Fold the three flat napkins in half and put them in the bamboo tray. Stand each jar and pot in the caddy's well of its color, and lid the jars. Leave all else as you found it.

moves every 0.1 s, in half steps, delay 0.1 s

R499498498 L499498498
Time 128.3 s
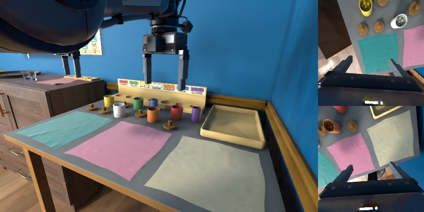C519 R504520356500600500573500432110e480485271 L406524426500600500574500432110e392488338

R499498498500502500500 L504498493500502500500
R497500497500506500496 L511498486500506500496
R497500497500510500500 L522498477500512500500
R496500499502516499495 L530498468500516500491
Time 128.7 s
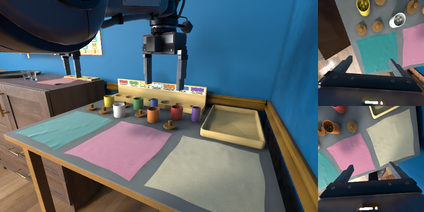C519 R503520356500600499571500430106e480485271 L407524424500600500571500430110e392488337

R494504500502522499500 L538502459500520500500
R492508500500526500495 L546506453502526499486
R490510501500530500500 L551510447500530500500
R490514501500532500495 L551512447500532500496
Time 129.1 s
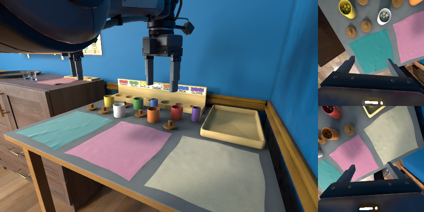C519 R502521357500600500558500418096e480485270 L417525415500600500558500418096e392489331

R490518501500532500500 L550514450500532500500
R490520501500532500496 L546518453500532500495
R490524501500530500500 L544522453499532498500
R490528503502530499495 L543524454499532498495
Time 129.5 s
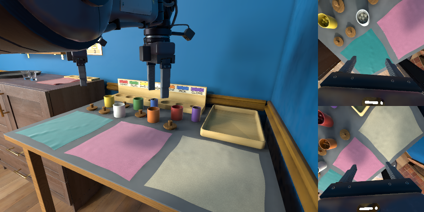C519 R499526358500600499536499407087e481485270 L427529405500600500536500407087e391489324

R490530501502532499500 L542526458500530500500
R492534500500532500495 L538530459500530500495
R492536500500532500500 L535532462500532500500
R490538503502530499500 L533534465500532500500
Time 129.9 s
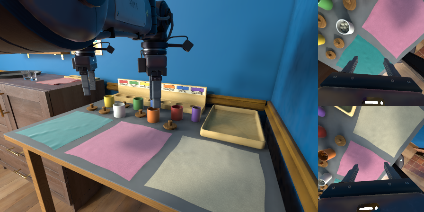C519 R498534358500600499512499401077e480485270 L436536396500600500512500401077e390489319

R492528500502522499500 L524524474499524498500
R498512499500510500500 L511510486
R499500498
R498506499500506500495 L504506493500506500495
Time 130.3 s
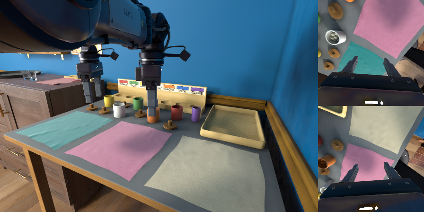C519 R496539359501600500498500400077e479485271 L441540392500600500498500400077e389489318

R494526500500518500500 L515522481502518499500
R494532500502522499500 L520528477502522499500
Re496502495 L511514486500512500500
R499502496500504500500 L503500495
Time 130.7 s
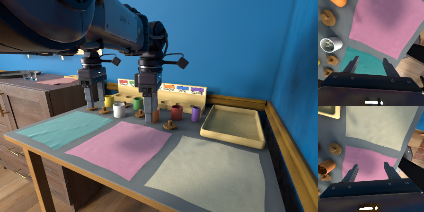C519 R495544360501600500486500401072e478485272 L444545389500600500486500401072e387489317

L501498496
R499500498501502502495 L503500495500502500495
R496518501501512502500e502500501 L509516489500514500500
R494536502500522500500e503498503 L517532480500524500500
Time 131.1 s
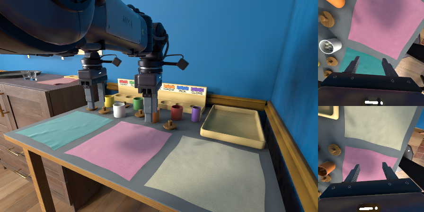C519 R495544360500600500484500401067e478485271 L444545388500600500484500401067e387489317

R498528499502518499500e501498504 L514526483500518500500
R498508499e502498501
Re507498502
L499498496
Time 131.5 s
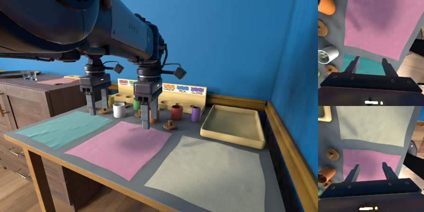C519 R494549360501600500474500404067e478485271 L446550386500600500474500404067e387489318

R499510498500508500495 L504510493500508500495
R496534499500520500500 L514530483500520500500
R494536500500522500500e509498510 L514532483502522499500
R496516499e515498508
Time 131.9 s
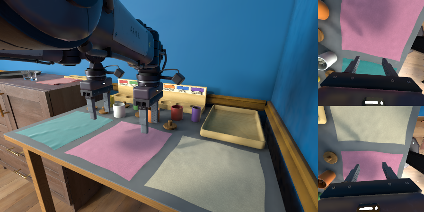C519 R494554360501600500465500406067e479485271 L448554384500600500465500406067e386489319

Re512496507 L501502496
hold
R499506496501502502500e513496509 L501504496500502500500
R496528499501508502500 L505526490500508500500
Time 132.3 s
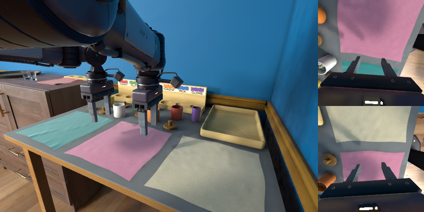C519 R493555360501600500462500408062e481484272 L449555383500600500462500407062e385489320

R496550501500510500500 L512548486500510500500
R494558502500506500497 L511556488500506500497
R494554500500502500497 L507554489500502500497
R496542499502500499497 L503542491500500500497
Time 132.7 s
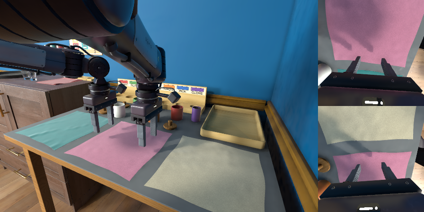C519 R492566361500600499457499410062e484483275 L451566381500600500457500410062e385489323

R498526499502500499497e509490516 L502526493500500500497
R499510498e510492512 L501512496
hold
hold
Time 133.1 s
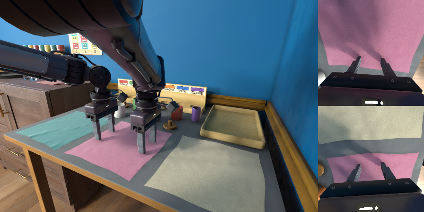C519 R492572361501600500457500410059e485482278 L451572380500600500457500410059e385489325

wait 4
R499498496 L501498496
hold
R501498496
hold
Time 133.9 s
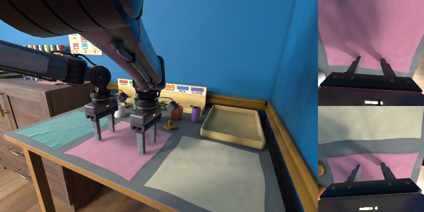C519 R492571361500600500457500410059e485482278 L451571380500600500457500410059e385489325

hold
hold
R499500498
R499502498 L499502498
R499504498 L499504498
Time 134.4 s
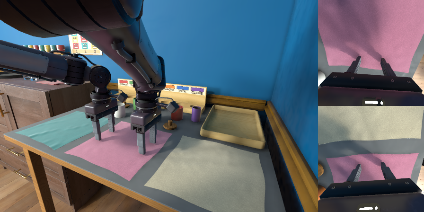C519 R492572361500600500457500410059e485482278 L451572380500600500457500410059e385489325

R499504498 L499504498
R499504498 L499504498
R499504498 L499504498
R499506498 L499506498
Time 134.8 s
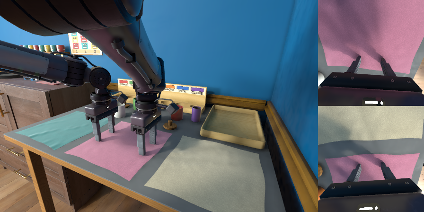C519 R492573361501600500457500410059e485481279 L451573380500600500457500410059e385489326

hold
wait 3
R499506498500500500495 L499504498500500500495
hold
R499504498500500500493 L499504498500500500493
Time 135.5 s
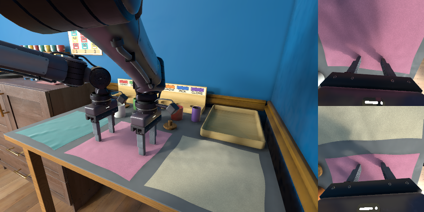C519 R492573361500600500457500410059e485481279 L451573380500600500457500410059e385489326

hold
R499506496500500500495 L499504496500500500495
hold
R498504494500500500490 L499504496500500500490
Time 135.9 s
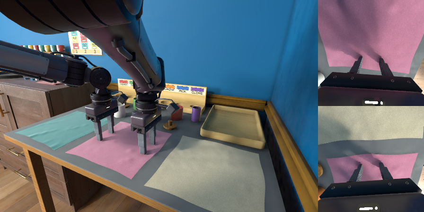C519 R492573361501600500457500410049e485481279 L451573380500600500457500410049e385489326

R498504494500500500490 L499504496500500500490
R501506496500500500496 L499506498500500500496
L499504498500500500494
R501506496500500500497
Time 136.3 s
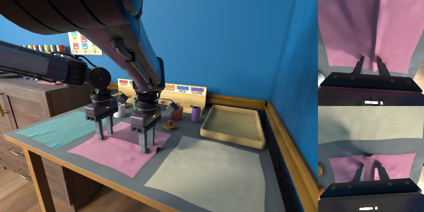C519 R492573361501600500457500410037e485481279 L451573380500600500457500410038e385489326

R501504496
R501504496500500500494 L499506498500500500495
hold
R501506496500502500490 L497504497500500500490
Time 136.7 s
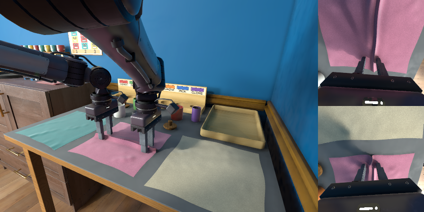C519 R492573361500600500457500410030e485481279 L452573380500600500457500410031e385489326

R501506496500502500490 L497504497500500500490
R499506496500500500496 L498504499500500500496
R499504496500500500494 L498506499500500500493
hold
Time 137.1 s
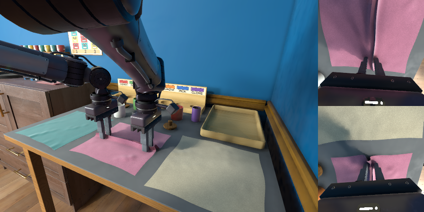C519 R492573361500600500457500410019e485481279 L451573380500600500457500410019e385489326

R501506496
R501506496500500500495 L499504498500500500495
hold
R501504498500500500493 L499506498500500500494
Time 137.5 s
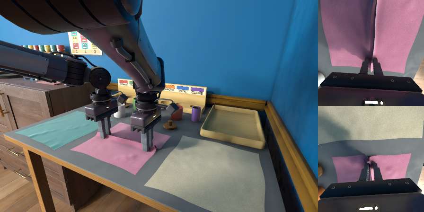C519 R492573361500600500457500410013e485481279 L451573380500600500457500410013e385489326

hold
R499504496500500500495
L500504500
hold
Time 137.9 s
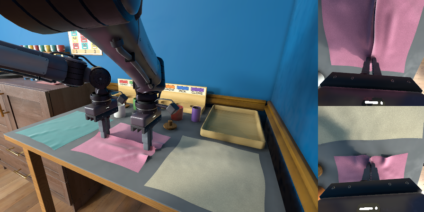C519 R492573361500600500457500410002e485481279 L451573380500600500457500410007e385489326

R499506496
hold
R501504496
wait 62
L499500498
hold
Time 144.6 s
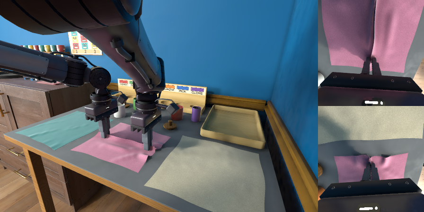C519 R492573361500600500457500410002e485481279 L451573380500600500457500410005e385489326

R499506496 L500500500500500500495
hold
L499498498
hold
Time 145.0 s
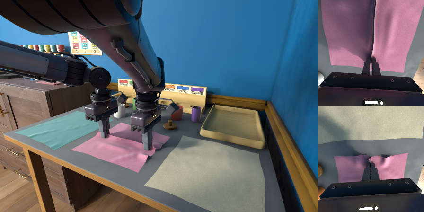C519 R492573361500600500457500410002e485481279 L451573380500600500457500410004e385489326

L499500498
hold
L499500498500500500508
hold
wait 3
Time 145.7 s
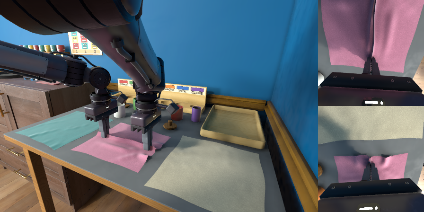C519 R492573361500600500457500410002e485481279 L451573380500600500457500410007e385489326

hold
L502498499500500500495
L500498500500500500495
L500500500500500500495
L499500498
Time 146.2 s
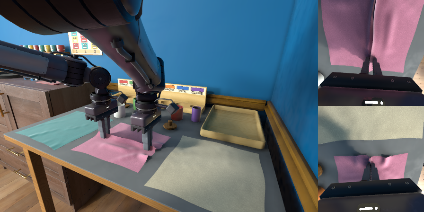C519 R492573361500600500457500410002e485481279 L451572380500600500457500410010e385489326

hold
hold
hold
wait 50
Re512494507
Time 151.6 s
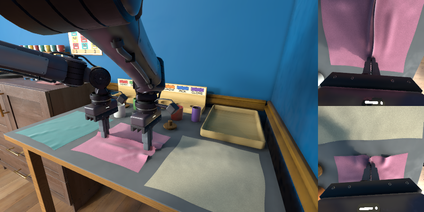C519 R492573361500600500457500410002e485481279 L451573380500600500457500410002e385489326

Re524490511
Re525486515
Re526484517
R499504496e524484518
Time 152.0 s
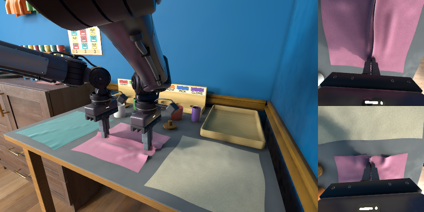C519 R492573361501600500457500410002e489480281 L451573380500600500457500410002e385489326

R501500496e514490511 L500496500
R499492498 L501492502
R499482498 L500484500502500499500
R499474496 L500474500
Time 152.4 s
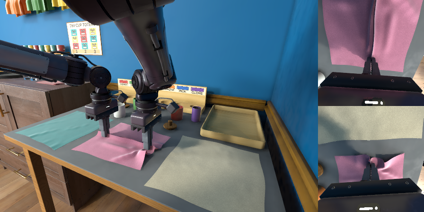C519 R492572361500600500457500410002e492478282 L452572380500600500457500410002e385489326

R501466498 L500466500
R502460499 L501460502
R502456501 L501458504
R503458503 L504458505
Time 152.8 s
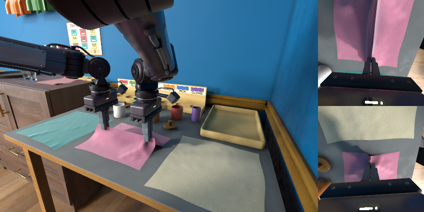C519 R492564361500600500457500410002e492479280 L452564381500600500457500410002e385489324

R504458505501500502500 L504458507
R502458506 L505458509
R504460507e498494513 L505458509
R507460510 L506460513
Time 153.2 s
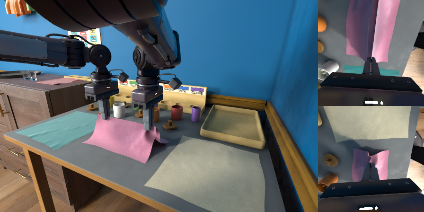C519 R493555363499600500457500410002e490480279 L453555383500600500457500410002e386489322

R509460516 L508462514
R507464517 L508464514
R507468515 L508468514
R505474511 L505476511
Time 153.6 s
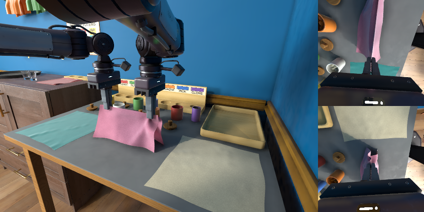C519 R495547367499600500457500410002e489479282 L455546387500600500457500410002e390489322

R504482507 L504484507
R503488503e495500506 L503488503
L500492500
R499498498 L499496498
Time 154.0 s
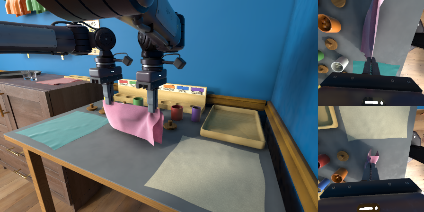C519 R496543369499600500457500410002e487478284 L455543389500600500457500410002e393489323

hold
hold
hold
hold
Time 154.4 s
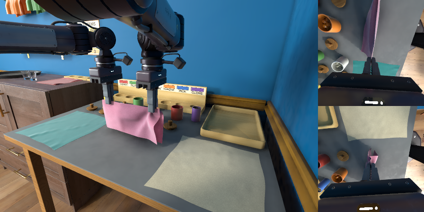C519 R496543369499600500457500410002e487478284 L455543389500600500457500410002e393489323

hold
hold
hold
hold
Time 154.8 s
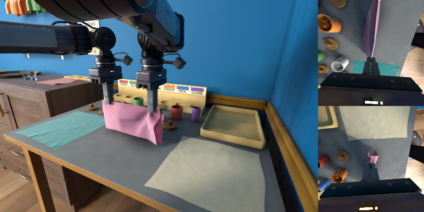C519 R496543369499600500457500410002e487478284 L455543389500600500457500410002e393489323

hold
hold
hold
hold
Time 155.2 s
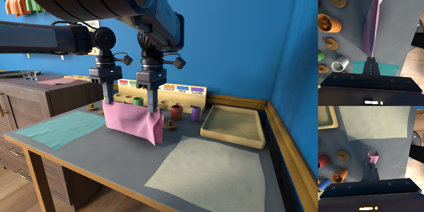C519 R496543369499600500457500410002e487478284 L455543389500600500457500410002e393489323

hold
hold
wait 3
R498498494502500499500 L499500496502500499500
R497500490503500497500 L498500492504500499500
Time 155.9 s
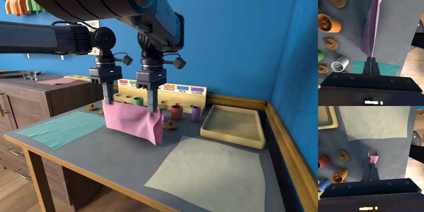C519 R496543369499600500457500410002e487478284 L455543389500600500457500410002e393489323

R496502487505502496500e496510478 L494500487506500498500
R493502485506502498500e494514473 L493502483505500496500
R492504481507500496500e498516467 L490506480507498496500
R494506479511500495500 L491506478509498495500
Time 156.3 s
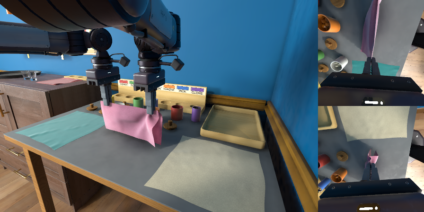C519 R495544366502600504456504410002e486481279 L454544386502600504457505410002e389489322

R491508478511500495500 L491508476511500495500
R491508476511500495500 L491508476511500495500
R491510478511500495500 L489510478511500495500
R490510480511500495500e510508457 L489512478511500495500
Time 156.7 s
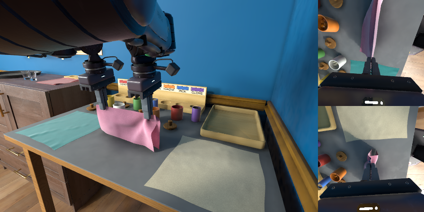C519 R493546362506599512457514411002e488484269 L452546381506599512458514410002e378488321

R490512480511500495500e508508458 L489512478509500495500
R489514478511500495500 L492512480509500495500
R491516478511500495500 L492514480511500495500
R492516480510500497500 L492516480511500495500
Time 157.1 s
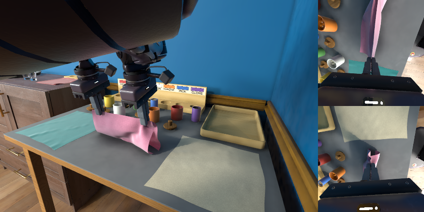C519 R490549357510597520457523412002e491486260 L450549377510598520459522412002e366485324

R490518480510500497500 L492518480509500495500
R490518480511500495500e522496468 L492518481509500495500
R492518481511500495500e522494470 L492518481511500495500
R492520481511500495500e525492478 L492518481511500495500
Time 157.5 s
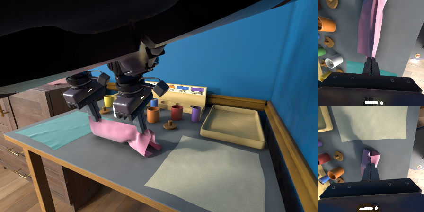C519 R488553353513595527458530414002e496485252 L448553373513595527460530414002e357480333

R493518485511500495500e526492484 L491520484509502495500
R493520485510500497500e522492489 L493520485507502496500
R495520485508500498500 L493520485508500498500
R495522485507500496500 L493522483508500498500
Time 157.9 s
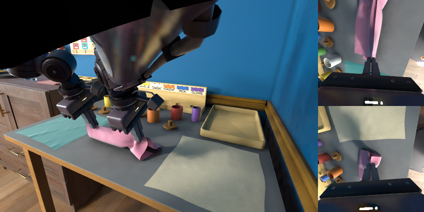C519 R487558350516593534459538417002e502484248 L447558370516593534460537416002e353477341

R493522485507500496500 L493522485507500496500
R493522485507500496500 L492522486507500496500
R492522488507500496500 L494522487508500498500
R494522487508500498500 L496522487508500498500
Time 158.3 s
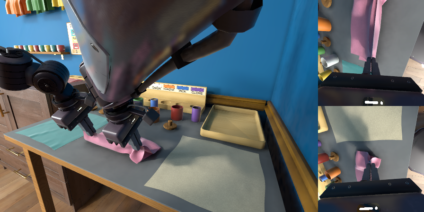C519 R486563347519590539461543419002e505482247 L445563367519590539461543418002e354476344

R497520489508500498500 L497518489507500496500
R497514490505500496500 L498514492505500496500
R498510494503500497500 L498510494504500499500
R499508496 L498508494
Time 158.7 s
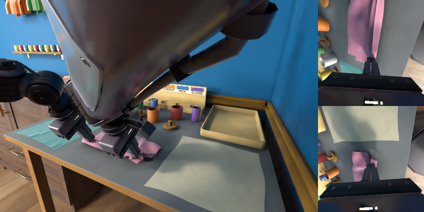C519 R485567346521588543462548421002e506482246 L445567365521588543462548420002e356477345

hold
hold
hold
Re513494509
Re527488519
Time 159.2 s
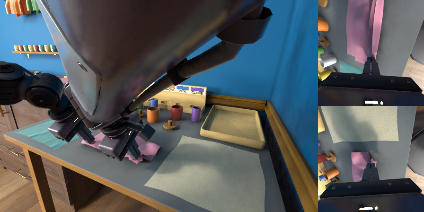C519 R485568345521588543462548421002e505482246 L444568365521588543462548421002e356477344

Re532484524
Re531482526
R500496500e523486520 L500496500
R501492502e507496504 L501492502
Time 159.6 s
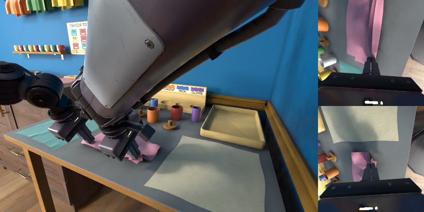C519 R485568345521588543462548421002e512479251 L444568365521588543462548421002e356477344

R501484504497500503500e496502495 L501486504496500501500
R504478507495500504500 L502478508495500504500
R506472513493500504500 L505470511493500504500
R507466517491500505500 L509466516491500505500
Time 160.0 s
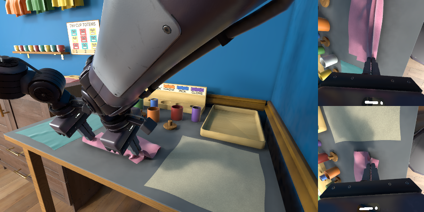C519 R485565347520589541461546420002e513478251 L445565366519589541462546420002e355476345

R508460520489500505500 L510462520489500505500
R509460524487500506500 L513458521487500506500
R511460524487500506500 L513458523487500504500
R513460523489498505500 L512462526489500505500
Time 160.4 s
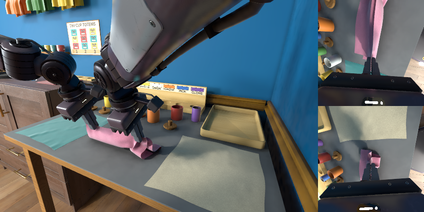C519 R487557352516593534459537417002e508480252 L447557371516593534460537416002e354477342

R512462526489498505500e469510534 L512462526489500505500
R514464527489500505500 L514462527489500505500
R515464529489502505500 L513464530489500505500
R515464529487500506500 L515464529489500505500
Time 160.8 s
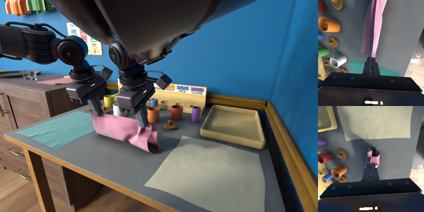C519 R490549358512596526459528413002e501483259 L450549377512596525459528413002e360482331

R516464531489500503500 L516464531489500505500
R516466533489500503500 L516466533490500507500
R516468533489500505500 L516470533490500507500
R517472535489500505500 L519472534489500505500
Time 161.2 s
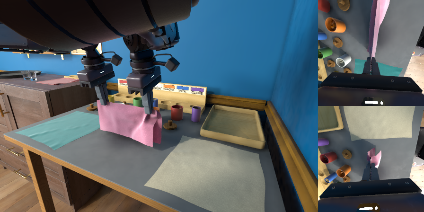C519 R494541365508598517458519411002e492483271 L453541385508598516458518411002e376488323

R517478537489500505500 L519476536489500505500
R517480537489500505500 L519482536491500505500
R519484536490500503500 L520486538491500505500
R520488538492500502500 L517486537491500505500
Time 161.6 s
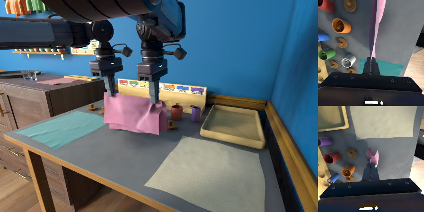C519 R498536374503600508457509410002e489477285 L458536393504600508457509410002e392489325

R519488534493500504500 L517488535493500504500
R515490529495500504500e522450552 L515492529495500504500
R511494522496500501500e521454544 L511494524497498503500
R508496514e514464531 L508496514
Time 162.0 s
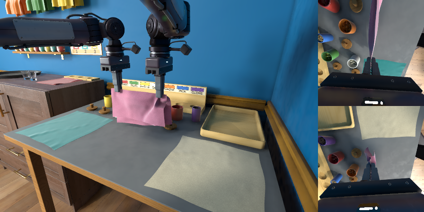C519 R502534382500600502457502410002e492468297 L462534401501600502457502410002e402488333

R504496505498500501500 L504496507498500501500
R502496499
hold
hold
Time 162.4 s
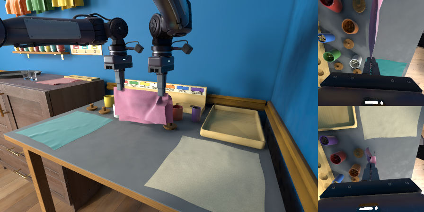C519 R503534385500600500457500410002e494463301 L463534404500600500457500410002e405487335

hold
hold
hold
hold
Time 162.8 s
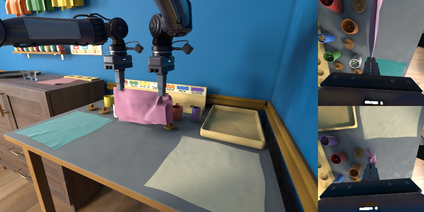C519 R503534385500600500457500410002e494463301 L463534404500600500457500410002e405487335

hold
hold
hold
hold
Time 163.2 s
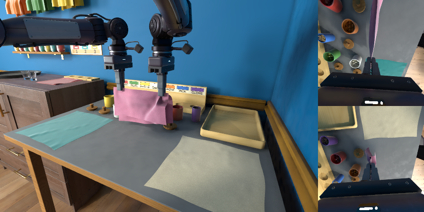C519 R503534385500600500457500410002e494463301 L463534404500600500457500410002e405487335

R498502494 L499502496502500499500
R498506492502500499500 L498506494
R497510489504502499500 L497512490504500499500
R494512487504502499500 L496516487
R492516481504500499500 L495516483505502496500
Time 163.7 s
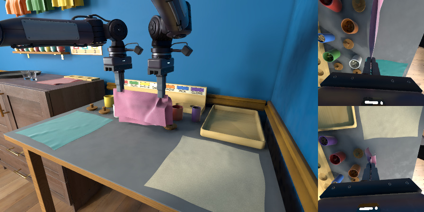C519 R503536384501600501457502410002e494465299 L462536403501600501457502410002e403487335

R491516478506500498500 L492516481507502496500
R490514474508500498500 L489514478508500498500
R490510474508500498500e492534459 L488510474508500498500
R488506472508500498500e487536456 L489508470507500496500
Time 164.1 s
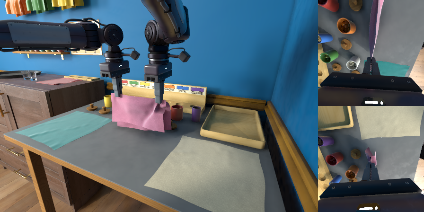C519 R501540380502600506456506410002e494471292 L461540400503600506457507410002e397488332

R486506469507500496500e489532455 L487506470507500496500
R486506469507500496500e493528456 L486504469507500496500
R486504469507500496500e493524456 L484504469507500496500
R486504469507500496500e493522454 L484504469507500496500
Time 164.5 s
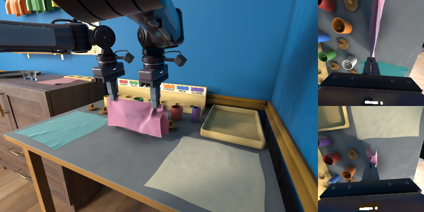C519 R498541374505599511457512411002e491479282 L458541394506599512457513411002e388489327

R486506469508500498500 L486506469508500498500
R487506470508500498500 L487508470508500498500
R487508470507500496500 L488508472507500496500
R488510472509500495500 L488508472509500495500
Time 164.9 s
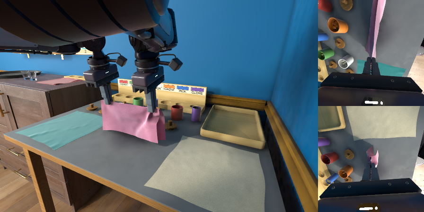C519 R495543368507598517457519412002e490483271 L455543387508598518457519412002e377488325

R488512472511500495500e515510452 L488510472511500495500
R489512472511500495500 L488512472511500495500
R488514472511500495500 L488514472511500495500
R488516474511500495500 L488514474511500495500
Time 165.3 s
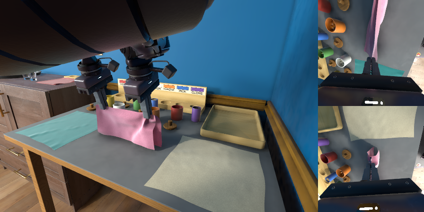C519 R492545362511596524458527413002e493485260 L452546381512596525458527413002e364484330

R488516474511500497500e521498460 L488516474509500495500
R489516476511500497500e520496463 L491516476511500495500
R489518476511500495500e529490470 L491518476511500495500
R492518480513500494500 L491518478511500495500
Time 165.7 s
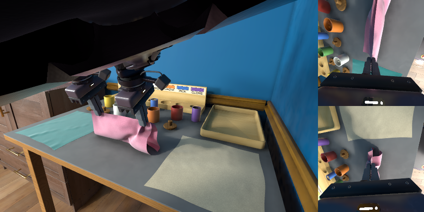C519 R490549357515594532459535416002e499485252 L450549376515593533460536416002e355477341

R492518481513500494500 L492520480511500495500
R492522481511500495500 L490522482511500495500
R493524483511500495500 L491524484511500495500
R493526483511500495500 L493526485511502495500
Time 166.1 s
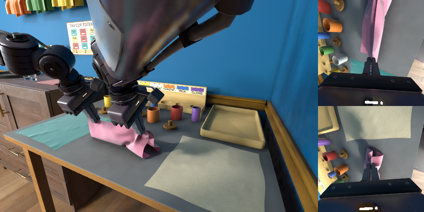C519 R488554352519590540461544419002e506482248 L448554372519590540461545419002e353473351

R493528483511500495500 L493526485511500495500
R493526485513500494500 L493526483511500495500
R493526485513500494500 L493526483511500495500
R493526483511500495500 L493524483511500495500
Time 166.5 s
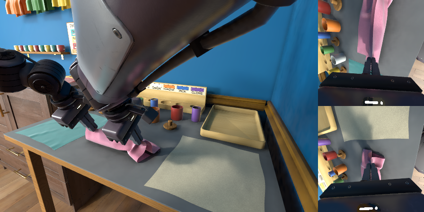C519 R486560350522585548463553424002e509480247 L446560369523585547463553423002e356474353

R492522481509500495500 L492522481511500495500
R490520480509500495500e502500501 L492522480510500497500
R489520478507500496500 L491520478508500498500
R492516481505500496500 L492514480505500496500
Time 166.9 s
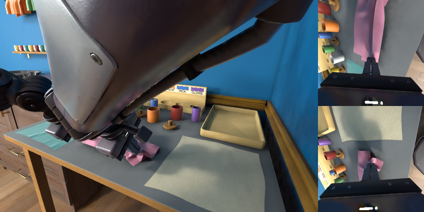C519 R484565346525580554465560428002e509480247 L444566366526580554465560428002e360477351

R493510485504500499500 L493510483504500499500
R494506487504500499500 L493508490504500499500
R495506491 L496506493
R496504495 L498502494
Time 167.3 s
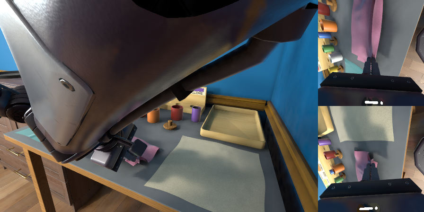C519 R483568343527578557466563430002e508481246 L443569362527578557466563430002e361478348

L499500496
hold
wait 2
R499496498500500500516 L499498498500500500516
L499496498
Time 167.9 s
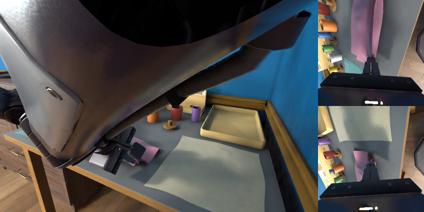C519 R483569342527578557466563430002e508481246 L443569362527578557466563430002e361479348

hold
hold
hold
R499498498500500500504 L499498498500500500504
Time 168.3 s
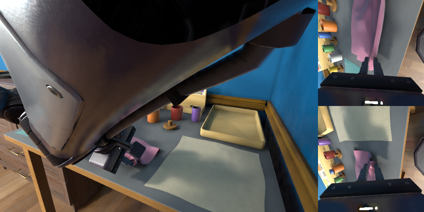C519 R483568342527578557466563430018e508481246 L443569362527578557466563430018e361479348

R499494496 L499494496
R498490494499500498508 L496490493500500500508
R497486490 L494486487
R493482485 L493480485
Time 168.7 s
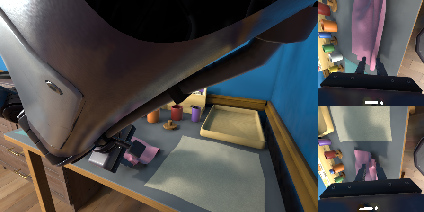C519 R483568342527578556466562430030e508481246 L442568361527578557466563430030e360478348

R493480483497500503500 L489478484
R495480485493500504500 L487478485
R497480484493500504500 L487478485
R495478485493498504500e516490489 L487478485
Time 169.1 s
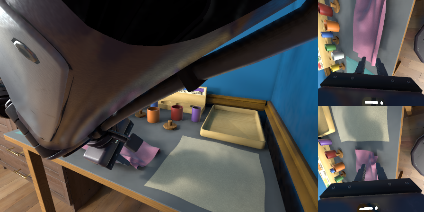C519 R482563339526580554465560428030e510480243 L440563358527578557466563430030e358477348

R500478485492500502500 L488478487
R500480485491500505500 L488478487
R499480484491500505500 L486478488
R500478485493500504500 L485478486
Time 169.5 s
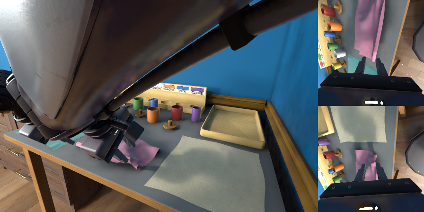C519 R481559335523584549464554424030e513478239 L438558355527578556466563430030e356476348

R502480485493500504500 L485478486
R502480485490500503500 L486478488
R504480486490500503500 L486478488
R505482488493500504500 L486480489e485496486
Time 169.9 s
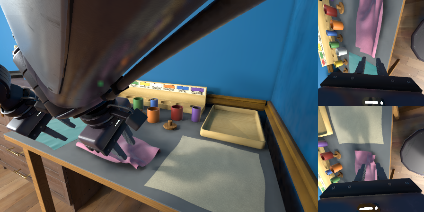C519 R482554332521588544462548421030e513477235 L434554352527578556466563430030e354475347

R503486491495500504500 L489484491e484496482
R504490493496500501500 L492488494e489496484
R501494496 L495494497
hold
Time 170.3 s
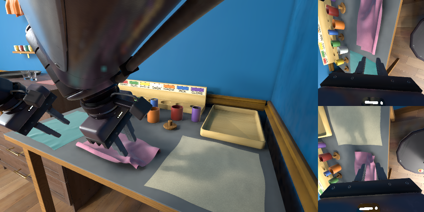C519 R483551330519590540461544419030e512476232 L432550351527578557466563430030e351474345

hold
hold
hold
hold
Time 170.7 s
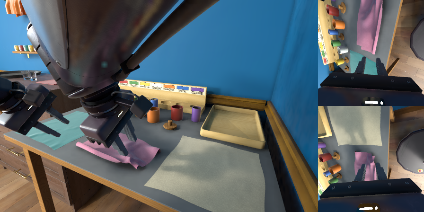C519 R483551331519590539461543419030e512476232 L432550351527578557466563430030e350474344

hold
R498500499
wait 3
R501498502500496500500 L502498501
R500498506498492499500 L504498505496500501500e496498495
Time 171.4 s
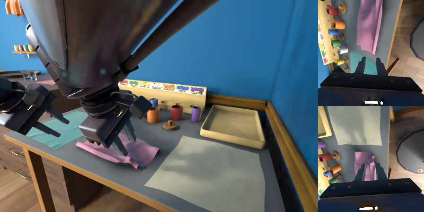C519 R483551331518590539462543418030e512476232 L432550351527578557466563430030e350474344

R499498511496488499500 L507498508494500502500
R498496515496484499500 L508498512493500504500
R498496520493476498500e492508515 L511498517491498505500
R501498523491472497503 L513498521489500505500
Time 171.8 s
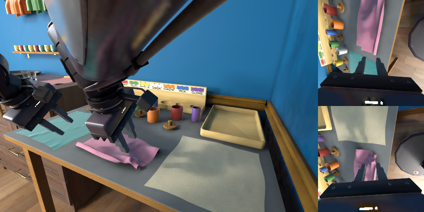C519 R483551334515591538472541413030e511478233 L434550353525581553465559427030e350473345

R502496527491470497500 L516496525489500505500
R500496527491470497500 L516498525487500506500
R499496525491470497500 L515498523487500506500
R499494525491468497500 L517496522487500506500
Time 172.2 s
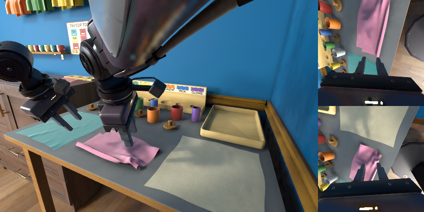C519 R483550340509594534494535406033e508480238 L437550359521587545463550422030e350471349

R499494525491468497500 L517496522487500504500
R501496525491468497500e489508547 L515496523487500506500
R502496527491470497500e490504551 L516496520487500506500
R502496527491470497503e488502552 L518496520487500506500
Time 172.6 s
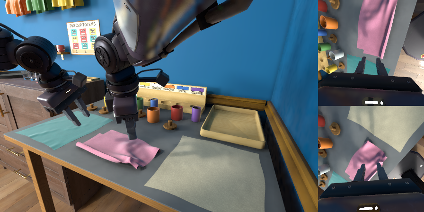C519 R483550346504596529519528406033e504483247 L441549365517591537461540417030e348471348

R501496525491468497500e489500553 L515496521487502506500
R503494524491470497500e491498555 L515496523489502505500
R501494525489470497500e493496559 L515496523489500505500
R501496525489468497500 L515496523487500506500
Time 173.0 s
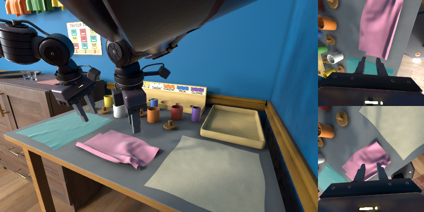C519 R484549352501598522541520411036e502483258 L445549370513595528459531414030e351477334

R501496525491468497500 L517496522487500506500
R503494524491470497500 L518496524487500506500
R503494524491470497500 L517496522489500505500
R504494526491470497500 L517494522489500505500
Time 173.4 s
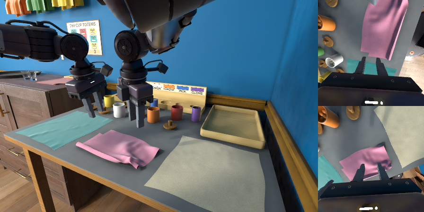C519 R484548358499599514562512422036e501480270 L448548376508598518458520412030e364484322

R501496525491468497503 L515494523487500506500
R501496525491468497500 L515496523487498506500
R503494524491470497500 L515496523490498507500
R504494522491472498500 L515494521489500505500
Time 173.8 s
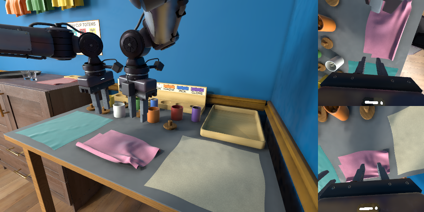C519 R485548365499600506579505439036e501475283 L452548381504600508458509410030e379488319

R503494518493476498500 L513494517491500505500
R502496514495480497500 L512496511493500504500
R500496508497486497500 L507496508495500504500
R499496504498492499500 L504496505
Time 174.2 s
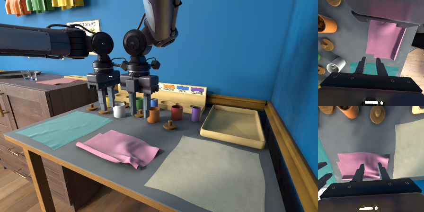C519 R486547369500600501589501454039e499469293 L455547385500600501457501410030e389489322

hold
R500498500500498500500 L501498498500500500500
hold
hold
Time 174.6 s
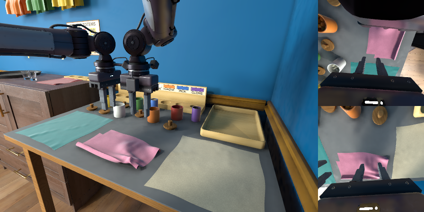C519 R486547370500600500590500457039e499467295 L455547386500600500457500410030e391489323

L499500498
hold
R501498496
hold
R501498496
hold
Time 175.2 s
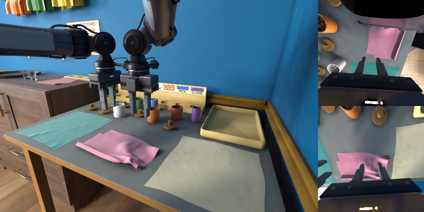C519 R486547370500600500590500457039e499467295 L455547386500600500457500410030e391489323

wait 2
R499506496e504502505 L499506496e505508503
R499520496e504518505 L499520496e505522503
R501536498e501534502 L499536498e505536503
R501546498e499540502 L500546500e504542505
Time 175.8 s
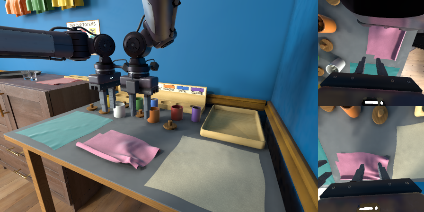C519 R486549369500600500590500457039e499469295 L455549386500600500457500410030e391491323

R499550498e499540502 L499550498e502542506
R499542498e499538502 L501544498e503540503
R499538496e501538502 L501538498e503540503
R499536496e501538502 L499536496e505540503
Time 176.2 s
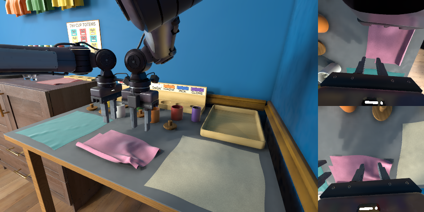C519 R486560370500600500590500457039e499478295 L455560386500600500457500410030e390501324

R501538498e499538502 L499540496e503540503
R501538498e499536502 L499538498e505540503
R499530496e501536504 L499528498e506540500
R499514498e501526504 L501512498e506530500
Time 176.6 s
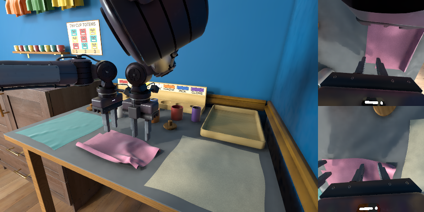C519 R486569370500600500590500457039e499487295 L455569386500600500457500410030e390510324

Le504512501
L499498498
R499498496
hold
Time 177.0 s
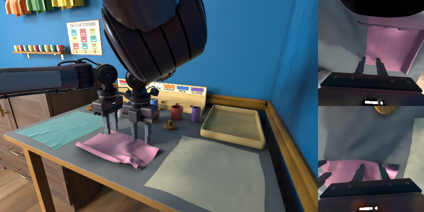C519 R486571370500600500590500457039e499491295 L455571386500600500457500410030e391513323

hold
R499504496 L499504496
R498508494 L498510492
R498510494 L498510492
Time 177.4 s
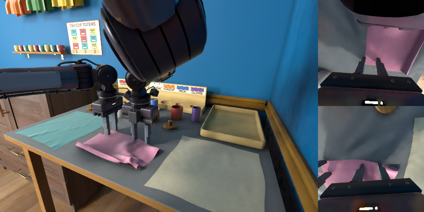C519 R486572369500600500590500457039e499491295 L455572386500600500457500410030e391513323

R499506496 L499506496
R501504496 L499504498
R501504496
hold
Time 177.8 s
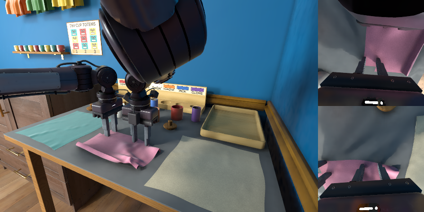C519 R486573369500600500590500457039e499491295 L455572386500600500457500410030e390513323

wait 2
R501504496500500500490 L499504496500500500490
L499504496500500500490
L499504498500500500490
hold
R501502496 L499502496
hold
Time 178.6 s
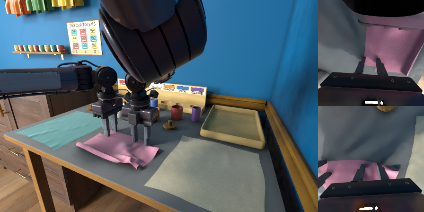C519 R486573369500600500590500457030e499492294 L455572386500600500457500410030e391513323

L499504498
R499504496 L499504498500500500503
R499504496500500500490 L499502498500500500495
hold
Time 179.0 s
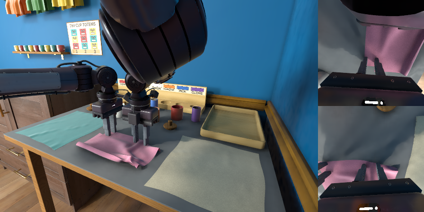C519 R486573369500600500590500457030e499492294 L455573385500600500457500410020e391513323

hold
L499504498
R501504496500502500490 L499504498502500499493
hold
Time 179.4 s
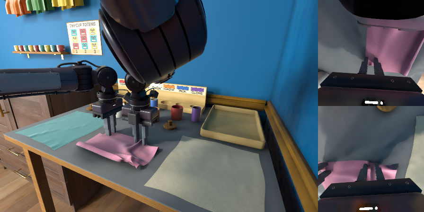C519 R485573369500600500590500457021e499492294 L455573385500600500457500410016e391513323

R503504495498500501493 L498504499500500500495
R503504495498500501494 L498504499500500500495
hold
hold
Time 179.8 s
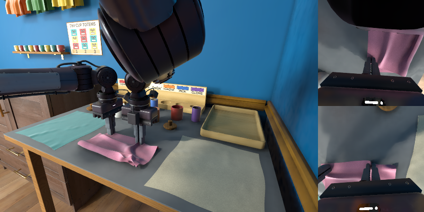C519 R485573369499600500590501457005e499491295 L455573385500600500457501410002e390513323

hold
hold
hold
R505506494
hold
hold
R505504494
L496506499
hold
L496504499
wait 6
R505506494
hold
R505504494
L496506499
hold
L496504499
hold
hold
hold
hold
R505506494
hold
R505504494
L496506499
hold
L496504499
hold
hold
R505506494
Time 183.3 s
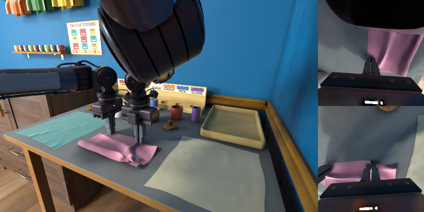C519 R485573369499600500590501457005e499491295 L455573385501600500457501410002e390513323

hold
R505504494
hold
L496506499
hold
L496504499
hold
R505506494
hold
R505504494
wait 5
R505502494
R505500494 L496500499
hold
hold
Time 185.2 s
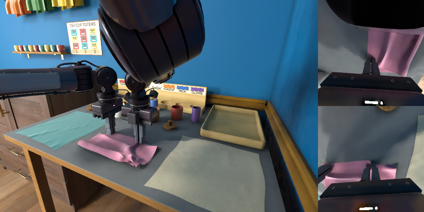C519 R485573369499600500590501457005e499491295 L455572385501600500457500410002e390513323

hold
hold
Re507490504
Re517478514
Re522470518
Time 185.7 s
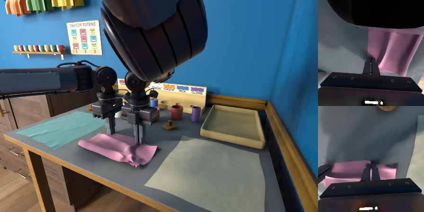C519 R485573369499600500590501457005e499491295 L455572385501600500457501410002e390513323

Re521468521
Re525456526
Re520460523
Re515464521
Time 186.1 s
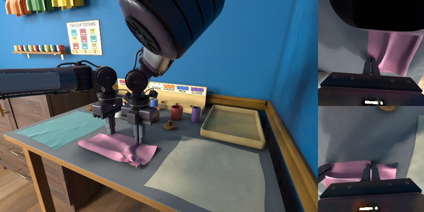C519 R485573369499600500590501457005e503485299 L455573385501600500457501410002e390513323

Re513464521
Re510464520
Re506462521
Re504464520
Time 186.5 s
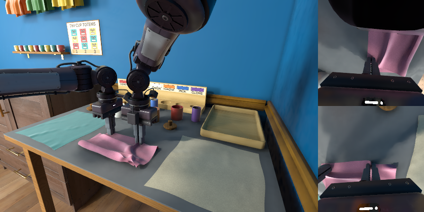C519 R485573369499600500590501457005e507477303 L455573385501600500457501410002e390513323

Re502464520
Re498464521
Re496464520
R507496494 L496496499
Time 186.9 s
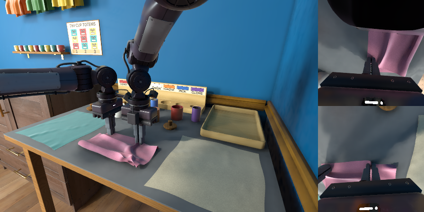C519 R485573369499600500590501457005e507469307 L455573385501600500457501410002e390513323

R507488494 L495490497
R504480493 L494480495
R503474489e513480500 L492472494
R500470487 L489470493
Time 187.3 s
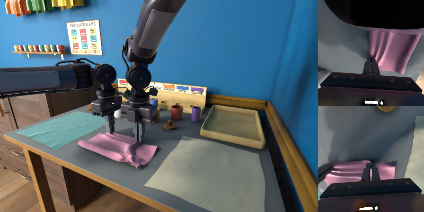C519 R484570369499600500590501457005e509466308 L455570385501600500457500410002e390513322

R498470488 L489470493
R498472486499500496500 L489472491
R499474484 L488474489
R497476482 L486478488
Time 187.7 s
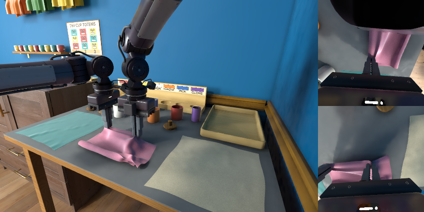C519 R483564367500600500590500457005e512462308 L453564383501600500457501410002e390513319

R496478480 L485478484
R496480478 L484480482
R493480477 L484480480
R492482473 L482482476
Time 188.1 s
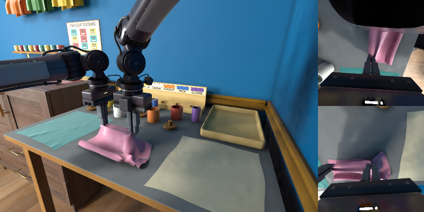C519 R480559364500600500590500457005e515460306 L451559380501600500457501410002e389512315

R493484469 L482484474
R491486469 L482486474
R491488469 L482486474
R494490475 L483490478
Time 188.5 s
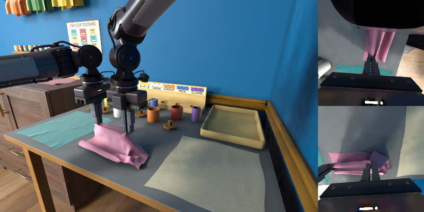C519 R477556358500600500590500457005e519459304 L448556374501600500457501410002e386512310

R496494480 L487494483
R500496487 L491498490
R504498493
hold
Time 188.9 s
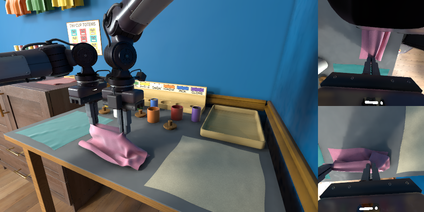C519 R476555355500600500590500457005e520459303 L446555371501600500457501410002e384511307

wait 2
R508494498501500498500 L499492502502500501500
R513486502503500497500 L502484508504500501500
R517478509503500497500 L507476515508500500500
R521472515505500494500e507476502 L511470517511500497500
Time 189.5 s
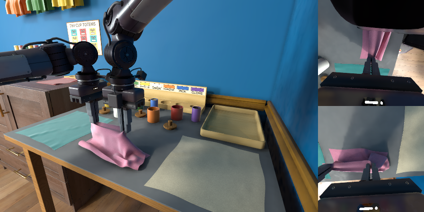C519 R476554356500600501590500457005e521459303 L447554372501600501457502410002e384511308

R524466516507500494500 L515466521511500497500
R524464516507500494500 L515464521513500496500
R524464518507502496500 L515464521513498496500
R526464517507502496500 L515462521513498494500
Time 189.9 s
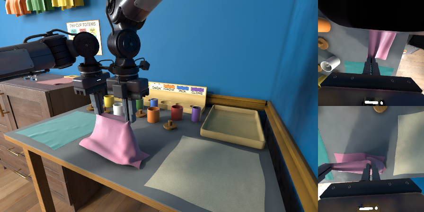C519 R480547360503600506590500457005e523454303 L450547376504599510457511410002e383512312

R525464515507500494500 L515462523513500494500
R522464516507500494500 L513464521513500496500
R522462518507500494500 L513462521513500496500
R522462518507500494500 L513462521513500496500
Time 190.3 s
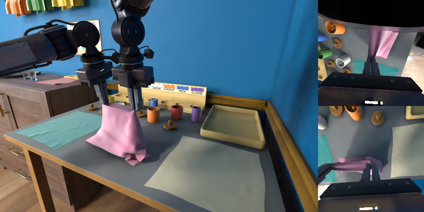C519 R484539365505599512590501457005e525450302 L454539381509598519458521412002e383512317

R522462518507502494500 L513462521513500496500
R522464516507502494500 L513462521513500496500
R520462517507500496500e502472501 L513462521513498494500
R518462518507500496500 L511462522513498494500
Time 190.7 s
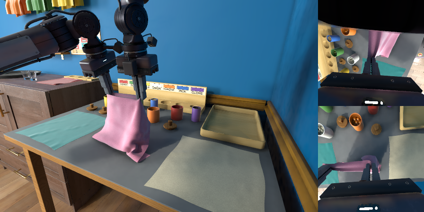C519 R488531370508598517590500457005e526446302 L458531386513595528459531414002e383513323

R518462520507500494500 L509462522513500496500
R516462520507500494500 L507460525513500496500
R516460520507500494500 L507462525513500494500
R516460520507502496500 L507462525513498494500
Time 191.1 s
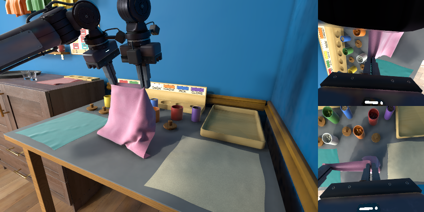C519 R490524375510597523590500457005e526441302 L461523391517591537460540418002e383513329

R515462521507502496500 L505460524513498496500
R515462521507500494500 L505460524513500496500
R515462521507500494500 L505462524511500495500
R511464517507502496500 L505464524511498495500
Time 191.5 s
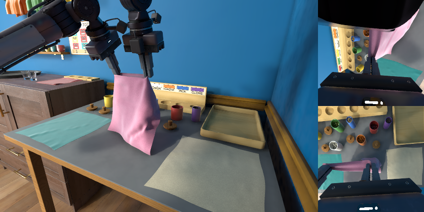C519 R493516380513595528590500457005e525437302 L463515396521587545462549422002e384512334

R510472512505502496500 L501472518510498497500
R509480508 L499480511508500498500
R507488502501500498500 L499488504
hold
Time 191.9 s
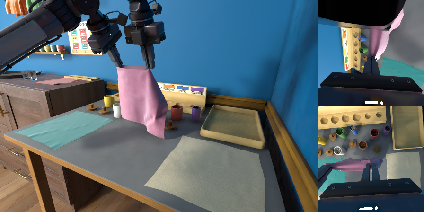C519 R494510384514594531590500457005e525434303 L464509400524583550464556425002e384512337

hold
L496498499501498502500
hold
hold
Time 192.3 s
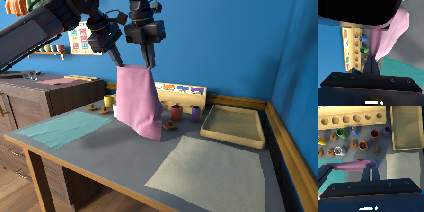C519 R494509384515594532590500457005e525434303 L464509400524583550464556425002e384512338

hold
hold
hold
hold
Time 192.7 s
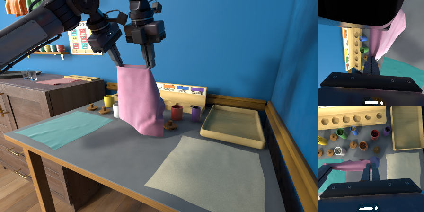C519 R494509384515594532590500457005e525434303 L464509400524583550464556425002e384512338

hold
hold
hold
hold
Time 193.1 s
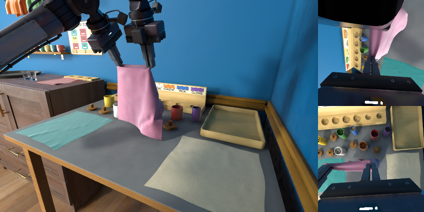C519 R494509384515594532590500457005e525434303 L464509400524583550464556425002e384512338

hold
hold
hold
hold
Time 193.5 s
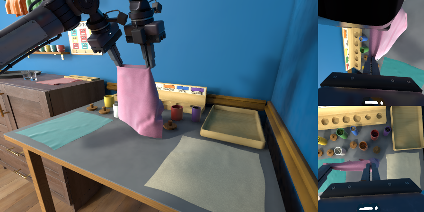C519 R494509384515594532590500457005e525434303 L464509400524583550464556425002e384512338

hold
hold
hold
hold
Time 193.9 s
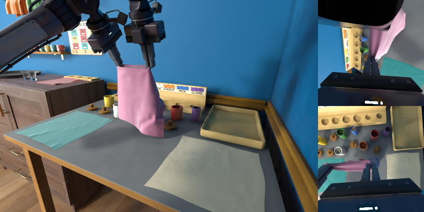C519 R494509384515594532590500457005e525434303 L464509400524583550464556425002e384512338

hold
hold
hold
hold
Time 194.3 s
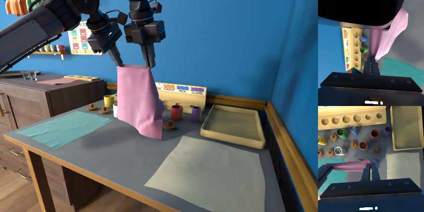C519 R494509384515594532590500457005e525434303 L464509400524583550464556425002e384512338

hold
hold
hold
hold
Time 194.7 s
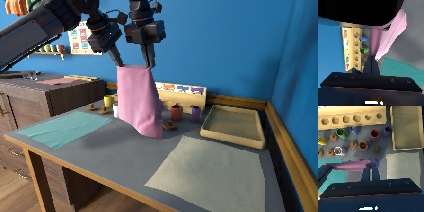C519 R494509384515594532590500457005e525434303 L464509400524583550464556425002e384512338

hold
hold
hold
hold
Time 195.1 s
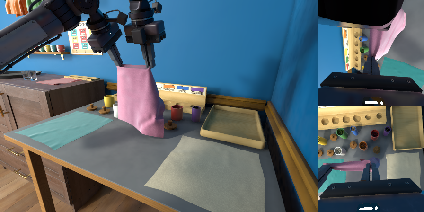C519 R494509384515594532590500457005e525434303 L464509400524583550464556425002e384512338

hold
hold
hold
hold
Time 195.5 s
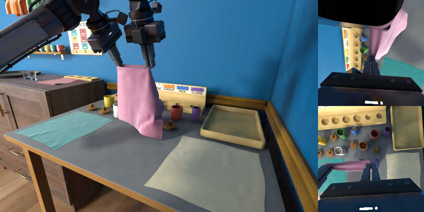C519 R494509384515594532590500457005e525434303 L464509400524583550464556425002e384512338

hold
hold
hold
hold
hold
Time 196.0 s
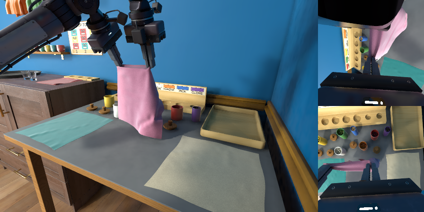C519 R494509384515594532590500457005e525434303 L464509400524583550464556425002e384512338

hold
hold
hold
hold
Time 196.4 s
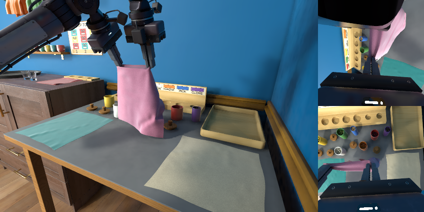C519 R494509384515594532590500457005e525434303 L464509400524583550464556425002e384512338

R505490496501502498500e498486501 L498492501502500501500
R505482496e496474501 L498484501504500499500
R505472496503502497500e498470499 L496474501508498498500
R505466496505500494500e499472496 L496466501510498497500
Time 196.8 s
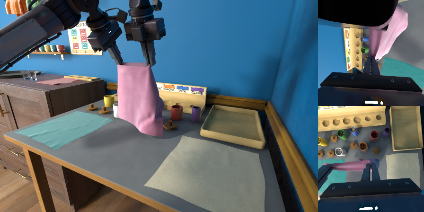C519 R494507385515593533590500457005e525431303 L464507401525582552465557426002e384511338

R508460498505500494500e499474496 L498458501511500497500
R508458498505502496500 L500458500511500497500
R508458498505502496500 L501460502511498495500
R506460498505502496500e498470494 L499462502509498495500
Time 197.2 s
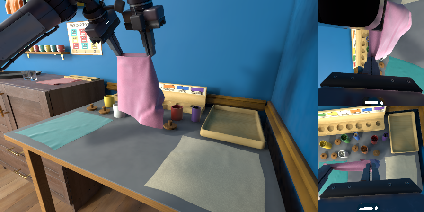C519 R494499385517591537590500457005e525426302 L465499401527577558467564431002e384511342

R506468498505502496500e494466495 L498468501508500498500
R505478496e495476497 L498478501506500498500
R505488496501500498500e496486499 L498488499
Re498494501
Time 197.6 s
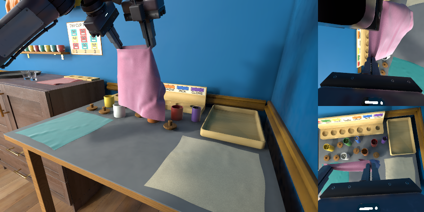C519 R495493386519590539590500456005e524420300 L465493402530573561468568434002e384510345

hold
hold
hold
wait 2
R506506498 L499506504501498502500
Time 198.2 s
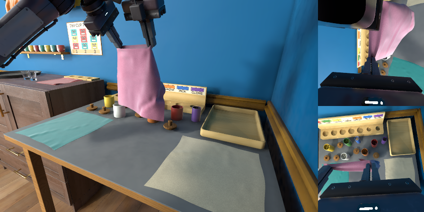C519 R495493386519590539590500457005e524419300 L465493402530573561468568434002e384510345

R507514504498502499500 L501514510499498502500
R509524508496502501500 L503524511497498503500
R509532508496500501500 L503532511495500504500
R508536506496500501500 L503534510493500504500
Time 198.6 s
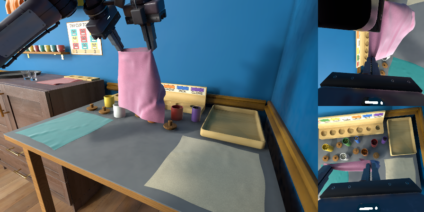C519 R495496387519591538590500456005e523421302 L466496403529574560468567433002e384510345

R507536502494502502500 L501534504493498504500
R505534496 L498534501493498504500
R502532493496500501495 L495532497493500504500
R497530484494500502500 L492530488493500504500
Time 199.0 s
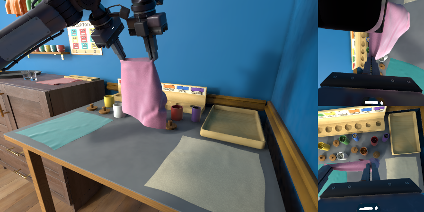C519 R496504389517592535590500456005e522425304 L467504405526579556466562429002e384510343

R495528476 L489528478495498506500
R492526467496500499500 L485526471495498506500
R491524463494500502500 L481524466493500504500
R489524464494502502500e505508496 L481524466493500504500
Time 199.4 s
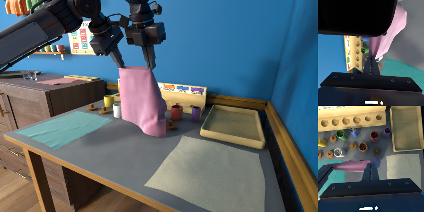C519 R494511385516593532590500457002e523429304 L465511401524582552465557426002e381511341

R491526463e505508496 L483526470493498504500
R490526467496500499500e502510499 L481526472495498504500
R492526467494500502500 L483524472495500504500
R492524467 L483524472493500504500
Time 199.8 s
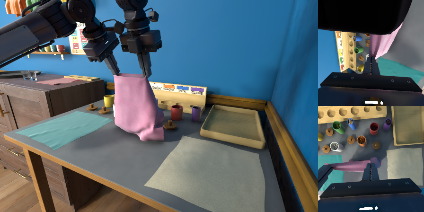C519 R491517379514595529590500457002e525431303 L462517394522585548463553423002e377511335

R492524467496502499500 L483524470493498504500
R492526465496502499500 L483526470495498506500
R490526466496500501500 L483526470495500506500
R492526467496500501500 L483524472495500504500
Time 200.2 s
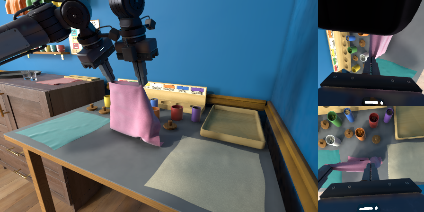C519 R488522372513596527590500456002e526434302 L459523388520588543462548421002e372511332

R492526467496502499500 L483524472495498504500
R492526467496502499500 L483526472495498504500
R490526467494500500500 L483528472493498504500
R493526469 L484528474493500506500
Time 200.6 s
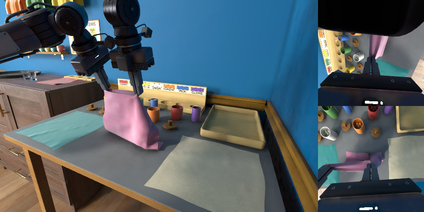C519 R485528366512596524590500456002e527437301 L456528382519590540461544419002e367509329

R493526471496500501500 L484526474495500506500
R493528469496500501500e499510498 L484528474497498503500
R493530469 L484528474495498504500
R493528471496502499500 L484530475495500504500
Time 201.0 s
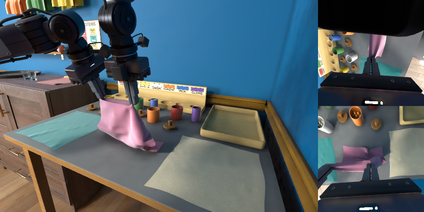C519 R482535360510597521590500457002e527440301 L453535376517592536460539417002e362508328

R493530471 L484530475495500504500
R493530471496500501500 L484530475495498504500
R493530471 L484530475495498504500
R493530471496500499500 L484530475497500505500
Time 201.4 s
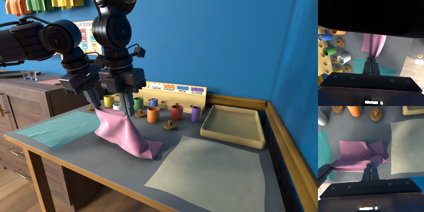C519 R480541355509598519590500456002e527444301 L450541371515594531460535415002e358506327

R494530473496500499500 L484530475495500506500
R494530473 L485530477495498504500
R495530470496500499500 L486530475495498504500
R495530470 L486530475495500504500
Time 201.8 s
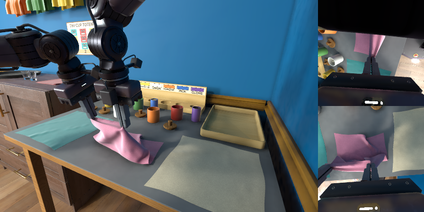C519 R477548350508598517590500457002e527449300 L448548366513595528459531414002e354504328

R494532473496502501500 L484532475495500504500
R494530473494502502500 L484532475493500506500
R493530471494500502500e497534490 L484530475492500507500
R493532471494500502500e498536488 L484530475492498507500
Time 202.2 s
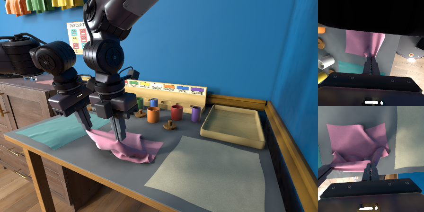C519 R475555344507599513590500456002e526454300 L445555360511597523458525413002e352502328

R495532470494500500500e496528493 L486532475492498507500
R494530473494500500500 L486532475492500507500
R494530473494500502500 L485530477491500505500
R494530475494500502500 L485530477493500504500
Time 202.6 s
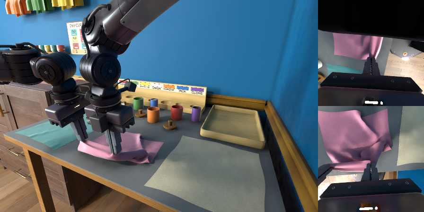C519 R472562339505599509590500456002e525460298 L443562355507598516457518411002e353502323

R494528475494500500500e497528490 L485528479493500506500
R496522480496500499500e497528489 L489522484495500506500
R500514485e498524488 L492514488497498503500
R503506491e500512494 L494506493499498502500
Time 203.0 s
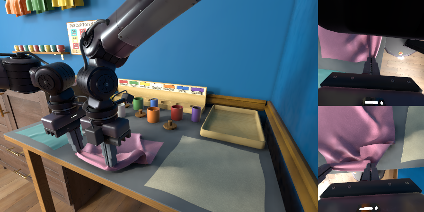C519 R470568335503600506590500457002e524466296 L441568351505599510457511411002e353503320

L495502497499500502500
R505500494498500501500
hold
hold
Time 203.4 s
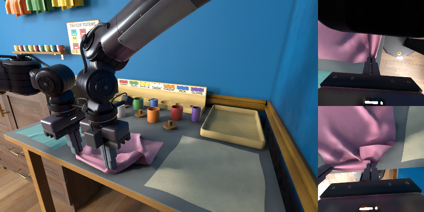C519 R470569334503600505590500457002e525467295 L441569350504600509457510410002e354503318

hold
R499498498500500500500
hold
hold
hold
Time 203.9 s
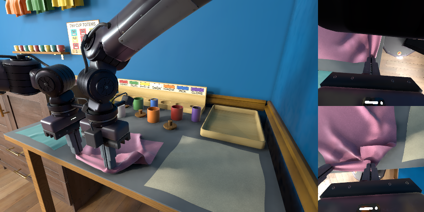C519 R469568334502600505590501457002e525467295 L440569350504600509457510410002e354503318

R499498498500500500500
hold
hold
hold
R501500498500500500524
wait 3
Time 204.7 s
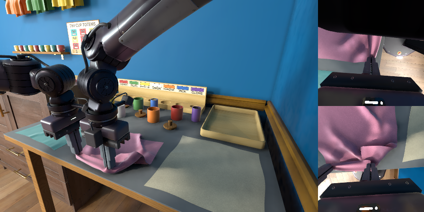C519 R469568334501600505590501457002e525468295 L440569350504600509457510410002e353503318

hold
hold
hold
hold
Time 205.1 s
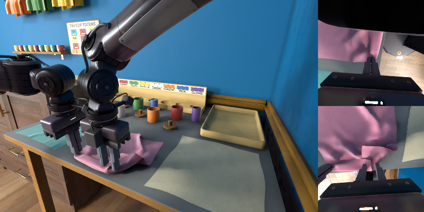C519 R469569334501600505590501457026e525468295 L440569350503600509457510410002e353503319

R499498498500500500504
R503496497498500499500
R507490496492500500500
R506482498492494500500
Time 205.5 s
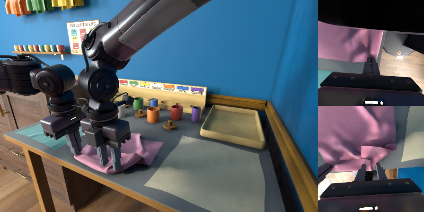C519 R470568334502600503590500457030e525467295 L440569350503600509457510410002e353503319

R504474501496482501500
R503472503498474501500
R504472505500472500500
R502476506500470500500
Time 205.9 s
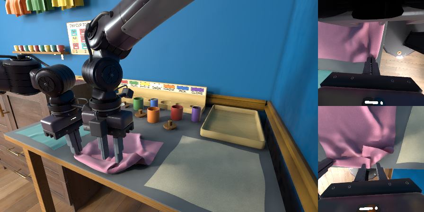C519 R471563335501600500595499470030e525464296 L440569350503600509457510410002e353503319

R504482505500468500500
R501488504500468500500
R501494504500470500500e497480511
R501498504500470500500
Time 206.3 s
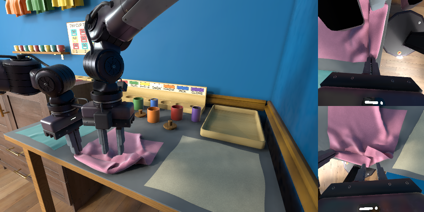C519 R472559336501600500600499494030e526460298 L440569350503600509457510410002e353503319

R503500503500470500500
R503500503500470500500
R503498503500470500500
R501498504500470500500
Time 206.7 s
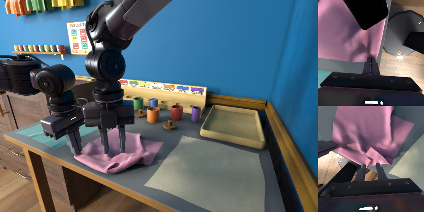C519 R472559338501600500598499518030e525457299 L440569350503600509457510410002e353503319

R501500504500470500500
R501500504502470499500
R503500503502470499500
R503500503500470500500
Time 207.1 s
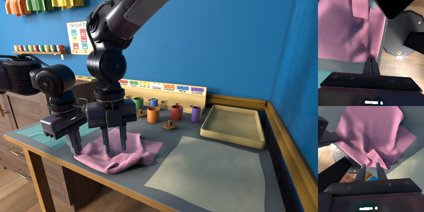C519 R473559339501600501592499540030e525455301 L440569350503600509457510410002e353503319

R501500502500468500500
R501502502500468500500e493486511
R501502502500470500500
R501500504500470500500
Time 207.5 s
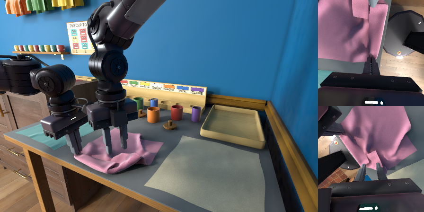C519 R473560340501600501579499561030e524453302 L440569350503600509457510410002e353503319

R501502502500470500500
R502502501500470500500
R501502502500470500500
R501504502502470499500
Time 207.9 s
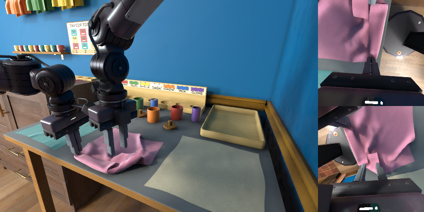C519 R473561341500600501563499578030e523451304 L440569350503600509457510410002e353503319

R501504502502472499500
R500502500500478500500
R500502500500484500500
R499502498500490500500
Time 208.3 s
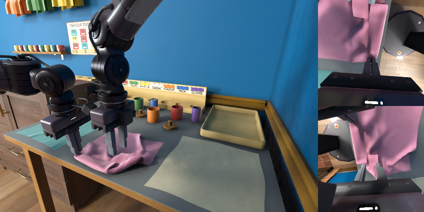C519 R473562342500600501546499589030e522449305 L440569350503600509457510410002e353503319

hold
hold
R501500502
R502504508
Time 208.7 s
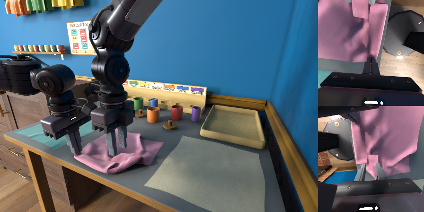C519 R473562342500600501544499590030e521449305 L440569350503600509457510410002e353503319

R502510512
R503516516498498501500e484506511
R502518512e484506511
R500520506
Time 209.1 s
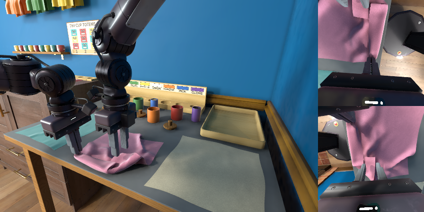C519 R474565345500600500543500590030e519450306 L440569350503600509457510410002e353503319

R500522500
R502520499
R499516498
R499512498
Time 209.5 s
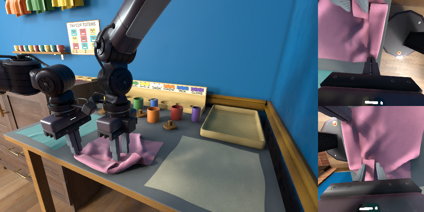C519 R474570346500600500543500590030e517453307 L440569350503600509457510410002e353503319

R499506498
hold
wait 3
R501502498
R501504498
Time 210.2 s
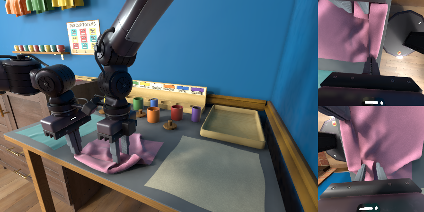C519 R474571346500600500543500590030e517455307 L440569350503600509457510410002e353503319

hold
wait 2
R499500498
R499502498
R499502498500500500490
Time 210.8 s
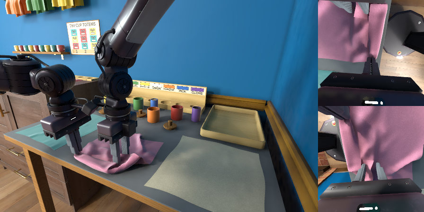C519 R474572346500600500543500590030e516455307 L440569350503600509457510410002e353503319

hold
R501500498
R501502496
hold
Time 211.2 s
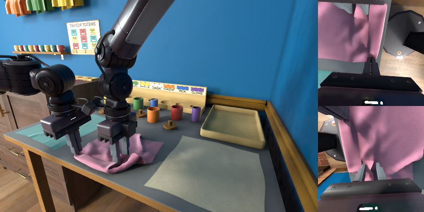C519 R474572346500600500543500590023e516455307 L440569350503600509457510410002e353503319

R499502496
R499502496500500500490
R499502496
hold
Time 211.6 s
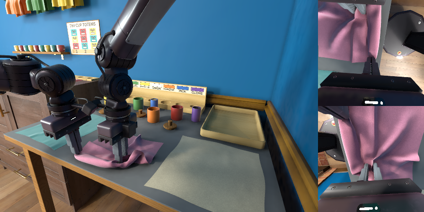C519 R474572346500600500543500590011e516456307 L440569350503600509457510410002e353503319

hold
R499502498500500500494
R499500498500500500494
hold
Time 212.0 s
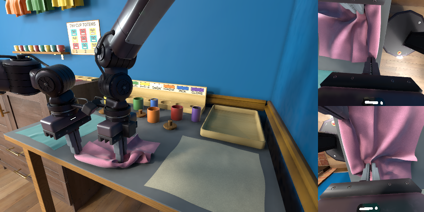C519 R474572346500600500543500590005e516456307 L440569350503600509457510410002e353503319

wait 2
R499502496501500502490
hold
R499502496500500500500
hold
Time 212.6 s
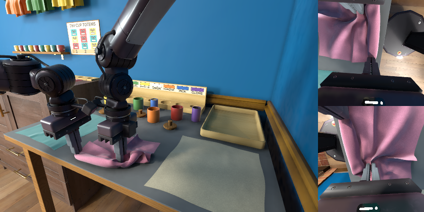C519 R474572346500600500543500590003e516456307 L440569350503600509457510410002e353503319

hold
R501504496
hold
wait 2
R501496496500502500500
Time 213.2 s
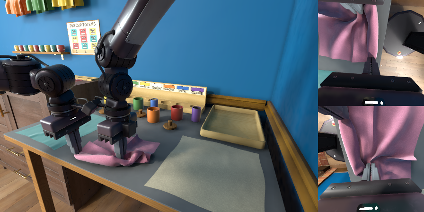C519 R474572346500600500543500590003e516456307 L440569350503600509457510410002e353503319

R501492496500504500500
R500488494500506500500
R501480496500508500500
R501474496500508500500
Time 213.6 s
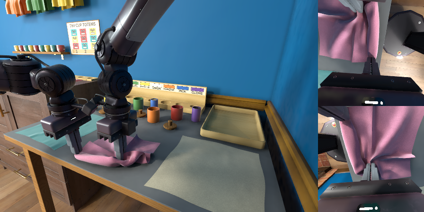C519 R474570346500600500546500589001e517455307 L440569350503600509457510410002e353503319

R501474496500508500500
R501480498501508502500
R499486498
R501494496500502500500 L499500498
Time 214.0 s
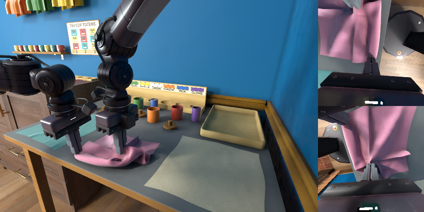C519 R474565346499600500551500586001e520452306 L440569350503600509457510410002e353503319

R501498496
hold
R499498498
R499498498500500500528 L499498498500500500528
hold
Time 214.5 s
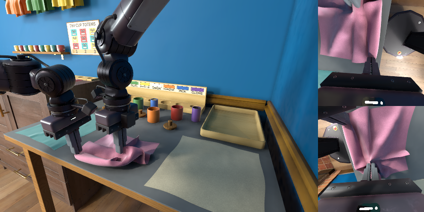C519 R474565345500600500552500586001e520452306 L440569350503600509457510410002e353503319

hold
hold
hold
hold
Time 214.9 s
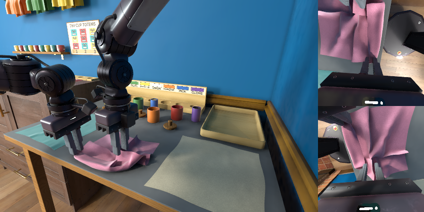C519 R474565345500600500552500585028e520452306 L440569350503600509457510410018e353503318

hold
hold
L501498498
R499490498 L500488494496500501500
R501480498 L497476490493500504500
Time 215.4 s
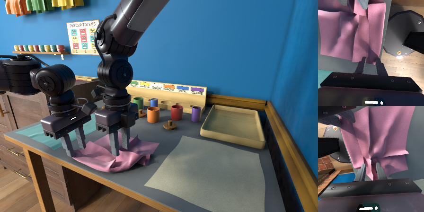C519 R474564345500600500552500585029e520452306 L440568350503600509457509410030e354503318

R503474497502498499500 L497468490489500505500
R506472498 L501466496489500505500
R512478505500494500500 L510470512492500502500
R519484515500492500500 L520476534
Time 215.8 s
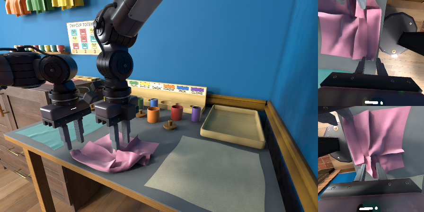C519 R475559345500600500551500586029e522449305 L440562349500600501457501410030e362505304

R526488524500492500500 L527482548
R528490525500492500500e497482505 L531486555
R526494525500492500500 L533492553
R524498524499494498500 L529496548
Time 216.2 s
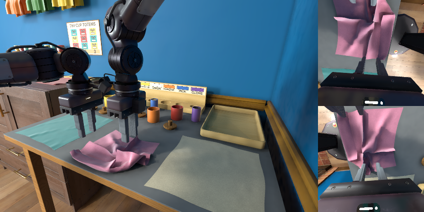C519 R481557351500600500545500589029e522446305 L446558361500600500457500410030e376509303

R523504522 L526500544
R524508524 L526504544
R525512526 L526508544
R525516526 L524512545
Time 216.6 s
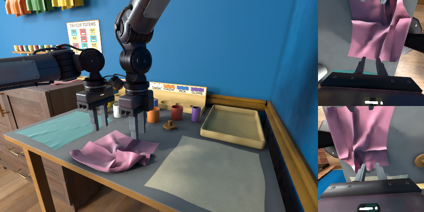C519 R486558357500600500543500590029e520446306 L452559371500600500457500410030e386512310

R524520524 L523516543
R523520522 L522518539
R518516518 L517514530
R512512511 L512510519
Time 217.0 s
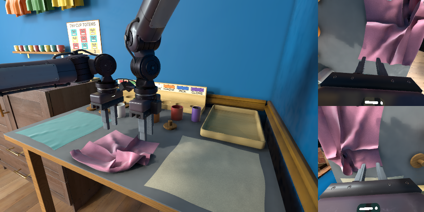C519 R492563363500600500543500590029e517449308 L458563381500600500457500410030e392513319

R505506503 L504504507
L500500500
hold
hold
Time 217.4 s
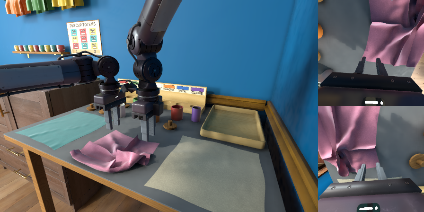C519 R493564364500600500543500590029e516450309 L459564383500600500457500410030e394513321

R502502499 L499502498
R502508499 L499508498
R501514498 L498514499
R503518497 L496518501
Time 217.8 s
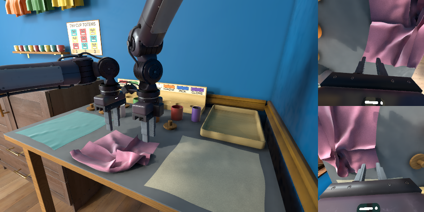C519 R493566364500600500543500590029e516451309 L459566383500600500457500410030e393513322

R504520499 L496522501
R504520499 L496520501
R501516498 L498514499
R501510498502500501500 L499510498501500502500
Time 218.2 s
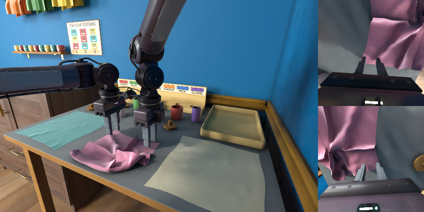C519 R494570364500600500543500590029e514454309 L458570384500600500457500410030e392513323

R501504498
R501500498500500500500
hold
hold
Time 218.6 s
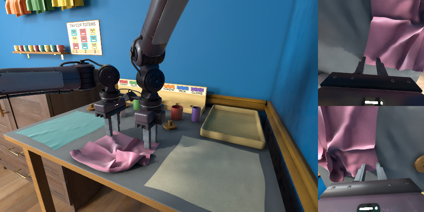C519 R494571364500600500543500590029e514455309 L458571384499600500457500410030e391513324

L499500498
R501502498 L499504498
R501506498 L499506498
L499506498
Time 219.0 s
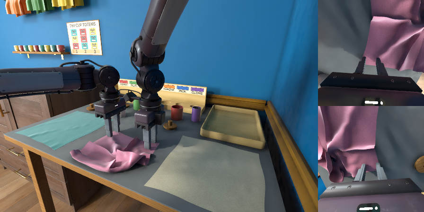C519 R494572364500600500543500590029e514456309 L458572384499600500457500410030e391513324

R499502498 L499504498
R499504498 L499506498
R499504498
L499504498
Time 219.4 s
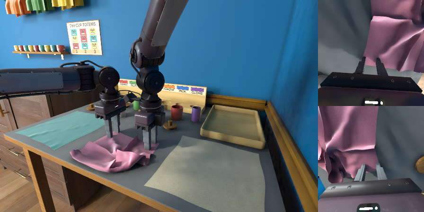C519 R494573364500600500543500590029e514456309 L458573384500600501457500410030e391513325

R499506496500500500490 L499504498500500500490
hold
R499504498
R499504498
R499504496500500500490 L499504496500500500490
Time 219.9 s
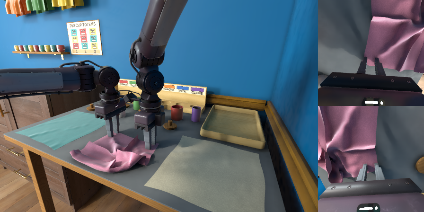C519 R494573364500600500543500590021e513456309 L458573384500600501457500410021e391513325

hold
L497504497500500500497
hold
R499502496501500502494 L499504498500500500495
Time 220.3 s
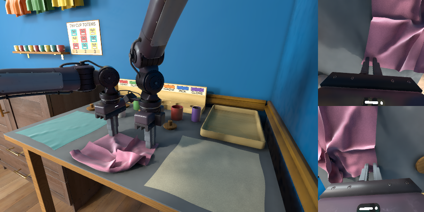C519 R494573364500600500543500590012e513456309 L458573384500600501457501410010e391513324

R499502496501500502494 L499504498500500500495
R501502498500500500495
hold
hold
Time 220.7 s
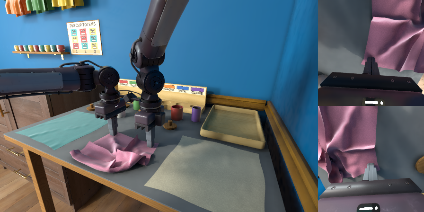C519 R494573364500600500543500590000e514456309 L458573384500600501457501410000e391513324

hold
L497506497
R499504496
hold
L499504498
hold
R501502496
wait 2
R499504498
hold
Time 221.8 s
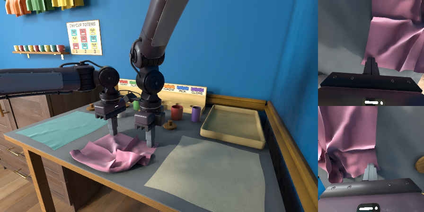C519 R494573364500600501543500590000e514456309 L458573384500600501457501410000e391513325

hold
R501502496
L497506497
hold
R499504498
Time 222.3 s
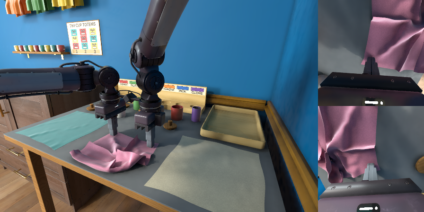C519 R494573364500600501543500590000e514456309 L458573384500600501457501410000e391513324

L499504498
hold
hold
L499506498
hold
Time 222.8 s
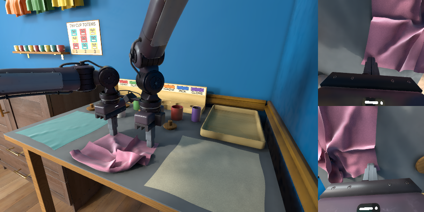C519 R494573364500600500543500590000e513456309 L458573384500600501457501410000e391513325

hold
R501502496 L498504499
hold
R499504498
hold
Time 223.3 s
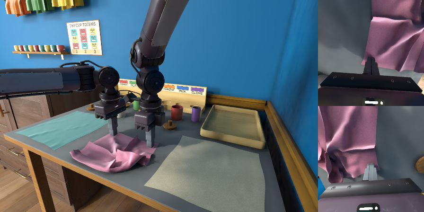C519 R494573364500600501543500590000e514456309 L458573384500600501457501410000e391513324

hold
hold
L499506498
hold
hold
L499504498
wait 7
L498506499
hold
L499504498
hold
hold
hold
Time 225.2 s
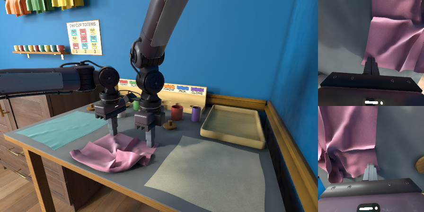C519 R494573364500600500543500590000e513457309 L458573384500600501457501410000e391513325

hold
hold
L498506499
hold
hold
R501502496 L499502498
R501500496500500500534 L499500498498500501534
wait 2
L497500497
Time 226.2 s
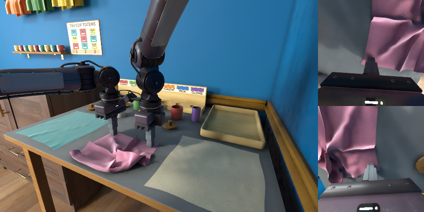C519 R494573364500600500543500590000e514456309 L458573384500600500457500410000e392513324

R499500498
L499500498
hold
hold
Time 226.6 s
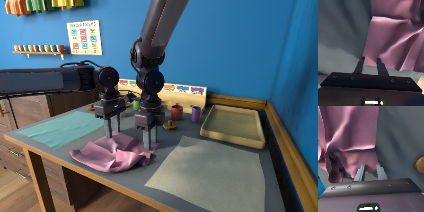C519 R494573364500600500543500590033e514456309 L458573384500600500457500410033e391513324

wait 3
R499502496 L499504498
R499504496 L499506498
hold
R499506496
L499508498
hold
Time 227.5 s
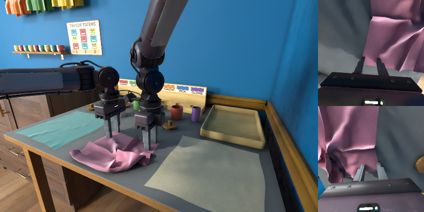C519 R494573364500600500543500590033e514457309 L458573384500600500457500410033e391513324

L499506498
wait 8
R499506496500500500492 L499506498500500500492
hold
hold
hold
hold
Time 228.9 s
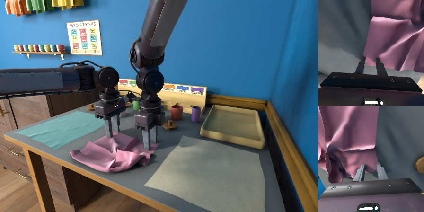C519 R494573364500600500543500590031e513457309 L458573384500600500457500410027e391513324

hold
R501506498501500502494 L499508498500500500494
hold
hold
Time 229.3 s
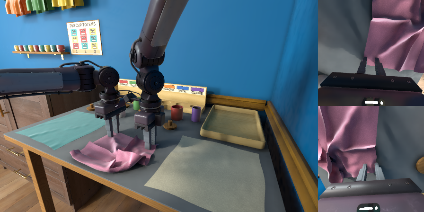C519 R494573364500600500543500590022e514457309 L458573384500600501457500410022e391513324

L499506498
R501506498500500500492 L499506498500500500490
R501504498
hold
L498508494
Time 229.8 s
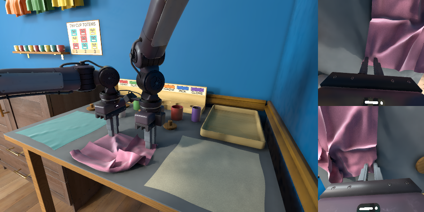C519 R494573364500600500543500590015e514457309 L458573384500600501457501410015e391513325

R499498498 L499498498
hold
R499500498500500500503 L500500500500500500503
hold
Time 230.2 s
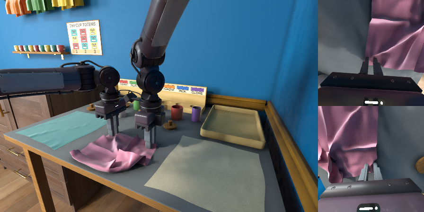C519 R494573364499600500543500590014e514457309 L458572384500600500457500410013e391513324

hold
hold
hold
R501500498500500500491 L501494496
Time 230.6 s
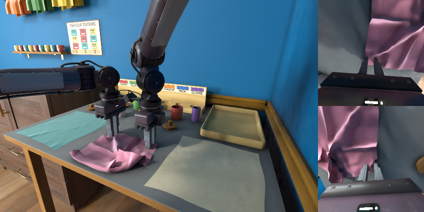C519 R494573364500600500543500590017e514456309 L458572384500600500457500410016e391513324

R501500498500500500491 L499488496500500500530
R501500498500500500491 L498486494
L497486490
R499500498502500499492 L494490487
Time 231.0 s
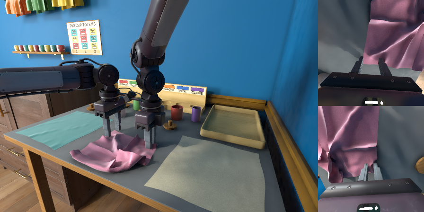C519 R494573364500600500543500590008e514457309 L458570383500600500457500410046e392513323

L493498483
R499498496500500500495 L493506485
L496510493
R499500498 L499510496
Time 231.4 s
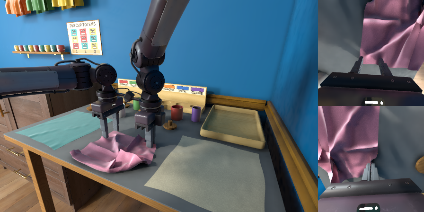C519 R494572364500600500543500590002e514456309 L456571381500600500457500410046e390513321

L499508498
L499504498
hold
hold
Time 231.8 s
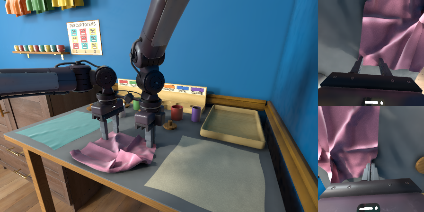C519 R494573364500600500543500590002e514456309 L456572381500600500457500410046e389513322

L499500498
L499504498
L499506498
L501506498
hold
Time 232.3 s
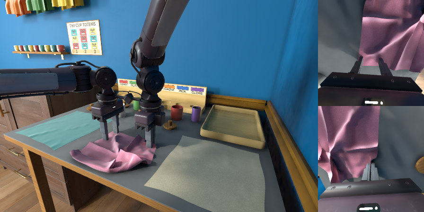C519 R494573364500600500543500590002e514456309 L456573381500600500457500410046e389513322

L499506498499500498500
hold
hold
hold
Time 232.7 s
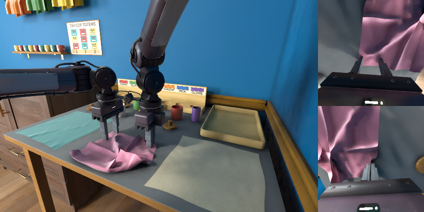C519 R494573364500600500543500590002e514457309 L456573381500600500457500410046e389513322

hold
hold
L501504498
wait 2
L499504498502500499490
L499504498500500500490
L501506498500500500490
hold
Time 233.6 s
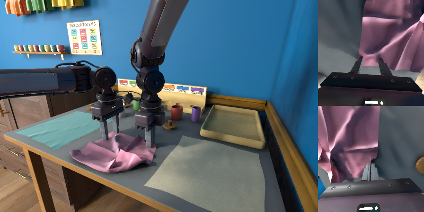C519 R494573364500600500543500590002e514457309 L456573381500600500457500410046e389513322

L499504498
hold
L499504498499500498492
L499506498
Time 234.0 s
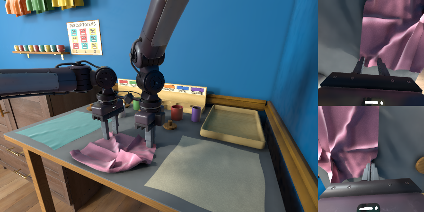C519 R494573364500600500543500590002e514457309 L457573381500600500457500410037e389513322

hold
hold
L499504498500500500490
hold
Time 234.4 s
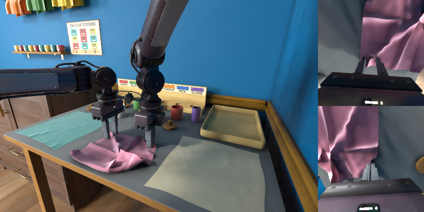C519 R494573364500600500543500590002e514457309 L457573381500600500457500410024e389513322

hold
L499506498
L499506498502500499492
hold
L499504498500500500500
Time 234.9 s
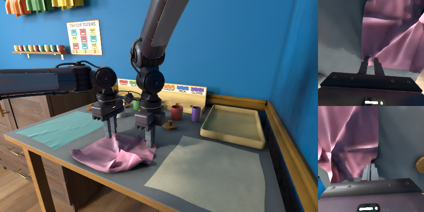C519 R494573364500600500543500590002e514457309 L457573381500600501457501410017e389513322

hold
L499506498500500500493
hold
hold
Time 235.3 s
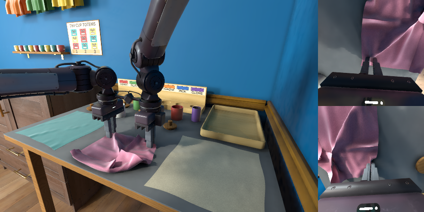C519 R494573364500600500543500590002e514457309 L457573381500600500457500410010e389513322

L498504499
L498504499500500500495
L499506496500500500495
hold
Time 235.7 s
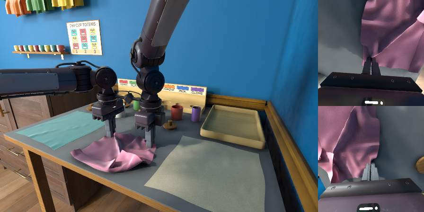C519 R494573364500600500543500590002e514457309 L457573381500600500457501410004e389513322

hold
hold
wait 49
R501492498502500499500 L493498498500500500500
R501484498 L487490500502500499500
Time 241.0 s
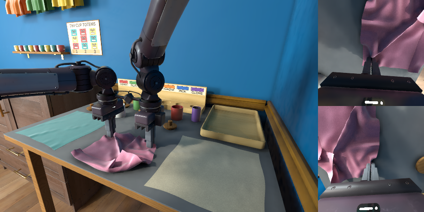C519 R494572364500600500543500590002e514457309 L457573381500600501457501410003e389513322

R503472495504500499500 L485476505503500497500
R504462493505500496500 L481464508505500496500
R504458493507500496500 L480458508506500498500
R503458495508500498500 L480456508506502498500
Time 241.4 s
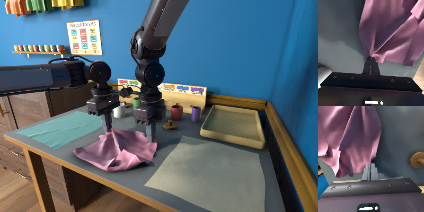C519 R495566364502600504543496590002e518452307 L453567383502600504457504410002e387513319

R503456497506500498500 L486456508506502498500
R504456499505500496500 L490456507506500498500
R504456501509500495500 L492456507507498496500
R504454501511500495500e514466492 L495454506511500495500
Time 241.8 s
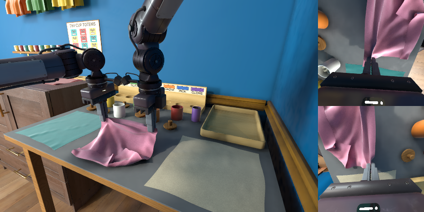C519 R495556364504600509543490590002e523446304 L450557385504600508457509410002e388513316

R506452500510502493500 L499452504513500496500
R507452502510502493500 L500452506513500496500
R508452506510500493500 L501452510511500495500
R509450508512500492500 L503450511511500495500
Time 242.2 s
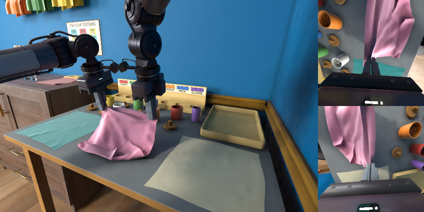C519 R496546365508598518543480588002e527439301 L450547386509598517457519412002e385513315

R509452510512500492500 L505450511513500496500
R509452510513500494500 L505452511513500496500
R509452510513500494500 L505452511513498494500
R509454510510500493500e502470493 L506452513513498494500
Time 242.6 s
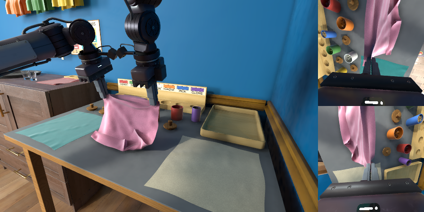C519 R497535368512595528541470586002e529433298 L452536389513596526458529414002e385513316

R510454512510500493500 L507454515513500496500
R510456514510502493500 L507454517513500496500
R511456517510502493500 L507456517511500495500
R514456519511500495500 L508456519511500495500
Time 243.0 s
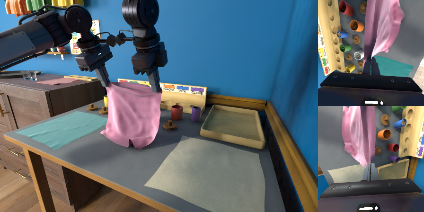C519 R499525371516592535540461583002e530427296 L454526393517592535460539417002e384513319

R514458519511500495500 L509456522511500495500
R513456521510500493500 L511456524511500497500
R515456523510500493500e497478497 L512456526511500497500
R516458525511500495500e495476497 L511458528513500494500
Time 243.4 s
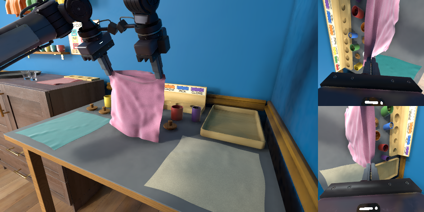C519 R502515376520588543538453580002e530423295 L456516398520588542461547420002e387513324

R514462527511500495500e496484499 L511460528511498495500
R516464525510502493500 L512462526511498495500
R514472519507502496500 L510470520510500497500
R510480512505500496500 L506480513506500498500
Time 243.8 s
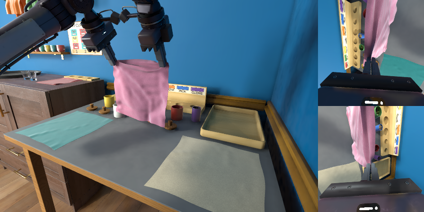C519 R504507382523584550536445575002e530418294 L459508404524584549464555424002e390513330

L502490506
hold
hold
R501500498
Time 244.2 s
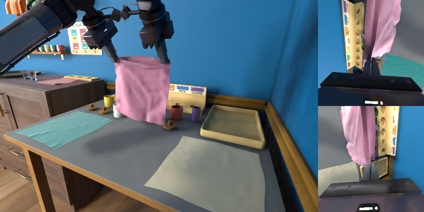C519 R505505384524582551536443574002e530417294 L459506405525583550464556425002e391513332

hold
hold
hold
hold
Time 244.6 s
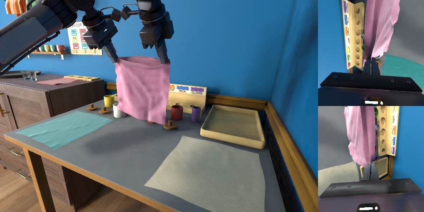C519 R505505384524582551536443574002e529417294 L459506405525583550464556425002e391513332

hold
hold
hold
hold
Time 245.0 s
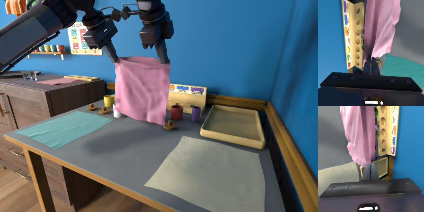C519 R505505384524582551536443574002e529417294 L459506405525583550464556425002e391513332

hold
hold
hold
hold
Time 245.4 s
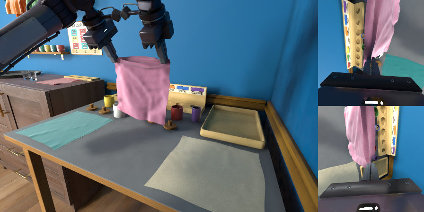C519 R505505384524582551536443574002e529417294 L459506405525583550464556425002e391513332

R501508496 L499506498
R503516495498500501500 L499514498
R501526496496500501500 L498524499499500502500
R501534496496502501500 L497530497497500503500
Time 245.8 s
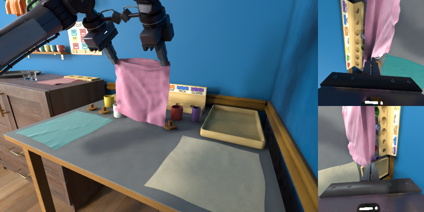C519 R505508384523583551536444575002e530418294 L460508405524583550464556425002e389513332

R502536493496502501500 L497532497497500503500
R501532489496500501500 L496530495497500503500
R498528486494500502500 L495524491497498503500
R497520484494502502500 L494518487495498504500
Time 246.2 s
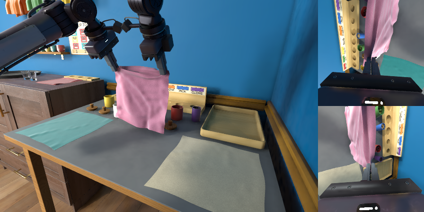C519 R505515383522585548537447577002e530422296 L459515405523585548463553424002e386513331

R496516478494502502500 L490514480494500502500
R491514469492500502500e500500500 L486514473494500502500
R487512462492500502500e501498498 L481512466495500504500
R485510458494500500500e501498498 L480510460495500504500
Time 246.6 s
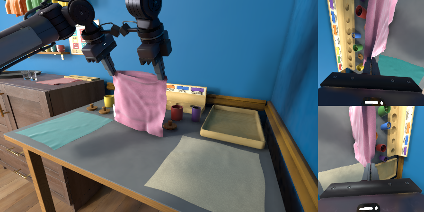C519 R502518378520587544538451579002e530423296 L457518400521587544462549421002e385513328

R485510457494500500500 L479510458495498504500
R485512458492502502500 L480510460495498504500
R487514462492502502500 L481512464493500504500
R488516466492500502500 L484516467493500504500
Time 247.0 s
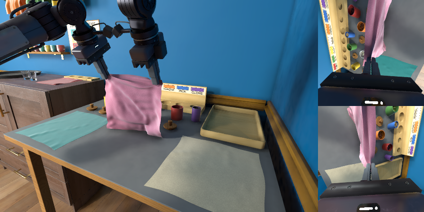C519 R499520370519590540539456581002e531423294 L453520392520589540461545419002e381513322

R488518466492500502500 L484518469493500504500
R488520466492500502500 L483518470493500504500
R488522466492500502500 L483520470493498504500
R488522466492502502500 L484520469495498504500
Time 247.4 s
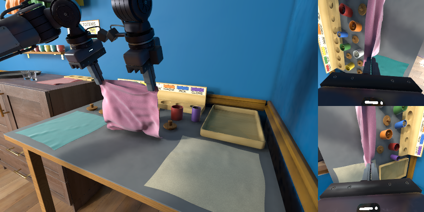C519 R495524363517592536539460583002e532425294 L450524385518592535460540417002e378512316

R490524467492502502500 L485522471495500504500
R489524470492500502500 L485524471493500504500
R489524470492500502500e497506505 L485524471493500504500
R491526469492500502500 L485524471493500504500
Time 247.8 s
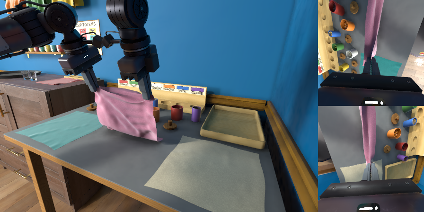C519 R493529357515594531541465585002e532428294 L447529379515594531459535415002e374510312

R489526470492500502500 L486524473493500504500
R489526470492500502500 L486526473493500504500
R489526472490500503500 L486526473493500504500
R492526473490500503500 L486526475493498504500
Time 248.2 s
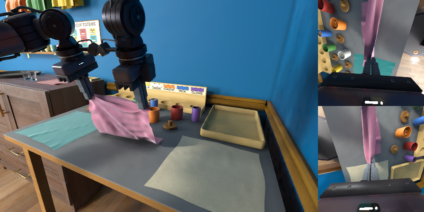C519 R490535352512596527541471586002e532430295 L444535373513596526458529414002e370508308

R492528473490500503500 L486528475493498506500
R490528474490500503500 L489528476493500506500
R490528474492500502500 L487528477491500505500
R492530473492502502500 L487530477491500505500
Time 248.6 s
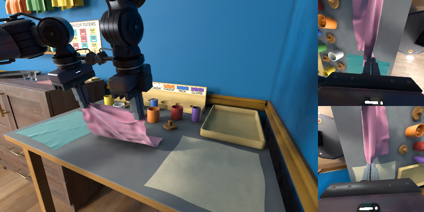C519 R488540347510597520542478588002e532433295 L442540369510597521458523412002e367507306

R493530475490502503500 L489528476493500504500
R494528479490500503500 L490526480493500504500
R495522483 L491522484495500504500
R496516487496500501500 L493516490497500503500
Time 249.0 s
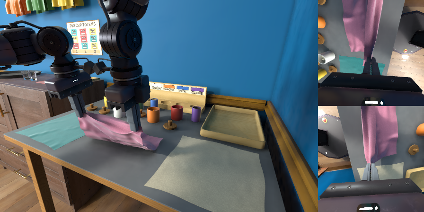C519 R486546342507599515543483589002e532438296 L440546364507599515457517411002e366506303

L494508493
hold
hold
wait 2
R504502501498500501500 L501500502498500501500
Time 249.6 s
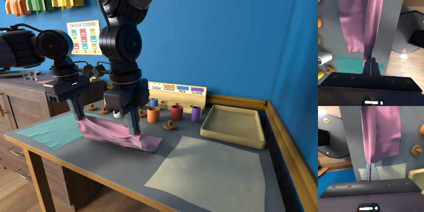C519 R485548342506599514543485589002e532439296 L439548363506599514457516411002e365505303

R507502508 L502502506
R511502516496500501500 L503504511497498503500
R510504520494500502500e491496513 L505504515497498503500
R513506523494500500500 L508506519495500504500
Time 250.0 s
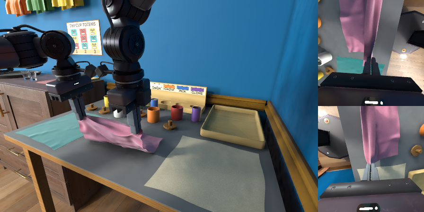C519 R486548344505599513543486589002e531439296 L440548365506599512457514411002e369507302

R514506525494500500500 L508506519495500504500
R511506524494500502500 L507508517495500504500
R511508522494498502500 L505508517496500501500
R511508522496498501500 L507508517496498501500
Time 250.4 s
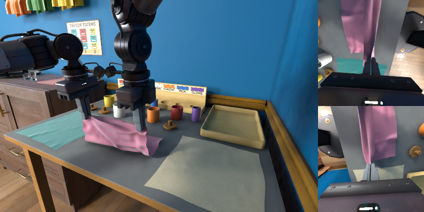C519 R489549350504600508543491590002e529439299 L442550369504600508457509410002e378509303

R513510523496498501500 L507508517497498503500
R513512523496498501500 L507510517497500503500
R511514524496498501500 L508512519496500501500
R511516522496498501500 L507516517496500501500
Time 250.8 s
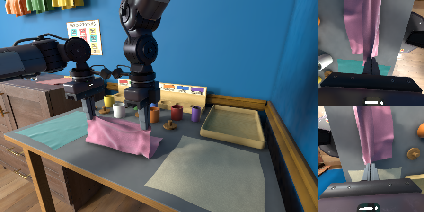C519 R491551355502600505542494591002e526441302 L444552373503600505457506410002e383511305

R511516522496498501500 L505516515497500503500
R511516522496498501500 L505516517
R510518520496498501500 L507518515499500502500
R510518520496496501500 L507518515497500503500
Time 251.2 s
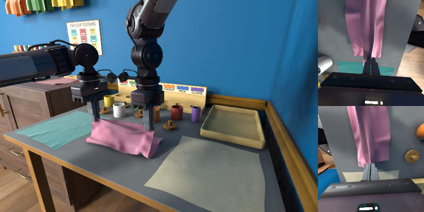C519 R493555361501600502540498591002e522444305 L446556378501600502457503410002e387512309

R510518518 L505518515496500501500
R509520516498498501500 L506518513498500501500
R509520516 L505520511
R507520517499496498500 L503520511
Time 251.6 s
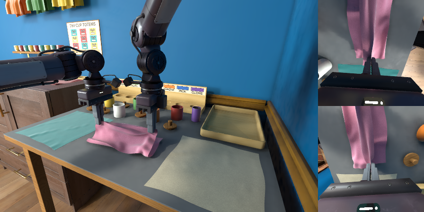C519 R495560366500600500538500592002e517448308 L447560381500600499457500410002e390513313

R508522514 L505520511
R508524514500496500500 L505522511
R508524514 L505524511
R506524513502498499500e476532505 L505524509
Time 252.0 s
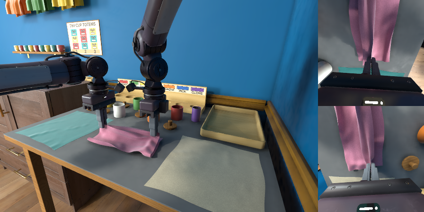C519 R497565370500600499536501593002e512452311 L449565384500600500457500410002e390513317

R505522509502496499500e480536502 L504520507
R506518505e480530504 L502516506
R502512501e484520503 L501510502
R502506499e489512503 L500504500
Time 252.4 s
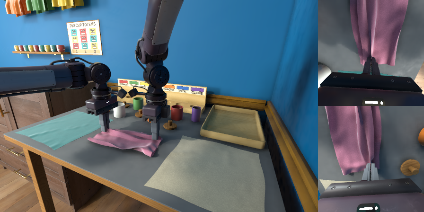C519 R498570373500600499534501594002e508459312 L450570386500600500457500410002e390513320

R501500498e492506502
hold
hold
hold
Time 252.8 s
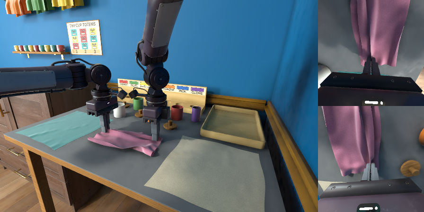C519 R498571373500600500534500594002e507460312 L450571387500600500457500410002e390513321

R502500501499500498528 L499500496500500500520
R506502505 L499502496
L499502498
hold
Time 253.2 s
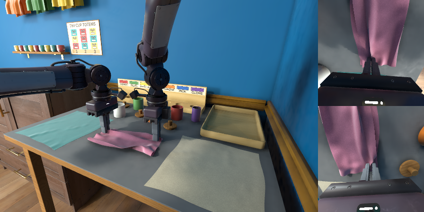C519 R499572374501600499534500594014e505461312 L450572387500600500457500410002e390513320

R497498497
hold
hold
hold
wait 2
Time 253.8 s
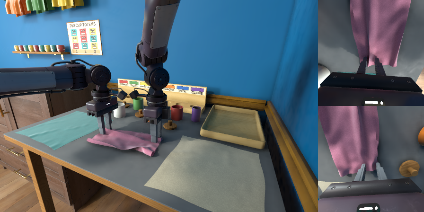C519 R499572374501600499534501594030e505461312 L450572387500600500457500410022e390513321

R501488496501504502500 L499488498501500502503
R501478498501508502504 L499478498501500502508
R501466498502514499500 L501468498
R501458498502520499507 L503462497500500500511
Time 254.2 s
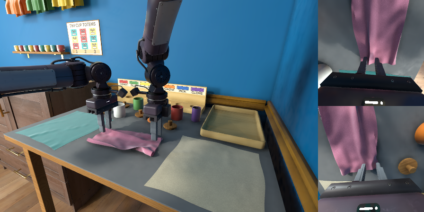C519 R499569374500600500538500592030e507459312 L450569387499600500457499410027e390513320

R507458496501524502500 L506460500502498499500
R513460494501528502509 L511462501502494499503
R520462492500530500500 L519466501500494500500
R533464490500528500500 L526468503500494500504
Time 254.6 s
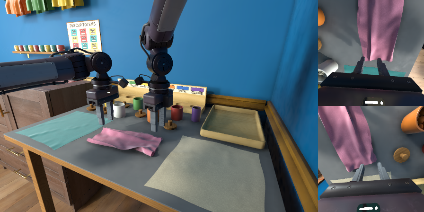C519 R501560374500600501556500583039e513455310 L452560387500600500460500409036e393513319

R542468487500528500500 L531472505500494500500
R548470486500528500504 L535474506500494500500
R552474486500528500500 L539480505500494500500
R552478484500526500500 L539484505500496500504
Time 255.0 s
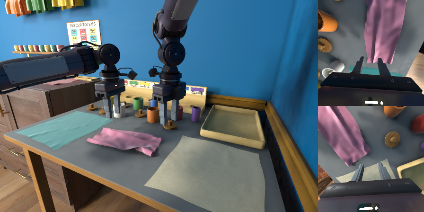C519 R511553372500600501572500569043e520452306 L459554389500600500464500407040e398513323

R544486487500518500500 L533490505500496500500
R531492491500512500500 L523494501
R515494493 L510496499
R503496495500502500500 L502498499
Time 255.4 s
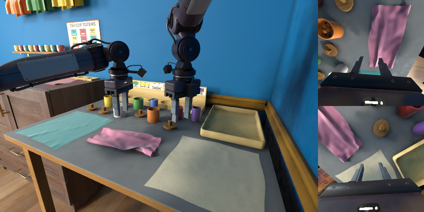C519 R520551370500600501581500559043e524450302 L466553390500600500466500406044e402512327

hold
hold
hold
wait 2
Re496520501
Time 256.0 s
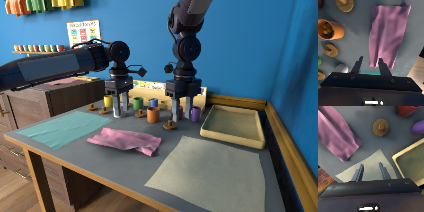C519 R520550370500600501581500559043e525450302 L466553390500600500466500406044e403512328

R498498499e494536495
Re494540493
Re493536496
Re491536497
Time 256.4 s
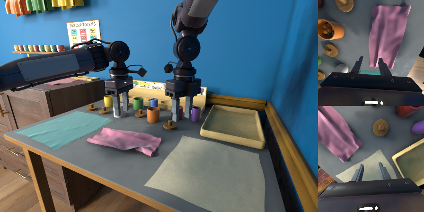C519 R520550370500600501581500559043e525456300 L466553390500600500466500406044e403512328

Re489534497
Re487534498
Re485532498
Re484530501
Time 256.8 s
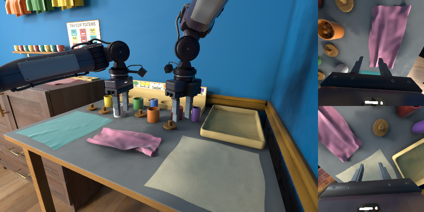C519 R520550370500600501581500559043e523464298 L466553390500600500466500406044e403512327

Re485524500
R499500496
hold
hold
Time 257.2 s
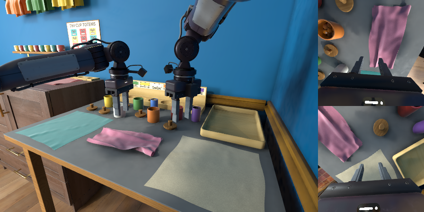C519 R520551370500600500581500559043e521469297 L466553390500600500466500406044e403512328

hold
R498496501
R495496512506506500500
R489496534515516500500e489512505
R486494557520528498500e481518506
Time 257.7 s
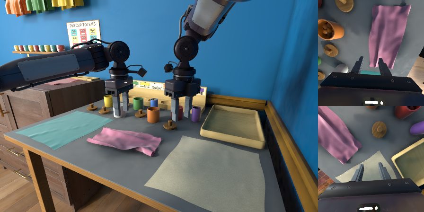C519 R519550372500600504583498556043e521469297 L466553390500600500466500406044e403512328

R485488575527542500500e478522504
R490478586534556502500e477528501
R502472585535570504500e474534497
R519466576534584509500e469538495
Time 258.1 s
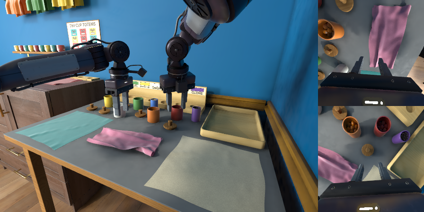C519 R517547390504597525597490521043e517474297 L466553390500600500466500406044e403512328

R536468556531598514500e466544491
R550476527525608520500e466542489
R561492494516614525500e466540489
R562508463506616527500e463538488
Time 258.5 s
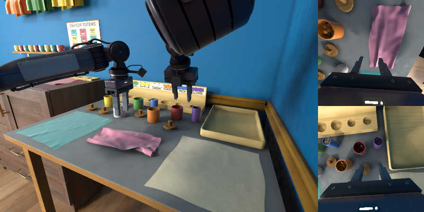C519 R526542400517592535584505446043e510484296 L466553390500600500466500406044e403512328

R555526433497614532500e465536488
R538536418491606534500e467530487
R523542410484596532500e469526488
R508540414484580530500
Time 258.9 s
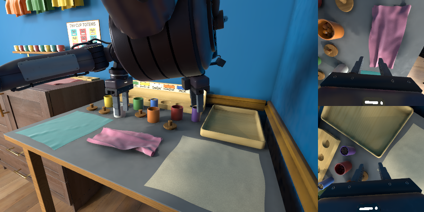C519 R537548386515598515513514402043e502492292 L466553390500600500466500406044e403512328

R497534426485564525500
R492524444487546519500
R494514466491526511500
R498504486497510503500
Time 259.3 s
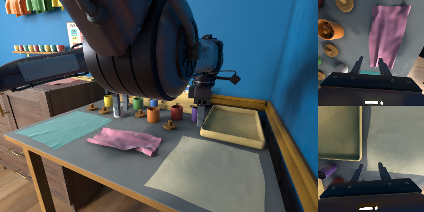C519 R536555372501600501468501405043e497496290 L466553390500600500466500406044e403512328

hold
R499498496
hold
hold
L511500497
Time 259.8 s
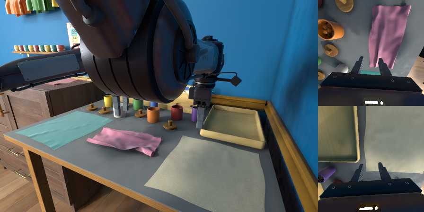C519 R536555371500600500466500406043e496497289 L466553390500600500466500406044e403512328

L526502496
L543502498
L558504497
L565506495
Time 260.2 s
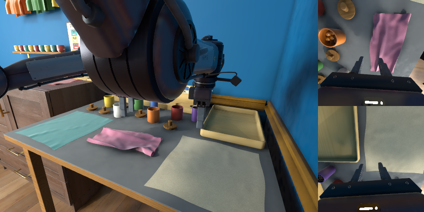C519 R536555371500600500466500406043e496497289 L473554390500600500466500406044e405512330

L565506495
L553504495
L536502495
L516500497
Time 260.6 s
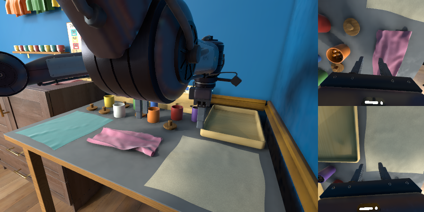C519 R536555371500600500466500406043e496497289 L486555389499600500466500406044e412509337

hold
L499498498
hold
hold
B503493496
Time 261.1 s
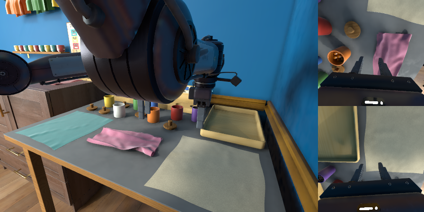C519 R536555371500600500466500406043e496497289 L487555389500600500466500406044e414509338

B509479488
B516466480
B519457476
B519456475
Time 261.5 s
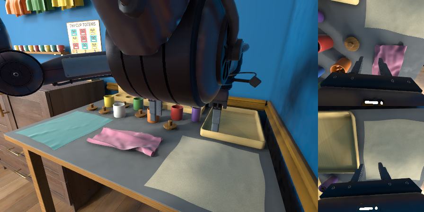C519 R551555362501600500462500407043e505497284 L503555383500600500462500408044e425508335

B517461478
B512473484
B505489493
hold
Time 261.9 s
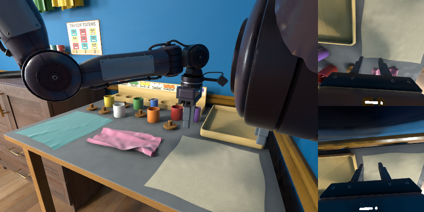C519 R573556348500600501457500410043e523497272 L527555371499600501456500410044e446509328

hold
hold
hold
hold
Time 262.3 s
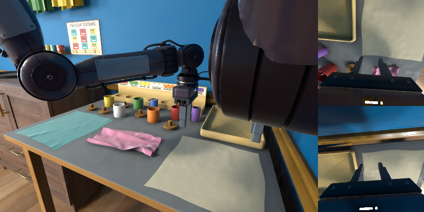C519 R570555350501600500457500410043e523497272 L524555373500600500457500410044e446509328

hold
hold
hold
hold
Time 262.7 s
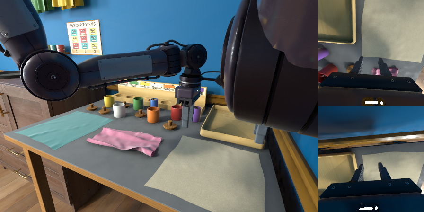C519 R571555349500600500457500410043e523497272 L525555372500600500457500410044e446509328

R499506498 L499506498
R499514498 L499514498
R499524498 L498524501
R498532501 L498532501
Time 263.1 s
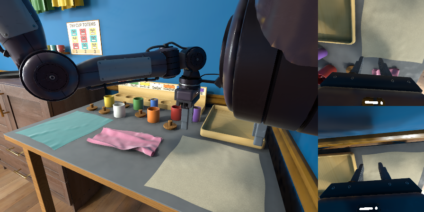C519 R571558349500600500457500410043e523497272 L525558372500600500457500410044e446509329

R496536501 L498536499
R496536499 L498538499
R498536499 L498538499
R498534501 L498534501
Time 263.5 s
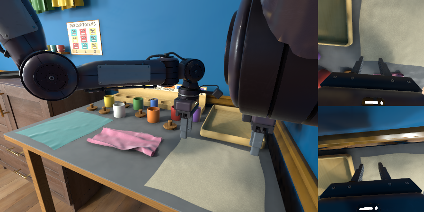C519 R571566349500600500457500410043e524496273 L524567372500600500457500410044e445509330

R498526501 L500526500
R498516499 L499518498
R498506499 L498508499
hold
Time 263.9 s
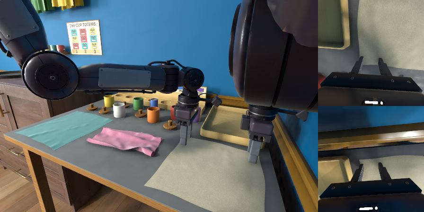C519 R571572350500600500457500410043e525494274 L525572372500600500457500410044e445509331

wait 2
R499498496
R499500496 L499500498
R499502496 L499504498
R499502496 L498506499
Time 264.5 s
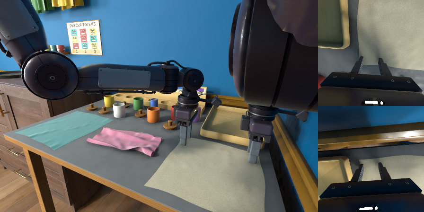C519 R571572350500600500457500410043e525494274 L525572372500600500457500410044e444509332

R498502499 L498506499
R498504499 L498508499
R499506498
L498506499
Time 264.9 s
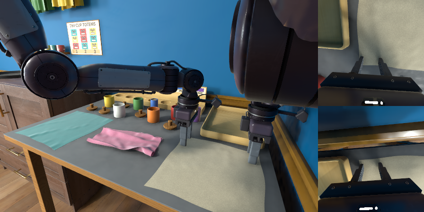C519 R571573350500600500457500410043e526494275 L525573372500600500457500410044e445508332

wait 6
R497506497500500500491 L498506499500500500490
L498504499500500500490
L498506499500500500490
hold
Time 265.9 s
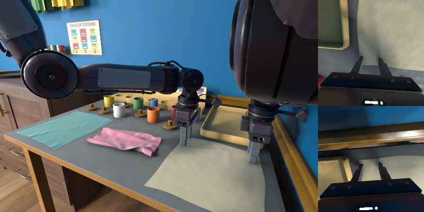C519 R571573350500600500457500410043e526493275 L525573372500600500457500410044e445508332

hold
L498504499
R499506496500500500493 L498504499500500500493
L498506499
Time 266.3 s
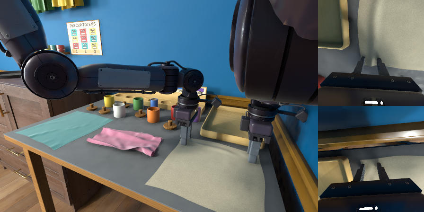C519 R571573350500600500457500410030e526493275 L525573372500600500457500410035e445508332

hold
hold
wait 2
R497508497
hold
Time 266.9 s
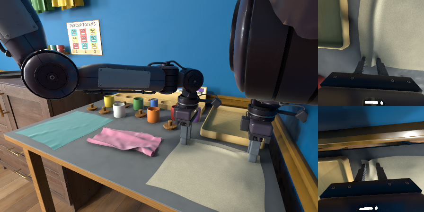C519 R571573350500600500457500410029e526493275 L525573372500600500457500410030e445508332

R497508497501500502492 L498504499500500500490
R497506497 L498506499
R497506497500500500500 L498506499500500500503
hold
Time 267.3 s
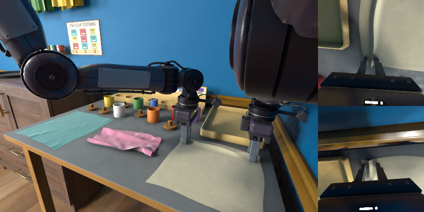C519 R571573350500600500457500410029e526493275 L525573372500600500457500410021e445508332

hold
hold
R499506496500500500492 L498506499500500500492
hold
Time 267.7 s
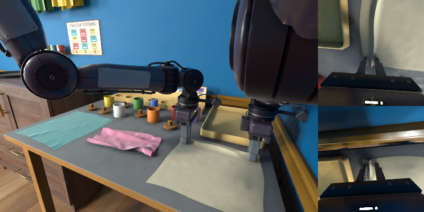C519 R571573350500600500457500410017e526493275 L525573373500600500457500410023e445508332

hold
hold
hold
hold
R496508495500500500493 L498506499500500500493
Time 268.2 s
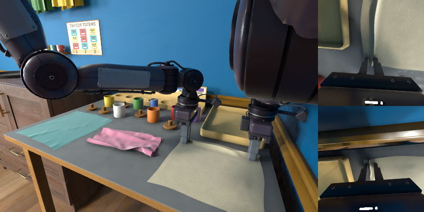C519 R571573350500600500457500410016e526493275 L525573372500600500457500410016e445508332

hold
R497506497
R499506496498500501504
R499498498500500500490 L500500500
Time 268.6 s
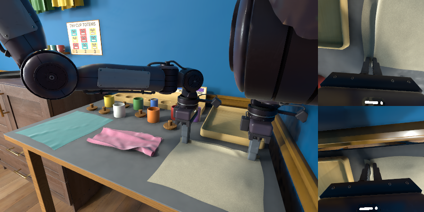C519 R571573350500600500457500410009e526493275 L525573372501600500457500410009e445509332

R499498498502500499505
L499500498500500500503
R497500497500500500500
R497500497500500500509
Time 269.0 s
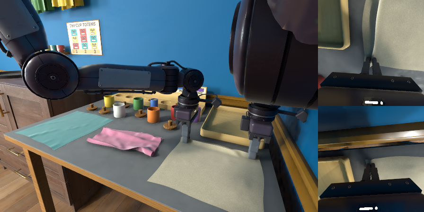C519 R571573350501600501457501410008e525494275 L525573373500600500457500410008e445509332

hold
hold
R499500496500500500496
hold
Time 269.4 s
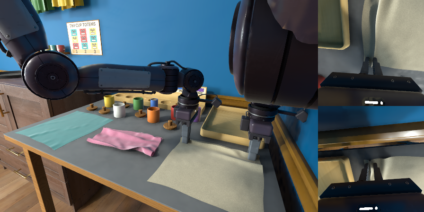C519 R571573350501600501457501410011e525494275 L525573373500600500457500410011e445509332

R499500498500500500495 L498500499500500500494
R499500498500500500495 L498500499500500500494
L499500498500500500494
hold
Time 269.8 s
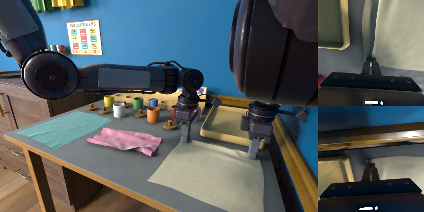C519 R571573350500600500457501410002e526494275 L525573372500600500457500410002e445509332

hold
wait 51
Le502500493
hold
hold
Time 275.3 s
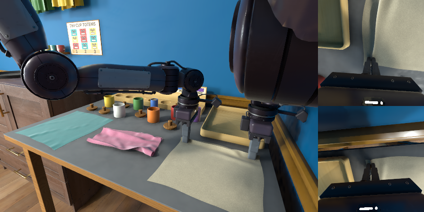C519 R571573350500600500457501410002e526494275 L525573373500600500457500410002e445509331

hold
Re490496509
hold
Re488494516
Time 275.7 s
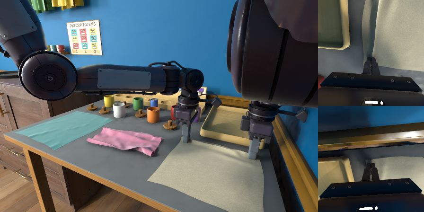C519 R571573350500600500457501410002e524494275 L525573372500600500457500410002e445509330

hold
R497494497e491496511 L498494499
R495486497502500499500e492502502 L497486497502500499500
R493472498503500497500 L495472497503500497500
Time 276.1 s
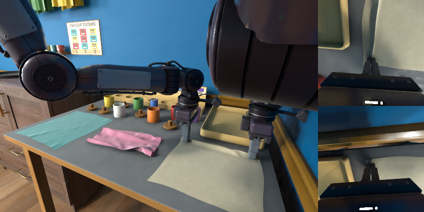C519 R571572350500600501457501410002e522494277 L525572372500600500457500410002e444509330

R492458494503500497500 L494460495505500496500
R492450494505500496500 L492452494506500498500
R492450494506500498500 L494450493508500498500
R492450494506500498500 L494450495508500498500
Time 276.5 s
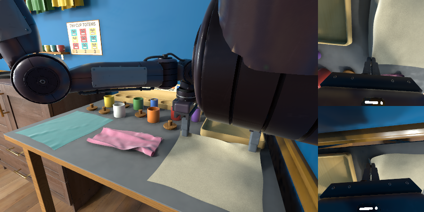C519 R570564350502600504457504410002e519498272 L524564372502600503457504410002e441510329

R494448495507500496500 L494450495506500498500
R496448495507500496500 L496448495507500496500
R496450493509500495500 L496448495511500495500
R494448493511500495500 L494448493513500494500e480500518
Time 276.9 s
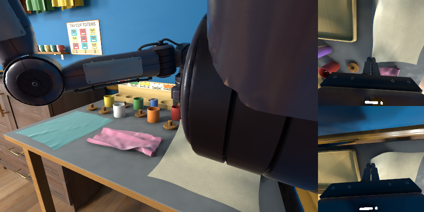C519 R569553349505599509457510410002e516502268 L523553371505599509457510410002e438511329

R496448493511500495500 L495448491511500495500e482500522
R498448492511500495500 L496448493511500495500e487498520
R498448492513500494500 L498448494511500495500
R498448494513500494500 L499448496511500495500
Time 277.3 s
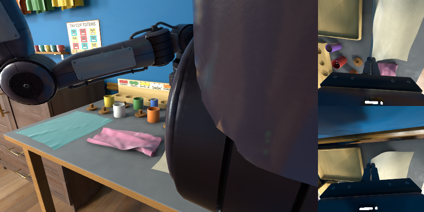C519 R568542348509598518458520412002e514505263 L522542370509598518458520412002e433511333

R499448496511500495500 L499448498513500494500
R500448500511500495500 L500448500513500494500
R501448504513502494500 L501448502513500494500
R504448505515502493500 L502448506515500493500
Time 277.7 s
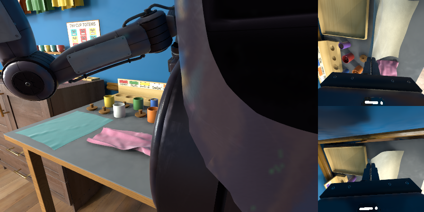C519 R568530347513595527459530414002e513506261 L522530369513595527459530414002e431510338

R505448509515500493500 L503448510515500493500
R503450511515500493500 L505448511513500494500
R504452513513500494500 L506452513513500494500
R505460511511500495500 L505460511511500495500e505486532
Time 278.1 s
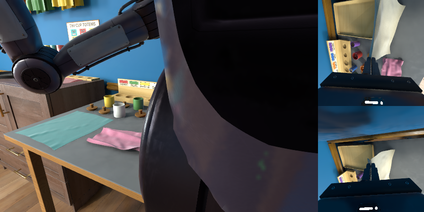C519 R569519349518591537460542418002e512506261 L523519372518591537461542418002e431508345

R505468509509500495500 L505470509509500495500e505486530
R501482504 L501482504e505492517
L500492500e504496505
Le504498499
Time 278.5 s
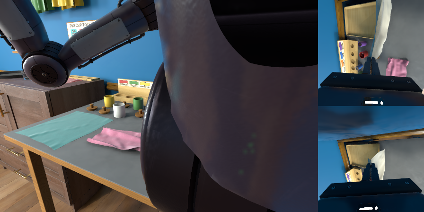C519 R570512352521588543462548421002e512506263 L524512374521588543462548421002e432505350

hold
hold
R499498498
hold
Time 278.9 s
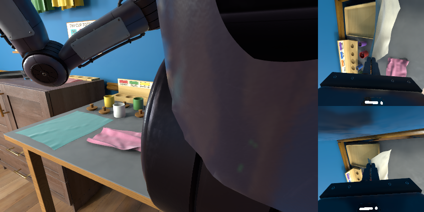C519 R570512352521588543462548421002e512505263 L524512374521588543462548421002e432505351

hold
hold
hold
hold
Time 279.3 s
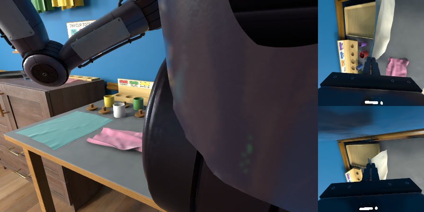C519 R570512352521588543462547421002e512505263 L524512374521588543462548421002e432505350

hold
hold
hold
hold
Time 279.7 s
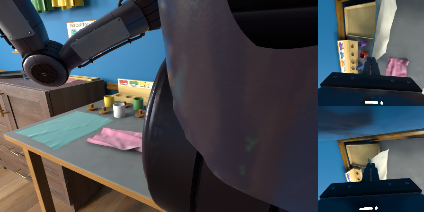C519 R570512352521588543462548421002e512505263 L524512374521588543462548421002e432505350

hold
hold
hold
hold
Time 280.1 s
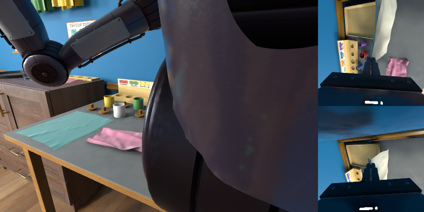C519 R570512352521588543462548421002e512505263 L524512374521588543462548421002e432505350

hold
hold
hold
hold
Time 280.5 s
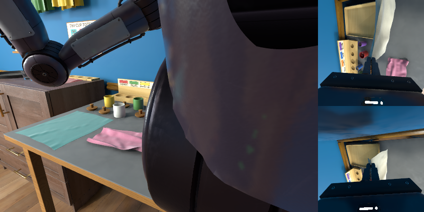C519 R570512352521588543462548421002e512505263 L524512374521588543462548421002e432505350

hold
hold
hold
Le502494514
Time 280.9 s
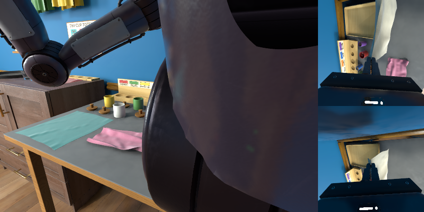C519 R570512352521588543462547421002e512505263 L524512374521588543462548421002e432505350

Le501488525
Le502484529
Le504482528
Le506482527
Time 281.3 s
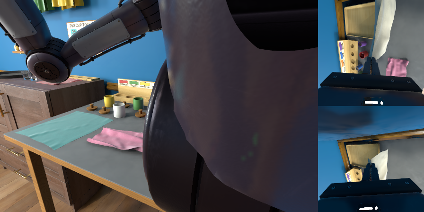C519 R570512352521588543462547421002e512505263 L524512374521588543462548421002e432503355

Le508482527
Le507482523
R497504497 L496504495
R496512493500498500500 L496512493
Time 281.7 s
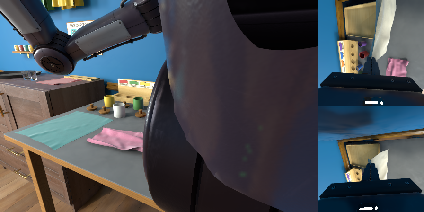C519 R570512352521588543462548421002e512505263 L524512374521588543462548421002e432498361

R494518487 L494520487498498501500
R493522483498500501500 L492522481497498503500
R491522478496500501500 L489520476497500503500
R490516474496500501500 L488516472496500501500
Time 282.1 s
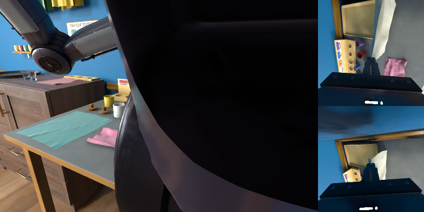C519 R569516350520588542462547420002e510507260 L523516372520589542462547420002e431499361

R485512471497500503500 L486514469494500502500
R482510468495500504500 L484510467494500502500
R483510463494500502500 L481510466495500504500
R483510463494500502500 L483510463495500504500
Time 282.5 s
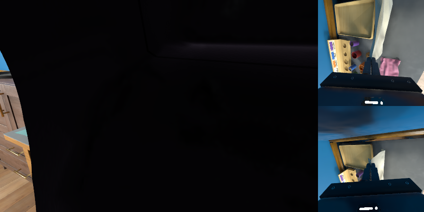C519 R566520344518590539461543419002e508509256 L520520365519590539462543418002e429500359

R483512465495500504500 L485510465494500502500
R484514467493500504500 L484512469494500502500e499498504
R484516469493500504500 L488508481e504496507
R485516471493500504500
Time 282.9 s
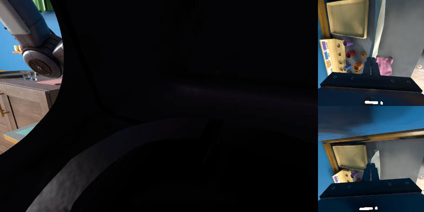C519 R562522336517592535461539417002e507511250 L517523358517592535461539417002e428500359

R492508481
hold
hold
hold
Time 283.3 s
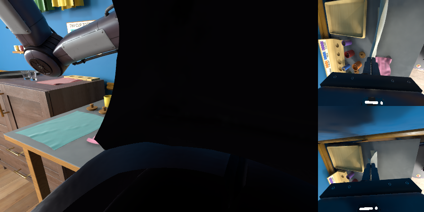C519 R561525332515593532460536416002e506511248 L516523358517592534461538416002e428500360

hold
hold
R498500499
hold
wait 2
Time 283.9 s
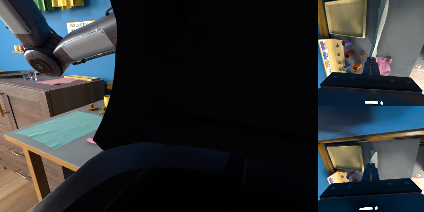C519 R561525333515594532460535416002e506511248 L516523358517592534461538416002e428500360

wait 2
R497500497498500501500 L498502492497500503500
R496504493494500502500 L494508487495500504500
R495510489490500503500 L491514484491500505500
R493512485489500505500 L489518478487500506500
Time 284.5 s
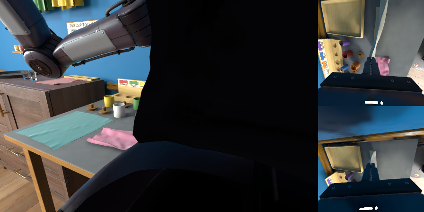C519 R560526332514595529459532414002e507511247 L516524356515594532460535415002e428501359

R493514483487500506500 L488520474483500507500
R493516483485500507500 L488520474484502509500
R490518482486500508500 L488524474484502509500
R490518480486500508500 L488524474484500509500
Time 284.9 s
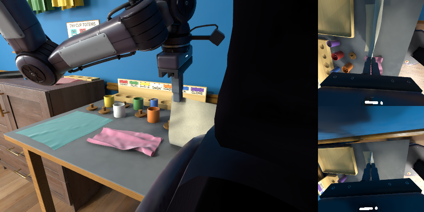C519 R559529328509598519458521412002e510511247 L513529351509598520457522412002e428505352

R490518482487500506500 L487522477487500506500
R490518482490500503500 L487522479493500504500
R490520482492500502500 L489522478495500504500
R490522480495500504500 L489522478492500502500
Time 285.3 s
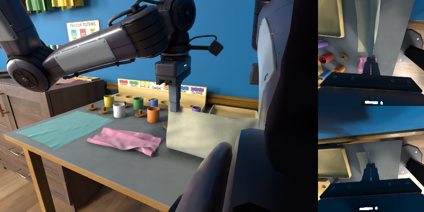C519 R557534325505599510457512410002e511511246 L511534346505599511457512411002e427507347

R490524480495500504500 L490524480492500502500
R490524480494500502500 L490524480495500504500
R490524480492500502500 L490524480495500504500
R490526480493500504500 L490524482492500502500
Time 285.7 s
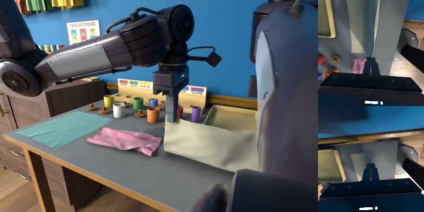C519 R555540321503600506457507410002e510512244 L509540342502600506456506410002e425509342

R490526480495500504500 L490524482492500502500
R490524482494500502500 L491522484495500504500
R492518486494500502500 L494516487
R495512489 L495512491498500501500
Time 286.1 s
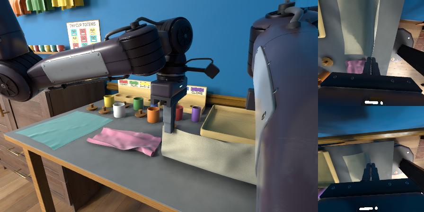C519 R553545317501600501457501410002e509512241 L507545338500600501456501410002e424511337

R496506493
hold
hold
hold
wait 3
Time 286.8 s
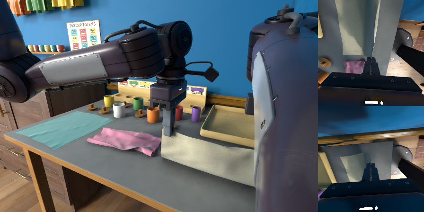C519 R553547316500600500457500410002e508512240 L507547338500600500456500410002e423511336

L496500499
hold
hold
L500498500
hold
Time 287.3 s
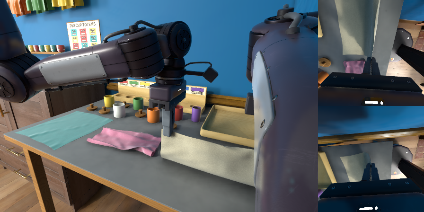C519 R553547316500600500457500410002e508512240 L507547338500600500456500410002e423511336

hold
R501500504502500499500 L499500502502500499500
R503500510504500499500 L500500508503500497500
R503502518507500496500 L505502515507500496500
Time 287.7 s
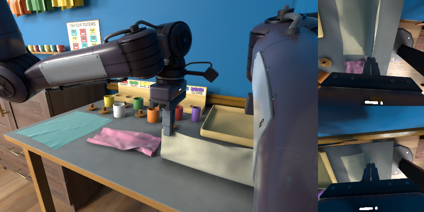C519 R553547316500600501457501410002e508512240 L507547338500600501456501410002e423511336

R505504524509500495500 L506506521509500495500
R508508527511500495500 L506508525511500495500
R509508529511500495500 L506508525511500495500
R506508525511500495500 L507508523510500493500
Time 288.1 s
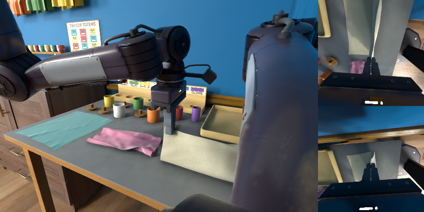C519 R555548322504600508457509410002e507512242 L509548344504600508457509410002e422511338

R507508525513500494500 L507510523512500492500
R505512524511500495500 L506512521513498494500
R505514524511500495500 L506512521511500495500
R507514523511500495500 L506514521511500495500
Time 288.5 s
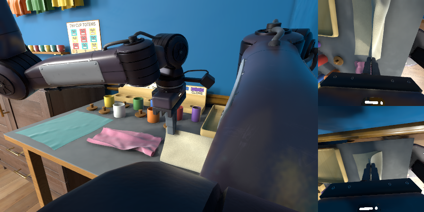C519 R556551328508598516458518411002e504512244 L510551349508598517458519411002e421510339

R506516521511500495500 L504516520511500495500
R506518521511500495500 L505516517511500495500
R506520521511500495500 L505520517511500495500
R506518519511500495500 L506520519511500495500
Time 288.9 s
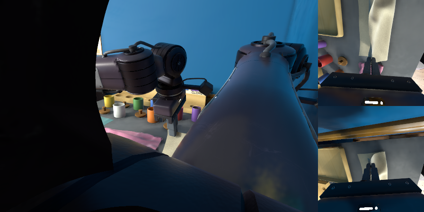C519 R558555333511596524459527413002e500512247 L512555353512596525458528413002e419510340

R506518519511500495500 L505518517511500495500
R506518519511502495500 L505518517509500495500
R506520521511500495500e494498508 L505520517509500495500
R506520519509500495500e501498504 L505520517509500495500e504504484
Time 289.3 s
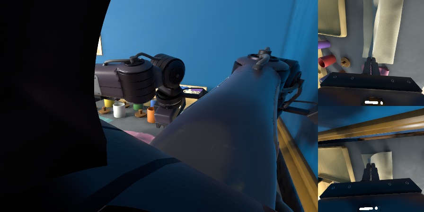C519 R560560338515594532459535416002e497512249 L513560358515594532460535416002e418510339

R507520517509500495500e505498503 L505520517509500495500
R505520515509500495500e505500503 L503520511507500496500
R503522510507500496500e502500501 L500522508507500496500
R501520502 L499520502
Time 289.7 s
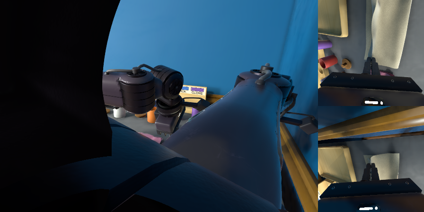C519 R561565342518591538461542418002e497512249 L514565361518591537461542418002e418511336

R496520495502500499500 L499520496
R496516493 L498516492
R497512490 L497510490
L498504494
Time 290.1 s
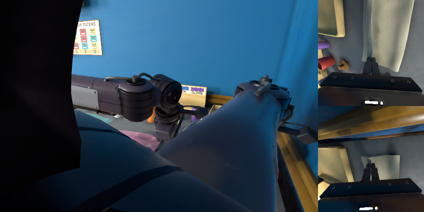C519 R561569342519590539461543419002e496512248 L514569361519590539461543418002e418511334

hold
hold
hold
R500500500496500501500 L499500498497500503500
R500502500493500504500 L499502498493500504500
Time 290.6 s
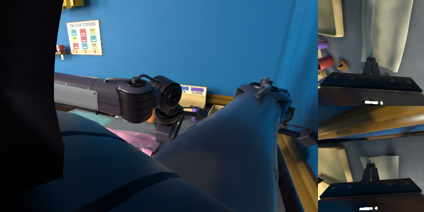C519 R561570341519590539461543419002e496512248 L514570361519590539461543418002e418511333

R500502500487500506500 L500502500487500506500
R500504500482500510500 L498504501482500510500
R501504502478500511500 L498504501478500511500
R499504504478500511500 L500504500478500511500
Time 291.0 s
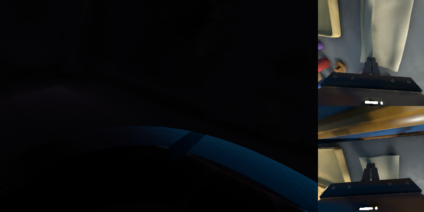C519 R561571342514594530459533415002e501511252 L514570361514594530459533415002e420512329

R501504502478500511500 L500504500478500511500
R500502500478500511500 L500504500478500511500
R500500500478500511500 L500504500480500510500
R501502502480500510500e540476536 L498502501480500510500
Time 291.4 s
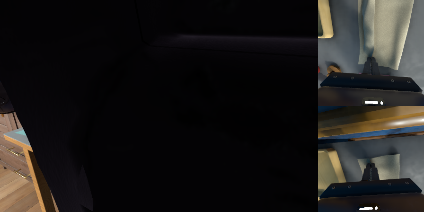C519 R561572343506599513457515411002e509507260 L514572361506599513457514411002e428513323

R501500502485500507500 L498500501483500507500
R499500498489500505500 L499500498491500505500
L499498498497500503500
L499500498498500501500
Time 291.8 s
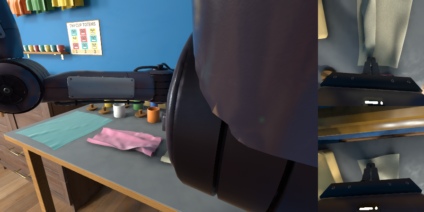C519 R562572343500600501457501410002e515503266 L515572362500600501457501410002e434512322

hold
hold
hold
hold
R501500504500500500514 L501498504500500500512
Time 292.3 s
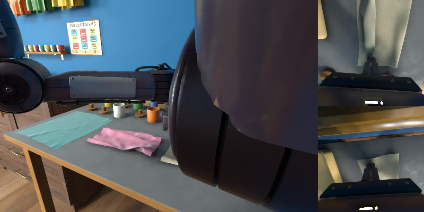C519 R562572343500600500457500410002e515503266 L515572362500600500457500410002e435512322

R503500510500500500530 L502498508500500500526
R506500513 L505500511
R506500513 L505500511
L502498506
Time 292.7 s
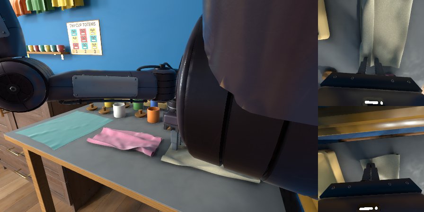C519 R563572345500600500457500410004e516502268 L516572364500600500457500410027e436512323

hold
R499498498
R499498498
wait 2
R499488498 L499490498
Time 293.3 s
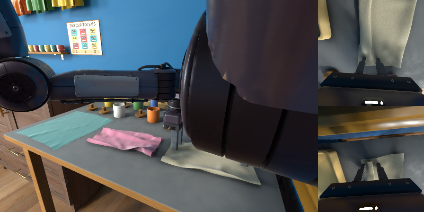C519 R563572346500600500457500410032e517501269 L516572364500600500457500410028e436512323

R499474498 L499478498
R499462498 L498464499
R497456497499498498504 L496454499
R493460496499486498500 L488450502
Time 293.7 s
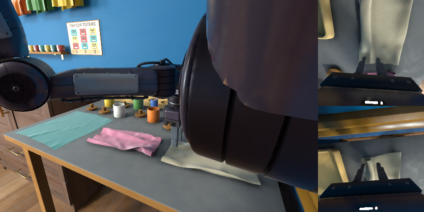C519 R563568346500600501457500410032e516502268 L516568364500600500457500410028e435512324

R487468498498476501507 L479448506
R483474499498470501500 L464450513
R477476499500468500509 L452456521
R472480496500468500500 L445460525
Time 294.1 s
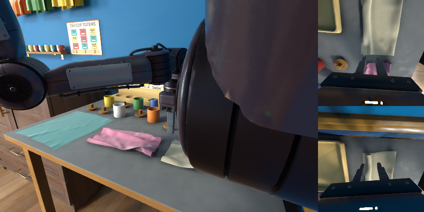C519 R561560346501600500472500404039e516503267 L511557366500600500457500410028e431512327

R472484498500472500500 L444466523
R483492499500484500500 L465478515
hold
R499500498
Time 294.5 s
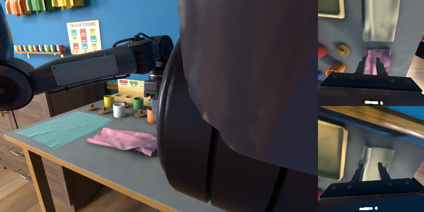C519 R555557346501600500491500400041e514504265 L500550371500600500457500410028e424513327

Re509494508 L501500498
hold
R494498495501494502503e507494508 L492496500
R483496499501482502500e502496508 L473488508e486500508
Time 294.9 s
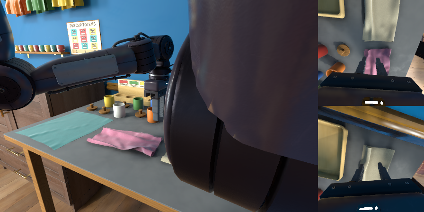C519 R556557346501600500491500400041e514504265 L501550371500600500457500410028e424513328

R477494501500478500500e500496506 L466486512
R485496498500486500500e504494507 L480492508
Re509492510 L494496502
R501498498
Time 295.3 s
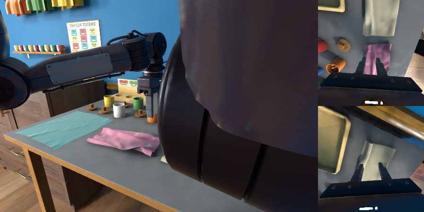C519 R552557346501600500503500400044e514503266 L496548373500600500457500410028e421512328

R499498498e512490511 L499498498502500499503
R487498500500488500500e510492512 L487496504502504499500
R477498501500476500500e503494510 L475492507500508500500
R481498499500482500500e505494509 L479492506500508500500
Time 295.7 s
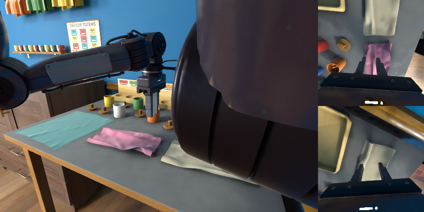C519 R551557346500600500507500400044e515502268 L495548374500600501455501410031e420513328

Re511492509
R499500498500498500503
R491500498501490502500e509492508 L490496503500504500500
R479498500501478502500e505492511 L477494507500508500503
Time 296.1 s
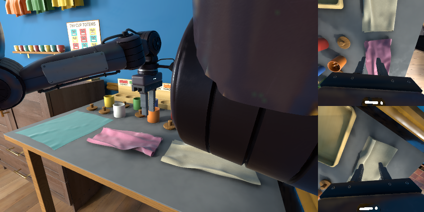C519 R549557347501600500516500401044e516501269 L492547375500600501452501412031e419513327

R482498501500480500500e508492512 L479494506
R491498498e514490511 L490496501500502500500
Re517488509
R491500498500490500500 L494498502501504502500
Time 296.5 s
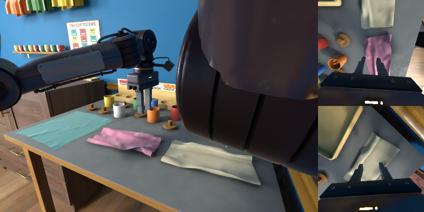C519 R546557347501600500527500404047e517500271 L489546376501600500449501414031e417513326

R478500502500478500500 L481494508501508502500
R468498503500472500503e503492511 L472492511500510500500
R466498504500470500500e508488514 L469492509500510500504
R468500503500468500500e508490512 L471492509500512500500
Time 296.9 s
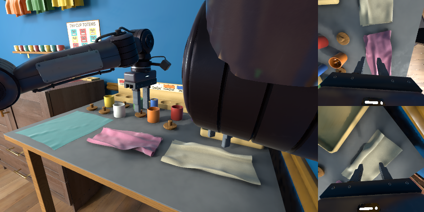C519 R542557348501600500541500409047e517499272 L485545378500600500444500417034e416513326

R468500505501468502505e509490510 L476494509500512500500
R468500505501470502500e509490510 L478494509500510500500
R466502506500470500500 L480494508500510500503
R464504507500468500500 L479496506500512500500
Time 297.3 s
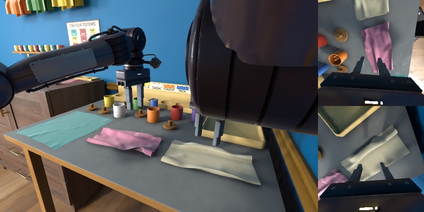C519 R535557350500600500561500421052e518497275 L479544381500600500437500422038e414513323

R465502508500468500500 L481496506502512499500
R465504508500470500500 L485496505502510499500
R463504509500470500503e509488510 L487496504500510500500
R465504508501472502500e512488511 L489496503500510500500
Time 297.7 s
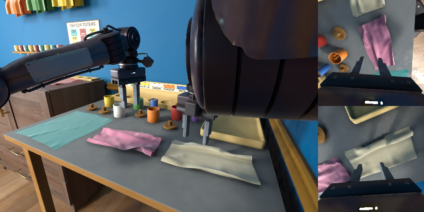C519 R527559352501600500579500438052e518496276 L475543383501600500431501428041e414513321

R471506507501476502500 L490498503501510502503
R476504505500482500500 L494498500501508502500
R482502503500488500500 L496498499
R489500499500492500500e507492504 L498498499500502500500
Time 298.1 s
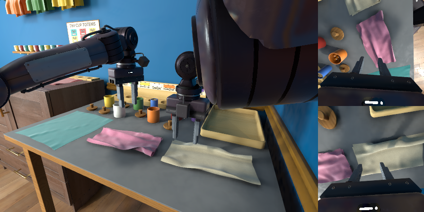C519 R520560354500600500589500454052e519494278 L473543384500600500426500433041e414513321

hold
hold
hold
hold
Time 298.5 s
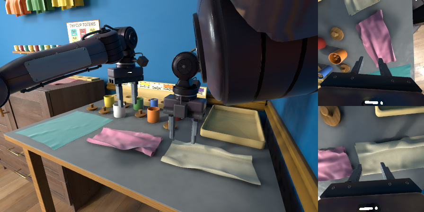C519 R519560354500600500590500457055e520494278 L473543384500600500425500434044e414513321

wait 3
L501498496
R501496496
hold
L499498496
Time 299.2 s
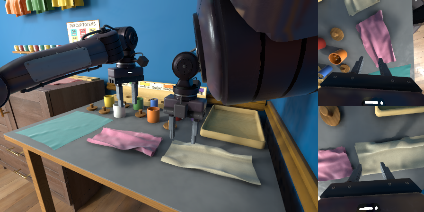C519 R519560354500600500590500457055e520494278 L473543384500600500425500434044e414513321

hold
hold
R505498494 B500501502
R509498489502502499500 B500502505
R511498486500504500500 B500502507
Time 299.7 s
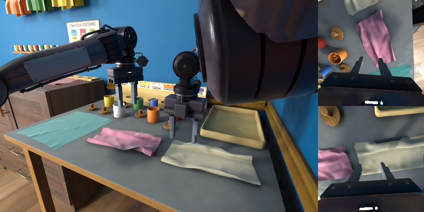C519 R519560354500600500590500457055e520494278 L473543384500600500426500433044e413513321

R509500489 B500502507
R504498493
hold
hold
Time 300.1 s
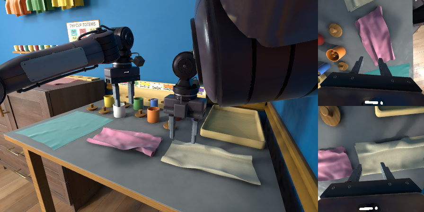C519 R519560354500600500590499457055e519494279 L470543385500600500427500432044e412513321

hold
hold
hold
B500501502
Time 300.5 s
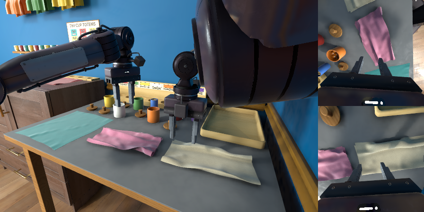C519 R519560354500600500590500457055e519494279 L470543385500600500427500432044e412513321

B500503510
B499508524
B499513540
B499517552
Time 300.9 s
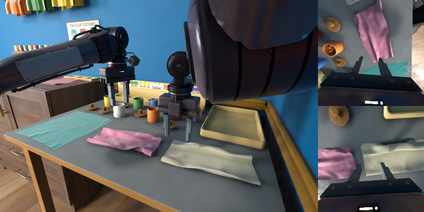C519 R513560359500600500592500462055e518494283 L463543387499600500430500428044e409513321

B498520561
B498523567
B498523570
B497522568
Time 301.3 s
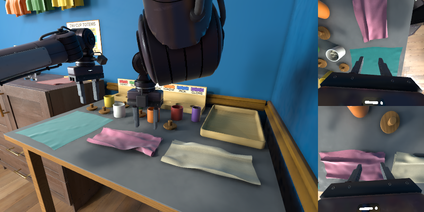C519 R486560377500600500598500480055e506494301 L431543395500600500445500416044e392513319

R503498495 B497521563
B498518554
B499514544
B500510531
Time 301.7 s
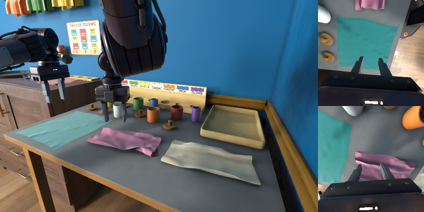C519 R457560388501600500600499499055e491495318 L400543395500600500462500408044e376513313

B500505516
hold
hold
hold
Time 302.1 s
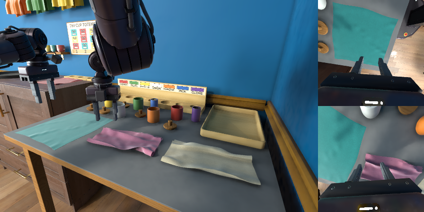C519 R451560390500600500600500503055e486495322 L394543394500600500466500406044e371513311

hold
hold
hold
hold
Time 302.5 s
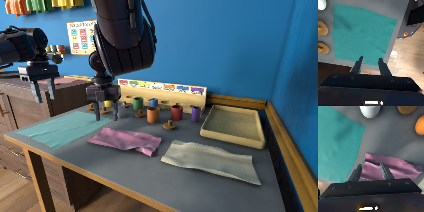C519 R451560389500600500600500503055e486494322 L394543394500600500466500406044e371513311

hold
R512500498500502500500
R525502501500504500497
R540502502500508500500e511512486
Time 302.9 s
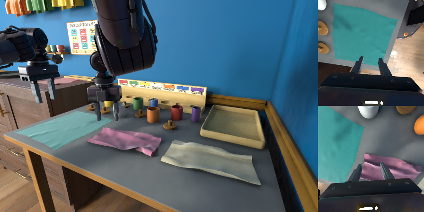C519 R453561390500600500600500502055e486494322 L394543394500600500466500406044e371513311

R553504503501510502500e508518477
R562506498500510500500e511520476
R564504498502510499496e511518476
R563502494502512499500e509520474
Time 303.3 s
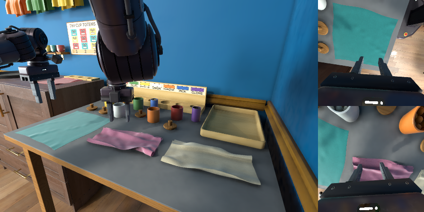C519 R465562391500600500600500495048e488498318 L394543394500600500466500406044e371513311

R562500492500514500500e505518474
R564500489500514500500e505516474
R566500489502514499500e507516473
R567500486502514499500e505516474
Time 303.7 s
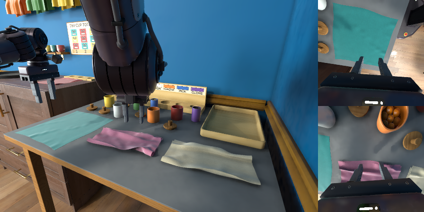C519 R479562389499600500599501484048e489502312 L394543394500600500466500406044e371513311

R566500482499514498500e503514474
R560500476499514498500e502512472
R555500469500514500500
R552500464500514500500
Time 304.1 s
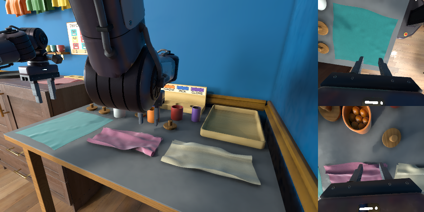C519 R493563385500600500596500474048e489506305 L394543394500600500466500406044e371513311

R548500458500512500500
R548500457500510500500
R547500455499510498500
R547502455499512498500
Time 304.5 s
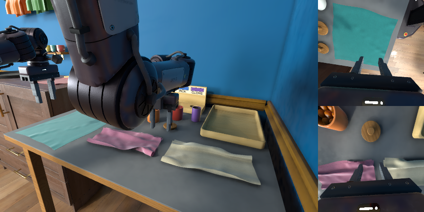C519 R504563376499600500594501465048e487509299 L394543394500600500466500406044e371513311

R547504455500512500500e498510465
R545504455500508500500e497510463
R539506455500506500500
R527512452
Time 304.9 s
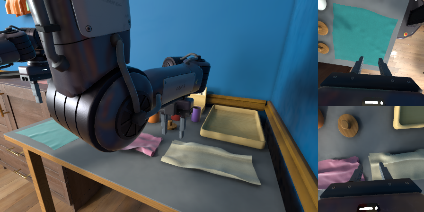C519 R514564367500600500591500458048e485511291 L394543394500600500466500406044e371513311

R514518450
R506516457
R503512470
R502506485
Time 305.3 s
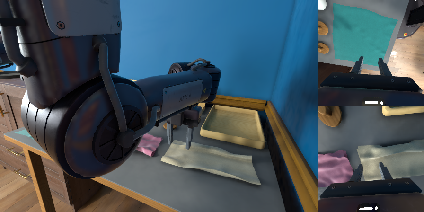C519 R517568357500600500590501457048e484512284 L394543394500600500466500406044e371513311

hold
R499498498
hold
hold
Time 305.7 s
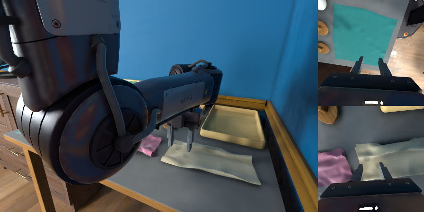C519 R517568356500600500590500457048e484513282 L394543394500600500466500406044e371513311

R499502498
R499506498
R501510498
R501512498501502498500
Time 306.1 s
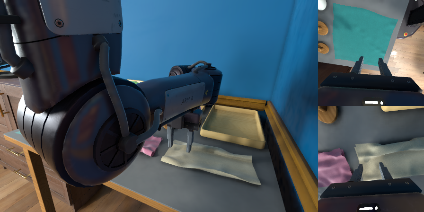C519 R517569356499600500590500457048e484513282 L394543394500600500466500406044e371513311

R501512498
R501508498500500500500
R499502498
hold
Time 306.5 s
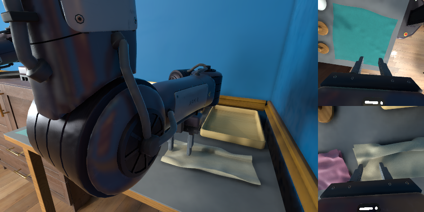C519 R518572356500600500590500457048e488513280 L394543394500600500466500406044e371513311

hold
hold
hold
R499500498
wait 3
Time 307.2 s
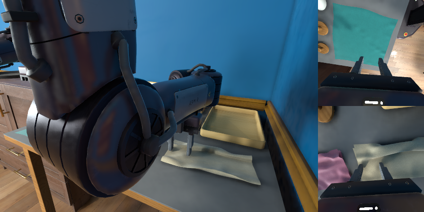C519 R517572356500600500590500457048e488513280 L394543394500600500466500406044e371513311

R499500498
R499502498
R499504498
R500504500
R498504501
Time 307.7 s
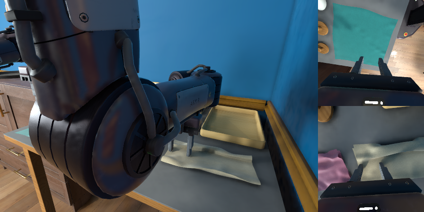C519 R517572356500600500590500457048e489513279 L394543394500600500466500406044e371513311

R499506498
hold
R499504498
hold
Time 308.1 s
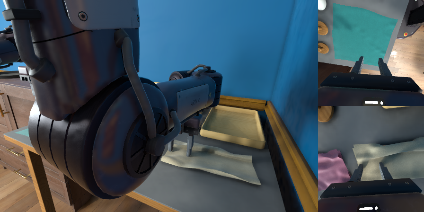C519 R517572356500600500590500457048e489513279 L394543394500600500466500406044e371513311

hold
hold
hold
R499504498500500500490
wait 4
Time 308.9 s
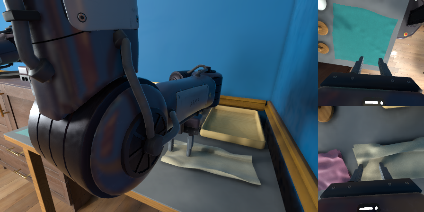C519 R517572356500600500590500457040e489513279 L394543394500600500466500406044e371513311

R499502498
R499504498499500498490
hold
hold
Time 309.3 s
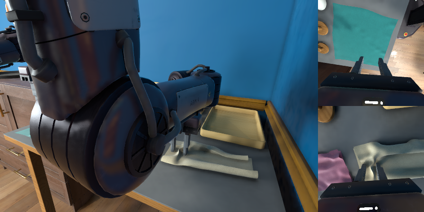C519 R517572356500600500590500457029e489513279 L394543394500600500466500406044e371513311

hold
R501504496500500500490
hold
R501506496
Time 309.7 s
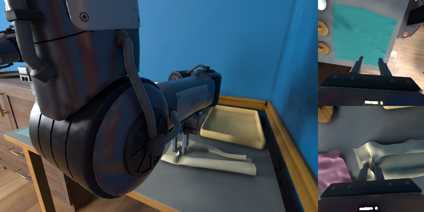C519 R517572356500600501590500457020e489513279 L394543394500600500466500406044e371513311

hold
R501506496498502501490
hold
R501506498499500498500
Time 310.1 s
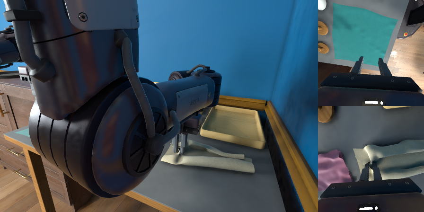C519 R517572356500600500590500456011e489513279 L394543394500600500466500406044e371513311

hold
R501506496500500500494
R503504495500500500494
R503504495
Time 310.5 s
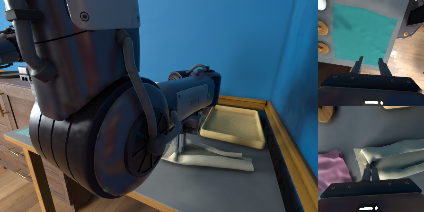C519 R517572356500600501590500457002e490513279 L394543394500600500466500406044e371513311

hold
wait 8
R501506496
hold
hold
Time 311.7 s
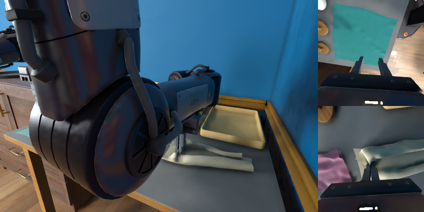C519 R517572356500600501590500457002e490513279 L394543394500600500466500406044e371513311

R503504495
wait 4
R501506496
hold
hold
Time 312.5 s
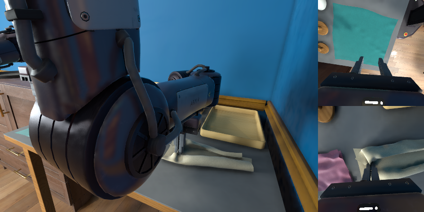C519 R517572356500600501590500457002e490513279 L394543394500600500466500406044e371513311

hold
R503504495
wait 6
R501506496
hold
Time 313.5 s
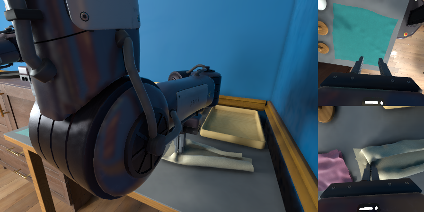C519 R517572356500600501590500457002e490513279 L394543394500600500466500406044e371513311

R501504496
hold
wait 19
R505502494
R506500492498500501500
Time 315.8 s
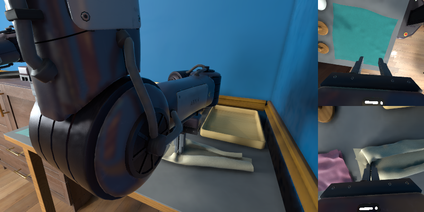C519 R517572356500600501590500457002e490513279 L394543394500600500466500406044e371513311

R508498491
R510498491
R514498490
R514498490
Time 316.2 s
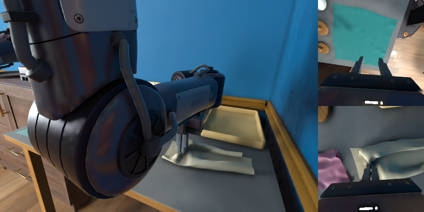C519 R519572355500600500590500457002e489513279 L394543394500600500466500406044e371513311

R514498490
R512498492
R510498493
R507500496
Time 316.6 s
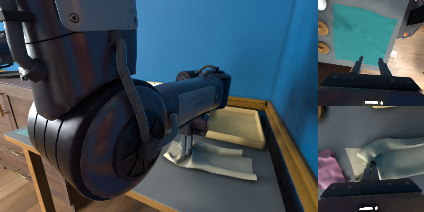C519 R522572353500600500590500457002e489513279 L394543394500600500466500406044e371513311

R503500497
hold
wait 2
R498496499500500500510
R494494502500500500534
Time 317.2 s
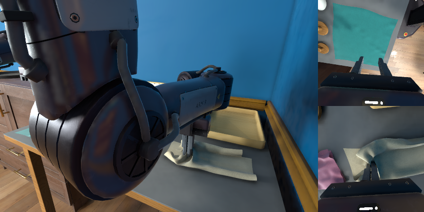C519 R523572353500600500590500457002e489513279 L394543394500600500466500406044e371513311

R485494507
R478494509500500500540
R476494509500500500540
R478498511500500500540
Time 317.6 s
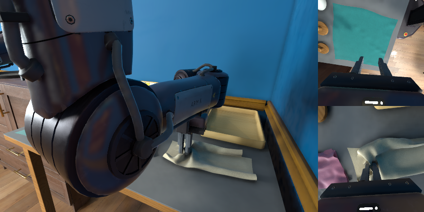C519 R520571354500600500590500457016e487513280 L394543394500600500466500406044e371513311

R487500506500500500532
hold
hold
hold
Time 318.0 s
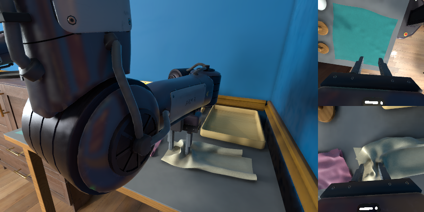C519 R517571356500600499590499457044e487513280 L394543394500600500466500406044e371513311

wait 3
R499498498
hold
hold
R501502496
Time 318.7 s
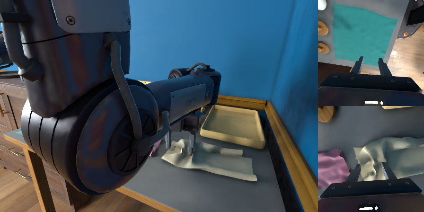C519 R517571356500600499590500457062e487513280 L394543394500600500466500406044e371513311

hold
R503504495
hold
R501502498
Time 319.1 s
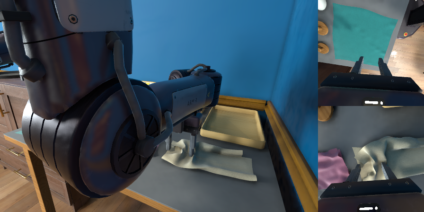C519 R517572355500600499590499457062e487513279 L394543394500600500466500406044e371513311

hold
hold
hold
hold
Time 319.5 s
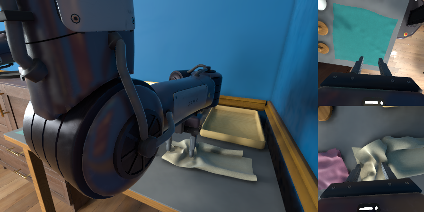C519 R518572355500600499590500457062e488513279 L394543394500600500466500406044e371513311

hold
R499500498
R499504498
R499506498
R499504498
R499506498500500500497
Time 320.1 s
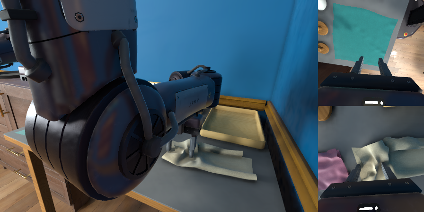C519 R518572355500600499590500457062e489513279 L394543394500600500466500406044e371513311

R499506498500500500509
R499504498
hold
hold
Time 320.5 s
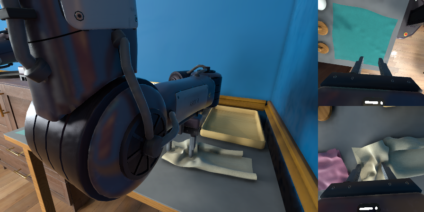C519 R517573355500600500590499457061e489513279 L394543394500600500466500406044e371513311

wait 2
R501504496500500500493
R503504495
R505504494500500500490
R507504494
R507504494500500500492
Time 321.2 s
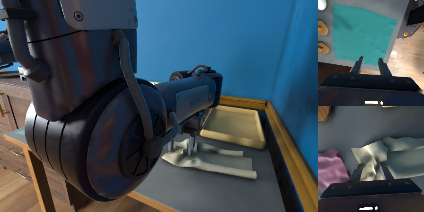C519 R518573355500600500590500457051e489513279 L394543394500600500466500406044e371513311

R507504494
R507504494500500500496
R507504494
R507504494500500500493
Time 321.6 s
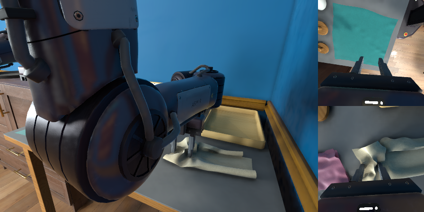C519 R519572354501600500590499457041e489513279 L394543394500600500466500406044e371513311

R508506491
R506506492500500500496
R507504494
R507504494498500501494
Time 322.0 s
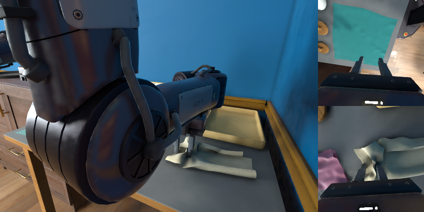C519 R520572354501600500590499457030e489513278 L394543394500600500466500406044e371513311

R508506491
R506504492500500500495
R508504491
R507504494500500500494
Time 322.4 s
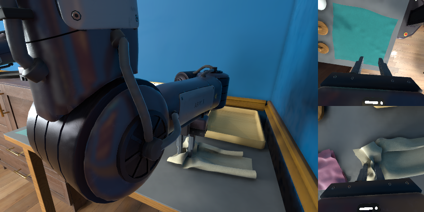C519 R521572353501600500590499457020e489513278 L394543394500600500466500406044e371513311

R507506494
R505506494500500500495
R506506492
R506506492500500500495
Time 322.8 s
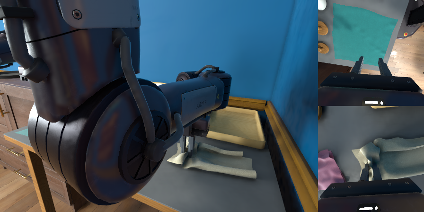C519 R523572353501600500590499457010e490513278 L394543394500600500466500406044e371513311

R510504491498500501495
R508504491
R507506494500500500500
hold
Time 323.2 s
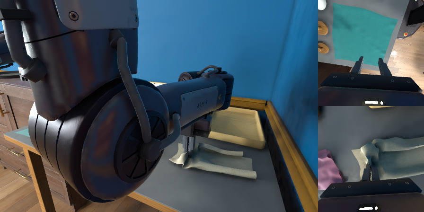C519 R523572352500600500590500457003e489513279 L394543394500600500466500406044e371513311

R505504494
hold
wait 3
R501500498500500500500
Re496500495
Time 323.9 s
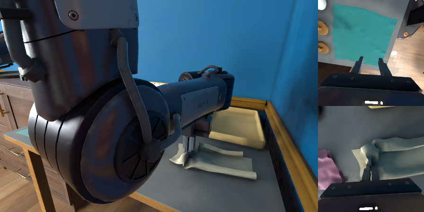C519 R524572352500600500590500457003e489513278 L394543394500600500466500406044e371513311

Re492502486
Re491502484
Re495500483
Re495500485
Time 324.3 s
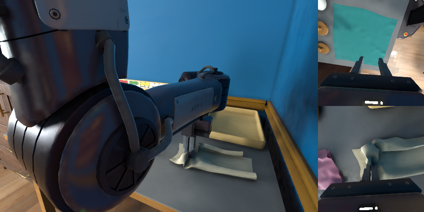C519 R524572352500600500590500457002e487513276 L394543394500600500466500406044e371513311

Re495500485
hold
Re498500488
R503496497
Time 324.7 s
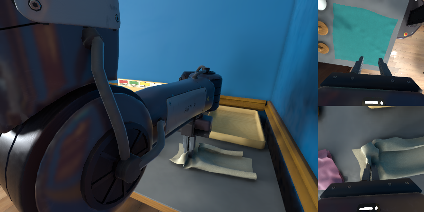C519 R524572352500600500590500457002e486513274 L394543394500600500466500406044e371513311

R505492494
R507482496504502499500
R507472496
R507466496503502497500
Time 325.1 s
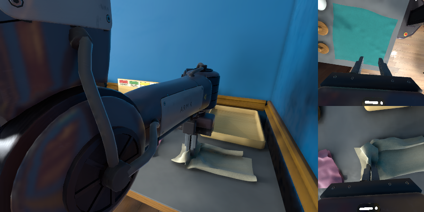C519 R525570351501600501590500456002e484513272 L394543394500600500466500406044e371513311

R510466497503502497500
R511466495504504499500
R511466497504504499500
R513468494504510499500
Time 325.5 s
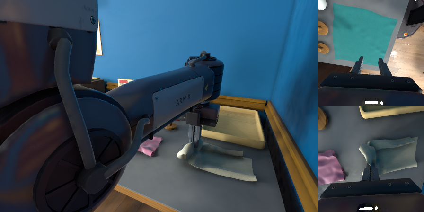C519 R527562351502600504589500454002e481513272 L394543394500600500466500406044e371513311

R515468493506516498500
R513468494506518500500
R515468493506518500500
R517468493506518498500
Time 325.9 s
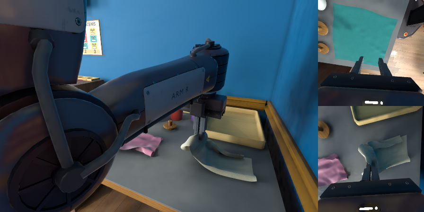C519 R530555350503600508583502444002e478513273 L394543394500600500466500406044e371513311

R517468493506520498500
R518470490506518498500
R516474491506516498500
R513480494504514501500
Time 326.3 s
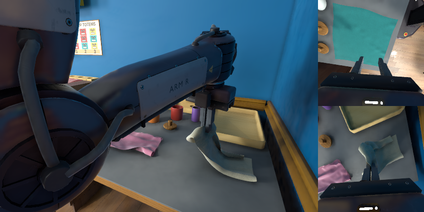C519 R534548348506599512574504433002e476513274 L394543394500600500466500406044e371513311

R509486495502510501500
R505490496502504499500
hold
hold
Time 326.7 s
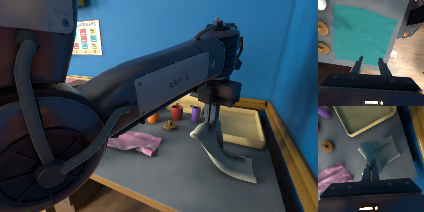C519 R536546348506599513570505429002e476513275 L394543394500600500466500406044e371513311

R502496499502504499500
R506492498504508499500
R510486497506514500500
R512482498511520501500
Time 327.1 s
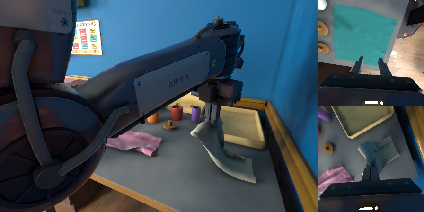C519 R537545348507599515567506426002e476513275 L394543394500600500466500406044e371513311

R512478498513522500500
R511478497510522499500e500500492
R514478498510522499500e505502488
R514478498511522501500e502502491
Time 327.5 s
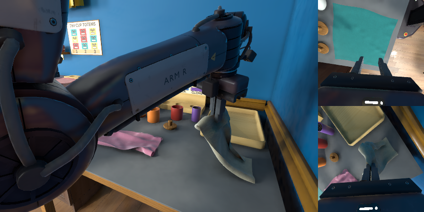C519 R540540348510597522553513416002e474512275 L394543394500600500466500406044e371513311

R511476497511522501500e501500496
R511478495511524501500e501500496
R511476495509524503500e502500499
R510474493508522506500e507500504
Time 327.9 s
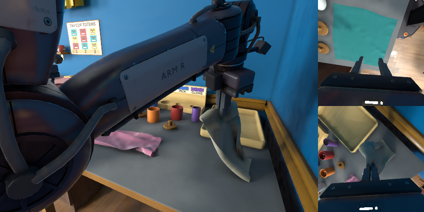C519 R543535347513595527538521410002e473512273 L394543394500600500466500406044e371513311

R512472492508522506500e509502503
R512474492507524504500
R510474493507524504500
R510476493508524506500
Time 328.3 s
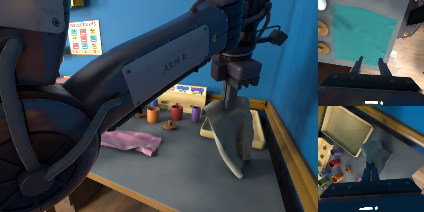C519 R545530346515594531520528406002e474512274 L394543394500600500466500406044e371513311

R511478495508524506500
R509482495508522506500
R505488496508522506500
R504494499508524506500
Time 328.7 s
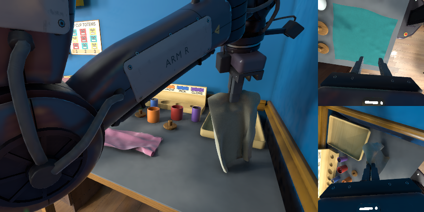C519 R548525345516593534501534406002e475512275 L394543394500600500466500406044e371513311

R504498499506524507500
R502502499504522507500
R502504499505522509500
R502504499505524509500
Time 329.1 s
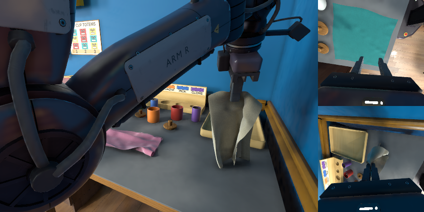C519 R548525345517592535483538409002e475513275 L394543394500600500466500406044e371513311

R502506499505524509500
R502508499504522507500
R503510503502518508500
R504512507502512506500
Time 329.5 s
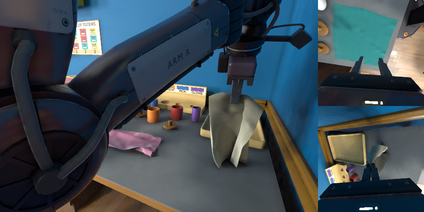C519 R549527346517592535464539415002e476513274 L394543394500600500466500406044e371513311

R508516512499506502500
R510520518
R509518516
R505512511
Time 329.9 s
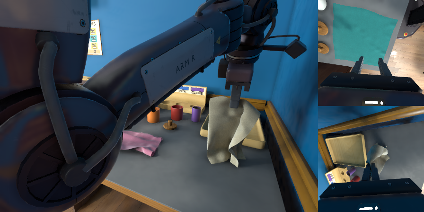C519 R551531349517593534460537416002e479513275 L394543394500600500466500406044e371513311

R501504504500500500500
hold
hold
hold
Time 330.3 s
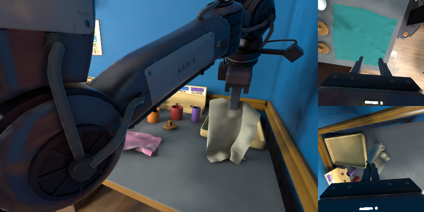C519 R551533351516593533460537416002e479513276 L394543394500600500466500406044e371513311

hold
hold
hold
hold
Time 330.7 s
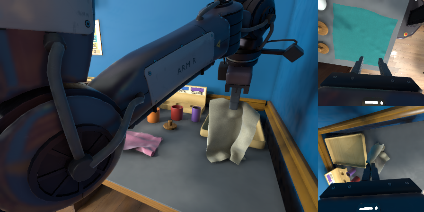C519 R551533351516593533460537416002e479513276 L394543394500600500466500406044e371513311

hold
hold
hold
hold
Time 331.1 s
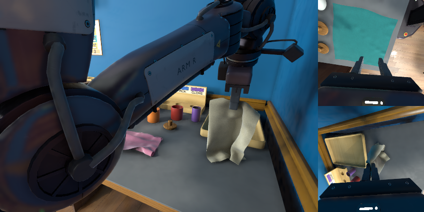C519 R551532351516593533460537416002e479513276 L394543394500600500466500406044e371513311

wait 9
R501502504
R505506509499500502500
R509508516
R510512520
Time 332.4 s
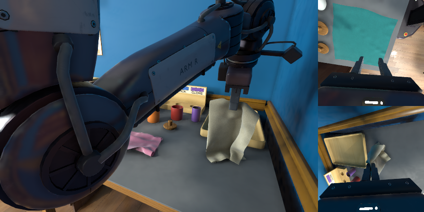C519 R552533352515593533460536416002e480513277 L394543394500600500466500406044e371513311

R511514524498500501500
R513516523
R513516523
R511516524498500501500
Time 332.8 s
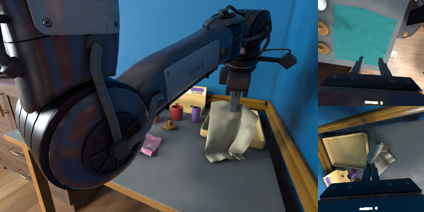C519 R555537358515594532459535416002e484513281 L394543394500600500466500406044e371513311

R509516524
R511518524498500501500
R511518524
R511520522498500501500
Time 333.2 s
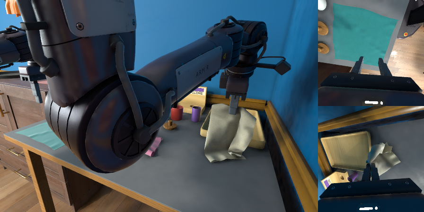C519 R558542364514594530459533415002e487512285 L394543394500600500466500406044e371513311

R511520522
R511520522498500501500
R510520520
R510520520499500502500
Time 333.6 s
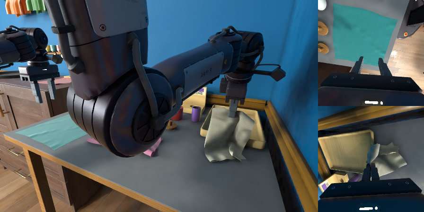C519 R560547369514595528459531414002e490511290 L394543394500600500466500406044e371513311

R510520520
R510520518498500501500
R506516513
R502508508
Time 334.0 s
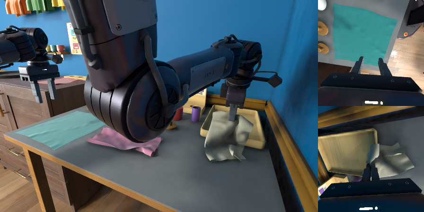C519 R563551374512596527459529414002e493510294 L394543394500600500466500406044e371513311

R501504502
hold
hold
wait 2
B503500500
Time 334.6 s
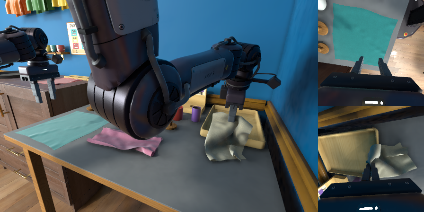C519 R563552374512596527459530414002e494509295 L394543394500600500466500406044e371513311

B510499500
B520498500
B530497500
B539496500
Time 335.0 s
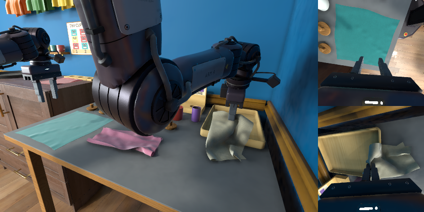C519 R564552378513595527459530414002e496509300 L395543397500600500466500406044e373513315

B544496501
B546496501
B546495500
B544495500
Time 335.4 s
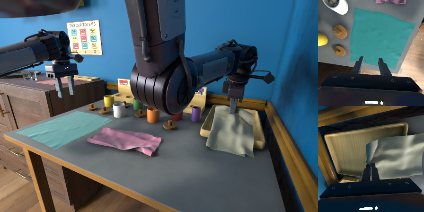C519 R573553396512596527459529414002e504509317 L404543416500600500466500406044e381513332

B538496501
B531497501
B522498500
B512499500
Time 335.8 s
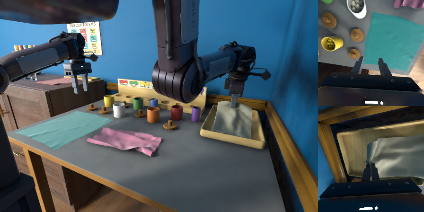C519 R581553412512596527459529414002e511509332 L412543431500600500466500406044e389513347

hold
hold
hold
hold
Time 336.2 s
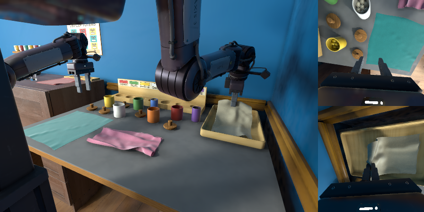C519 R582552414512595527459530414002e512510335 L412543433500600500466500406044e390513349

hold
hold
hold
hold
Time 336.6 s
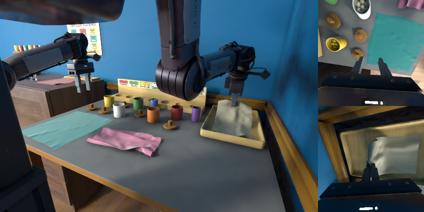C519 R582553414512596527459530414002e513509335 L413543434500600500466500406044e390513350

hold
hold
hold
R501502504502500499500
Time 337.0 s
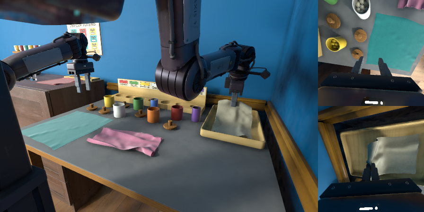C519 R582552414512595527459530414002e513509335 L412543433500600500466500406044e390513350

R504504505
R505508509503500497500
R506510513507500496500
R507512515508502498500
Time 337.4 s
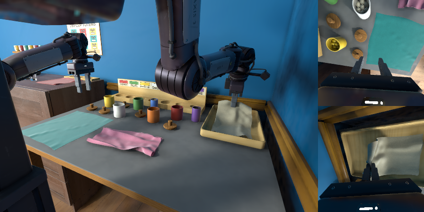C519 R583554416513595528459531414002e512509336 L413543433500600500466500406044e390513350

R509514516507502496500
R507518517507500496500
R506518513507500496500
R506516513505500496500
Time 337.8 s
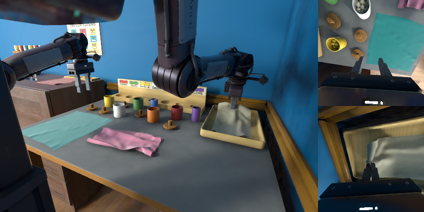C519 R584558420516593533460537416002e510508339 L413543433500600500466500406044e390513350

R506518513504500499500
R505518511
R502520508
R500522500498500501500
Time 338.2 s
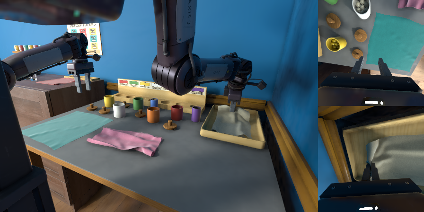C519 R586562423517592536460540417002e511507341 L412543433500600500466500406044e390513350

R498524492492500502500
R497518489489500505500
R497514489485500507500
R496510493482500510500
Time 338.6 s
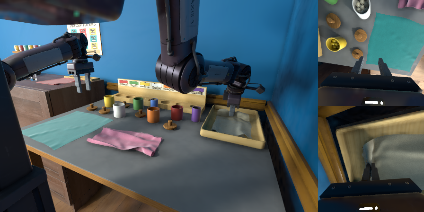C519 R586567422515594531459535416002e513507342 L412543433500600500466500406044e390513350

R496506495478500511500
R496504495478500511500
R498504494478500511500
R500502500480500510500
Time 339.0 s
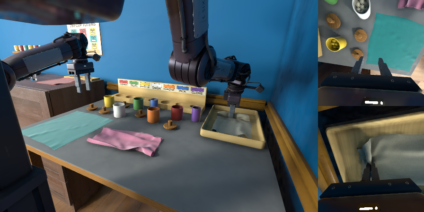C519 R585569421508598516457518411003e521504345 L412543433500600500466500406044e390513350

R501500502482500510500
R501498502485500507500
R502496499489500503500
R499498498
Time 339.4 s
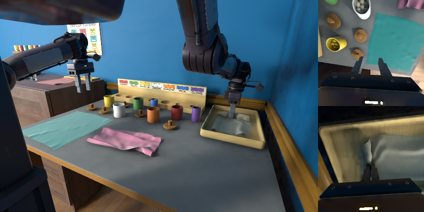C519 R585570422501600502457503410003e529497352 L413543433500600500466500406044e390513350

hold
hold
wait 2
R498500499
R498504499
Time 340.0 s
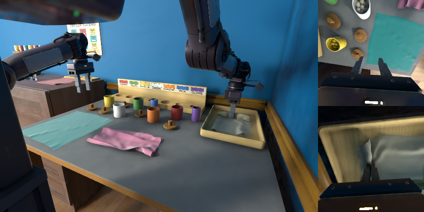C519 R586570422500600500457500410003e530496353 L413543433500600500466500406044e390513350

R499506498
R499506498
hold
hold
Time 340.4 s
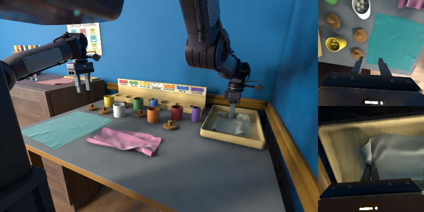C519 R585570422500600500457500410003e530496353 L412543433500600500466500406044e390513350

R499504498
hold
hold
hold
R499506496
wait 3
R499506498500500500510
R501504502
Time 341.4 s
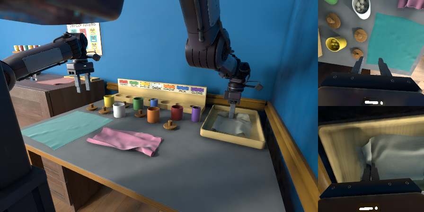C519 R586570422500600500457500410003e530495354 L412543433500600500466500406044e390513350

R502504506500500500516
R504504505
R503504503500500500522
R501500504
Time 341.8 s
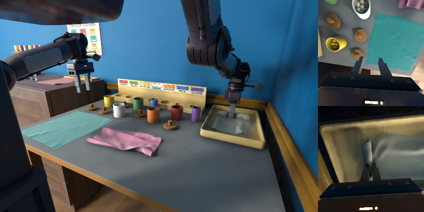C519 R586571423500600500457500410015e531494355 L412543433500600500466500406044e390513350

R501498502500500500506
R501498504
R501498504500500500506
R501498504
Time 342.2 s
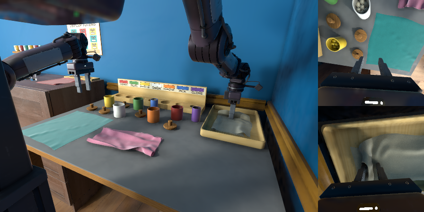C519 R587571425500600500457500410030e533492357 L413543433500600500466500406044e390513350

R501498504502500499506
R501498504
R501500502500500500500
hold
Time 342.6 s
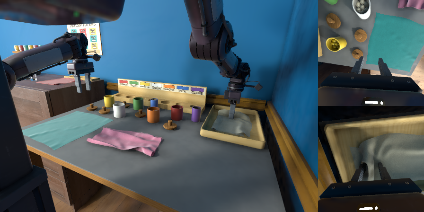C519 R587571426500600500457500410042e533490358 L413543433500600500466500406044e390513350

hold
hold
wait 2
R499490498
R499482496500500500504
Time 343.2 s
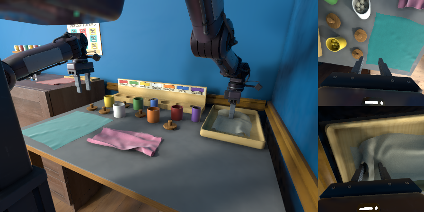C519 R588571426500600500457500410043e534489359 L412543433500600500466500406044e390513350

R497470497
R499460496502500499505
R501458496
R503458495
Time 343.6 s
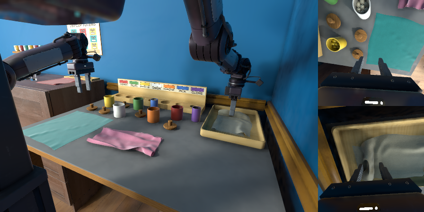C519 R588565426500600500457500410047e533492357 L413543433500600500466500406044e390513350

R509458489
R516460485
R521462481
R521468479
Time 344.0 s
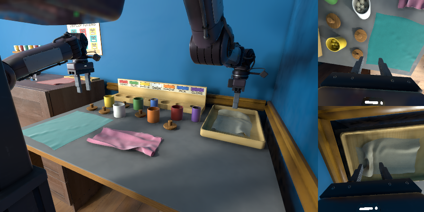C519 R590556425500600501457501410047e533493355 L413543433500600500466500406044e390513350

R518476482
R513484488
R507490494
hold
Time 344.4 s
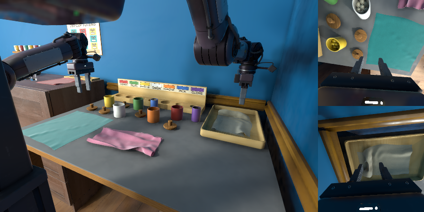C519 R594551421500600500457500410047e535493353 L413543433500600500466500406044e390513350

R497498497500498500500
R497498497
R498498499500500500497
R494504502
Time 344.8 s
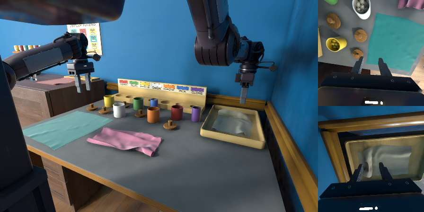C519 R595551421500600500457500410047e536493353 L413543433500600500466500406044e390513350

R489510505500500500493
R484518509
R480526510500500500493
R480532508
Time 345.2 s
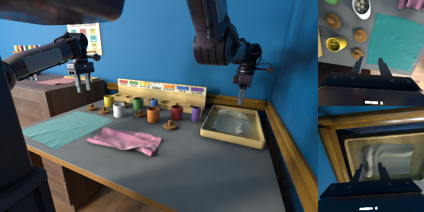C519 R593553423500600500457500410040e535493354 L413543433500600500466500406044e390513350

R483532507500500500495
R487534504
R490534501
R493534498
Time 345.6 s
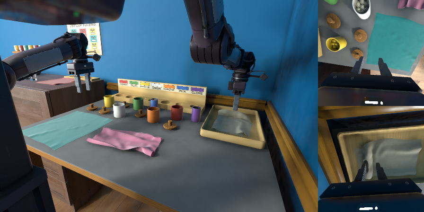C519 R589561425500600500457500410029e533492356 L413543433500600500466500406044e390513350

R495532497
R495526497
R497516497
R497506497
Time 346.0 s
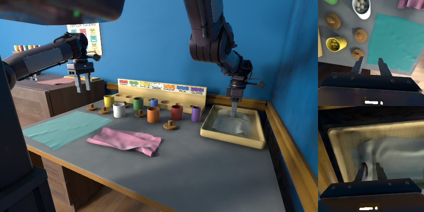C519 R588569425500600500457500410029e533491357 L413543433500600500466500406044e390513350

hold
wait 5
R497498497
R497500497
R497502497
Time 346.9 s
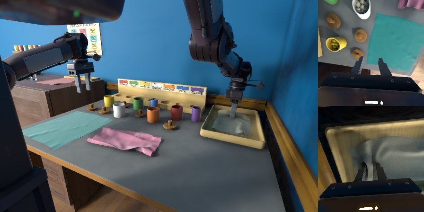C519 R588570425500600500457500410029e533492357 L413543433500600500466500406044e390513350

R499502498
hold
R499500498
R497502497
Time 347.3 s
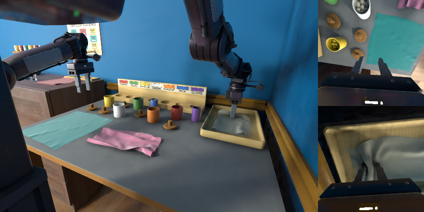C519 R588571425500600500457500410029e533491357 L413543433500600500466500406044e390513350

R497502497
R497504497
hold
hold
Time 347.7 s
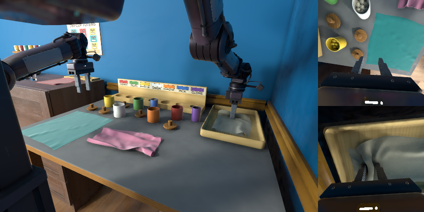C519 R588571425500600500457500410029e533491357 L412543433500600500466500406044e390513350

hold
R499506498500500500507
R500504500
R501504502500500500513
R501504502
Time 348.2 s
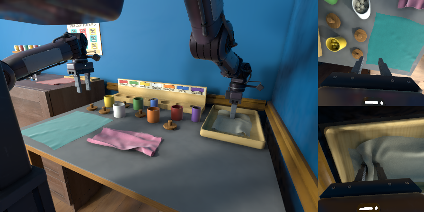C519 R588571425500600500457500410034e534490358 L412543433500600500466500406044e390513350

R501504502500500500506
R501502502
R501502502500500500506
R502502501
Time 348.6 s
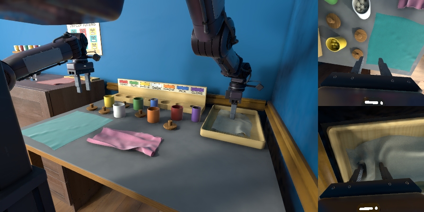C519 R589571426500600500457500410048e535488359 L412543433500600500466500406044e390513350

R501502502500500500506
R501502502
R500502500
hold
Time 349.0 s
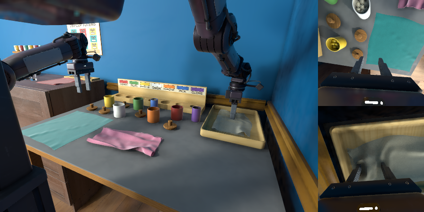C519 R590571428500600500457500410059e536485361 L412543433500600500466500406044e390513350

R497500497
hold
hold
hold
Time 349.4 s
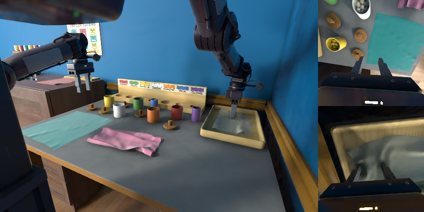C519 R590571428500600500457500410059e537485362 L413543433500600500466500406044e390513350

R499490496500500500497
R498482494500500500495
R496470493500500500496
R495458491
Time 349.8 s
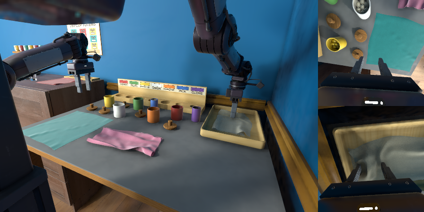C519 R590569428500600500457500410059e536486361 L413543433500600500466500406044e390513350

R494454487
R495456483
R495460476
R495462470
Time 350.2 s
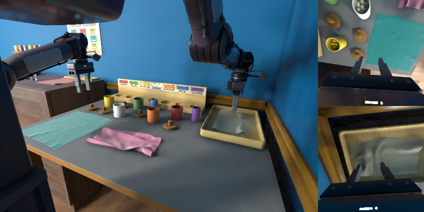C519 R589559425500600500457500410056e533492356 L412543433500600500466500406044e390513350

R494464466
R493468462
R493478469
R493486477
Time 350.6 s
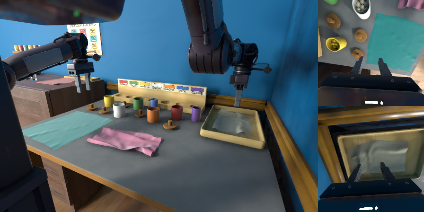C519 R588552418500600500457500410056e531498349 L413543433500600500466500406044e390513350

R494492487
hold
hold
hold
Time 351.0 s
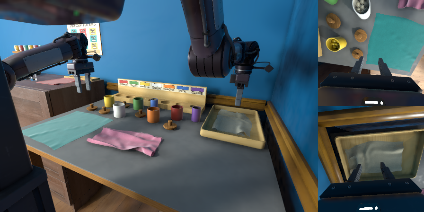C519 R587551416500600500457500410056e531500346 L413543433500600500466500406044e390513350

R499498498
R502498499
hold
hold
hold
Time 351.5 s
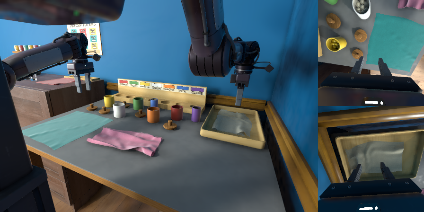C519 R588551416500600500457500410056e531499347 L413543433500600500466500406044e390513350

B496500500
B486501500
B472503499
B458505499
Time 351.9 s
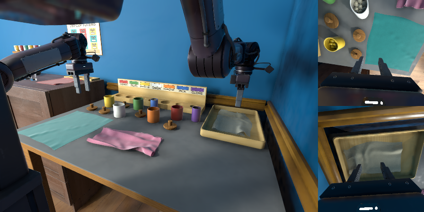C519 R586552413500600500457499410056e530500344 L411543431499600500466499406044e389513347

B448505498
B444506498
B445506499
B450505499
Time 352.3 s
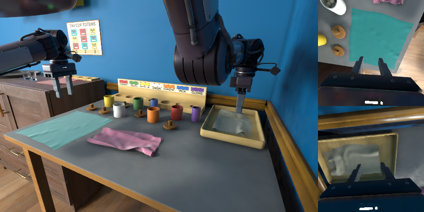C519 R576550390500600500456500410056e521500324 L401542408500600500465500406044e379513328

B460504499
B473503499
B486501499
hold
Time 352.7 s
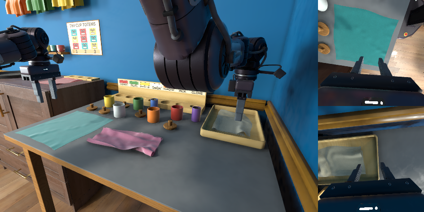C519 R569550376500600500456500410056e513499308 L394543394500600500465500406044e372513313

hold
hold
hold
hold
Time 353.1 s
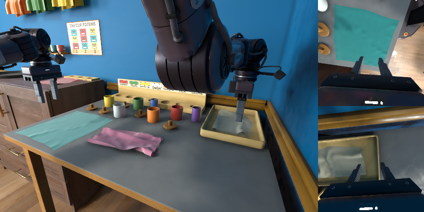C519 R570551377500600500456500410056e513499307 L395543395500600500465500406044e371513312

hold
hold
hold
hold
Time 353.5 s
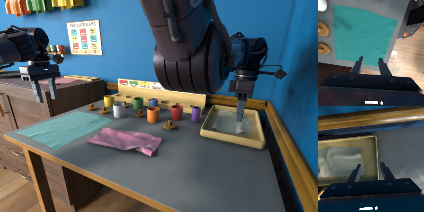C519 R569551376500600500456500410056e513500307 L395543394500600500465500406044e371513311

R488496495500494500500
R476494490500488500500
R465494488500480500500
R456494486500474500500
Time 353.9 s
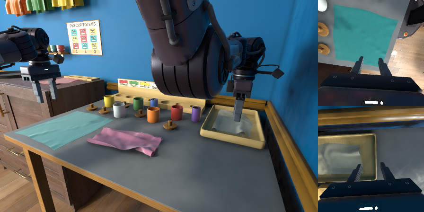C519 R566550375500600500462500407056e511501305 L395543395500600500465500406044e371513311

R449496484500472500500
R447496484500468500500
R445496485500468500500
R446496487500468500500
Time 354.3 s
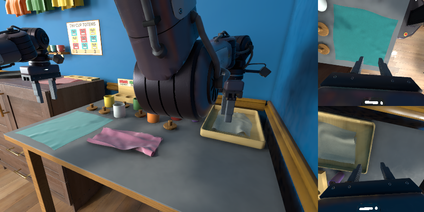C519 R555549372500600500485500401056e506506298 L395543395500600500465500406044e371513311

R446498487500468500500
R448498486500468500500
R448498488500468500500
R449498490501468502500
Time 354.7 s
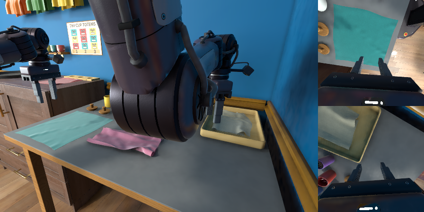C519 R543549369501600500510500400056e501509292 L395543395500600500465500406044e371513311

R449500490499470502500
R449500490498470501500
R448500493500468500500
R446500493500468500500
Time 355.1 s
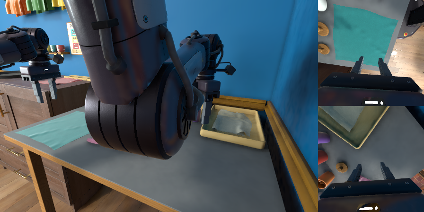C519 R532549367500600500534500406056e497511287 L395543395500600500465500406044e371513311

R448502493500468500500
R448504495500468500500
R449506497500468500500
R449506497500468500500
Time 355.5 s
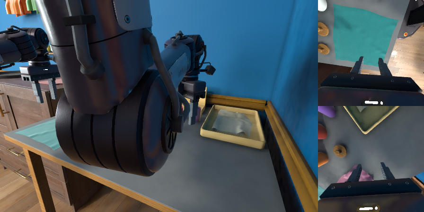C519 R520550367500600500556500417056e492512283 L395543395500600500465500406044e371513311

R447508497501470502500
R449510497501470502500
R451510496500468500500
R453512495500468500500
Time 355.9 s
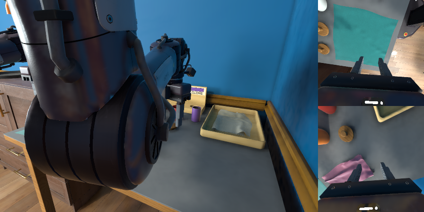C519 R509552366500600500574500433056e489513279 L394543395500600500465500406044e371513311

R457514496500468500500e479500494
R459518496500468500500e475500495
R461532495501470502500e485500492
R467544495501472502500e495502491
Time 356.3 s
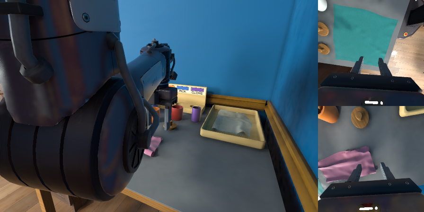C519 R499556366500600500589500454056e485513277 L394543395500600500465500406044e371513311

R477542494500478500500e500502494
R484532494500486500500
R493516496
hold
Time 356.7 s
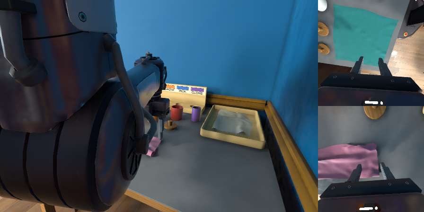C519 R494565365500600500594500467056e485513275 L395543395500600500465500406044e371513311

R500498500
hold
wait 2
R501502498
R501508498
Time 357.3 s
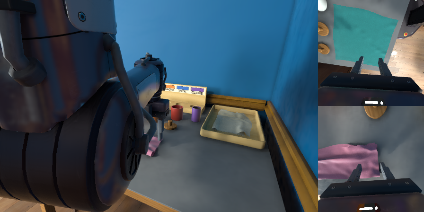C519 R494565365500600500594500467056e485513275 L394543395500600500465500406044e371513311

R501516498
R501520498500498500500
R501520498
R501518498502500501500
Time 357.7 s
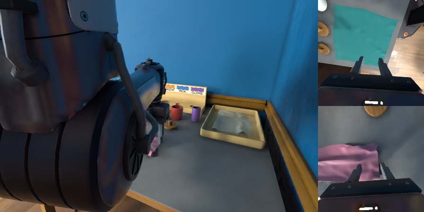C519 R494569365500600500595500468056e485513275 L394543395500600500465500406044e371513311

R501516498
R501512498
hold
hold
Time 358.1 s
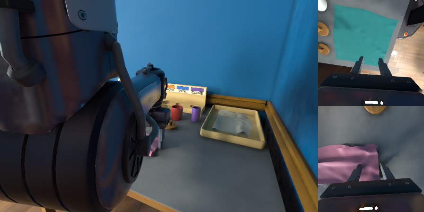C519 R495572365499600501595501467056e485513275 L394543395500600500465500406044e371513311

hold
R499500498
R499504498
R499506498
R499506498
R501506498
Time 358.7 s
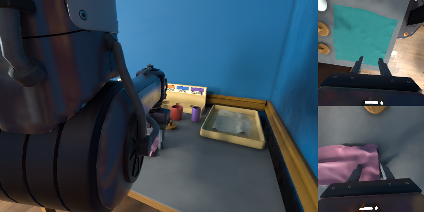C519 R495573365499600501595501467056e485513275 L394543395500600500465500406044e371513311

R501506498500500500503
hold
hold
hold
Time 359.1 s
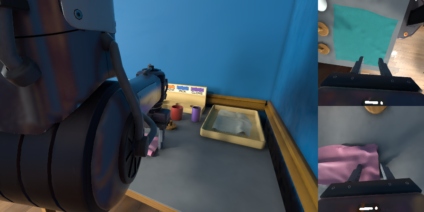C519 R495573365499600501595502468056e485513275 L394543395500600500465500406044e371513312

R499504498
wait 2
R498504499500500500495
R496504499
R494504500500500500490
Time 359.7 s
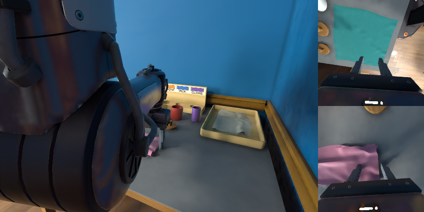C519 R495573365498600501595502468058e485513275 L395543395500600500465500406044e371513312

R494504500
R496504499500500500492
R496504499
R496504499500500500496
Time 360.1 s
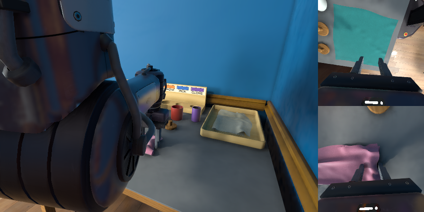C519 R493573366498600501595502468040e484513275 L394543395500600500465500406044e371513311

R494506500
R495506497500500500495
R493506498
hold
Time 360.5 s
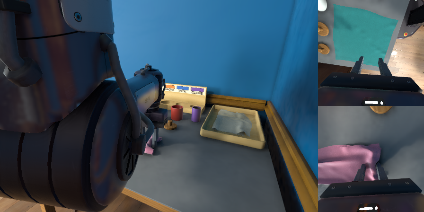C519 R492573366497600502595503468031e484513275 L394543395500600500465500406044e371513312

R497506497
hold
hold
R495506497498500501495
R493504498
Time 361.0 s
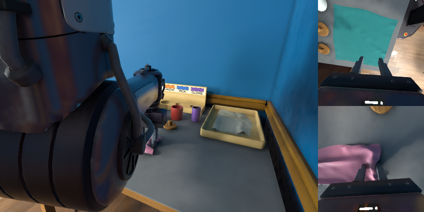C519 R492573366498600502595503468030e484513275 L395543395500600500465500406044e371513312

R492504500500500500490
R492506500
R493506498500500500490
R497506497500500500495
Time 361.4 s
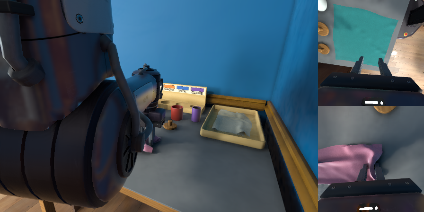C519 R490573367497600501595503468020e484513276 L394543395500600500465500406044e371513312

R497506497500500500492
R495506497
R493506498498500501494
R489506499498500501494
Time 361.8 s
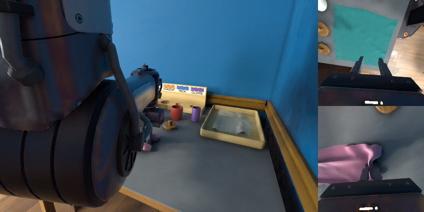C519 R489573367497600502595503468011e484513276 L394543395500600500465500406044e371513312

R489506499500500500495
R493506498501500502495
R495506497501500502495
hold
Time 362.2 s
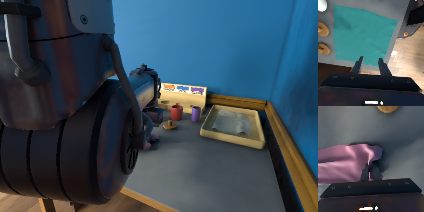C519 R489573367497600502595503468010e484513276 L395543395500600500465500406044e371513312

hold
hold
R499500498
hold
hold
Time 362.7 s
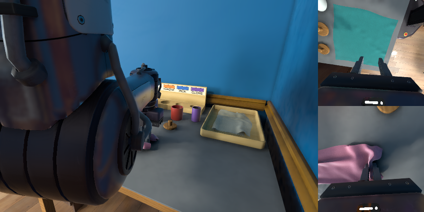C519 R489572367497600502595504468009e484513276 L395543395500600500465500406044e371513312

hold
R499500496
hold
Re497500511
Re496498516
R498498499e497498518
R494490500503496497500e504498513
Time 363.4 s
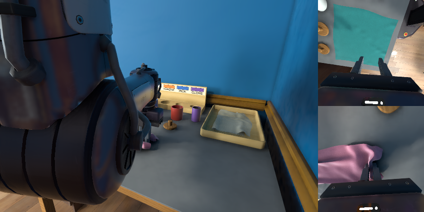C519 R489572367497600502595504468009e483513276 L394543395500600500465500406044e371513311

R492478500507492494500e510500499
R492458502510488491500e520500490
R494446502514486490500e533500486
R495442504516484489500e522500475
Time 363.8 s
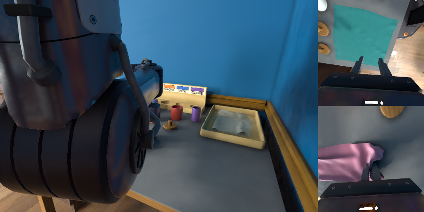C519 R487567368501600506596500473008e486513276 L394543395500600500465500406044e371513311

R495444504514484490500e557500493
R497448503513484488500e569496507
R501444498516478485500
R503442489516474483500
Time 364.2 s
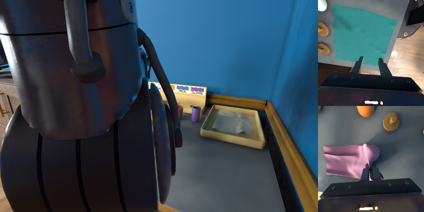C519 R486557371507599515598496483008e493513273 L394543395500600500465500406044e371513311

R506450492510476484500
R510460499507480488500
R511464501507480488500
R511464503509478487500
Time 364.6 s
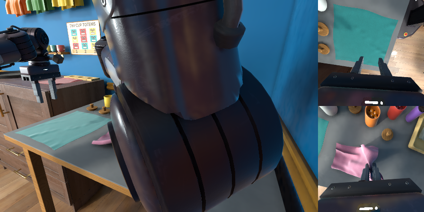C519 R487546370514595526599485500008e506511273 L395543395500600500465500406044e371513311

R511466503509478487500
R513468500507480489500
R515470500507480489500
R515472500509480487500
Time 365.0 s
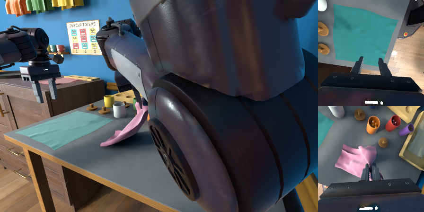C519 R490539371518592534596476515008e513508271 L395543395500600500465500406044e371513311

R515472500507480488500
R516472499505480488500
R518474497500478487500
R521474494498478488500
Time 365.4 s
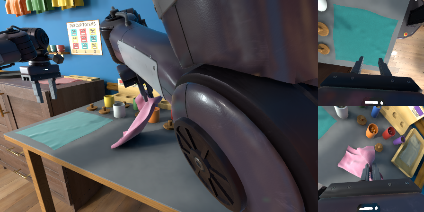C519 R493532371521588542589466529008e517506269 L395543395500600500465500406044e371513311

R527474492497478489500
R533476490497478489500
R534476488497478489500
R536478487497478489500
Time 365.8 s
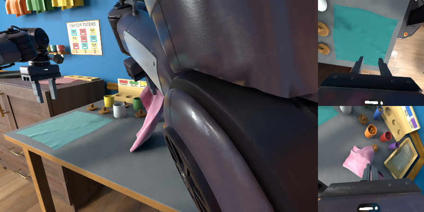C519 R499527370521587544579459545003e514507265 L395543395500600500465500406044e371513311

R540480486497478489500
R543482485494480487500
R543484485494480487500
R543490485497478489500
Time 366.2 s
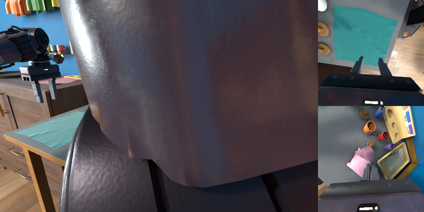C519 R508523367521587544567454559003e506510260 L395543395500600500465500406044e371513311

R545494482495480491500
R547496482494486493500
R547498482493490496500
R550498479491492498500
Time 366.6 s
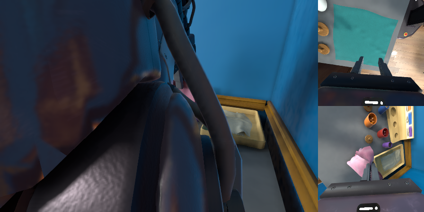C519 R518521363520588544554453569003e492512259 L395543395500600500465500406044e371513311

R554498478493492498500e464506532
R555500475493492498500e472504533
R557500475491492498500e478502538
R559498474491490498500e486500544
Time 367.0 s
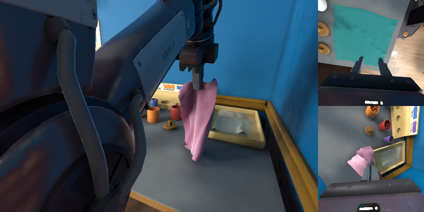C519 R530521359518590540549457576003e483513266 L395543395500600500465500406044e371513312

R561498473493490498500
R561500473493492498500
R553500476493494498500
R540498480495494497500
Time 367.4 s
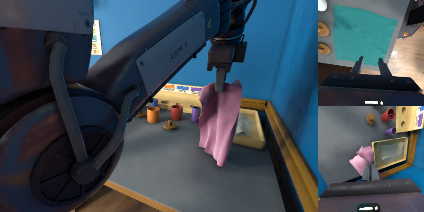C519 R544521354516592536543461582003e479513276 L395543395500600500465500406044e371513311

R527498486
R512498492498500499500
hold
hold
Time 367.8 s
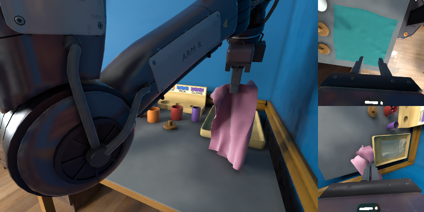C519 R550521351516593533540463584003e481513280 L395543395500600500465500406044e371513311

hold
hold
hold
hold
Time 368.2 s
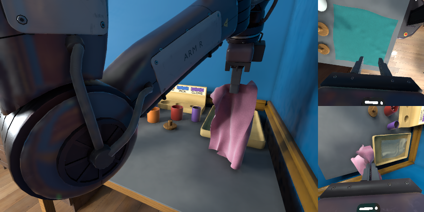C519 R550521351516593533540463584003e482513279 L395543395500600500465500406044e371513311

hold
R503504503
R509510508
R515516514498498501500
R518522520
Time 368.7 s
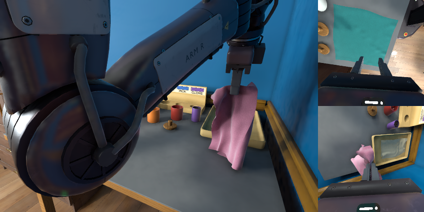C519 R551523352516593533540463584003e482513280 L395543395500600500465500406044e371513311

R521526523499500502500
R523528522
R521528523498500501500
R520528523
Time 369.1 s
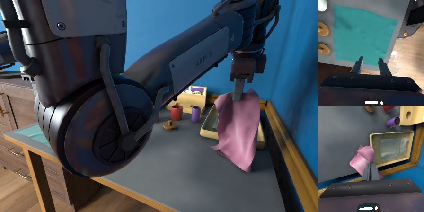C519 R556529358515594531540465585003e485512284 L395543395500600500465500406044e371513311

R516528525498500501500
R514530525
R512530528
R512530528500500500500
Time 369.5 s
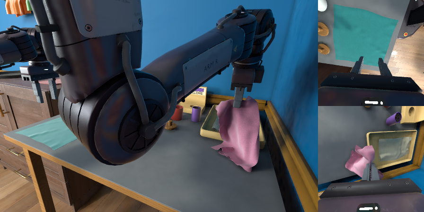C519 R560536364514594530540467585003e489512288 L395543395500600500465500406044e371513311

R514530527498500501500
R514528527
R512528528498500501500
R512528528
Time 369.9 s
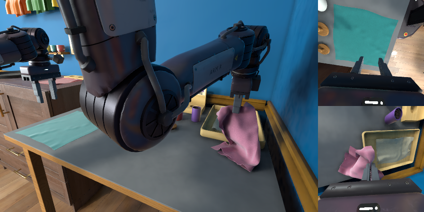C519 R563543370513595528541469586003e493511291 L395543395500600500465500406044e371513311

R512526526498500501500
R511524524
R508520519
R506512513500500500500
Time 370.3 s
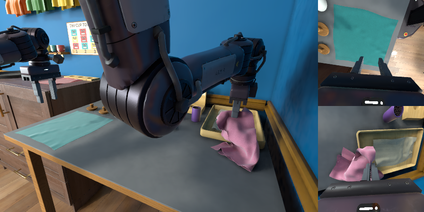C519 R566550376513595527541470586003e497509296 L395543395500600500465500406044e371513311

hold
hold
hold
hold
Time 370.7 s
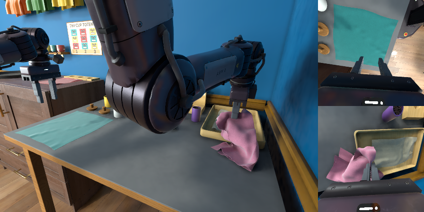C519 R567551378513596527541470586003e498508297 L395543395500600500465500406044e371513311

hold
B501500500
B507499500
B519498500
B530497500
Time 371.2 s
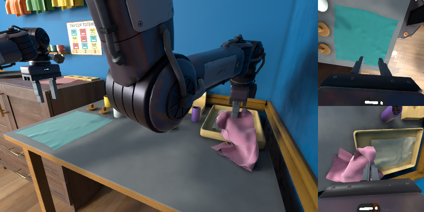C519 R567550379513595527541470586003e499508298 L395543396500600500465500406044e372513312

B536497500
B534497500
B527498500
B514499500
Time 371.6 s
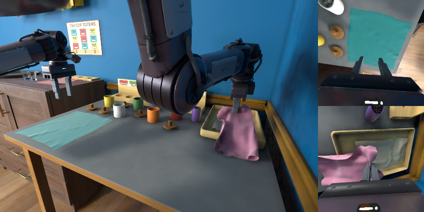C519 R575552394512596526541471586003e505508311 L403544411499600499465499406044e378513326

hold
B499500500
B501500500
R502504506 B503500500
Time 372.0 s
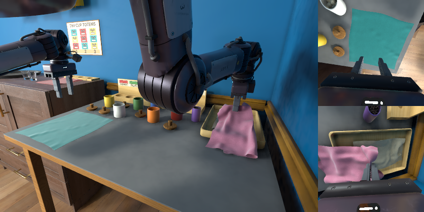C519 R575550394513595527541470586003e506509314 L402542411500600501465500406044e379513328

B504499500
B506499500
B507500500
B507500500
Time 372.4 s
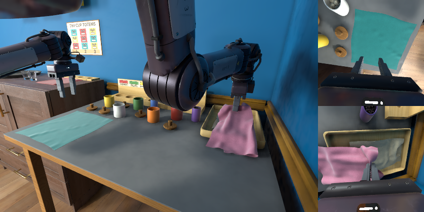C519 R576551397513596527541470586003e508508316 L404543414500600500465500406044e380513330

B507499500
B508499500
B509499500
B509499500
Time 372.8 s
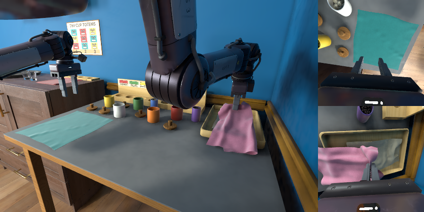C519 R577551400513595527541470586003e509508319 L405543417500600500465500406044e382513333

B509499500
B510499500
B510499500
B510499500
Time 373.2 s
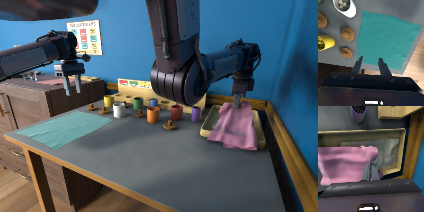C519 R580551404513595527541470586003e511508323 L407543421500600500465500406044e384513337

B511499500
B511499500
B510500500
B510500500
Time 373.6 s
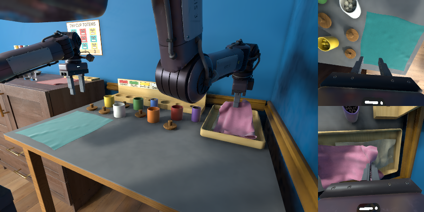C519 R582551408513595527541470586003e513508327 L409543425500600500465500406044e386513341

B510499500
B509499500
B508499500
B508499500
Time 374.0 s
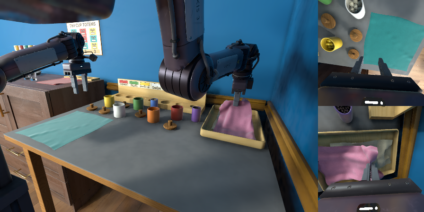C519 R583551412513595527541470586003e514508331 L411543429500600500465500406044e387513345

B507499500
B506500500
B506500500
B505500500
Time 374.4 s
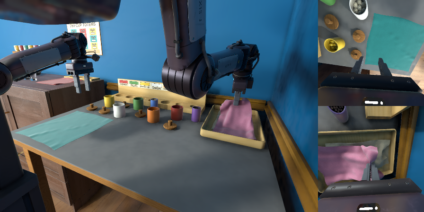C519 R585551415513595527541470586003e516508334 L412543432500600500465500406044e389513348

B504499500
hold
B502500500
hold
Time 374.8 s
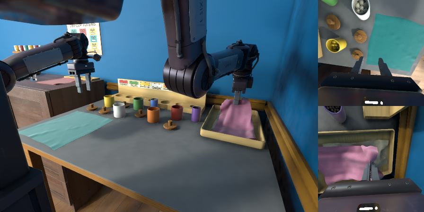C519 R585551416513595527541470586003e517508335 L413543433500600500465500406044e390513350

hold
hold
B502500500
B503500500
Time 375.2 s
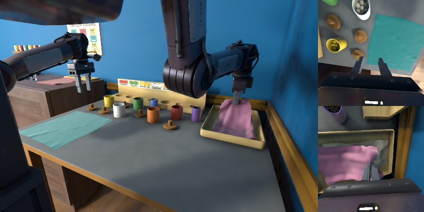C519 R585551416513595527541470586003e517508335 L413543433500600500465500406044e390513350

B503499500
B504499500
B505500500
B505500500
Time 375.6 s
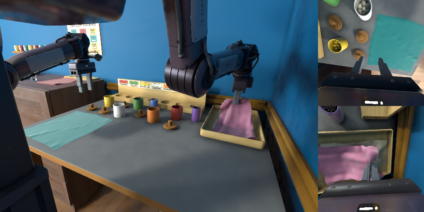C519 R586551418513595527541470586003e518508337 L414543435500600500465500406044e391513351

B505499500
B505499500
B505500500
B504500500
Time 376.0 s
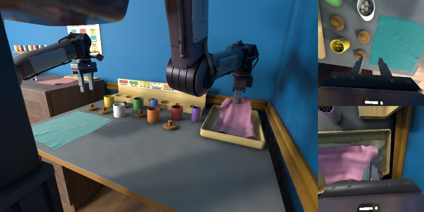C519 R587551420513595527541470586003e519508339 L415543437500600500465500406044e392513353

B504500500
B504500500
B503500500
B502499500
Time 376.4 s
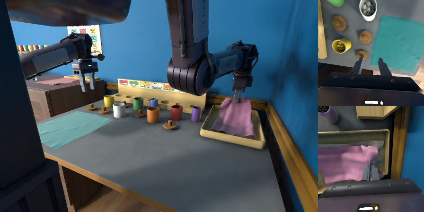C519 R588551422513595527541470586003e519508341 L416543439500600500465500406044e392513355

hold
B501500500
hold
hold
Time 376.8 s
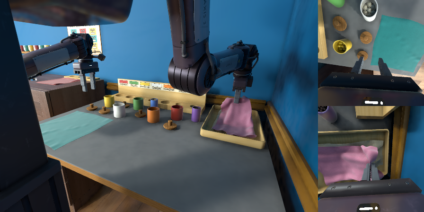C519 R588551422513595527541470586003e520508341 L416543439500600500465500406044e393513356

hold
hold
hold
R500504500502500499500
R501510504504500499500
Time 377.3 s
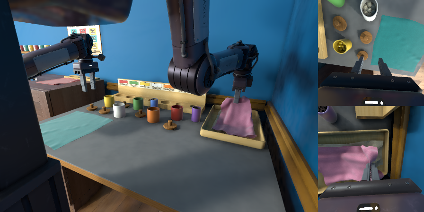C519 R588551422513595527541470586003e520508341 L416543439500600500465500406044e393513356

R502516506506500498500
R505520509505500496500
R503526510507500496500
R505526511507500496500
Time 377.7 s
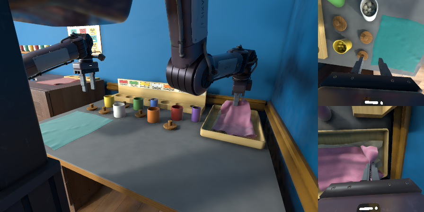C519 R589555424515594531540466585003e519508342 L416543439500600500465500406044e393513356

R505528511
R506526513502502499500
R503526510
R504524505498500501500
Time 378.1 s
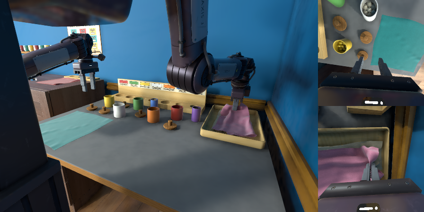C519 R590562427516593533541463584003e519508343 L416543439500600500465500406044e393513356

R502518499491500505500
R499514496485500507500
R498512494483500507500
R496512495483500507500
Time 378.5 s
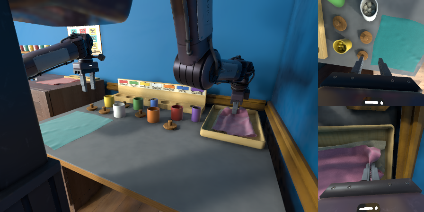C519 R591567427512596526542472586003e523506345 L416543439500600500465500406044e393513356

R497508497483500507500
R497506497484500509500
R498504499486500508500
R497504497485500507500
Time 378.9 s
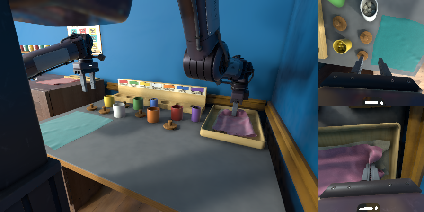C519 R591569427506599513543485589003e529502350 L416543439500600500465500406044e393513356

R499500496489500505500
R499498496493500504500
hold
hold
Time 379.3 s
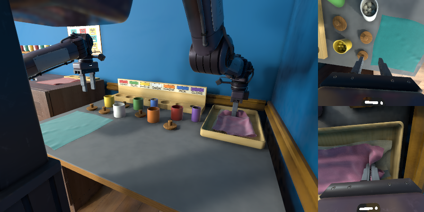C519 R590569427503600506543494590003e533499353 L416543439500600500465500406044e393513356

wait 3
R498498499
hold
R498498499
hold
hold
R498500499
R498502499
hold
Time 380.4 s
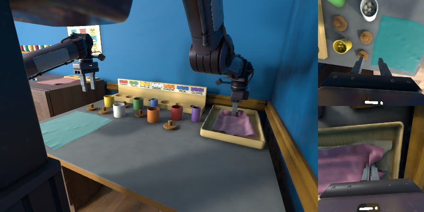C519 R590570427503600506543494590003e533499354 L416543439500600500465500406044e393513356

R499498498
R499498498
R499500498
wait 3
R499500498
hold
hold
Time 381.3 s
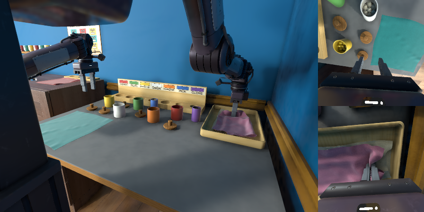C519 R590570427503600506543494590003e533498354 L416543439500600500465500406044e393513356

R497500497
hold
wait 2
R500500500500500500510
R502500506
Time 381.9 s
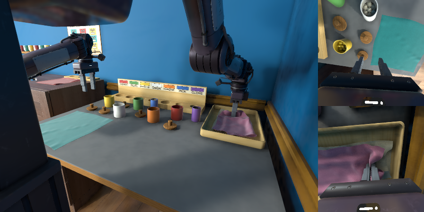C519 R590570427503600506543494590003e533498354 L416543439500600500465500406044e393513356

R504498507500500500516
R504498505
R504498505500500500522
R501498504
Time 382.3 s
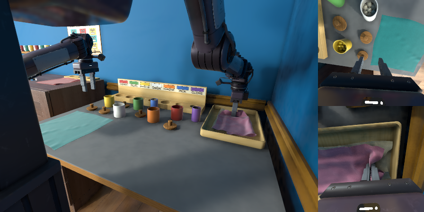C519 R591570429502600505543494590003e534497355 L416543439500600500465500406044e393513356

R501498504500500500528
R502498506
R501498504500500500515
R501498502
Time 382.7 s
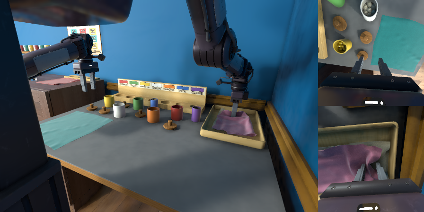C519 R592570430502600505544494590036e536495357 L416543439500600500465500406044e393513356

R501498504500500500506
R502498506
R501500504502500499506
R501498504
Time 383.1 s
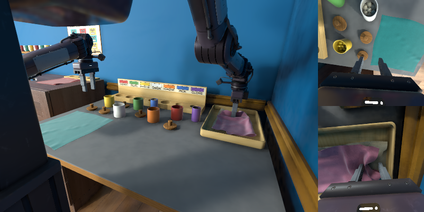C519 R593570431502600505544494590048e537493359 L416543439500600500465500406044e393513356

hold
R500500500
hold
hold
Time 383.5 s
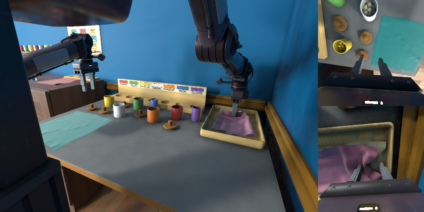C519 R593570432502600506544494590049e537492360 L416543439500600500465500406044e393513356

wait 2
R499494498
R498490499
R497482497499498498500
R494476493498498499497
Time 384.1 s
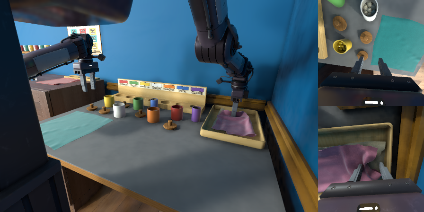C519 R593569432502600505543494590049e537492359 L416543439500600500465500406044e393513356

R491476492
R487478491498500501492
R483480491497500503500
R477484492497500503486
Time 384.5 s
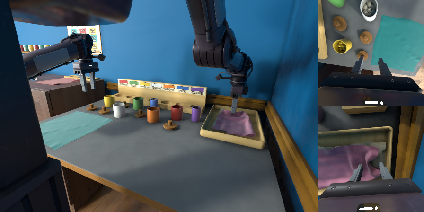C519 R591564431502600504543496590042e536495357 L416543439500600500465500406044e392513356

R474494495496500501500
R474502497496500501496
R482512495496500501500
R491518497
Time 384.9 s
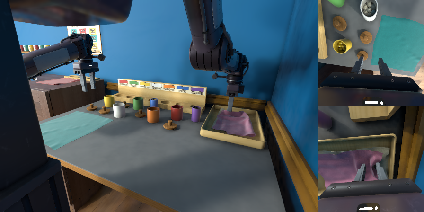C519 R586564430501600501543499590030e533497356 L416543439500600500465500406044e392513356

R495520497
R498520499
R498516499
R499510498
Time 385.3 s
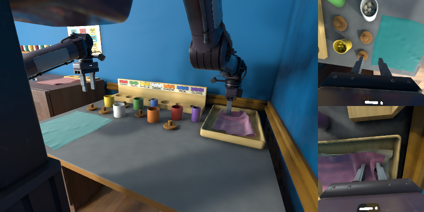C519 R585569430501600500543500590030e533496357 L416543439500600500465500406044e393513356

R499504498500500500500
hold
hold
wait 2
R498500499
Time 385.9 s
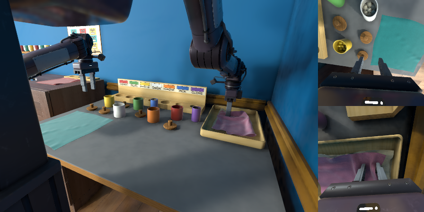C519 R585570430501600500543500590030e534496357 L416543439500600500465500406044e393513356

R498502499
hold
R499500496
R499502496
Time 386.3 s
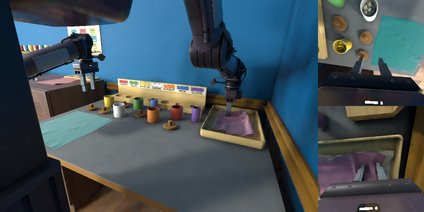C519 R585570430501600500543500590031e534496357 L416543439500600500465500406044e393513356

hold
R499504496
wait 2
R499504498500500500505
R500504500
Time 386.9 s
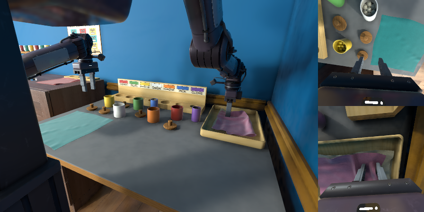C519 R585571430501600500543499590031e534496357 L416543439500600500465500406044e393513356

R501504502500500500510
R501504504
R501504502500500500510
R501504502
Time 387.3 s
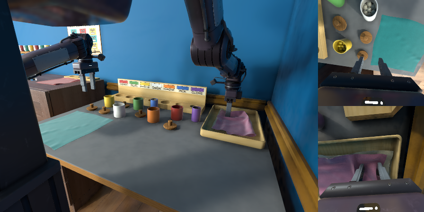C519 R585571431501600500543500590040e535494359 L416543439500600500465500406044e393513356

R502504501500500500506
R502504501
R500504500500500500504
R501502502
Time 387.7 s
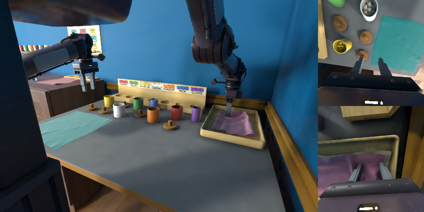C519 R586571432500600500543500590050e535493360 L416543439500600500465500406044e393513356

hold
hold
hold
hold
R499486496
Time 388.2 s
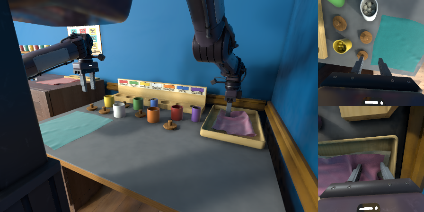C519 R586571433500600500543500590054e536492361 L416543439500600500465500406044e393513356

R498474494502502499500
R495466491504506499500
R491462484506512498500
R486462475506522498500
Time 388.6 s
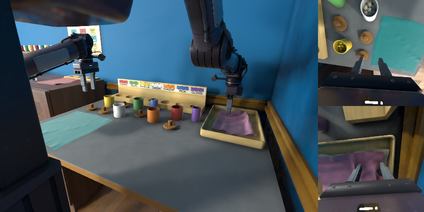C519 R586565432501600502546498589054e534495358 L416543439500600500465500406044e393513356

R484470467504530499500
R480478462504532501500
R479482458504534501500
R479488458504534499500
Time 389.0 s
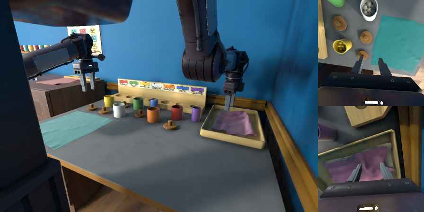C519 R582559424502600506564494576054e528503349 L416543439500600500465500406044e392513356

R480492462504532499500
R481496464502532501500
R481498466503532503500
R481500466503532503500
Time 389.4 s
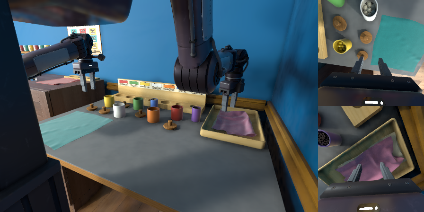C519 R578558416504600508582492557054e522508341 L416543439500600500465500406044e393513356

R481500466503534503500
R482500468503534503500
R482500468502532501500
R482500468502532501500
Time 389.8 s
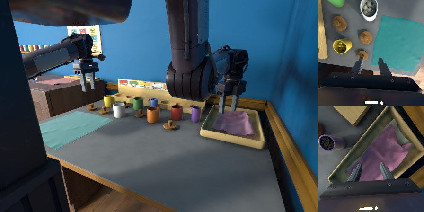C519 R574558409504599510594493534054e518511334 L416543439500600500465500406044e393513356

R483502470503532503500
R483502470503532503500
R483502470503532503500
R483500472505532503500
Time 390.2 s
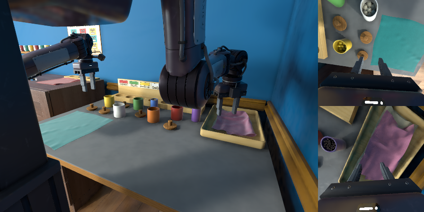C519 R570558402505599511599494509054e514512328 L416543439500600500465500406044e393513356

R483500472502534501500
R485502471501534502500
R486504473501532504500
R486506473501532504500
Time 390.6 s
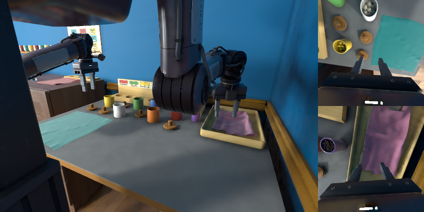C519 R567559396506599512598496483054e511513322 L416543439500600500465500406044e393513356

R486510473499532504500
R486512475499532504500
R486514475499532504500
R487514477499532504500e499500496
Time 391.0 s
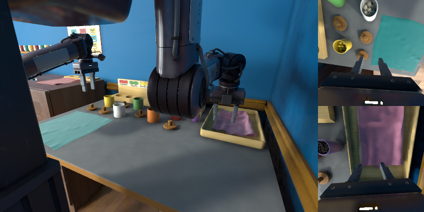C519 R564561391506599510591499459054e509513317 L416543439500600500465500406044e393513356

R487514479499530504500
R489510484499522504500
R492508488499514502500
hold
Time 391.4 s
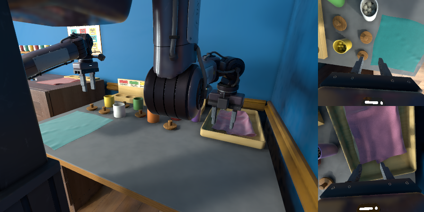C519 R561564387505600509581502442054e508513316 L416543439500600500465500406044e393513356

R499500496500502500500
hold
hold
R500500500499498502500
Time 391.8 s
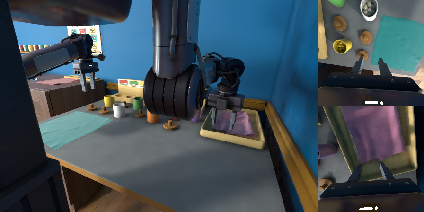C519 R561565387505600509580501440054e507513316 L416543439500600500465500406044e393513356

R501504502
R501508502497498503500
R499510502493496504500
R500512500493494504500
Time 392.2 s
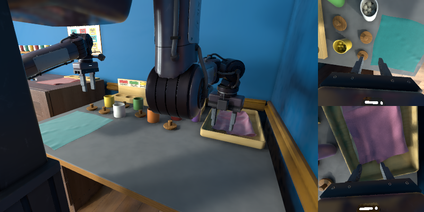C519 R561566387502600506581502441054e508513317 L416543439500600500465500406044e393513356

R500512500493494504500
R498512501495496504500
R499512498497498503500
R499510498
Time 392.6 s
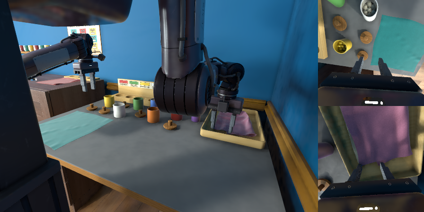C519 R561569388499600501583501444054e512513319 L416543439500600500465500406044e393513356

R499506498
hold
R498500499
hold
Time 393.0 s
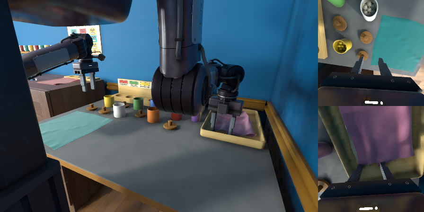C519 R561570388498600501583502445054e511513320 L416543439500600500465500406044e393513356

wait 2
R499500498
R499502498
hold
R499502498
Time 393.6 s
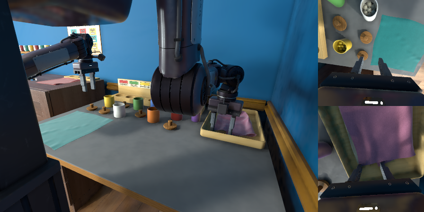C519 R561571388499600501583502444054e510513320 L416543439500600500465500406044e393513356

hold
hold
R499504498
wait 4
R499504498500500500493
R498504501
R494504502501500502490
R492502502
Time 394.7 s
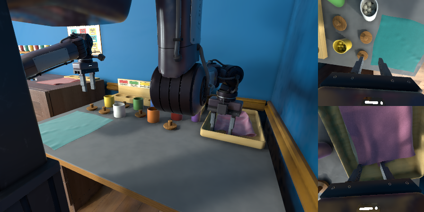C519 R561571388499600501583501444054e510513320 L416543439500600500465500406044e393513356

R492504502500500500490
R494504502500500500492
R494504500501498502490
R494504500
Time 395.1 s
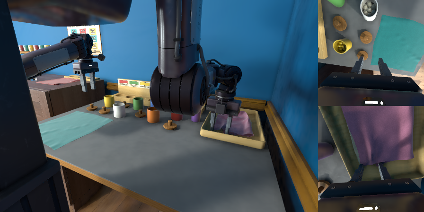C519 R560571389499600501583501444044e510513321 L416543439500600500465500406044e393513356

R492504500
R492504502500502500492
hold
R498504499499500502503
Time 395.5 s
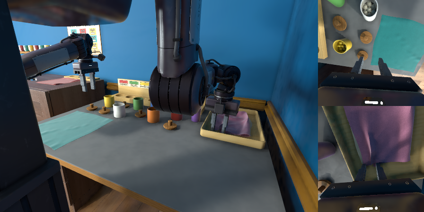C519 R559571389499600501583502445027e510513321 L416543439500600500465500406044e393513356

hold
hold
hold
hold
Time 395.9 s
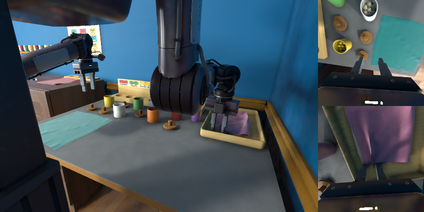C519 R559571390498600501583502444028e510513321 L416543439500600500465500406044e393513356

hold
hold
R499496496502498499500
R498492494503496497500
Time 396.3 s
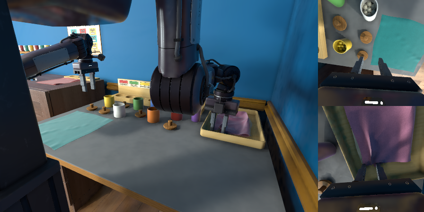C519 R558571390498600501583502445030e510513321 L416543439500600500465500406044e393513356

R501486496505496494500
R502480493505494494503
R508482491505492494500
R514486492503490497505
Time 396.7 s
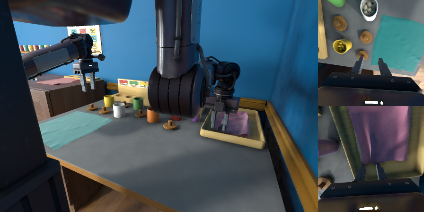C519 R559568389502600504586501448030e509513318 L416543439500600500465500406044e393513356

R519490488504488499500
R523492487503486497505
R523496487499486498500
R524500489498488501500
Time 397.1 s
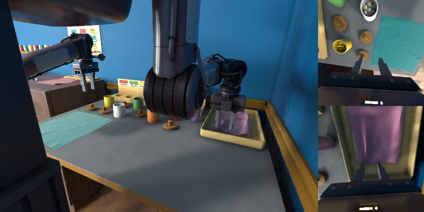C519 R564566386503600507590500457037e508513317 L416543439500600500465500406044e393513356

R522508489496488501500
R518512490494488502503
R513514494494490500500
R505516496494494500500
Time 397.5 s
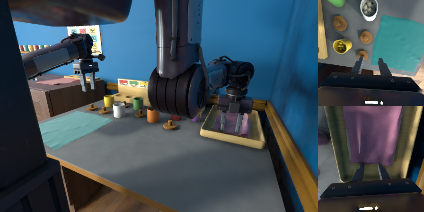C519 R568568384502600503594500465040e509513318 L416543439500600500465500406044e393513356

R499514496494498502500
R497510497
R499506498
hold
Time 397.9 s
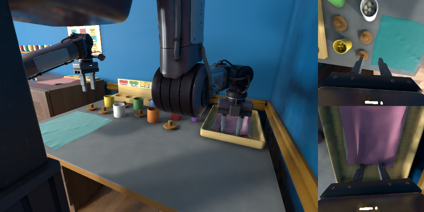C519 R568571384501600500594499467040e511513319 L416543439500600500465500406044e393513356

hold
hold
R499502498
hold
R499504498
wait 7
R499506498
hold
hold
R499504498499500502505
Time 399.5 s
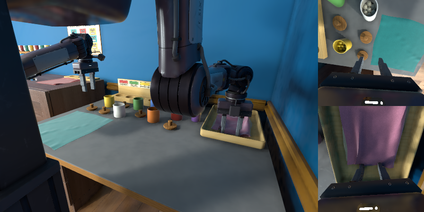C519 R568571384502600500594499467040e511513319 L416543439500600500465500406044e393513356

hold
R499504498500500500500
hold
hold
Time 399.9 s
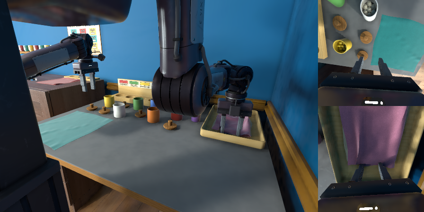C519 R568571384501600500594499467044e511513319 L416543439500600500465500406044e393513356

hold
R501504496501500502505
hold
hold
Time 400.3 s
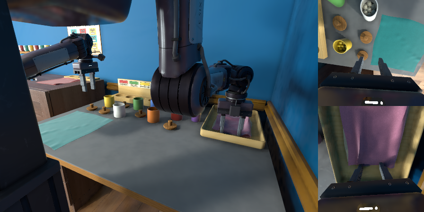C519 R569571384501600500594499467049e511513320 L416543439500600500465500406044e393513356

hold
R501504498500500500506
hold
R501506496
R501504496
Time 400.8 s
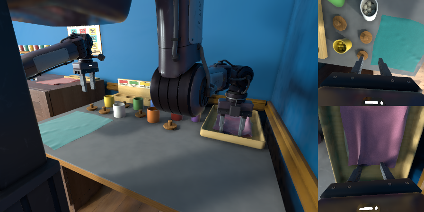C519 R569571384502600500594499467054e511513320 L416543439500600500465500406044e393513356

R501504496498500501505
hold
R501504496
hold
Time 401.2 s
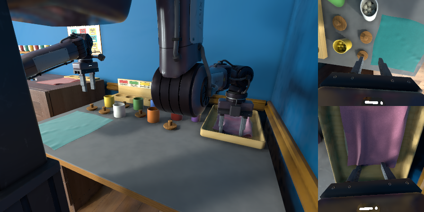C519 R569571384502600500594498467059e511513319 L416543439500600500465500406044e393513356

R501504498501500502506
hold
R501506496
R501504496
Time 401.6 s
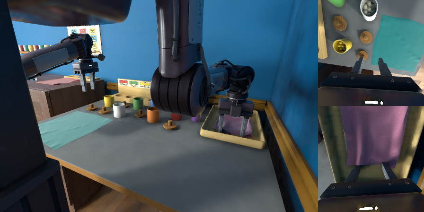C519 R569571384501600500594499467064e511513320 L416543439500600500465500406044e393513356

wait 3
R501500498
R501500498498502501500
R499498498498504501500
R499494496500504500500
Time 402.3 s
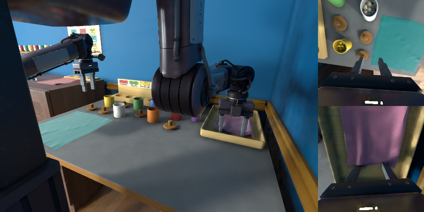C519 R569571384501600500594499467064e511513319 L416543439500600500465500406044e393513356

R499492496500504500500
R498490499500504500490
R498488499500504500486
R498490499500502500470
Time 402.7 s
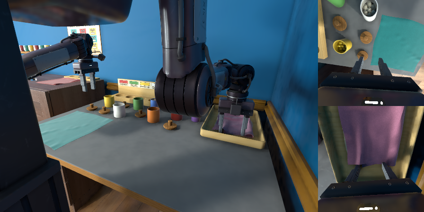C519 R569570384501600499593499464065e513513318 L416543439500600500465500406044e393513356

hold
hold
hold
hold
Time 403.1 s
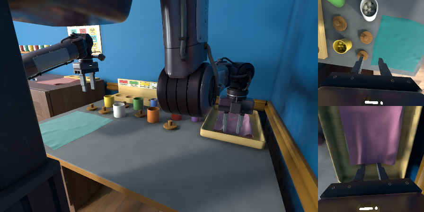C519 R569568384501600499593498463035e513513318 L416543439500600500465500406044e393513356

R499500498499500498500
hold
R499500498500500500500
hold
hold
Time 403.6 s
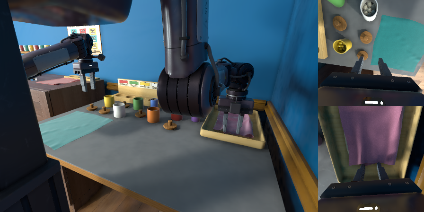C519 R569569384502600499593498463035e513513318 L416543439500600500465500406044e393513356

R498500499
R498502501
R498506501
R498508501
R498506499
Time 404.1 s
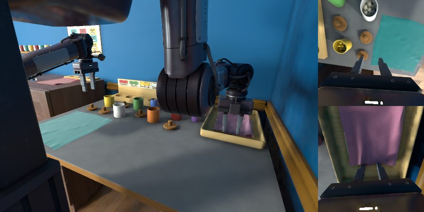C519 R569569384502600499593498463035e513513318 L416543439500600500465500406044e393513356

R499502498502498499500
hold
hold
hold
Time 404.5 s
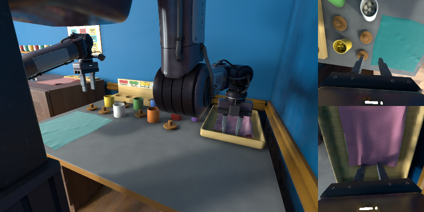C519 R569571384502600499593498464035e512513319 L416543439500600500465500406044e393513356

R499500498
R499502498
R499504498
R500504500
hold
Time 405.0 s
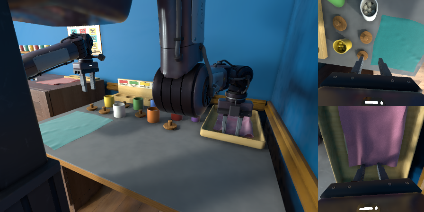C519 R569571384502600500593498464035e511513319 L416543439500600500465500406044e393513356

R499504498
R499506498
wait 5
R499506498500502500504
R501506498
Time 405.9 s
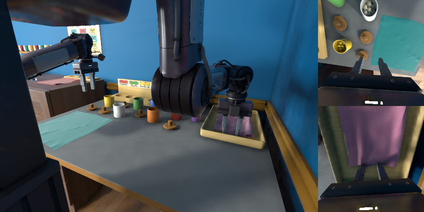C519 R569571384502600500593498464035e511513319 L416543439500600500465500406044e393513356

R503506495498500501508
R505506494
R503506495500500500504
R503508495
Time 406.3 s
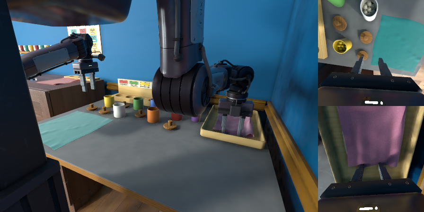C519 R569571384502600500593498463043e511513320 L416543439500600500465500406044e393513356

R501508496
hold
hold
R503508495498500501506
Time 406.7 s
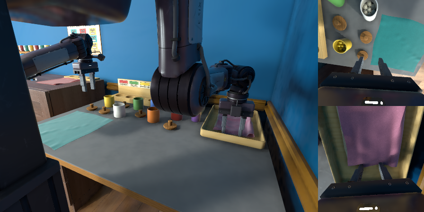C519 R570571384502600500593499463046e511513320 L416543439500600500465500406044e393513356

R505508494
R505508494498500501505
hold
R505508494500500500506
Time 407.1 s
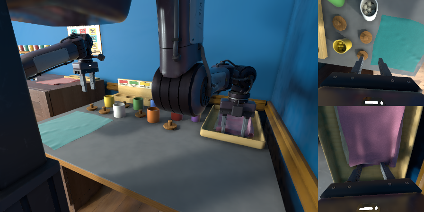C519 R571571383501600500593499463056e511513320 L416543439500600500465500406044e393513356

R506508492
R502508493498500501505
R504506493
R504508493498500501505
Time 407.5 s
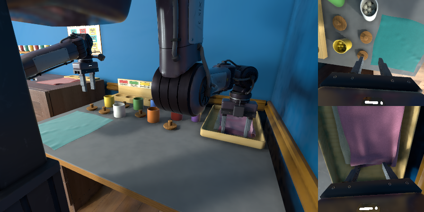C519 R572571383501600500593499463066e511513320 L416543439500600500465500406044e393513356

R505508494
R503508495
hold
hold
R501490496504498499500
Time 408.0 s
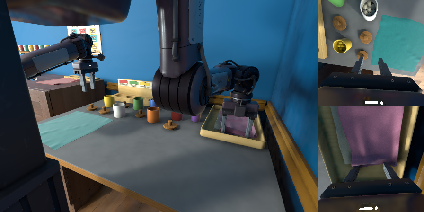C519 R572571383501600500593499463071e512513321 L416543439500600500465500406044e393513356

R501478496507492496496
R499468498508486493500
R500462500510478493494
R499464502512474490500
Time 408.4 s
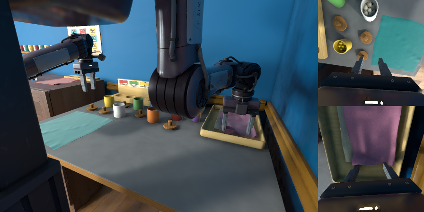C519 R573567382504600505595498469071e509513318 L416543439500600500465500406044e393513356

R500468506512472490494
R500472506510472491500
R500476508510472491500
R500478506510472491500
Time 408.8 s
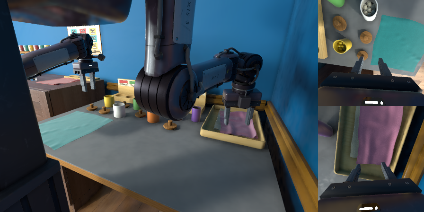C519 R573560384509599514599493489062e503513317 L416543439500600500465500406044e393513356

R500480506507472489496
R499480504503470491500
R499480504500470492500
R499480504498470492500
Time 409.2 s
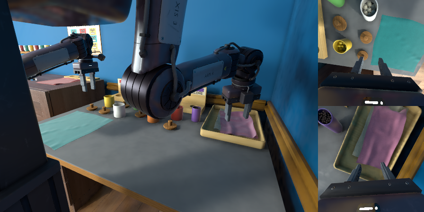C519 R573555385511597522598486511058e498513318 L416543439500600500465500406044e393513356

R499480502496468493496
R499482502496468493500
R497482505498470494500
R498482507498470494500
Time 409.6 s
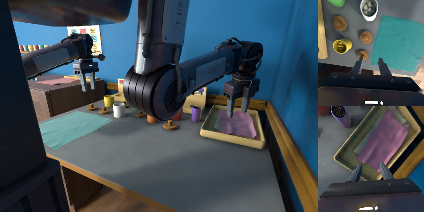C519 R573551387512597522592481535054e499513317 L416543439500600500465500406044e393513356

R498482507496470493496
R499484504496468493500
R499486504498468492500
R499486504498470492500
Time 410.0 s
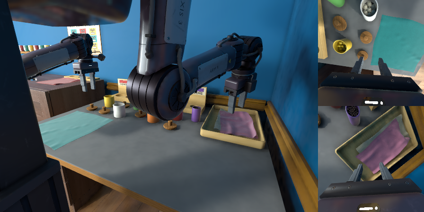C519 R572547388511597522579478557050e501513317 L416543439500600500465500406044e393513356

R499486504498470492496
R500486506498470492500
R498488507496470493500
R498490507496470495500
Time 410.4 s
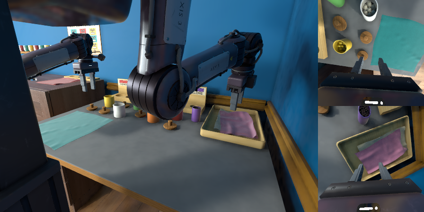C519 R572545390512597523562475574046e501513318 L416543439500600500465500406044e393513356

R500492506498472494500
R499494504498478494500
R498496501499486496497
R498498501499494498497
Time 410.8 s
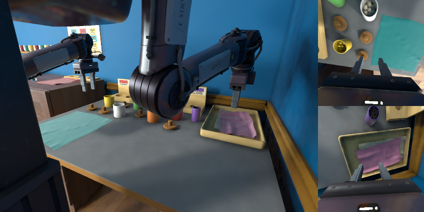C519 R572543391511597523545475586046e501513320 L416543439500600500465500406044e393513356

R499498498500498500497
R499498498500500500497
hold
R499500498
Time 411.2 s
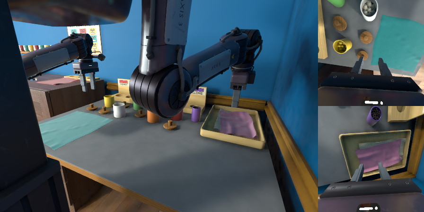C519 R572543392511597523542475587043e501513320 L416543439500600500465500406044e393513356

hold
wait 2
R488498508 L513500500
R472500519499498502500 L528500504502500499500
R455502532 L547500509504500499500
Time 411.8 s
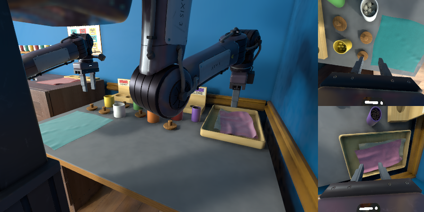C519 R571543392511597523542475587043e502513319 L417543439500600500465500406044e393513356

R442502543496498501500 L562502513506500498500
R433502549496496501500 L570502512506500498500
R430502552497496503500 L575500513505500496500
R430500552497496503500e531500512 L575500513505500496500
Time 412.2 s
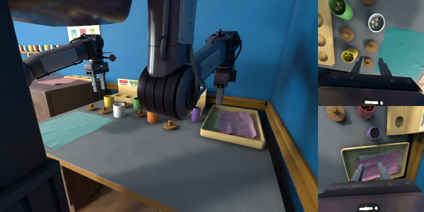C519 R559543402510597520540478589043e506513317 L430544442500600504465503406044e395513361

R430500552 L575502513505500496500
R430502552497498503500 L577502514507502496500
R428502553497496503500 L577500514
R428500553497496503500 L575500513506500498500
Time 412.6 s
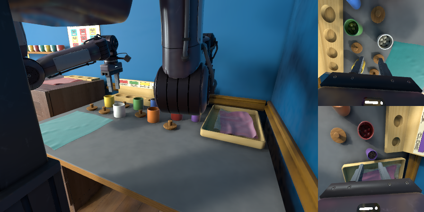C519 R543544414508598517539481590043e512513321 L447544445503600508465508407044e400513367

R430500552497496503500 L575500513508500498500
R431500550 L573500514507500496500
R437500546499496502500 L566500511505500496500
R450500536 L550500508
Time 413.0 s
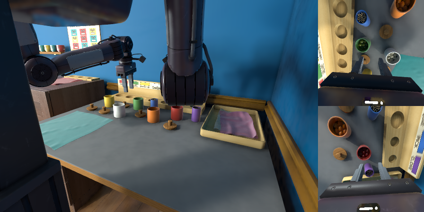C519 R528545426506599515537484592043e514512330 L464545449504599512465513407044e407511374

R465498523498498501500 L535500504501500498500
R484498509 L517500501
L504498499502500499500
R498498499
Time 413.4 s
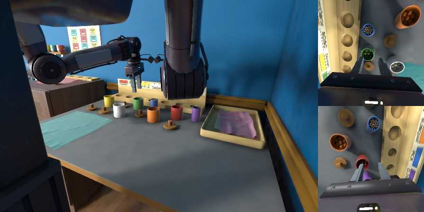C519 R520545432505599513535486592043e513511336 L473545451505599513465514407044e411510377

hold
hold
hold
hold
L498500499
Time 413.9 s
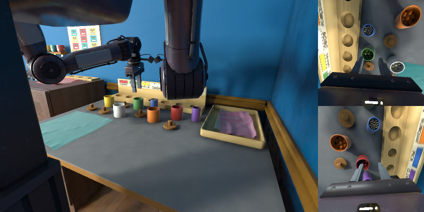C519 R520545432505599514535485592043e513511336 L473545451505599514465515408044e411510377

hold
hold
hold
B499502500
B495508499
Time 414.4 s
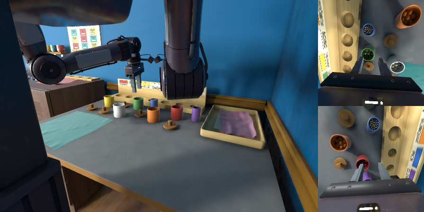C519 R520545432505599514535485592043e513511336 L472545451505599514465515408044e411510377

B489517497
B484526496
B479534496
B474541495
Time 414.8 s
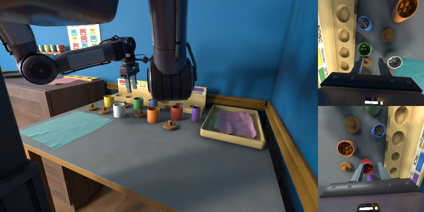C519 R511545429505599514536486592043e505511334 L464545448505599514464515408044e403510376

B471547493
B469551492
L500498500 B467554492
B466555492
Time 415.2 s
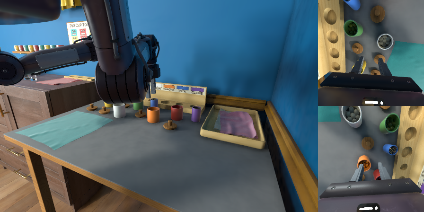C519 R489545423505599513538485591043e482511328 L441545443505599514462515409044e381510372

B466555492
B466554493
B468552493
B471547493
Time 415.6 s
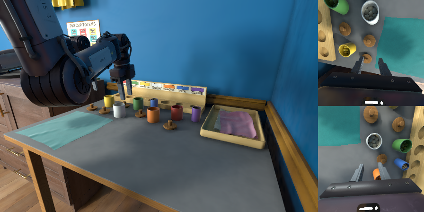C519 R462545417506599513540485590043e454511322 L416545438506599514460515410044e354510368

B475541494
B478535495
B483528496
B488519497
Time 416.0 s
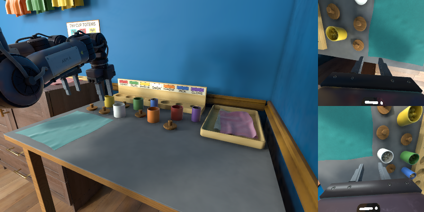C519 R444545412506599513542485590043e432511318 L397545435506599513458515410044e333510366

R503500497 B493510498
hold
hold
hold
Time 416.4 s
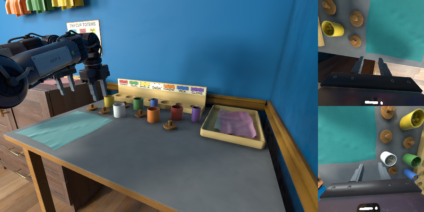C519 R440545411506599513542485589043e425511316 L394545434506599513458515410044e327510365

hold
hold
hold
hold
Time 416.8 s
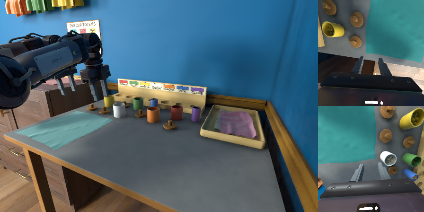C519 R440545411506599513542485589043e426511316 L394545434506599513458515410044e327510365

hold
R500508500498500501500 L500508500498500501500
R500518500496500501500 L500518500496500501500
R498530501495500504500 L501530502494500502500
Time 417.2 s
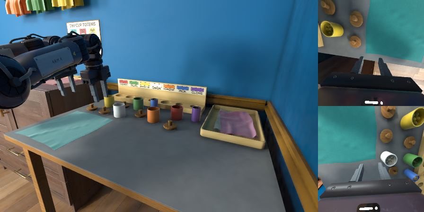C519 R440547411506599512542487590043e426511317 L394547434506599512458513410044e328510365

R499540502493500504500 L501540504493500504500
R499548502491500505500 L501548502491500505500
R499550502491500505500 L502550501491502505500
R498550501491502505500 L501550502491502505500
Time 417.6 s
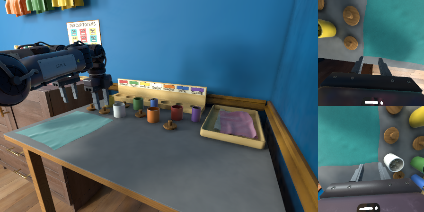C519 R440556412502600506543494590043e424510319 L394556435503600506457506410044e331509365

R499550498490502503500 L500548500491500505500
R499548498494500502500 L499548498494500502500
R500544500 L499544498
R500532500 L499534498500500500500
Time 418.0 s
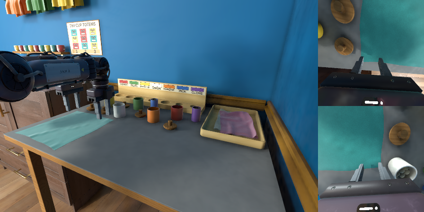C519 R440568413500600500543500590043e423509323 L395568436500600500457500410044e336508366

R499522498 L498522499
R499510498
R499502498 L499502498
hold
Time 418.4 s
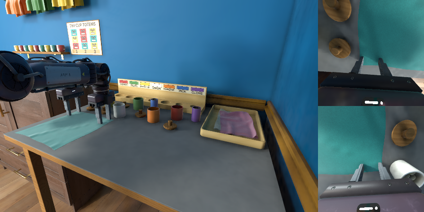C519 R440572413500600500543500590043e422509324 L395572436500600500457500410044e337507366

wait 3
R499500498 L498500499
R499504498 L498502499
R499506498 L498506499
R499508498 L499506498
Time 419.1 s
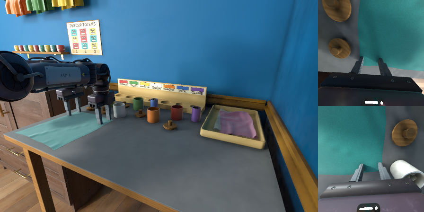C519 R440573413500600500543500590043e422509324 L395572436500600500457500410044e337507366

L499508498500500500497
L499508498500500500496
L499508498500500500509
hold
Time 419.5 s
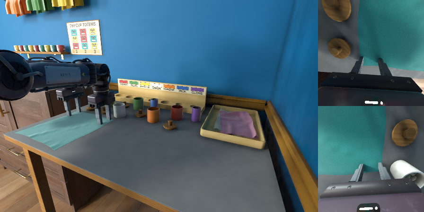C519 R440573413500600500543500590043e422508324 L395573436500600500457500410042e337507367

hold
L499506498
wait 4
R499508498500500500492 L499506498500500500492
R499506498
R499506498500500500492
hold
R499508498
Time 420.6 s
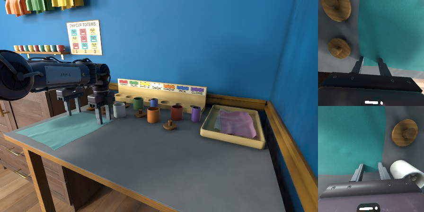C519 R440573413500600500543500590036e422508324 L395573436500600500457500410041e337507367

hold
R499506498500500500492 L499506498500500500492
hold
hold
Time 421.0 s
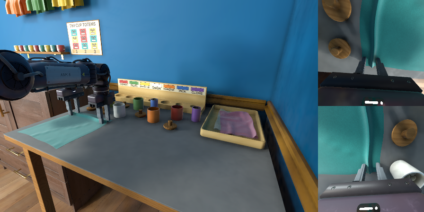C519 R440573413500600500543500590029e423508324 L395573436500600500457500410029e337507367

R499508496
R499508496500500500492 L497506497500500500493
hold
hold
hold
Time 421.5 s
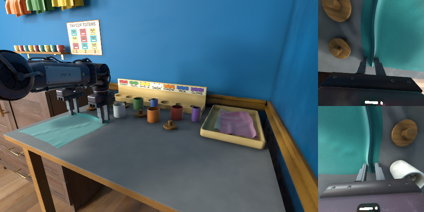C519 R440573413500600500543500590022e423508324 L395573436500600500457500410023e337507367

R499508496500500500492 L499508498500500500492
hold
hold
L498506499
R499508498498500501493 L498506499500500500493
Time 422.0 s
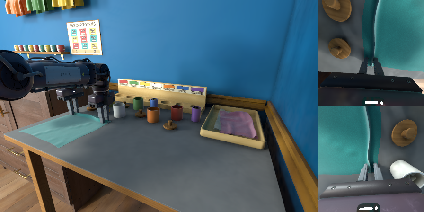C519 R440573413501600500544499590016e422508324 L395573436500600500457500410016e337507367

hold
hold
R499506496
R499506496500500500495 L499508498500500500495
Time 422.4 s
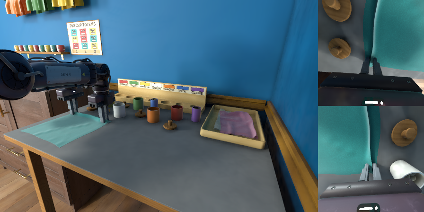C519 R440573413500600500544500590010e423508325 L395573436500600500457500410010e337507367

R499506498500500500495 L499508496500500500495
hold
L500506500
hold
hold
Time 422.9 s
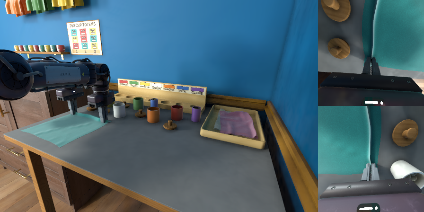C519 R440573412500600500544500590003e422508324 L395573435500600500457500410003e337507367

R500504500
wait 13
R502506499
hold
R502504499
hold
hold
hold
hold
hold
hold
R502506499
hold
R502504499
hold
hold
hold
hold
hold
R502506499
hold
R502504499
hold
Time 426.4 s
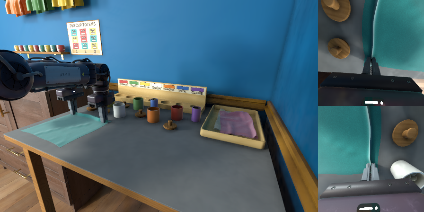C519 R440573412500600500544500590003e422508324 L395573435500600500457500410003e337507367

hold
hold
L500504500
hold
R502506499 L500506500
hold
R502504499
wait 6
R502496499502500499500 L500496500501500498500
R502486501506500498500 L500486500503500497500
R500470500508498498500 L499470498508500498500
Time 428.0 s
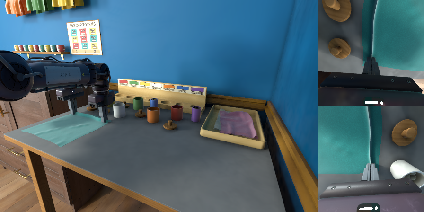C519 R440572413500600501544499590002e422509324 L395572436501600501457501410002e337508366

R498456499509498495500 L497456497509500495500
R498450499509500495500 L496450495509500495500
R499448498509500495500 L499448496509500495500
R502448499511500495500 L499450498509500495500
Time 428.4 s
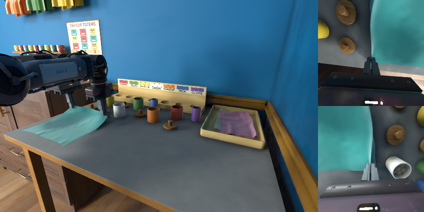C519 R440562413503600507543492590002e423510320 L395562435504600507457508410002e333509364

R501450502511500495500 L500450500511500495500
R500450500511500495500 L498450499511500495500
R500448500513500494500 L499448498511500495500
R500448500513500494500 L499448498513500494500
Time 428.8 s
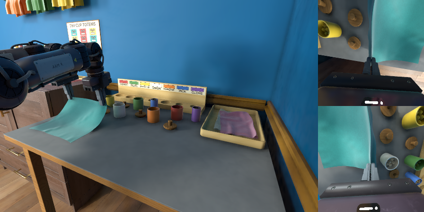C519 R441551413508598516542482589002e425511316 L394551435508598515458517411002e328510363

R499450498513500494500 L498448499515500493500
R499448498513500494500 L499448498515500493500
R499448498513500494500 L500448500513500494500
R499448498513500494500 L500450500513500494500
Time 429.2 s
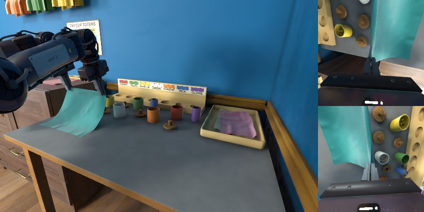C519 R441539413512596526541471586002e427511312 L395540435513596526459529414002e322511363

R500448500513500494500 L500448500513500494500
R500448500513500494500 L499448498511502495500
R498448499511500495500 L499448498511500495500
R499448498509500495500 L498448499509500495500
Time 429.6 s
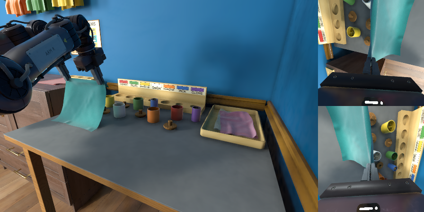C519 R441528414516592535539461583002e431511310 L395528435517592535460539417002e318511366

R499448498509500495500 L498448501509500495500
R499450498507500496500 L500450500509500495500
R500454500507500496500 L499454498507500496500e497492524
R499464498506500498500 L499464498506500498500e498492521
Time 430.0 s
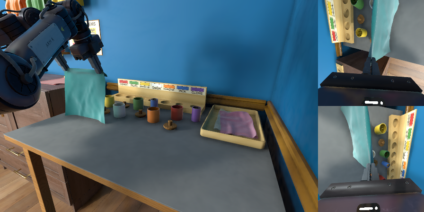C519 R441517413520589541538455580002e435510311 L395517435520589541462546420002e316510369

R499476498504500499500 L499474498504500499500e502496512
R499488498
L499496498
R499498498
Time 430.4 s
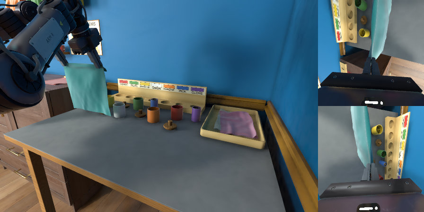C519 R441513414520588543538452579002e436510312 L395513435521588543462548421002e315508372

hold
hold
hold
hold
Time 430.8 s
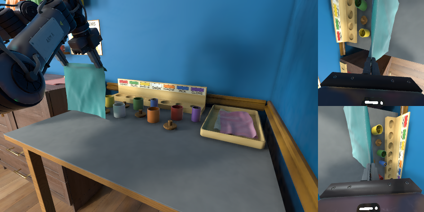C519 R441513414520588543538452579002e436510312 L395513436521588543462548421002e315508372

hold
hold
hold
hold
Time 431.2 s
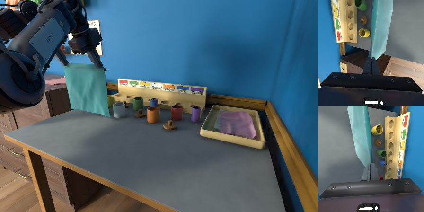C519 R441513414520588543538452579002e436510312 L395513436521588543462548421002e316508372

hold
hold
hold
hold
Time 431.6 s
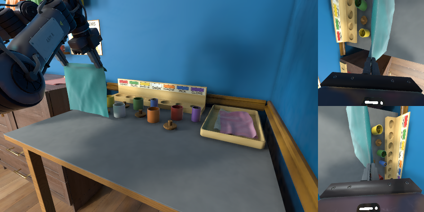C519 R441513414520588543538452579002e436510312 L395513436521588543462548421002e316508372

hold
hold
hold
hold
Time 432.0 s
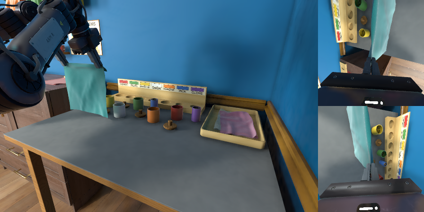C519 R441513414520588543538452579002e436510312 L395513436521588543462548421002e316508372

hold
hold
hold
hold
hold
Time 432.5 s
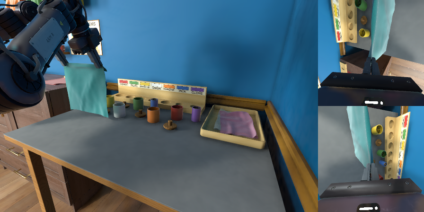C519 R441513414520588543538452579002e436510312 L395513436521588543462548421002e316508372

hold
R497504497 L497504497
R496512493 L496512493
R494518487498500501500 L494518487498500501500
R490520482 L492520481497500503500
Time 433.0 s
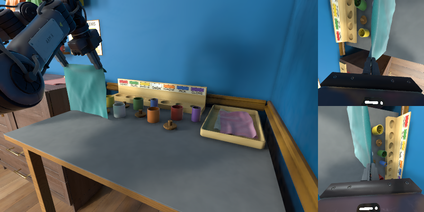C519 R440514413520588543538452579002e436510311 L394514435521588543462548421002e315509372

R487520477496500501500e507500481 L489518476497500503500
R485516471494500502500 L485516471497500503500
R484512467494500502500 L484514467494500502500
R483510465495500504500 L483510465494500502500
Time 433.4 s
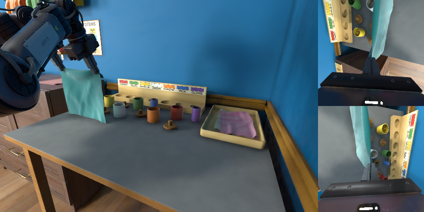C519 R438518408519589540538455581002e437510306 L392519430519589540461545420002e311509369

R483510463495500504500 L483510463495500504500
R483512463494500502500 L483510465495500504500
R484514467490500503500 L483514465491500505500
R484516469489500505500 L484516467489498505500
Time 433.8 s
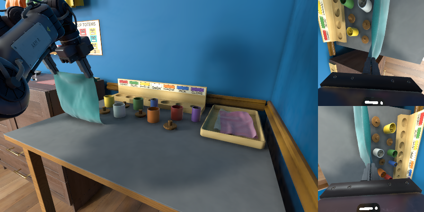C519 R434521401518591537539459583002e437511301 L389521423517591537460541418002e307510366

R484520469486500508500 L484520469485500507500
R486524469484500509500 L485524471481500508500
R487526470481500508500 L487526470481500508500
R485526471481500508500 L487526470482500510500
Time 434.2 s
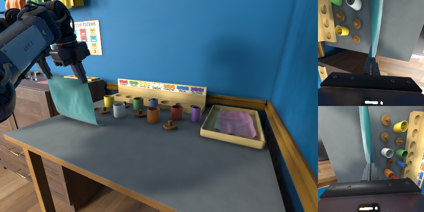C519 R431526394512595527541470586002e433512298 L385526416513596526459529414002e307511362

R486526473483500507500 L488526472484500509500
R488526472485500507500 L488526472486500508500
R488526472487502506500 L486526473489500505500e497502490
R488526474491502505500 L486526475491500505500
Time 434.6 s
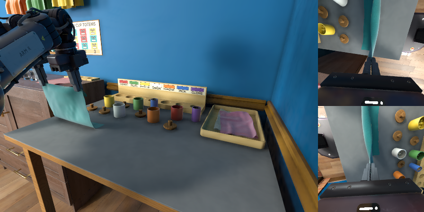C519 R428532388507599514542484589002e429512297 L383532410506599514457515411002e309512358

R489528476493500504500 L489528476493500504500
R489528476493500504500 L489528476492500502500
R489528478492500502500 L489528478492500502500
R489528478492500502500 L489528478493500504500
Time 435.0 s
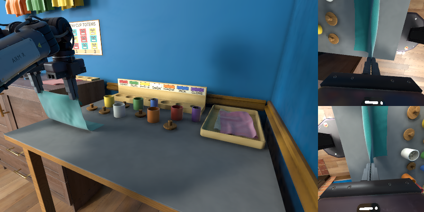C519 R426538383503600508543492590002e426513294 L380538405504600507457508410002e307512355

R490526480493500504500 L490526480493500504500
R490526482493500504500 L492526480493500504500
R493520485 L493520485
R495512489498500501500 L495512491498500501500
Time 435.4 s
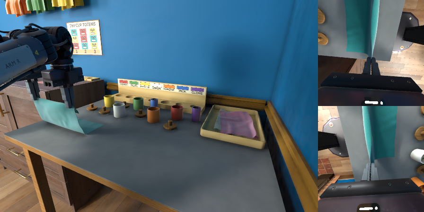C519 R424545379501600502543498590002e424513291 L378545401500600502457502410002e306513351

R498506492498500501500 L496506495498500501500
L499502496
hold
L499498498
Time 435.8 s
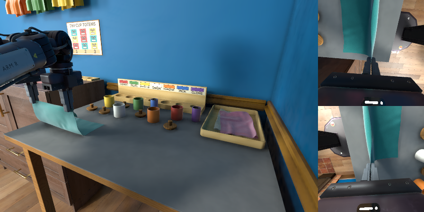C519 R423547378500600500543500590002e424513290 L377547400500600500457500410002e306513350

hold
hold
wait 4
R501500504502500499500 L501500504502500499500
R503502511506500498500 L505502511505500496500
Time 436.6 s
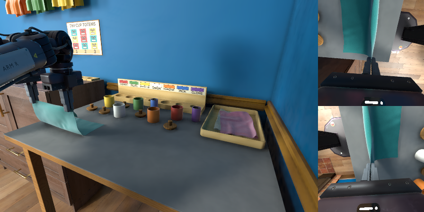C519 R423547378500600500543500590002e424513290 L377547400500600500457500410002e306513350

R508504519509500495500 L510506518509500495500
R511508522513500494500 L511508524513500494500
R511510524515500493500 L512510526515500493500
R511512524515500493500 L512512526514500492500
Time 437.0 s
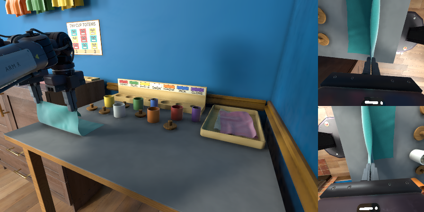C519 R425548382503600507543492590002e425513290 L379548404503600507457507410002e306513350

R511514524515500493500 L511514524514500492500
R509516522515500493500 L511516524515500493500
R508518520513500494500 L511518522515500493500
R510520520513500494500 L509518522513498494500
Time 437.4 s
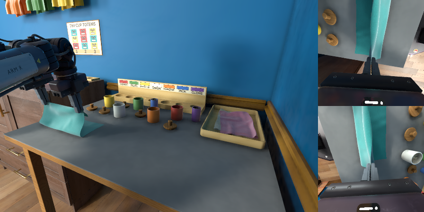C519 R428551387508598518543480588002e427512289 L382551410508598517457519412002e305512350

R510520520513500494500 L508522520513498494500
R507522517513500494500 L508522520513500494500
R507522517515500493500 L508522519513502494500
R509524516513500494500 L508522519512500492500
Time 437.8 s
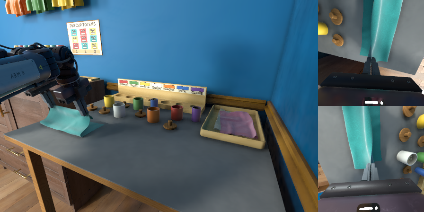C519 R430556392513596527541470586002e429512288 L384556415512596527459530414002e304512350

R507524517511500495500 L510524518511500495500
R507524517511500495500 L510524518511500495500
R507524517509500495500e499500504 L507524517511500495500
R506524513509500495500e495502504 L503526511509500495500
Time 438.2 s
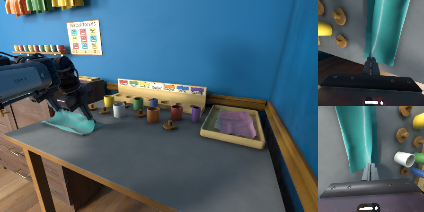C519 R432562396517592535540461583002e432511287 L387562419517592535460539417002e304512349

R501526502e497500497 L500528500e506502486
R496528493 L496528493
R495522491496500501500 L498520492496500501500
R498514492489500505500 L498512492489500505500
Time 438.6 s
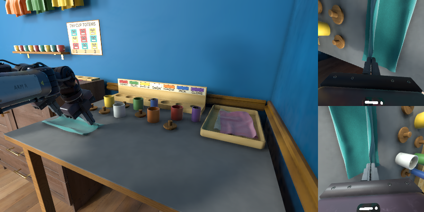C519 R432568397519590539539457581002e432511287 L387568420519590539461543418002e305512347

R498506494484498509500 L498506492484500509500
R496504495480498510500 L496504495480500510500
R496504495478500511500 L497504497478500511500
R497502497478502511500 L499502496478500511500
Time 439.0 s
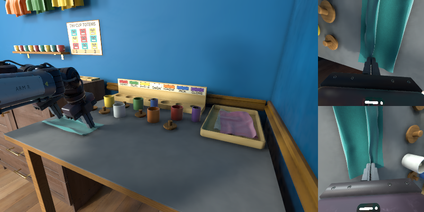C519 R432571396513595528541469586002e426513291 L387571419513595528459531414002e310513347

R499502498478500509500 L499502498480500508500
R500500500480500508500 L498502501480500510500
R501500502480500510500 L500500500480500510500
R501498502482500510500 L502498501481500508500
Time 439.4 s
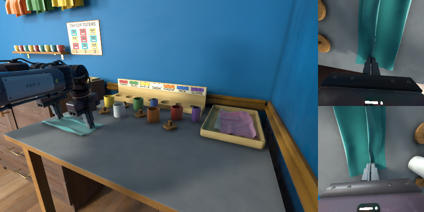C519 R432571396506599512543487589002e421513299 L386572419506599512457513411002e318513350

R501498502485500507500 L501498502485500507500
R501498502491500505500 L501498502491500505500
L500498500495500504500
hold
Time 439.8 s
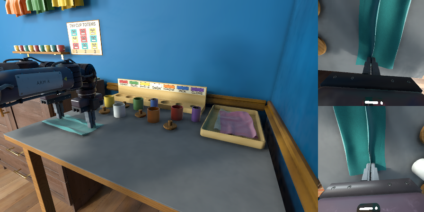C519 R432572397500600501543500590002e419513307 L387572420501600501457501410002e325512354

hold
hold
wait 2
R502500499
hold
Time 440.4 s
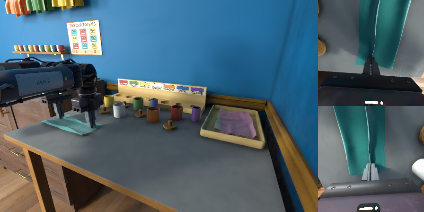C519 R432571397500600501543500590002e419513307 L387571420500600500457499410002e325512354

hold
hold
R499502498 L499500498
R499504498 L499506498
R499504498 L499508498
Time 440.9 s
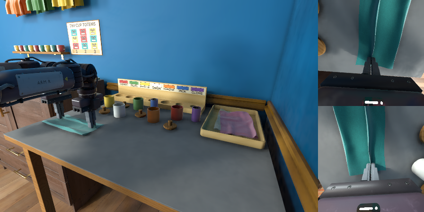C519 R432572397500600501543500590002e419513307 L387572420500600500457500410002e325512354

L500506500
hold
R500502500498500501500 L499504498
R500504500
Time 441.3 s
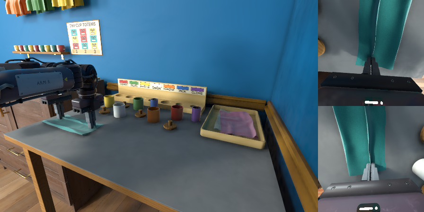C519 R432572397500600501543499590002e419513307 L387572420500600500457500410002e325512355

hold
L499502498
R499502498
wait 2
R500502500500500500511 L501504502500500500511
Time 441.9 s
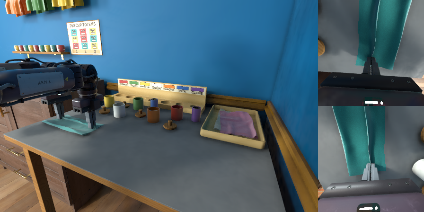C519 R432572397500600500543500590002e419513308 L387572420500600500457500410002e325512355

R504502505 L502504506
R505502509500500500516 L502502508501500498516
R504502507 L502502508
R502500506502500499506 L504502507500500500520
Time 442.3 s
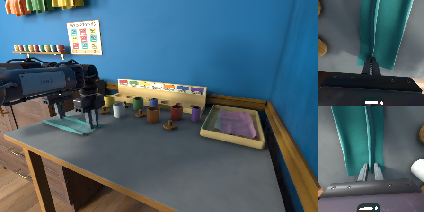C519 R433572398500600499543501590018e420512309 L387572421500600500457500410011e326512355

R501500504 L504502505
R501500504 L501502502
hold
R500502500
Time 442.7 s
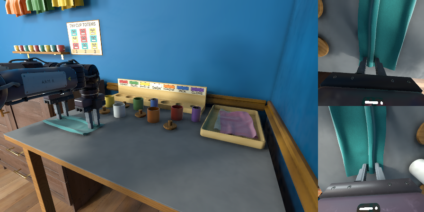C519 R433572400500600500543500590024e420512310 L388572422500600500457500410024e327512356

hold
L500504500
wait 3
R499504498
R499506498 L498506499
L498508499
hold
R499508498
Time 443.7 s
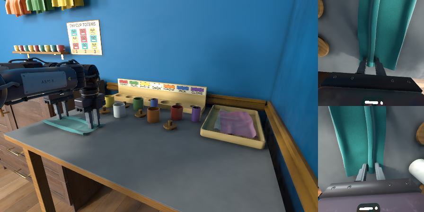C519 R433572400500600501543499590024e420512310 L388572422500600500457500410024e327512356

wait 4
R499506498500500500505 L498508499500500500505
R498508494 L497508497
R496508493500500500510 L496508495500500500510
R495506491 L495508491
R495508489498500501512 L493508490498500501515
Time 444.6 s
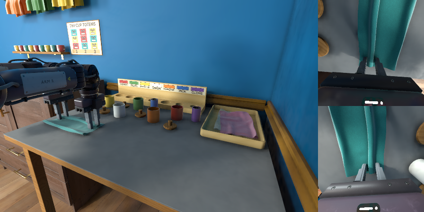C519 R433572399500600501543499590032e420512310 L388572422500600500457501410025e327512356

R497508489 L493508490
R497508489498500501506 L493508490500500500506
R494508487 L493508490
L493510492
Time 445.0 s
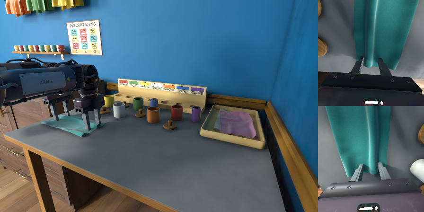C519 R433572398500600500543500590044e420512309 L388572421501600501457501410044e326512355

hold
R498508492
L496508493
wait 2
R497508490500500500504 L494508493498500501504
R497508489 L493508490
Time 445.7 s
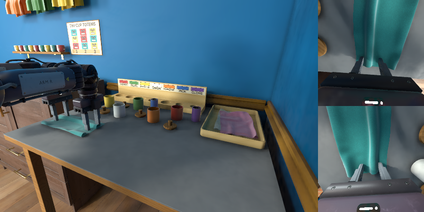C519 R433572398500600500543499590043e420513308 L387572421501600500457501410044e326512355

R494508487498500501508 L492508488501500502508
R493506485 L492508488
R493506485498500501512 L493508490498500501504
R496506487 L494508487
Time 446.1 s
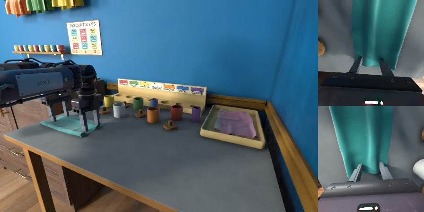C519 R432572396500600500543500590054e420513307 L387572419500600501457500410055e324512354

R497506489 L494508487
hold
R496508493
hold
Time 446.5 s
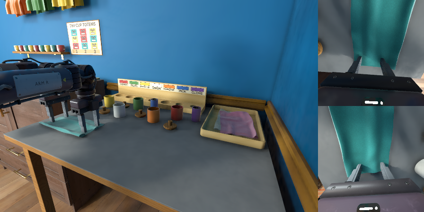C519 R432572395500600500543500590055e419513306 L386572418500600500457500410055e324513353

hold
R498498492501504502500 L496494493500494500500
R496486493501512502497 L496482493502488499500
R496476495500520500500 L498466499503480497500
R496474495500526500500 L498458499505474496503
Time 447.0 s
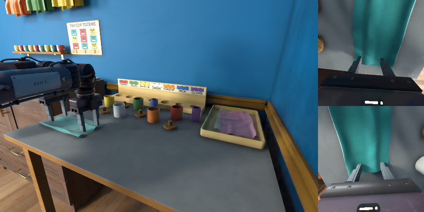C519 R431571395500600500549500587055e419513305 L386570418501600501463501407056e323513352

R499482496500530500500 L498462501505470494500
R499490496500530500500 L499470502505468494504
R499492496500532500500 L499476502505468494500
R497494497500532500500 L497480503505468494500
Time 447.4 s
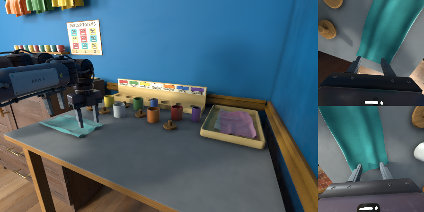C519 R431567394500600500567500574052e419513304 L386562418504600506486506401060e320513352

R497496497500532500500 L497482503505468494500
R499496496500532500500 L497484503505470494503
R499496496500532500500 L495484506504470493500
R499496496500530500500 L493484506504468493500
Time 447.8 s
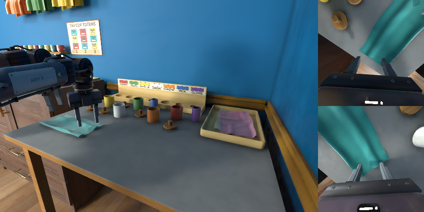C519 R431566394500600500584500555052e420513304 L385558419507599510510509401063e318513352

R499498496500530500500 L493484506507468494500
R499498496500532500500 L493486506507468494504
R499498496500532500500 L495484506504468493500
R499498496500532500500 L495484506502470493500
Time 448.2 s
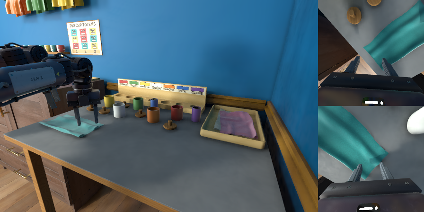C519 R430566393500600500595500533052e421513304 L384555421509598516535512407067e315513353

R497500497500532500500 L495482506502470493500
R497500497500532500500 L495482506502468491503
R499500496500532500500 L495482506502468491500
R498502494500532500500 L493484506502470491500
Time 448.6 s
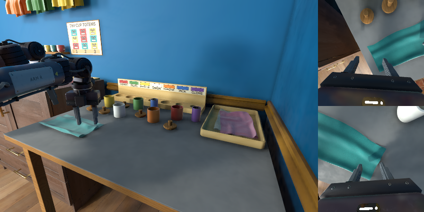C519 R430566393500600500600500508052e421513304 L383551423511597520557510419070e313513354

R499502496500532500500 L494482508501470489500
R499502496500530500500 L495484506502472491500
R499500496500518500500 L499490502501482496500
R499500498e504500513 L498496501499494498503
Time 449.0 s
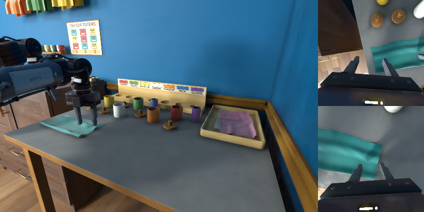C519 R430567392500600500599500485052e421513305 L382548425512596523574507433070e312513355

Re505498517 L499500498500500500504
R499500498500510500500 L498494501501490498500
R499502496500524500500 L495486506502478493500
R499502496500520500500e502498514 L495488506502482493500
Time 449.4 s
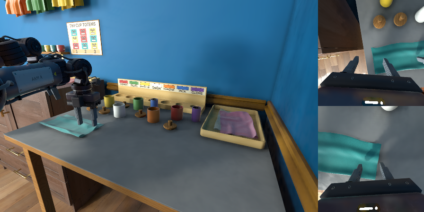C519 R430567392500600500598500478052e422513306 L382547425513596524579505439074e312512356

L498496501501492498500
hold
R499500498500508500500e502498514 L498496501499492498500
R499502498500520500500 L497488505500480494500
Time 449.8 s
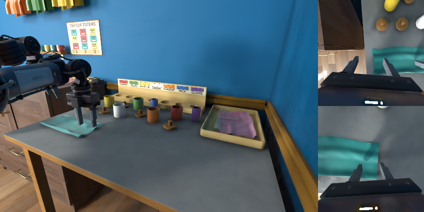C519 R430567392500600500596500471052e422513308 L381546426513596526583504444074e311512357

R499502498500518500500 L497488505500482494500
R499500498500508500500e500496513
Re503496516
R499498498500504500500 L499498498502498499503
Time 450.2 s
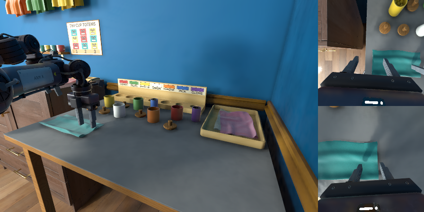C519 R430568392500600501592501462052e422512310 L381545427514595527588501453074e311512358

R499500496500508500500 L498496501501492498500
R499500496499508498500 L498494501499490498500
R499500498
R502500499500502500500
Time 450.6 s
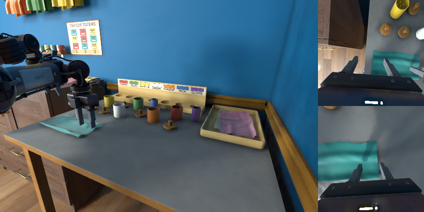C519 R430568392500600500590500457052e423512311 L381544427513595528590500457077e311512359

hold
hold
L499498498
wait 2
R499502498
R500506500
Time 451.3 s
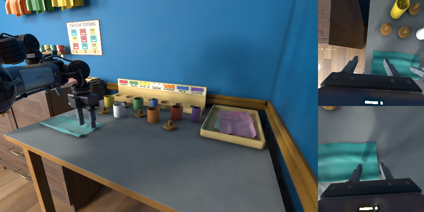C519 R430568392500600500590500457052e423512311 L381544427513595528590500457077e310512359

R501510502501500502500
R499514502
R499514502
R500508500
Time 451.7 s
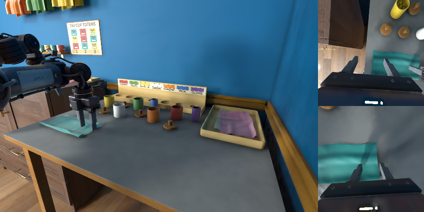C519 R430571392499600500590501457052e419512312 L381544427513595528590500457077e310512359

R501502498502500501500
hold
R498498499500500500500
R499500498
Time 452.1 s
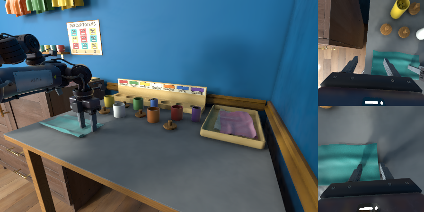C519 R430572393498600501590502457052e416512312 L381544427513595528590500457077e310512359

hold
hold
hold
R499500498
R499504498
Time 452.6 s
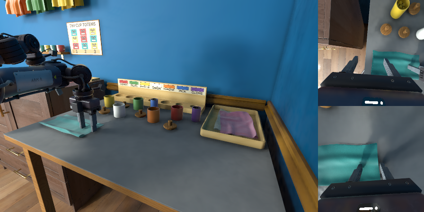C519 R430572393499600501590502457052e416512312 L381544427513595528590500457077e310512359

R499506498
R499506498
R499508498
R499506498
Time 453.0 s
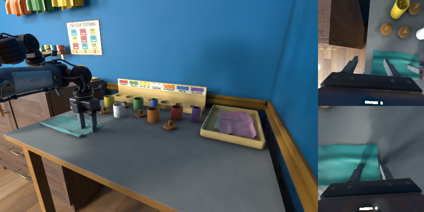C519 R430573393498600501590502457052e415512312 L381544427513595528590500457077e311512359

hold
R499504498
hold
hold
hold
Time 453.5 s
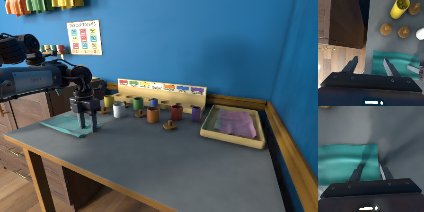C519 R430573393498600501590502457052e415512312 L381544427513595528590500457077e311512359

R499502498500500500495
R496502499
R494504502500500500490
R494504502
R494504500500500500490
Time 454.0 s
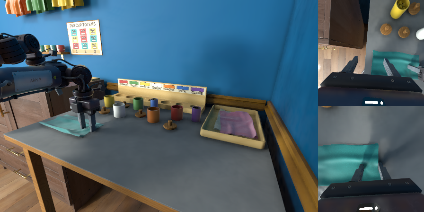C519 R429573393498600501590502457043e415512313 L381544427513595528590500457077e311512359

R494504502
R496504499500500500497
R494504500
R494506500500500500496
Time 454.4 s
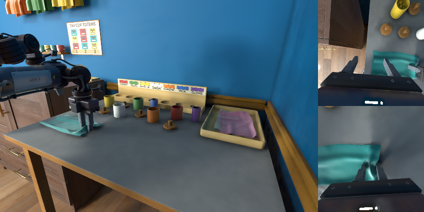C519 R428573394497600501590503457029e414512313 L381544427513595528590500457077e311512359

R494504500
R496504499
hold
hold
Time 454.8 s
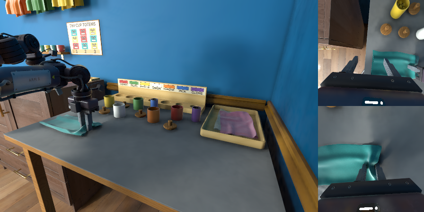C519 R427573394497600501590503457025e414512313 L381544427513595528590500457077e311512359

hold
R498504499500500500495
R496504499
R494504500500500500490
R492504500500500500490
R493504498500500500493
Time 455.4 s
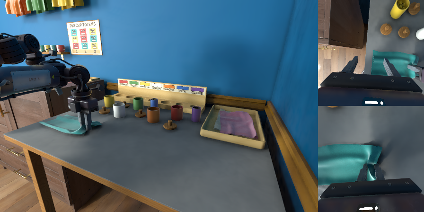C519 R427573395497600502590504457017e413512314 L381544427513595528590500457077e311512359

R494504500
R490506501500500500494
R486504502500500500494
hold
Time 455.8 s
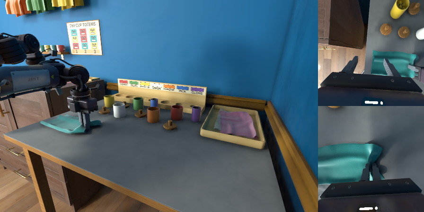C519 R426573395497600502590503457007e413512314 L381544427513595528590500457077e311512359

R490504501
hold
hold
hold
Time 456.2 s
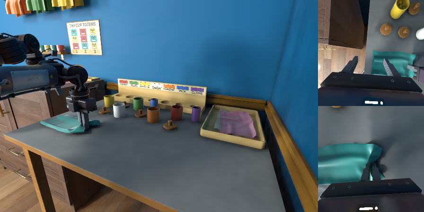C519 R425573396498600502590503457007e413511314 L381544427513595528590500457077e311512359

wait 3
R499498498
Re503502489
R498500501501500502495e505504482
Re505504482
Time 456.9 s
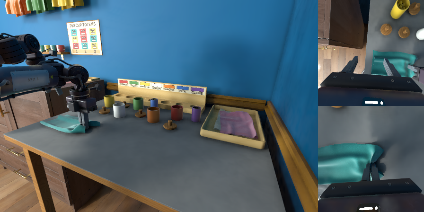C519 R425573396497600501590503457003e414512313 L381544428513595528590500457077e311512359

hold
Re502502485
hold
R498494499502498499500e504502486
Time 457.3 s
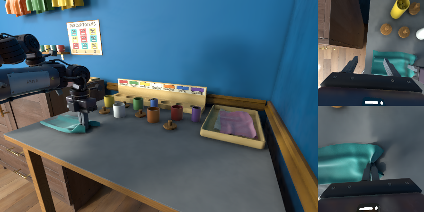C519 R425573396497600501590503457002e415513309 L381544427513595528590500457077e310512359

R494486500505496496500
R492472500508492493500
R490458501510488493500
R490448503512486490500
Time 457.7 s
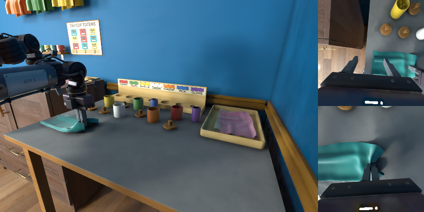C519 R424568396500600506592502461002e417513305 L381544427513595528590500457077e310512359

R493446504512486490500
R495450506512486490500
R497454503514486490500
R498456501512484490500
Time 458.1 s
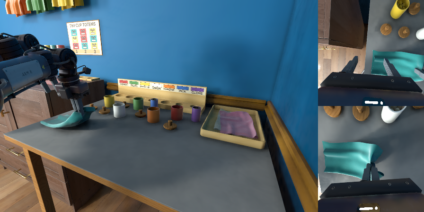C519 R422557397507599516596498472002e425513302 L381544427513595528590500457077e311512359

R500460500509482489500
R502464501507482489500
R505464503507482489500
R507466502507482489500
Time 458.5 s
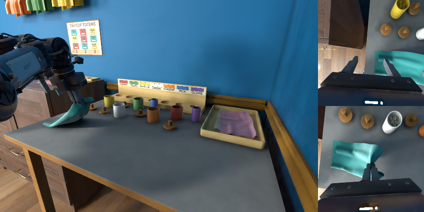C519 R423548398512596524598492484002e433512300 L381544427513595528590500457077e311512359

R508468500507482489500
R508470500507482489500
R509470502507480489500
R511470501507480488500
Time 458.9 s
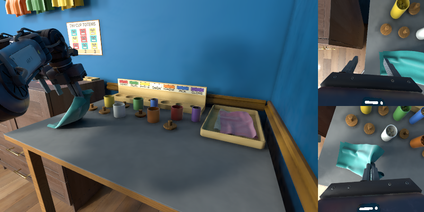C519 R424541398516594531599484498002e439510299 L381544427513595528590500457077e311512359

R510474499505482488500
R513474500507482489500
R513474500507482489500
R512476498505482490500
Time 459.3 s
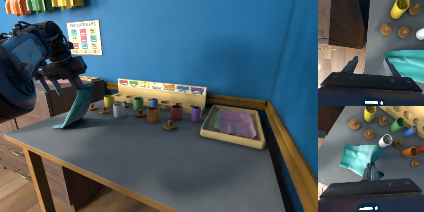C519 R427535399519590538596475511002e444509297 L381544427513595528590500457077e311512359

R512476498505482490500
R513476496501482489500
R517476495497480489500
R519476494497480489500
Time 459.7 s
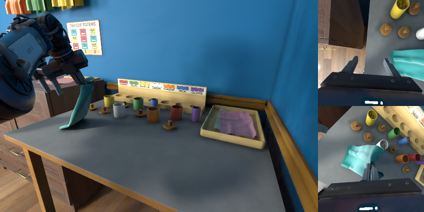C519 R431530399520588543591467524002e445508294 L381544427513595528590500457077e311512359

R520478492497480490500
R526478488497480489500
R528478488497482489500
R530478487495482489500
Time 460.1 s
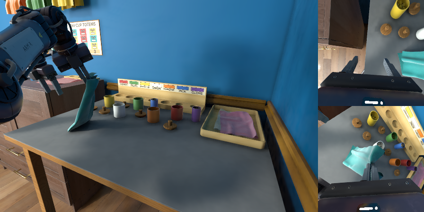C519 R436525397521588544583461539002e443509291 L381544427513595528590500457077e311512359

R530478487495480491500
R531482486497480490500
R531484486497482489500
R535486485497482489500
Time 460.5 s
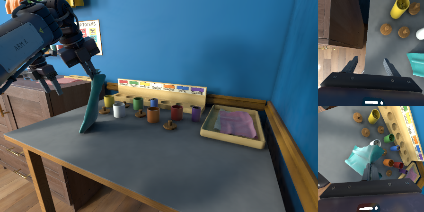C519 R443521394520588544573457552002e436511289 L381544427513595528590500457077e311512359

R535488485497480489500
R535492483495482491500
R536494481495486491500
R538496480494490493500
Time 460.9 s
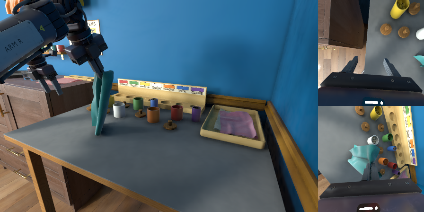C519 R451519391520588544562454564002e428512288 L381544427513595528590500457077e311512359

R540498480494492495500
R541498477493494498500
R543498475493494498500
R544498474495494497500
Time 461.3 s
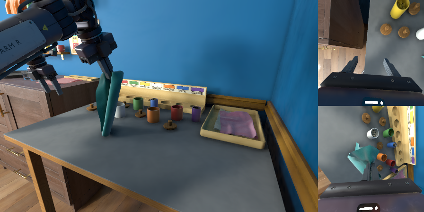C519 R461519387520589541556455569002e420513290 L381544427513595528590500457077e311512359

R546498474495494497500e484502524
R548498473493494498500
R552498470493496498500
R553498469493496498500
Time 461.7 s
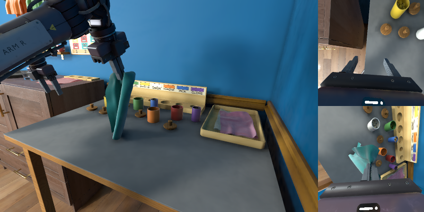C519 R471519381519591538552458574002e415513296 L381544427513595528590500457077e310512359

R553498467493494498500
R553500467495494497500
R553498467495494497500
R544498474495496497500
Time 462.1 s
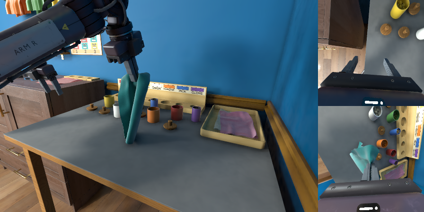C519 R484519374519592535548461578002e413513303 L381544427513595528590500457077e310512359

R532498480497498497500
R517498487498498499500
R505498494
hold
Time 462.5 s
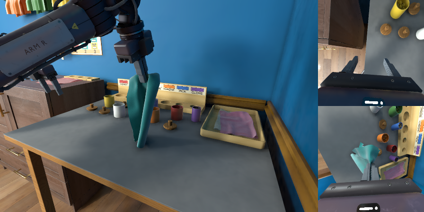C519 R490519371519593533546462580002e415513307 L381544427513595528590500457077e310512359

hold
hold
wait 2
R497498497
hold
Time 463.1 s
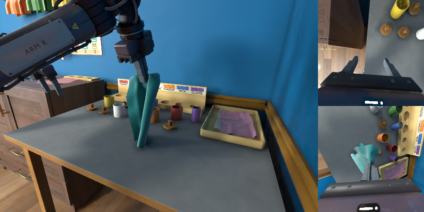C519 R490519371519593533546462580002e415513307 L381544427513595528590500457077e310512359

R498498499
hold
hold
hold
hold
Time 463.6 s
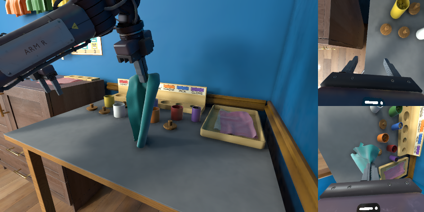C519 R490519371519593533546462580002e415513307 L381544427513595528590500457077e310512359

hold
hold
R498490499
R498482499
R499480498
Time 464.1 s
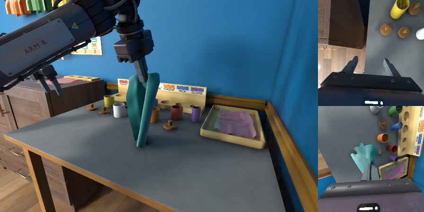C519 R490518371519593533546462580002e416513307 L381544427513595528590500457077e310512359

R499482498
R498488499
hold
hold
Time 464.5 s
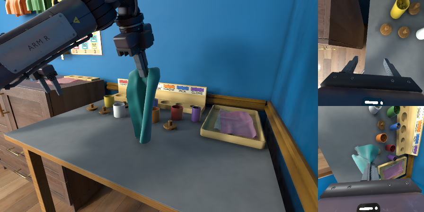C519 R490515371519593533546462580002e417513308 L381544427513595528590500457077e310512359

hold
hold
hold
B500496501
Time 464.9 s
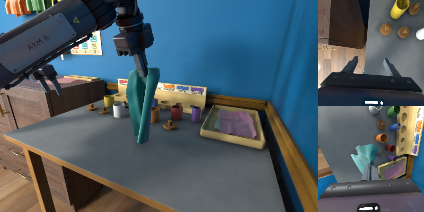C519 R490515371519593533546462580002e417513308 L381544427513595528590500457077e310512359

B500487502
B499477503
L505498494502500499500 B499467505
B499458506
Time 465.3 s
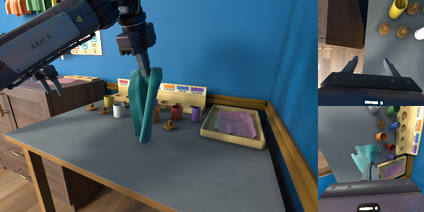C519 R493514370519593533546462581002e422513306 L384544426514595528591499458077e315512356

B499452507
B499447508
B499443509
B499441509
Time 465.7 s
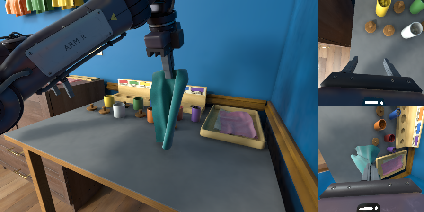C519 R511515363518593533544462581002e441513298 L401544416513595529591500460077e333512345

L501498498 B499442509
B499444508
B499448508
B499454507
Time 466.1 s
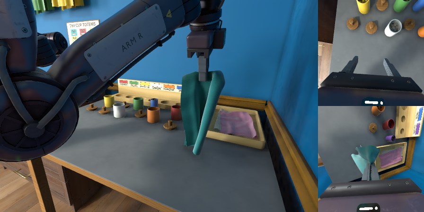C519 R534515355517593534542462583002e465513289 L422544406512595529593500462077e355512333

B499461506
B499469505
B499478503
B499489502
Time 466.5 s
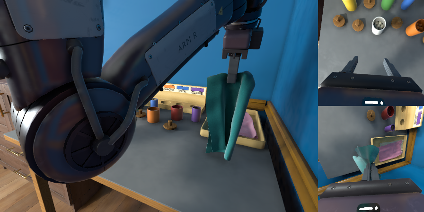C519 R549515351516593534540462583002e481513283 L436544399511595529593500464077e371512325

hold
hold
hold
hold
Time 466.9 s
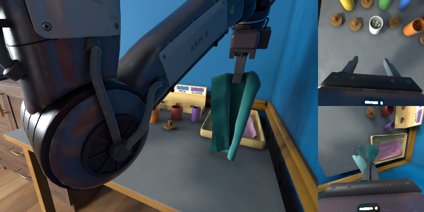C519 R550515350516593534540462584002e484513282 L437544398512595529593500464077e373512324

hold
hold
hold
hold
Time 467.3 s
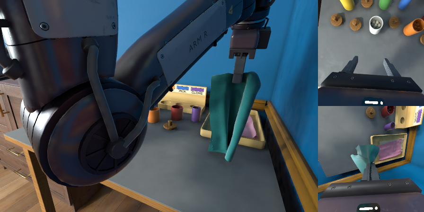C519 R551515350516593534540462583002e483513282 L438544398512595529593500464077e373512324

hold
hold
hold
hold
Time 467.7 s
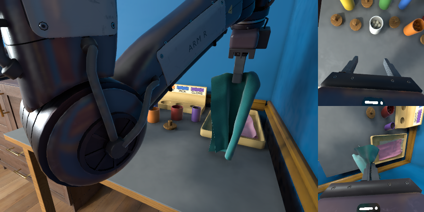C519 R550515350516593534540462583002e483513282 L437544398512595529593500464077e373512324

hold
hold
hold
hold
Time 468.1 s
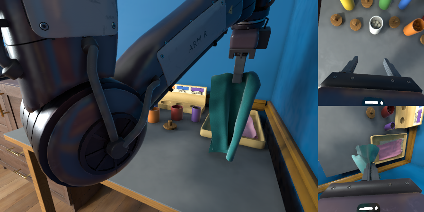C519 R551515350516593534540462583002e483513282 L437544398512595529593500464077e373512324

hold
hold
hold
hold
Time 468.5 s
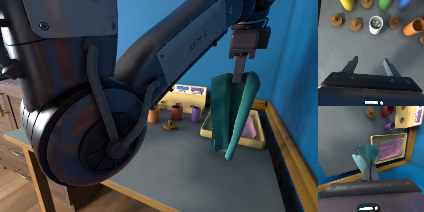C519 R551515350516593534540462583002e483513282 L437544398512595529593500464077e373512324

hold
hold
hold
hold
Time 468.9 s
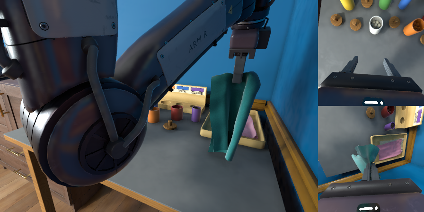C519 R551515350516593534540462583002e483513282 L437544398512595529593500464077e373512324

hold
hold
hold
hold
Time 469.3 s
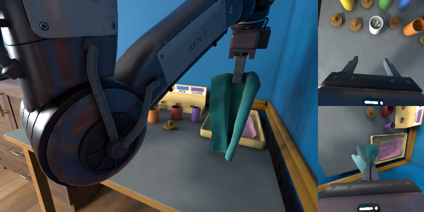C519 R551515350516593534540462583002e483513282 L437544398512595529593500464077e373512324

hold
hold
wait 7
R502506499
R506512500
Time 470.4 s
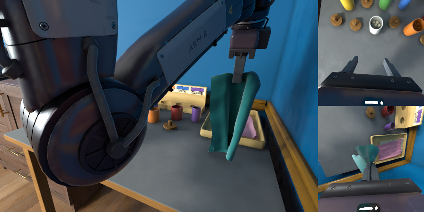C519 R551515350516593534540462583002e483513282 L437544398512595529593500464077e373512324

R509520503498500501500
R513526509
R515530514
R515528521498500501500
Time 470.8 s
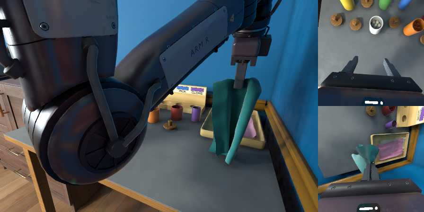C519 R553519351516593533540463584002e484513283 L437544398512595529593500464077e373512324

R514526525
R516526526498500501500
R514526525
R514524525
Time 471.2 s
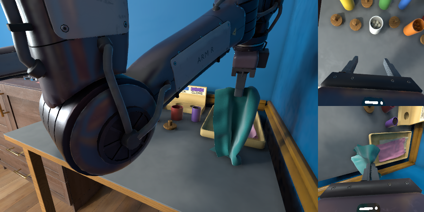C519 R557526357515594532541465584002e486512285 L437544398512595529593500464077e373512324

R514526525498500501500
R514526525
R514526525
R512526526500500500500
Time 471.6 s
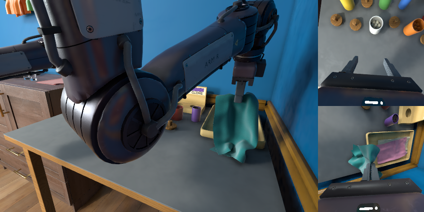C519 R560532363514594530541466585002e490512289 L437544398512595529593500464077e373512324

R512526526498500501500
R511526524
R512526526
R511526524498500501500
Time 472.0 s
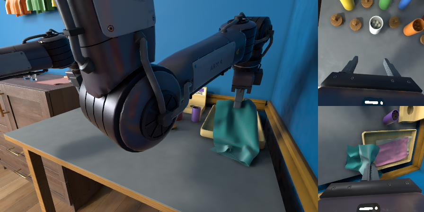C519 R563539369514595529541468585002e493511292 L438544398512595529593500464077e373512324

R512526526
R512526526498500501500
R511524524
R511522522498500501500
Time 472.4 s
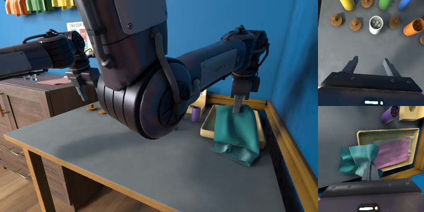C519 R566545375513595528541469586002e497509296 L438544398512595529593500464077e373512324

R507516517
R503510510
R499504504
hold
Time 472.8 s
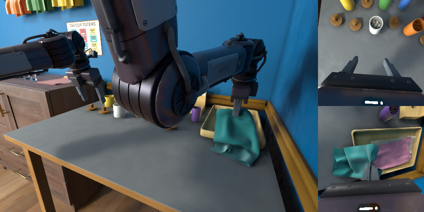C519 R568550379513596527541470586002e500507299 L438544398512595529593500464077e373512324

hold
hold
hold
B502500500
B510499500
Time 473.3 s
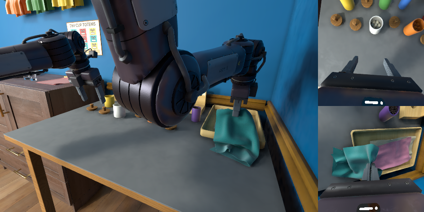C519 R568550380513595527541470586002e500507299 L438544398512595529593500464077e373512324

B522498500
B532497500
B535497500
B532497500
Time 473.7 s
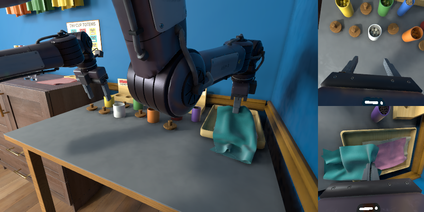C519 R573550389513595527541470586002e504507307 L442544408512595529593500464077e377512332

B524498500
B511499500
hold
B499500500
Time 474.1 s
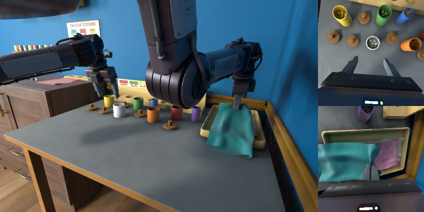C519 R577550398513596526541471586002e508507316 L446544416511595529593500464077e380512341

B501500500
B504500500
B505500500
B506499500
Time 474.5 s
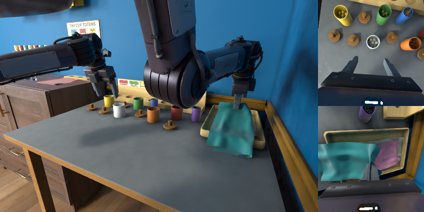C519 R577550398513595527541470586002e508507317 L446544416512595529593500464077e381512342

B507499500
B507500500
B507500500
B508499500
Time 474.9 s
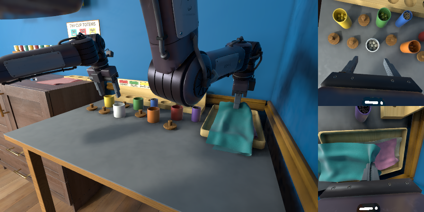C519 R578550400513595527541470586002e509507319 L447544419512595529593500464077e382512344

B509499500
B509499500
B510499500
B510499500
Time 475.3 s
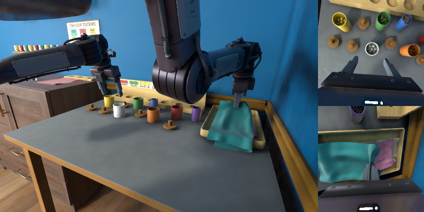C519 R580550404513596527541470586002e511507323 L449544423512595529593500464077e384512348

B510499500
B510499500
B511499500
B511499500
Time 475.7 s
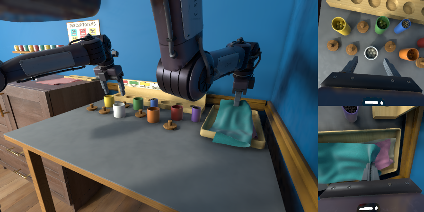C519 R582550408513595527541470586002e513507327 L451544427512595529593500464077e386512352

B510499500
B509499500
B509499500
B509500500
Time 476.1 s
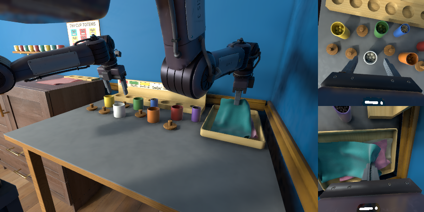C519 R584550412513595527541470586002e515507331 L453544431512595529593500464077e388512356

B509500500
B508499500
B507499500
B506500500
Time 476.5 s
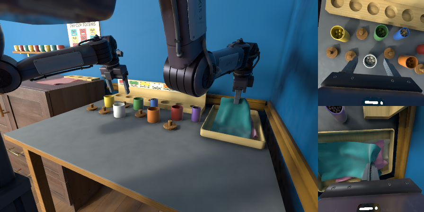C519 R586550416513596527541470586002e517507334 L455544434512595529593500464077e390512359

B506500500
B505499500
B503499500
B502500500
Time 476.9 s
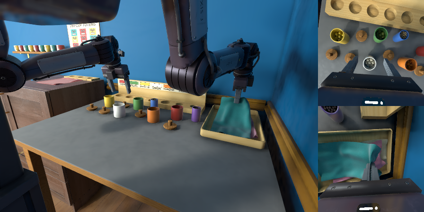C519 R587550418513595527541470586002e518507337 L456544436512595529593500464077e391512362

hold
B501500500
hold
B501500500
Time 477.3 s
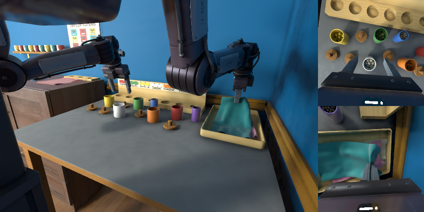C519 R587550418513595527541470586002e518507337 L456544437512595529593500464077e391512362

B502500500
B503500500
B504499500
B505499500
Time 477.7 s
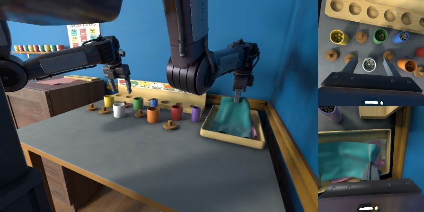C519 R587550419513595527541470586002e518507338 L456544438512595529593500464077e391512363

B505500500
B505500500
B505500500
B504499500
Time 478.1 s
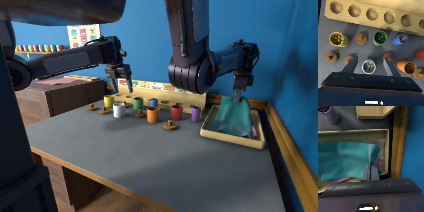C519 R588550421513595527541470586002e519507340 L457544440512595529593500464077e392512365

B504499500
B504500500
B504500500
B503500500
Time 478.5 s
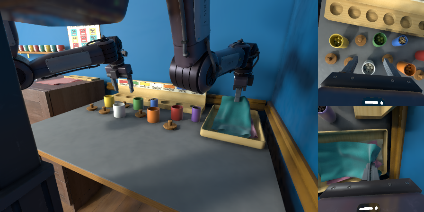C519 R589550423513595527541470586002e520507342 L458544441512595529593500464077e393512367

B502500500
hold
B501500500
hold
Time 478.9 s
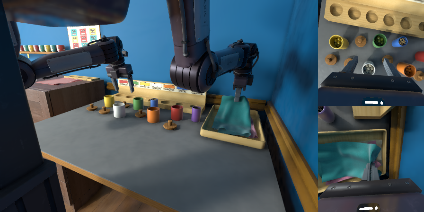C519 R589550424513595527541470586002e521507342 L458544442512595529593500464077e394512368

hold
hold
hold
hold
R498502501502500499500
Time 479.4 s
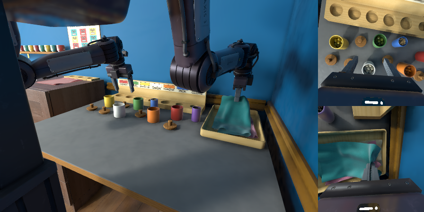C519 R589550424513595527541470586002e521507343 L458544442512595529593500464077e394512368

R499510502504500499500
R501518504505500496500
R502522506507500496500
R502524508507500496500
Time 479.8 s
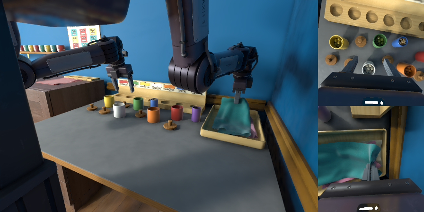C519 R590553425514594530541467585002e520507343 L458544442512595529593500464077e394512368

R503526510507500496500
R503528510
R500530508
R502526506498500501500
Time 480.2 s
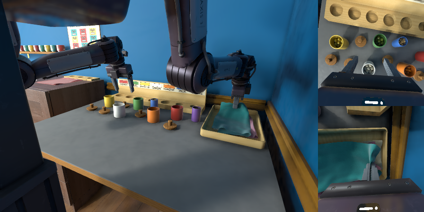C519 R591560427516593533540463584002e519507343 L458544442512595529593500464077e394512368

R501522504496500501500
R500518500493500504500
R497514497487500506500
R494512495483500507500
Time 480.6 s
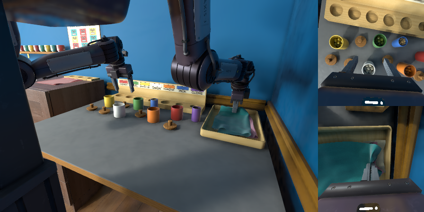C519 R591565428514595529541468585002e521506345 L458544442512595529593500464077e394512368

R496510495483500507500
R497508497484500509500
R497506497484500509500
R497504497483500507500
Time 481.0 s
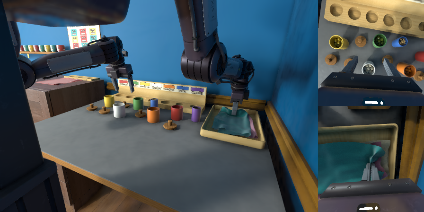C519 R591568427508598516543482589002e527503349 L458544442512595529593500464077e394512368

R497502497485500507500
R497502497489500505500
R497502497493500504500
hold
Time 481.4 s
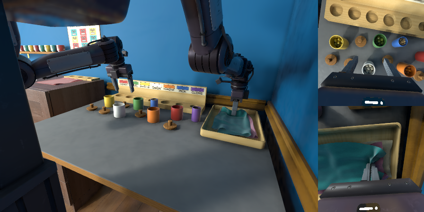C519 R590568427503600507544492590002e532498353 L458544442512595529593500464077e394512368

R499500496498500501500
hold
hold
hold
R499502502500498500510
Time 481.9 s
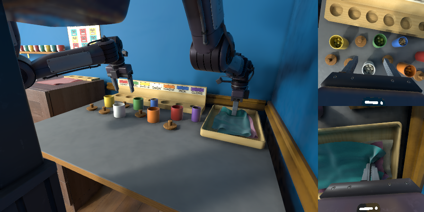C519 R591568427502600505544494590002e533497354 L458544442512595529593500464077e394512368

R500502506500498500519
R500502508
R502500508500500500528
R503496510
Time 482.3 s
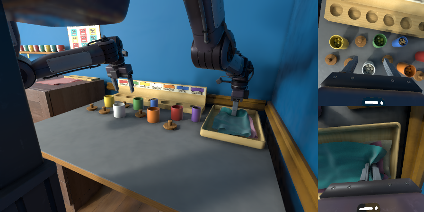C519 R591569428502600505543495590016e534496356 L458544442512595529593500464077e394512368

R502496508502500499510
R502496508
R502498506499500498508
R502498506
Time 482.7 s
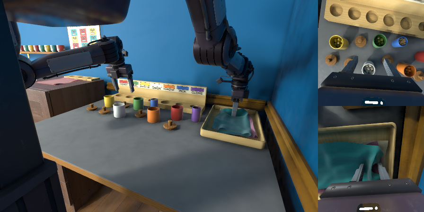C519 R592569431502600506543494590040e536493358 L458544442512595529593500464077e393512368

R502496506
hold
R498496501
R498496499
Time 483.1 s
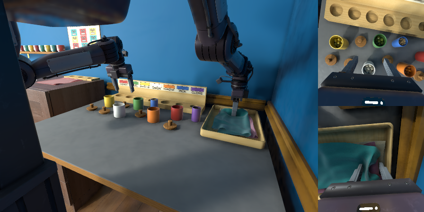C519 R593569432503600505543494590048e537491359 L458544442512595529593500464077e394512368

hold
hold
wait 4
R495496497
hold
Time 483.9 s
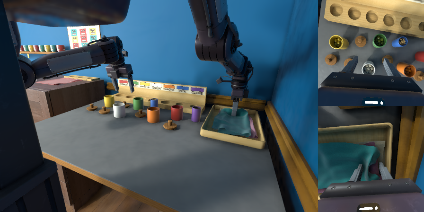C519 R593569432503600505543494590048e537491360 L458544442512595529593500464077e394512368

R497498497
hold
R499494498
R498488499
R495482497
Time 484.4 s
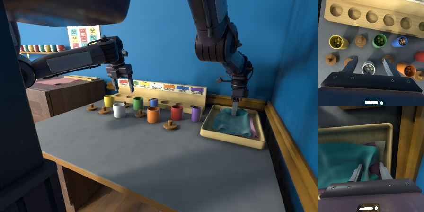C519 R593568432503600505543494590048e537491359 L458544442512595529593500464077e394512368

R493478498501500502500
R491476498499502502496
R487476500
R482480501498500501492
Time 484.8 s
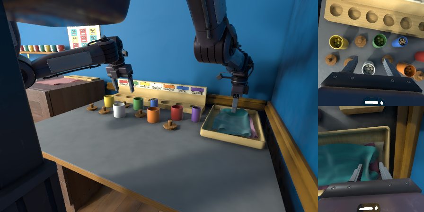C519 R592564432502600505544495590048e536492359 L458544442512595529593500464077e394512368

R476484505
R475492507496500501487
R473502508
R479508506496500501500
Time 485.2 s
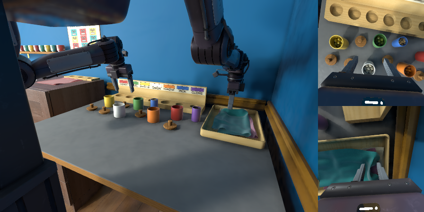C519 R587562434501600502544497590034e534493359 L458544442512595529593500464077e394512368

R488514502
R496518499
R495520497499500502500
R497518497
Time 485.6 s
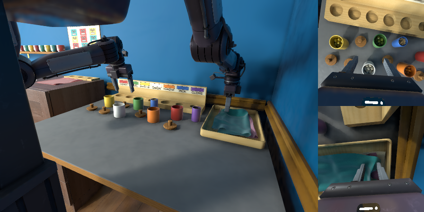C519 R585566435500600501544499590034e534492360 L458544442512595529593500464077e394512368

R499514496
R499508496500500500497
hold
R498498499
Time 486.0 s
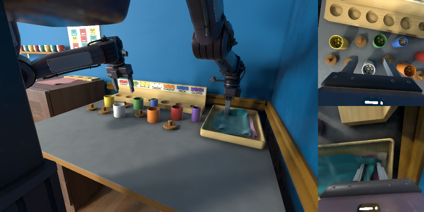C519 R585569435499600500544500590034e535490362 L458544442512595529593500464077e393512368

hold
hold
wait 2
R497498497
R497500497
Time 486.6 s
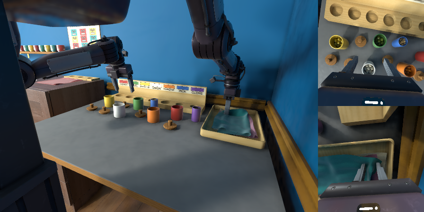C519 R585569435499600500544500590031e535490362 L458544442512595529593500464077e393512368

R497504497
R498504499
R498502499
R497502497
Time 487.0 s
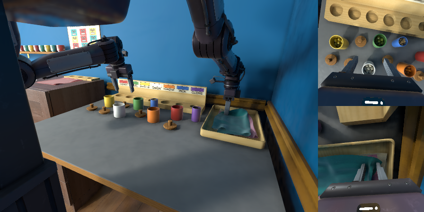C519 R585570435499600500544500590031e536489363 L458544442512595529593500464077e393512368

hold
R497502497
R497504497
hold
hold
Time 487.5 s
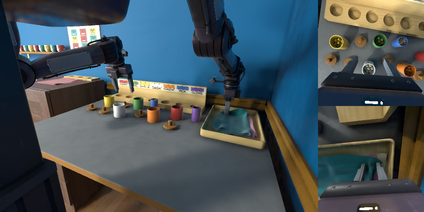C519 R585570435499600500544500590031e536489363 L458544442512595529593500464077e394512368

hold
R496504495500500500505
hold
R496502493500500500510
hold
R496504493500500500512
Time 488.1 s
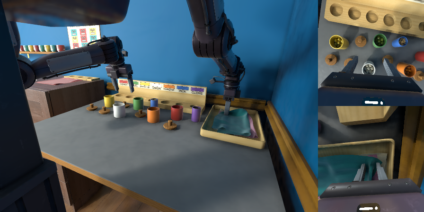C519 R585570435500600501544500590035e536489363 L458544442512595529593500464077e394512368

R495504491
R493502490500500500506
R493504492
R496504493500500500506
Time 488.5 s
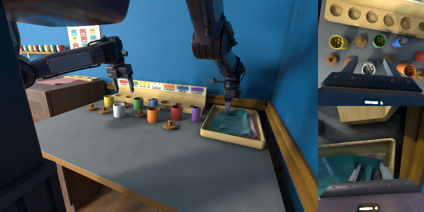C519 R585570434500600501544499590052e535491362 L458544442512595529593500464077e394512368

R495506491
hold
hold
hold
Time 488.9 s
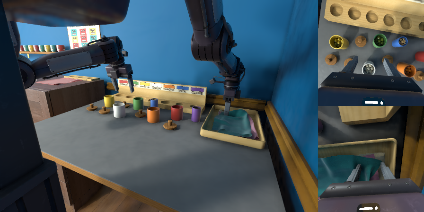C519 R585570434500600501544499590057e535491361 L458544442512595529593500464077e394512368

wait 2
R497488497
R496478495501500498497
R496466493
R495460489503506497500
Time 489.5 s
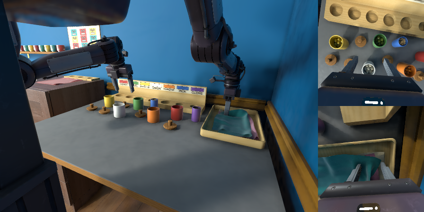C519 R585568433500600501544499590058e534493360 L459544442512595529593500464077e394512368

R492462481504518499500
R488472472504528499500
R483478463504532499500
R480480456504532501496
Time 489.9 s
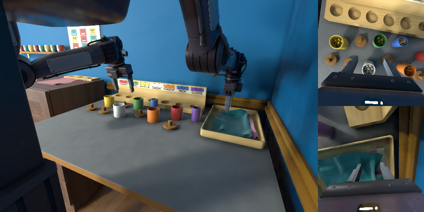C519 R583561430502600504555496584054e530499353 L458544442512595529593500464077e393512368

R479486452504532501500
R478490454504532501500
R480494460504532501500
R483498463502532501496
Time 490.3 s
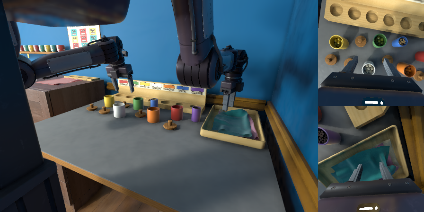C519 R579558420503600507574493567050e523506343 L458544442512595529593500464077e394512368

R483500465502530501500
R484500467502530501500
R484500467503532503500
R483500465503532503497
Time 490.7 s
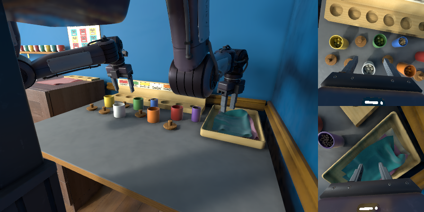C519 R576558412504600509588492547046e519510336 L458544442512595529593500464077e394512368

R484500467502532501500
R484500467504532501500
R484500467505532503500
R484500467503532503497
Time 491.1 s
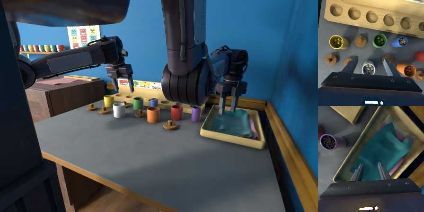C519 R572558405505599511597493523043e515512329 L458544442512595529593500464077e394512368

R484500469503532503500
R484502469502530501500
R484502467502530501500
R485504465503532503495
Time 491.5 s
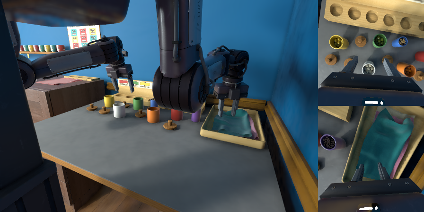C519 R569558398506599512600494499040e511513323 L458544442512595529593500464077e394512368

R485508465501532504500
R484512467499532504500
R484516469499530504500
R486518469501528504496
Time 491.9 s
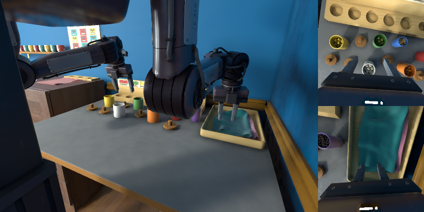C519 R566560391506599512596497474035e507514318 L458544442512595529593500464077e394512368

R489514476501522504500
R493510483499514502500
R495504491501506502500
R499502496500502500500
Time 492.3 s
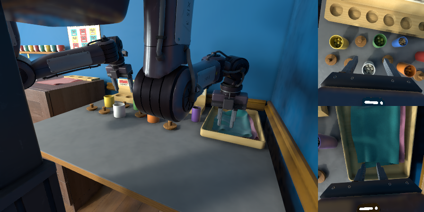C519 R564564386506599511591500458031e503514315 L458544442512595529593500464077e394512368

hold
hold
hold
R498498499
R498498499500500500520
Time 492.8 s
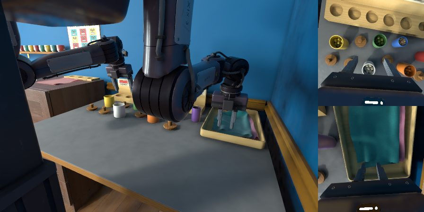C519 R564564385506599511590500457031e503514315 L458544442512595529593500464077e394512368

hold
hold
hold
hold
hold
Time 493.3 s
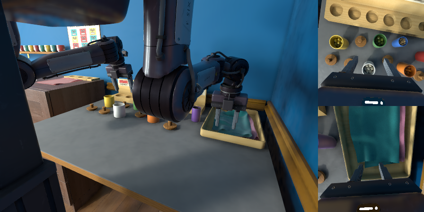C519 R563564385506599511590500457051e503514315 L458544442512595529593500464077e394512368

R501498498500498500482
R503498497500496500500
R507500496498494501487
R511500495496490501500
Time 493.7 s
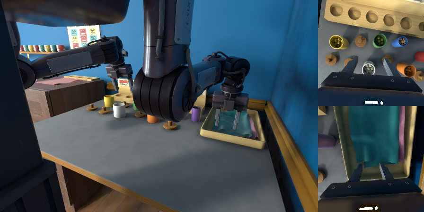C519 R564564385505599511591500459048e503514315 L458544442512595529593500464077e394512368

R513502496496488501500
R513504496496486499509
R511504495494486500510
R507504496494486500500
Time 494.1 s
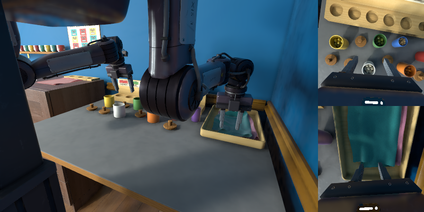C519 R567565384504600507595499468048e506514316 L458544442512595529593500464077e394512368

R505506496496486501503
R503508495496488501500
R499510498494490500500
R499514498493492498500
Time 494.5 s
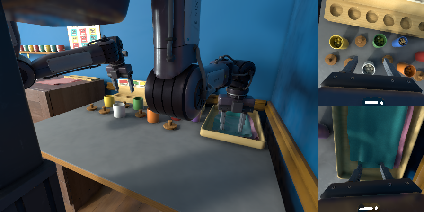C519 R568567384502600504597498478051e508514317 L458544442512595529593500464077e394512368

R499514496496496499500
R497510497496498501500
R498506499498498501500
hold
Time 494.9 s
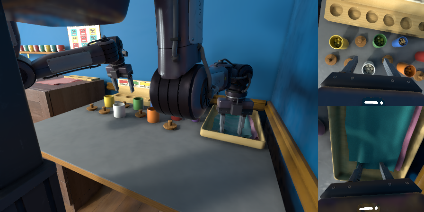C519 R568570383502600500598498481051e510513317 L458544442512595529593500464077e394512368

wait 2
R498500499
R498504499
R499508498
R499510498
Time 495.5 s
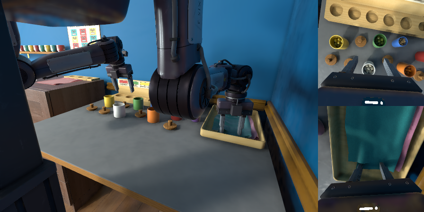C519 R568570384503600500598497481051e510513317 L458544442512595529593500464077e394512368

hold
hold
hold
R499508498
hold
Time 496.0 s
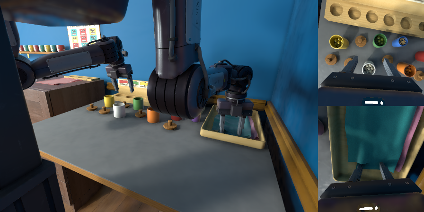C519 R568571384503600500598498481051e510513318 L458544442512595529593500464077e394512368

R499506498
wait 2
R499506496498502499505
R500506494498508501500
R502506493500512500509
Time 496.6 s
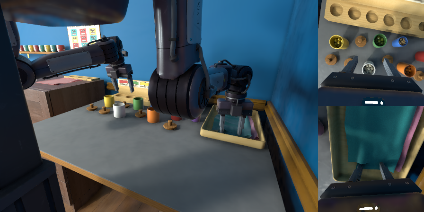C519 R569571384503600500598497481051e510513318 L458544442512595529593500464077e394512368

R504506493500512500500
R503506491500512500513
R502508491500510500500
R500508492498508501500
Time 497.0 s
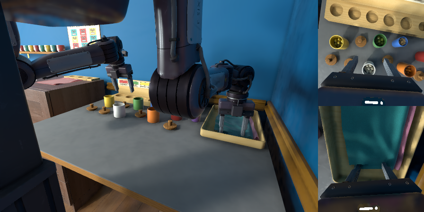C519 R570571383502600500596498473064e510513318 L458544442512595529593500464077e394512368

hold
hold
hold
R500508494498502501504
R502508491498506501500
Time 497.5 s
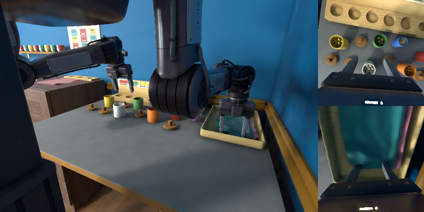C519 R570571383502600500595498469065e510513318 L458544442512595529593500464077e394512368

R503508491499508498509
R503508491499508498500
R500508492498508501500
hold
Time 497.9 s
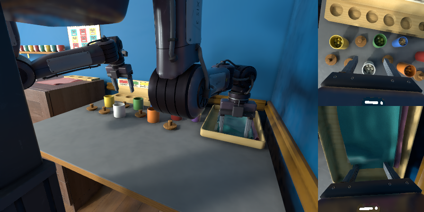C519 R570571382502600501594498465074e510513318 L458544442512595529593500464077e394512368

hold
hold
R500504494500500500500 L513500496500504500500
R498498494 L531502491500506500497
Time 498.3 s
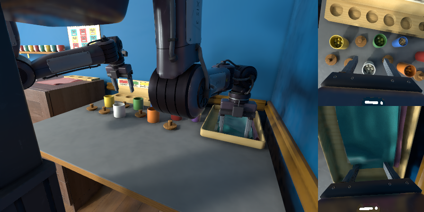C519 R570571382502600500593498463074e510513318 L458544442512595529593500464077e394512368

R499488496502500499500 L548502486498510501500
R499478496506500498497 L562504484499514502500
R499472498508500498500 L573504480498516501500
R500472500508500498500 L575504478498518501500
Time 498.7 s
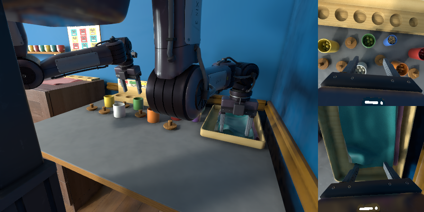C519 R570568381502600503593499463074e509514317 L471545439513595527590501456074e399512371

R501474504509502495500 L576504475500518500500
R500476508509502495496 L576504475499518498500
R503476510509500495500 L575504473499518498500
R505476509509500495500 L570504475500516500500
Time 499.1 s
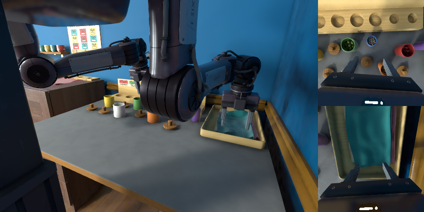C519 R571562382505599510593499463069e506514316 L488547434516596524583500444074e409511372

R502484506 L542502485
R499494502502502499500 L511498495501502498500
L499498496e496502493
R500490506504500499497 L522502489500506500500e511498495
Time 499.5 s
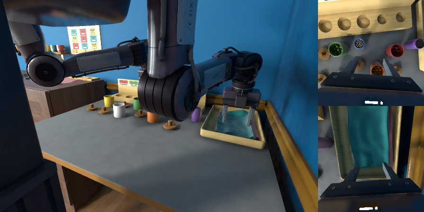C519 R572560384507599513592499462069e505514317 L496547432518595524580500439074e416510372

R504480513507500496497 L553506482500514500500e534494496
R505484511507500496500 L547504484e527496498
L517500493500504500500e502500501
R498496499 Le490502501
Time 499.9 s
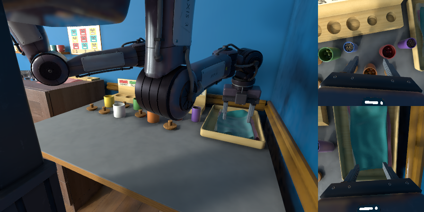C519 R573557386509598517592499462066e504514318 L505548429519596522575501434074e419510371

L494498500499500498500
Le492502500
hold
hold
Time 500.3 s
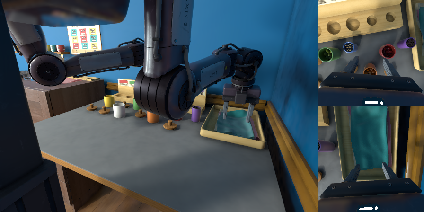C519 R573557386509598518592498462066e503514318 L504548429519596522575500434074e417510372

R498498501 Le496498507
R500488506504500499500 L520502492500504500500
R505476515507500496500 L548508486500512500500
R504480513 L546506486500512500500
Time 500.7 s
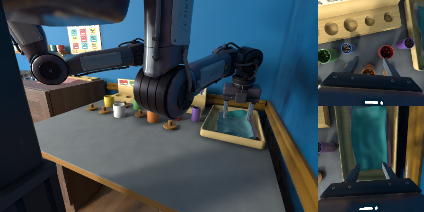C519 R573555387510598519592498462066e503513319 L508549428520596522573500432074e417509374

R502492506502500499500 L519502492e512494513
Le500496515
hold
L496498499499500498500e503494516
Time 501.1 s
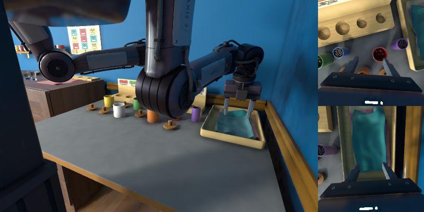C519 R574554388510597521592498462066e503513320 L513550427520596521571501429074e421508376

Le504492522
R500498500500500500492 L502500499
R507486515503498497500 L524510495500504500500e519486521
R512472532507496496489 L546522486500508500500e531478528
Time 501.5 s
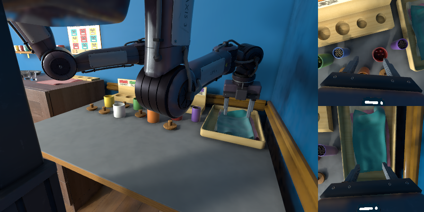C519 R574553389511597521592498462066e503513320 L514550426521596521570500429074e421507379

R513470536507496496500 L545522489500508500500e532480524
R510478526505496496500 L531516493499506498500e524484518
R502486514 L515508493499504498500
hold
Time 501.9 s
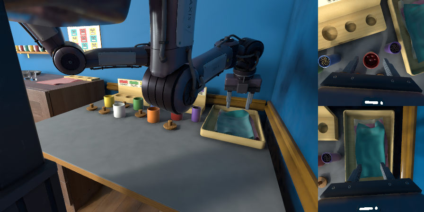C519 R577548396513596526594497465055e506513325 L523555425522596520567500425074e427503384

hold
hold
hold
hold
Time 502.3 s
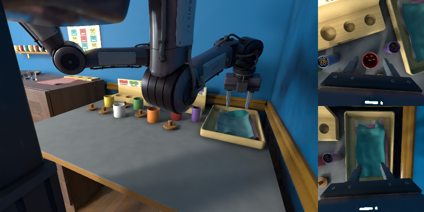C519 R577548396513596526594497465055e506513325 L523555424522595520566500425074e427503385

R498498501 L498498501
R498500501
hold
hold
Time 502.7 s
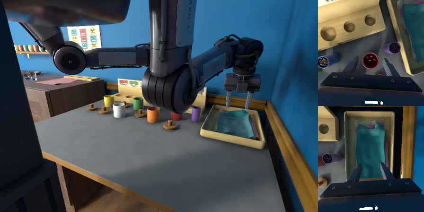C519 R577548396513596526594497465055e506513325 L523555424522595520566500425074e427503385

hold
L498504499
L498512499
L498520499
L498526499
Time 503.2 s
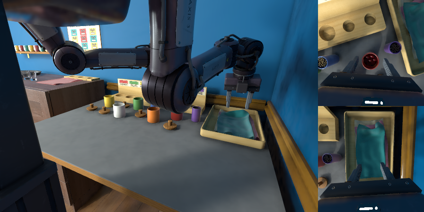C519 R577548396513596526594497465055e506513325 L523557424522595520566500425074e427502385

L498528499
L496528499
L496520499
L498512499
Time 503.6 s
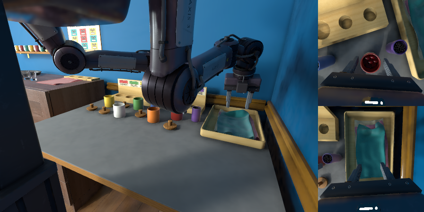C519 R577548396513596526594497465055e506513325 L523563424522596520566500425074e427502386

L499506498
L498500499501500502500
hold
L498498499
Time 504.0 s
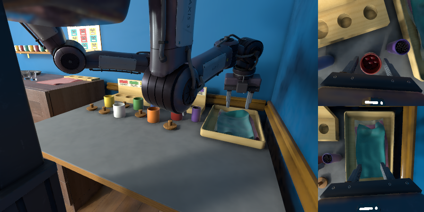C519 R577548396513596526594497465055e506513325 L523565424521596520566501425074e427502386

L498498499499500498472
hold
hold
hold
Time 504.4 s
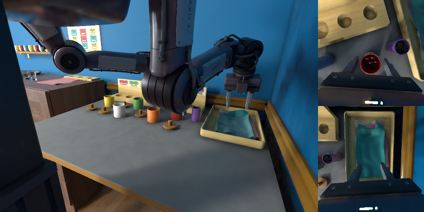C519 R577548396513596526594497465055e506513325 L523565424522596519566500425071e427502386

hold
hold
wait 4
L498484499
L498468499
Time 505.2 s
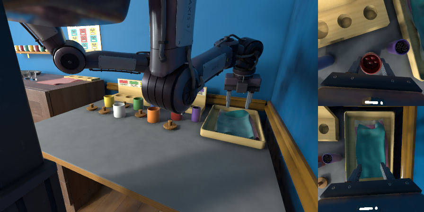C519 R577548396513596526594497465055e506513325 L523565424522596520566500425055e427502386

L498448499
R498496499 L494436502
L483432511500496500500e506498500
L468434524502492499500e501498504
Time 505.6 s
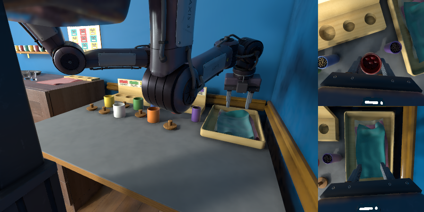C519 R577548396513596526594497465055e506513325 L523555424522596519566500425055e427503384

L453448537502490501500e495502497
L444466542501490502500e489506493
L442482543500490500500e486506496
L442492544500490500500
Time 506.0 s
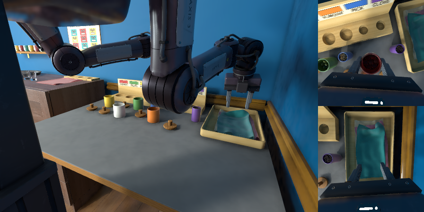C519 R577548396513596526594497465055e506513325 L513543432520595522571501430055e425504383

L440498545500488500500
L440498545500488500500
L437498546500490500500
L435498547500490500500
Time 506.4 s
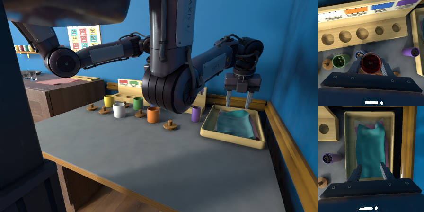C519 R577548396513596526594497465055e506513325 L501543442519595523577500436055e420506382

L433498547500490500500
L433498547500490500500
L433498547500488500500
L433498549502488499500
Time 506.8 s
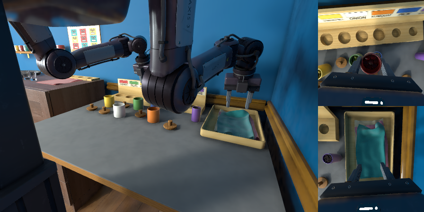C519 R577548396513596526594497465055e506513325 L486543453517596524581500442055e416507382

L433498549502490501500
L435498547501490502500
L437498546500490500500
L437500546500490500500
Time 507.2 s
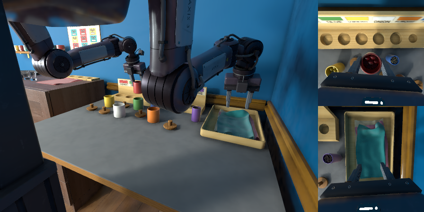C519 R577548396513596526594497465055e506513325 L472543464515596526586501449055e413507384

L437502546500490500500
L439504546500490500500
L437504546502490499500e472488531
L438506544502490499500
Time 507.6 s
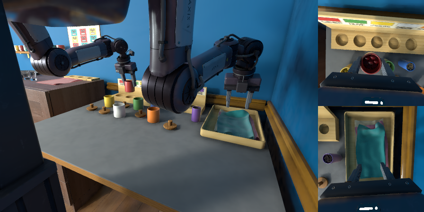C519 R577548396513596526594497465055e506513325 L458544475513596526590500456055e409506388

L440508543500490500500
L445508539500490500500
L457504530500492500500
L472502519
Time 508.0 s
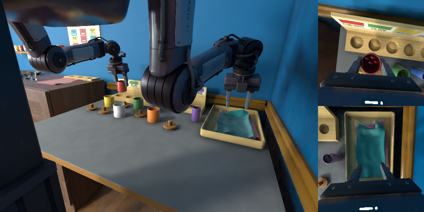C519 R577548396513596526594497465055e506513325 L445546485511596527593500463055e403503393

L485500507
L496496499502498499500
hold
hold
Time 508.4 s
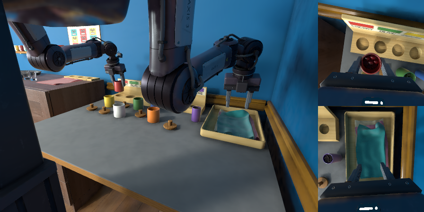C519 R577548396513596526594497465055e506513325 L441547488510595528594500465055e402503394

L499498498
hold
B501504498
B503516492
B507530484
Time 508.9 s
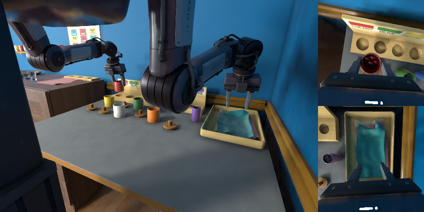C519 R577548396513596526593497465055e505513325 L441547488510595528594500465055e401503395

B510541479
B510545478
R496498501 B509541480
B507530485
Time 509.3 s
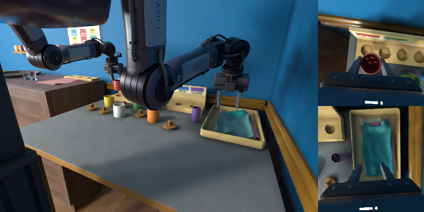C519 R567548398514596525591497459055e492513331 L437547498512595527591500460055e392503407

B503514493
hold
hold
hold
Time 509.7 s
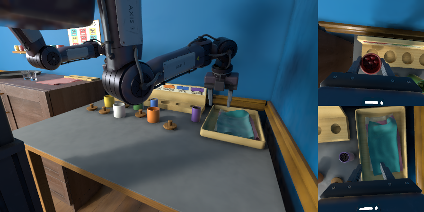C519 R562548400515596525590497457055e485513335 L434547503513595527590500457055e387503413

hold
hold
hold
hold
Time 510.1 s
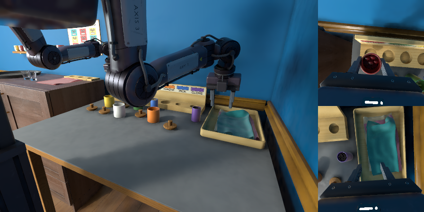C519 R562548399515596525590497457055e485513334 L435547502513595527590500457055e388503413

hold
hold
L502502499
L503510503
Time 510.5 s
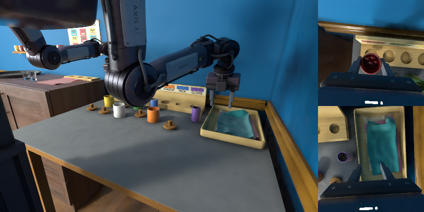C519 R562548399515596525590497457055e485513334 L435547502513595527590500457055e387503413

L504516507
L507522508
L508524506
L505526503
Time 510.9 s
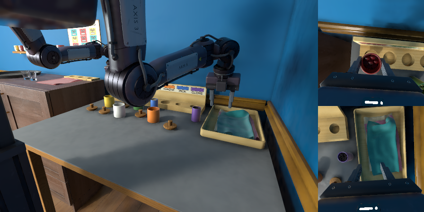C519 R562548399515596525590497457055e485513334 L436551504513596527590500457055e386502415

L502520499
L499512498
L499504498
hold
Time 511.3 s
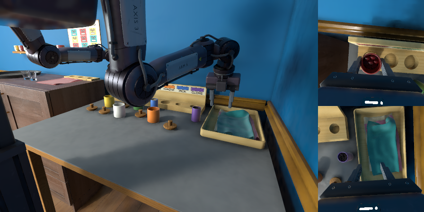C519 R562548399515596525590497457055e485513334 L437556505513595527590500457055e385501416

L499498498
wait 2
L499498498
L499502498
L499504498
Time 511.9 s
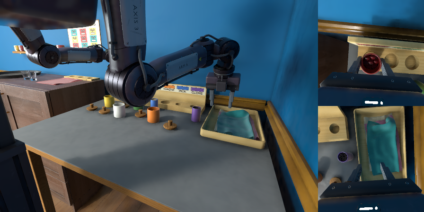C519 R562548399515596525590497457055e485513334 L437557505513595527590500457055e385501416

L499506498
L499508498
L499508498
L499508496
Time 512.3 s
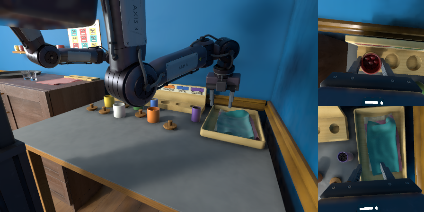C519 R562548399515596525590497457055e485513334 L437559505513595527590500457055e384501416

L499508496
L499510498
L498508499
L499506498
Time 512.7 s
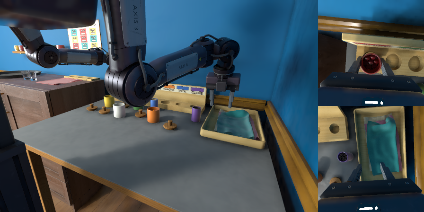C519 R562548399515596525590497457055e485513334 L437562505513595527590500457055e384501416

L499508496
L499508498500502500500
hold
L499498498500500500500
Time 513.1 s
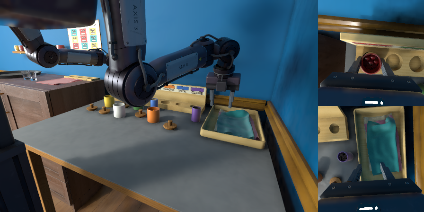C519 R562548399515596525590497457055e485513334 L437563505513595527590500457055e384500416

hold
hold
hold
hold
hold
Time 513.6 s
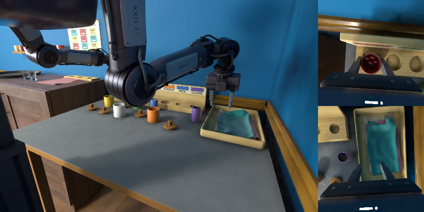C519 R562548399515596525590497457055e485513334 L437563505513595527590500457055e384501416

L497498497500500500512
hold
hold
hold
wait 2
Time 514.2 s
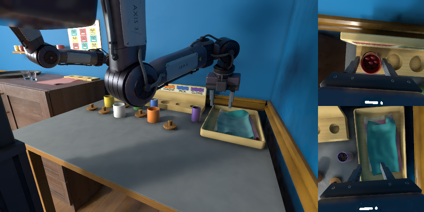C519 R562548399515596525590497457055e485513334 L437563505513595527590500457067e384501416

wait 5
L501496498
hold
L499498498
hold
hold
L499490496
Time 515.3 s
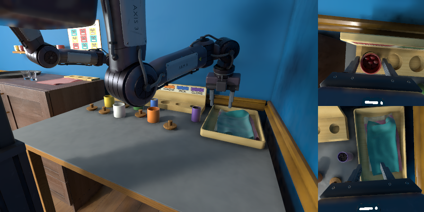C519 R562548399515596525590497457055e485513334 L437563505513595527590500457067e384501416

L499478496
L499466496
L496460493500500500503
L494464479
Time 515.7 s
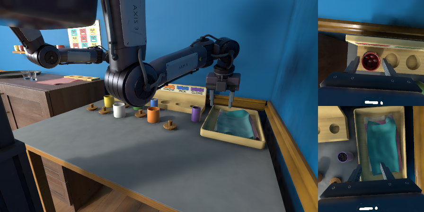C519 R562548399515596525590497457055e485513334 L437557504513595527590500457067e384501416

L493472462
L491480448
L487486437499500502500
L484492434
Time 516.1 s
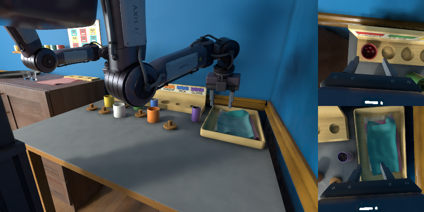C519 R562548399515596525590497457055e485513334 L435552495513595527590500456070e385505409

L487498435
L489502434
L488506431
L488510431
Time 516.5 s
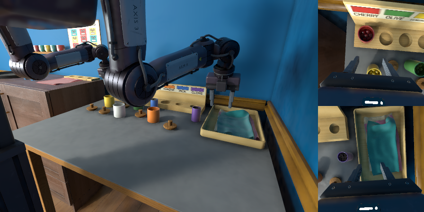C519 R562548399515596525590497457055e485513334 L433552481512596527590500457070e384510395

L489512436
L492514452
L495518470
L498528486
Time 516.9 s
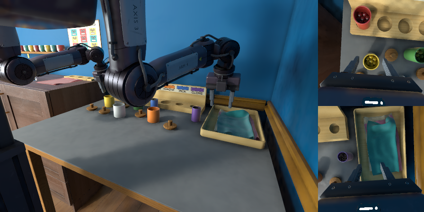C519 R562548399515596525590497457055e485513335 L431555469512596527590501457070e379513384

L499540496
L498542499
L498534499
L497520497
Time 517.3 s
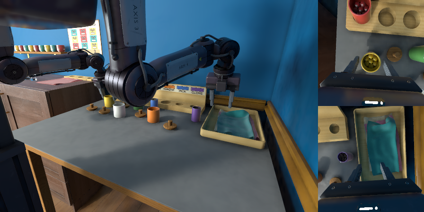C519 R562548399515596525590497457055e485513335 L431563468512596526590501457070e371512386

hold
L499498498
hold
L500498500500500500476
hold
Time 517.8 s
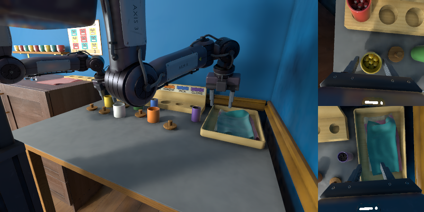C519 R562548399515596525590497457055e485513335 L430565468512596526590500457070e369511386

hold
hold
hold
hold
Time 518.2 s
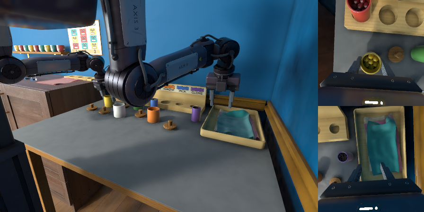C519 R562548399515596525590497457055e485513335 L430565468512596526590500457055e369511387

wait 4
L499486498
L501474498
L504462499
L509454502502498499500
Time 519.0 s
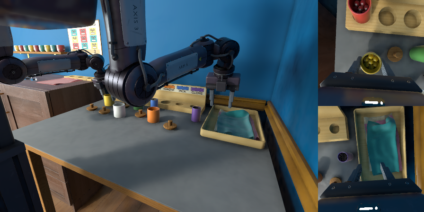C519 R562548399515596525590497457055e485513335 L430562468512596526590500457055e371512386

L521458508
L534466515500500500500
L548474521
L557480525
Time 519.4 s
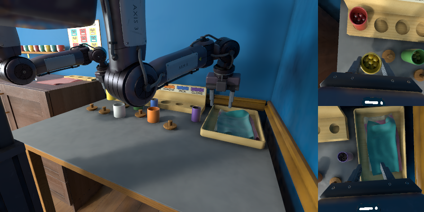C519 R562548399515596525590497457055e485513335 L435554470512596527590500457055e380513386

L557486525
L554490521
L554494521
L554498521
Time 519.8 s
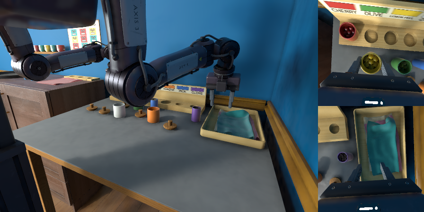C519 R562548399515596525590497457055e485513335 L448551475512596526590501457055e387510396

L554498521
L554498519e528476550
L554498519e529474548
L550498520
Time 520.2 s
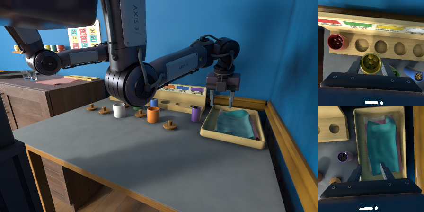C519 R562548399515596525590497457055e485513334 L461551480512596526590501457055e392506406

L547504517
L540510515
L529512512
L517512507
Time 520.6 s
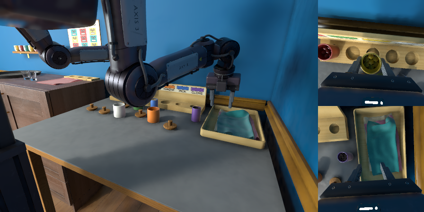C519 R562548399515596525590497457055e485513334 L471553485512596526590501457055e398501413

L507506502
hold
hold
hold
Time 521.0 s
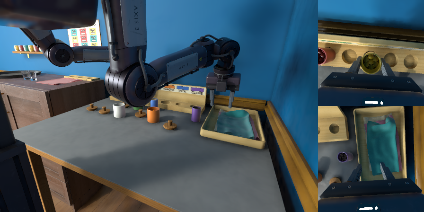C519 R562548399515596525590497457055e485513334 L474555486512596527590500457055e399499415

L498498499
hold
L498498499
L496498499
hold
L498498499
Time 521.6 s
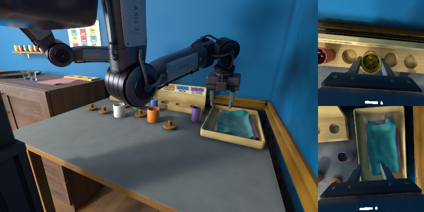C519 R562548399515596525590497457055e485513334 L474555487512596527590500457055e399499415

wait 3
L498500499
L498504499
L498506499
L499508498
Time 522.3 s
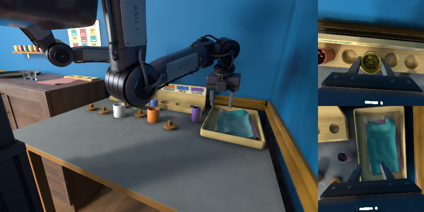C519 R562548399515596525590497457055e485513334 L474556487512596527590500457055e399499415

L499508498
L498508499
L498508499
L498508499
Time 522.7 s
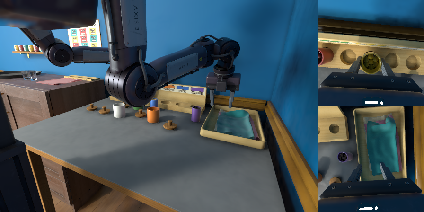C519 R562548399515596525590497457055e485513334 L474558487512596527590501457055e399499416

L498508499
L498510499
L498510499
L498508499
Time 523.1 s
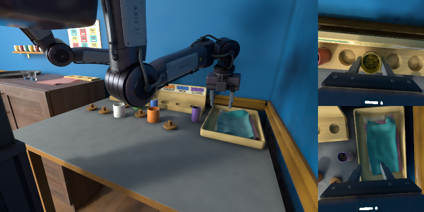C519 R562548399515596525590497457055e485513334 L474561487512596527590500457055e399499416

L498506499
L498506499
L498504499
hold
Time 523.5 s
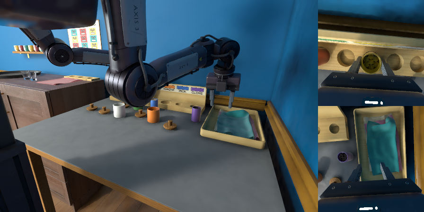C519 R562548399515596525590497457055e485513334 L474563487512596527590500457055e399499416

hold
L498498499
hold
hold
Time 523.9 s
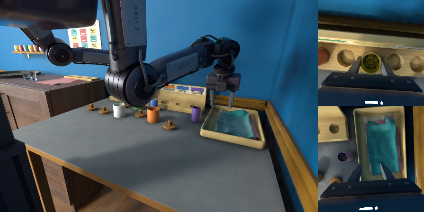C519 R562548399515596525590497457055e485513334 L474563487512596527590501457055e399499416

hold
L498498499500500500511
hold
hold
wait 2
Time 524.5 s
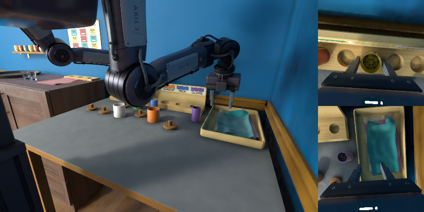C519 R562548399515596525590497457055e485513334 L474563487512596526590501457066e399499416

hold
L499490496
L499480496
L496468495
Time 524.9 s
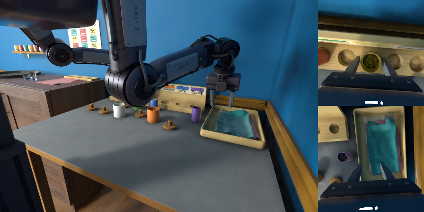C519 R562548399515596525590497457055e485513334 L474561487512596527590501457066e399499416

L495460491500502500503
L497466476500506500500
L499474461499510498504
L498482446499514498500
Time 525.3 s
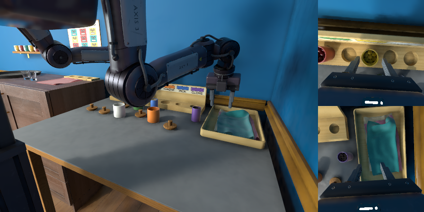C519 R562548399515596525590497457055e485513334 L474554483513596526589500454066e398500414

L500488437500514500503
L501494433500512500500
L499500435500514500500
L498508436498514501500
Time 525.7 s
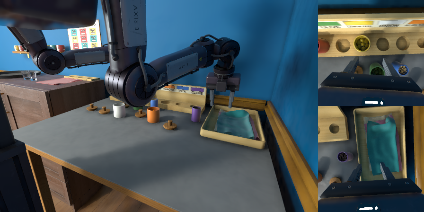C519 R562548399515596525590497457055e485513334 L474552469517595525584500445071e396506405

L496514439498514501500
L496518453500512500500
L497524470500510500500
L498534486
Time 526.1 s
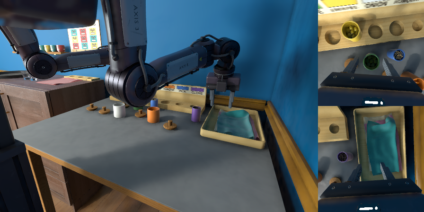C519 R562548399515596525590497457055e485513334 L474555458519596523578500437071e391509399

L499544496
L498538501
L498528499
L498514499
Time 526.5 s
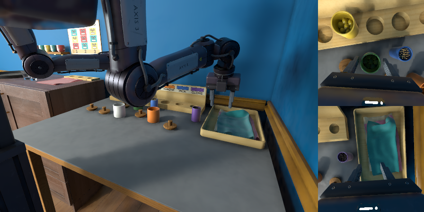C519 R562548399515596525590497457055e485513335 L474564457519596522577500436071e388509401

hold
hold
hold
L499498498500502500474
hold
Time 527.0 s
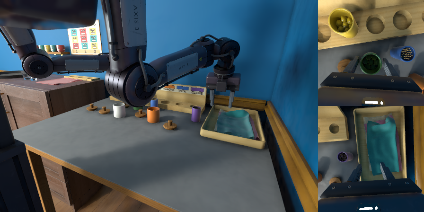C519 R562548399515596525590497457055e485513334 L474565457519596522577500436071e387508401

hold
hold
hold
hold
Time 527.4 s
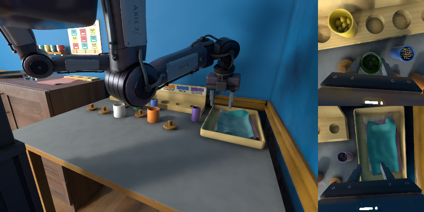C519 R562548399515596525590497457055e485513334 L474565457519596522576500435055e387508401

hold
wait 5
L498486499
L496474499500498500500
L494462500
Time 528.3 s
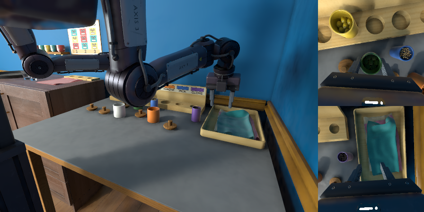C519 R562548399515596525590497457055e485513334 L473564457519596522576500436055e387509401

L490456503500498500500
L479458513500494500500
L468466524500490500500
L456474534500490500500
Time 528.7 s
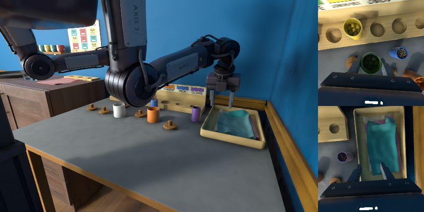C519 R562548399515596525590497457055e485513334 L470555459518596523579499438055e390510397

L449480540500490500500e499498504
L452486543502490499500
L457490544502490499500
L462494547500488500500
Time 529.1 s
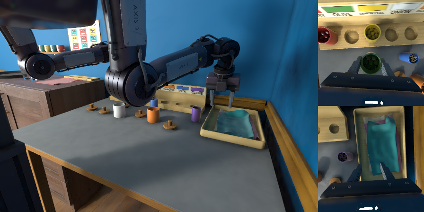C519 R562548399515596525590497457055e485513335 L460552469517596524583499445055e389510397

L466496552500488500500
L470496555500490500500
L479496556500490500500
L491498555500490500500
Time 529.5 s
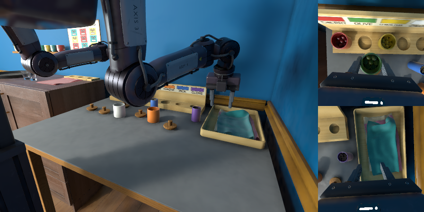C519 R562548399515596525590497457055e485513335 L453551481515596525588499452055e389508401

L500500554502492499500
L506504548502494499500
L510508541
L511514528
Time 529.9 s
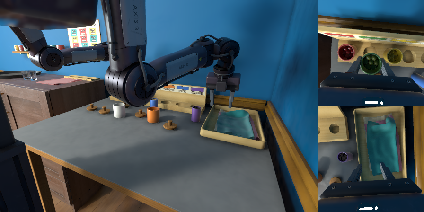C519 R562548399515596525590497457055e485513335 L454552492513596526590499457055e391504410

L506516513
L501510502
hold
hold
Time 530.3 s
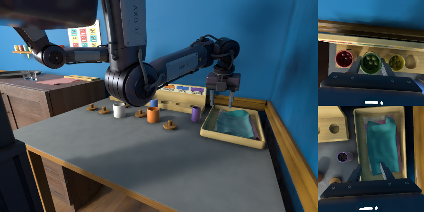C519 R562548399515596525590497457055e485513334 L455556496513596526590499457055e391501415

hold
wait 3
L501496498
hold
hold
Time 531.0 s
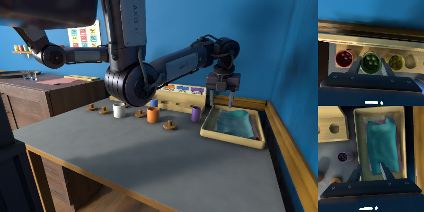C519 R562548399515596525590497457055e485513334 L456555495513596526590499457055e391501415

hold
L498498499
L496500499499500502500
L496504499
L499506498
L498508499
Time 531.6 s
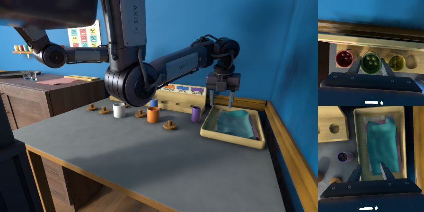C519 R562548399515596525590497457055e485513334 L455556496512596526590500457055e392501415

L498508499
L499508498
L499508498
L499508496
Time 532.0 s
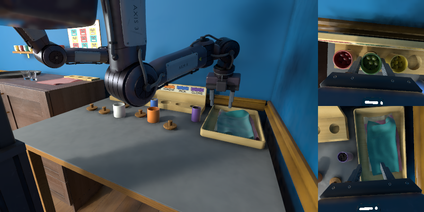C519 R562548399515596525590497457055e485513334 L455559496512596526590500457055e391501415

L499510496
L499510498
L498508499
L498506499
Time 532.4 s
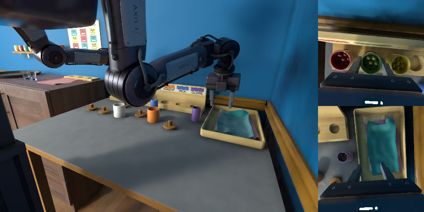C519 R562548399515596525590497457055e485513334 L455561496512596526590500457055e391501416

L499508496
L499508496
L498508499
hold
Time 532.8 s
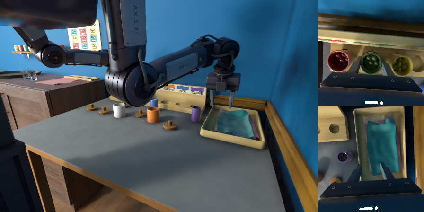C519 R562548399515596525590497457055e485513334 L455563496512596526590500457055e391500416

L499498498500500500500
L498498499
hold
hold
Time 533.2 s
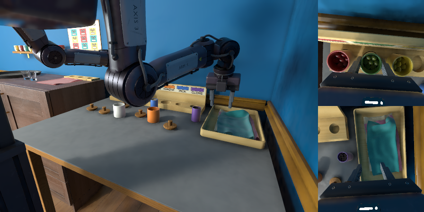C519 R562548399515596525590497457055e485513335 L455563496513596526590500457055e391500416

hold
hold
L499498498500498500511
hold
hold
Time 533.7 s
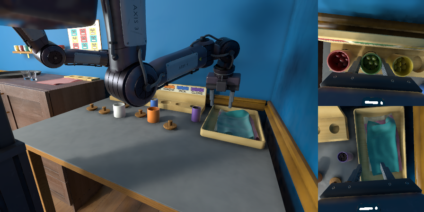C519 R562548399515596525590497457055e485513334 L455563496513596526591500457055e390501416

hold
L498498499
hold
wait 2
L499486496
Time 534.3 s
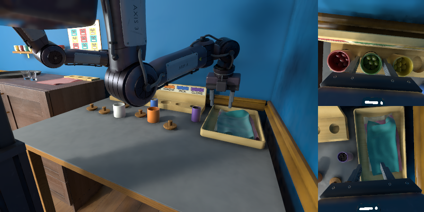C519 R562548399515596525590497457055e485513334 L455563496513596526591500457066e390501416

L499472496
L498462494
L497458490500502500503
L495464476500506500500
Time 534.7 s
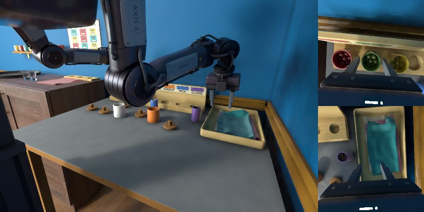C519 R562548399515596525590497457055e485513334 L455558495513596526591500458066e391501415

L490472461500508500504
L488480445500508500500
L489484434500510500500
L491492434501510502500
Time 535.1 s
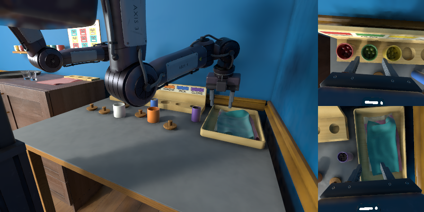C519 R562548399515596525590497457055e485513334 L454552487514596526588500453070e390505407

L494498437501510502500
L499500440500510500500
L499502442500510500500
L501502441500510500500
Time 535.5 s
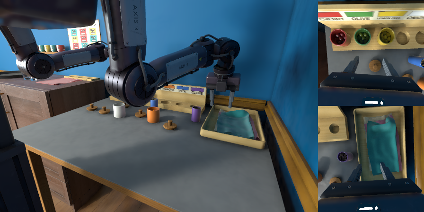C519 R562548399515596525590497457055e485513335 L453551473516596525584500446070e388510396

L502502439498510501500
L504502438498510501500
L505502440500512500500
L503502441500512500500
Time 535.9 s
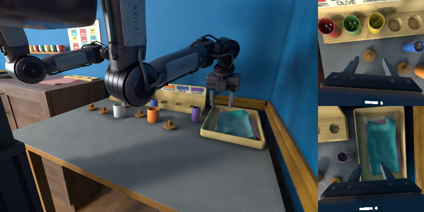C519 R562548399515596525590497457055e485513335 L453552460517596523580500440070e386512387

L501504439500510500500
L499504434499508498500
L498504432499508498500
L498506430500508500500
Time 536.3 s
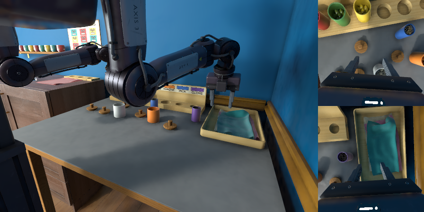C519 R562548399515596525590497457055e485513335 L454552446520596522575500433070e381513379

L496508432500506500500
L497512449498506501500
L499518469498506501500
L500530485500504500500e468492539
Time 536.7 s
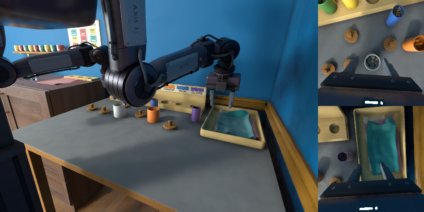C519 R562548399515596525590497457055e485513335 L454554433520596521571500430070e372513375

L499542496
L496542501
L498532499
L499516496
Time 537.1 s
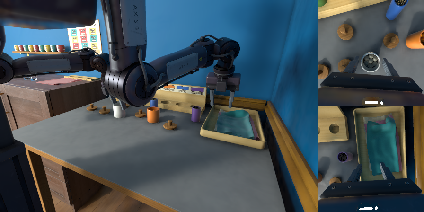C519 R562548399515596525590497457055e486513335 L454563431520596521570501428070e364510385

hold
hold
hold
L498498501500500500475
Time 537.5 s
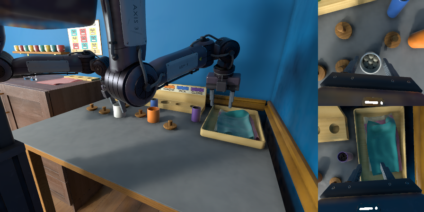C519 R562548399515596525590497457055e485513335 L454565431521596521570500428070e362510387

hold
hold
hold
hold
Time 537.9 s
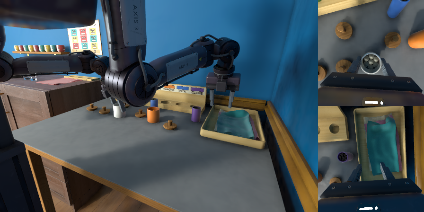C519 R562548399515596525590497457055e485513335 L454565431521596520570500428055e363510386

hold
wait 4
L499488498
L500474500
L505462503
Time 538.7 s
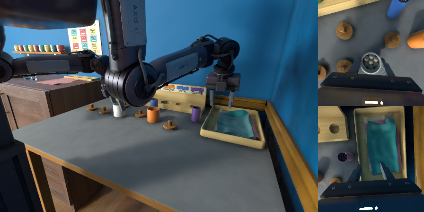C519 R562548399515596525590497457055e485513335 L454563431521596520570500428055e363510386

L509456508500498500500
L515462516500494500500
L523472527500492500500
L534478538500490500500
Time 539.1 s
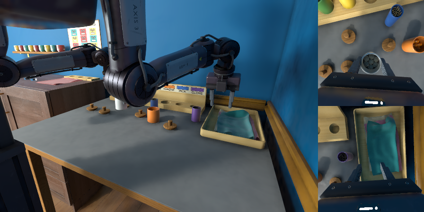C519 R562548399515596525590497457055e485513335 L457555434520596521572500430055e372513379

L540480544500490500500
L543482548502490499500
L543486548502490499500
L541492546502490499500
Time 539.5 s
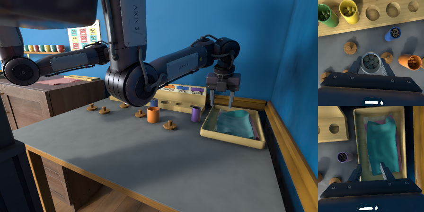C519 R562548399515596525590497457055e485513335 L466551444518596522577500436055e384513385

L538494543500490500500
L535494542500488500500
L538494543501488498500
L538496543501490498500
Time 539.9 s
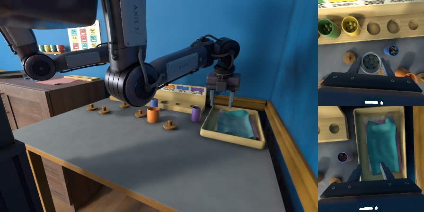C519 R562548399515596525590497457055e485513335 L475551454516596524582501443055e392510395

L536496543499490498500
L536496543500490500500
L534496544502490499500
L535498546502490499500
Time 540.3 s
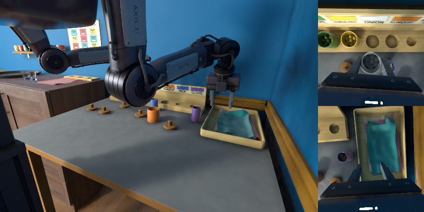C519 R562548399515596525590497457055e485513335 L484551465514596525586500450055e400505404

L533500547500490500500e539460547
L527504542499492498500e535460542
L523508535501494498500
L513514523
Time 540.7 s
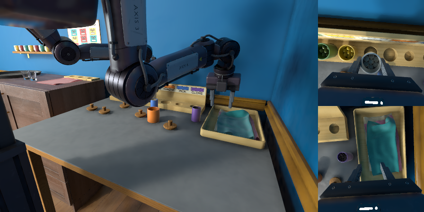C519 R563548399515596525590497457055e485513334 L491552475513596526590500456055e408497414

L504516513
L499510504
hold
hold
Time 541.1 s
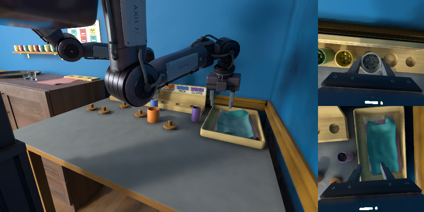C519 R562548399515596525590497457055e485513334 L493555478513596527590500457055e410494416

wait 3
L496498499
hold
L496496499
hold
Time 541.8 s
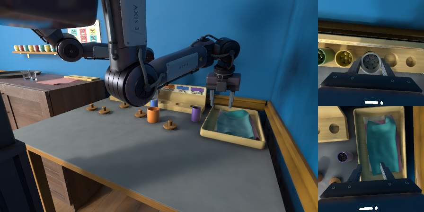C519 R562548399515596525590497457055e485513335 L493555478513596527590500457055e410494416

hold
hold
L498500499
L496502499498500501500
L496504499
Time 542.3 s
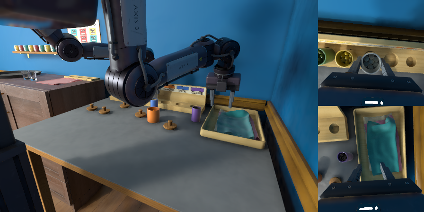C519 R562548399515596525590497457055e485513334 L492555478513596526590500457055e410494416

L498506499
L498508499
L498508499
L498508499
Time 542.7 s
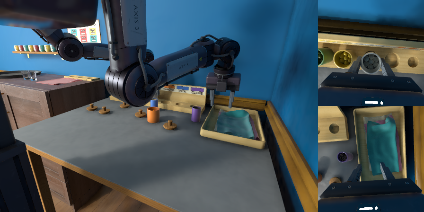C519 R562548399515596525590497457055e485513334 L492558478512596526590500457055e411494417

L498508499
L497508497
L497508497
L498508499
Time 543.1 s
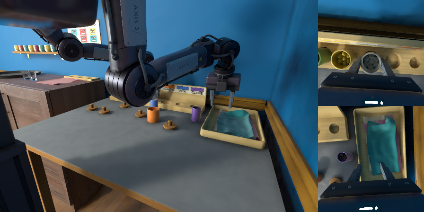C519 R562548399515596525590497457055e485513334 L492560478512596526590500457055e411494417

L498508499
L498508499
L498508499
L498506499
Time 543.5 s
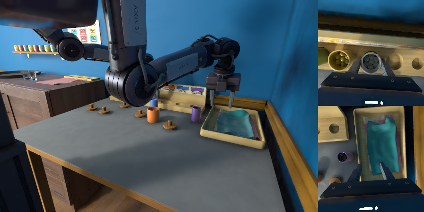C519 R562548399515596525590497457055e485513335 L492563478512596526590500457055e411493417

hold
L497504497500500500500
hold
hold
L495500497
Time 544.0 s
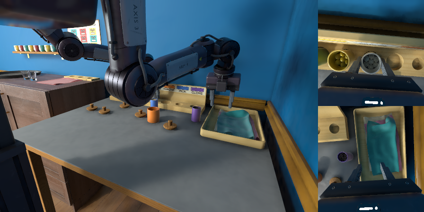C519 R562548399515596525590497457055e485513335 L492563478512596526590500457055e411493417

L495498497500500500512
hold
L498498499
hold
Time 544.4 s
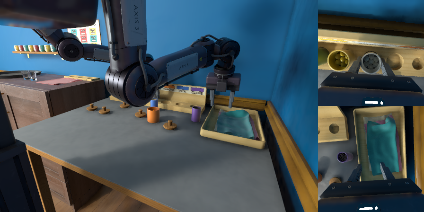C519 R562548399515596525590497457055e485513335 L492563478512596526590500457055e411494417

hold
hold
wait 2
R490498507 L497492497
R479500515 L497484497
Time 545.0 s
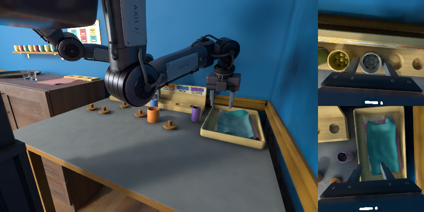C519 R562548399515596525590497457055e485513335 L492563478512596526590500457067e411493417

R468502524501500502500 L496478499
R460502533502500501500 L496472499
R458504535502500501500 L497472497
R460504533 L494474495
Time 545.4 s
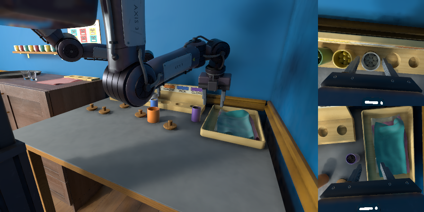C519 R555549406514596526590499457055e484513334 L492557478512596526590500457067e410494416

R464506532502500501500 L491478492
R469506528 L484482490500502500494
R473506529 L469486486500504500500
R477506528 L454486480500504500490
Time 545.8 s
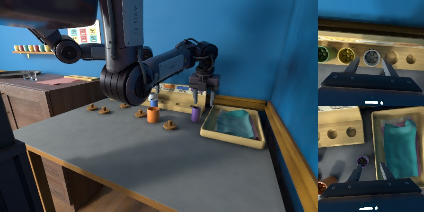C519 R548551413513595527590500457055e483513335 L490553476513596526590500456067e408496415

R478508525 L443488475
R484508522 L436490475500504500487
R488508516 L436494475
R492512509 L441498478500504500495
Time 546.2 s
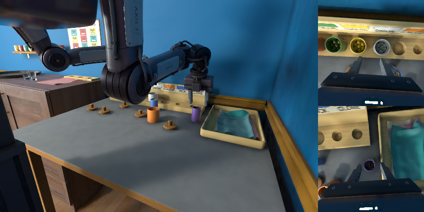C519 R544553418513595527590500457055e483513337 L477551471514596526588500453054e399503408

R497514503 L446502479500504500500
R500516500 L447506483500504500496
R499520498 L447510484
R499520498 L452514485500502500500
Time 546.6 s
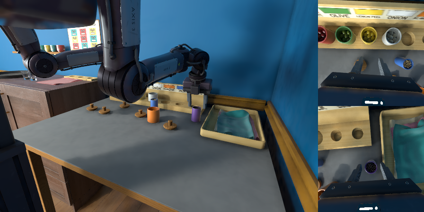C519 R544557419513595527590500457055e480512339 L465552467515595526587500451045e391508400

R499512498 L470508490
Re506502492 L491502497
Re513504481
L499500498500502500495
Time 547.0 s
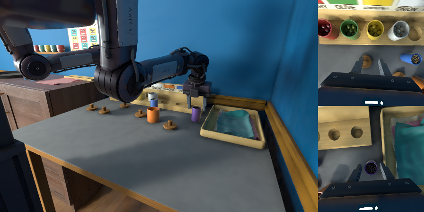C519 R544559419513595527590500457055e479512339 L460554466515595526587500450045e386510396

R499508498e505502494 L484506494
R498518499e499500496 L464514490500502500493e477502494
R497518497 L462514491
R496512499 L471512494500502500500
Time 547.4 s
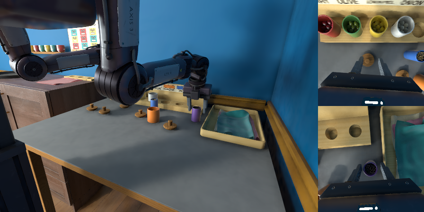C519 R544562419513595527590500457055e480513336 L455556464515595526586500449044e383511395

R499506498 L484506496
L495502497
hold
hold
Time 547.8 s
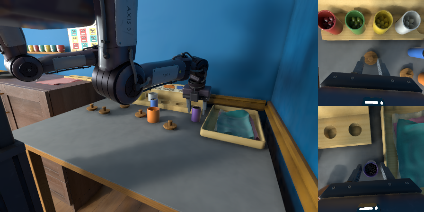C519 R544563419513595527590500457055e478512336 L452557464516595525585500448038e380511394

L499498498
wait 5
R501500498 L501500498
hold
R499498498
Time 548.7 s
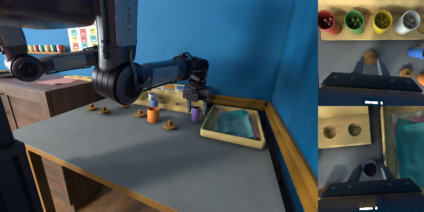C519 R544563419513595527590500457055e478512336 L453557464515596525585500448038e380511394

hold
R498498499500500500474
hold
hold
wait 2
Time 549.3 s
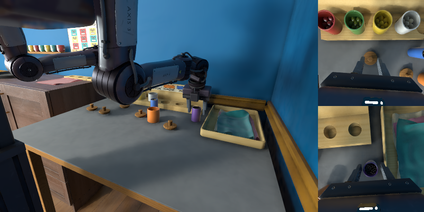C519 R544563419513595527590500457053e478512336 L453557464515595525585500448038e380511394

hold
hold
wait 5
R499488498
R499474498
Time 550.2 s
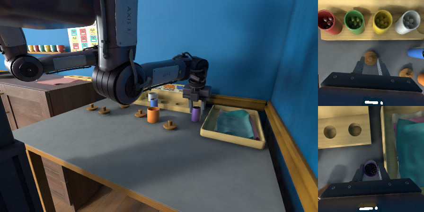C519 R544563419513595527590500457039e478512336 L453557464515595525585500448038e380511394

R500462500
R499458504
R502460520500498500500
R504468534
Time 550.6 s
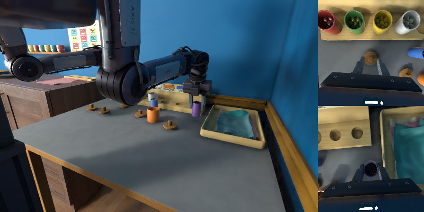C519 R544556420513595527590500457039e482513335 L453557464515595525585500448038e380511394

R505476551
R504482561
R506488561
R507494557
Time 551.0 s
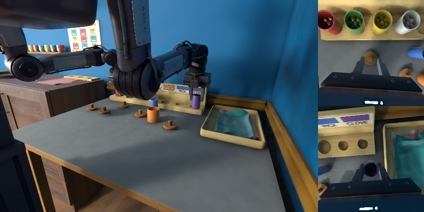C519 R545551430513596526590500457039e489511343 L453557464515596525585500448038e380511394

R506498555
R506498555
R507498550
R504502543
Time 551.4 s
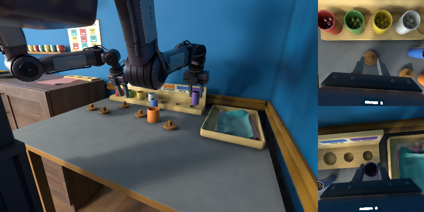C519 R547551443513596526590500457039e493508353 L453557464515595525585500448038e380511394

R505510530
R503514516
R501508504
R499500498
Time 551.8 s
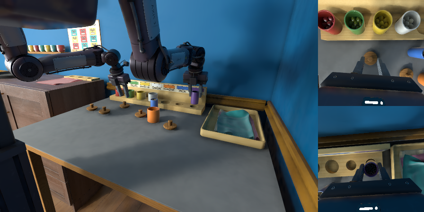C519 R548553451513596527590500457039e494504360 L453557464515596525585500448038e380511394

hold
hold
hold
R498500499500502500500
R498502499
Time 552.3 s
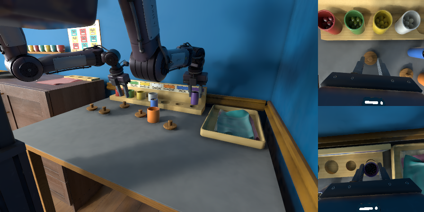C519 R548553451513595527590500457039e494504360 L453557464515596525585500448038e380511394

R498504499
R498508499
R498510499
R499510496
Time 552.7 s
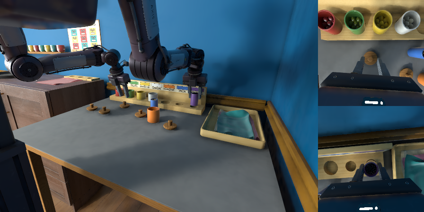C519 R548555451513596527590500457039e494504360 L453557464515595525585500448038e380511394

R499508498
R498508499
R498508499
R499508496
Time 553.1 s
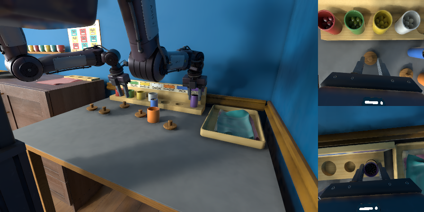C519 R548558451513595527590500457039e493504360 L453557464515595525585500448038e380511394

R499508498
R499510498
R499508498
R499508498
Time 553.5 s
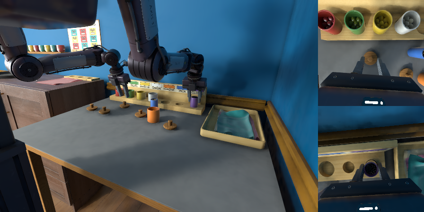C519 R548560451513596527590500457039e493504360 L453557464515595525585500448038e380511394

R499508496
R499504496
hold
L500498500
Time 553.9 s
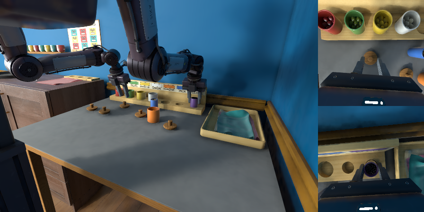C519 R548561451513595527590500457039e493504360 L453557464516595525585500448038e380511394

hold
hold
R499502498
R499500498501500502513
hold
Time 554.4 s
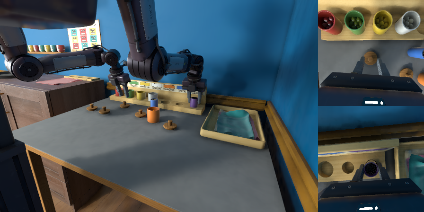C519 R548561451513595527590500457039e493504361 L453557464515595525585500448038e380511394

R499500496500500500500
hold
R499498498
hold
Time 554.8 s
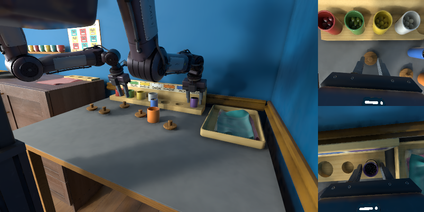C519 R548561451513596527590500457052e493504360 L453557464515596525585500448038e380511394

hold
hold
R499486496
R499474496
R498464494
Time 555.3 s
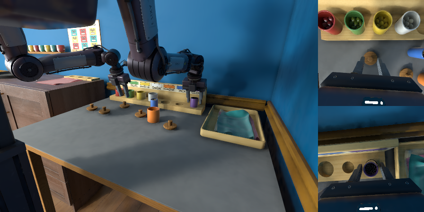C519 R548560451513595527590500457052e493504360 L453557464515596525585500448038e380511394

R496458493
R485466492500498500500
R472478492500496500503
R455484490500496500500
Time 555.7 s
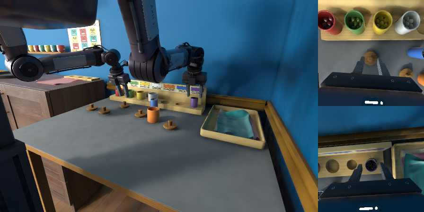C519 R546552450513595527590500457052e493505358 L453557464515596525585500448038e380511394

R441486491500496500500
R434490490500496500500
R437494492500496500500
R439498493498494501500
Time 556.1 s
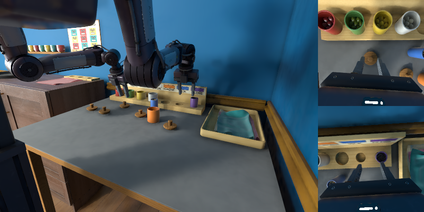C519 R534550448512595528592500460055e491508353 L453557464515596525585500448038e380511394

R443500496500492500500
R446500500501492502500
R448500501501494502500
R466500500
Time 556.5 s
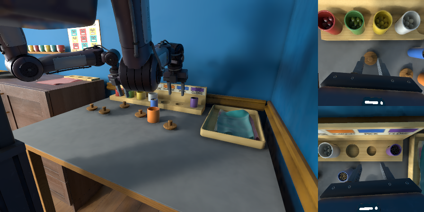C519 R521550448510595528594500465055e489510349 L453557464515596525585500448038e380511394

hold
Re509500495
hold
R487498498500498500500
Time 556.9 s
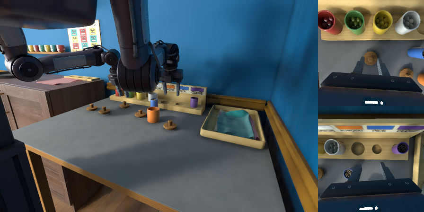C519 R517550448510595528594500466055e489510347 L453557464516595525585500448038e380511394

R460500499500494500500e500502494
R446502502500492500500e500504492
R444502502500494500500e495502497
R445504504500494500500
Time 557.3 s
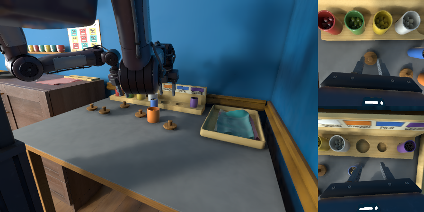C519 R510550448509596528595500469055e489511345 L453557464515595525585500448038e380511394

R443506505500492500500
R449512503501492502500
R459522502501494502500
R475532499
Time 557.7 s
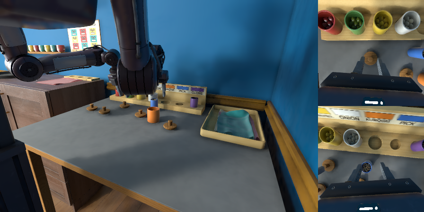C519 R498552450508596528597500474055e487511345 L453557464516596525585500448038e380511394

R489540499
R498540499
R501532498
R501520498
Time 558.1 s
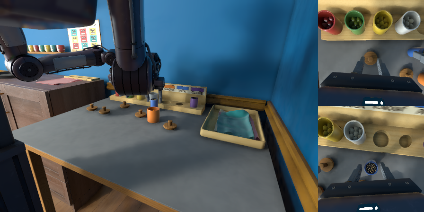C519 R495561450507596528597500475055e485511345 L453557464516595525585500448038e380511394

hold
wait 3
R501498498500500500475
hold
R499498498
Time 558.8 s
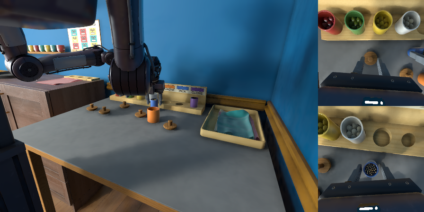C519 R495563450507596528597500476055e484511344 L453557464516595525585500448038e380511394

hold
hold
hold
hold
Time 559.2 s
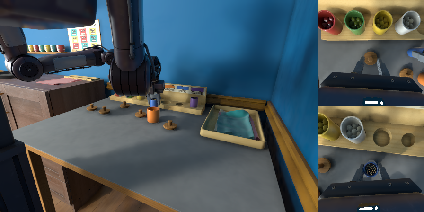C519 R495563450507596528597500476039e484511344 L453557464516595525585500448038e380511394

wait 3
R501486498
R501472498
R503462497
R510456497
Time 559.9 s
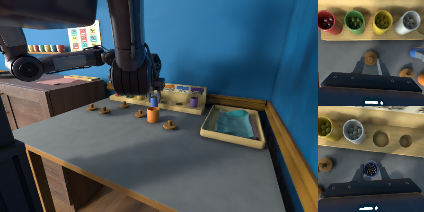C519 R495560450507596528597500476039e485511344 L453557464516595525585500448038e380511394

R527460500500504500500
R543470504500508500500
R559478507500510500500
R566484511502510499500
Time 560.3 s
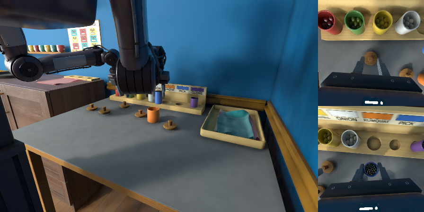C519 R502552451508596528596500472039e487511346 L453557464516595525585500448038e380511394

R567490513502510499500
R561496515499510498500
R560496518499512498500
R558498520500512500500
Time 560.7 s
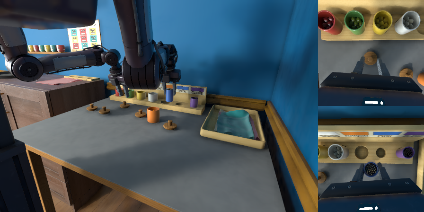C519 R517551454511596527593500464039e490509351 L453557464516595525585500448038e380511394

R552500520500510500500
R543504518502508499500
R531510514502506499500
R519512507
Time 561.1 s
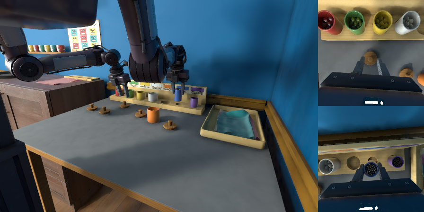C519 R528552459512596527590500457039e493506358 L453557464515596525585500448038e380511394

R509506502
R502502499
hold
hold
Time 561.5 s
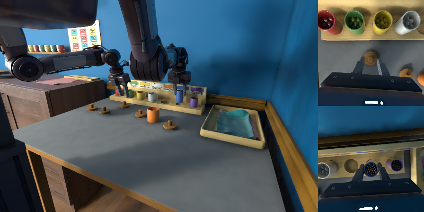C519 R529554460513595527590500457039e494505360 L453557464515595525585500448038e380511394

R499498496
R497500497
R497502497498500501500
R497506497
R499508498
R499508498
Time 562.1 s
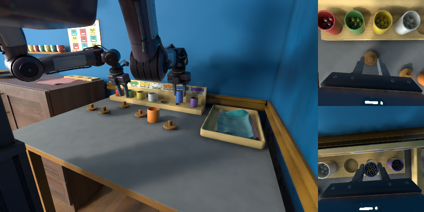C519 R529554460512596526590500457039e494505360 L453557464515595525585500448038e380511394

R499506498
R499508498
R499510498
R499510498
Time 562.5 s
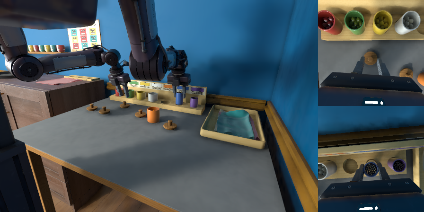C519 R529557460512596526590500457039e493505360 L453557464515595525585500448038e380511394

R499508496
R499508496
R499508496
R499510496
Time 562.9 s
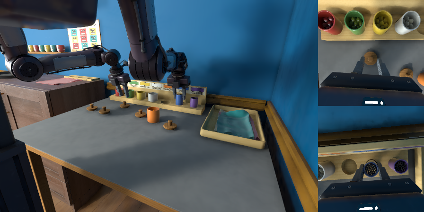C519 R529559460513596526590500457039e493505360 L453557464515596525585500448038e380511394

R499510496
R499510496
hold
hold
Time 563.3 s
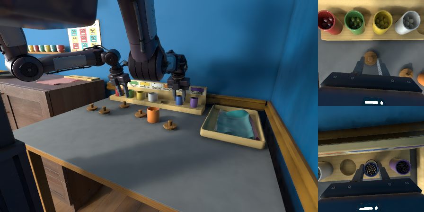C519 R529561460513596526590500457039e493505360 L453557464516595525585500448038e380511394

hold
R499502496
R499500496500500500513
R499498496
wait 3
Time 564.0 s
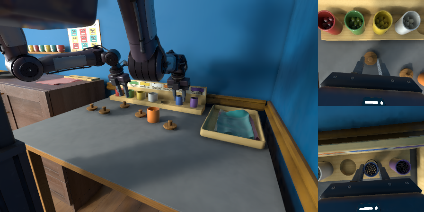C519 R529561460513596527590500457039e493505360 L453557464515596525585500448038e380511394

R499498498
hold
hold
hold
R499486498
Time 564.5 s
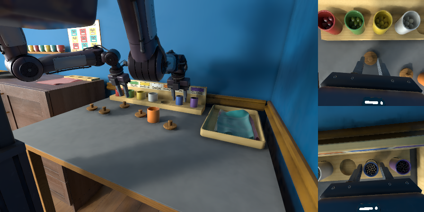C519 R529561460513596526590500457052e493505360 L453557464515596525585500448038e380511394

R499472496500500500503
R498462494
R497460490500500500506
R490466482500498500500
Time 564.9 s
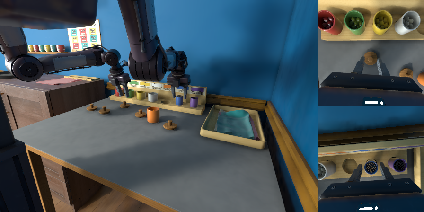C519 R529556460512596526590500457052e493505359 L453557464516595525585500448038e380511394

R481476470500496500505
R471482459500494500500
R462488451500494500500
R462494449500494500500
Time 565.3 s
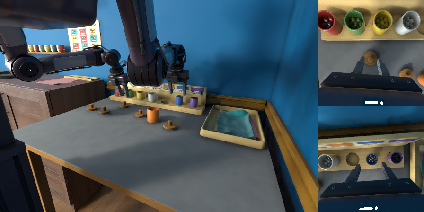C519 R525551454512596527591500459062e492508353 L453557464515596525585500448038e380511394

R463498453500494500504
R463502455500494500500
R464504457500492500500
R464504457498492501500
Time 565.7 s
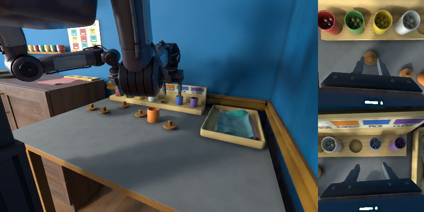C519 R516550443511595528593500464066e490512341 L453557464516596525585500448038e380511394

R462504457498492501504
R464506457500492500500
R464506457500494500500
R463506455500494500500
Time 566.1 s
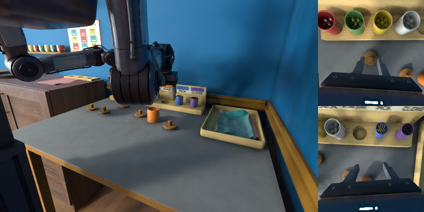C519 R508551434509596528595500470070e488513331 L453557464516596525585500448038e380511394

R463508453500494500500
R460508449500496500500
R460508449500496500500
R470512461
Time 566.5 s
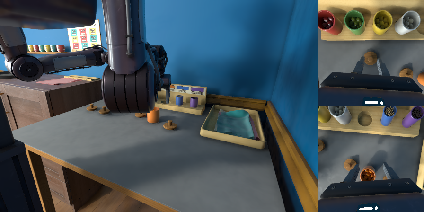C519 R500553424508596528596500474070e488513319 L453557464515596525585500448038e380511394

R480518477500498500500
R490532488
R496544495
R499538498
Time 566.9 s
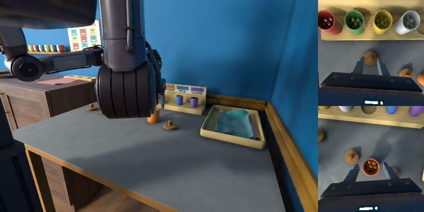C519 R495558418508596528597500475070e487512313 L453557464515595525585500448038e380511394

R499528498
R499516498
hold
hold
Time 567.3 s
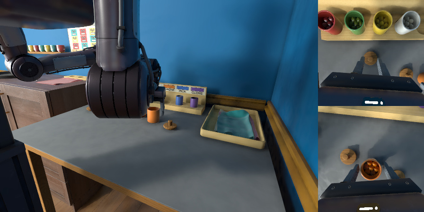C519 R495565418508596528597500475070e485512312 L453557464516595525585500448038e380511394

hold
R499498498500500500475
hold
hold
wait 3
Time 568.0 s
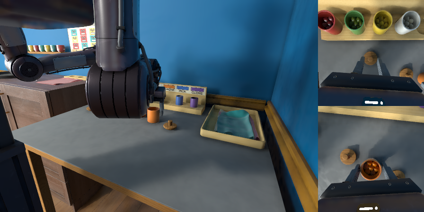C519 R495565418507596528597500475057e485512312 L453557464515595525585500448038e380511394

hold
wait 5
R500488500
R500474500
R503462503
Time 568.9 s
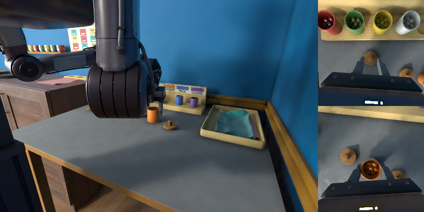C519 R495564418508596528597500475055e485512312 L453557464515595525585500448038e380511394

R503456510
R506460521500502500500
R510468533500504500500
R514476546501506502500
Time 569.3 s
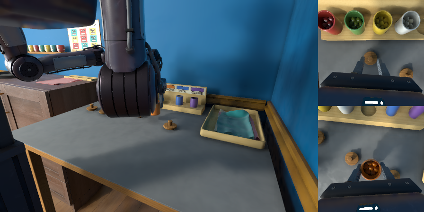C519 R496555420508596528597500475055e488513316 L453557464516595525585500448038e380511394

R515480558501506502500
R516484562500506500500
R516488562
R517492557502506499500
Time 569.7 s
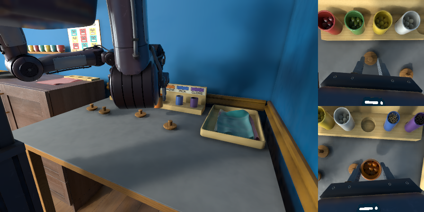C519 R500551433508596527595500470055e489513329 L453557464515595525585500448038e380511394

R517494556502508499500
R516494554500508500500
R516496554500508500500
R516496554502506499500
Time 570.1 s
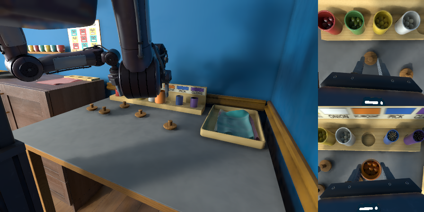C519 R503551446510596527594500465055e490511343 L453557464515595525585500448038e380511394

R518496553502506499500
R518498553502508499500
R518500553500508500500
R517502549500506500500
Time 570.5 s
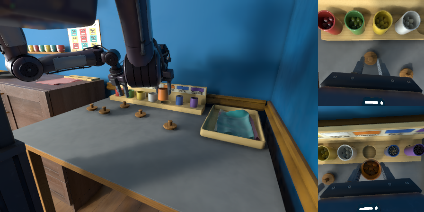C519 R507551459512596527592500460055e490507355 L453557464515595525585500448038e380511394

R515508542
R510514526502502499500
R506516513
R501508504
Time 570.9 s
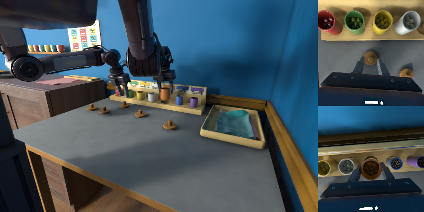C519 R511553468512596526590500457055e490502364 L453557464515596525585500448038e380511394

hold
hold
hold
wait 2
R501500496
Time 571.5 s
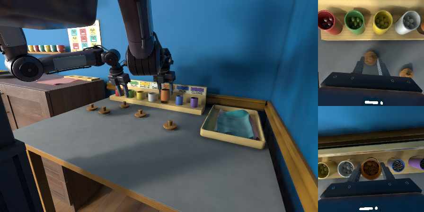C519 R511555469512596526590500457055e490502365 L453557464516596525585500448038e380511394

hold
R501502496
R501506498
R501510498
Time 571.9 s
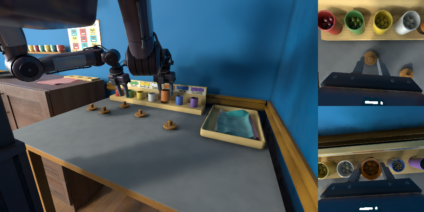C519 R511556469512596526590500457055e490502365 L453557464516595525585500448038e380511394

R499508498
R499508496
R499508496
R499508498
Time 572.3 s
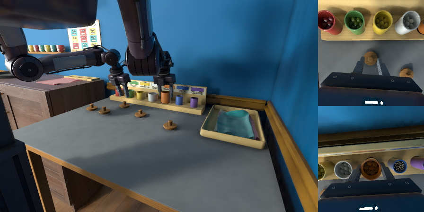C519 R511558469512596526590500457055e490502365 L453557464516595525585500448038e380511394

R499508498
R499508496
R499508496
R501508498
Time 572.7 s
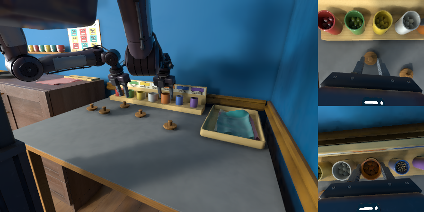C519 R511560469513596527590500457055e489502365 L453557464516596525585500448038e380511394

R501508498
R499508498
R499506496
R499504496
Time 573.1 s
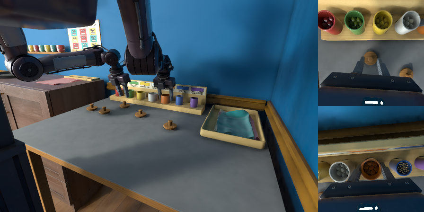C519 R511563469513596527590500457055e489502366 L453557464516595525585500448038e380511394

hold
hold
R499500496
R499500496500502500511
R499498496
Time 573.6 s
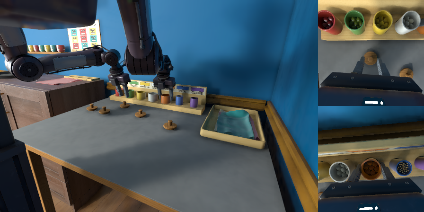C519 R511563469513596526590500457055e489502366 L453557464515596525585500448038e380511394

R499498496500500500500
hold
R501498498
hold
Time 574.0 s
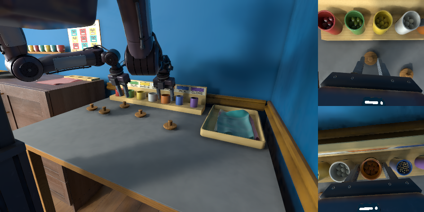C519 R511563469513596526590500457066e489502365 L453557464516595525585500448038e380511394

hold
hold
R499484498 L499498498498500501500
R499468496
R498460492 L501500498499500502500
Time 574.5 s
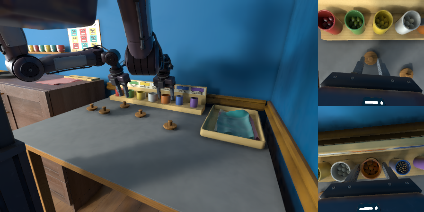C519 R511560469513596526590500457066e489502365 L453557464515596524586500448038e381511394

R498460486500498500495 L501500498497500503500
R497468470 L501500498495500504500
R496478451500498500490 L499502498495500504500
R494486433 L499504498496500501500
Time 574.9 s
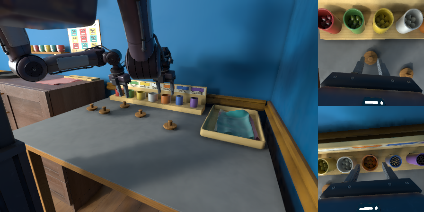C519 R510553464513596527591500458066e490504362 L453558464513597521585500448038e384511394

R497490421500496500486 L499504496497500503500
R500496425 L499504496495500504500
R505500432500498500496 L499504498495500504500
R508504435 L499506498497500503500
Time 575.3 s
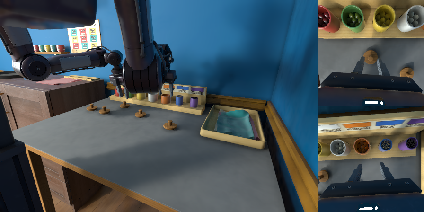C519 R510551448512595527592500460048e491510347 L453559464511598518585500448038e387511394

R510506434498498501497 L499508498497500503500
R513508433 L499508498496500501500
R513510433500498500496 L499508498494500502500
R513510433 L499508496495500504500
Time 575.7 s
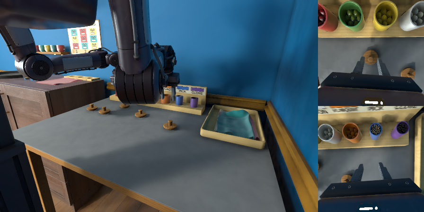C519 R512553434512596527592500461041e490513333 L453561464509599515585500448038e389510394

R512510436500498500500 L499508496497500503500
R506512436496498501500 L499510498
R501514435494498502496 L498510501
R499516435490496503500 L498512499
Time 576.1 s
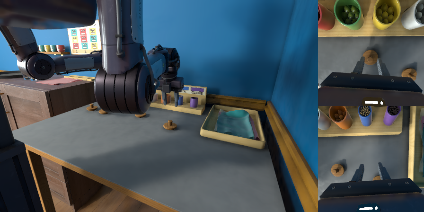C519 R515555420510596526593500463037e485513320 L453564463507599512585500448038e390510395

R495518435487496506500 L498514499
R493518435487496506500 L499516498
R493518442489498503500 L500514500
R493516454490498503500 L499510498
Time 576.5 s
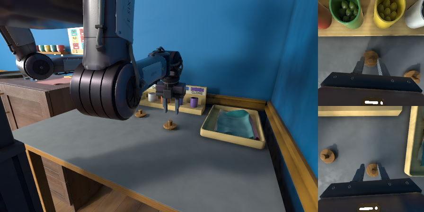C519 R514559406506598518594500465037e480512312 L453567463507599512585500448038e388510397

R495510468494498502500 L499506498
R497504484
R498500494498500501500
hold
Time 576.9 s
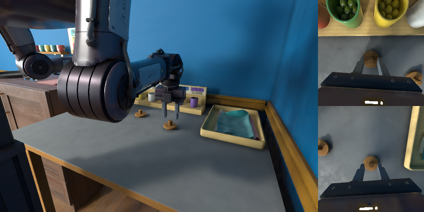C519 R513562400505599514594500466037e478511308 L453569464507599512585500448038e387510398

hold
L499500498500500500472
hold
hold
hold
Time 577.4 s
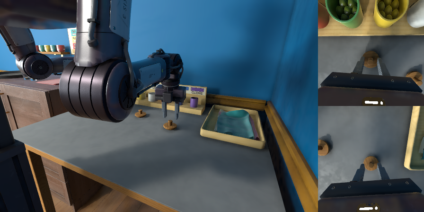C519 R513561400505599514594500466037e478511308 L453569464507599512585500448035e387510398

hold
hold
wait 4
L499486498
L500474500
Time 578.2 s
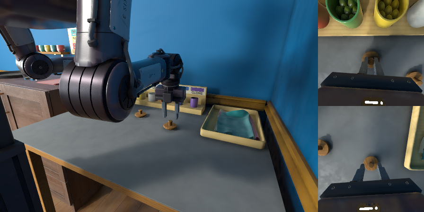C519 R513561400505599514594500466037e478511308 L453569464507599512585500448016e387510398

L502460501
R499500498 L504452505
L511448509500498500500
L519448515500496500500
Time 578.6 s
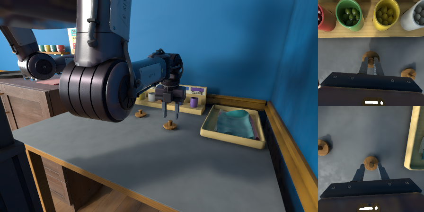C519 R513562400505599514594500466037e478511308 L453561464508599512585500448016e392510395

L528450523
L534456530501498502500
L536468535500496500500
L536478537500496500500
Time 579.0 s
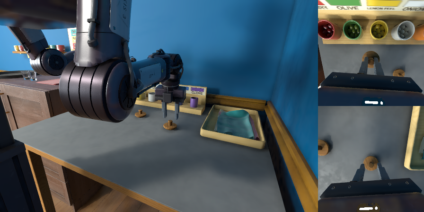C519 R513562400505599514594500466037e478511308 L459550470507599512587500450016e402507398

L539484539502496499500
L539488540502496499500
L535494542
L530498539501498498500
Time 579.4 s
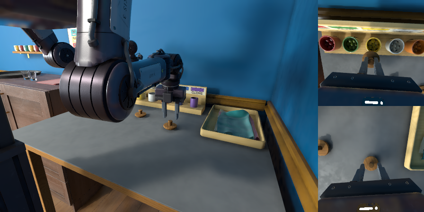C519 R513562400505599514594500466037e478511308 L468547479506599513588501453016e406500409

L522502531501498498500
L513504521500498500500
hold
L500498500
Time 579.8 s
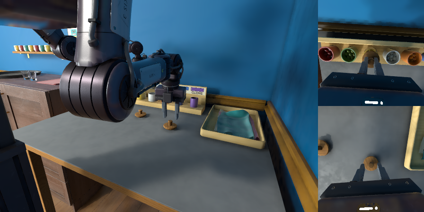C519 R513562400505599514594500466037e478511308 L474548486506599513589500454016e409494417

hold
hold
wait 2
L498498499
L498500499501500498500
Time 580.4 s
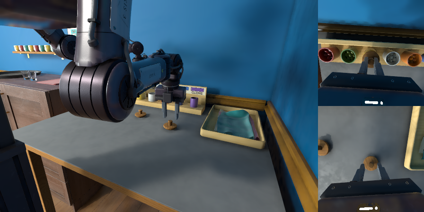C519 R513562400505599514594500466037e478511308 L474548486506599513589500454016e409494418

L498504499
L497508497
L497510497
L498510499
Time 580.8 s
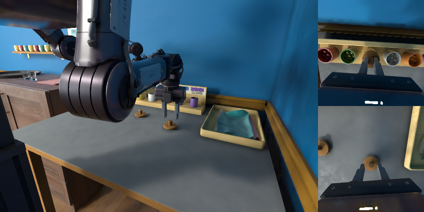C519 R513562400505599514594500466037e478511308 L474549486507599513589500454016e408494417

L498510499
L499508498
L499510496
L499508498
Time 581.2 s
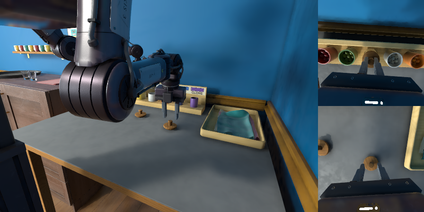C519 R513562400505599514594500466037e478511308 L474552487507599513589500454016e408494418

L498508499
L498508499
L499510496e502490512
Le502490512
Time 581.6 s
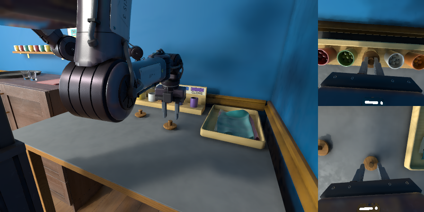C519 R513562400505599514594500466037e478511308 L473554487507599513589500454016e407494418

L499500498
hold
hold
hold
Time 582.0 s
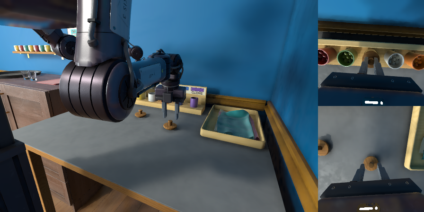C519 R513562400505599514594500466037e478511308 L474554487507599513589500454016e407493419

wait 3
L499502496
L498506494
L498510494
L498512494
hold
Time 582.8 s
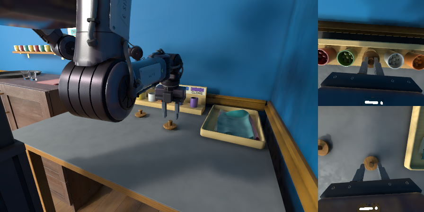C519 R513562400505599514594500466037e478511308 L474554487507599514589500454016e407493419

L496514495
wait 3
L498514494
hold
hold
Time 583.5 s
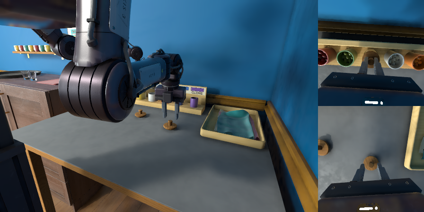C519 R513562400505599514594500466037e478511308 L474554487507599514589500454016e407493419

hold
L499502496
L496506495
L496504495
L496502495
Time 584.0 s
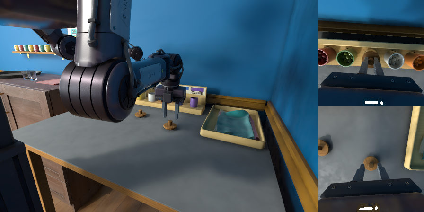C519 R513562400505599514594500466037e478511308 L474554487507599514589500454016e407493419

L498500494
L499498496
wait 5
L498502499
L498512499
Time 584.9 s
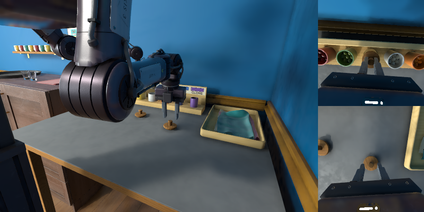C519 R513562400505599514594500466037e478511308 L474554486507599513589500454016e407494419

L497518497
L497524497
L497526497
L497528497
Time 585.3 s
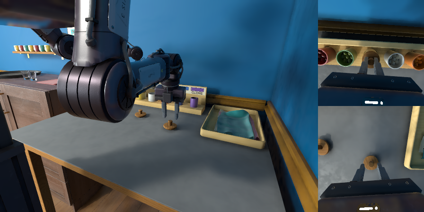C519 R513561399505599514594500466037e478511308 L474554486507599514589500454016e407493419

hold
L497530497
hold
hold
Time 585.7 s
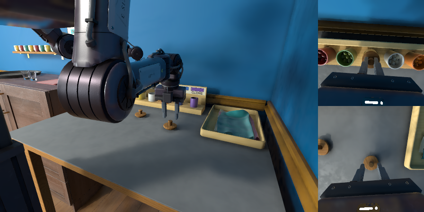C519 R513561400505599514594500466037e478511308 L474554486507599514589500454016e408493420

hold
hold
hold
L497528497
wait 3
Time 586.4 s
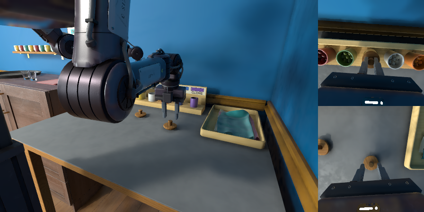C519 R513561400505599514594500466037e478511308 L474554486507599514589500454016e408493420

hold
L498510499
L497516497
L497514497
L496508495
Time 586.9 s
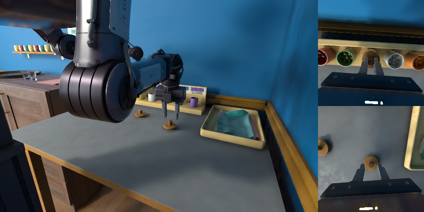C519 R513562400505599514594500466037e478511308 L474554487507599513589500454016e408493420

L497504497
L497498497
L497494497
L497488497
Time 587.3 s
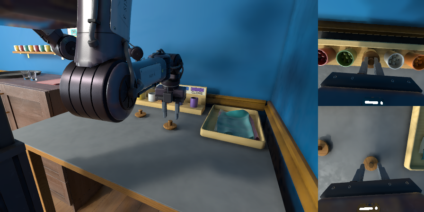C519 R513562400505599514594500466037e478511308 L474554487507599513589500454016e407494419

hold
hold
hold
hold
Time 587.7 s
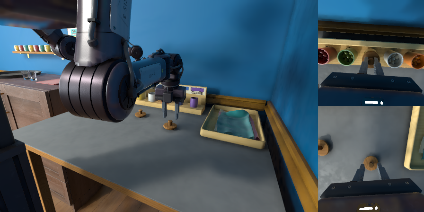C519 R513561400505599514594500466037e478511308 L473553486507599513589500454016e407494419

hold
L498504499
L498512499
L499518498
L499522498
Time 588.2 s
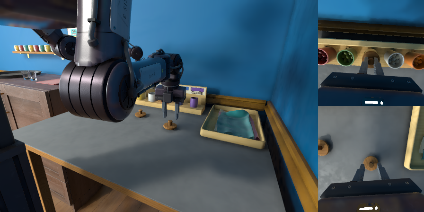C519 R513562400505599514594500466037e478511308 L473554486507599513589500454016e407494419

L499532498
L498542499
L498550499
L497554497
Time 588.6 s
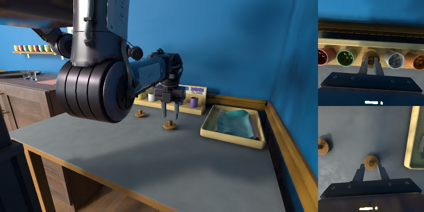C519 R513561399505599514594500466037e478511308 L474554486507599514589500454016e408492420

hold
L497550497
L497548497
L497546497
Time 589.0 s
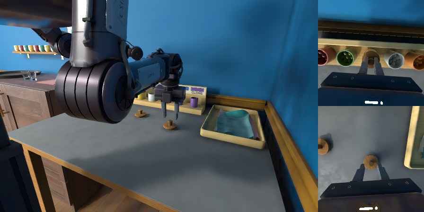C519 R513561399505599514594500466037e478511308 L474554486507599514589500454016e408492420

hold
hold
L497544497
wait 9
L500516500
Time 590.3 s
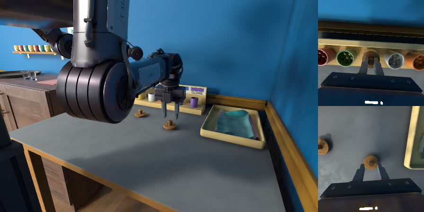C519 R513561399505599514594500466037e478511308 L474554487507599514589500454016e408492420

L497526497
L497522497
L496516495
L496508495
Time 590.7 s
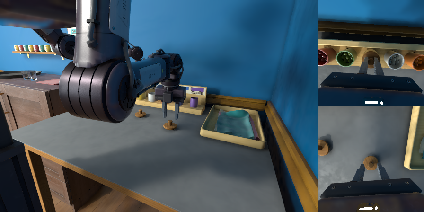C519 R513561400505599514594500466037e478511308 L474554487507599514589500454016e408493419

L496500495
L496492495
L497486497
hold
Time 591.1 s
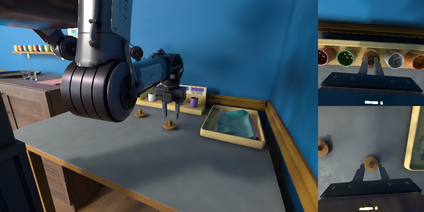C519 R513562400505599514594500466037e478511308 L474553487507599513589500454016e407494419

L499496496
hold
hold
hold
hold
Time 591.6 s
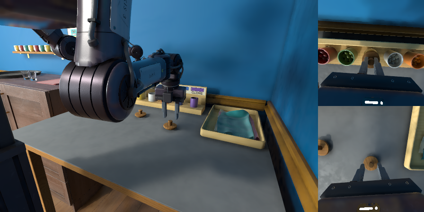C519 R513562400505599514594500466037e478511308 L474552486507599513589500454016e408494418

L498500499
L499504498
L499506498
L498506499
L498504499
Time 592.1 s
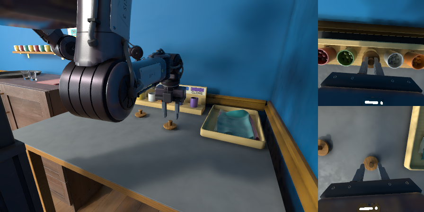C519 R513561400505599514594500466037e478511308 L474553486507599513589500454016e407494419

hold
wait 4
L499498496500500500518
hold
hold
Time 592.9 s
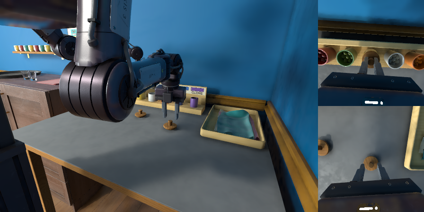C519 R513562400505599514594500466037e478511308 L474554486507599513589500454016e407494419

L498498499
hold
hold
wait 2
L499486498
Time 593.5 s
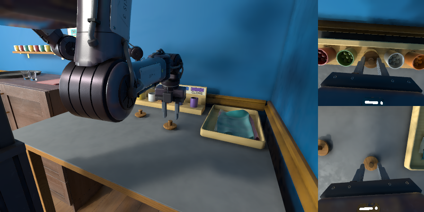C519 R513562400505599514594500466037e478511308 L474554486507599513589500454034e407494419

L497474497
L493470490
L487474483
L474484470500502500500
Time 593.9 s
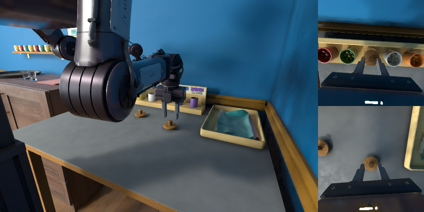C519 R513562400505599514594500466037e478511308 L473550486507599513589500454034e408495417

L462492457500504500500
L454496451
L452498452
L455502453499502502500
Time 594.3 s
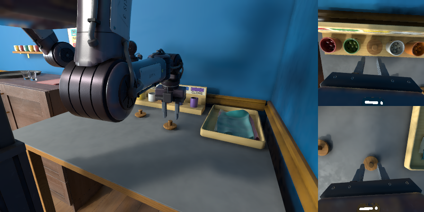C519 R513562400505599514594500466037e478511308 L466547478508599513588500453034e405502407

L458506456499504502500
L458508458
L458512458500502500500
L460514456
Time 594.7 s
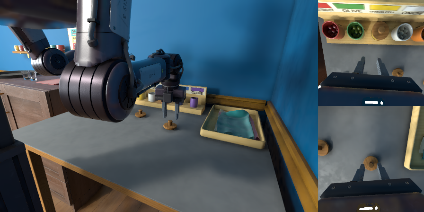C519 R513562400505599514594500466037e478511308 L456548468507599513587500451034e402508395

L460516458500502500500
L460518458
L460518458500502500500e484508459
L460518458e484506459
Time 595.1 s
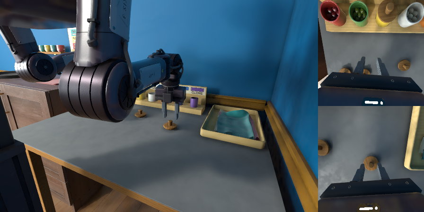C519 R513562400505599514594500466037e478511308 L447552459508599513587500450034e397512384

L460518456498502501500e476506455
L456518451e469504453
L455520449e461504455
L461524453500502500500e454504466
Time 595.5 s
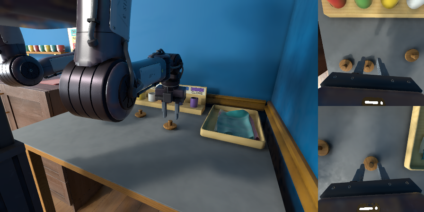C519 R513562400505599514594500466037e478511308 L438556449508599513586500449034e391513373

L470528463
L482534480
L494538493
L497534497
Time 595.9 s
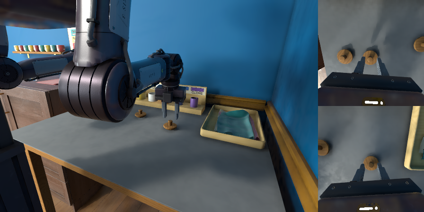C519 R513562400505599514594500466037e478511308 L432562441508599513585500448034e379513369

L498526499
L499514498
hold
hold
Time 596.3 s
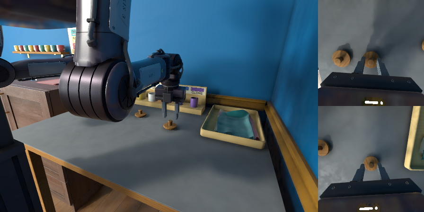C519 R513562400505599514594500466037e478511308 L431569441508599512585500448034e370512374

hold
L499498498500500500474
hold
hold
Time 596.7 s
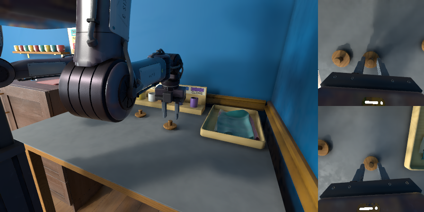C519 R513562400505599514594500466037e478511308 L431569441508599512585500448034e371512374

hold
hold
hold
hold
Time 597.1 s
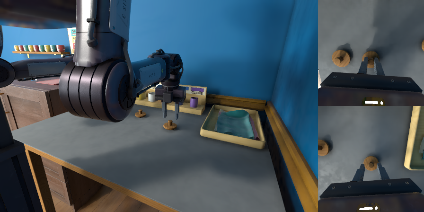C519 R513562400505599514594500466037e478511308 L431568441508599512585500448017e371512374

hold
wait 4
L501488502
L502476506
L504466513
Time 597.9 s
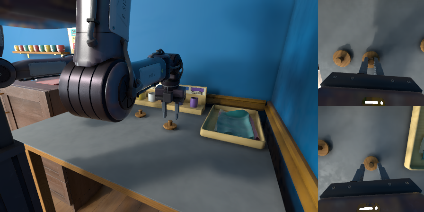C519 R513562400505599514594500466037e478511308 L431567441508599512585500448016e372513373

L509462522
L514464533501498502500
L517470543501496502500
L519474551500496500500
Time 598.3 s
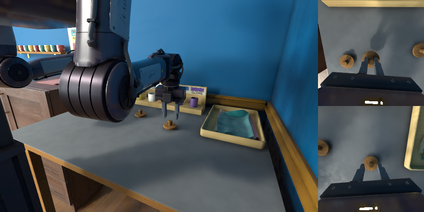C519 R513562400505599514594500466037e478511308 L434559448507599512586500449016e386513371

L523476556
L525476557502496499500
L525478555
L524478553
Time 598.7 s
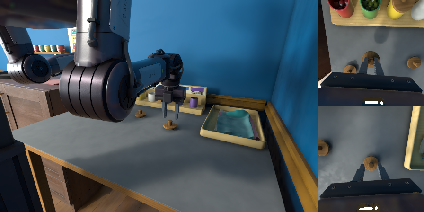C519 R513562400505599514594500466037e478511308 L440554460507599513587500451016e395512381

L522478552500498500500
L522478552500496500500
L522478552502496499500
L524482551502496499500
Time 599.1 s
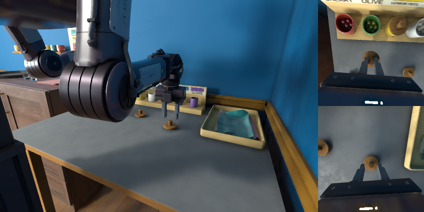C519 R513562400505599514594500466037e478511308 L445550473507599512588500453016e399509393

L524484551
L522486554500496500500e506468569
L524488553
L524494551502498499500
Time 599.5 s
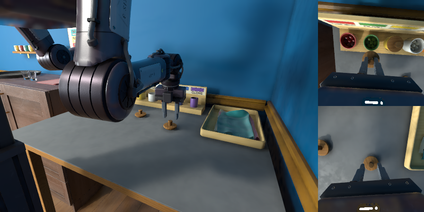C519 R513562400505599514594500466037e478511308 L450547485506599513590500455016e401504406

L522498546501498498500
L515500535
L509502524
L503502510
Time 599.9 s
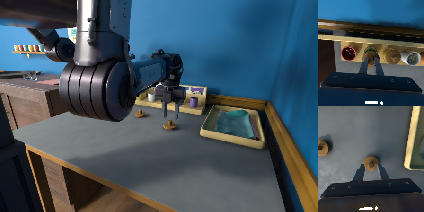C519 R513562400505599514594500466037e478511308 L455547494507599513590500456016e402497417

hold
hold
hold
L499500498
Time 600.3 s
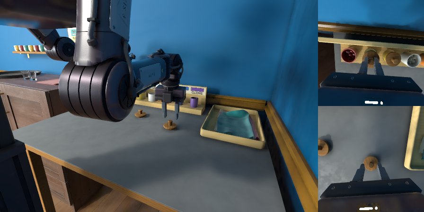C519 R513562400505599514594500466037e478511308 L455548495507599513590499456016e401496419

hold
L499498498501498502500
L499500496
L499502496
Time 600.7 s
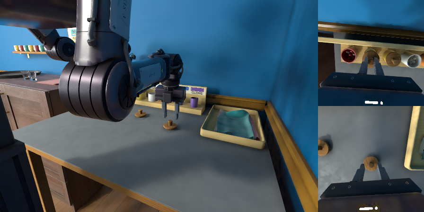C519 R513562400505599514594500466037e478511308 L455548495506599513590500457016e401495419

L499506496
L499508498
L499510498
L499508498
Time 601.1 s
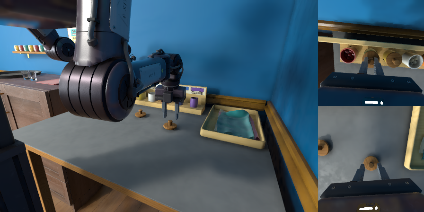C519 R513562400505599514594500466037e478511308 L455550495506599513590500457016e401496419

L499508498
L499508498
L499508498
L499508496
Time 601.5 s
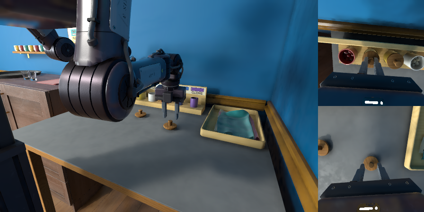C519 R513562400505599514594500466037e478511308 L455552495506599513590500457016e400495420

L499510496
hold
L499498498
hold
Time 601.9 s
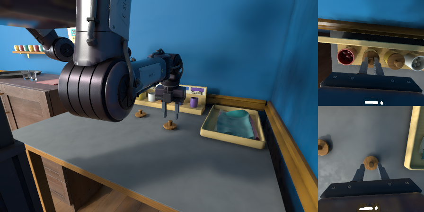C519 R513562400505599514594500466037e478511308 L455553495506599514590500457016e399495420

hold
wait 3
L499500496
L499506496
L498512499
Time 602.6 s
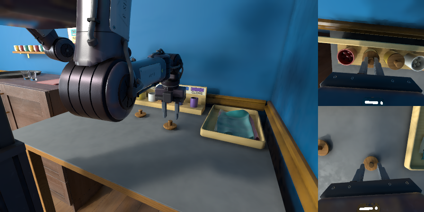C519 R513562400505599514594500466037e478511308 L455553495506599514590500457016e400496420

L498514499
hold
hold
L497512497
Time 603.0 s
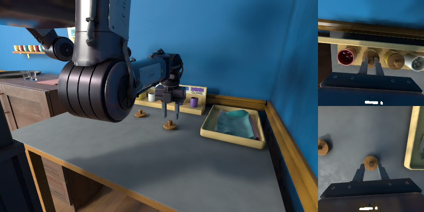C519 R513562400505599514594500466037e478511308 L455553495506599514590500457016e399495420

hold
hold
hold
L498498499
L497498497498500501518
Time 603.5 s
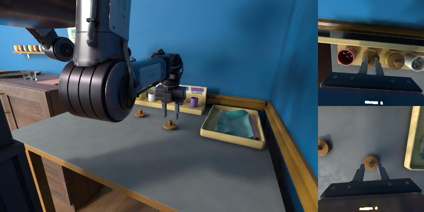C519 R513562400505599514594500466037e478511308 L455553495506599514590500457016e399495420

hold
hold
L499498496
hold
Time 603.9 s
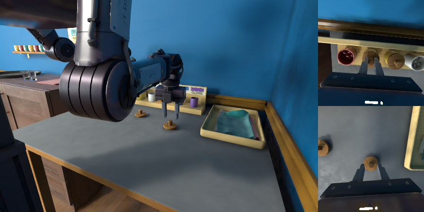C519 R513562400505599514594500466037e478511308 L455553495506599513590500457021e400496420

hold
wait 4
L499498496
hold
hold
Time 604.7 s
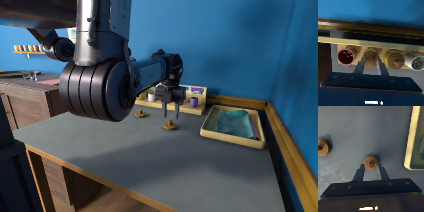C519 R513562400505599514594500466037e478511308 L455553495506599513590500457034e400496419

hold
L499484496
L498472494
L495472491
L487476485
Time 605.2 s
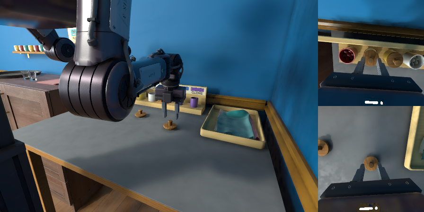C519 R513562400505599514594500466037e478511308 L455550495506599513590500457034e401496419

L473484473
L459494460
L451498454
L450498452
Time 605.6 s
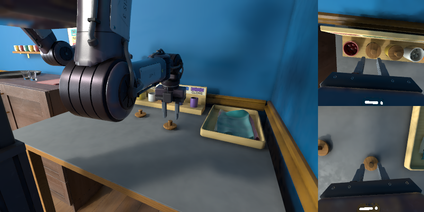C519 R513562400505599514594500466037e478511308 L450547489506599513590500457034e400501411

L453502456
L454506459
L455508461500500500500
L457510461
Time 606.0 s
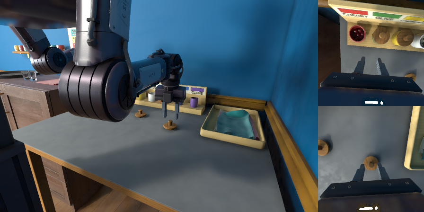C519 R513562400505599514594500466037e478511308 L439548480506599513590500457034e400507399

L457512461
L457514461
L457516461
L459518460
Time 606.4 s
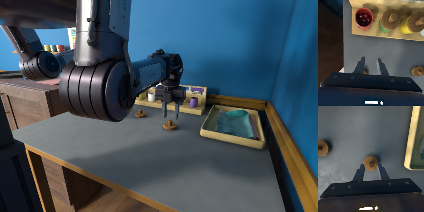C519 R513562400505599514594500466037e478511308 L430550471507599514590500457034e398510388

L459518460
L460518458
L459520454
L456522451
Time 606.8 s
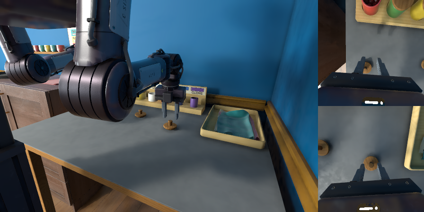C519 R513562400505599514594500466037e478511308 L420555462507599514590500457034e395512377

L460524456
L468528464
L481534479
L491538492
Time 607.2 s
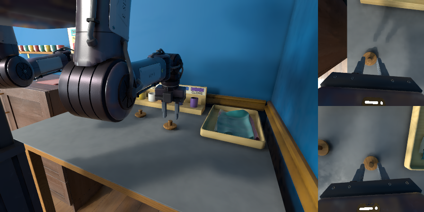C519 R513562400505599514594500466037e478511308 L412560453507599514590500457034e388513368

L497534497
L499526496
L501514498
hold
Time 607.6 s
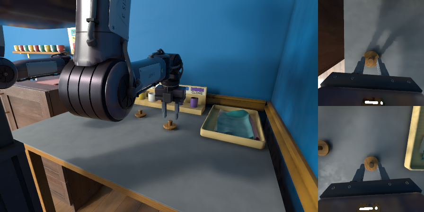C519 R513562400505599514594500466037e478511308 L411568452506599513590500457034e374513369

hold
L499498498
L499498498500500500474
hold
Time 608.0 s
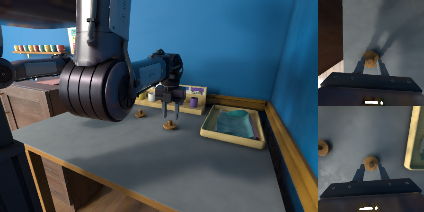C519 R513562400505599514594500466037e478511308 L411568452506599513590500457034e373513370

hold
hold
hold
hold
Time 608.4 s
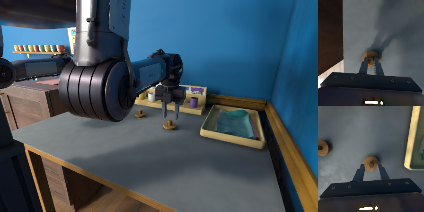C519 R513562400505599514594500466037e478511308 L411568452506599513590500457016e374513370

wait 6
L500500500
hold
hold
L501488502
L502474506
L507464515
L513460523501502502500
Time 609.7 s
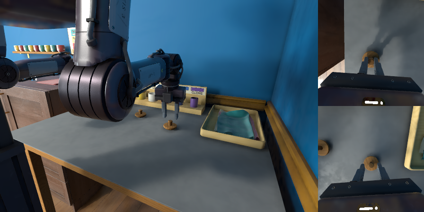C519 R513562400505599514594500466037e478511308 L411566453507599513590500457016e378513369

L519460536
L525466549500500500500
L527472557
L529474560
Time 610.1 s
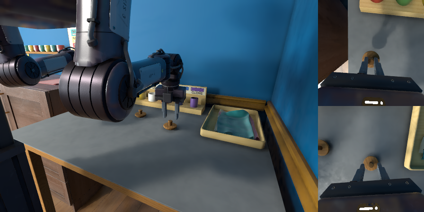C519 R513562400505599514594500466037e478511308 L416558461507599513590500456016e392513376

L529474560
L530474558
L529476554
L527476555
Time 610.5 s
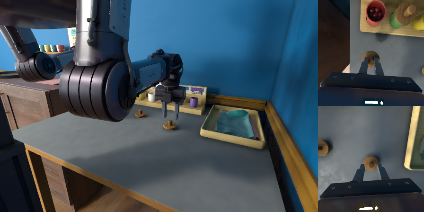C519 R513562400505599514594500466037e478511308 L422552475506599513590500457016e396511389

L527480557
L530482558
L528484558
L529486556e494464571
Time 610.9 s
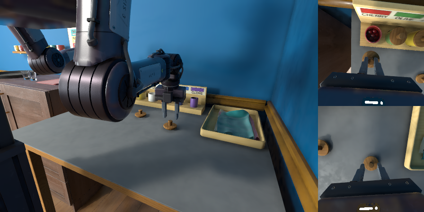C519 R513562400505599514594500466037e478511308 L429548488506599513590500457016e397506403

L529490554
L526496551
L520502538
L513504523
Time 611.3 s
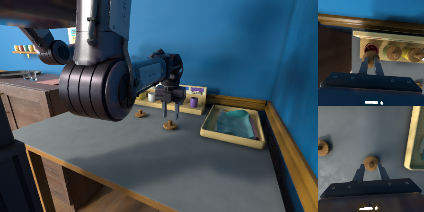C519 R513562400505599514594500466037e478511308 L435547501506599513590500457016e395498417

L507502508
L501498502
L499496498
hold
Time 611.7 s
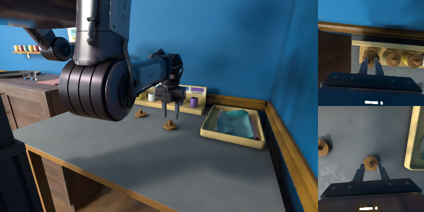C519 R513562400505599514594500466037e478511308 L437548504507599513590500457016e395496421

hold
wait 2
L500500494
L500504494
L499508496
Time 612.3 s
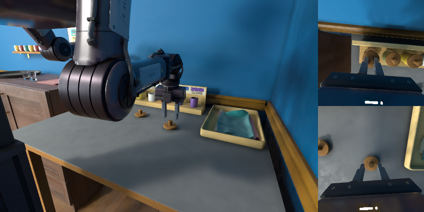C519 R513562400505599514594500466037e478511308 L437548504507599513590500457016e395496421

L499508498
L499508498
L499510496
L499510496
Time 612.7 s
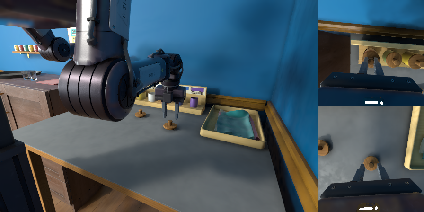C519 R513562400505599514594500466037e478511308 L437550504507599513590500457016e394496421

L499508498
L499508498
L499508498
L499508496
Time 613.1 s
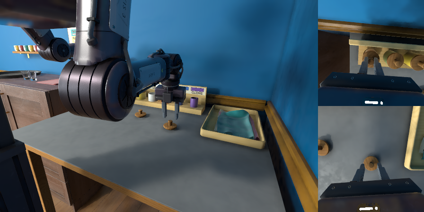C519 R513562400505599514594500466037e478511308 L437553504507599513590500457016e393496421

hold
hold
hold
L499510496
L499514496
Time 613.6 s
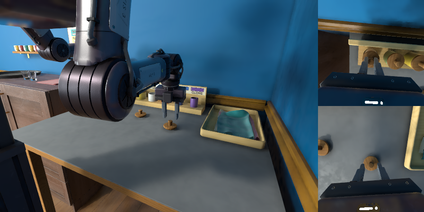C519 R513562400505599514594500466037e478511308 L437553504507599514590500457016e393496421

L499516496
hold
L499514496
hold
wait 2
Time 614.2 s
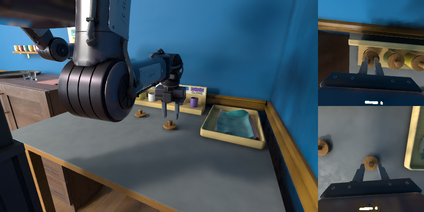C519 R513562400505599514594500466037e478511308 L437553504507599514590500457016e393496421

hold
L499500498
L499500496498500501518
hold
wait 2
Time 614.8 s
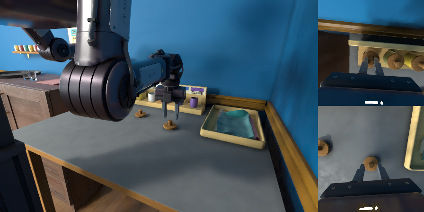C519 R513562400505599514594500466037e478511308 L437553504507599514590500457016e393496421

hold
hold
hold
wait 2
R499500498 L499482496500500500503
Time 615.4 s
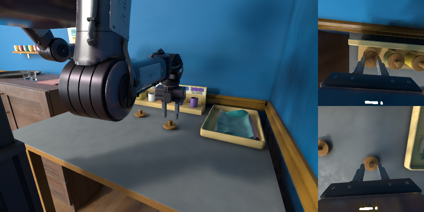C519 R513562400505599514594500466037e478511308 L437553504506599513590500457034e393496421

R499502498 L498468494500500500511
R499506498 L497464489504500499500
R499508498 L492466480508500498524
R499508498 L482472461511500495500
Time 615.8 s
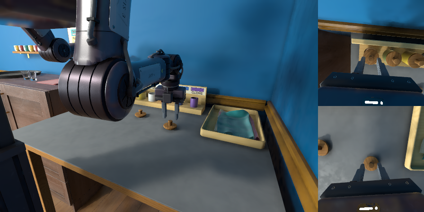C519 R513562400505599514594500466037e478511308 L437548503507599514590500457039e394497419

R499508498 L475478443513500494517
R499508496 L470484434513500494500
R499508496 L467490433513500494512
R499508498 L470494434511500495500
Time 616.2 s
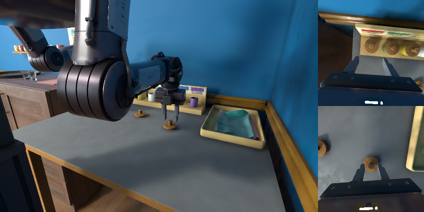C519 R513564400505599514594500466037e477511308 L431543492511596524590500457071e393506404

R500508500 L473494437509500495512
R500510500 L473496439508500498500
R499510498 L473496439508500498511
R499508498 L476496440507500496500
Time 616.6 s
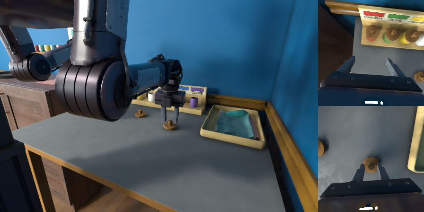C519 R513567400505599514594500466037e477511308 L425542478514594531590501457094e390512386

R499506498 L476498442507500496505
R499504498 L482500455505500496500
R499504498 L489500470
L496500487502500499500
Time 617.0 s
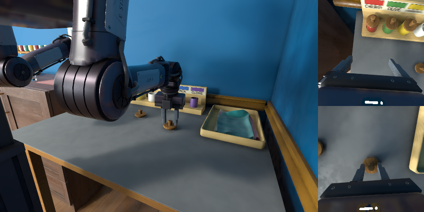C519 R513568400505599514594500466037e477511308 L420541466517592537590500457110e384513372

hold
L499498498
hold
hold
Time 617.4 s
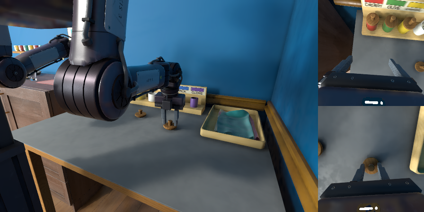C519 R513569400505599514594500466037e476511309 L420541465517591537590500457110e381513371

R499498498500500500470
hold
hold
hold
hold
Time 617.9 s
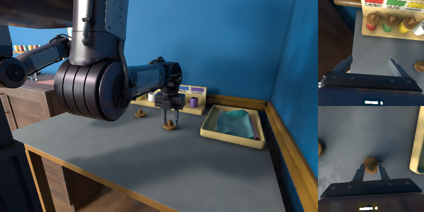C519 R513569400505599514594500466037e476511309 L420541465517591537590500457110e382513371

hold
hold
hold
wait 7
R501488502
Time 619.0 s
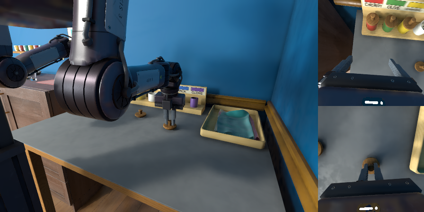C519 R513568400505599514594500466016e477511309 L420541465517591537590500457110e382513371

R502476508
R504468520
R502464529
R499464540500502500500
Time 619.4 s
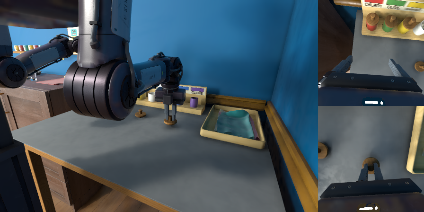C519 R513563403505599514594500466016e479511310 L420541465517591537590500457110e382513371

R498470549
R496476557
R496478562
R494478562502502499500
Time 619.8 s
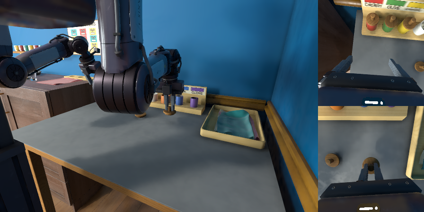C519 R513557415505599513594500465016e485513320 L420541465517591537590500457110e382513371

R492480563
R493480561
R493478561501502502500
R493478559
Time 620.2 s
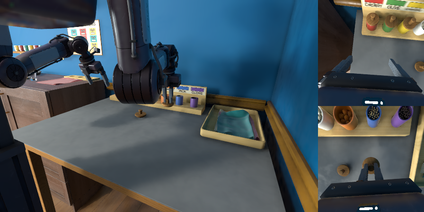C519 R511553429506599514593500464016e490513333 L420541465517591537590500457110e382513371

R493478559
R494478558502502499500
R494480558
R494486558500502500500
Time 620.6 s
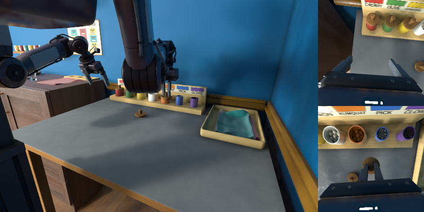C519 R510549443505599514593500463016e491510346 L420541465517591537590500457110e382513370

R495488560
R499490561
R501492560502502499500
R503496558
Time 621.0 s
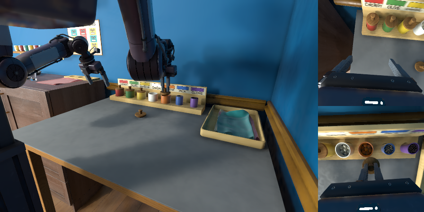C519 R509547457505599513592500462016e492505360 L420541465517591537590500457110e382513370

R505500551
R507504538
R506504525
R503502511
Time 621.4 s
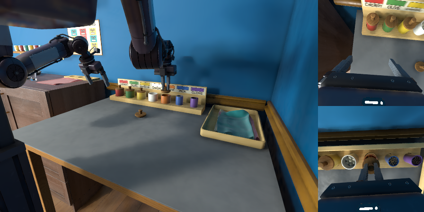C519 R510547468506599513592500461016e492498370 L420541465517591537590500457110e382513370

hold
hold
hold
hold
R501500496
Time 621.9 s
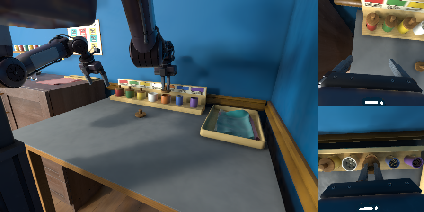C519 R511548469506599514592500461016e492497372 L420541465517591537590500457110e382513370

R503500495
R503504495498500501500
R501506496
R499508498
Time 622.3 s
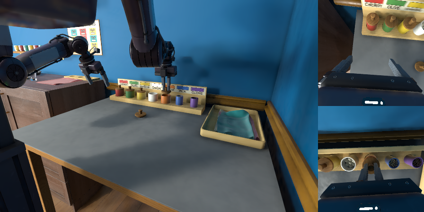C519 R511549468505599513592500461016e492497372 L420541465517591537590500457110e382513370

R499510498
R499508498
R501508496
R501510496
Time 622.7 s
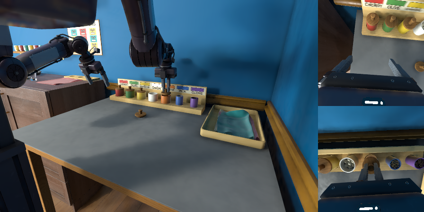C519 R511551468505599513592500461016e492496372 L420541465517591537590500457110e382513370

R501510498
R499508498
R499508498
R501506496
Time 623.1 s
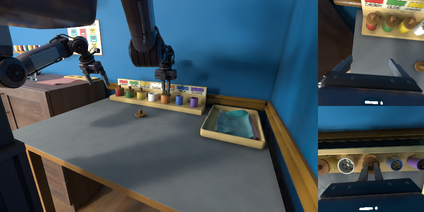C519 R511553469505599513592500461016e491497372 L420541465517591537590500457110e382513370

R499498498
R501498496
R501498498500500500500
hold
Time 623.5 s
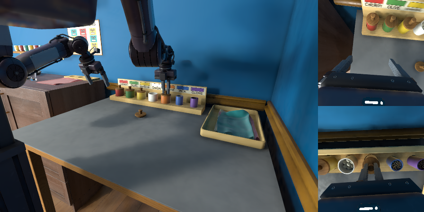C519 R511553469505599513592500461016e491496372 L420541465517591537590500457110e382513370

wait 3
R501504496
R501512496
R501518496
hold
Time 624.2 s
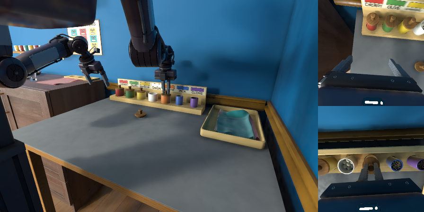C519 R511553469506599513592500461016e491496372 L419541465517591537590500457110e382513370

hold
R501516496
hold
hold
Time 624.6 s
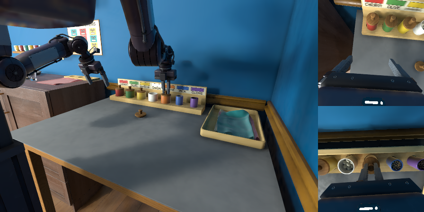C519 R511553469506599514592500461016e491496373 L419541465517591537590500457110e381513371

hold
R501500498
R501498496498500501518
hold
hold
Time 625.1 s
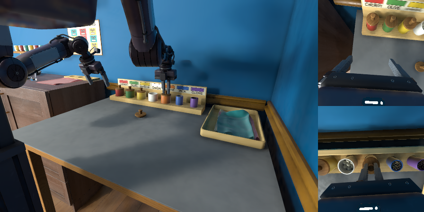C519 R511553469506599513592500461016e492496372 L420542465517591537590500457110e382513371

hold
R499498496
hold
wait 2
R501484496
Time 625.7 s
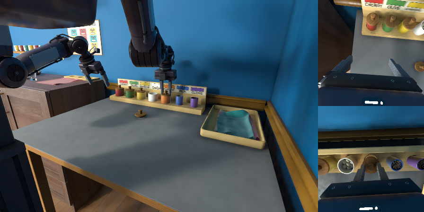C519 R511553468506599513592500461034e491497372 L420541465517591537590500457110e382513370

R498472494
R495472489502498499500
R490478482502496499500
R478486467500494500500
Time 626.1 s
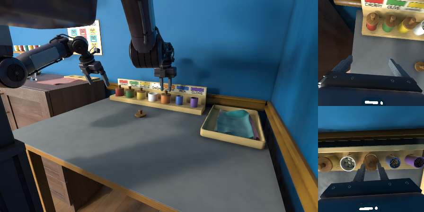C519 R510549467506599513592500462034e492498371 L420541465517591537590500457110e382513370

R465492452500492500503
R459498448500492500500
R457500448500492500500
R458504452500490500500
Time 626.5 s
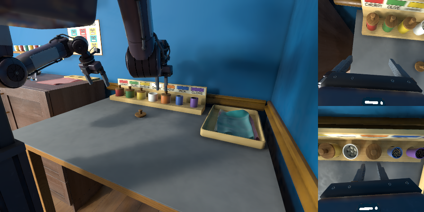C519 R503547459505599514594500467034e490504361 L420541465517591537590500457110e382513370

R461510455500488500503
R462516457500488500500
R462518457500488500500
R460520458500488500500
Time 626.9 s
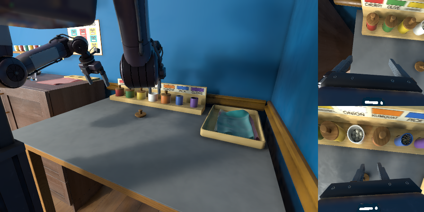C519 R494549449504599515597500475037e488509351 L420541465517591537590500457110e382513370

R462524457500488500500
R461526455500490500500
R461526455501492502500
R464528457501492502500
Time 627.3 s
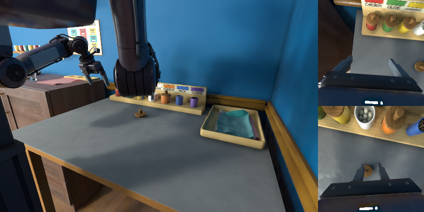C519 R485555439503599515599499484037e487511341 L420541465517591537590500457110e382513370

R469534459498492501500
R480540475500494500500
R490542488500496500500
R499536496
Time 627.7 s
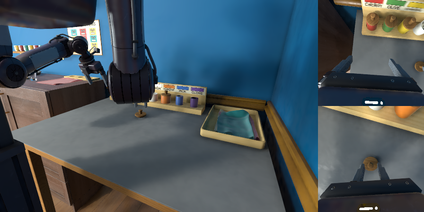C519 R479562432502599515599500489037e486513333 L419541465517591537590500457110e382513371

R501526498
R499512498
hold
hold
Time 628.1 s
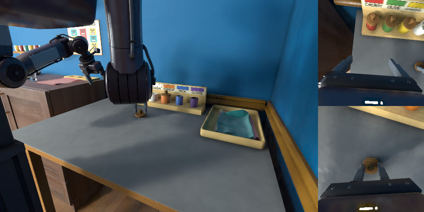C519 R478569431502599515600500490037e485513333 L420541465517591537590500457110e382513371

hold
R501500498500500500471
hold
hold
hold
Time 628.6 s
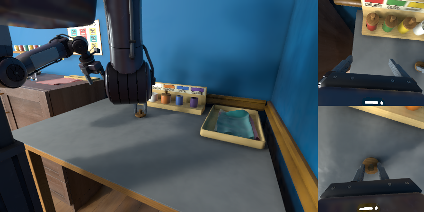C519 R478569431502599515600500490029e485513333 L420541465517591537590500457110e382513370

hold
hold
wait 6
Re511500501
hold
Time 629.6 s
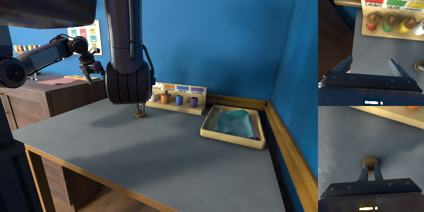C519 R478569431502599515600500490016e484513333 L420541465517591537590500457110e382513370

Re509500503
hold
Re511498509
R500490500
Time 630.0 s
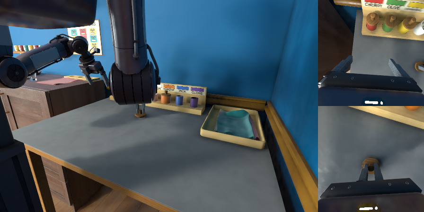C519 R478569431502599515600500490016e487513333 L420541465517591537590500457110e382513370

R504478505
R504466513
R507458523500502500500
R510456534500506500500
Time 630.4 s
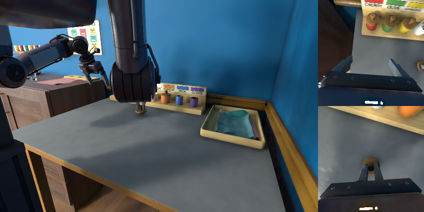C519 R479563434502599515599500490016e487513335 L420541465517591537590500457110e382513371

R512458547500508500500
R514464552500508500500
R515466556502508499500
R515466558502510499500
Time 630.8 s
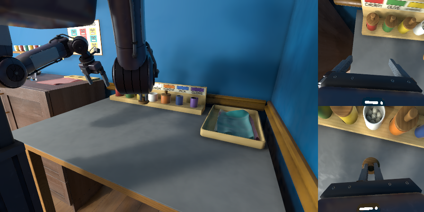C519 R482555445502599515599500484016e486511345 L420541465517591537590500457110e382513370

R517468556500512500500
R517472556500510500500
R517476557502510499500
R518482559502510499500
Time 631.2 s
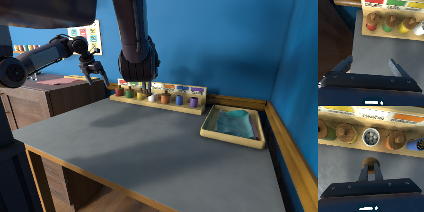C519 R485549458504599514597500476016e487505359 L419541465517591537590500457110e382513370

R520488559500508500500
R522492558500508500500
R520496554502508499500
R517500543
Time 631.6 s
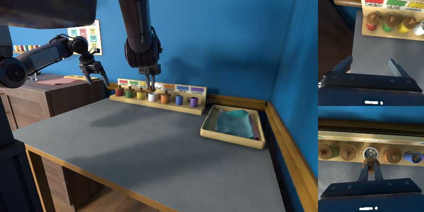C519 R490547472505599514595500470016e488497372 L420541465517591537590500457110e382513370

R512504528
R508504514
hold
hold
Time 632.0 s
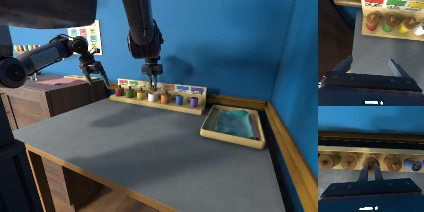C519 R492548478505599514595500469016e489491379 L419541465517591537590500457110e382513370

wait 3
R501498496
hold
hold
R501498496
R501498496500502500500
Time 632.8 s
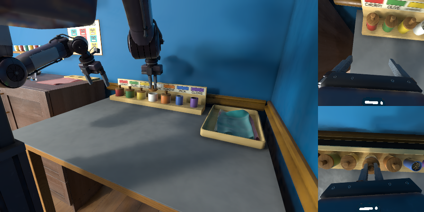C519 R492548478505599514595500469016e489491379 L419541465517591537590500457110e382513370

R500500494
R500504494
R501508496
R501508498
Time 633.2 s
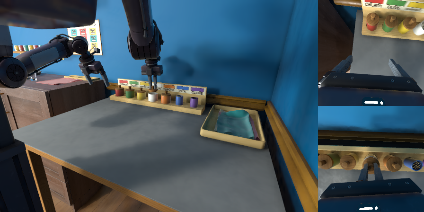C519 R492549477505599514595499468016e489491378 L419541465517591537590500457110e382513370

R499508498
R499508496
R501508496
R501510498
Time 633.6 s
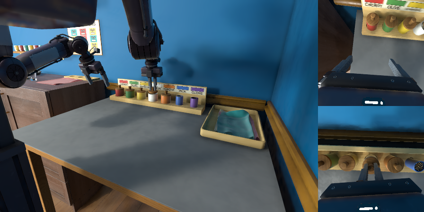C519 R492551477505599514595500468016e489491379 L419541465517591537590500457110e382513370

R501510498
R501508498
R501508496
hold
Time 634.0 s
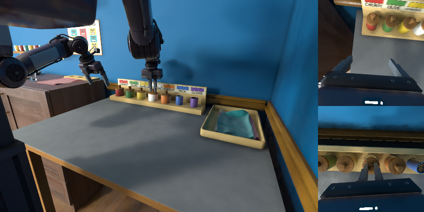C519 R492553477505599514595500468016e489491379 L419541465517591537590500457110e382513370

R501504496
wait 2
R501506496
R501512496
R501516496
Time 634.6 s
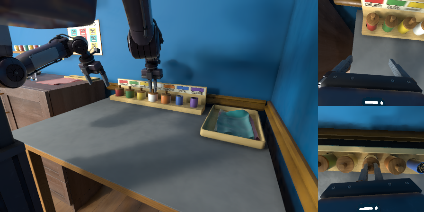C519 R492553477505599514595500468016e489490379 L419541465517591537590500457110e382513370

hold
hold
hold
hold
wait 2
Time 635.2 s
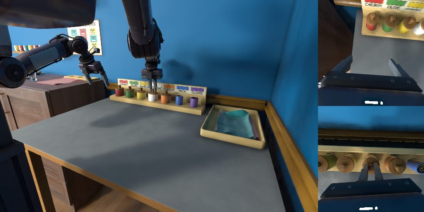C519 R492553477505599515595500468016e489490379 L419541465517591537590500457110e382513371

hold
R501500498
R501500496498502501518
hold
R500500494
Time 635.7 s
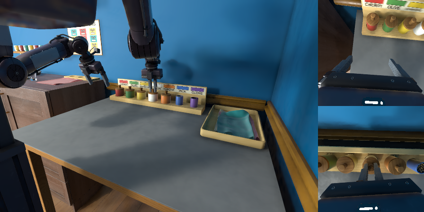C519 R492553478505599514594500467016e489490379 L420541465517591537590500457110e382513371

hold
hold
hold
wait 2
R501482496501500502503
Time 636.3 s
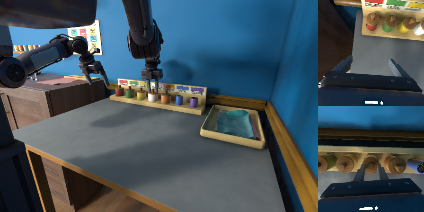C519 R492554477505599514594499467034e489491379 L419541465517591537590500457110e382513370

R500468494502500499510
R500464485503500497500
R501466475505500496520
R507472452509500495500
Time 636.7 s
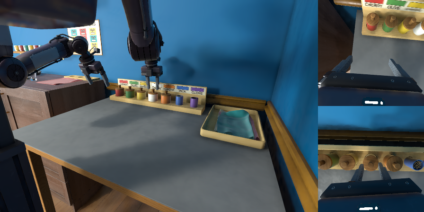C519 R492548476506599515594499467044e489493377 L419541465517591537590500457110e382513370

R513480431511502495512
R518486420513502494500
R523490416511500495507
R527494423509502495500
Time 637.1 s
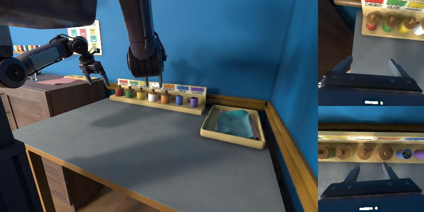C519 R494543463510597524594498466068e492504360 L419541465517591537590500457110e382513370

R530496433507504496507
R532498434506504498500
R532498434504504499506
R532498434504504499500
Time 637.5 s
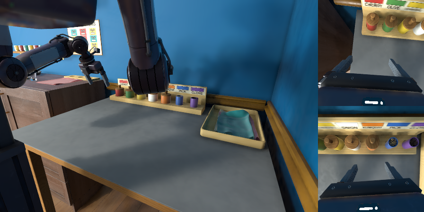C519 R501542447513595529593498464081e495510343 L420541465517591537590500457110e382513370

R535498435504504499507
R537498437504504499500
R539498436506504498506
R542498437506504498500
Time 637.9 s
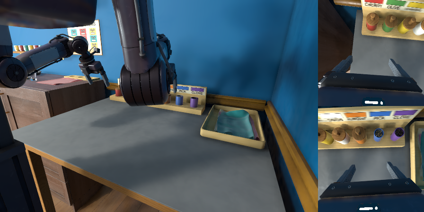C519 R509542433515594532592499461095e493513328 L420541465517591537590500457110e382513370

R544498439504504499506
R545498441504504501500
R542498446504504499503
R534498459504502499500
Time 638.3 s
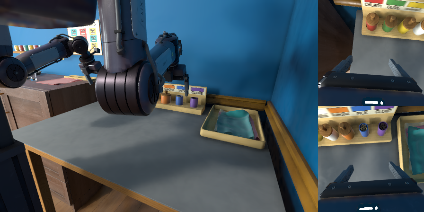C519 R519542420516592536591500459107e486513316 L420541465517591537590500457110e382513371

R525500474502502499500
R512500486
hold
hold
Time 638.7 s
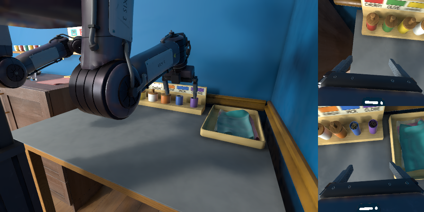C519 R524542413517591537590501457110e479512313 L420541465517591537590500457110e382513371

hold
hold
hold
R498498501
hold
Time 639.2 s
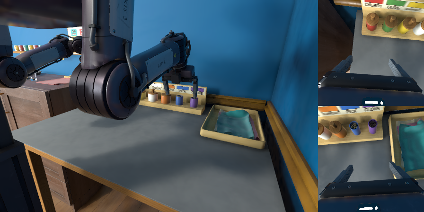C519 R524541413517591537590500457110e479512313 L420541465517591537590500457110e382513371

R498500501
R498500499502500499500
hold
hold
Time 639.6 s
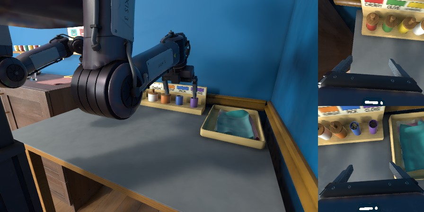C519 R524542414517591537590500457110e480512312 L420541465517591537590500457110e382513371

hold
hold
hold
hold
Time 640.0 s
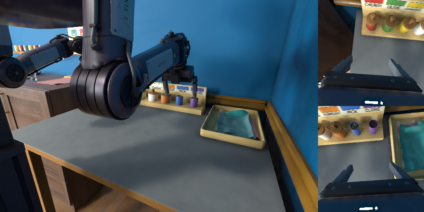C519 R524542413517591537590500457110e480512312 L420541465517591537590500457110e382513371

hold
hold
hold
hold
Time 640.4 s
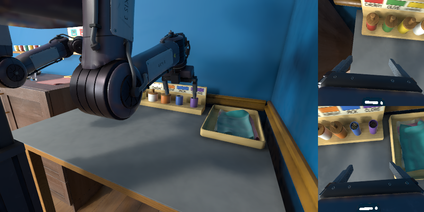C519 R524542414517591537590500457110e480512312 L420541465517591537590500457110e382513371

done
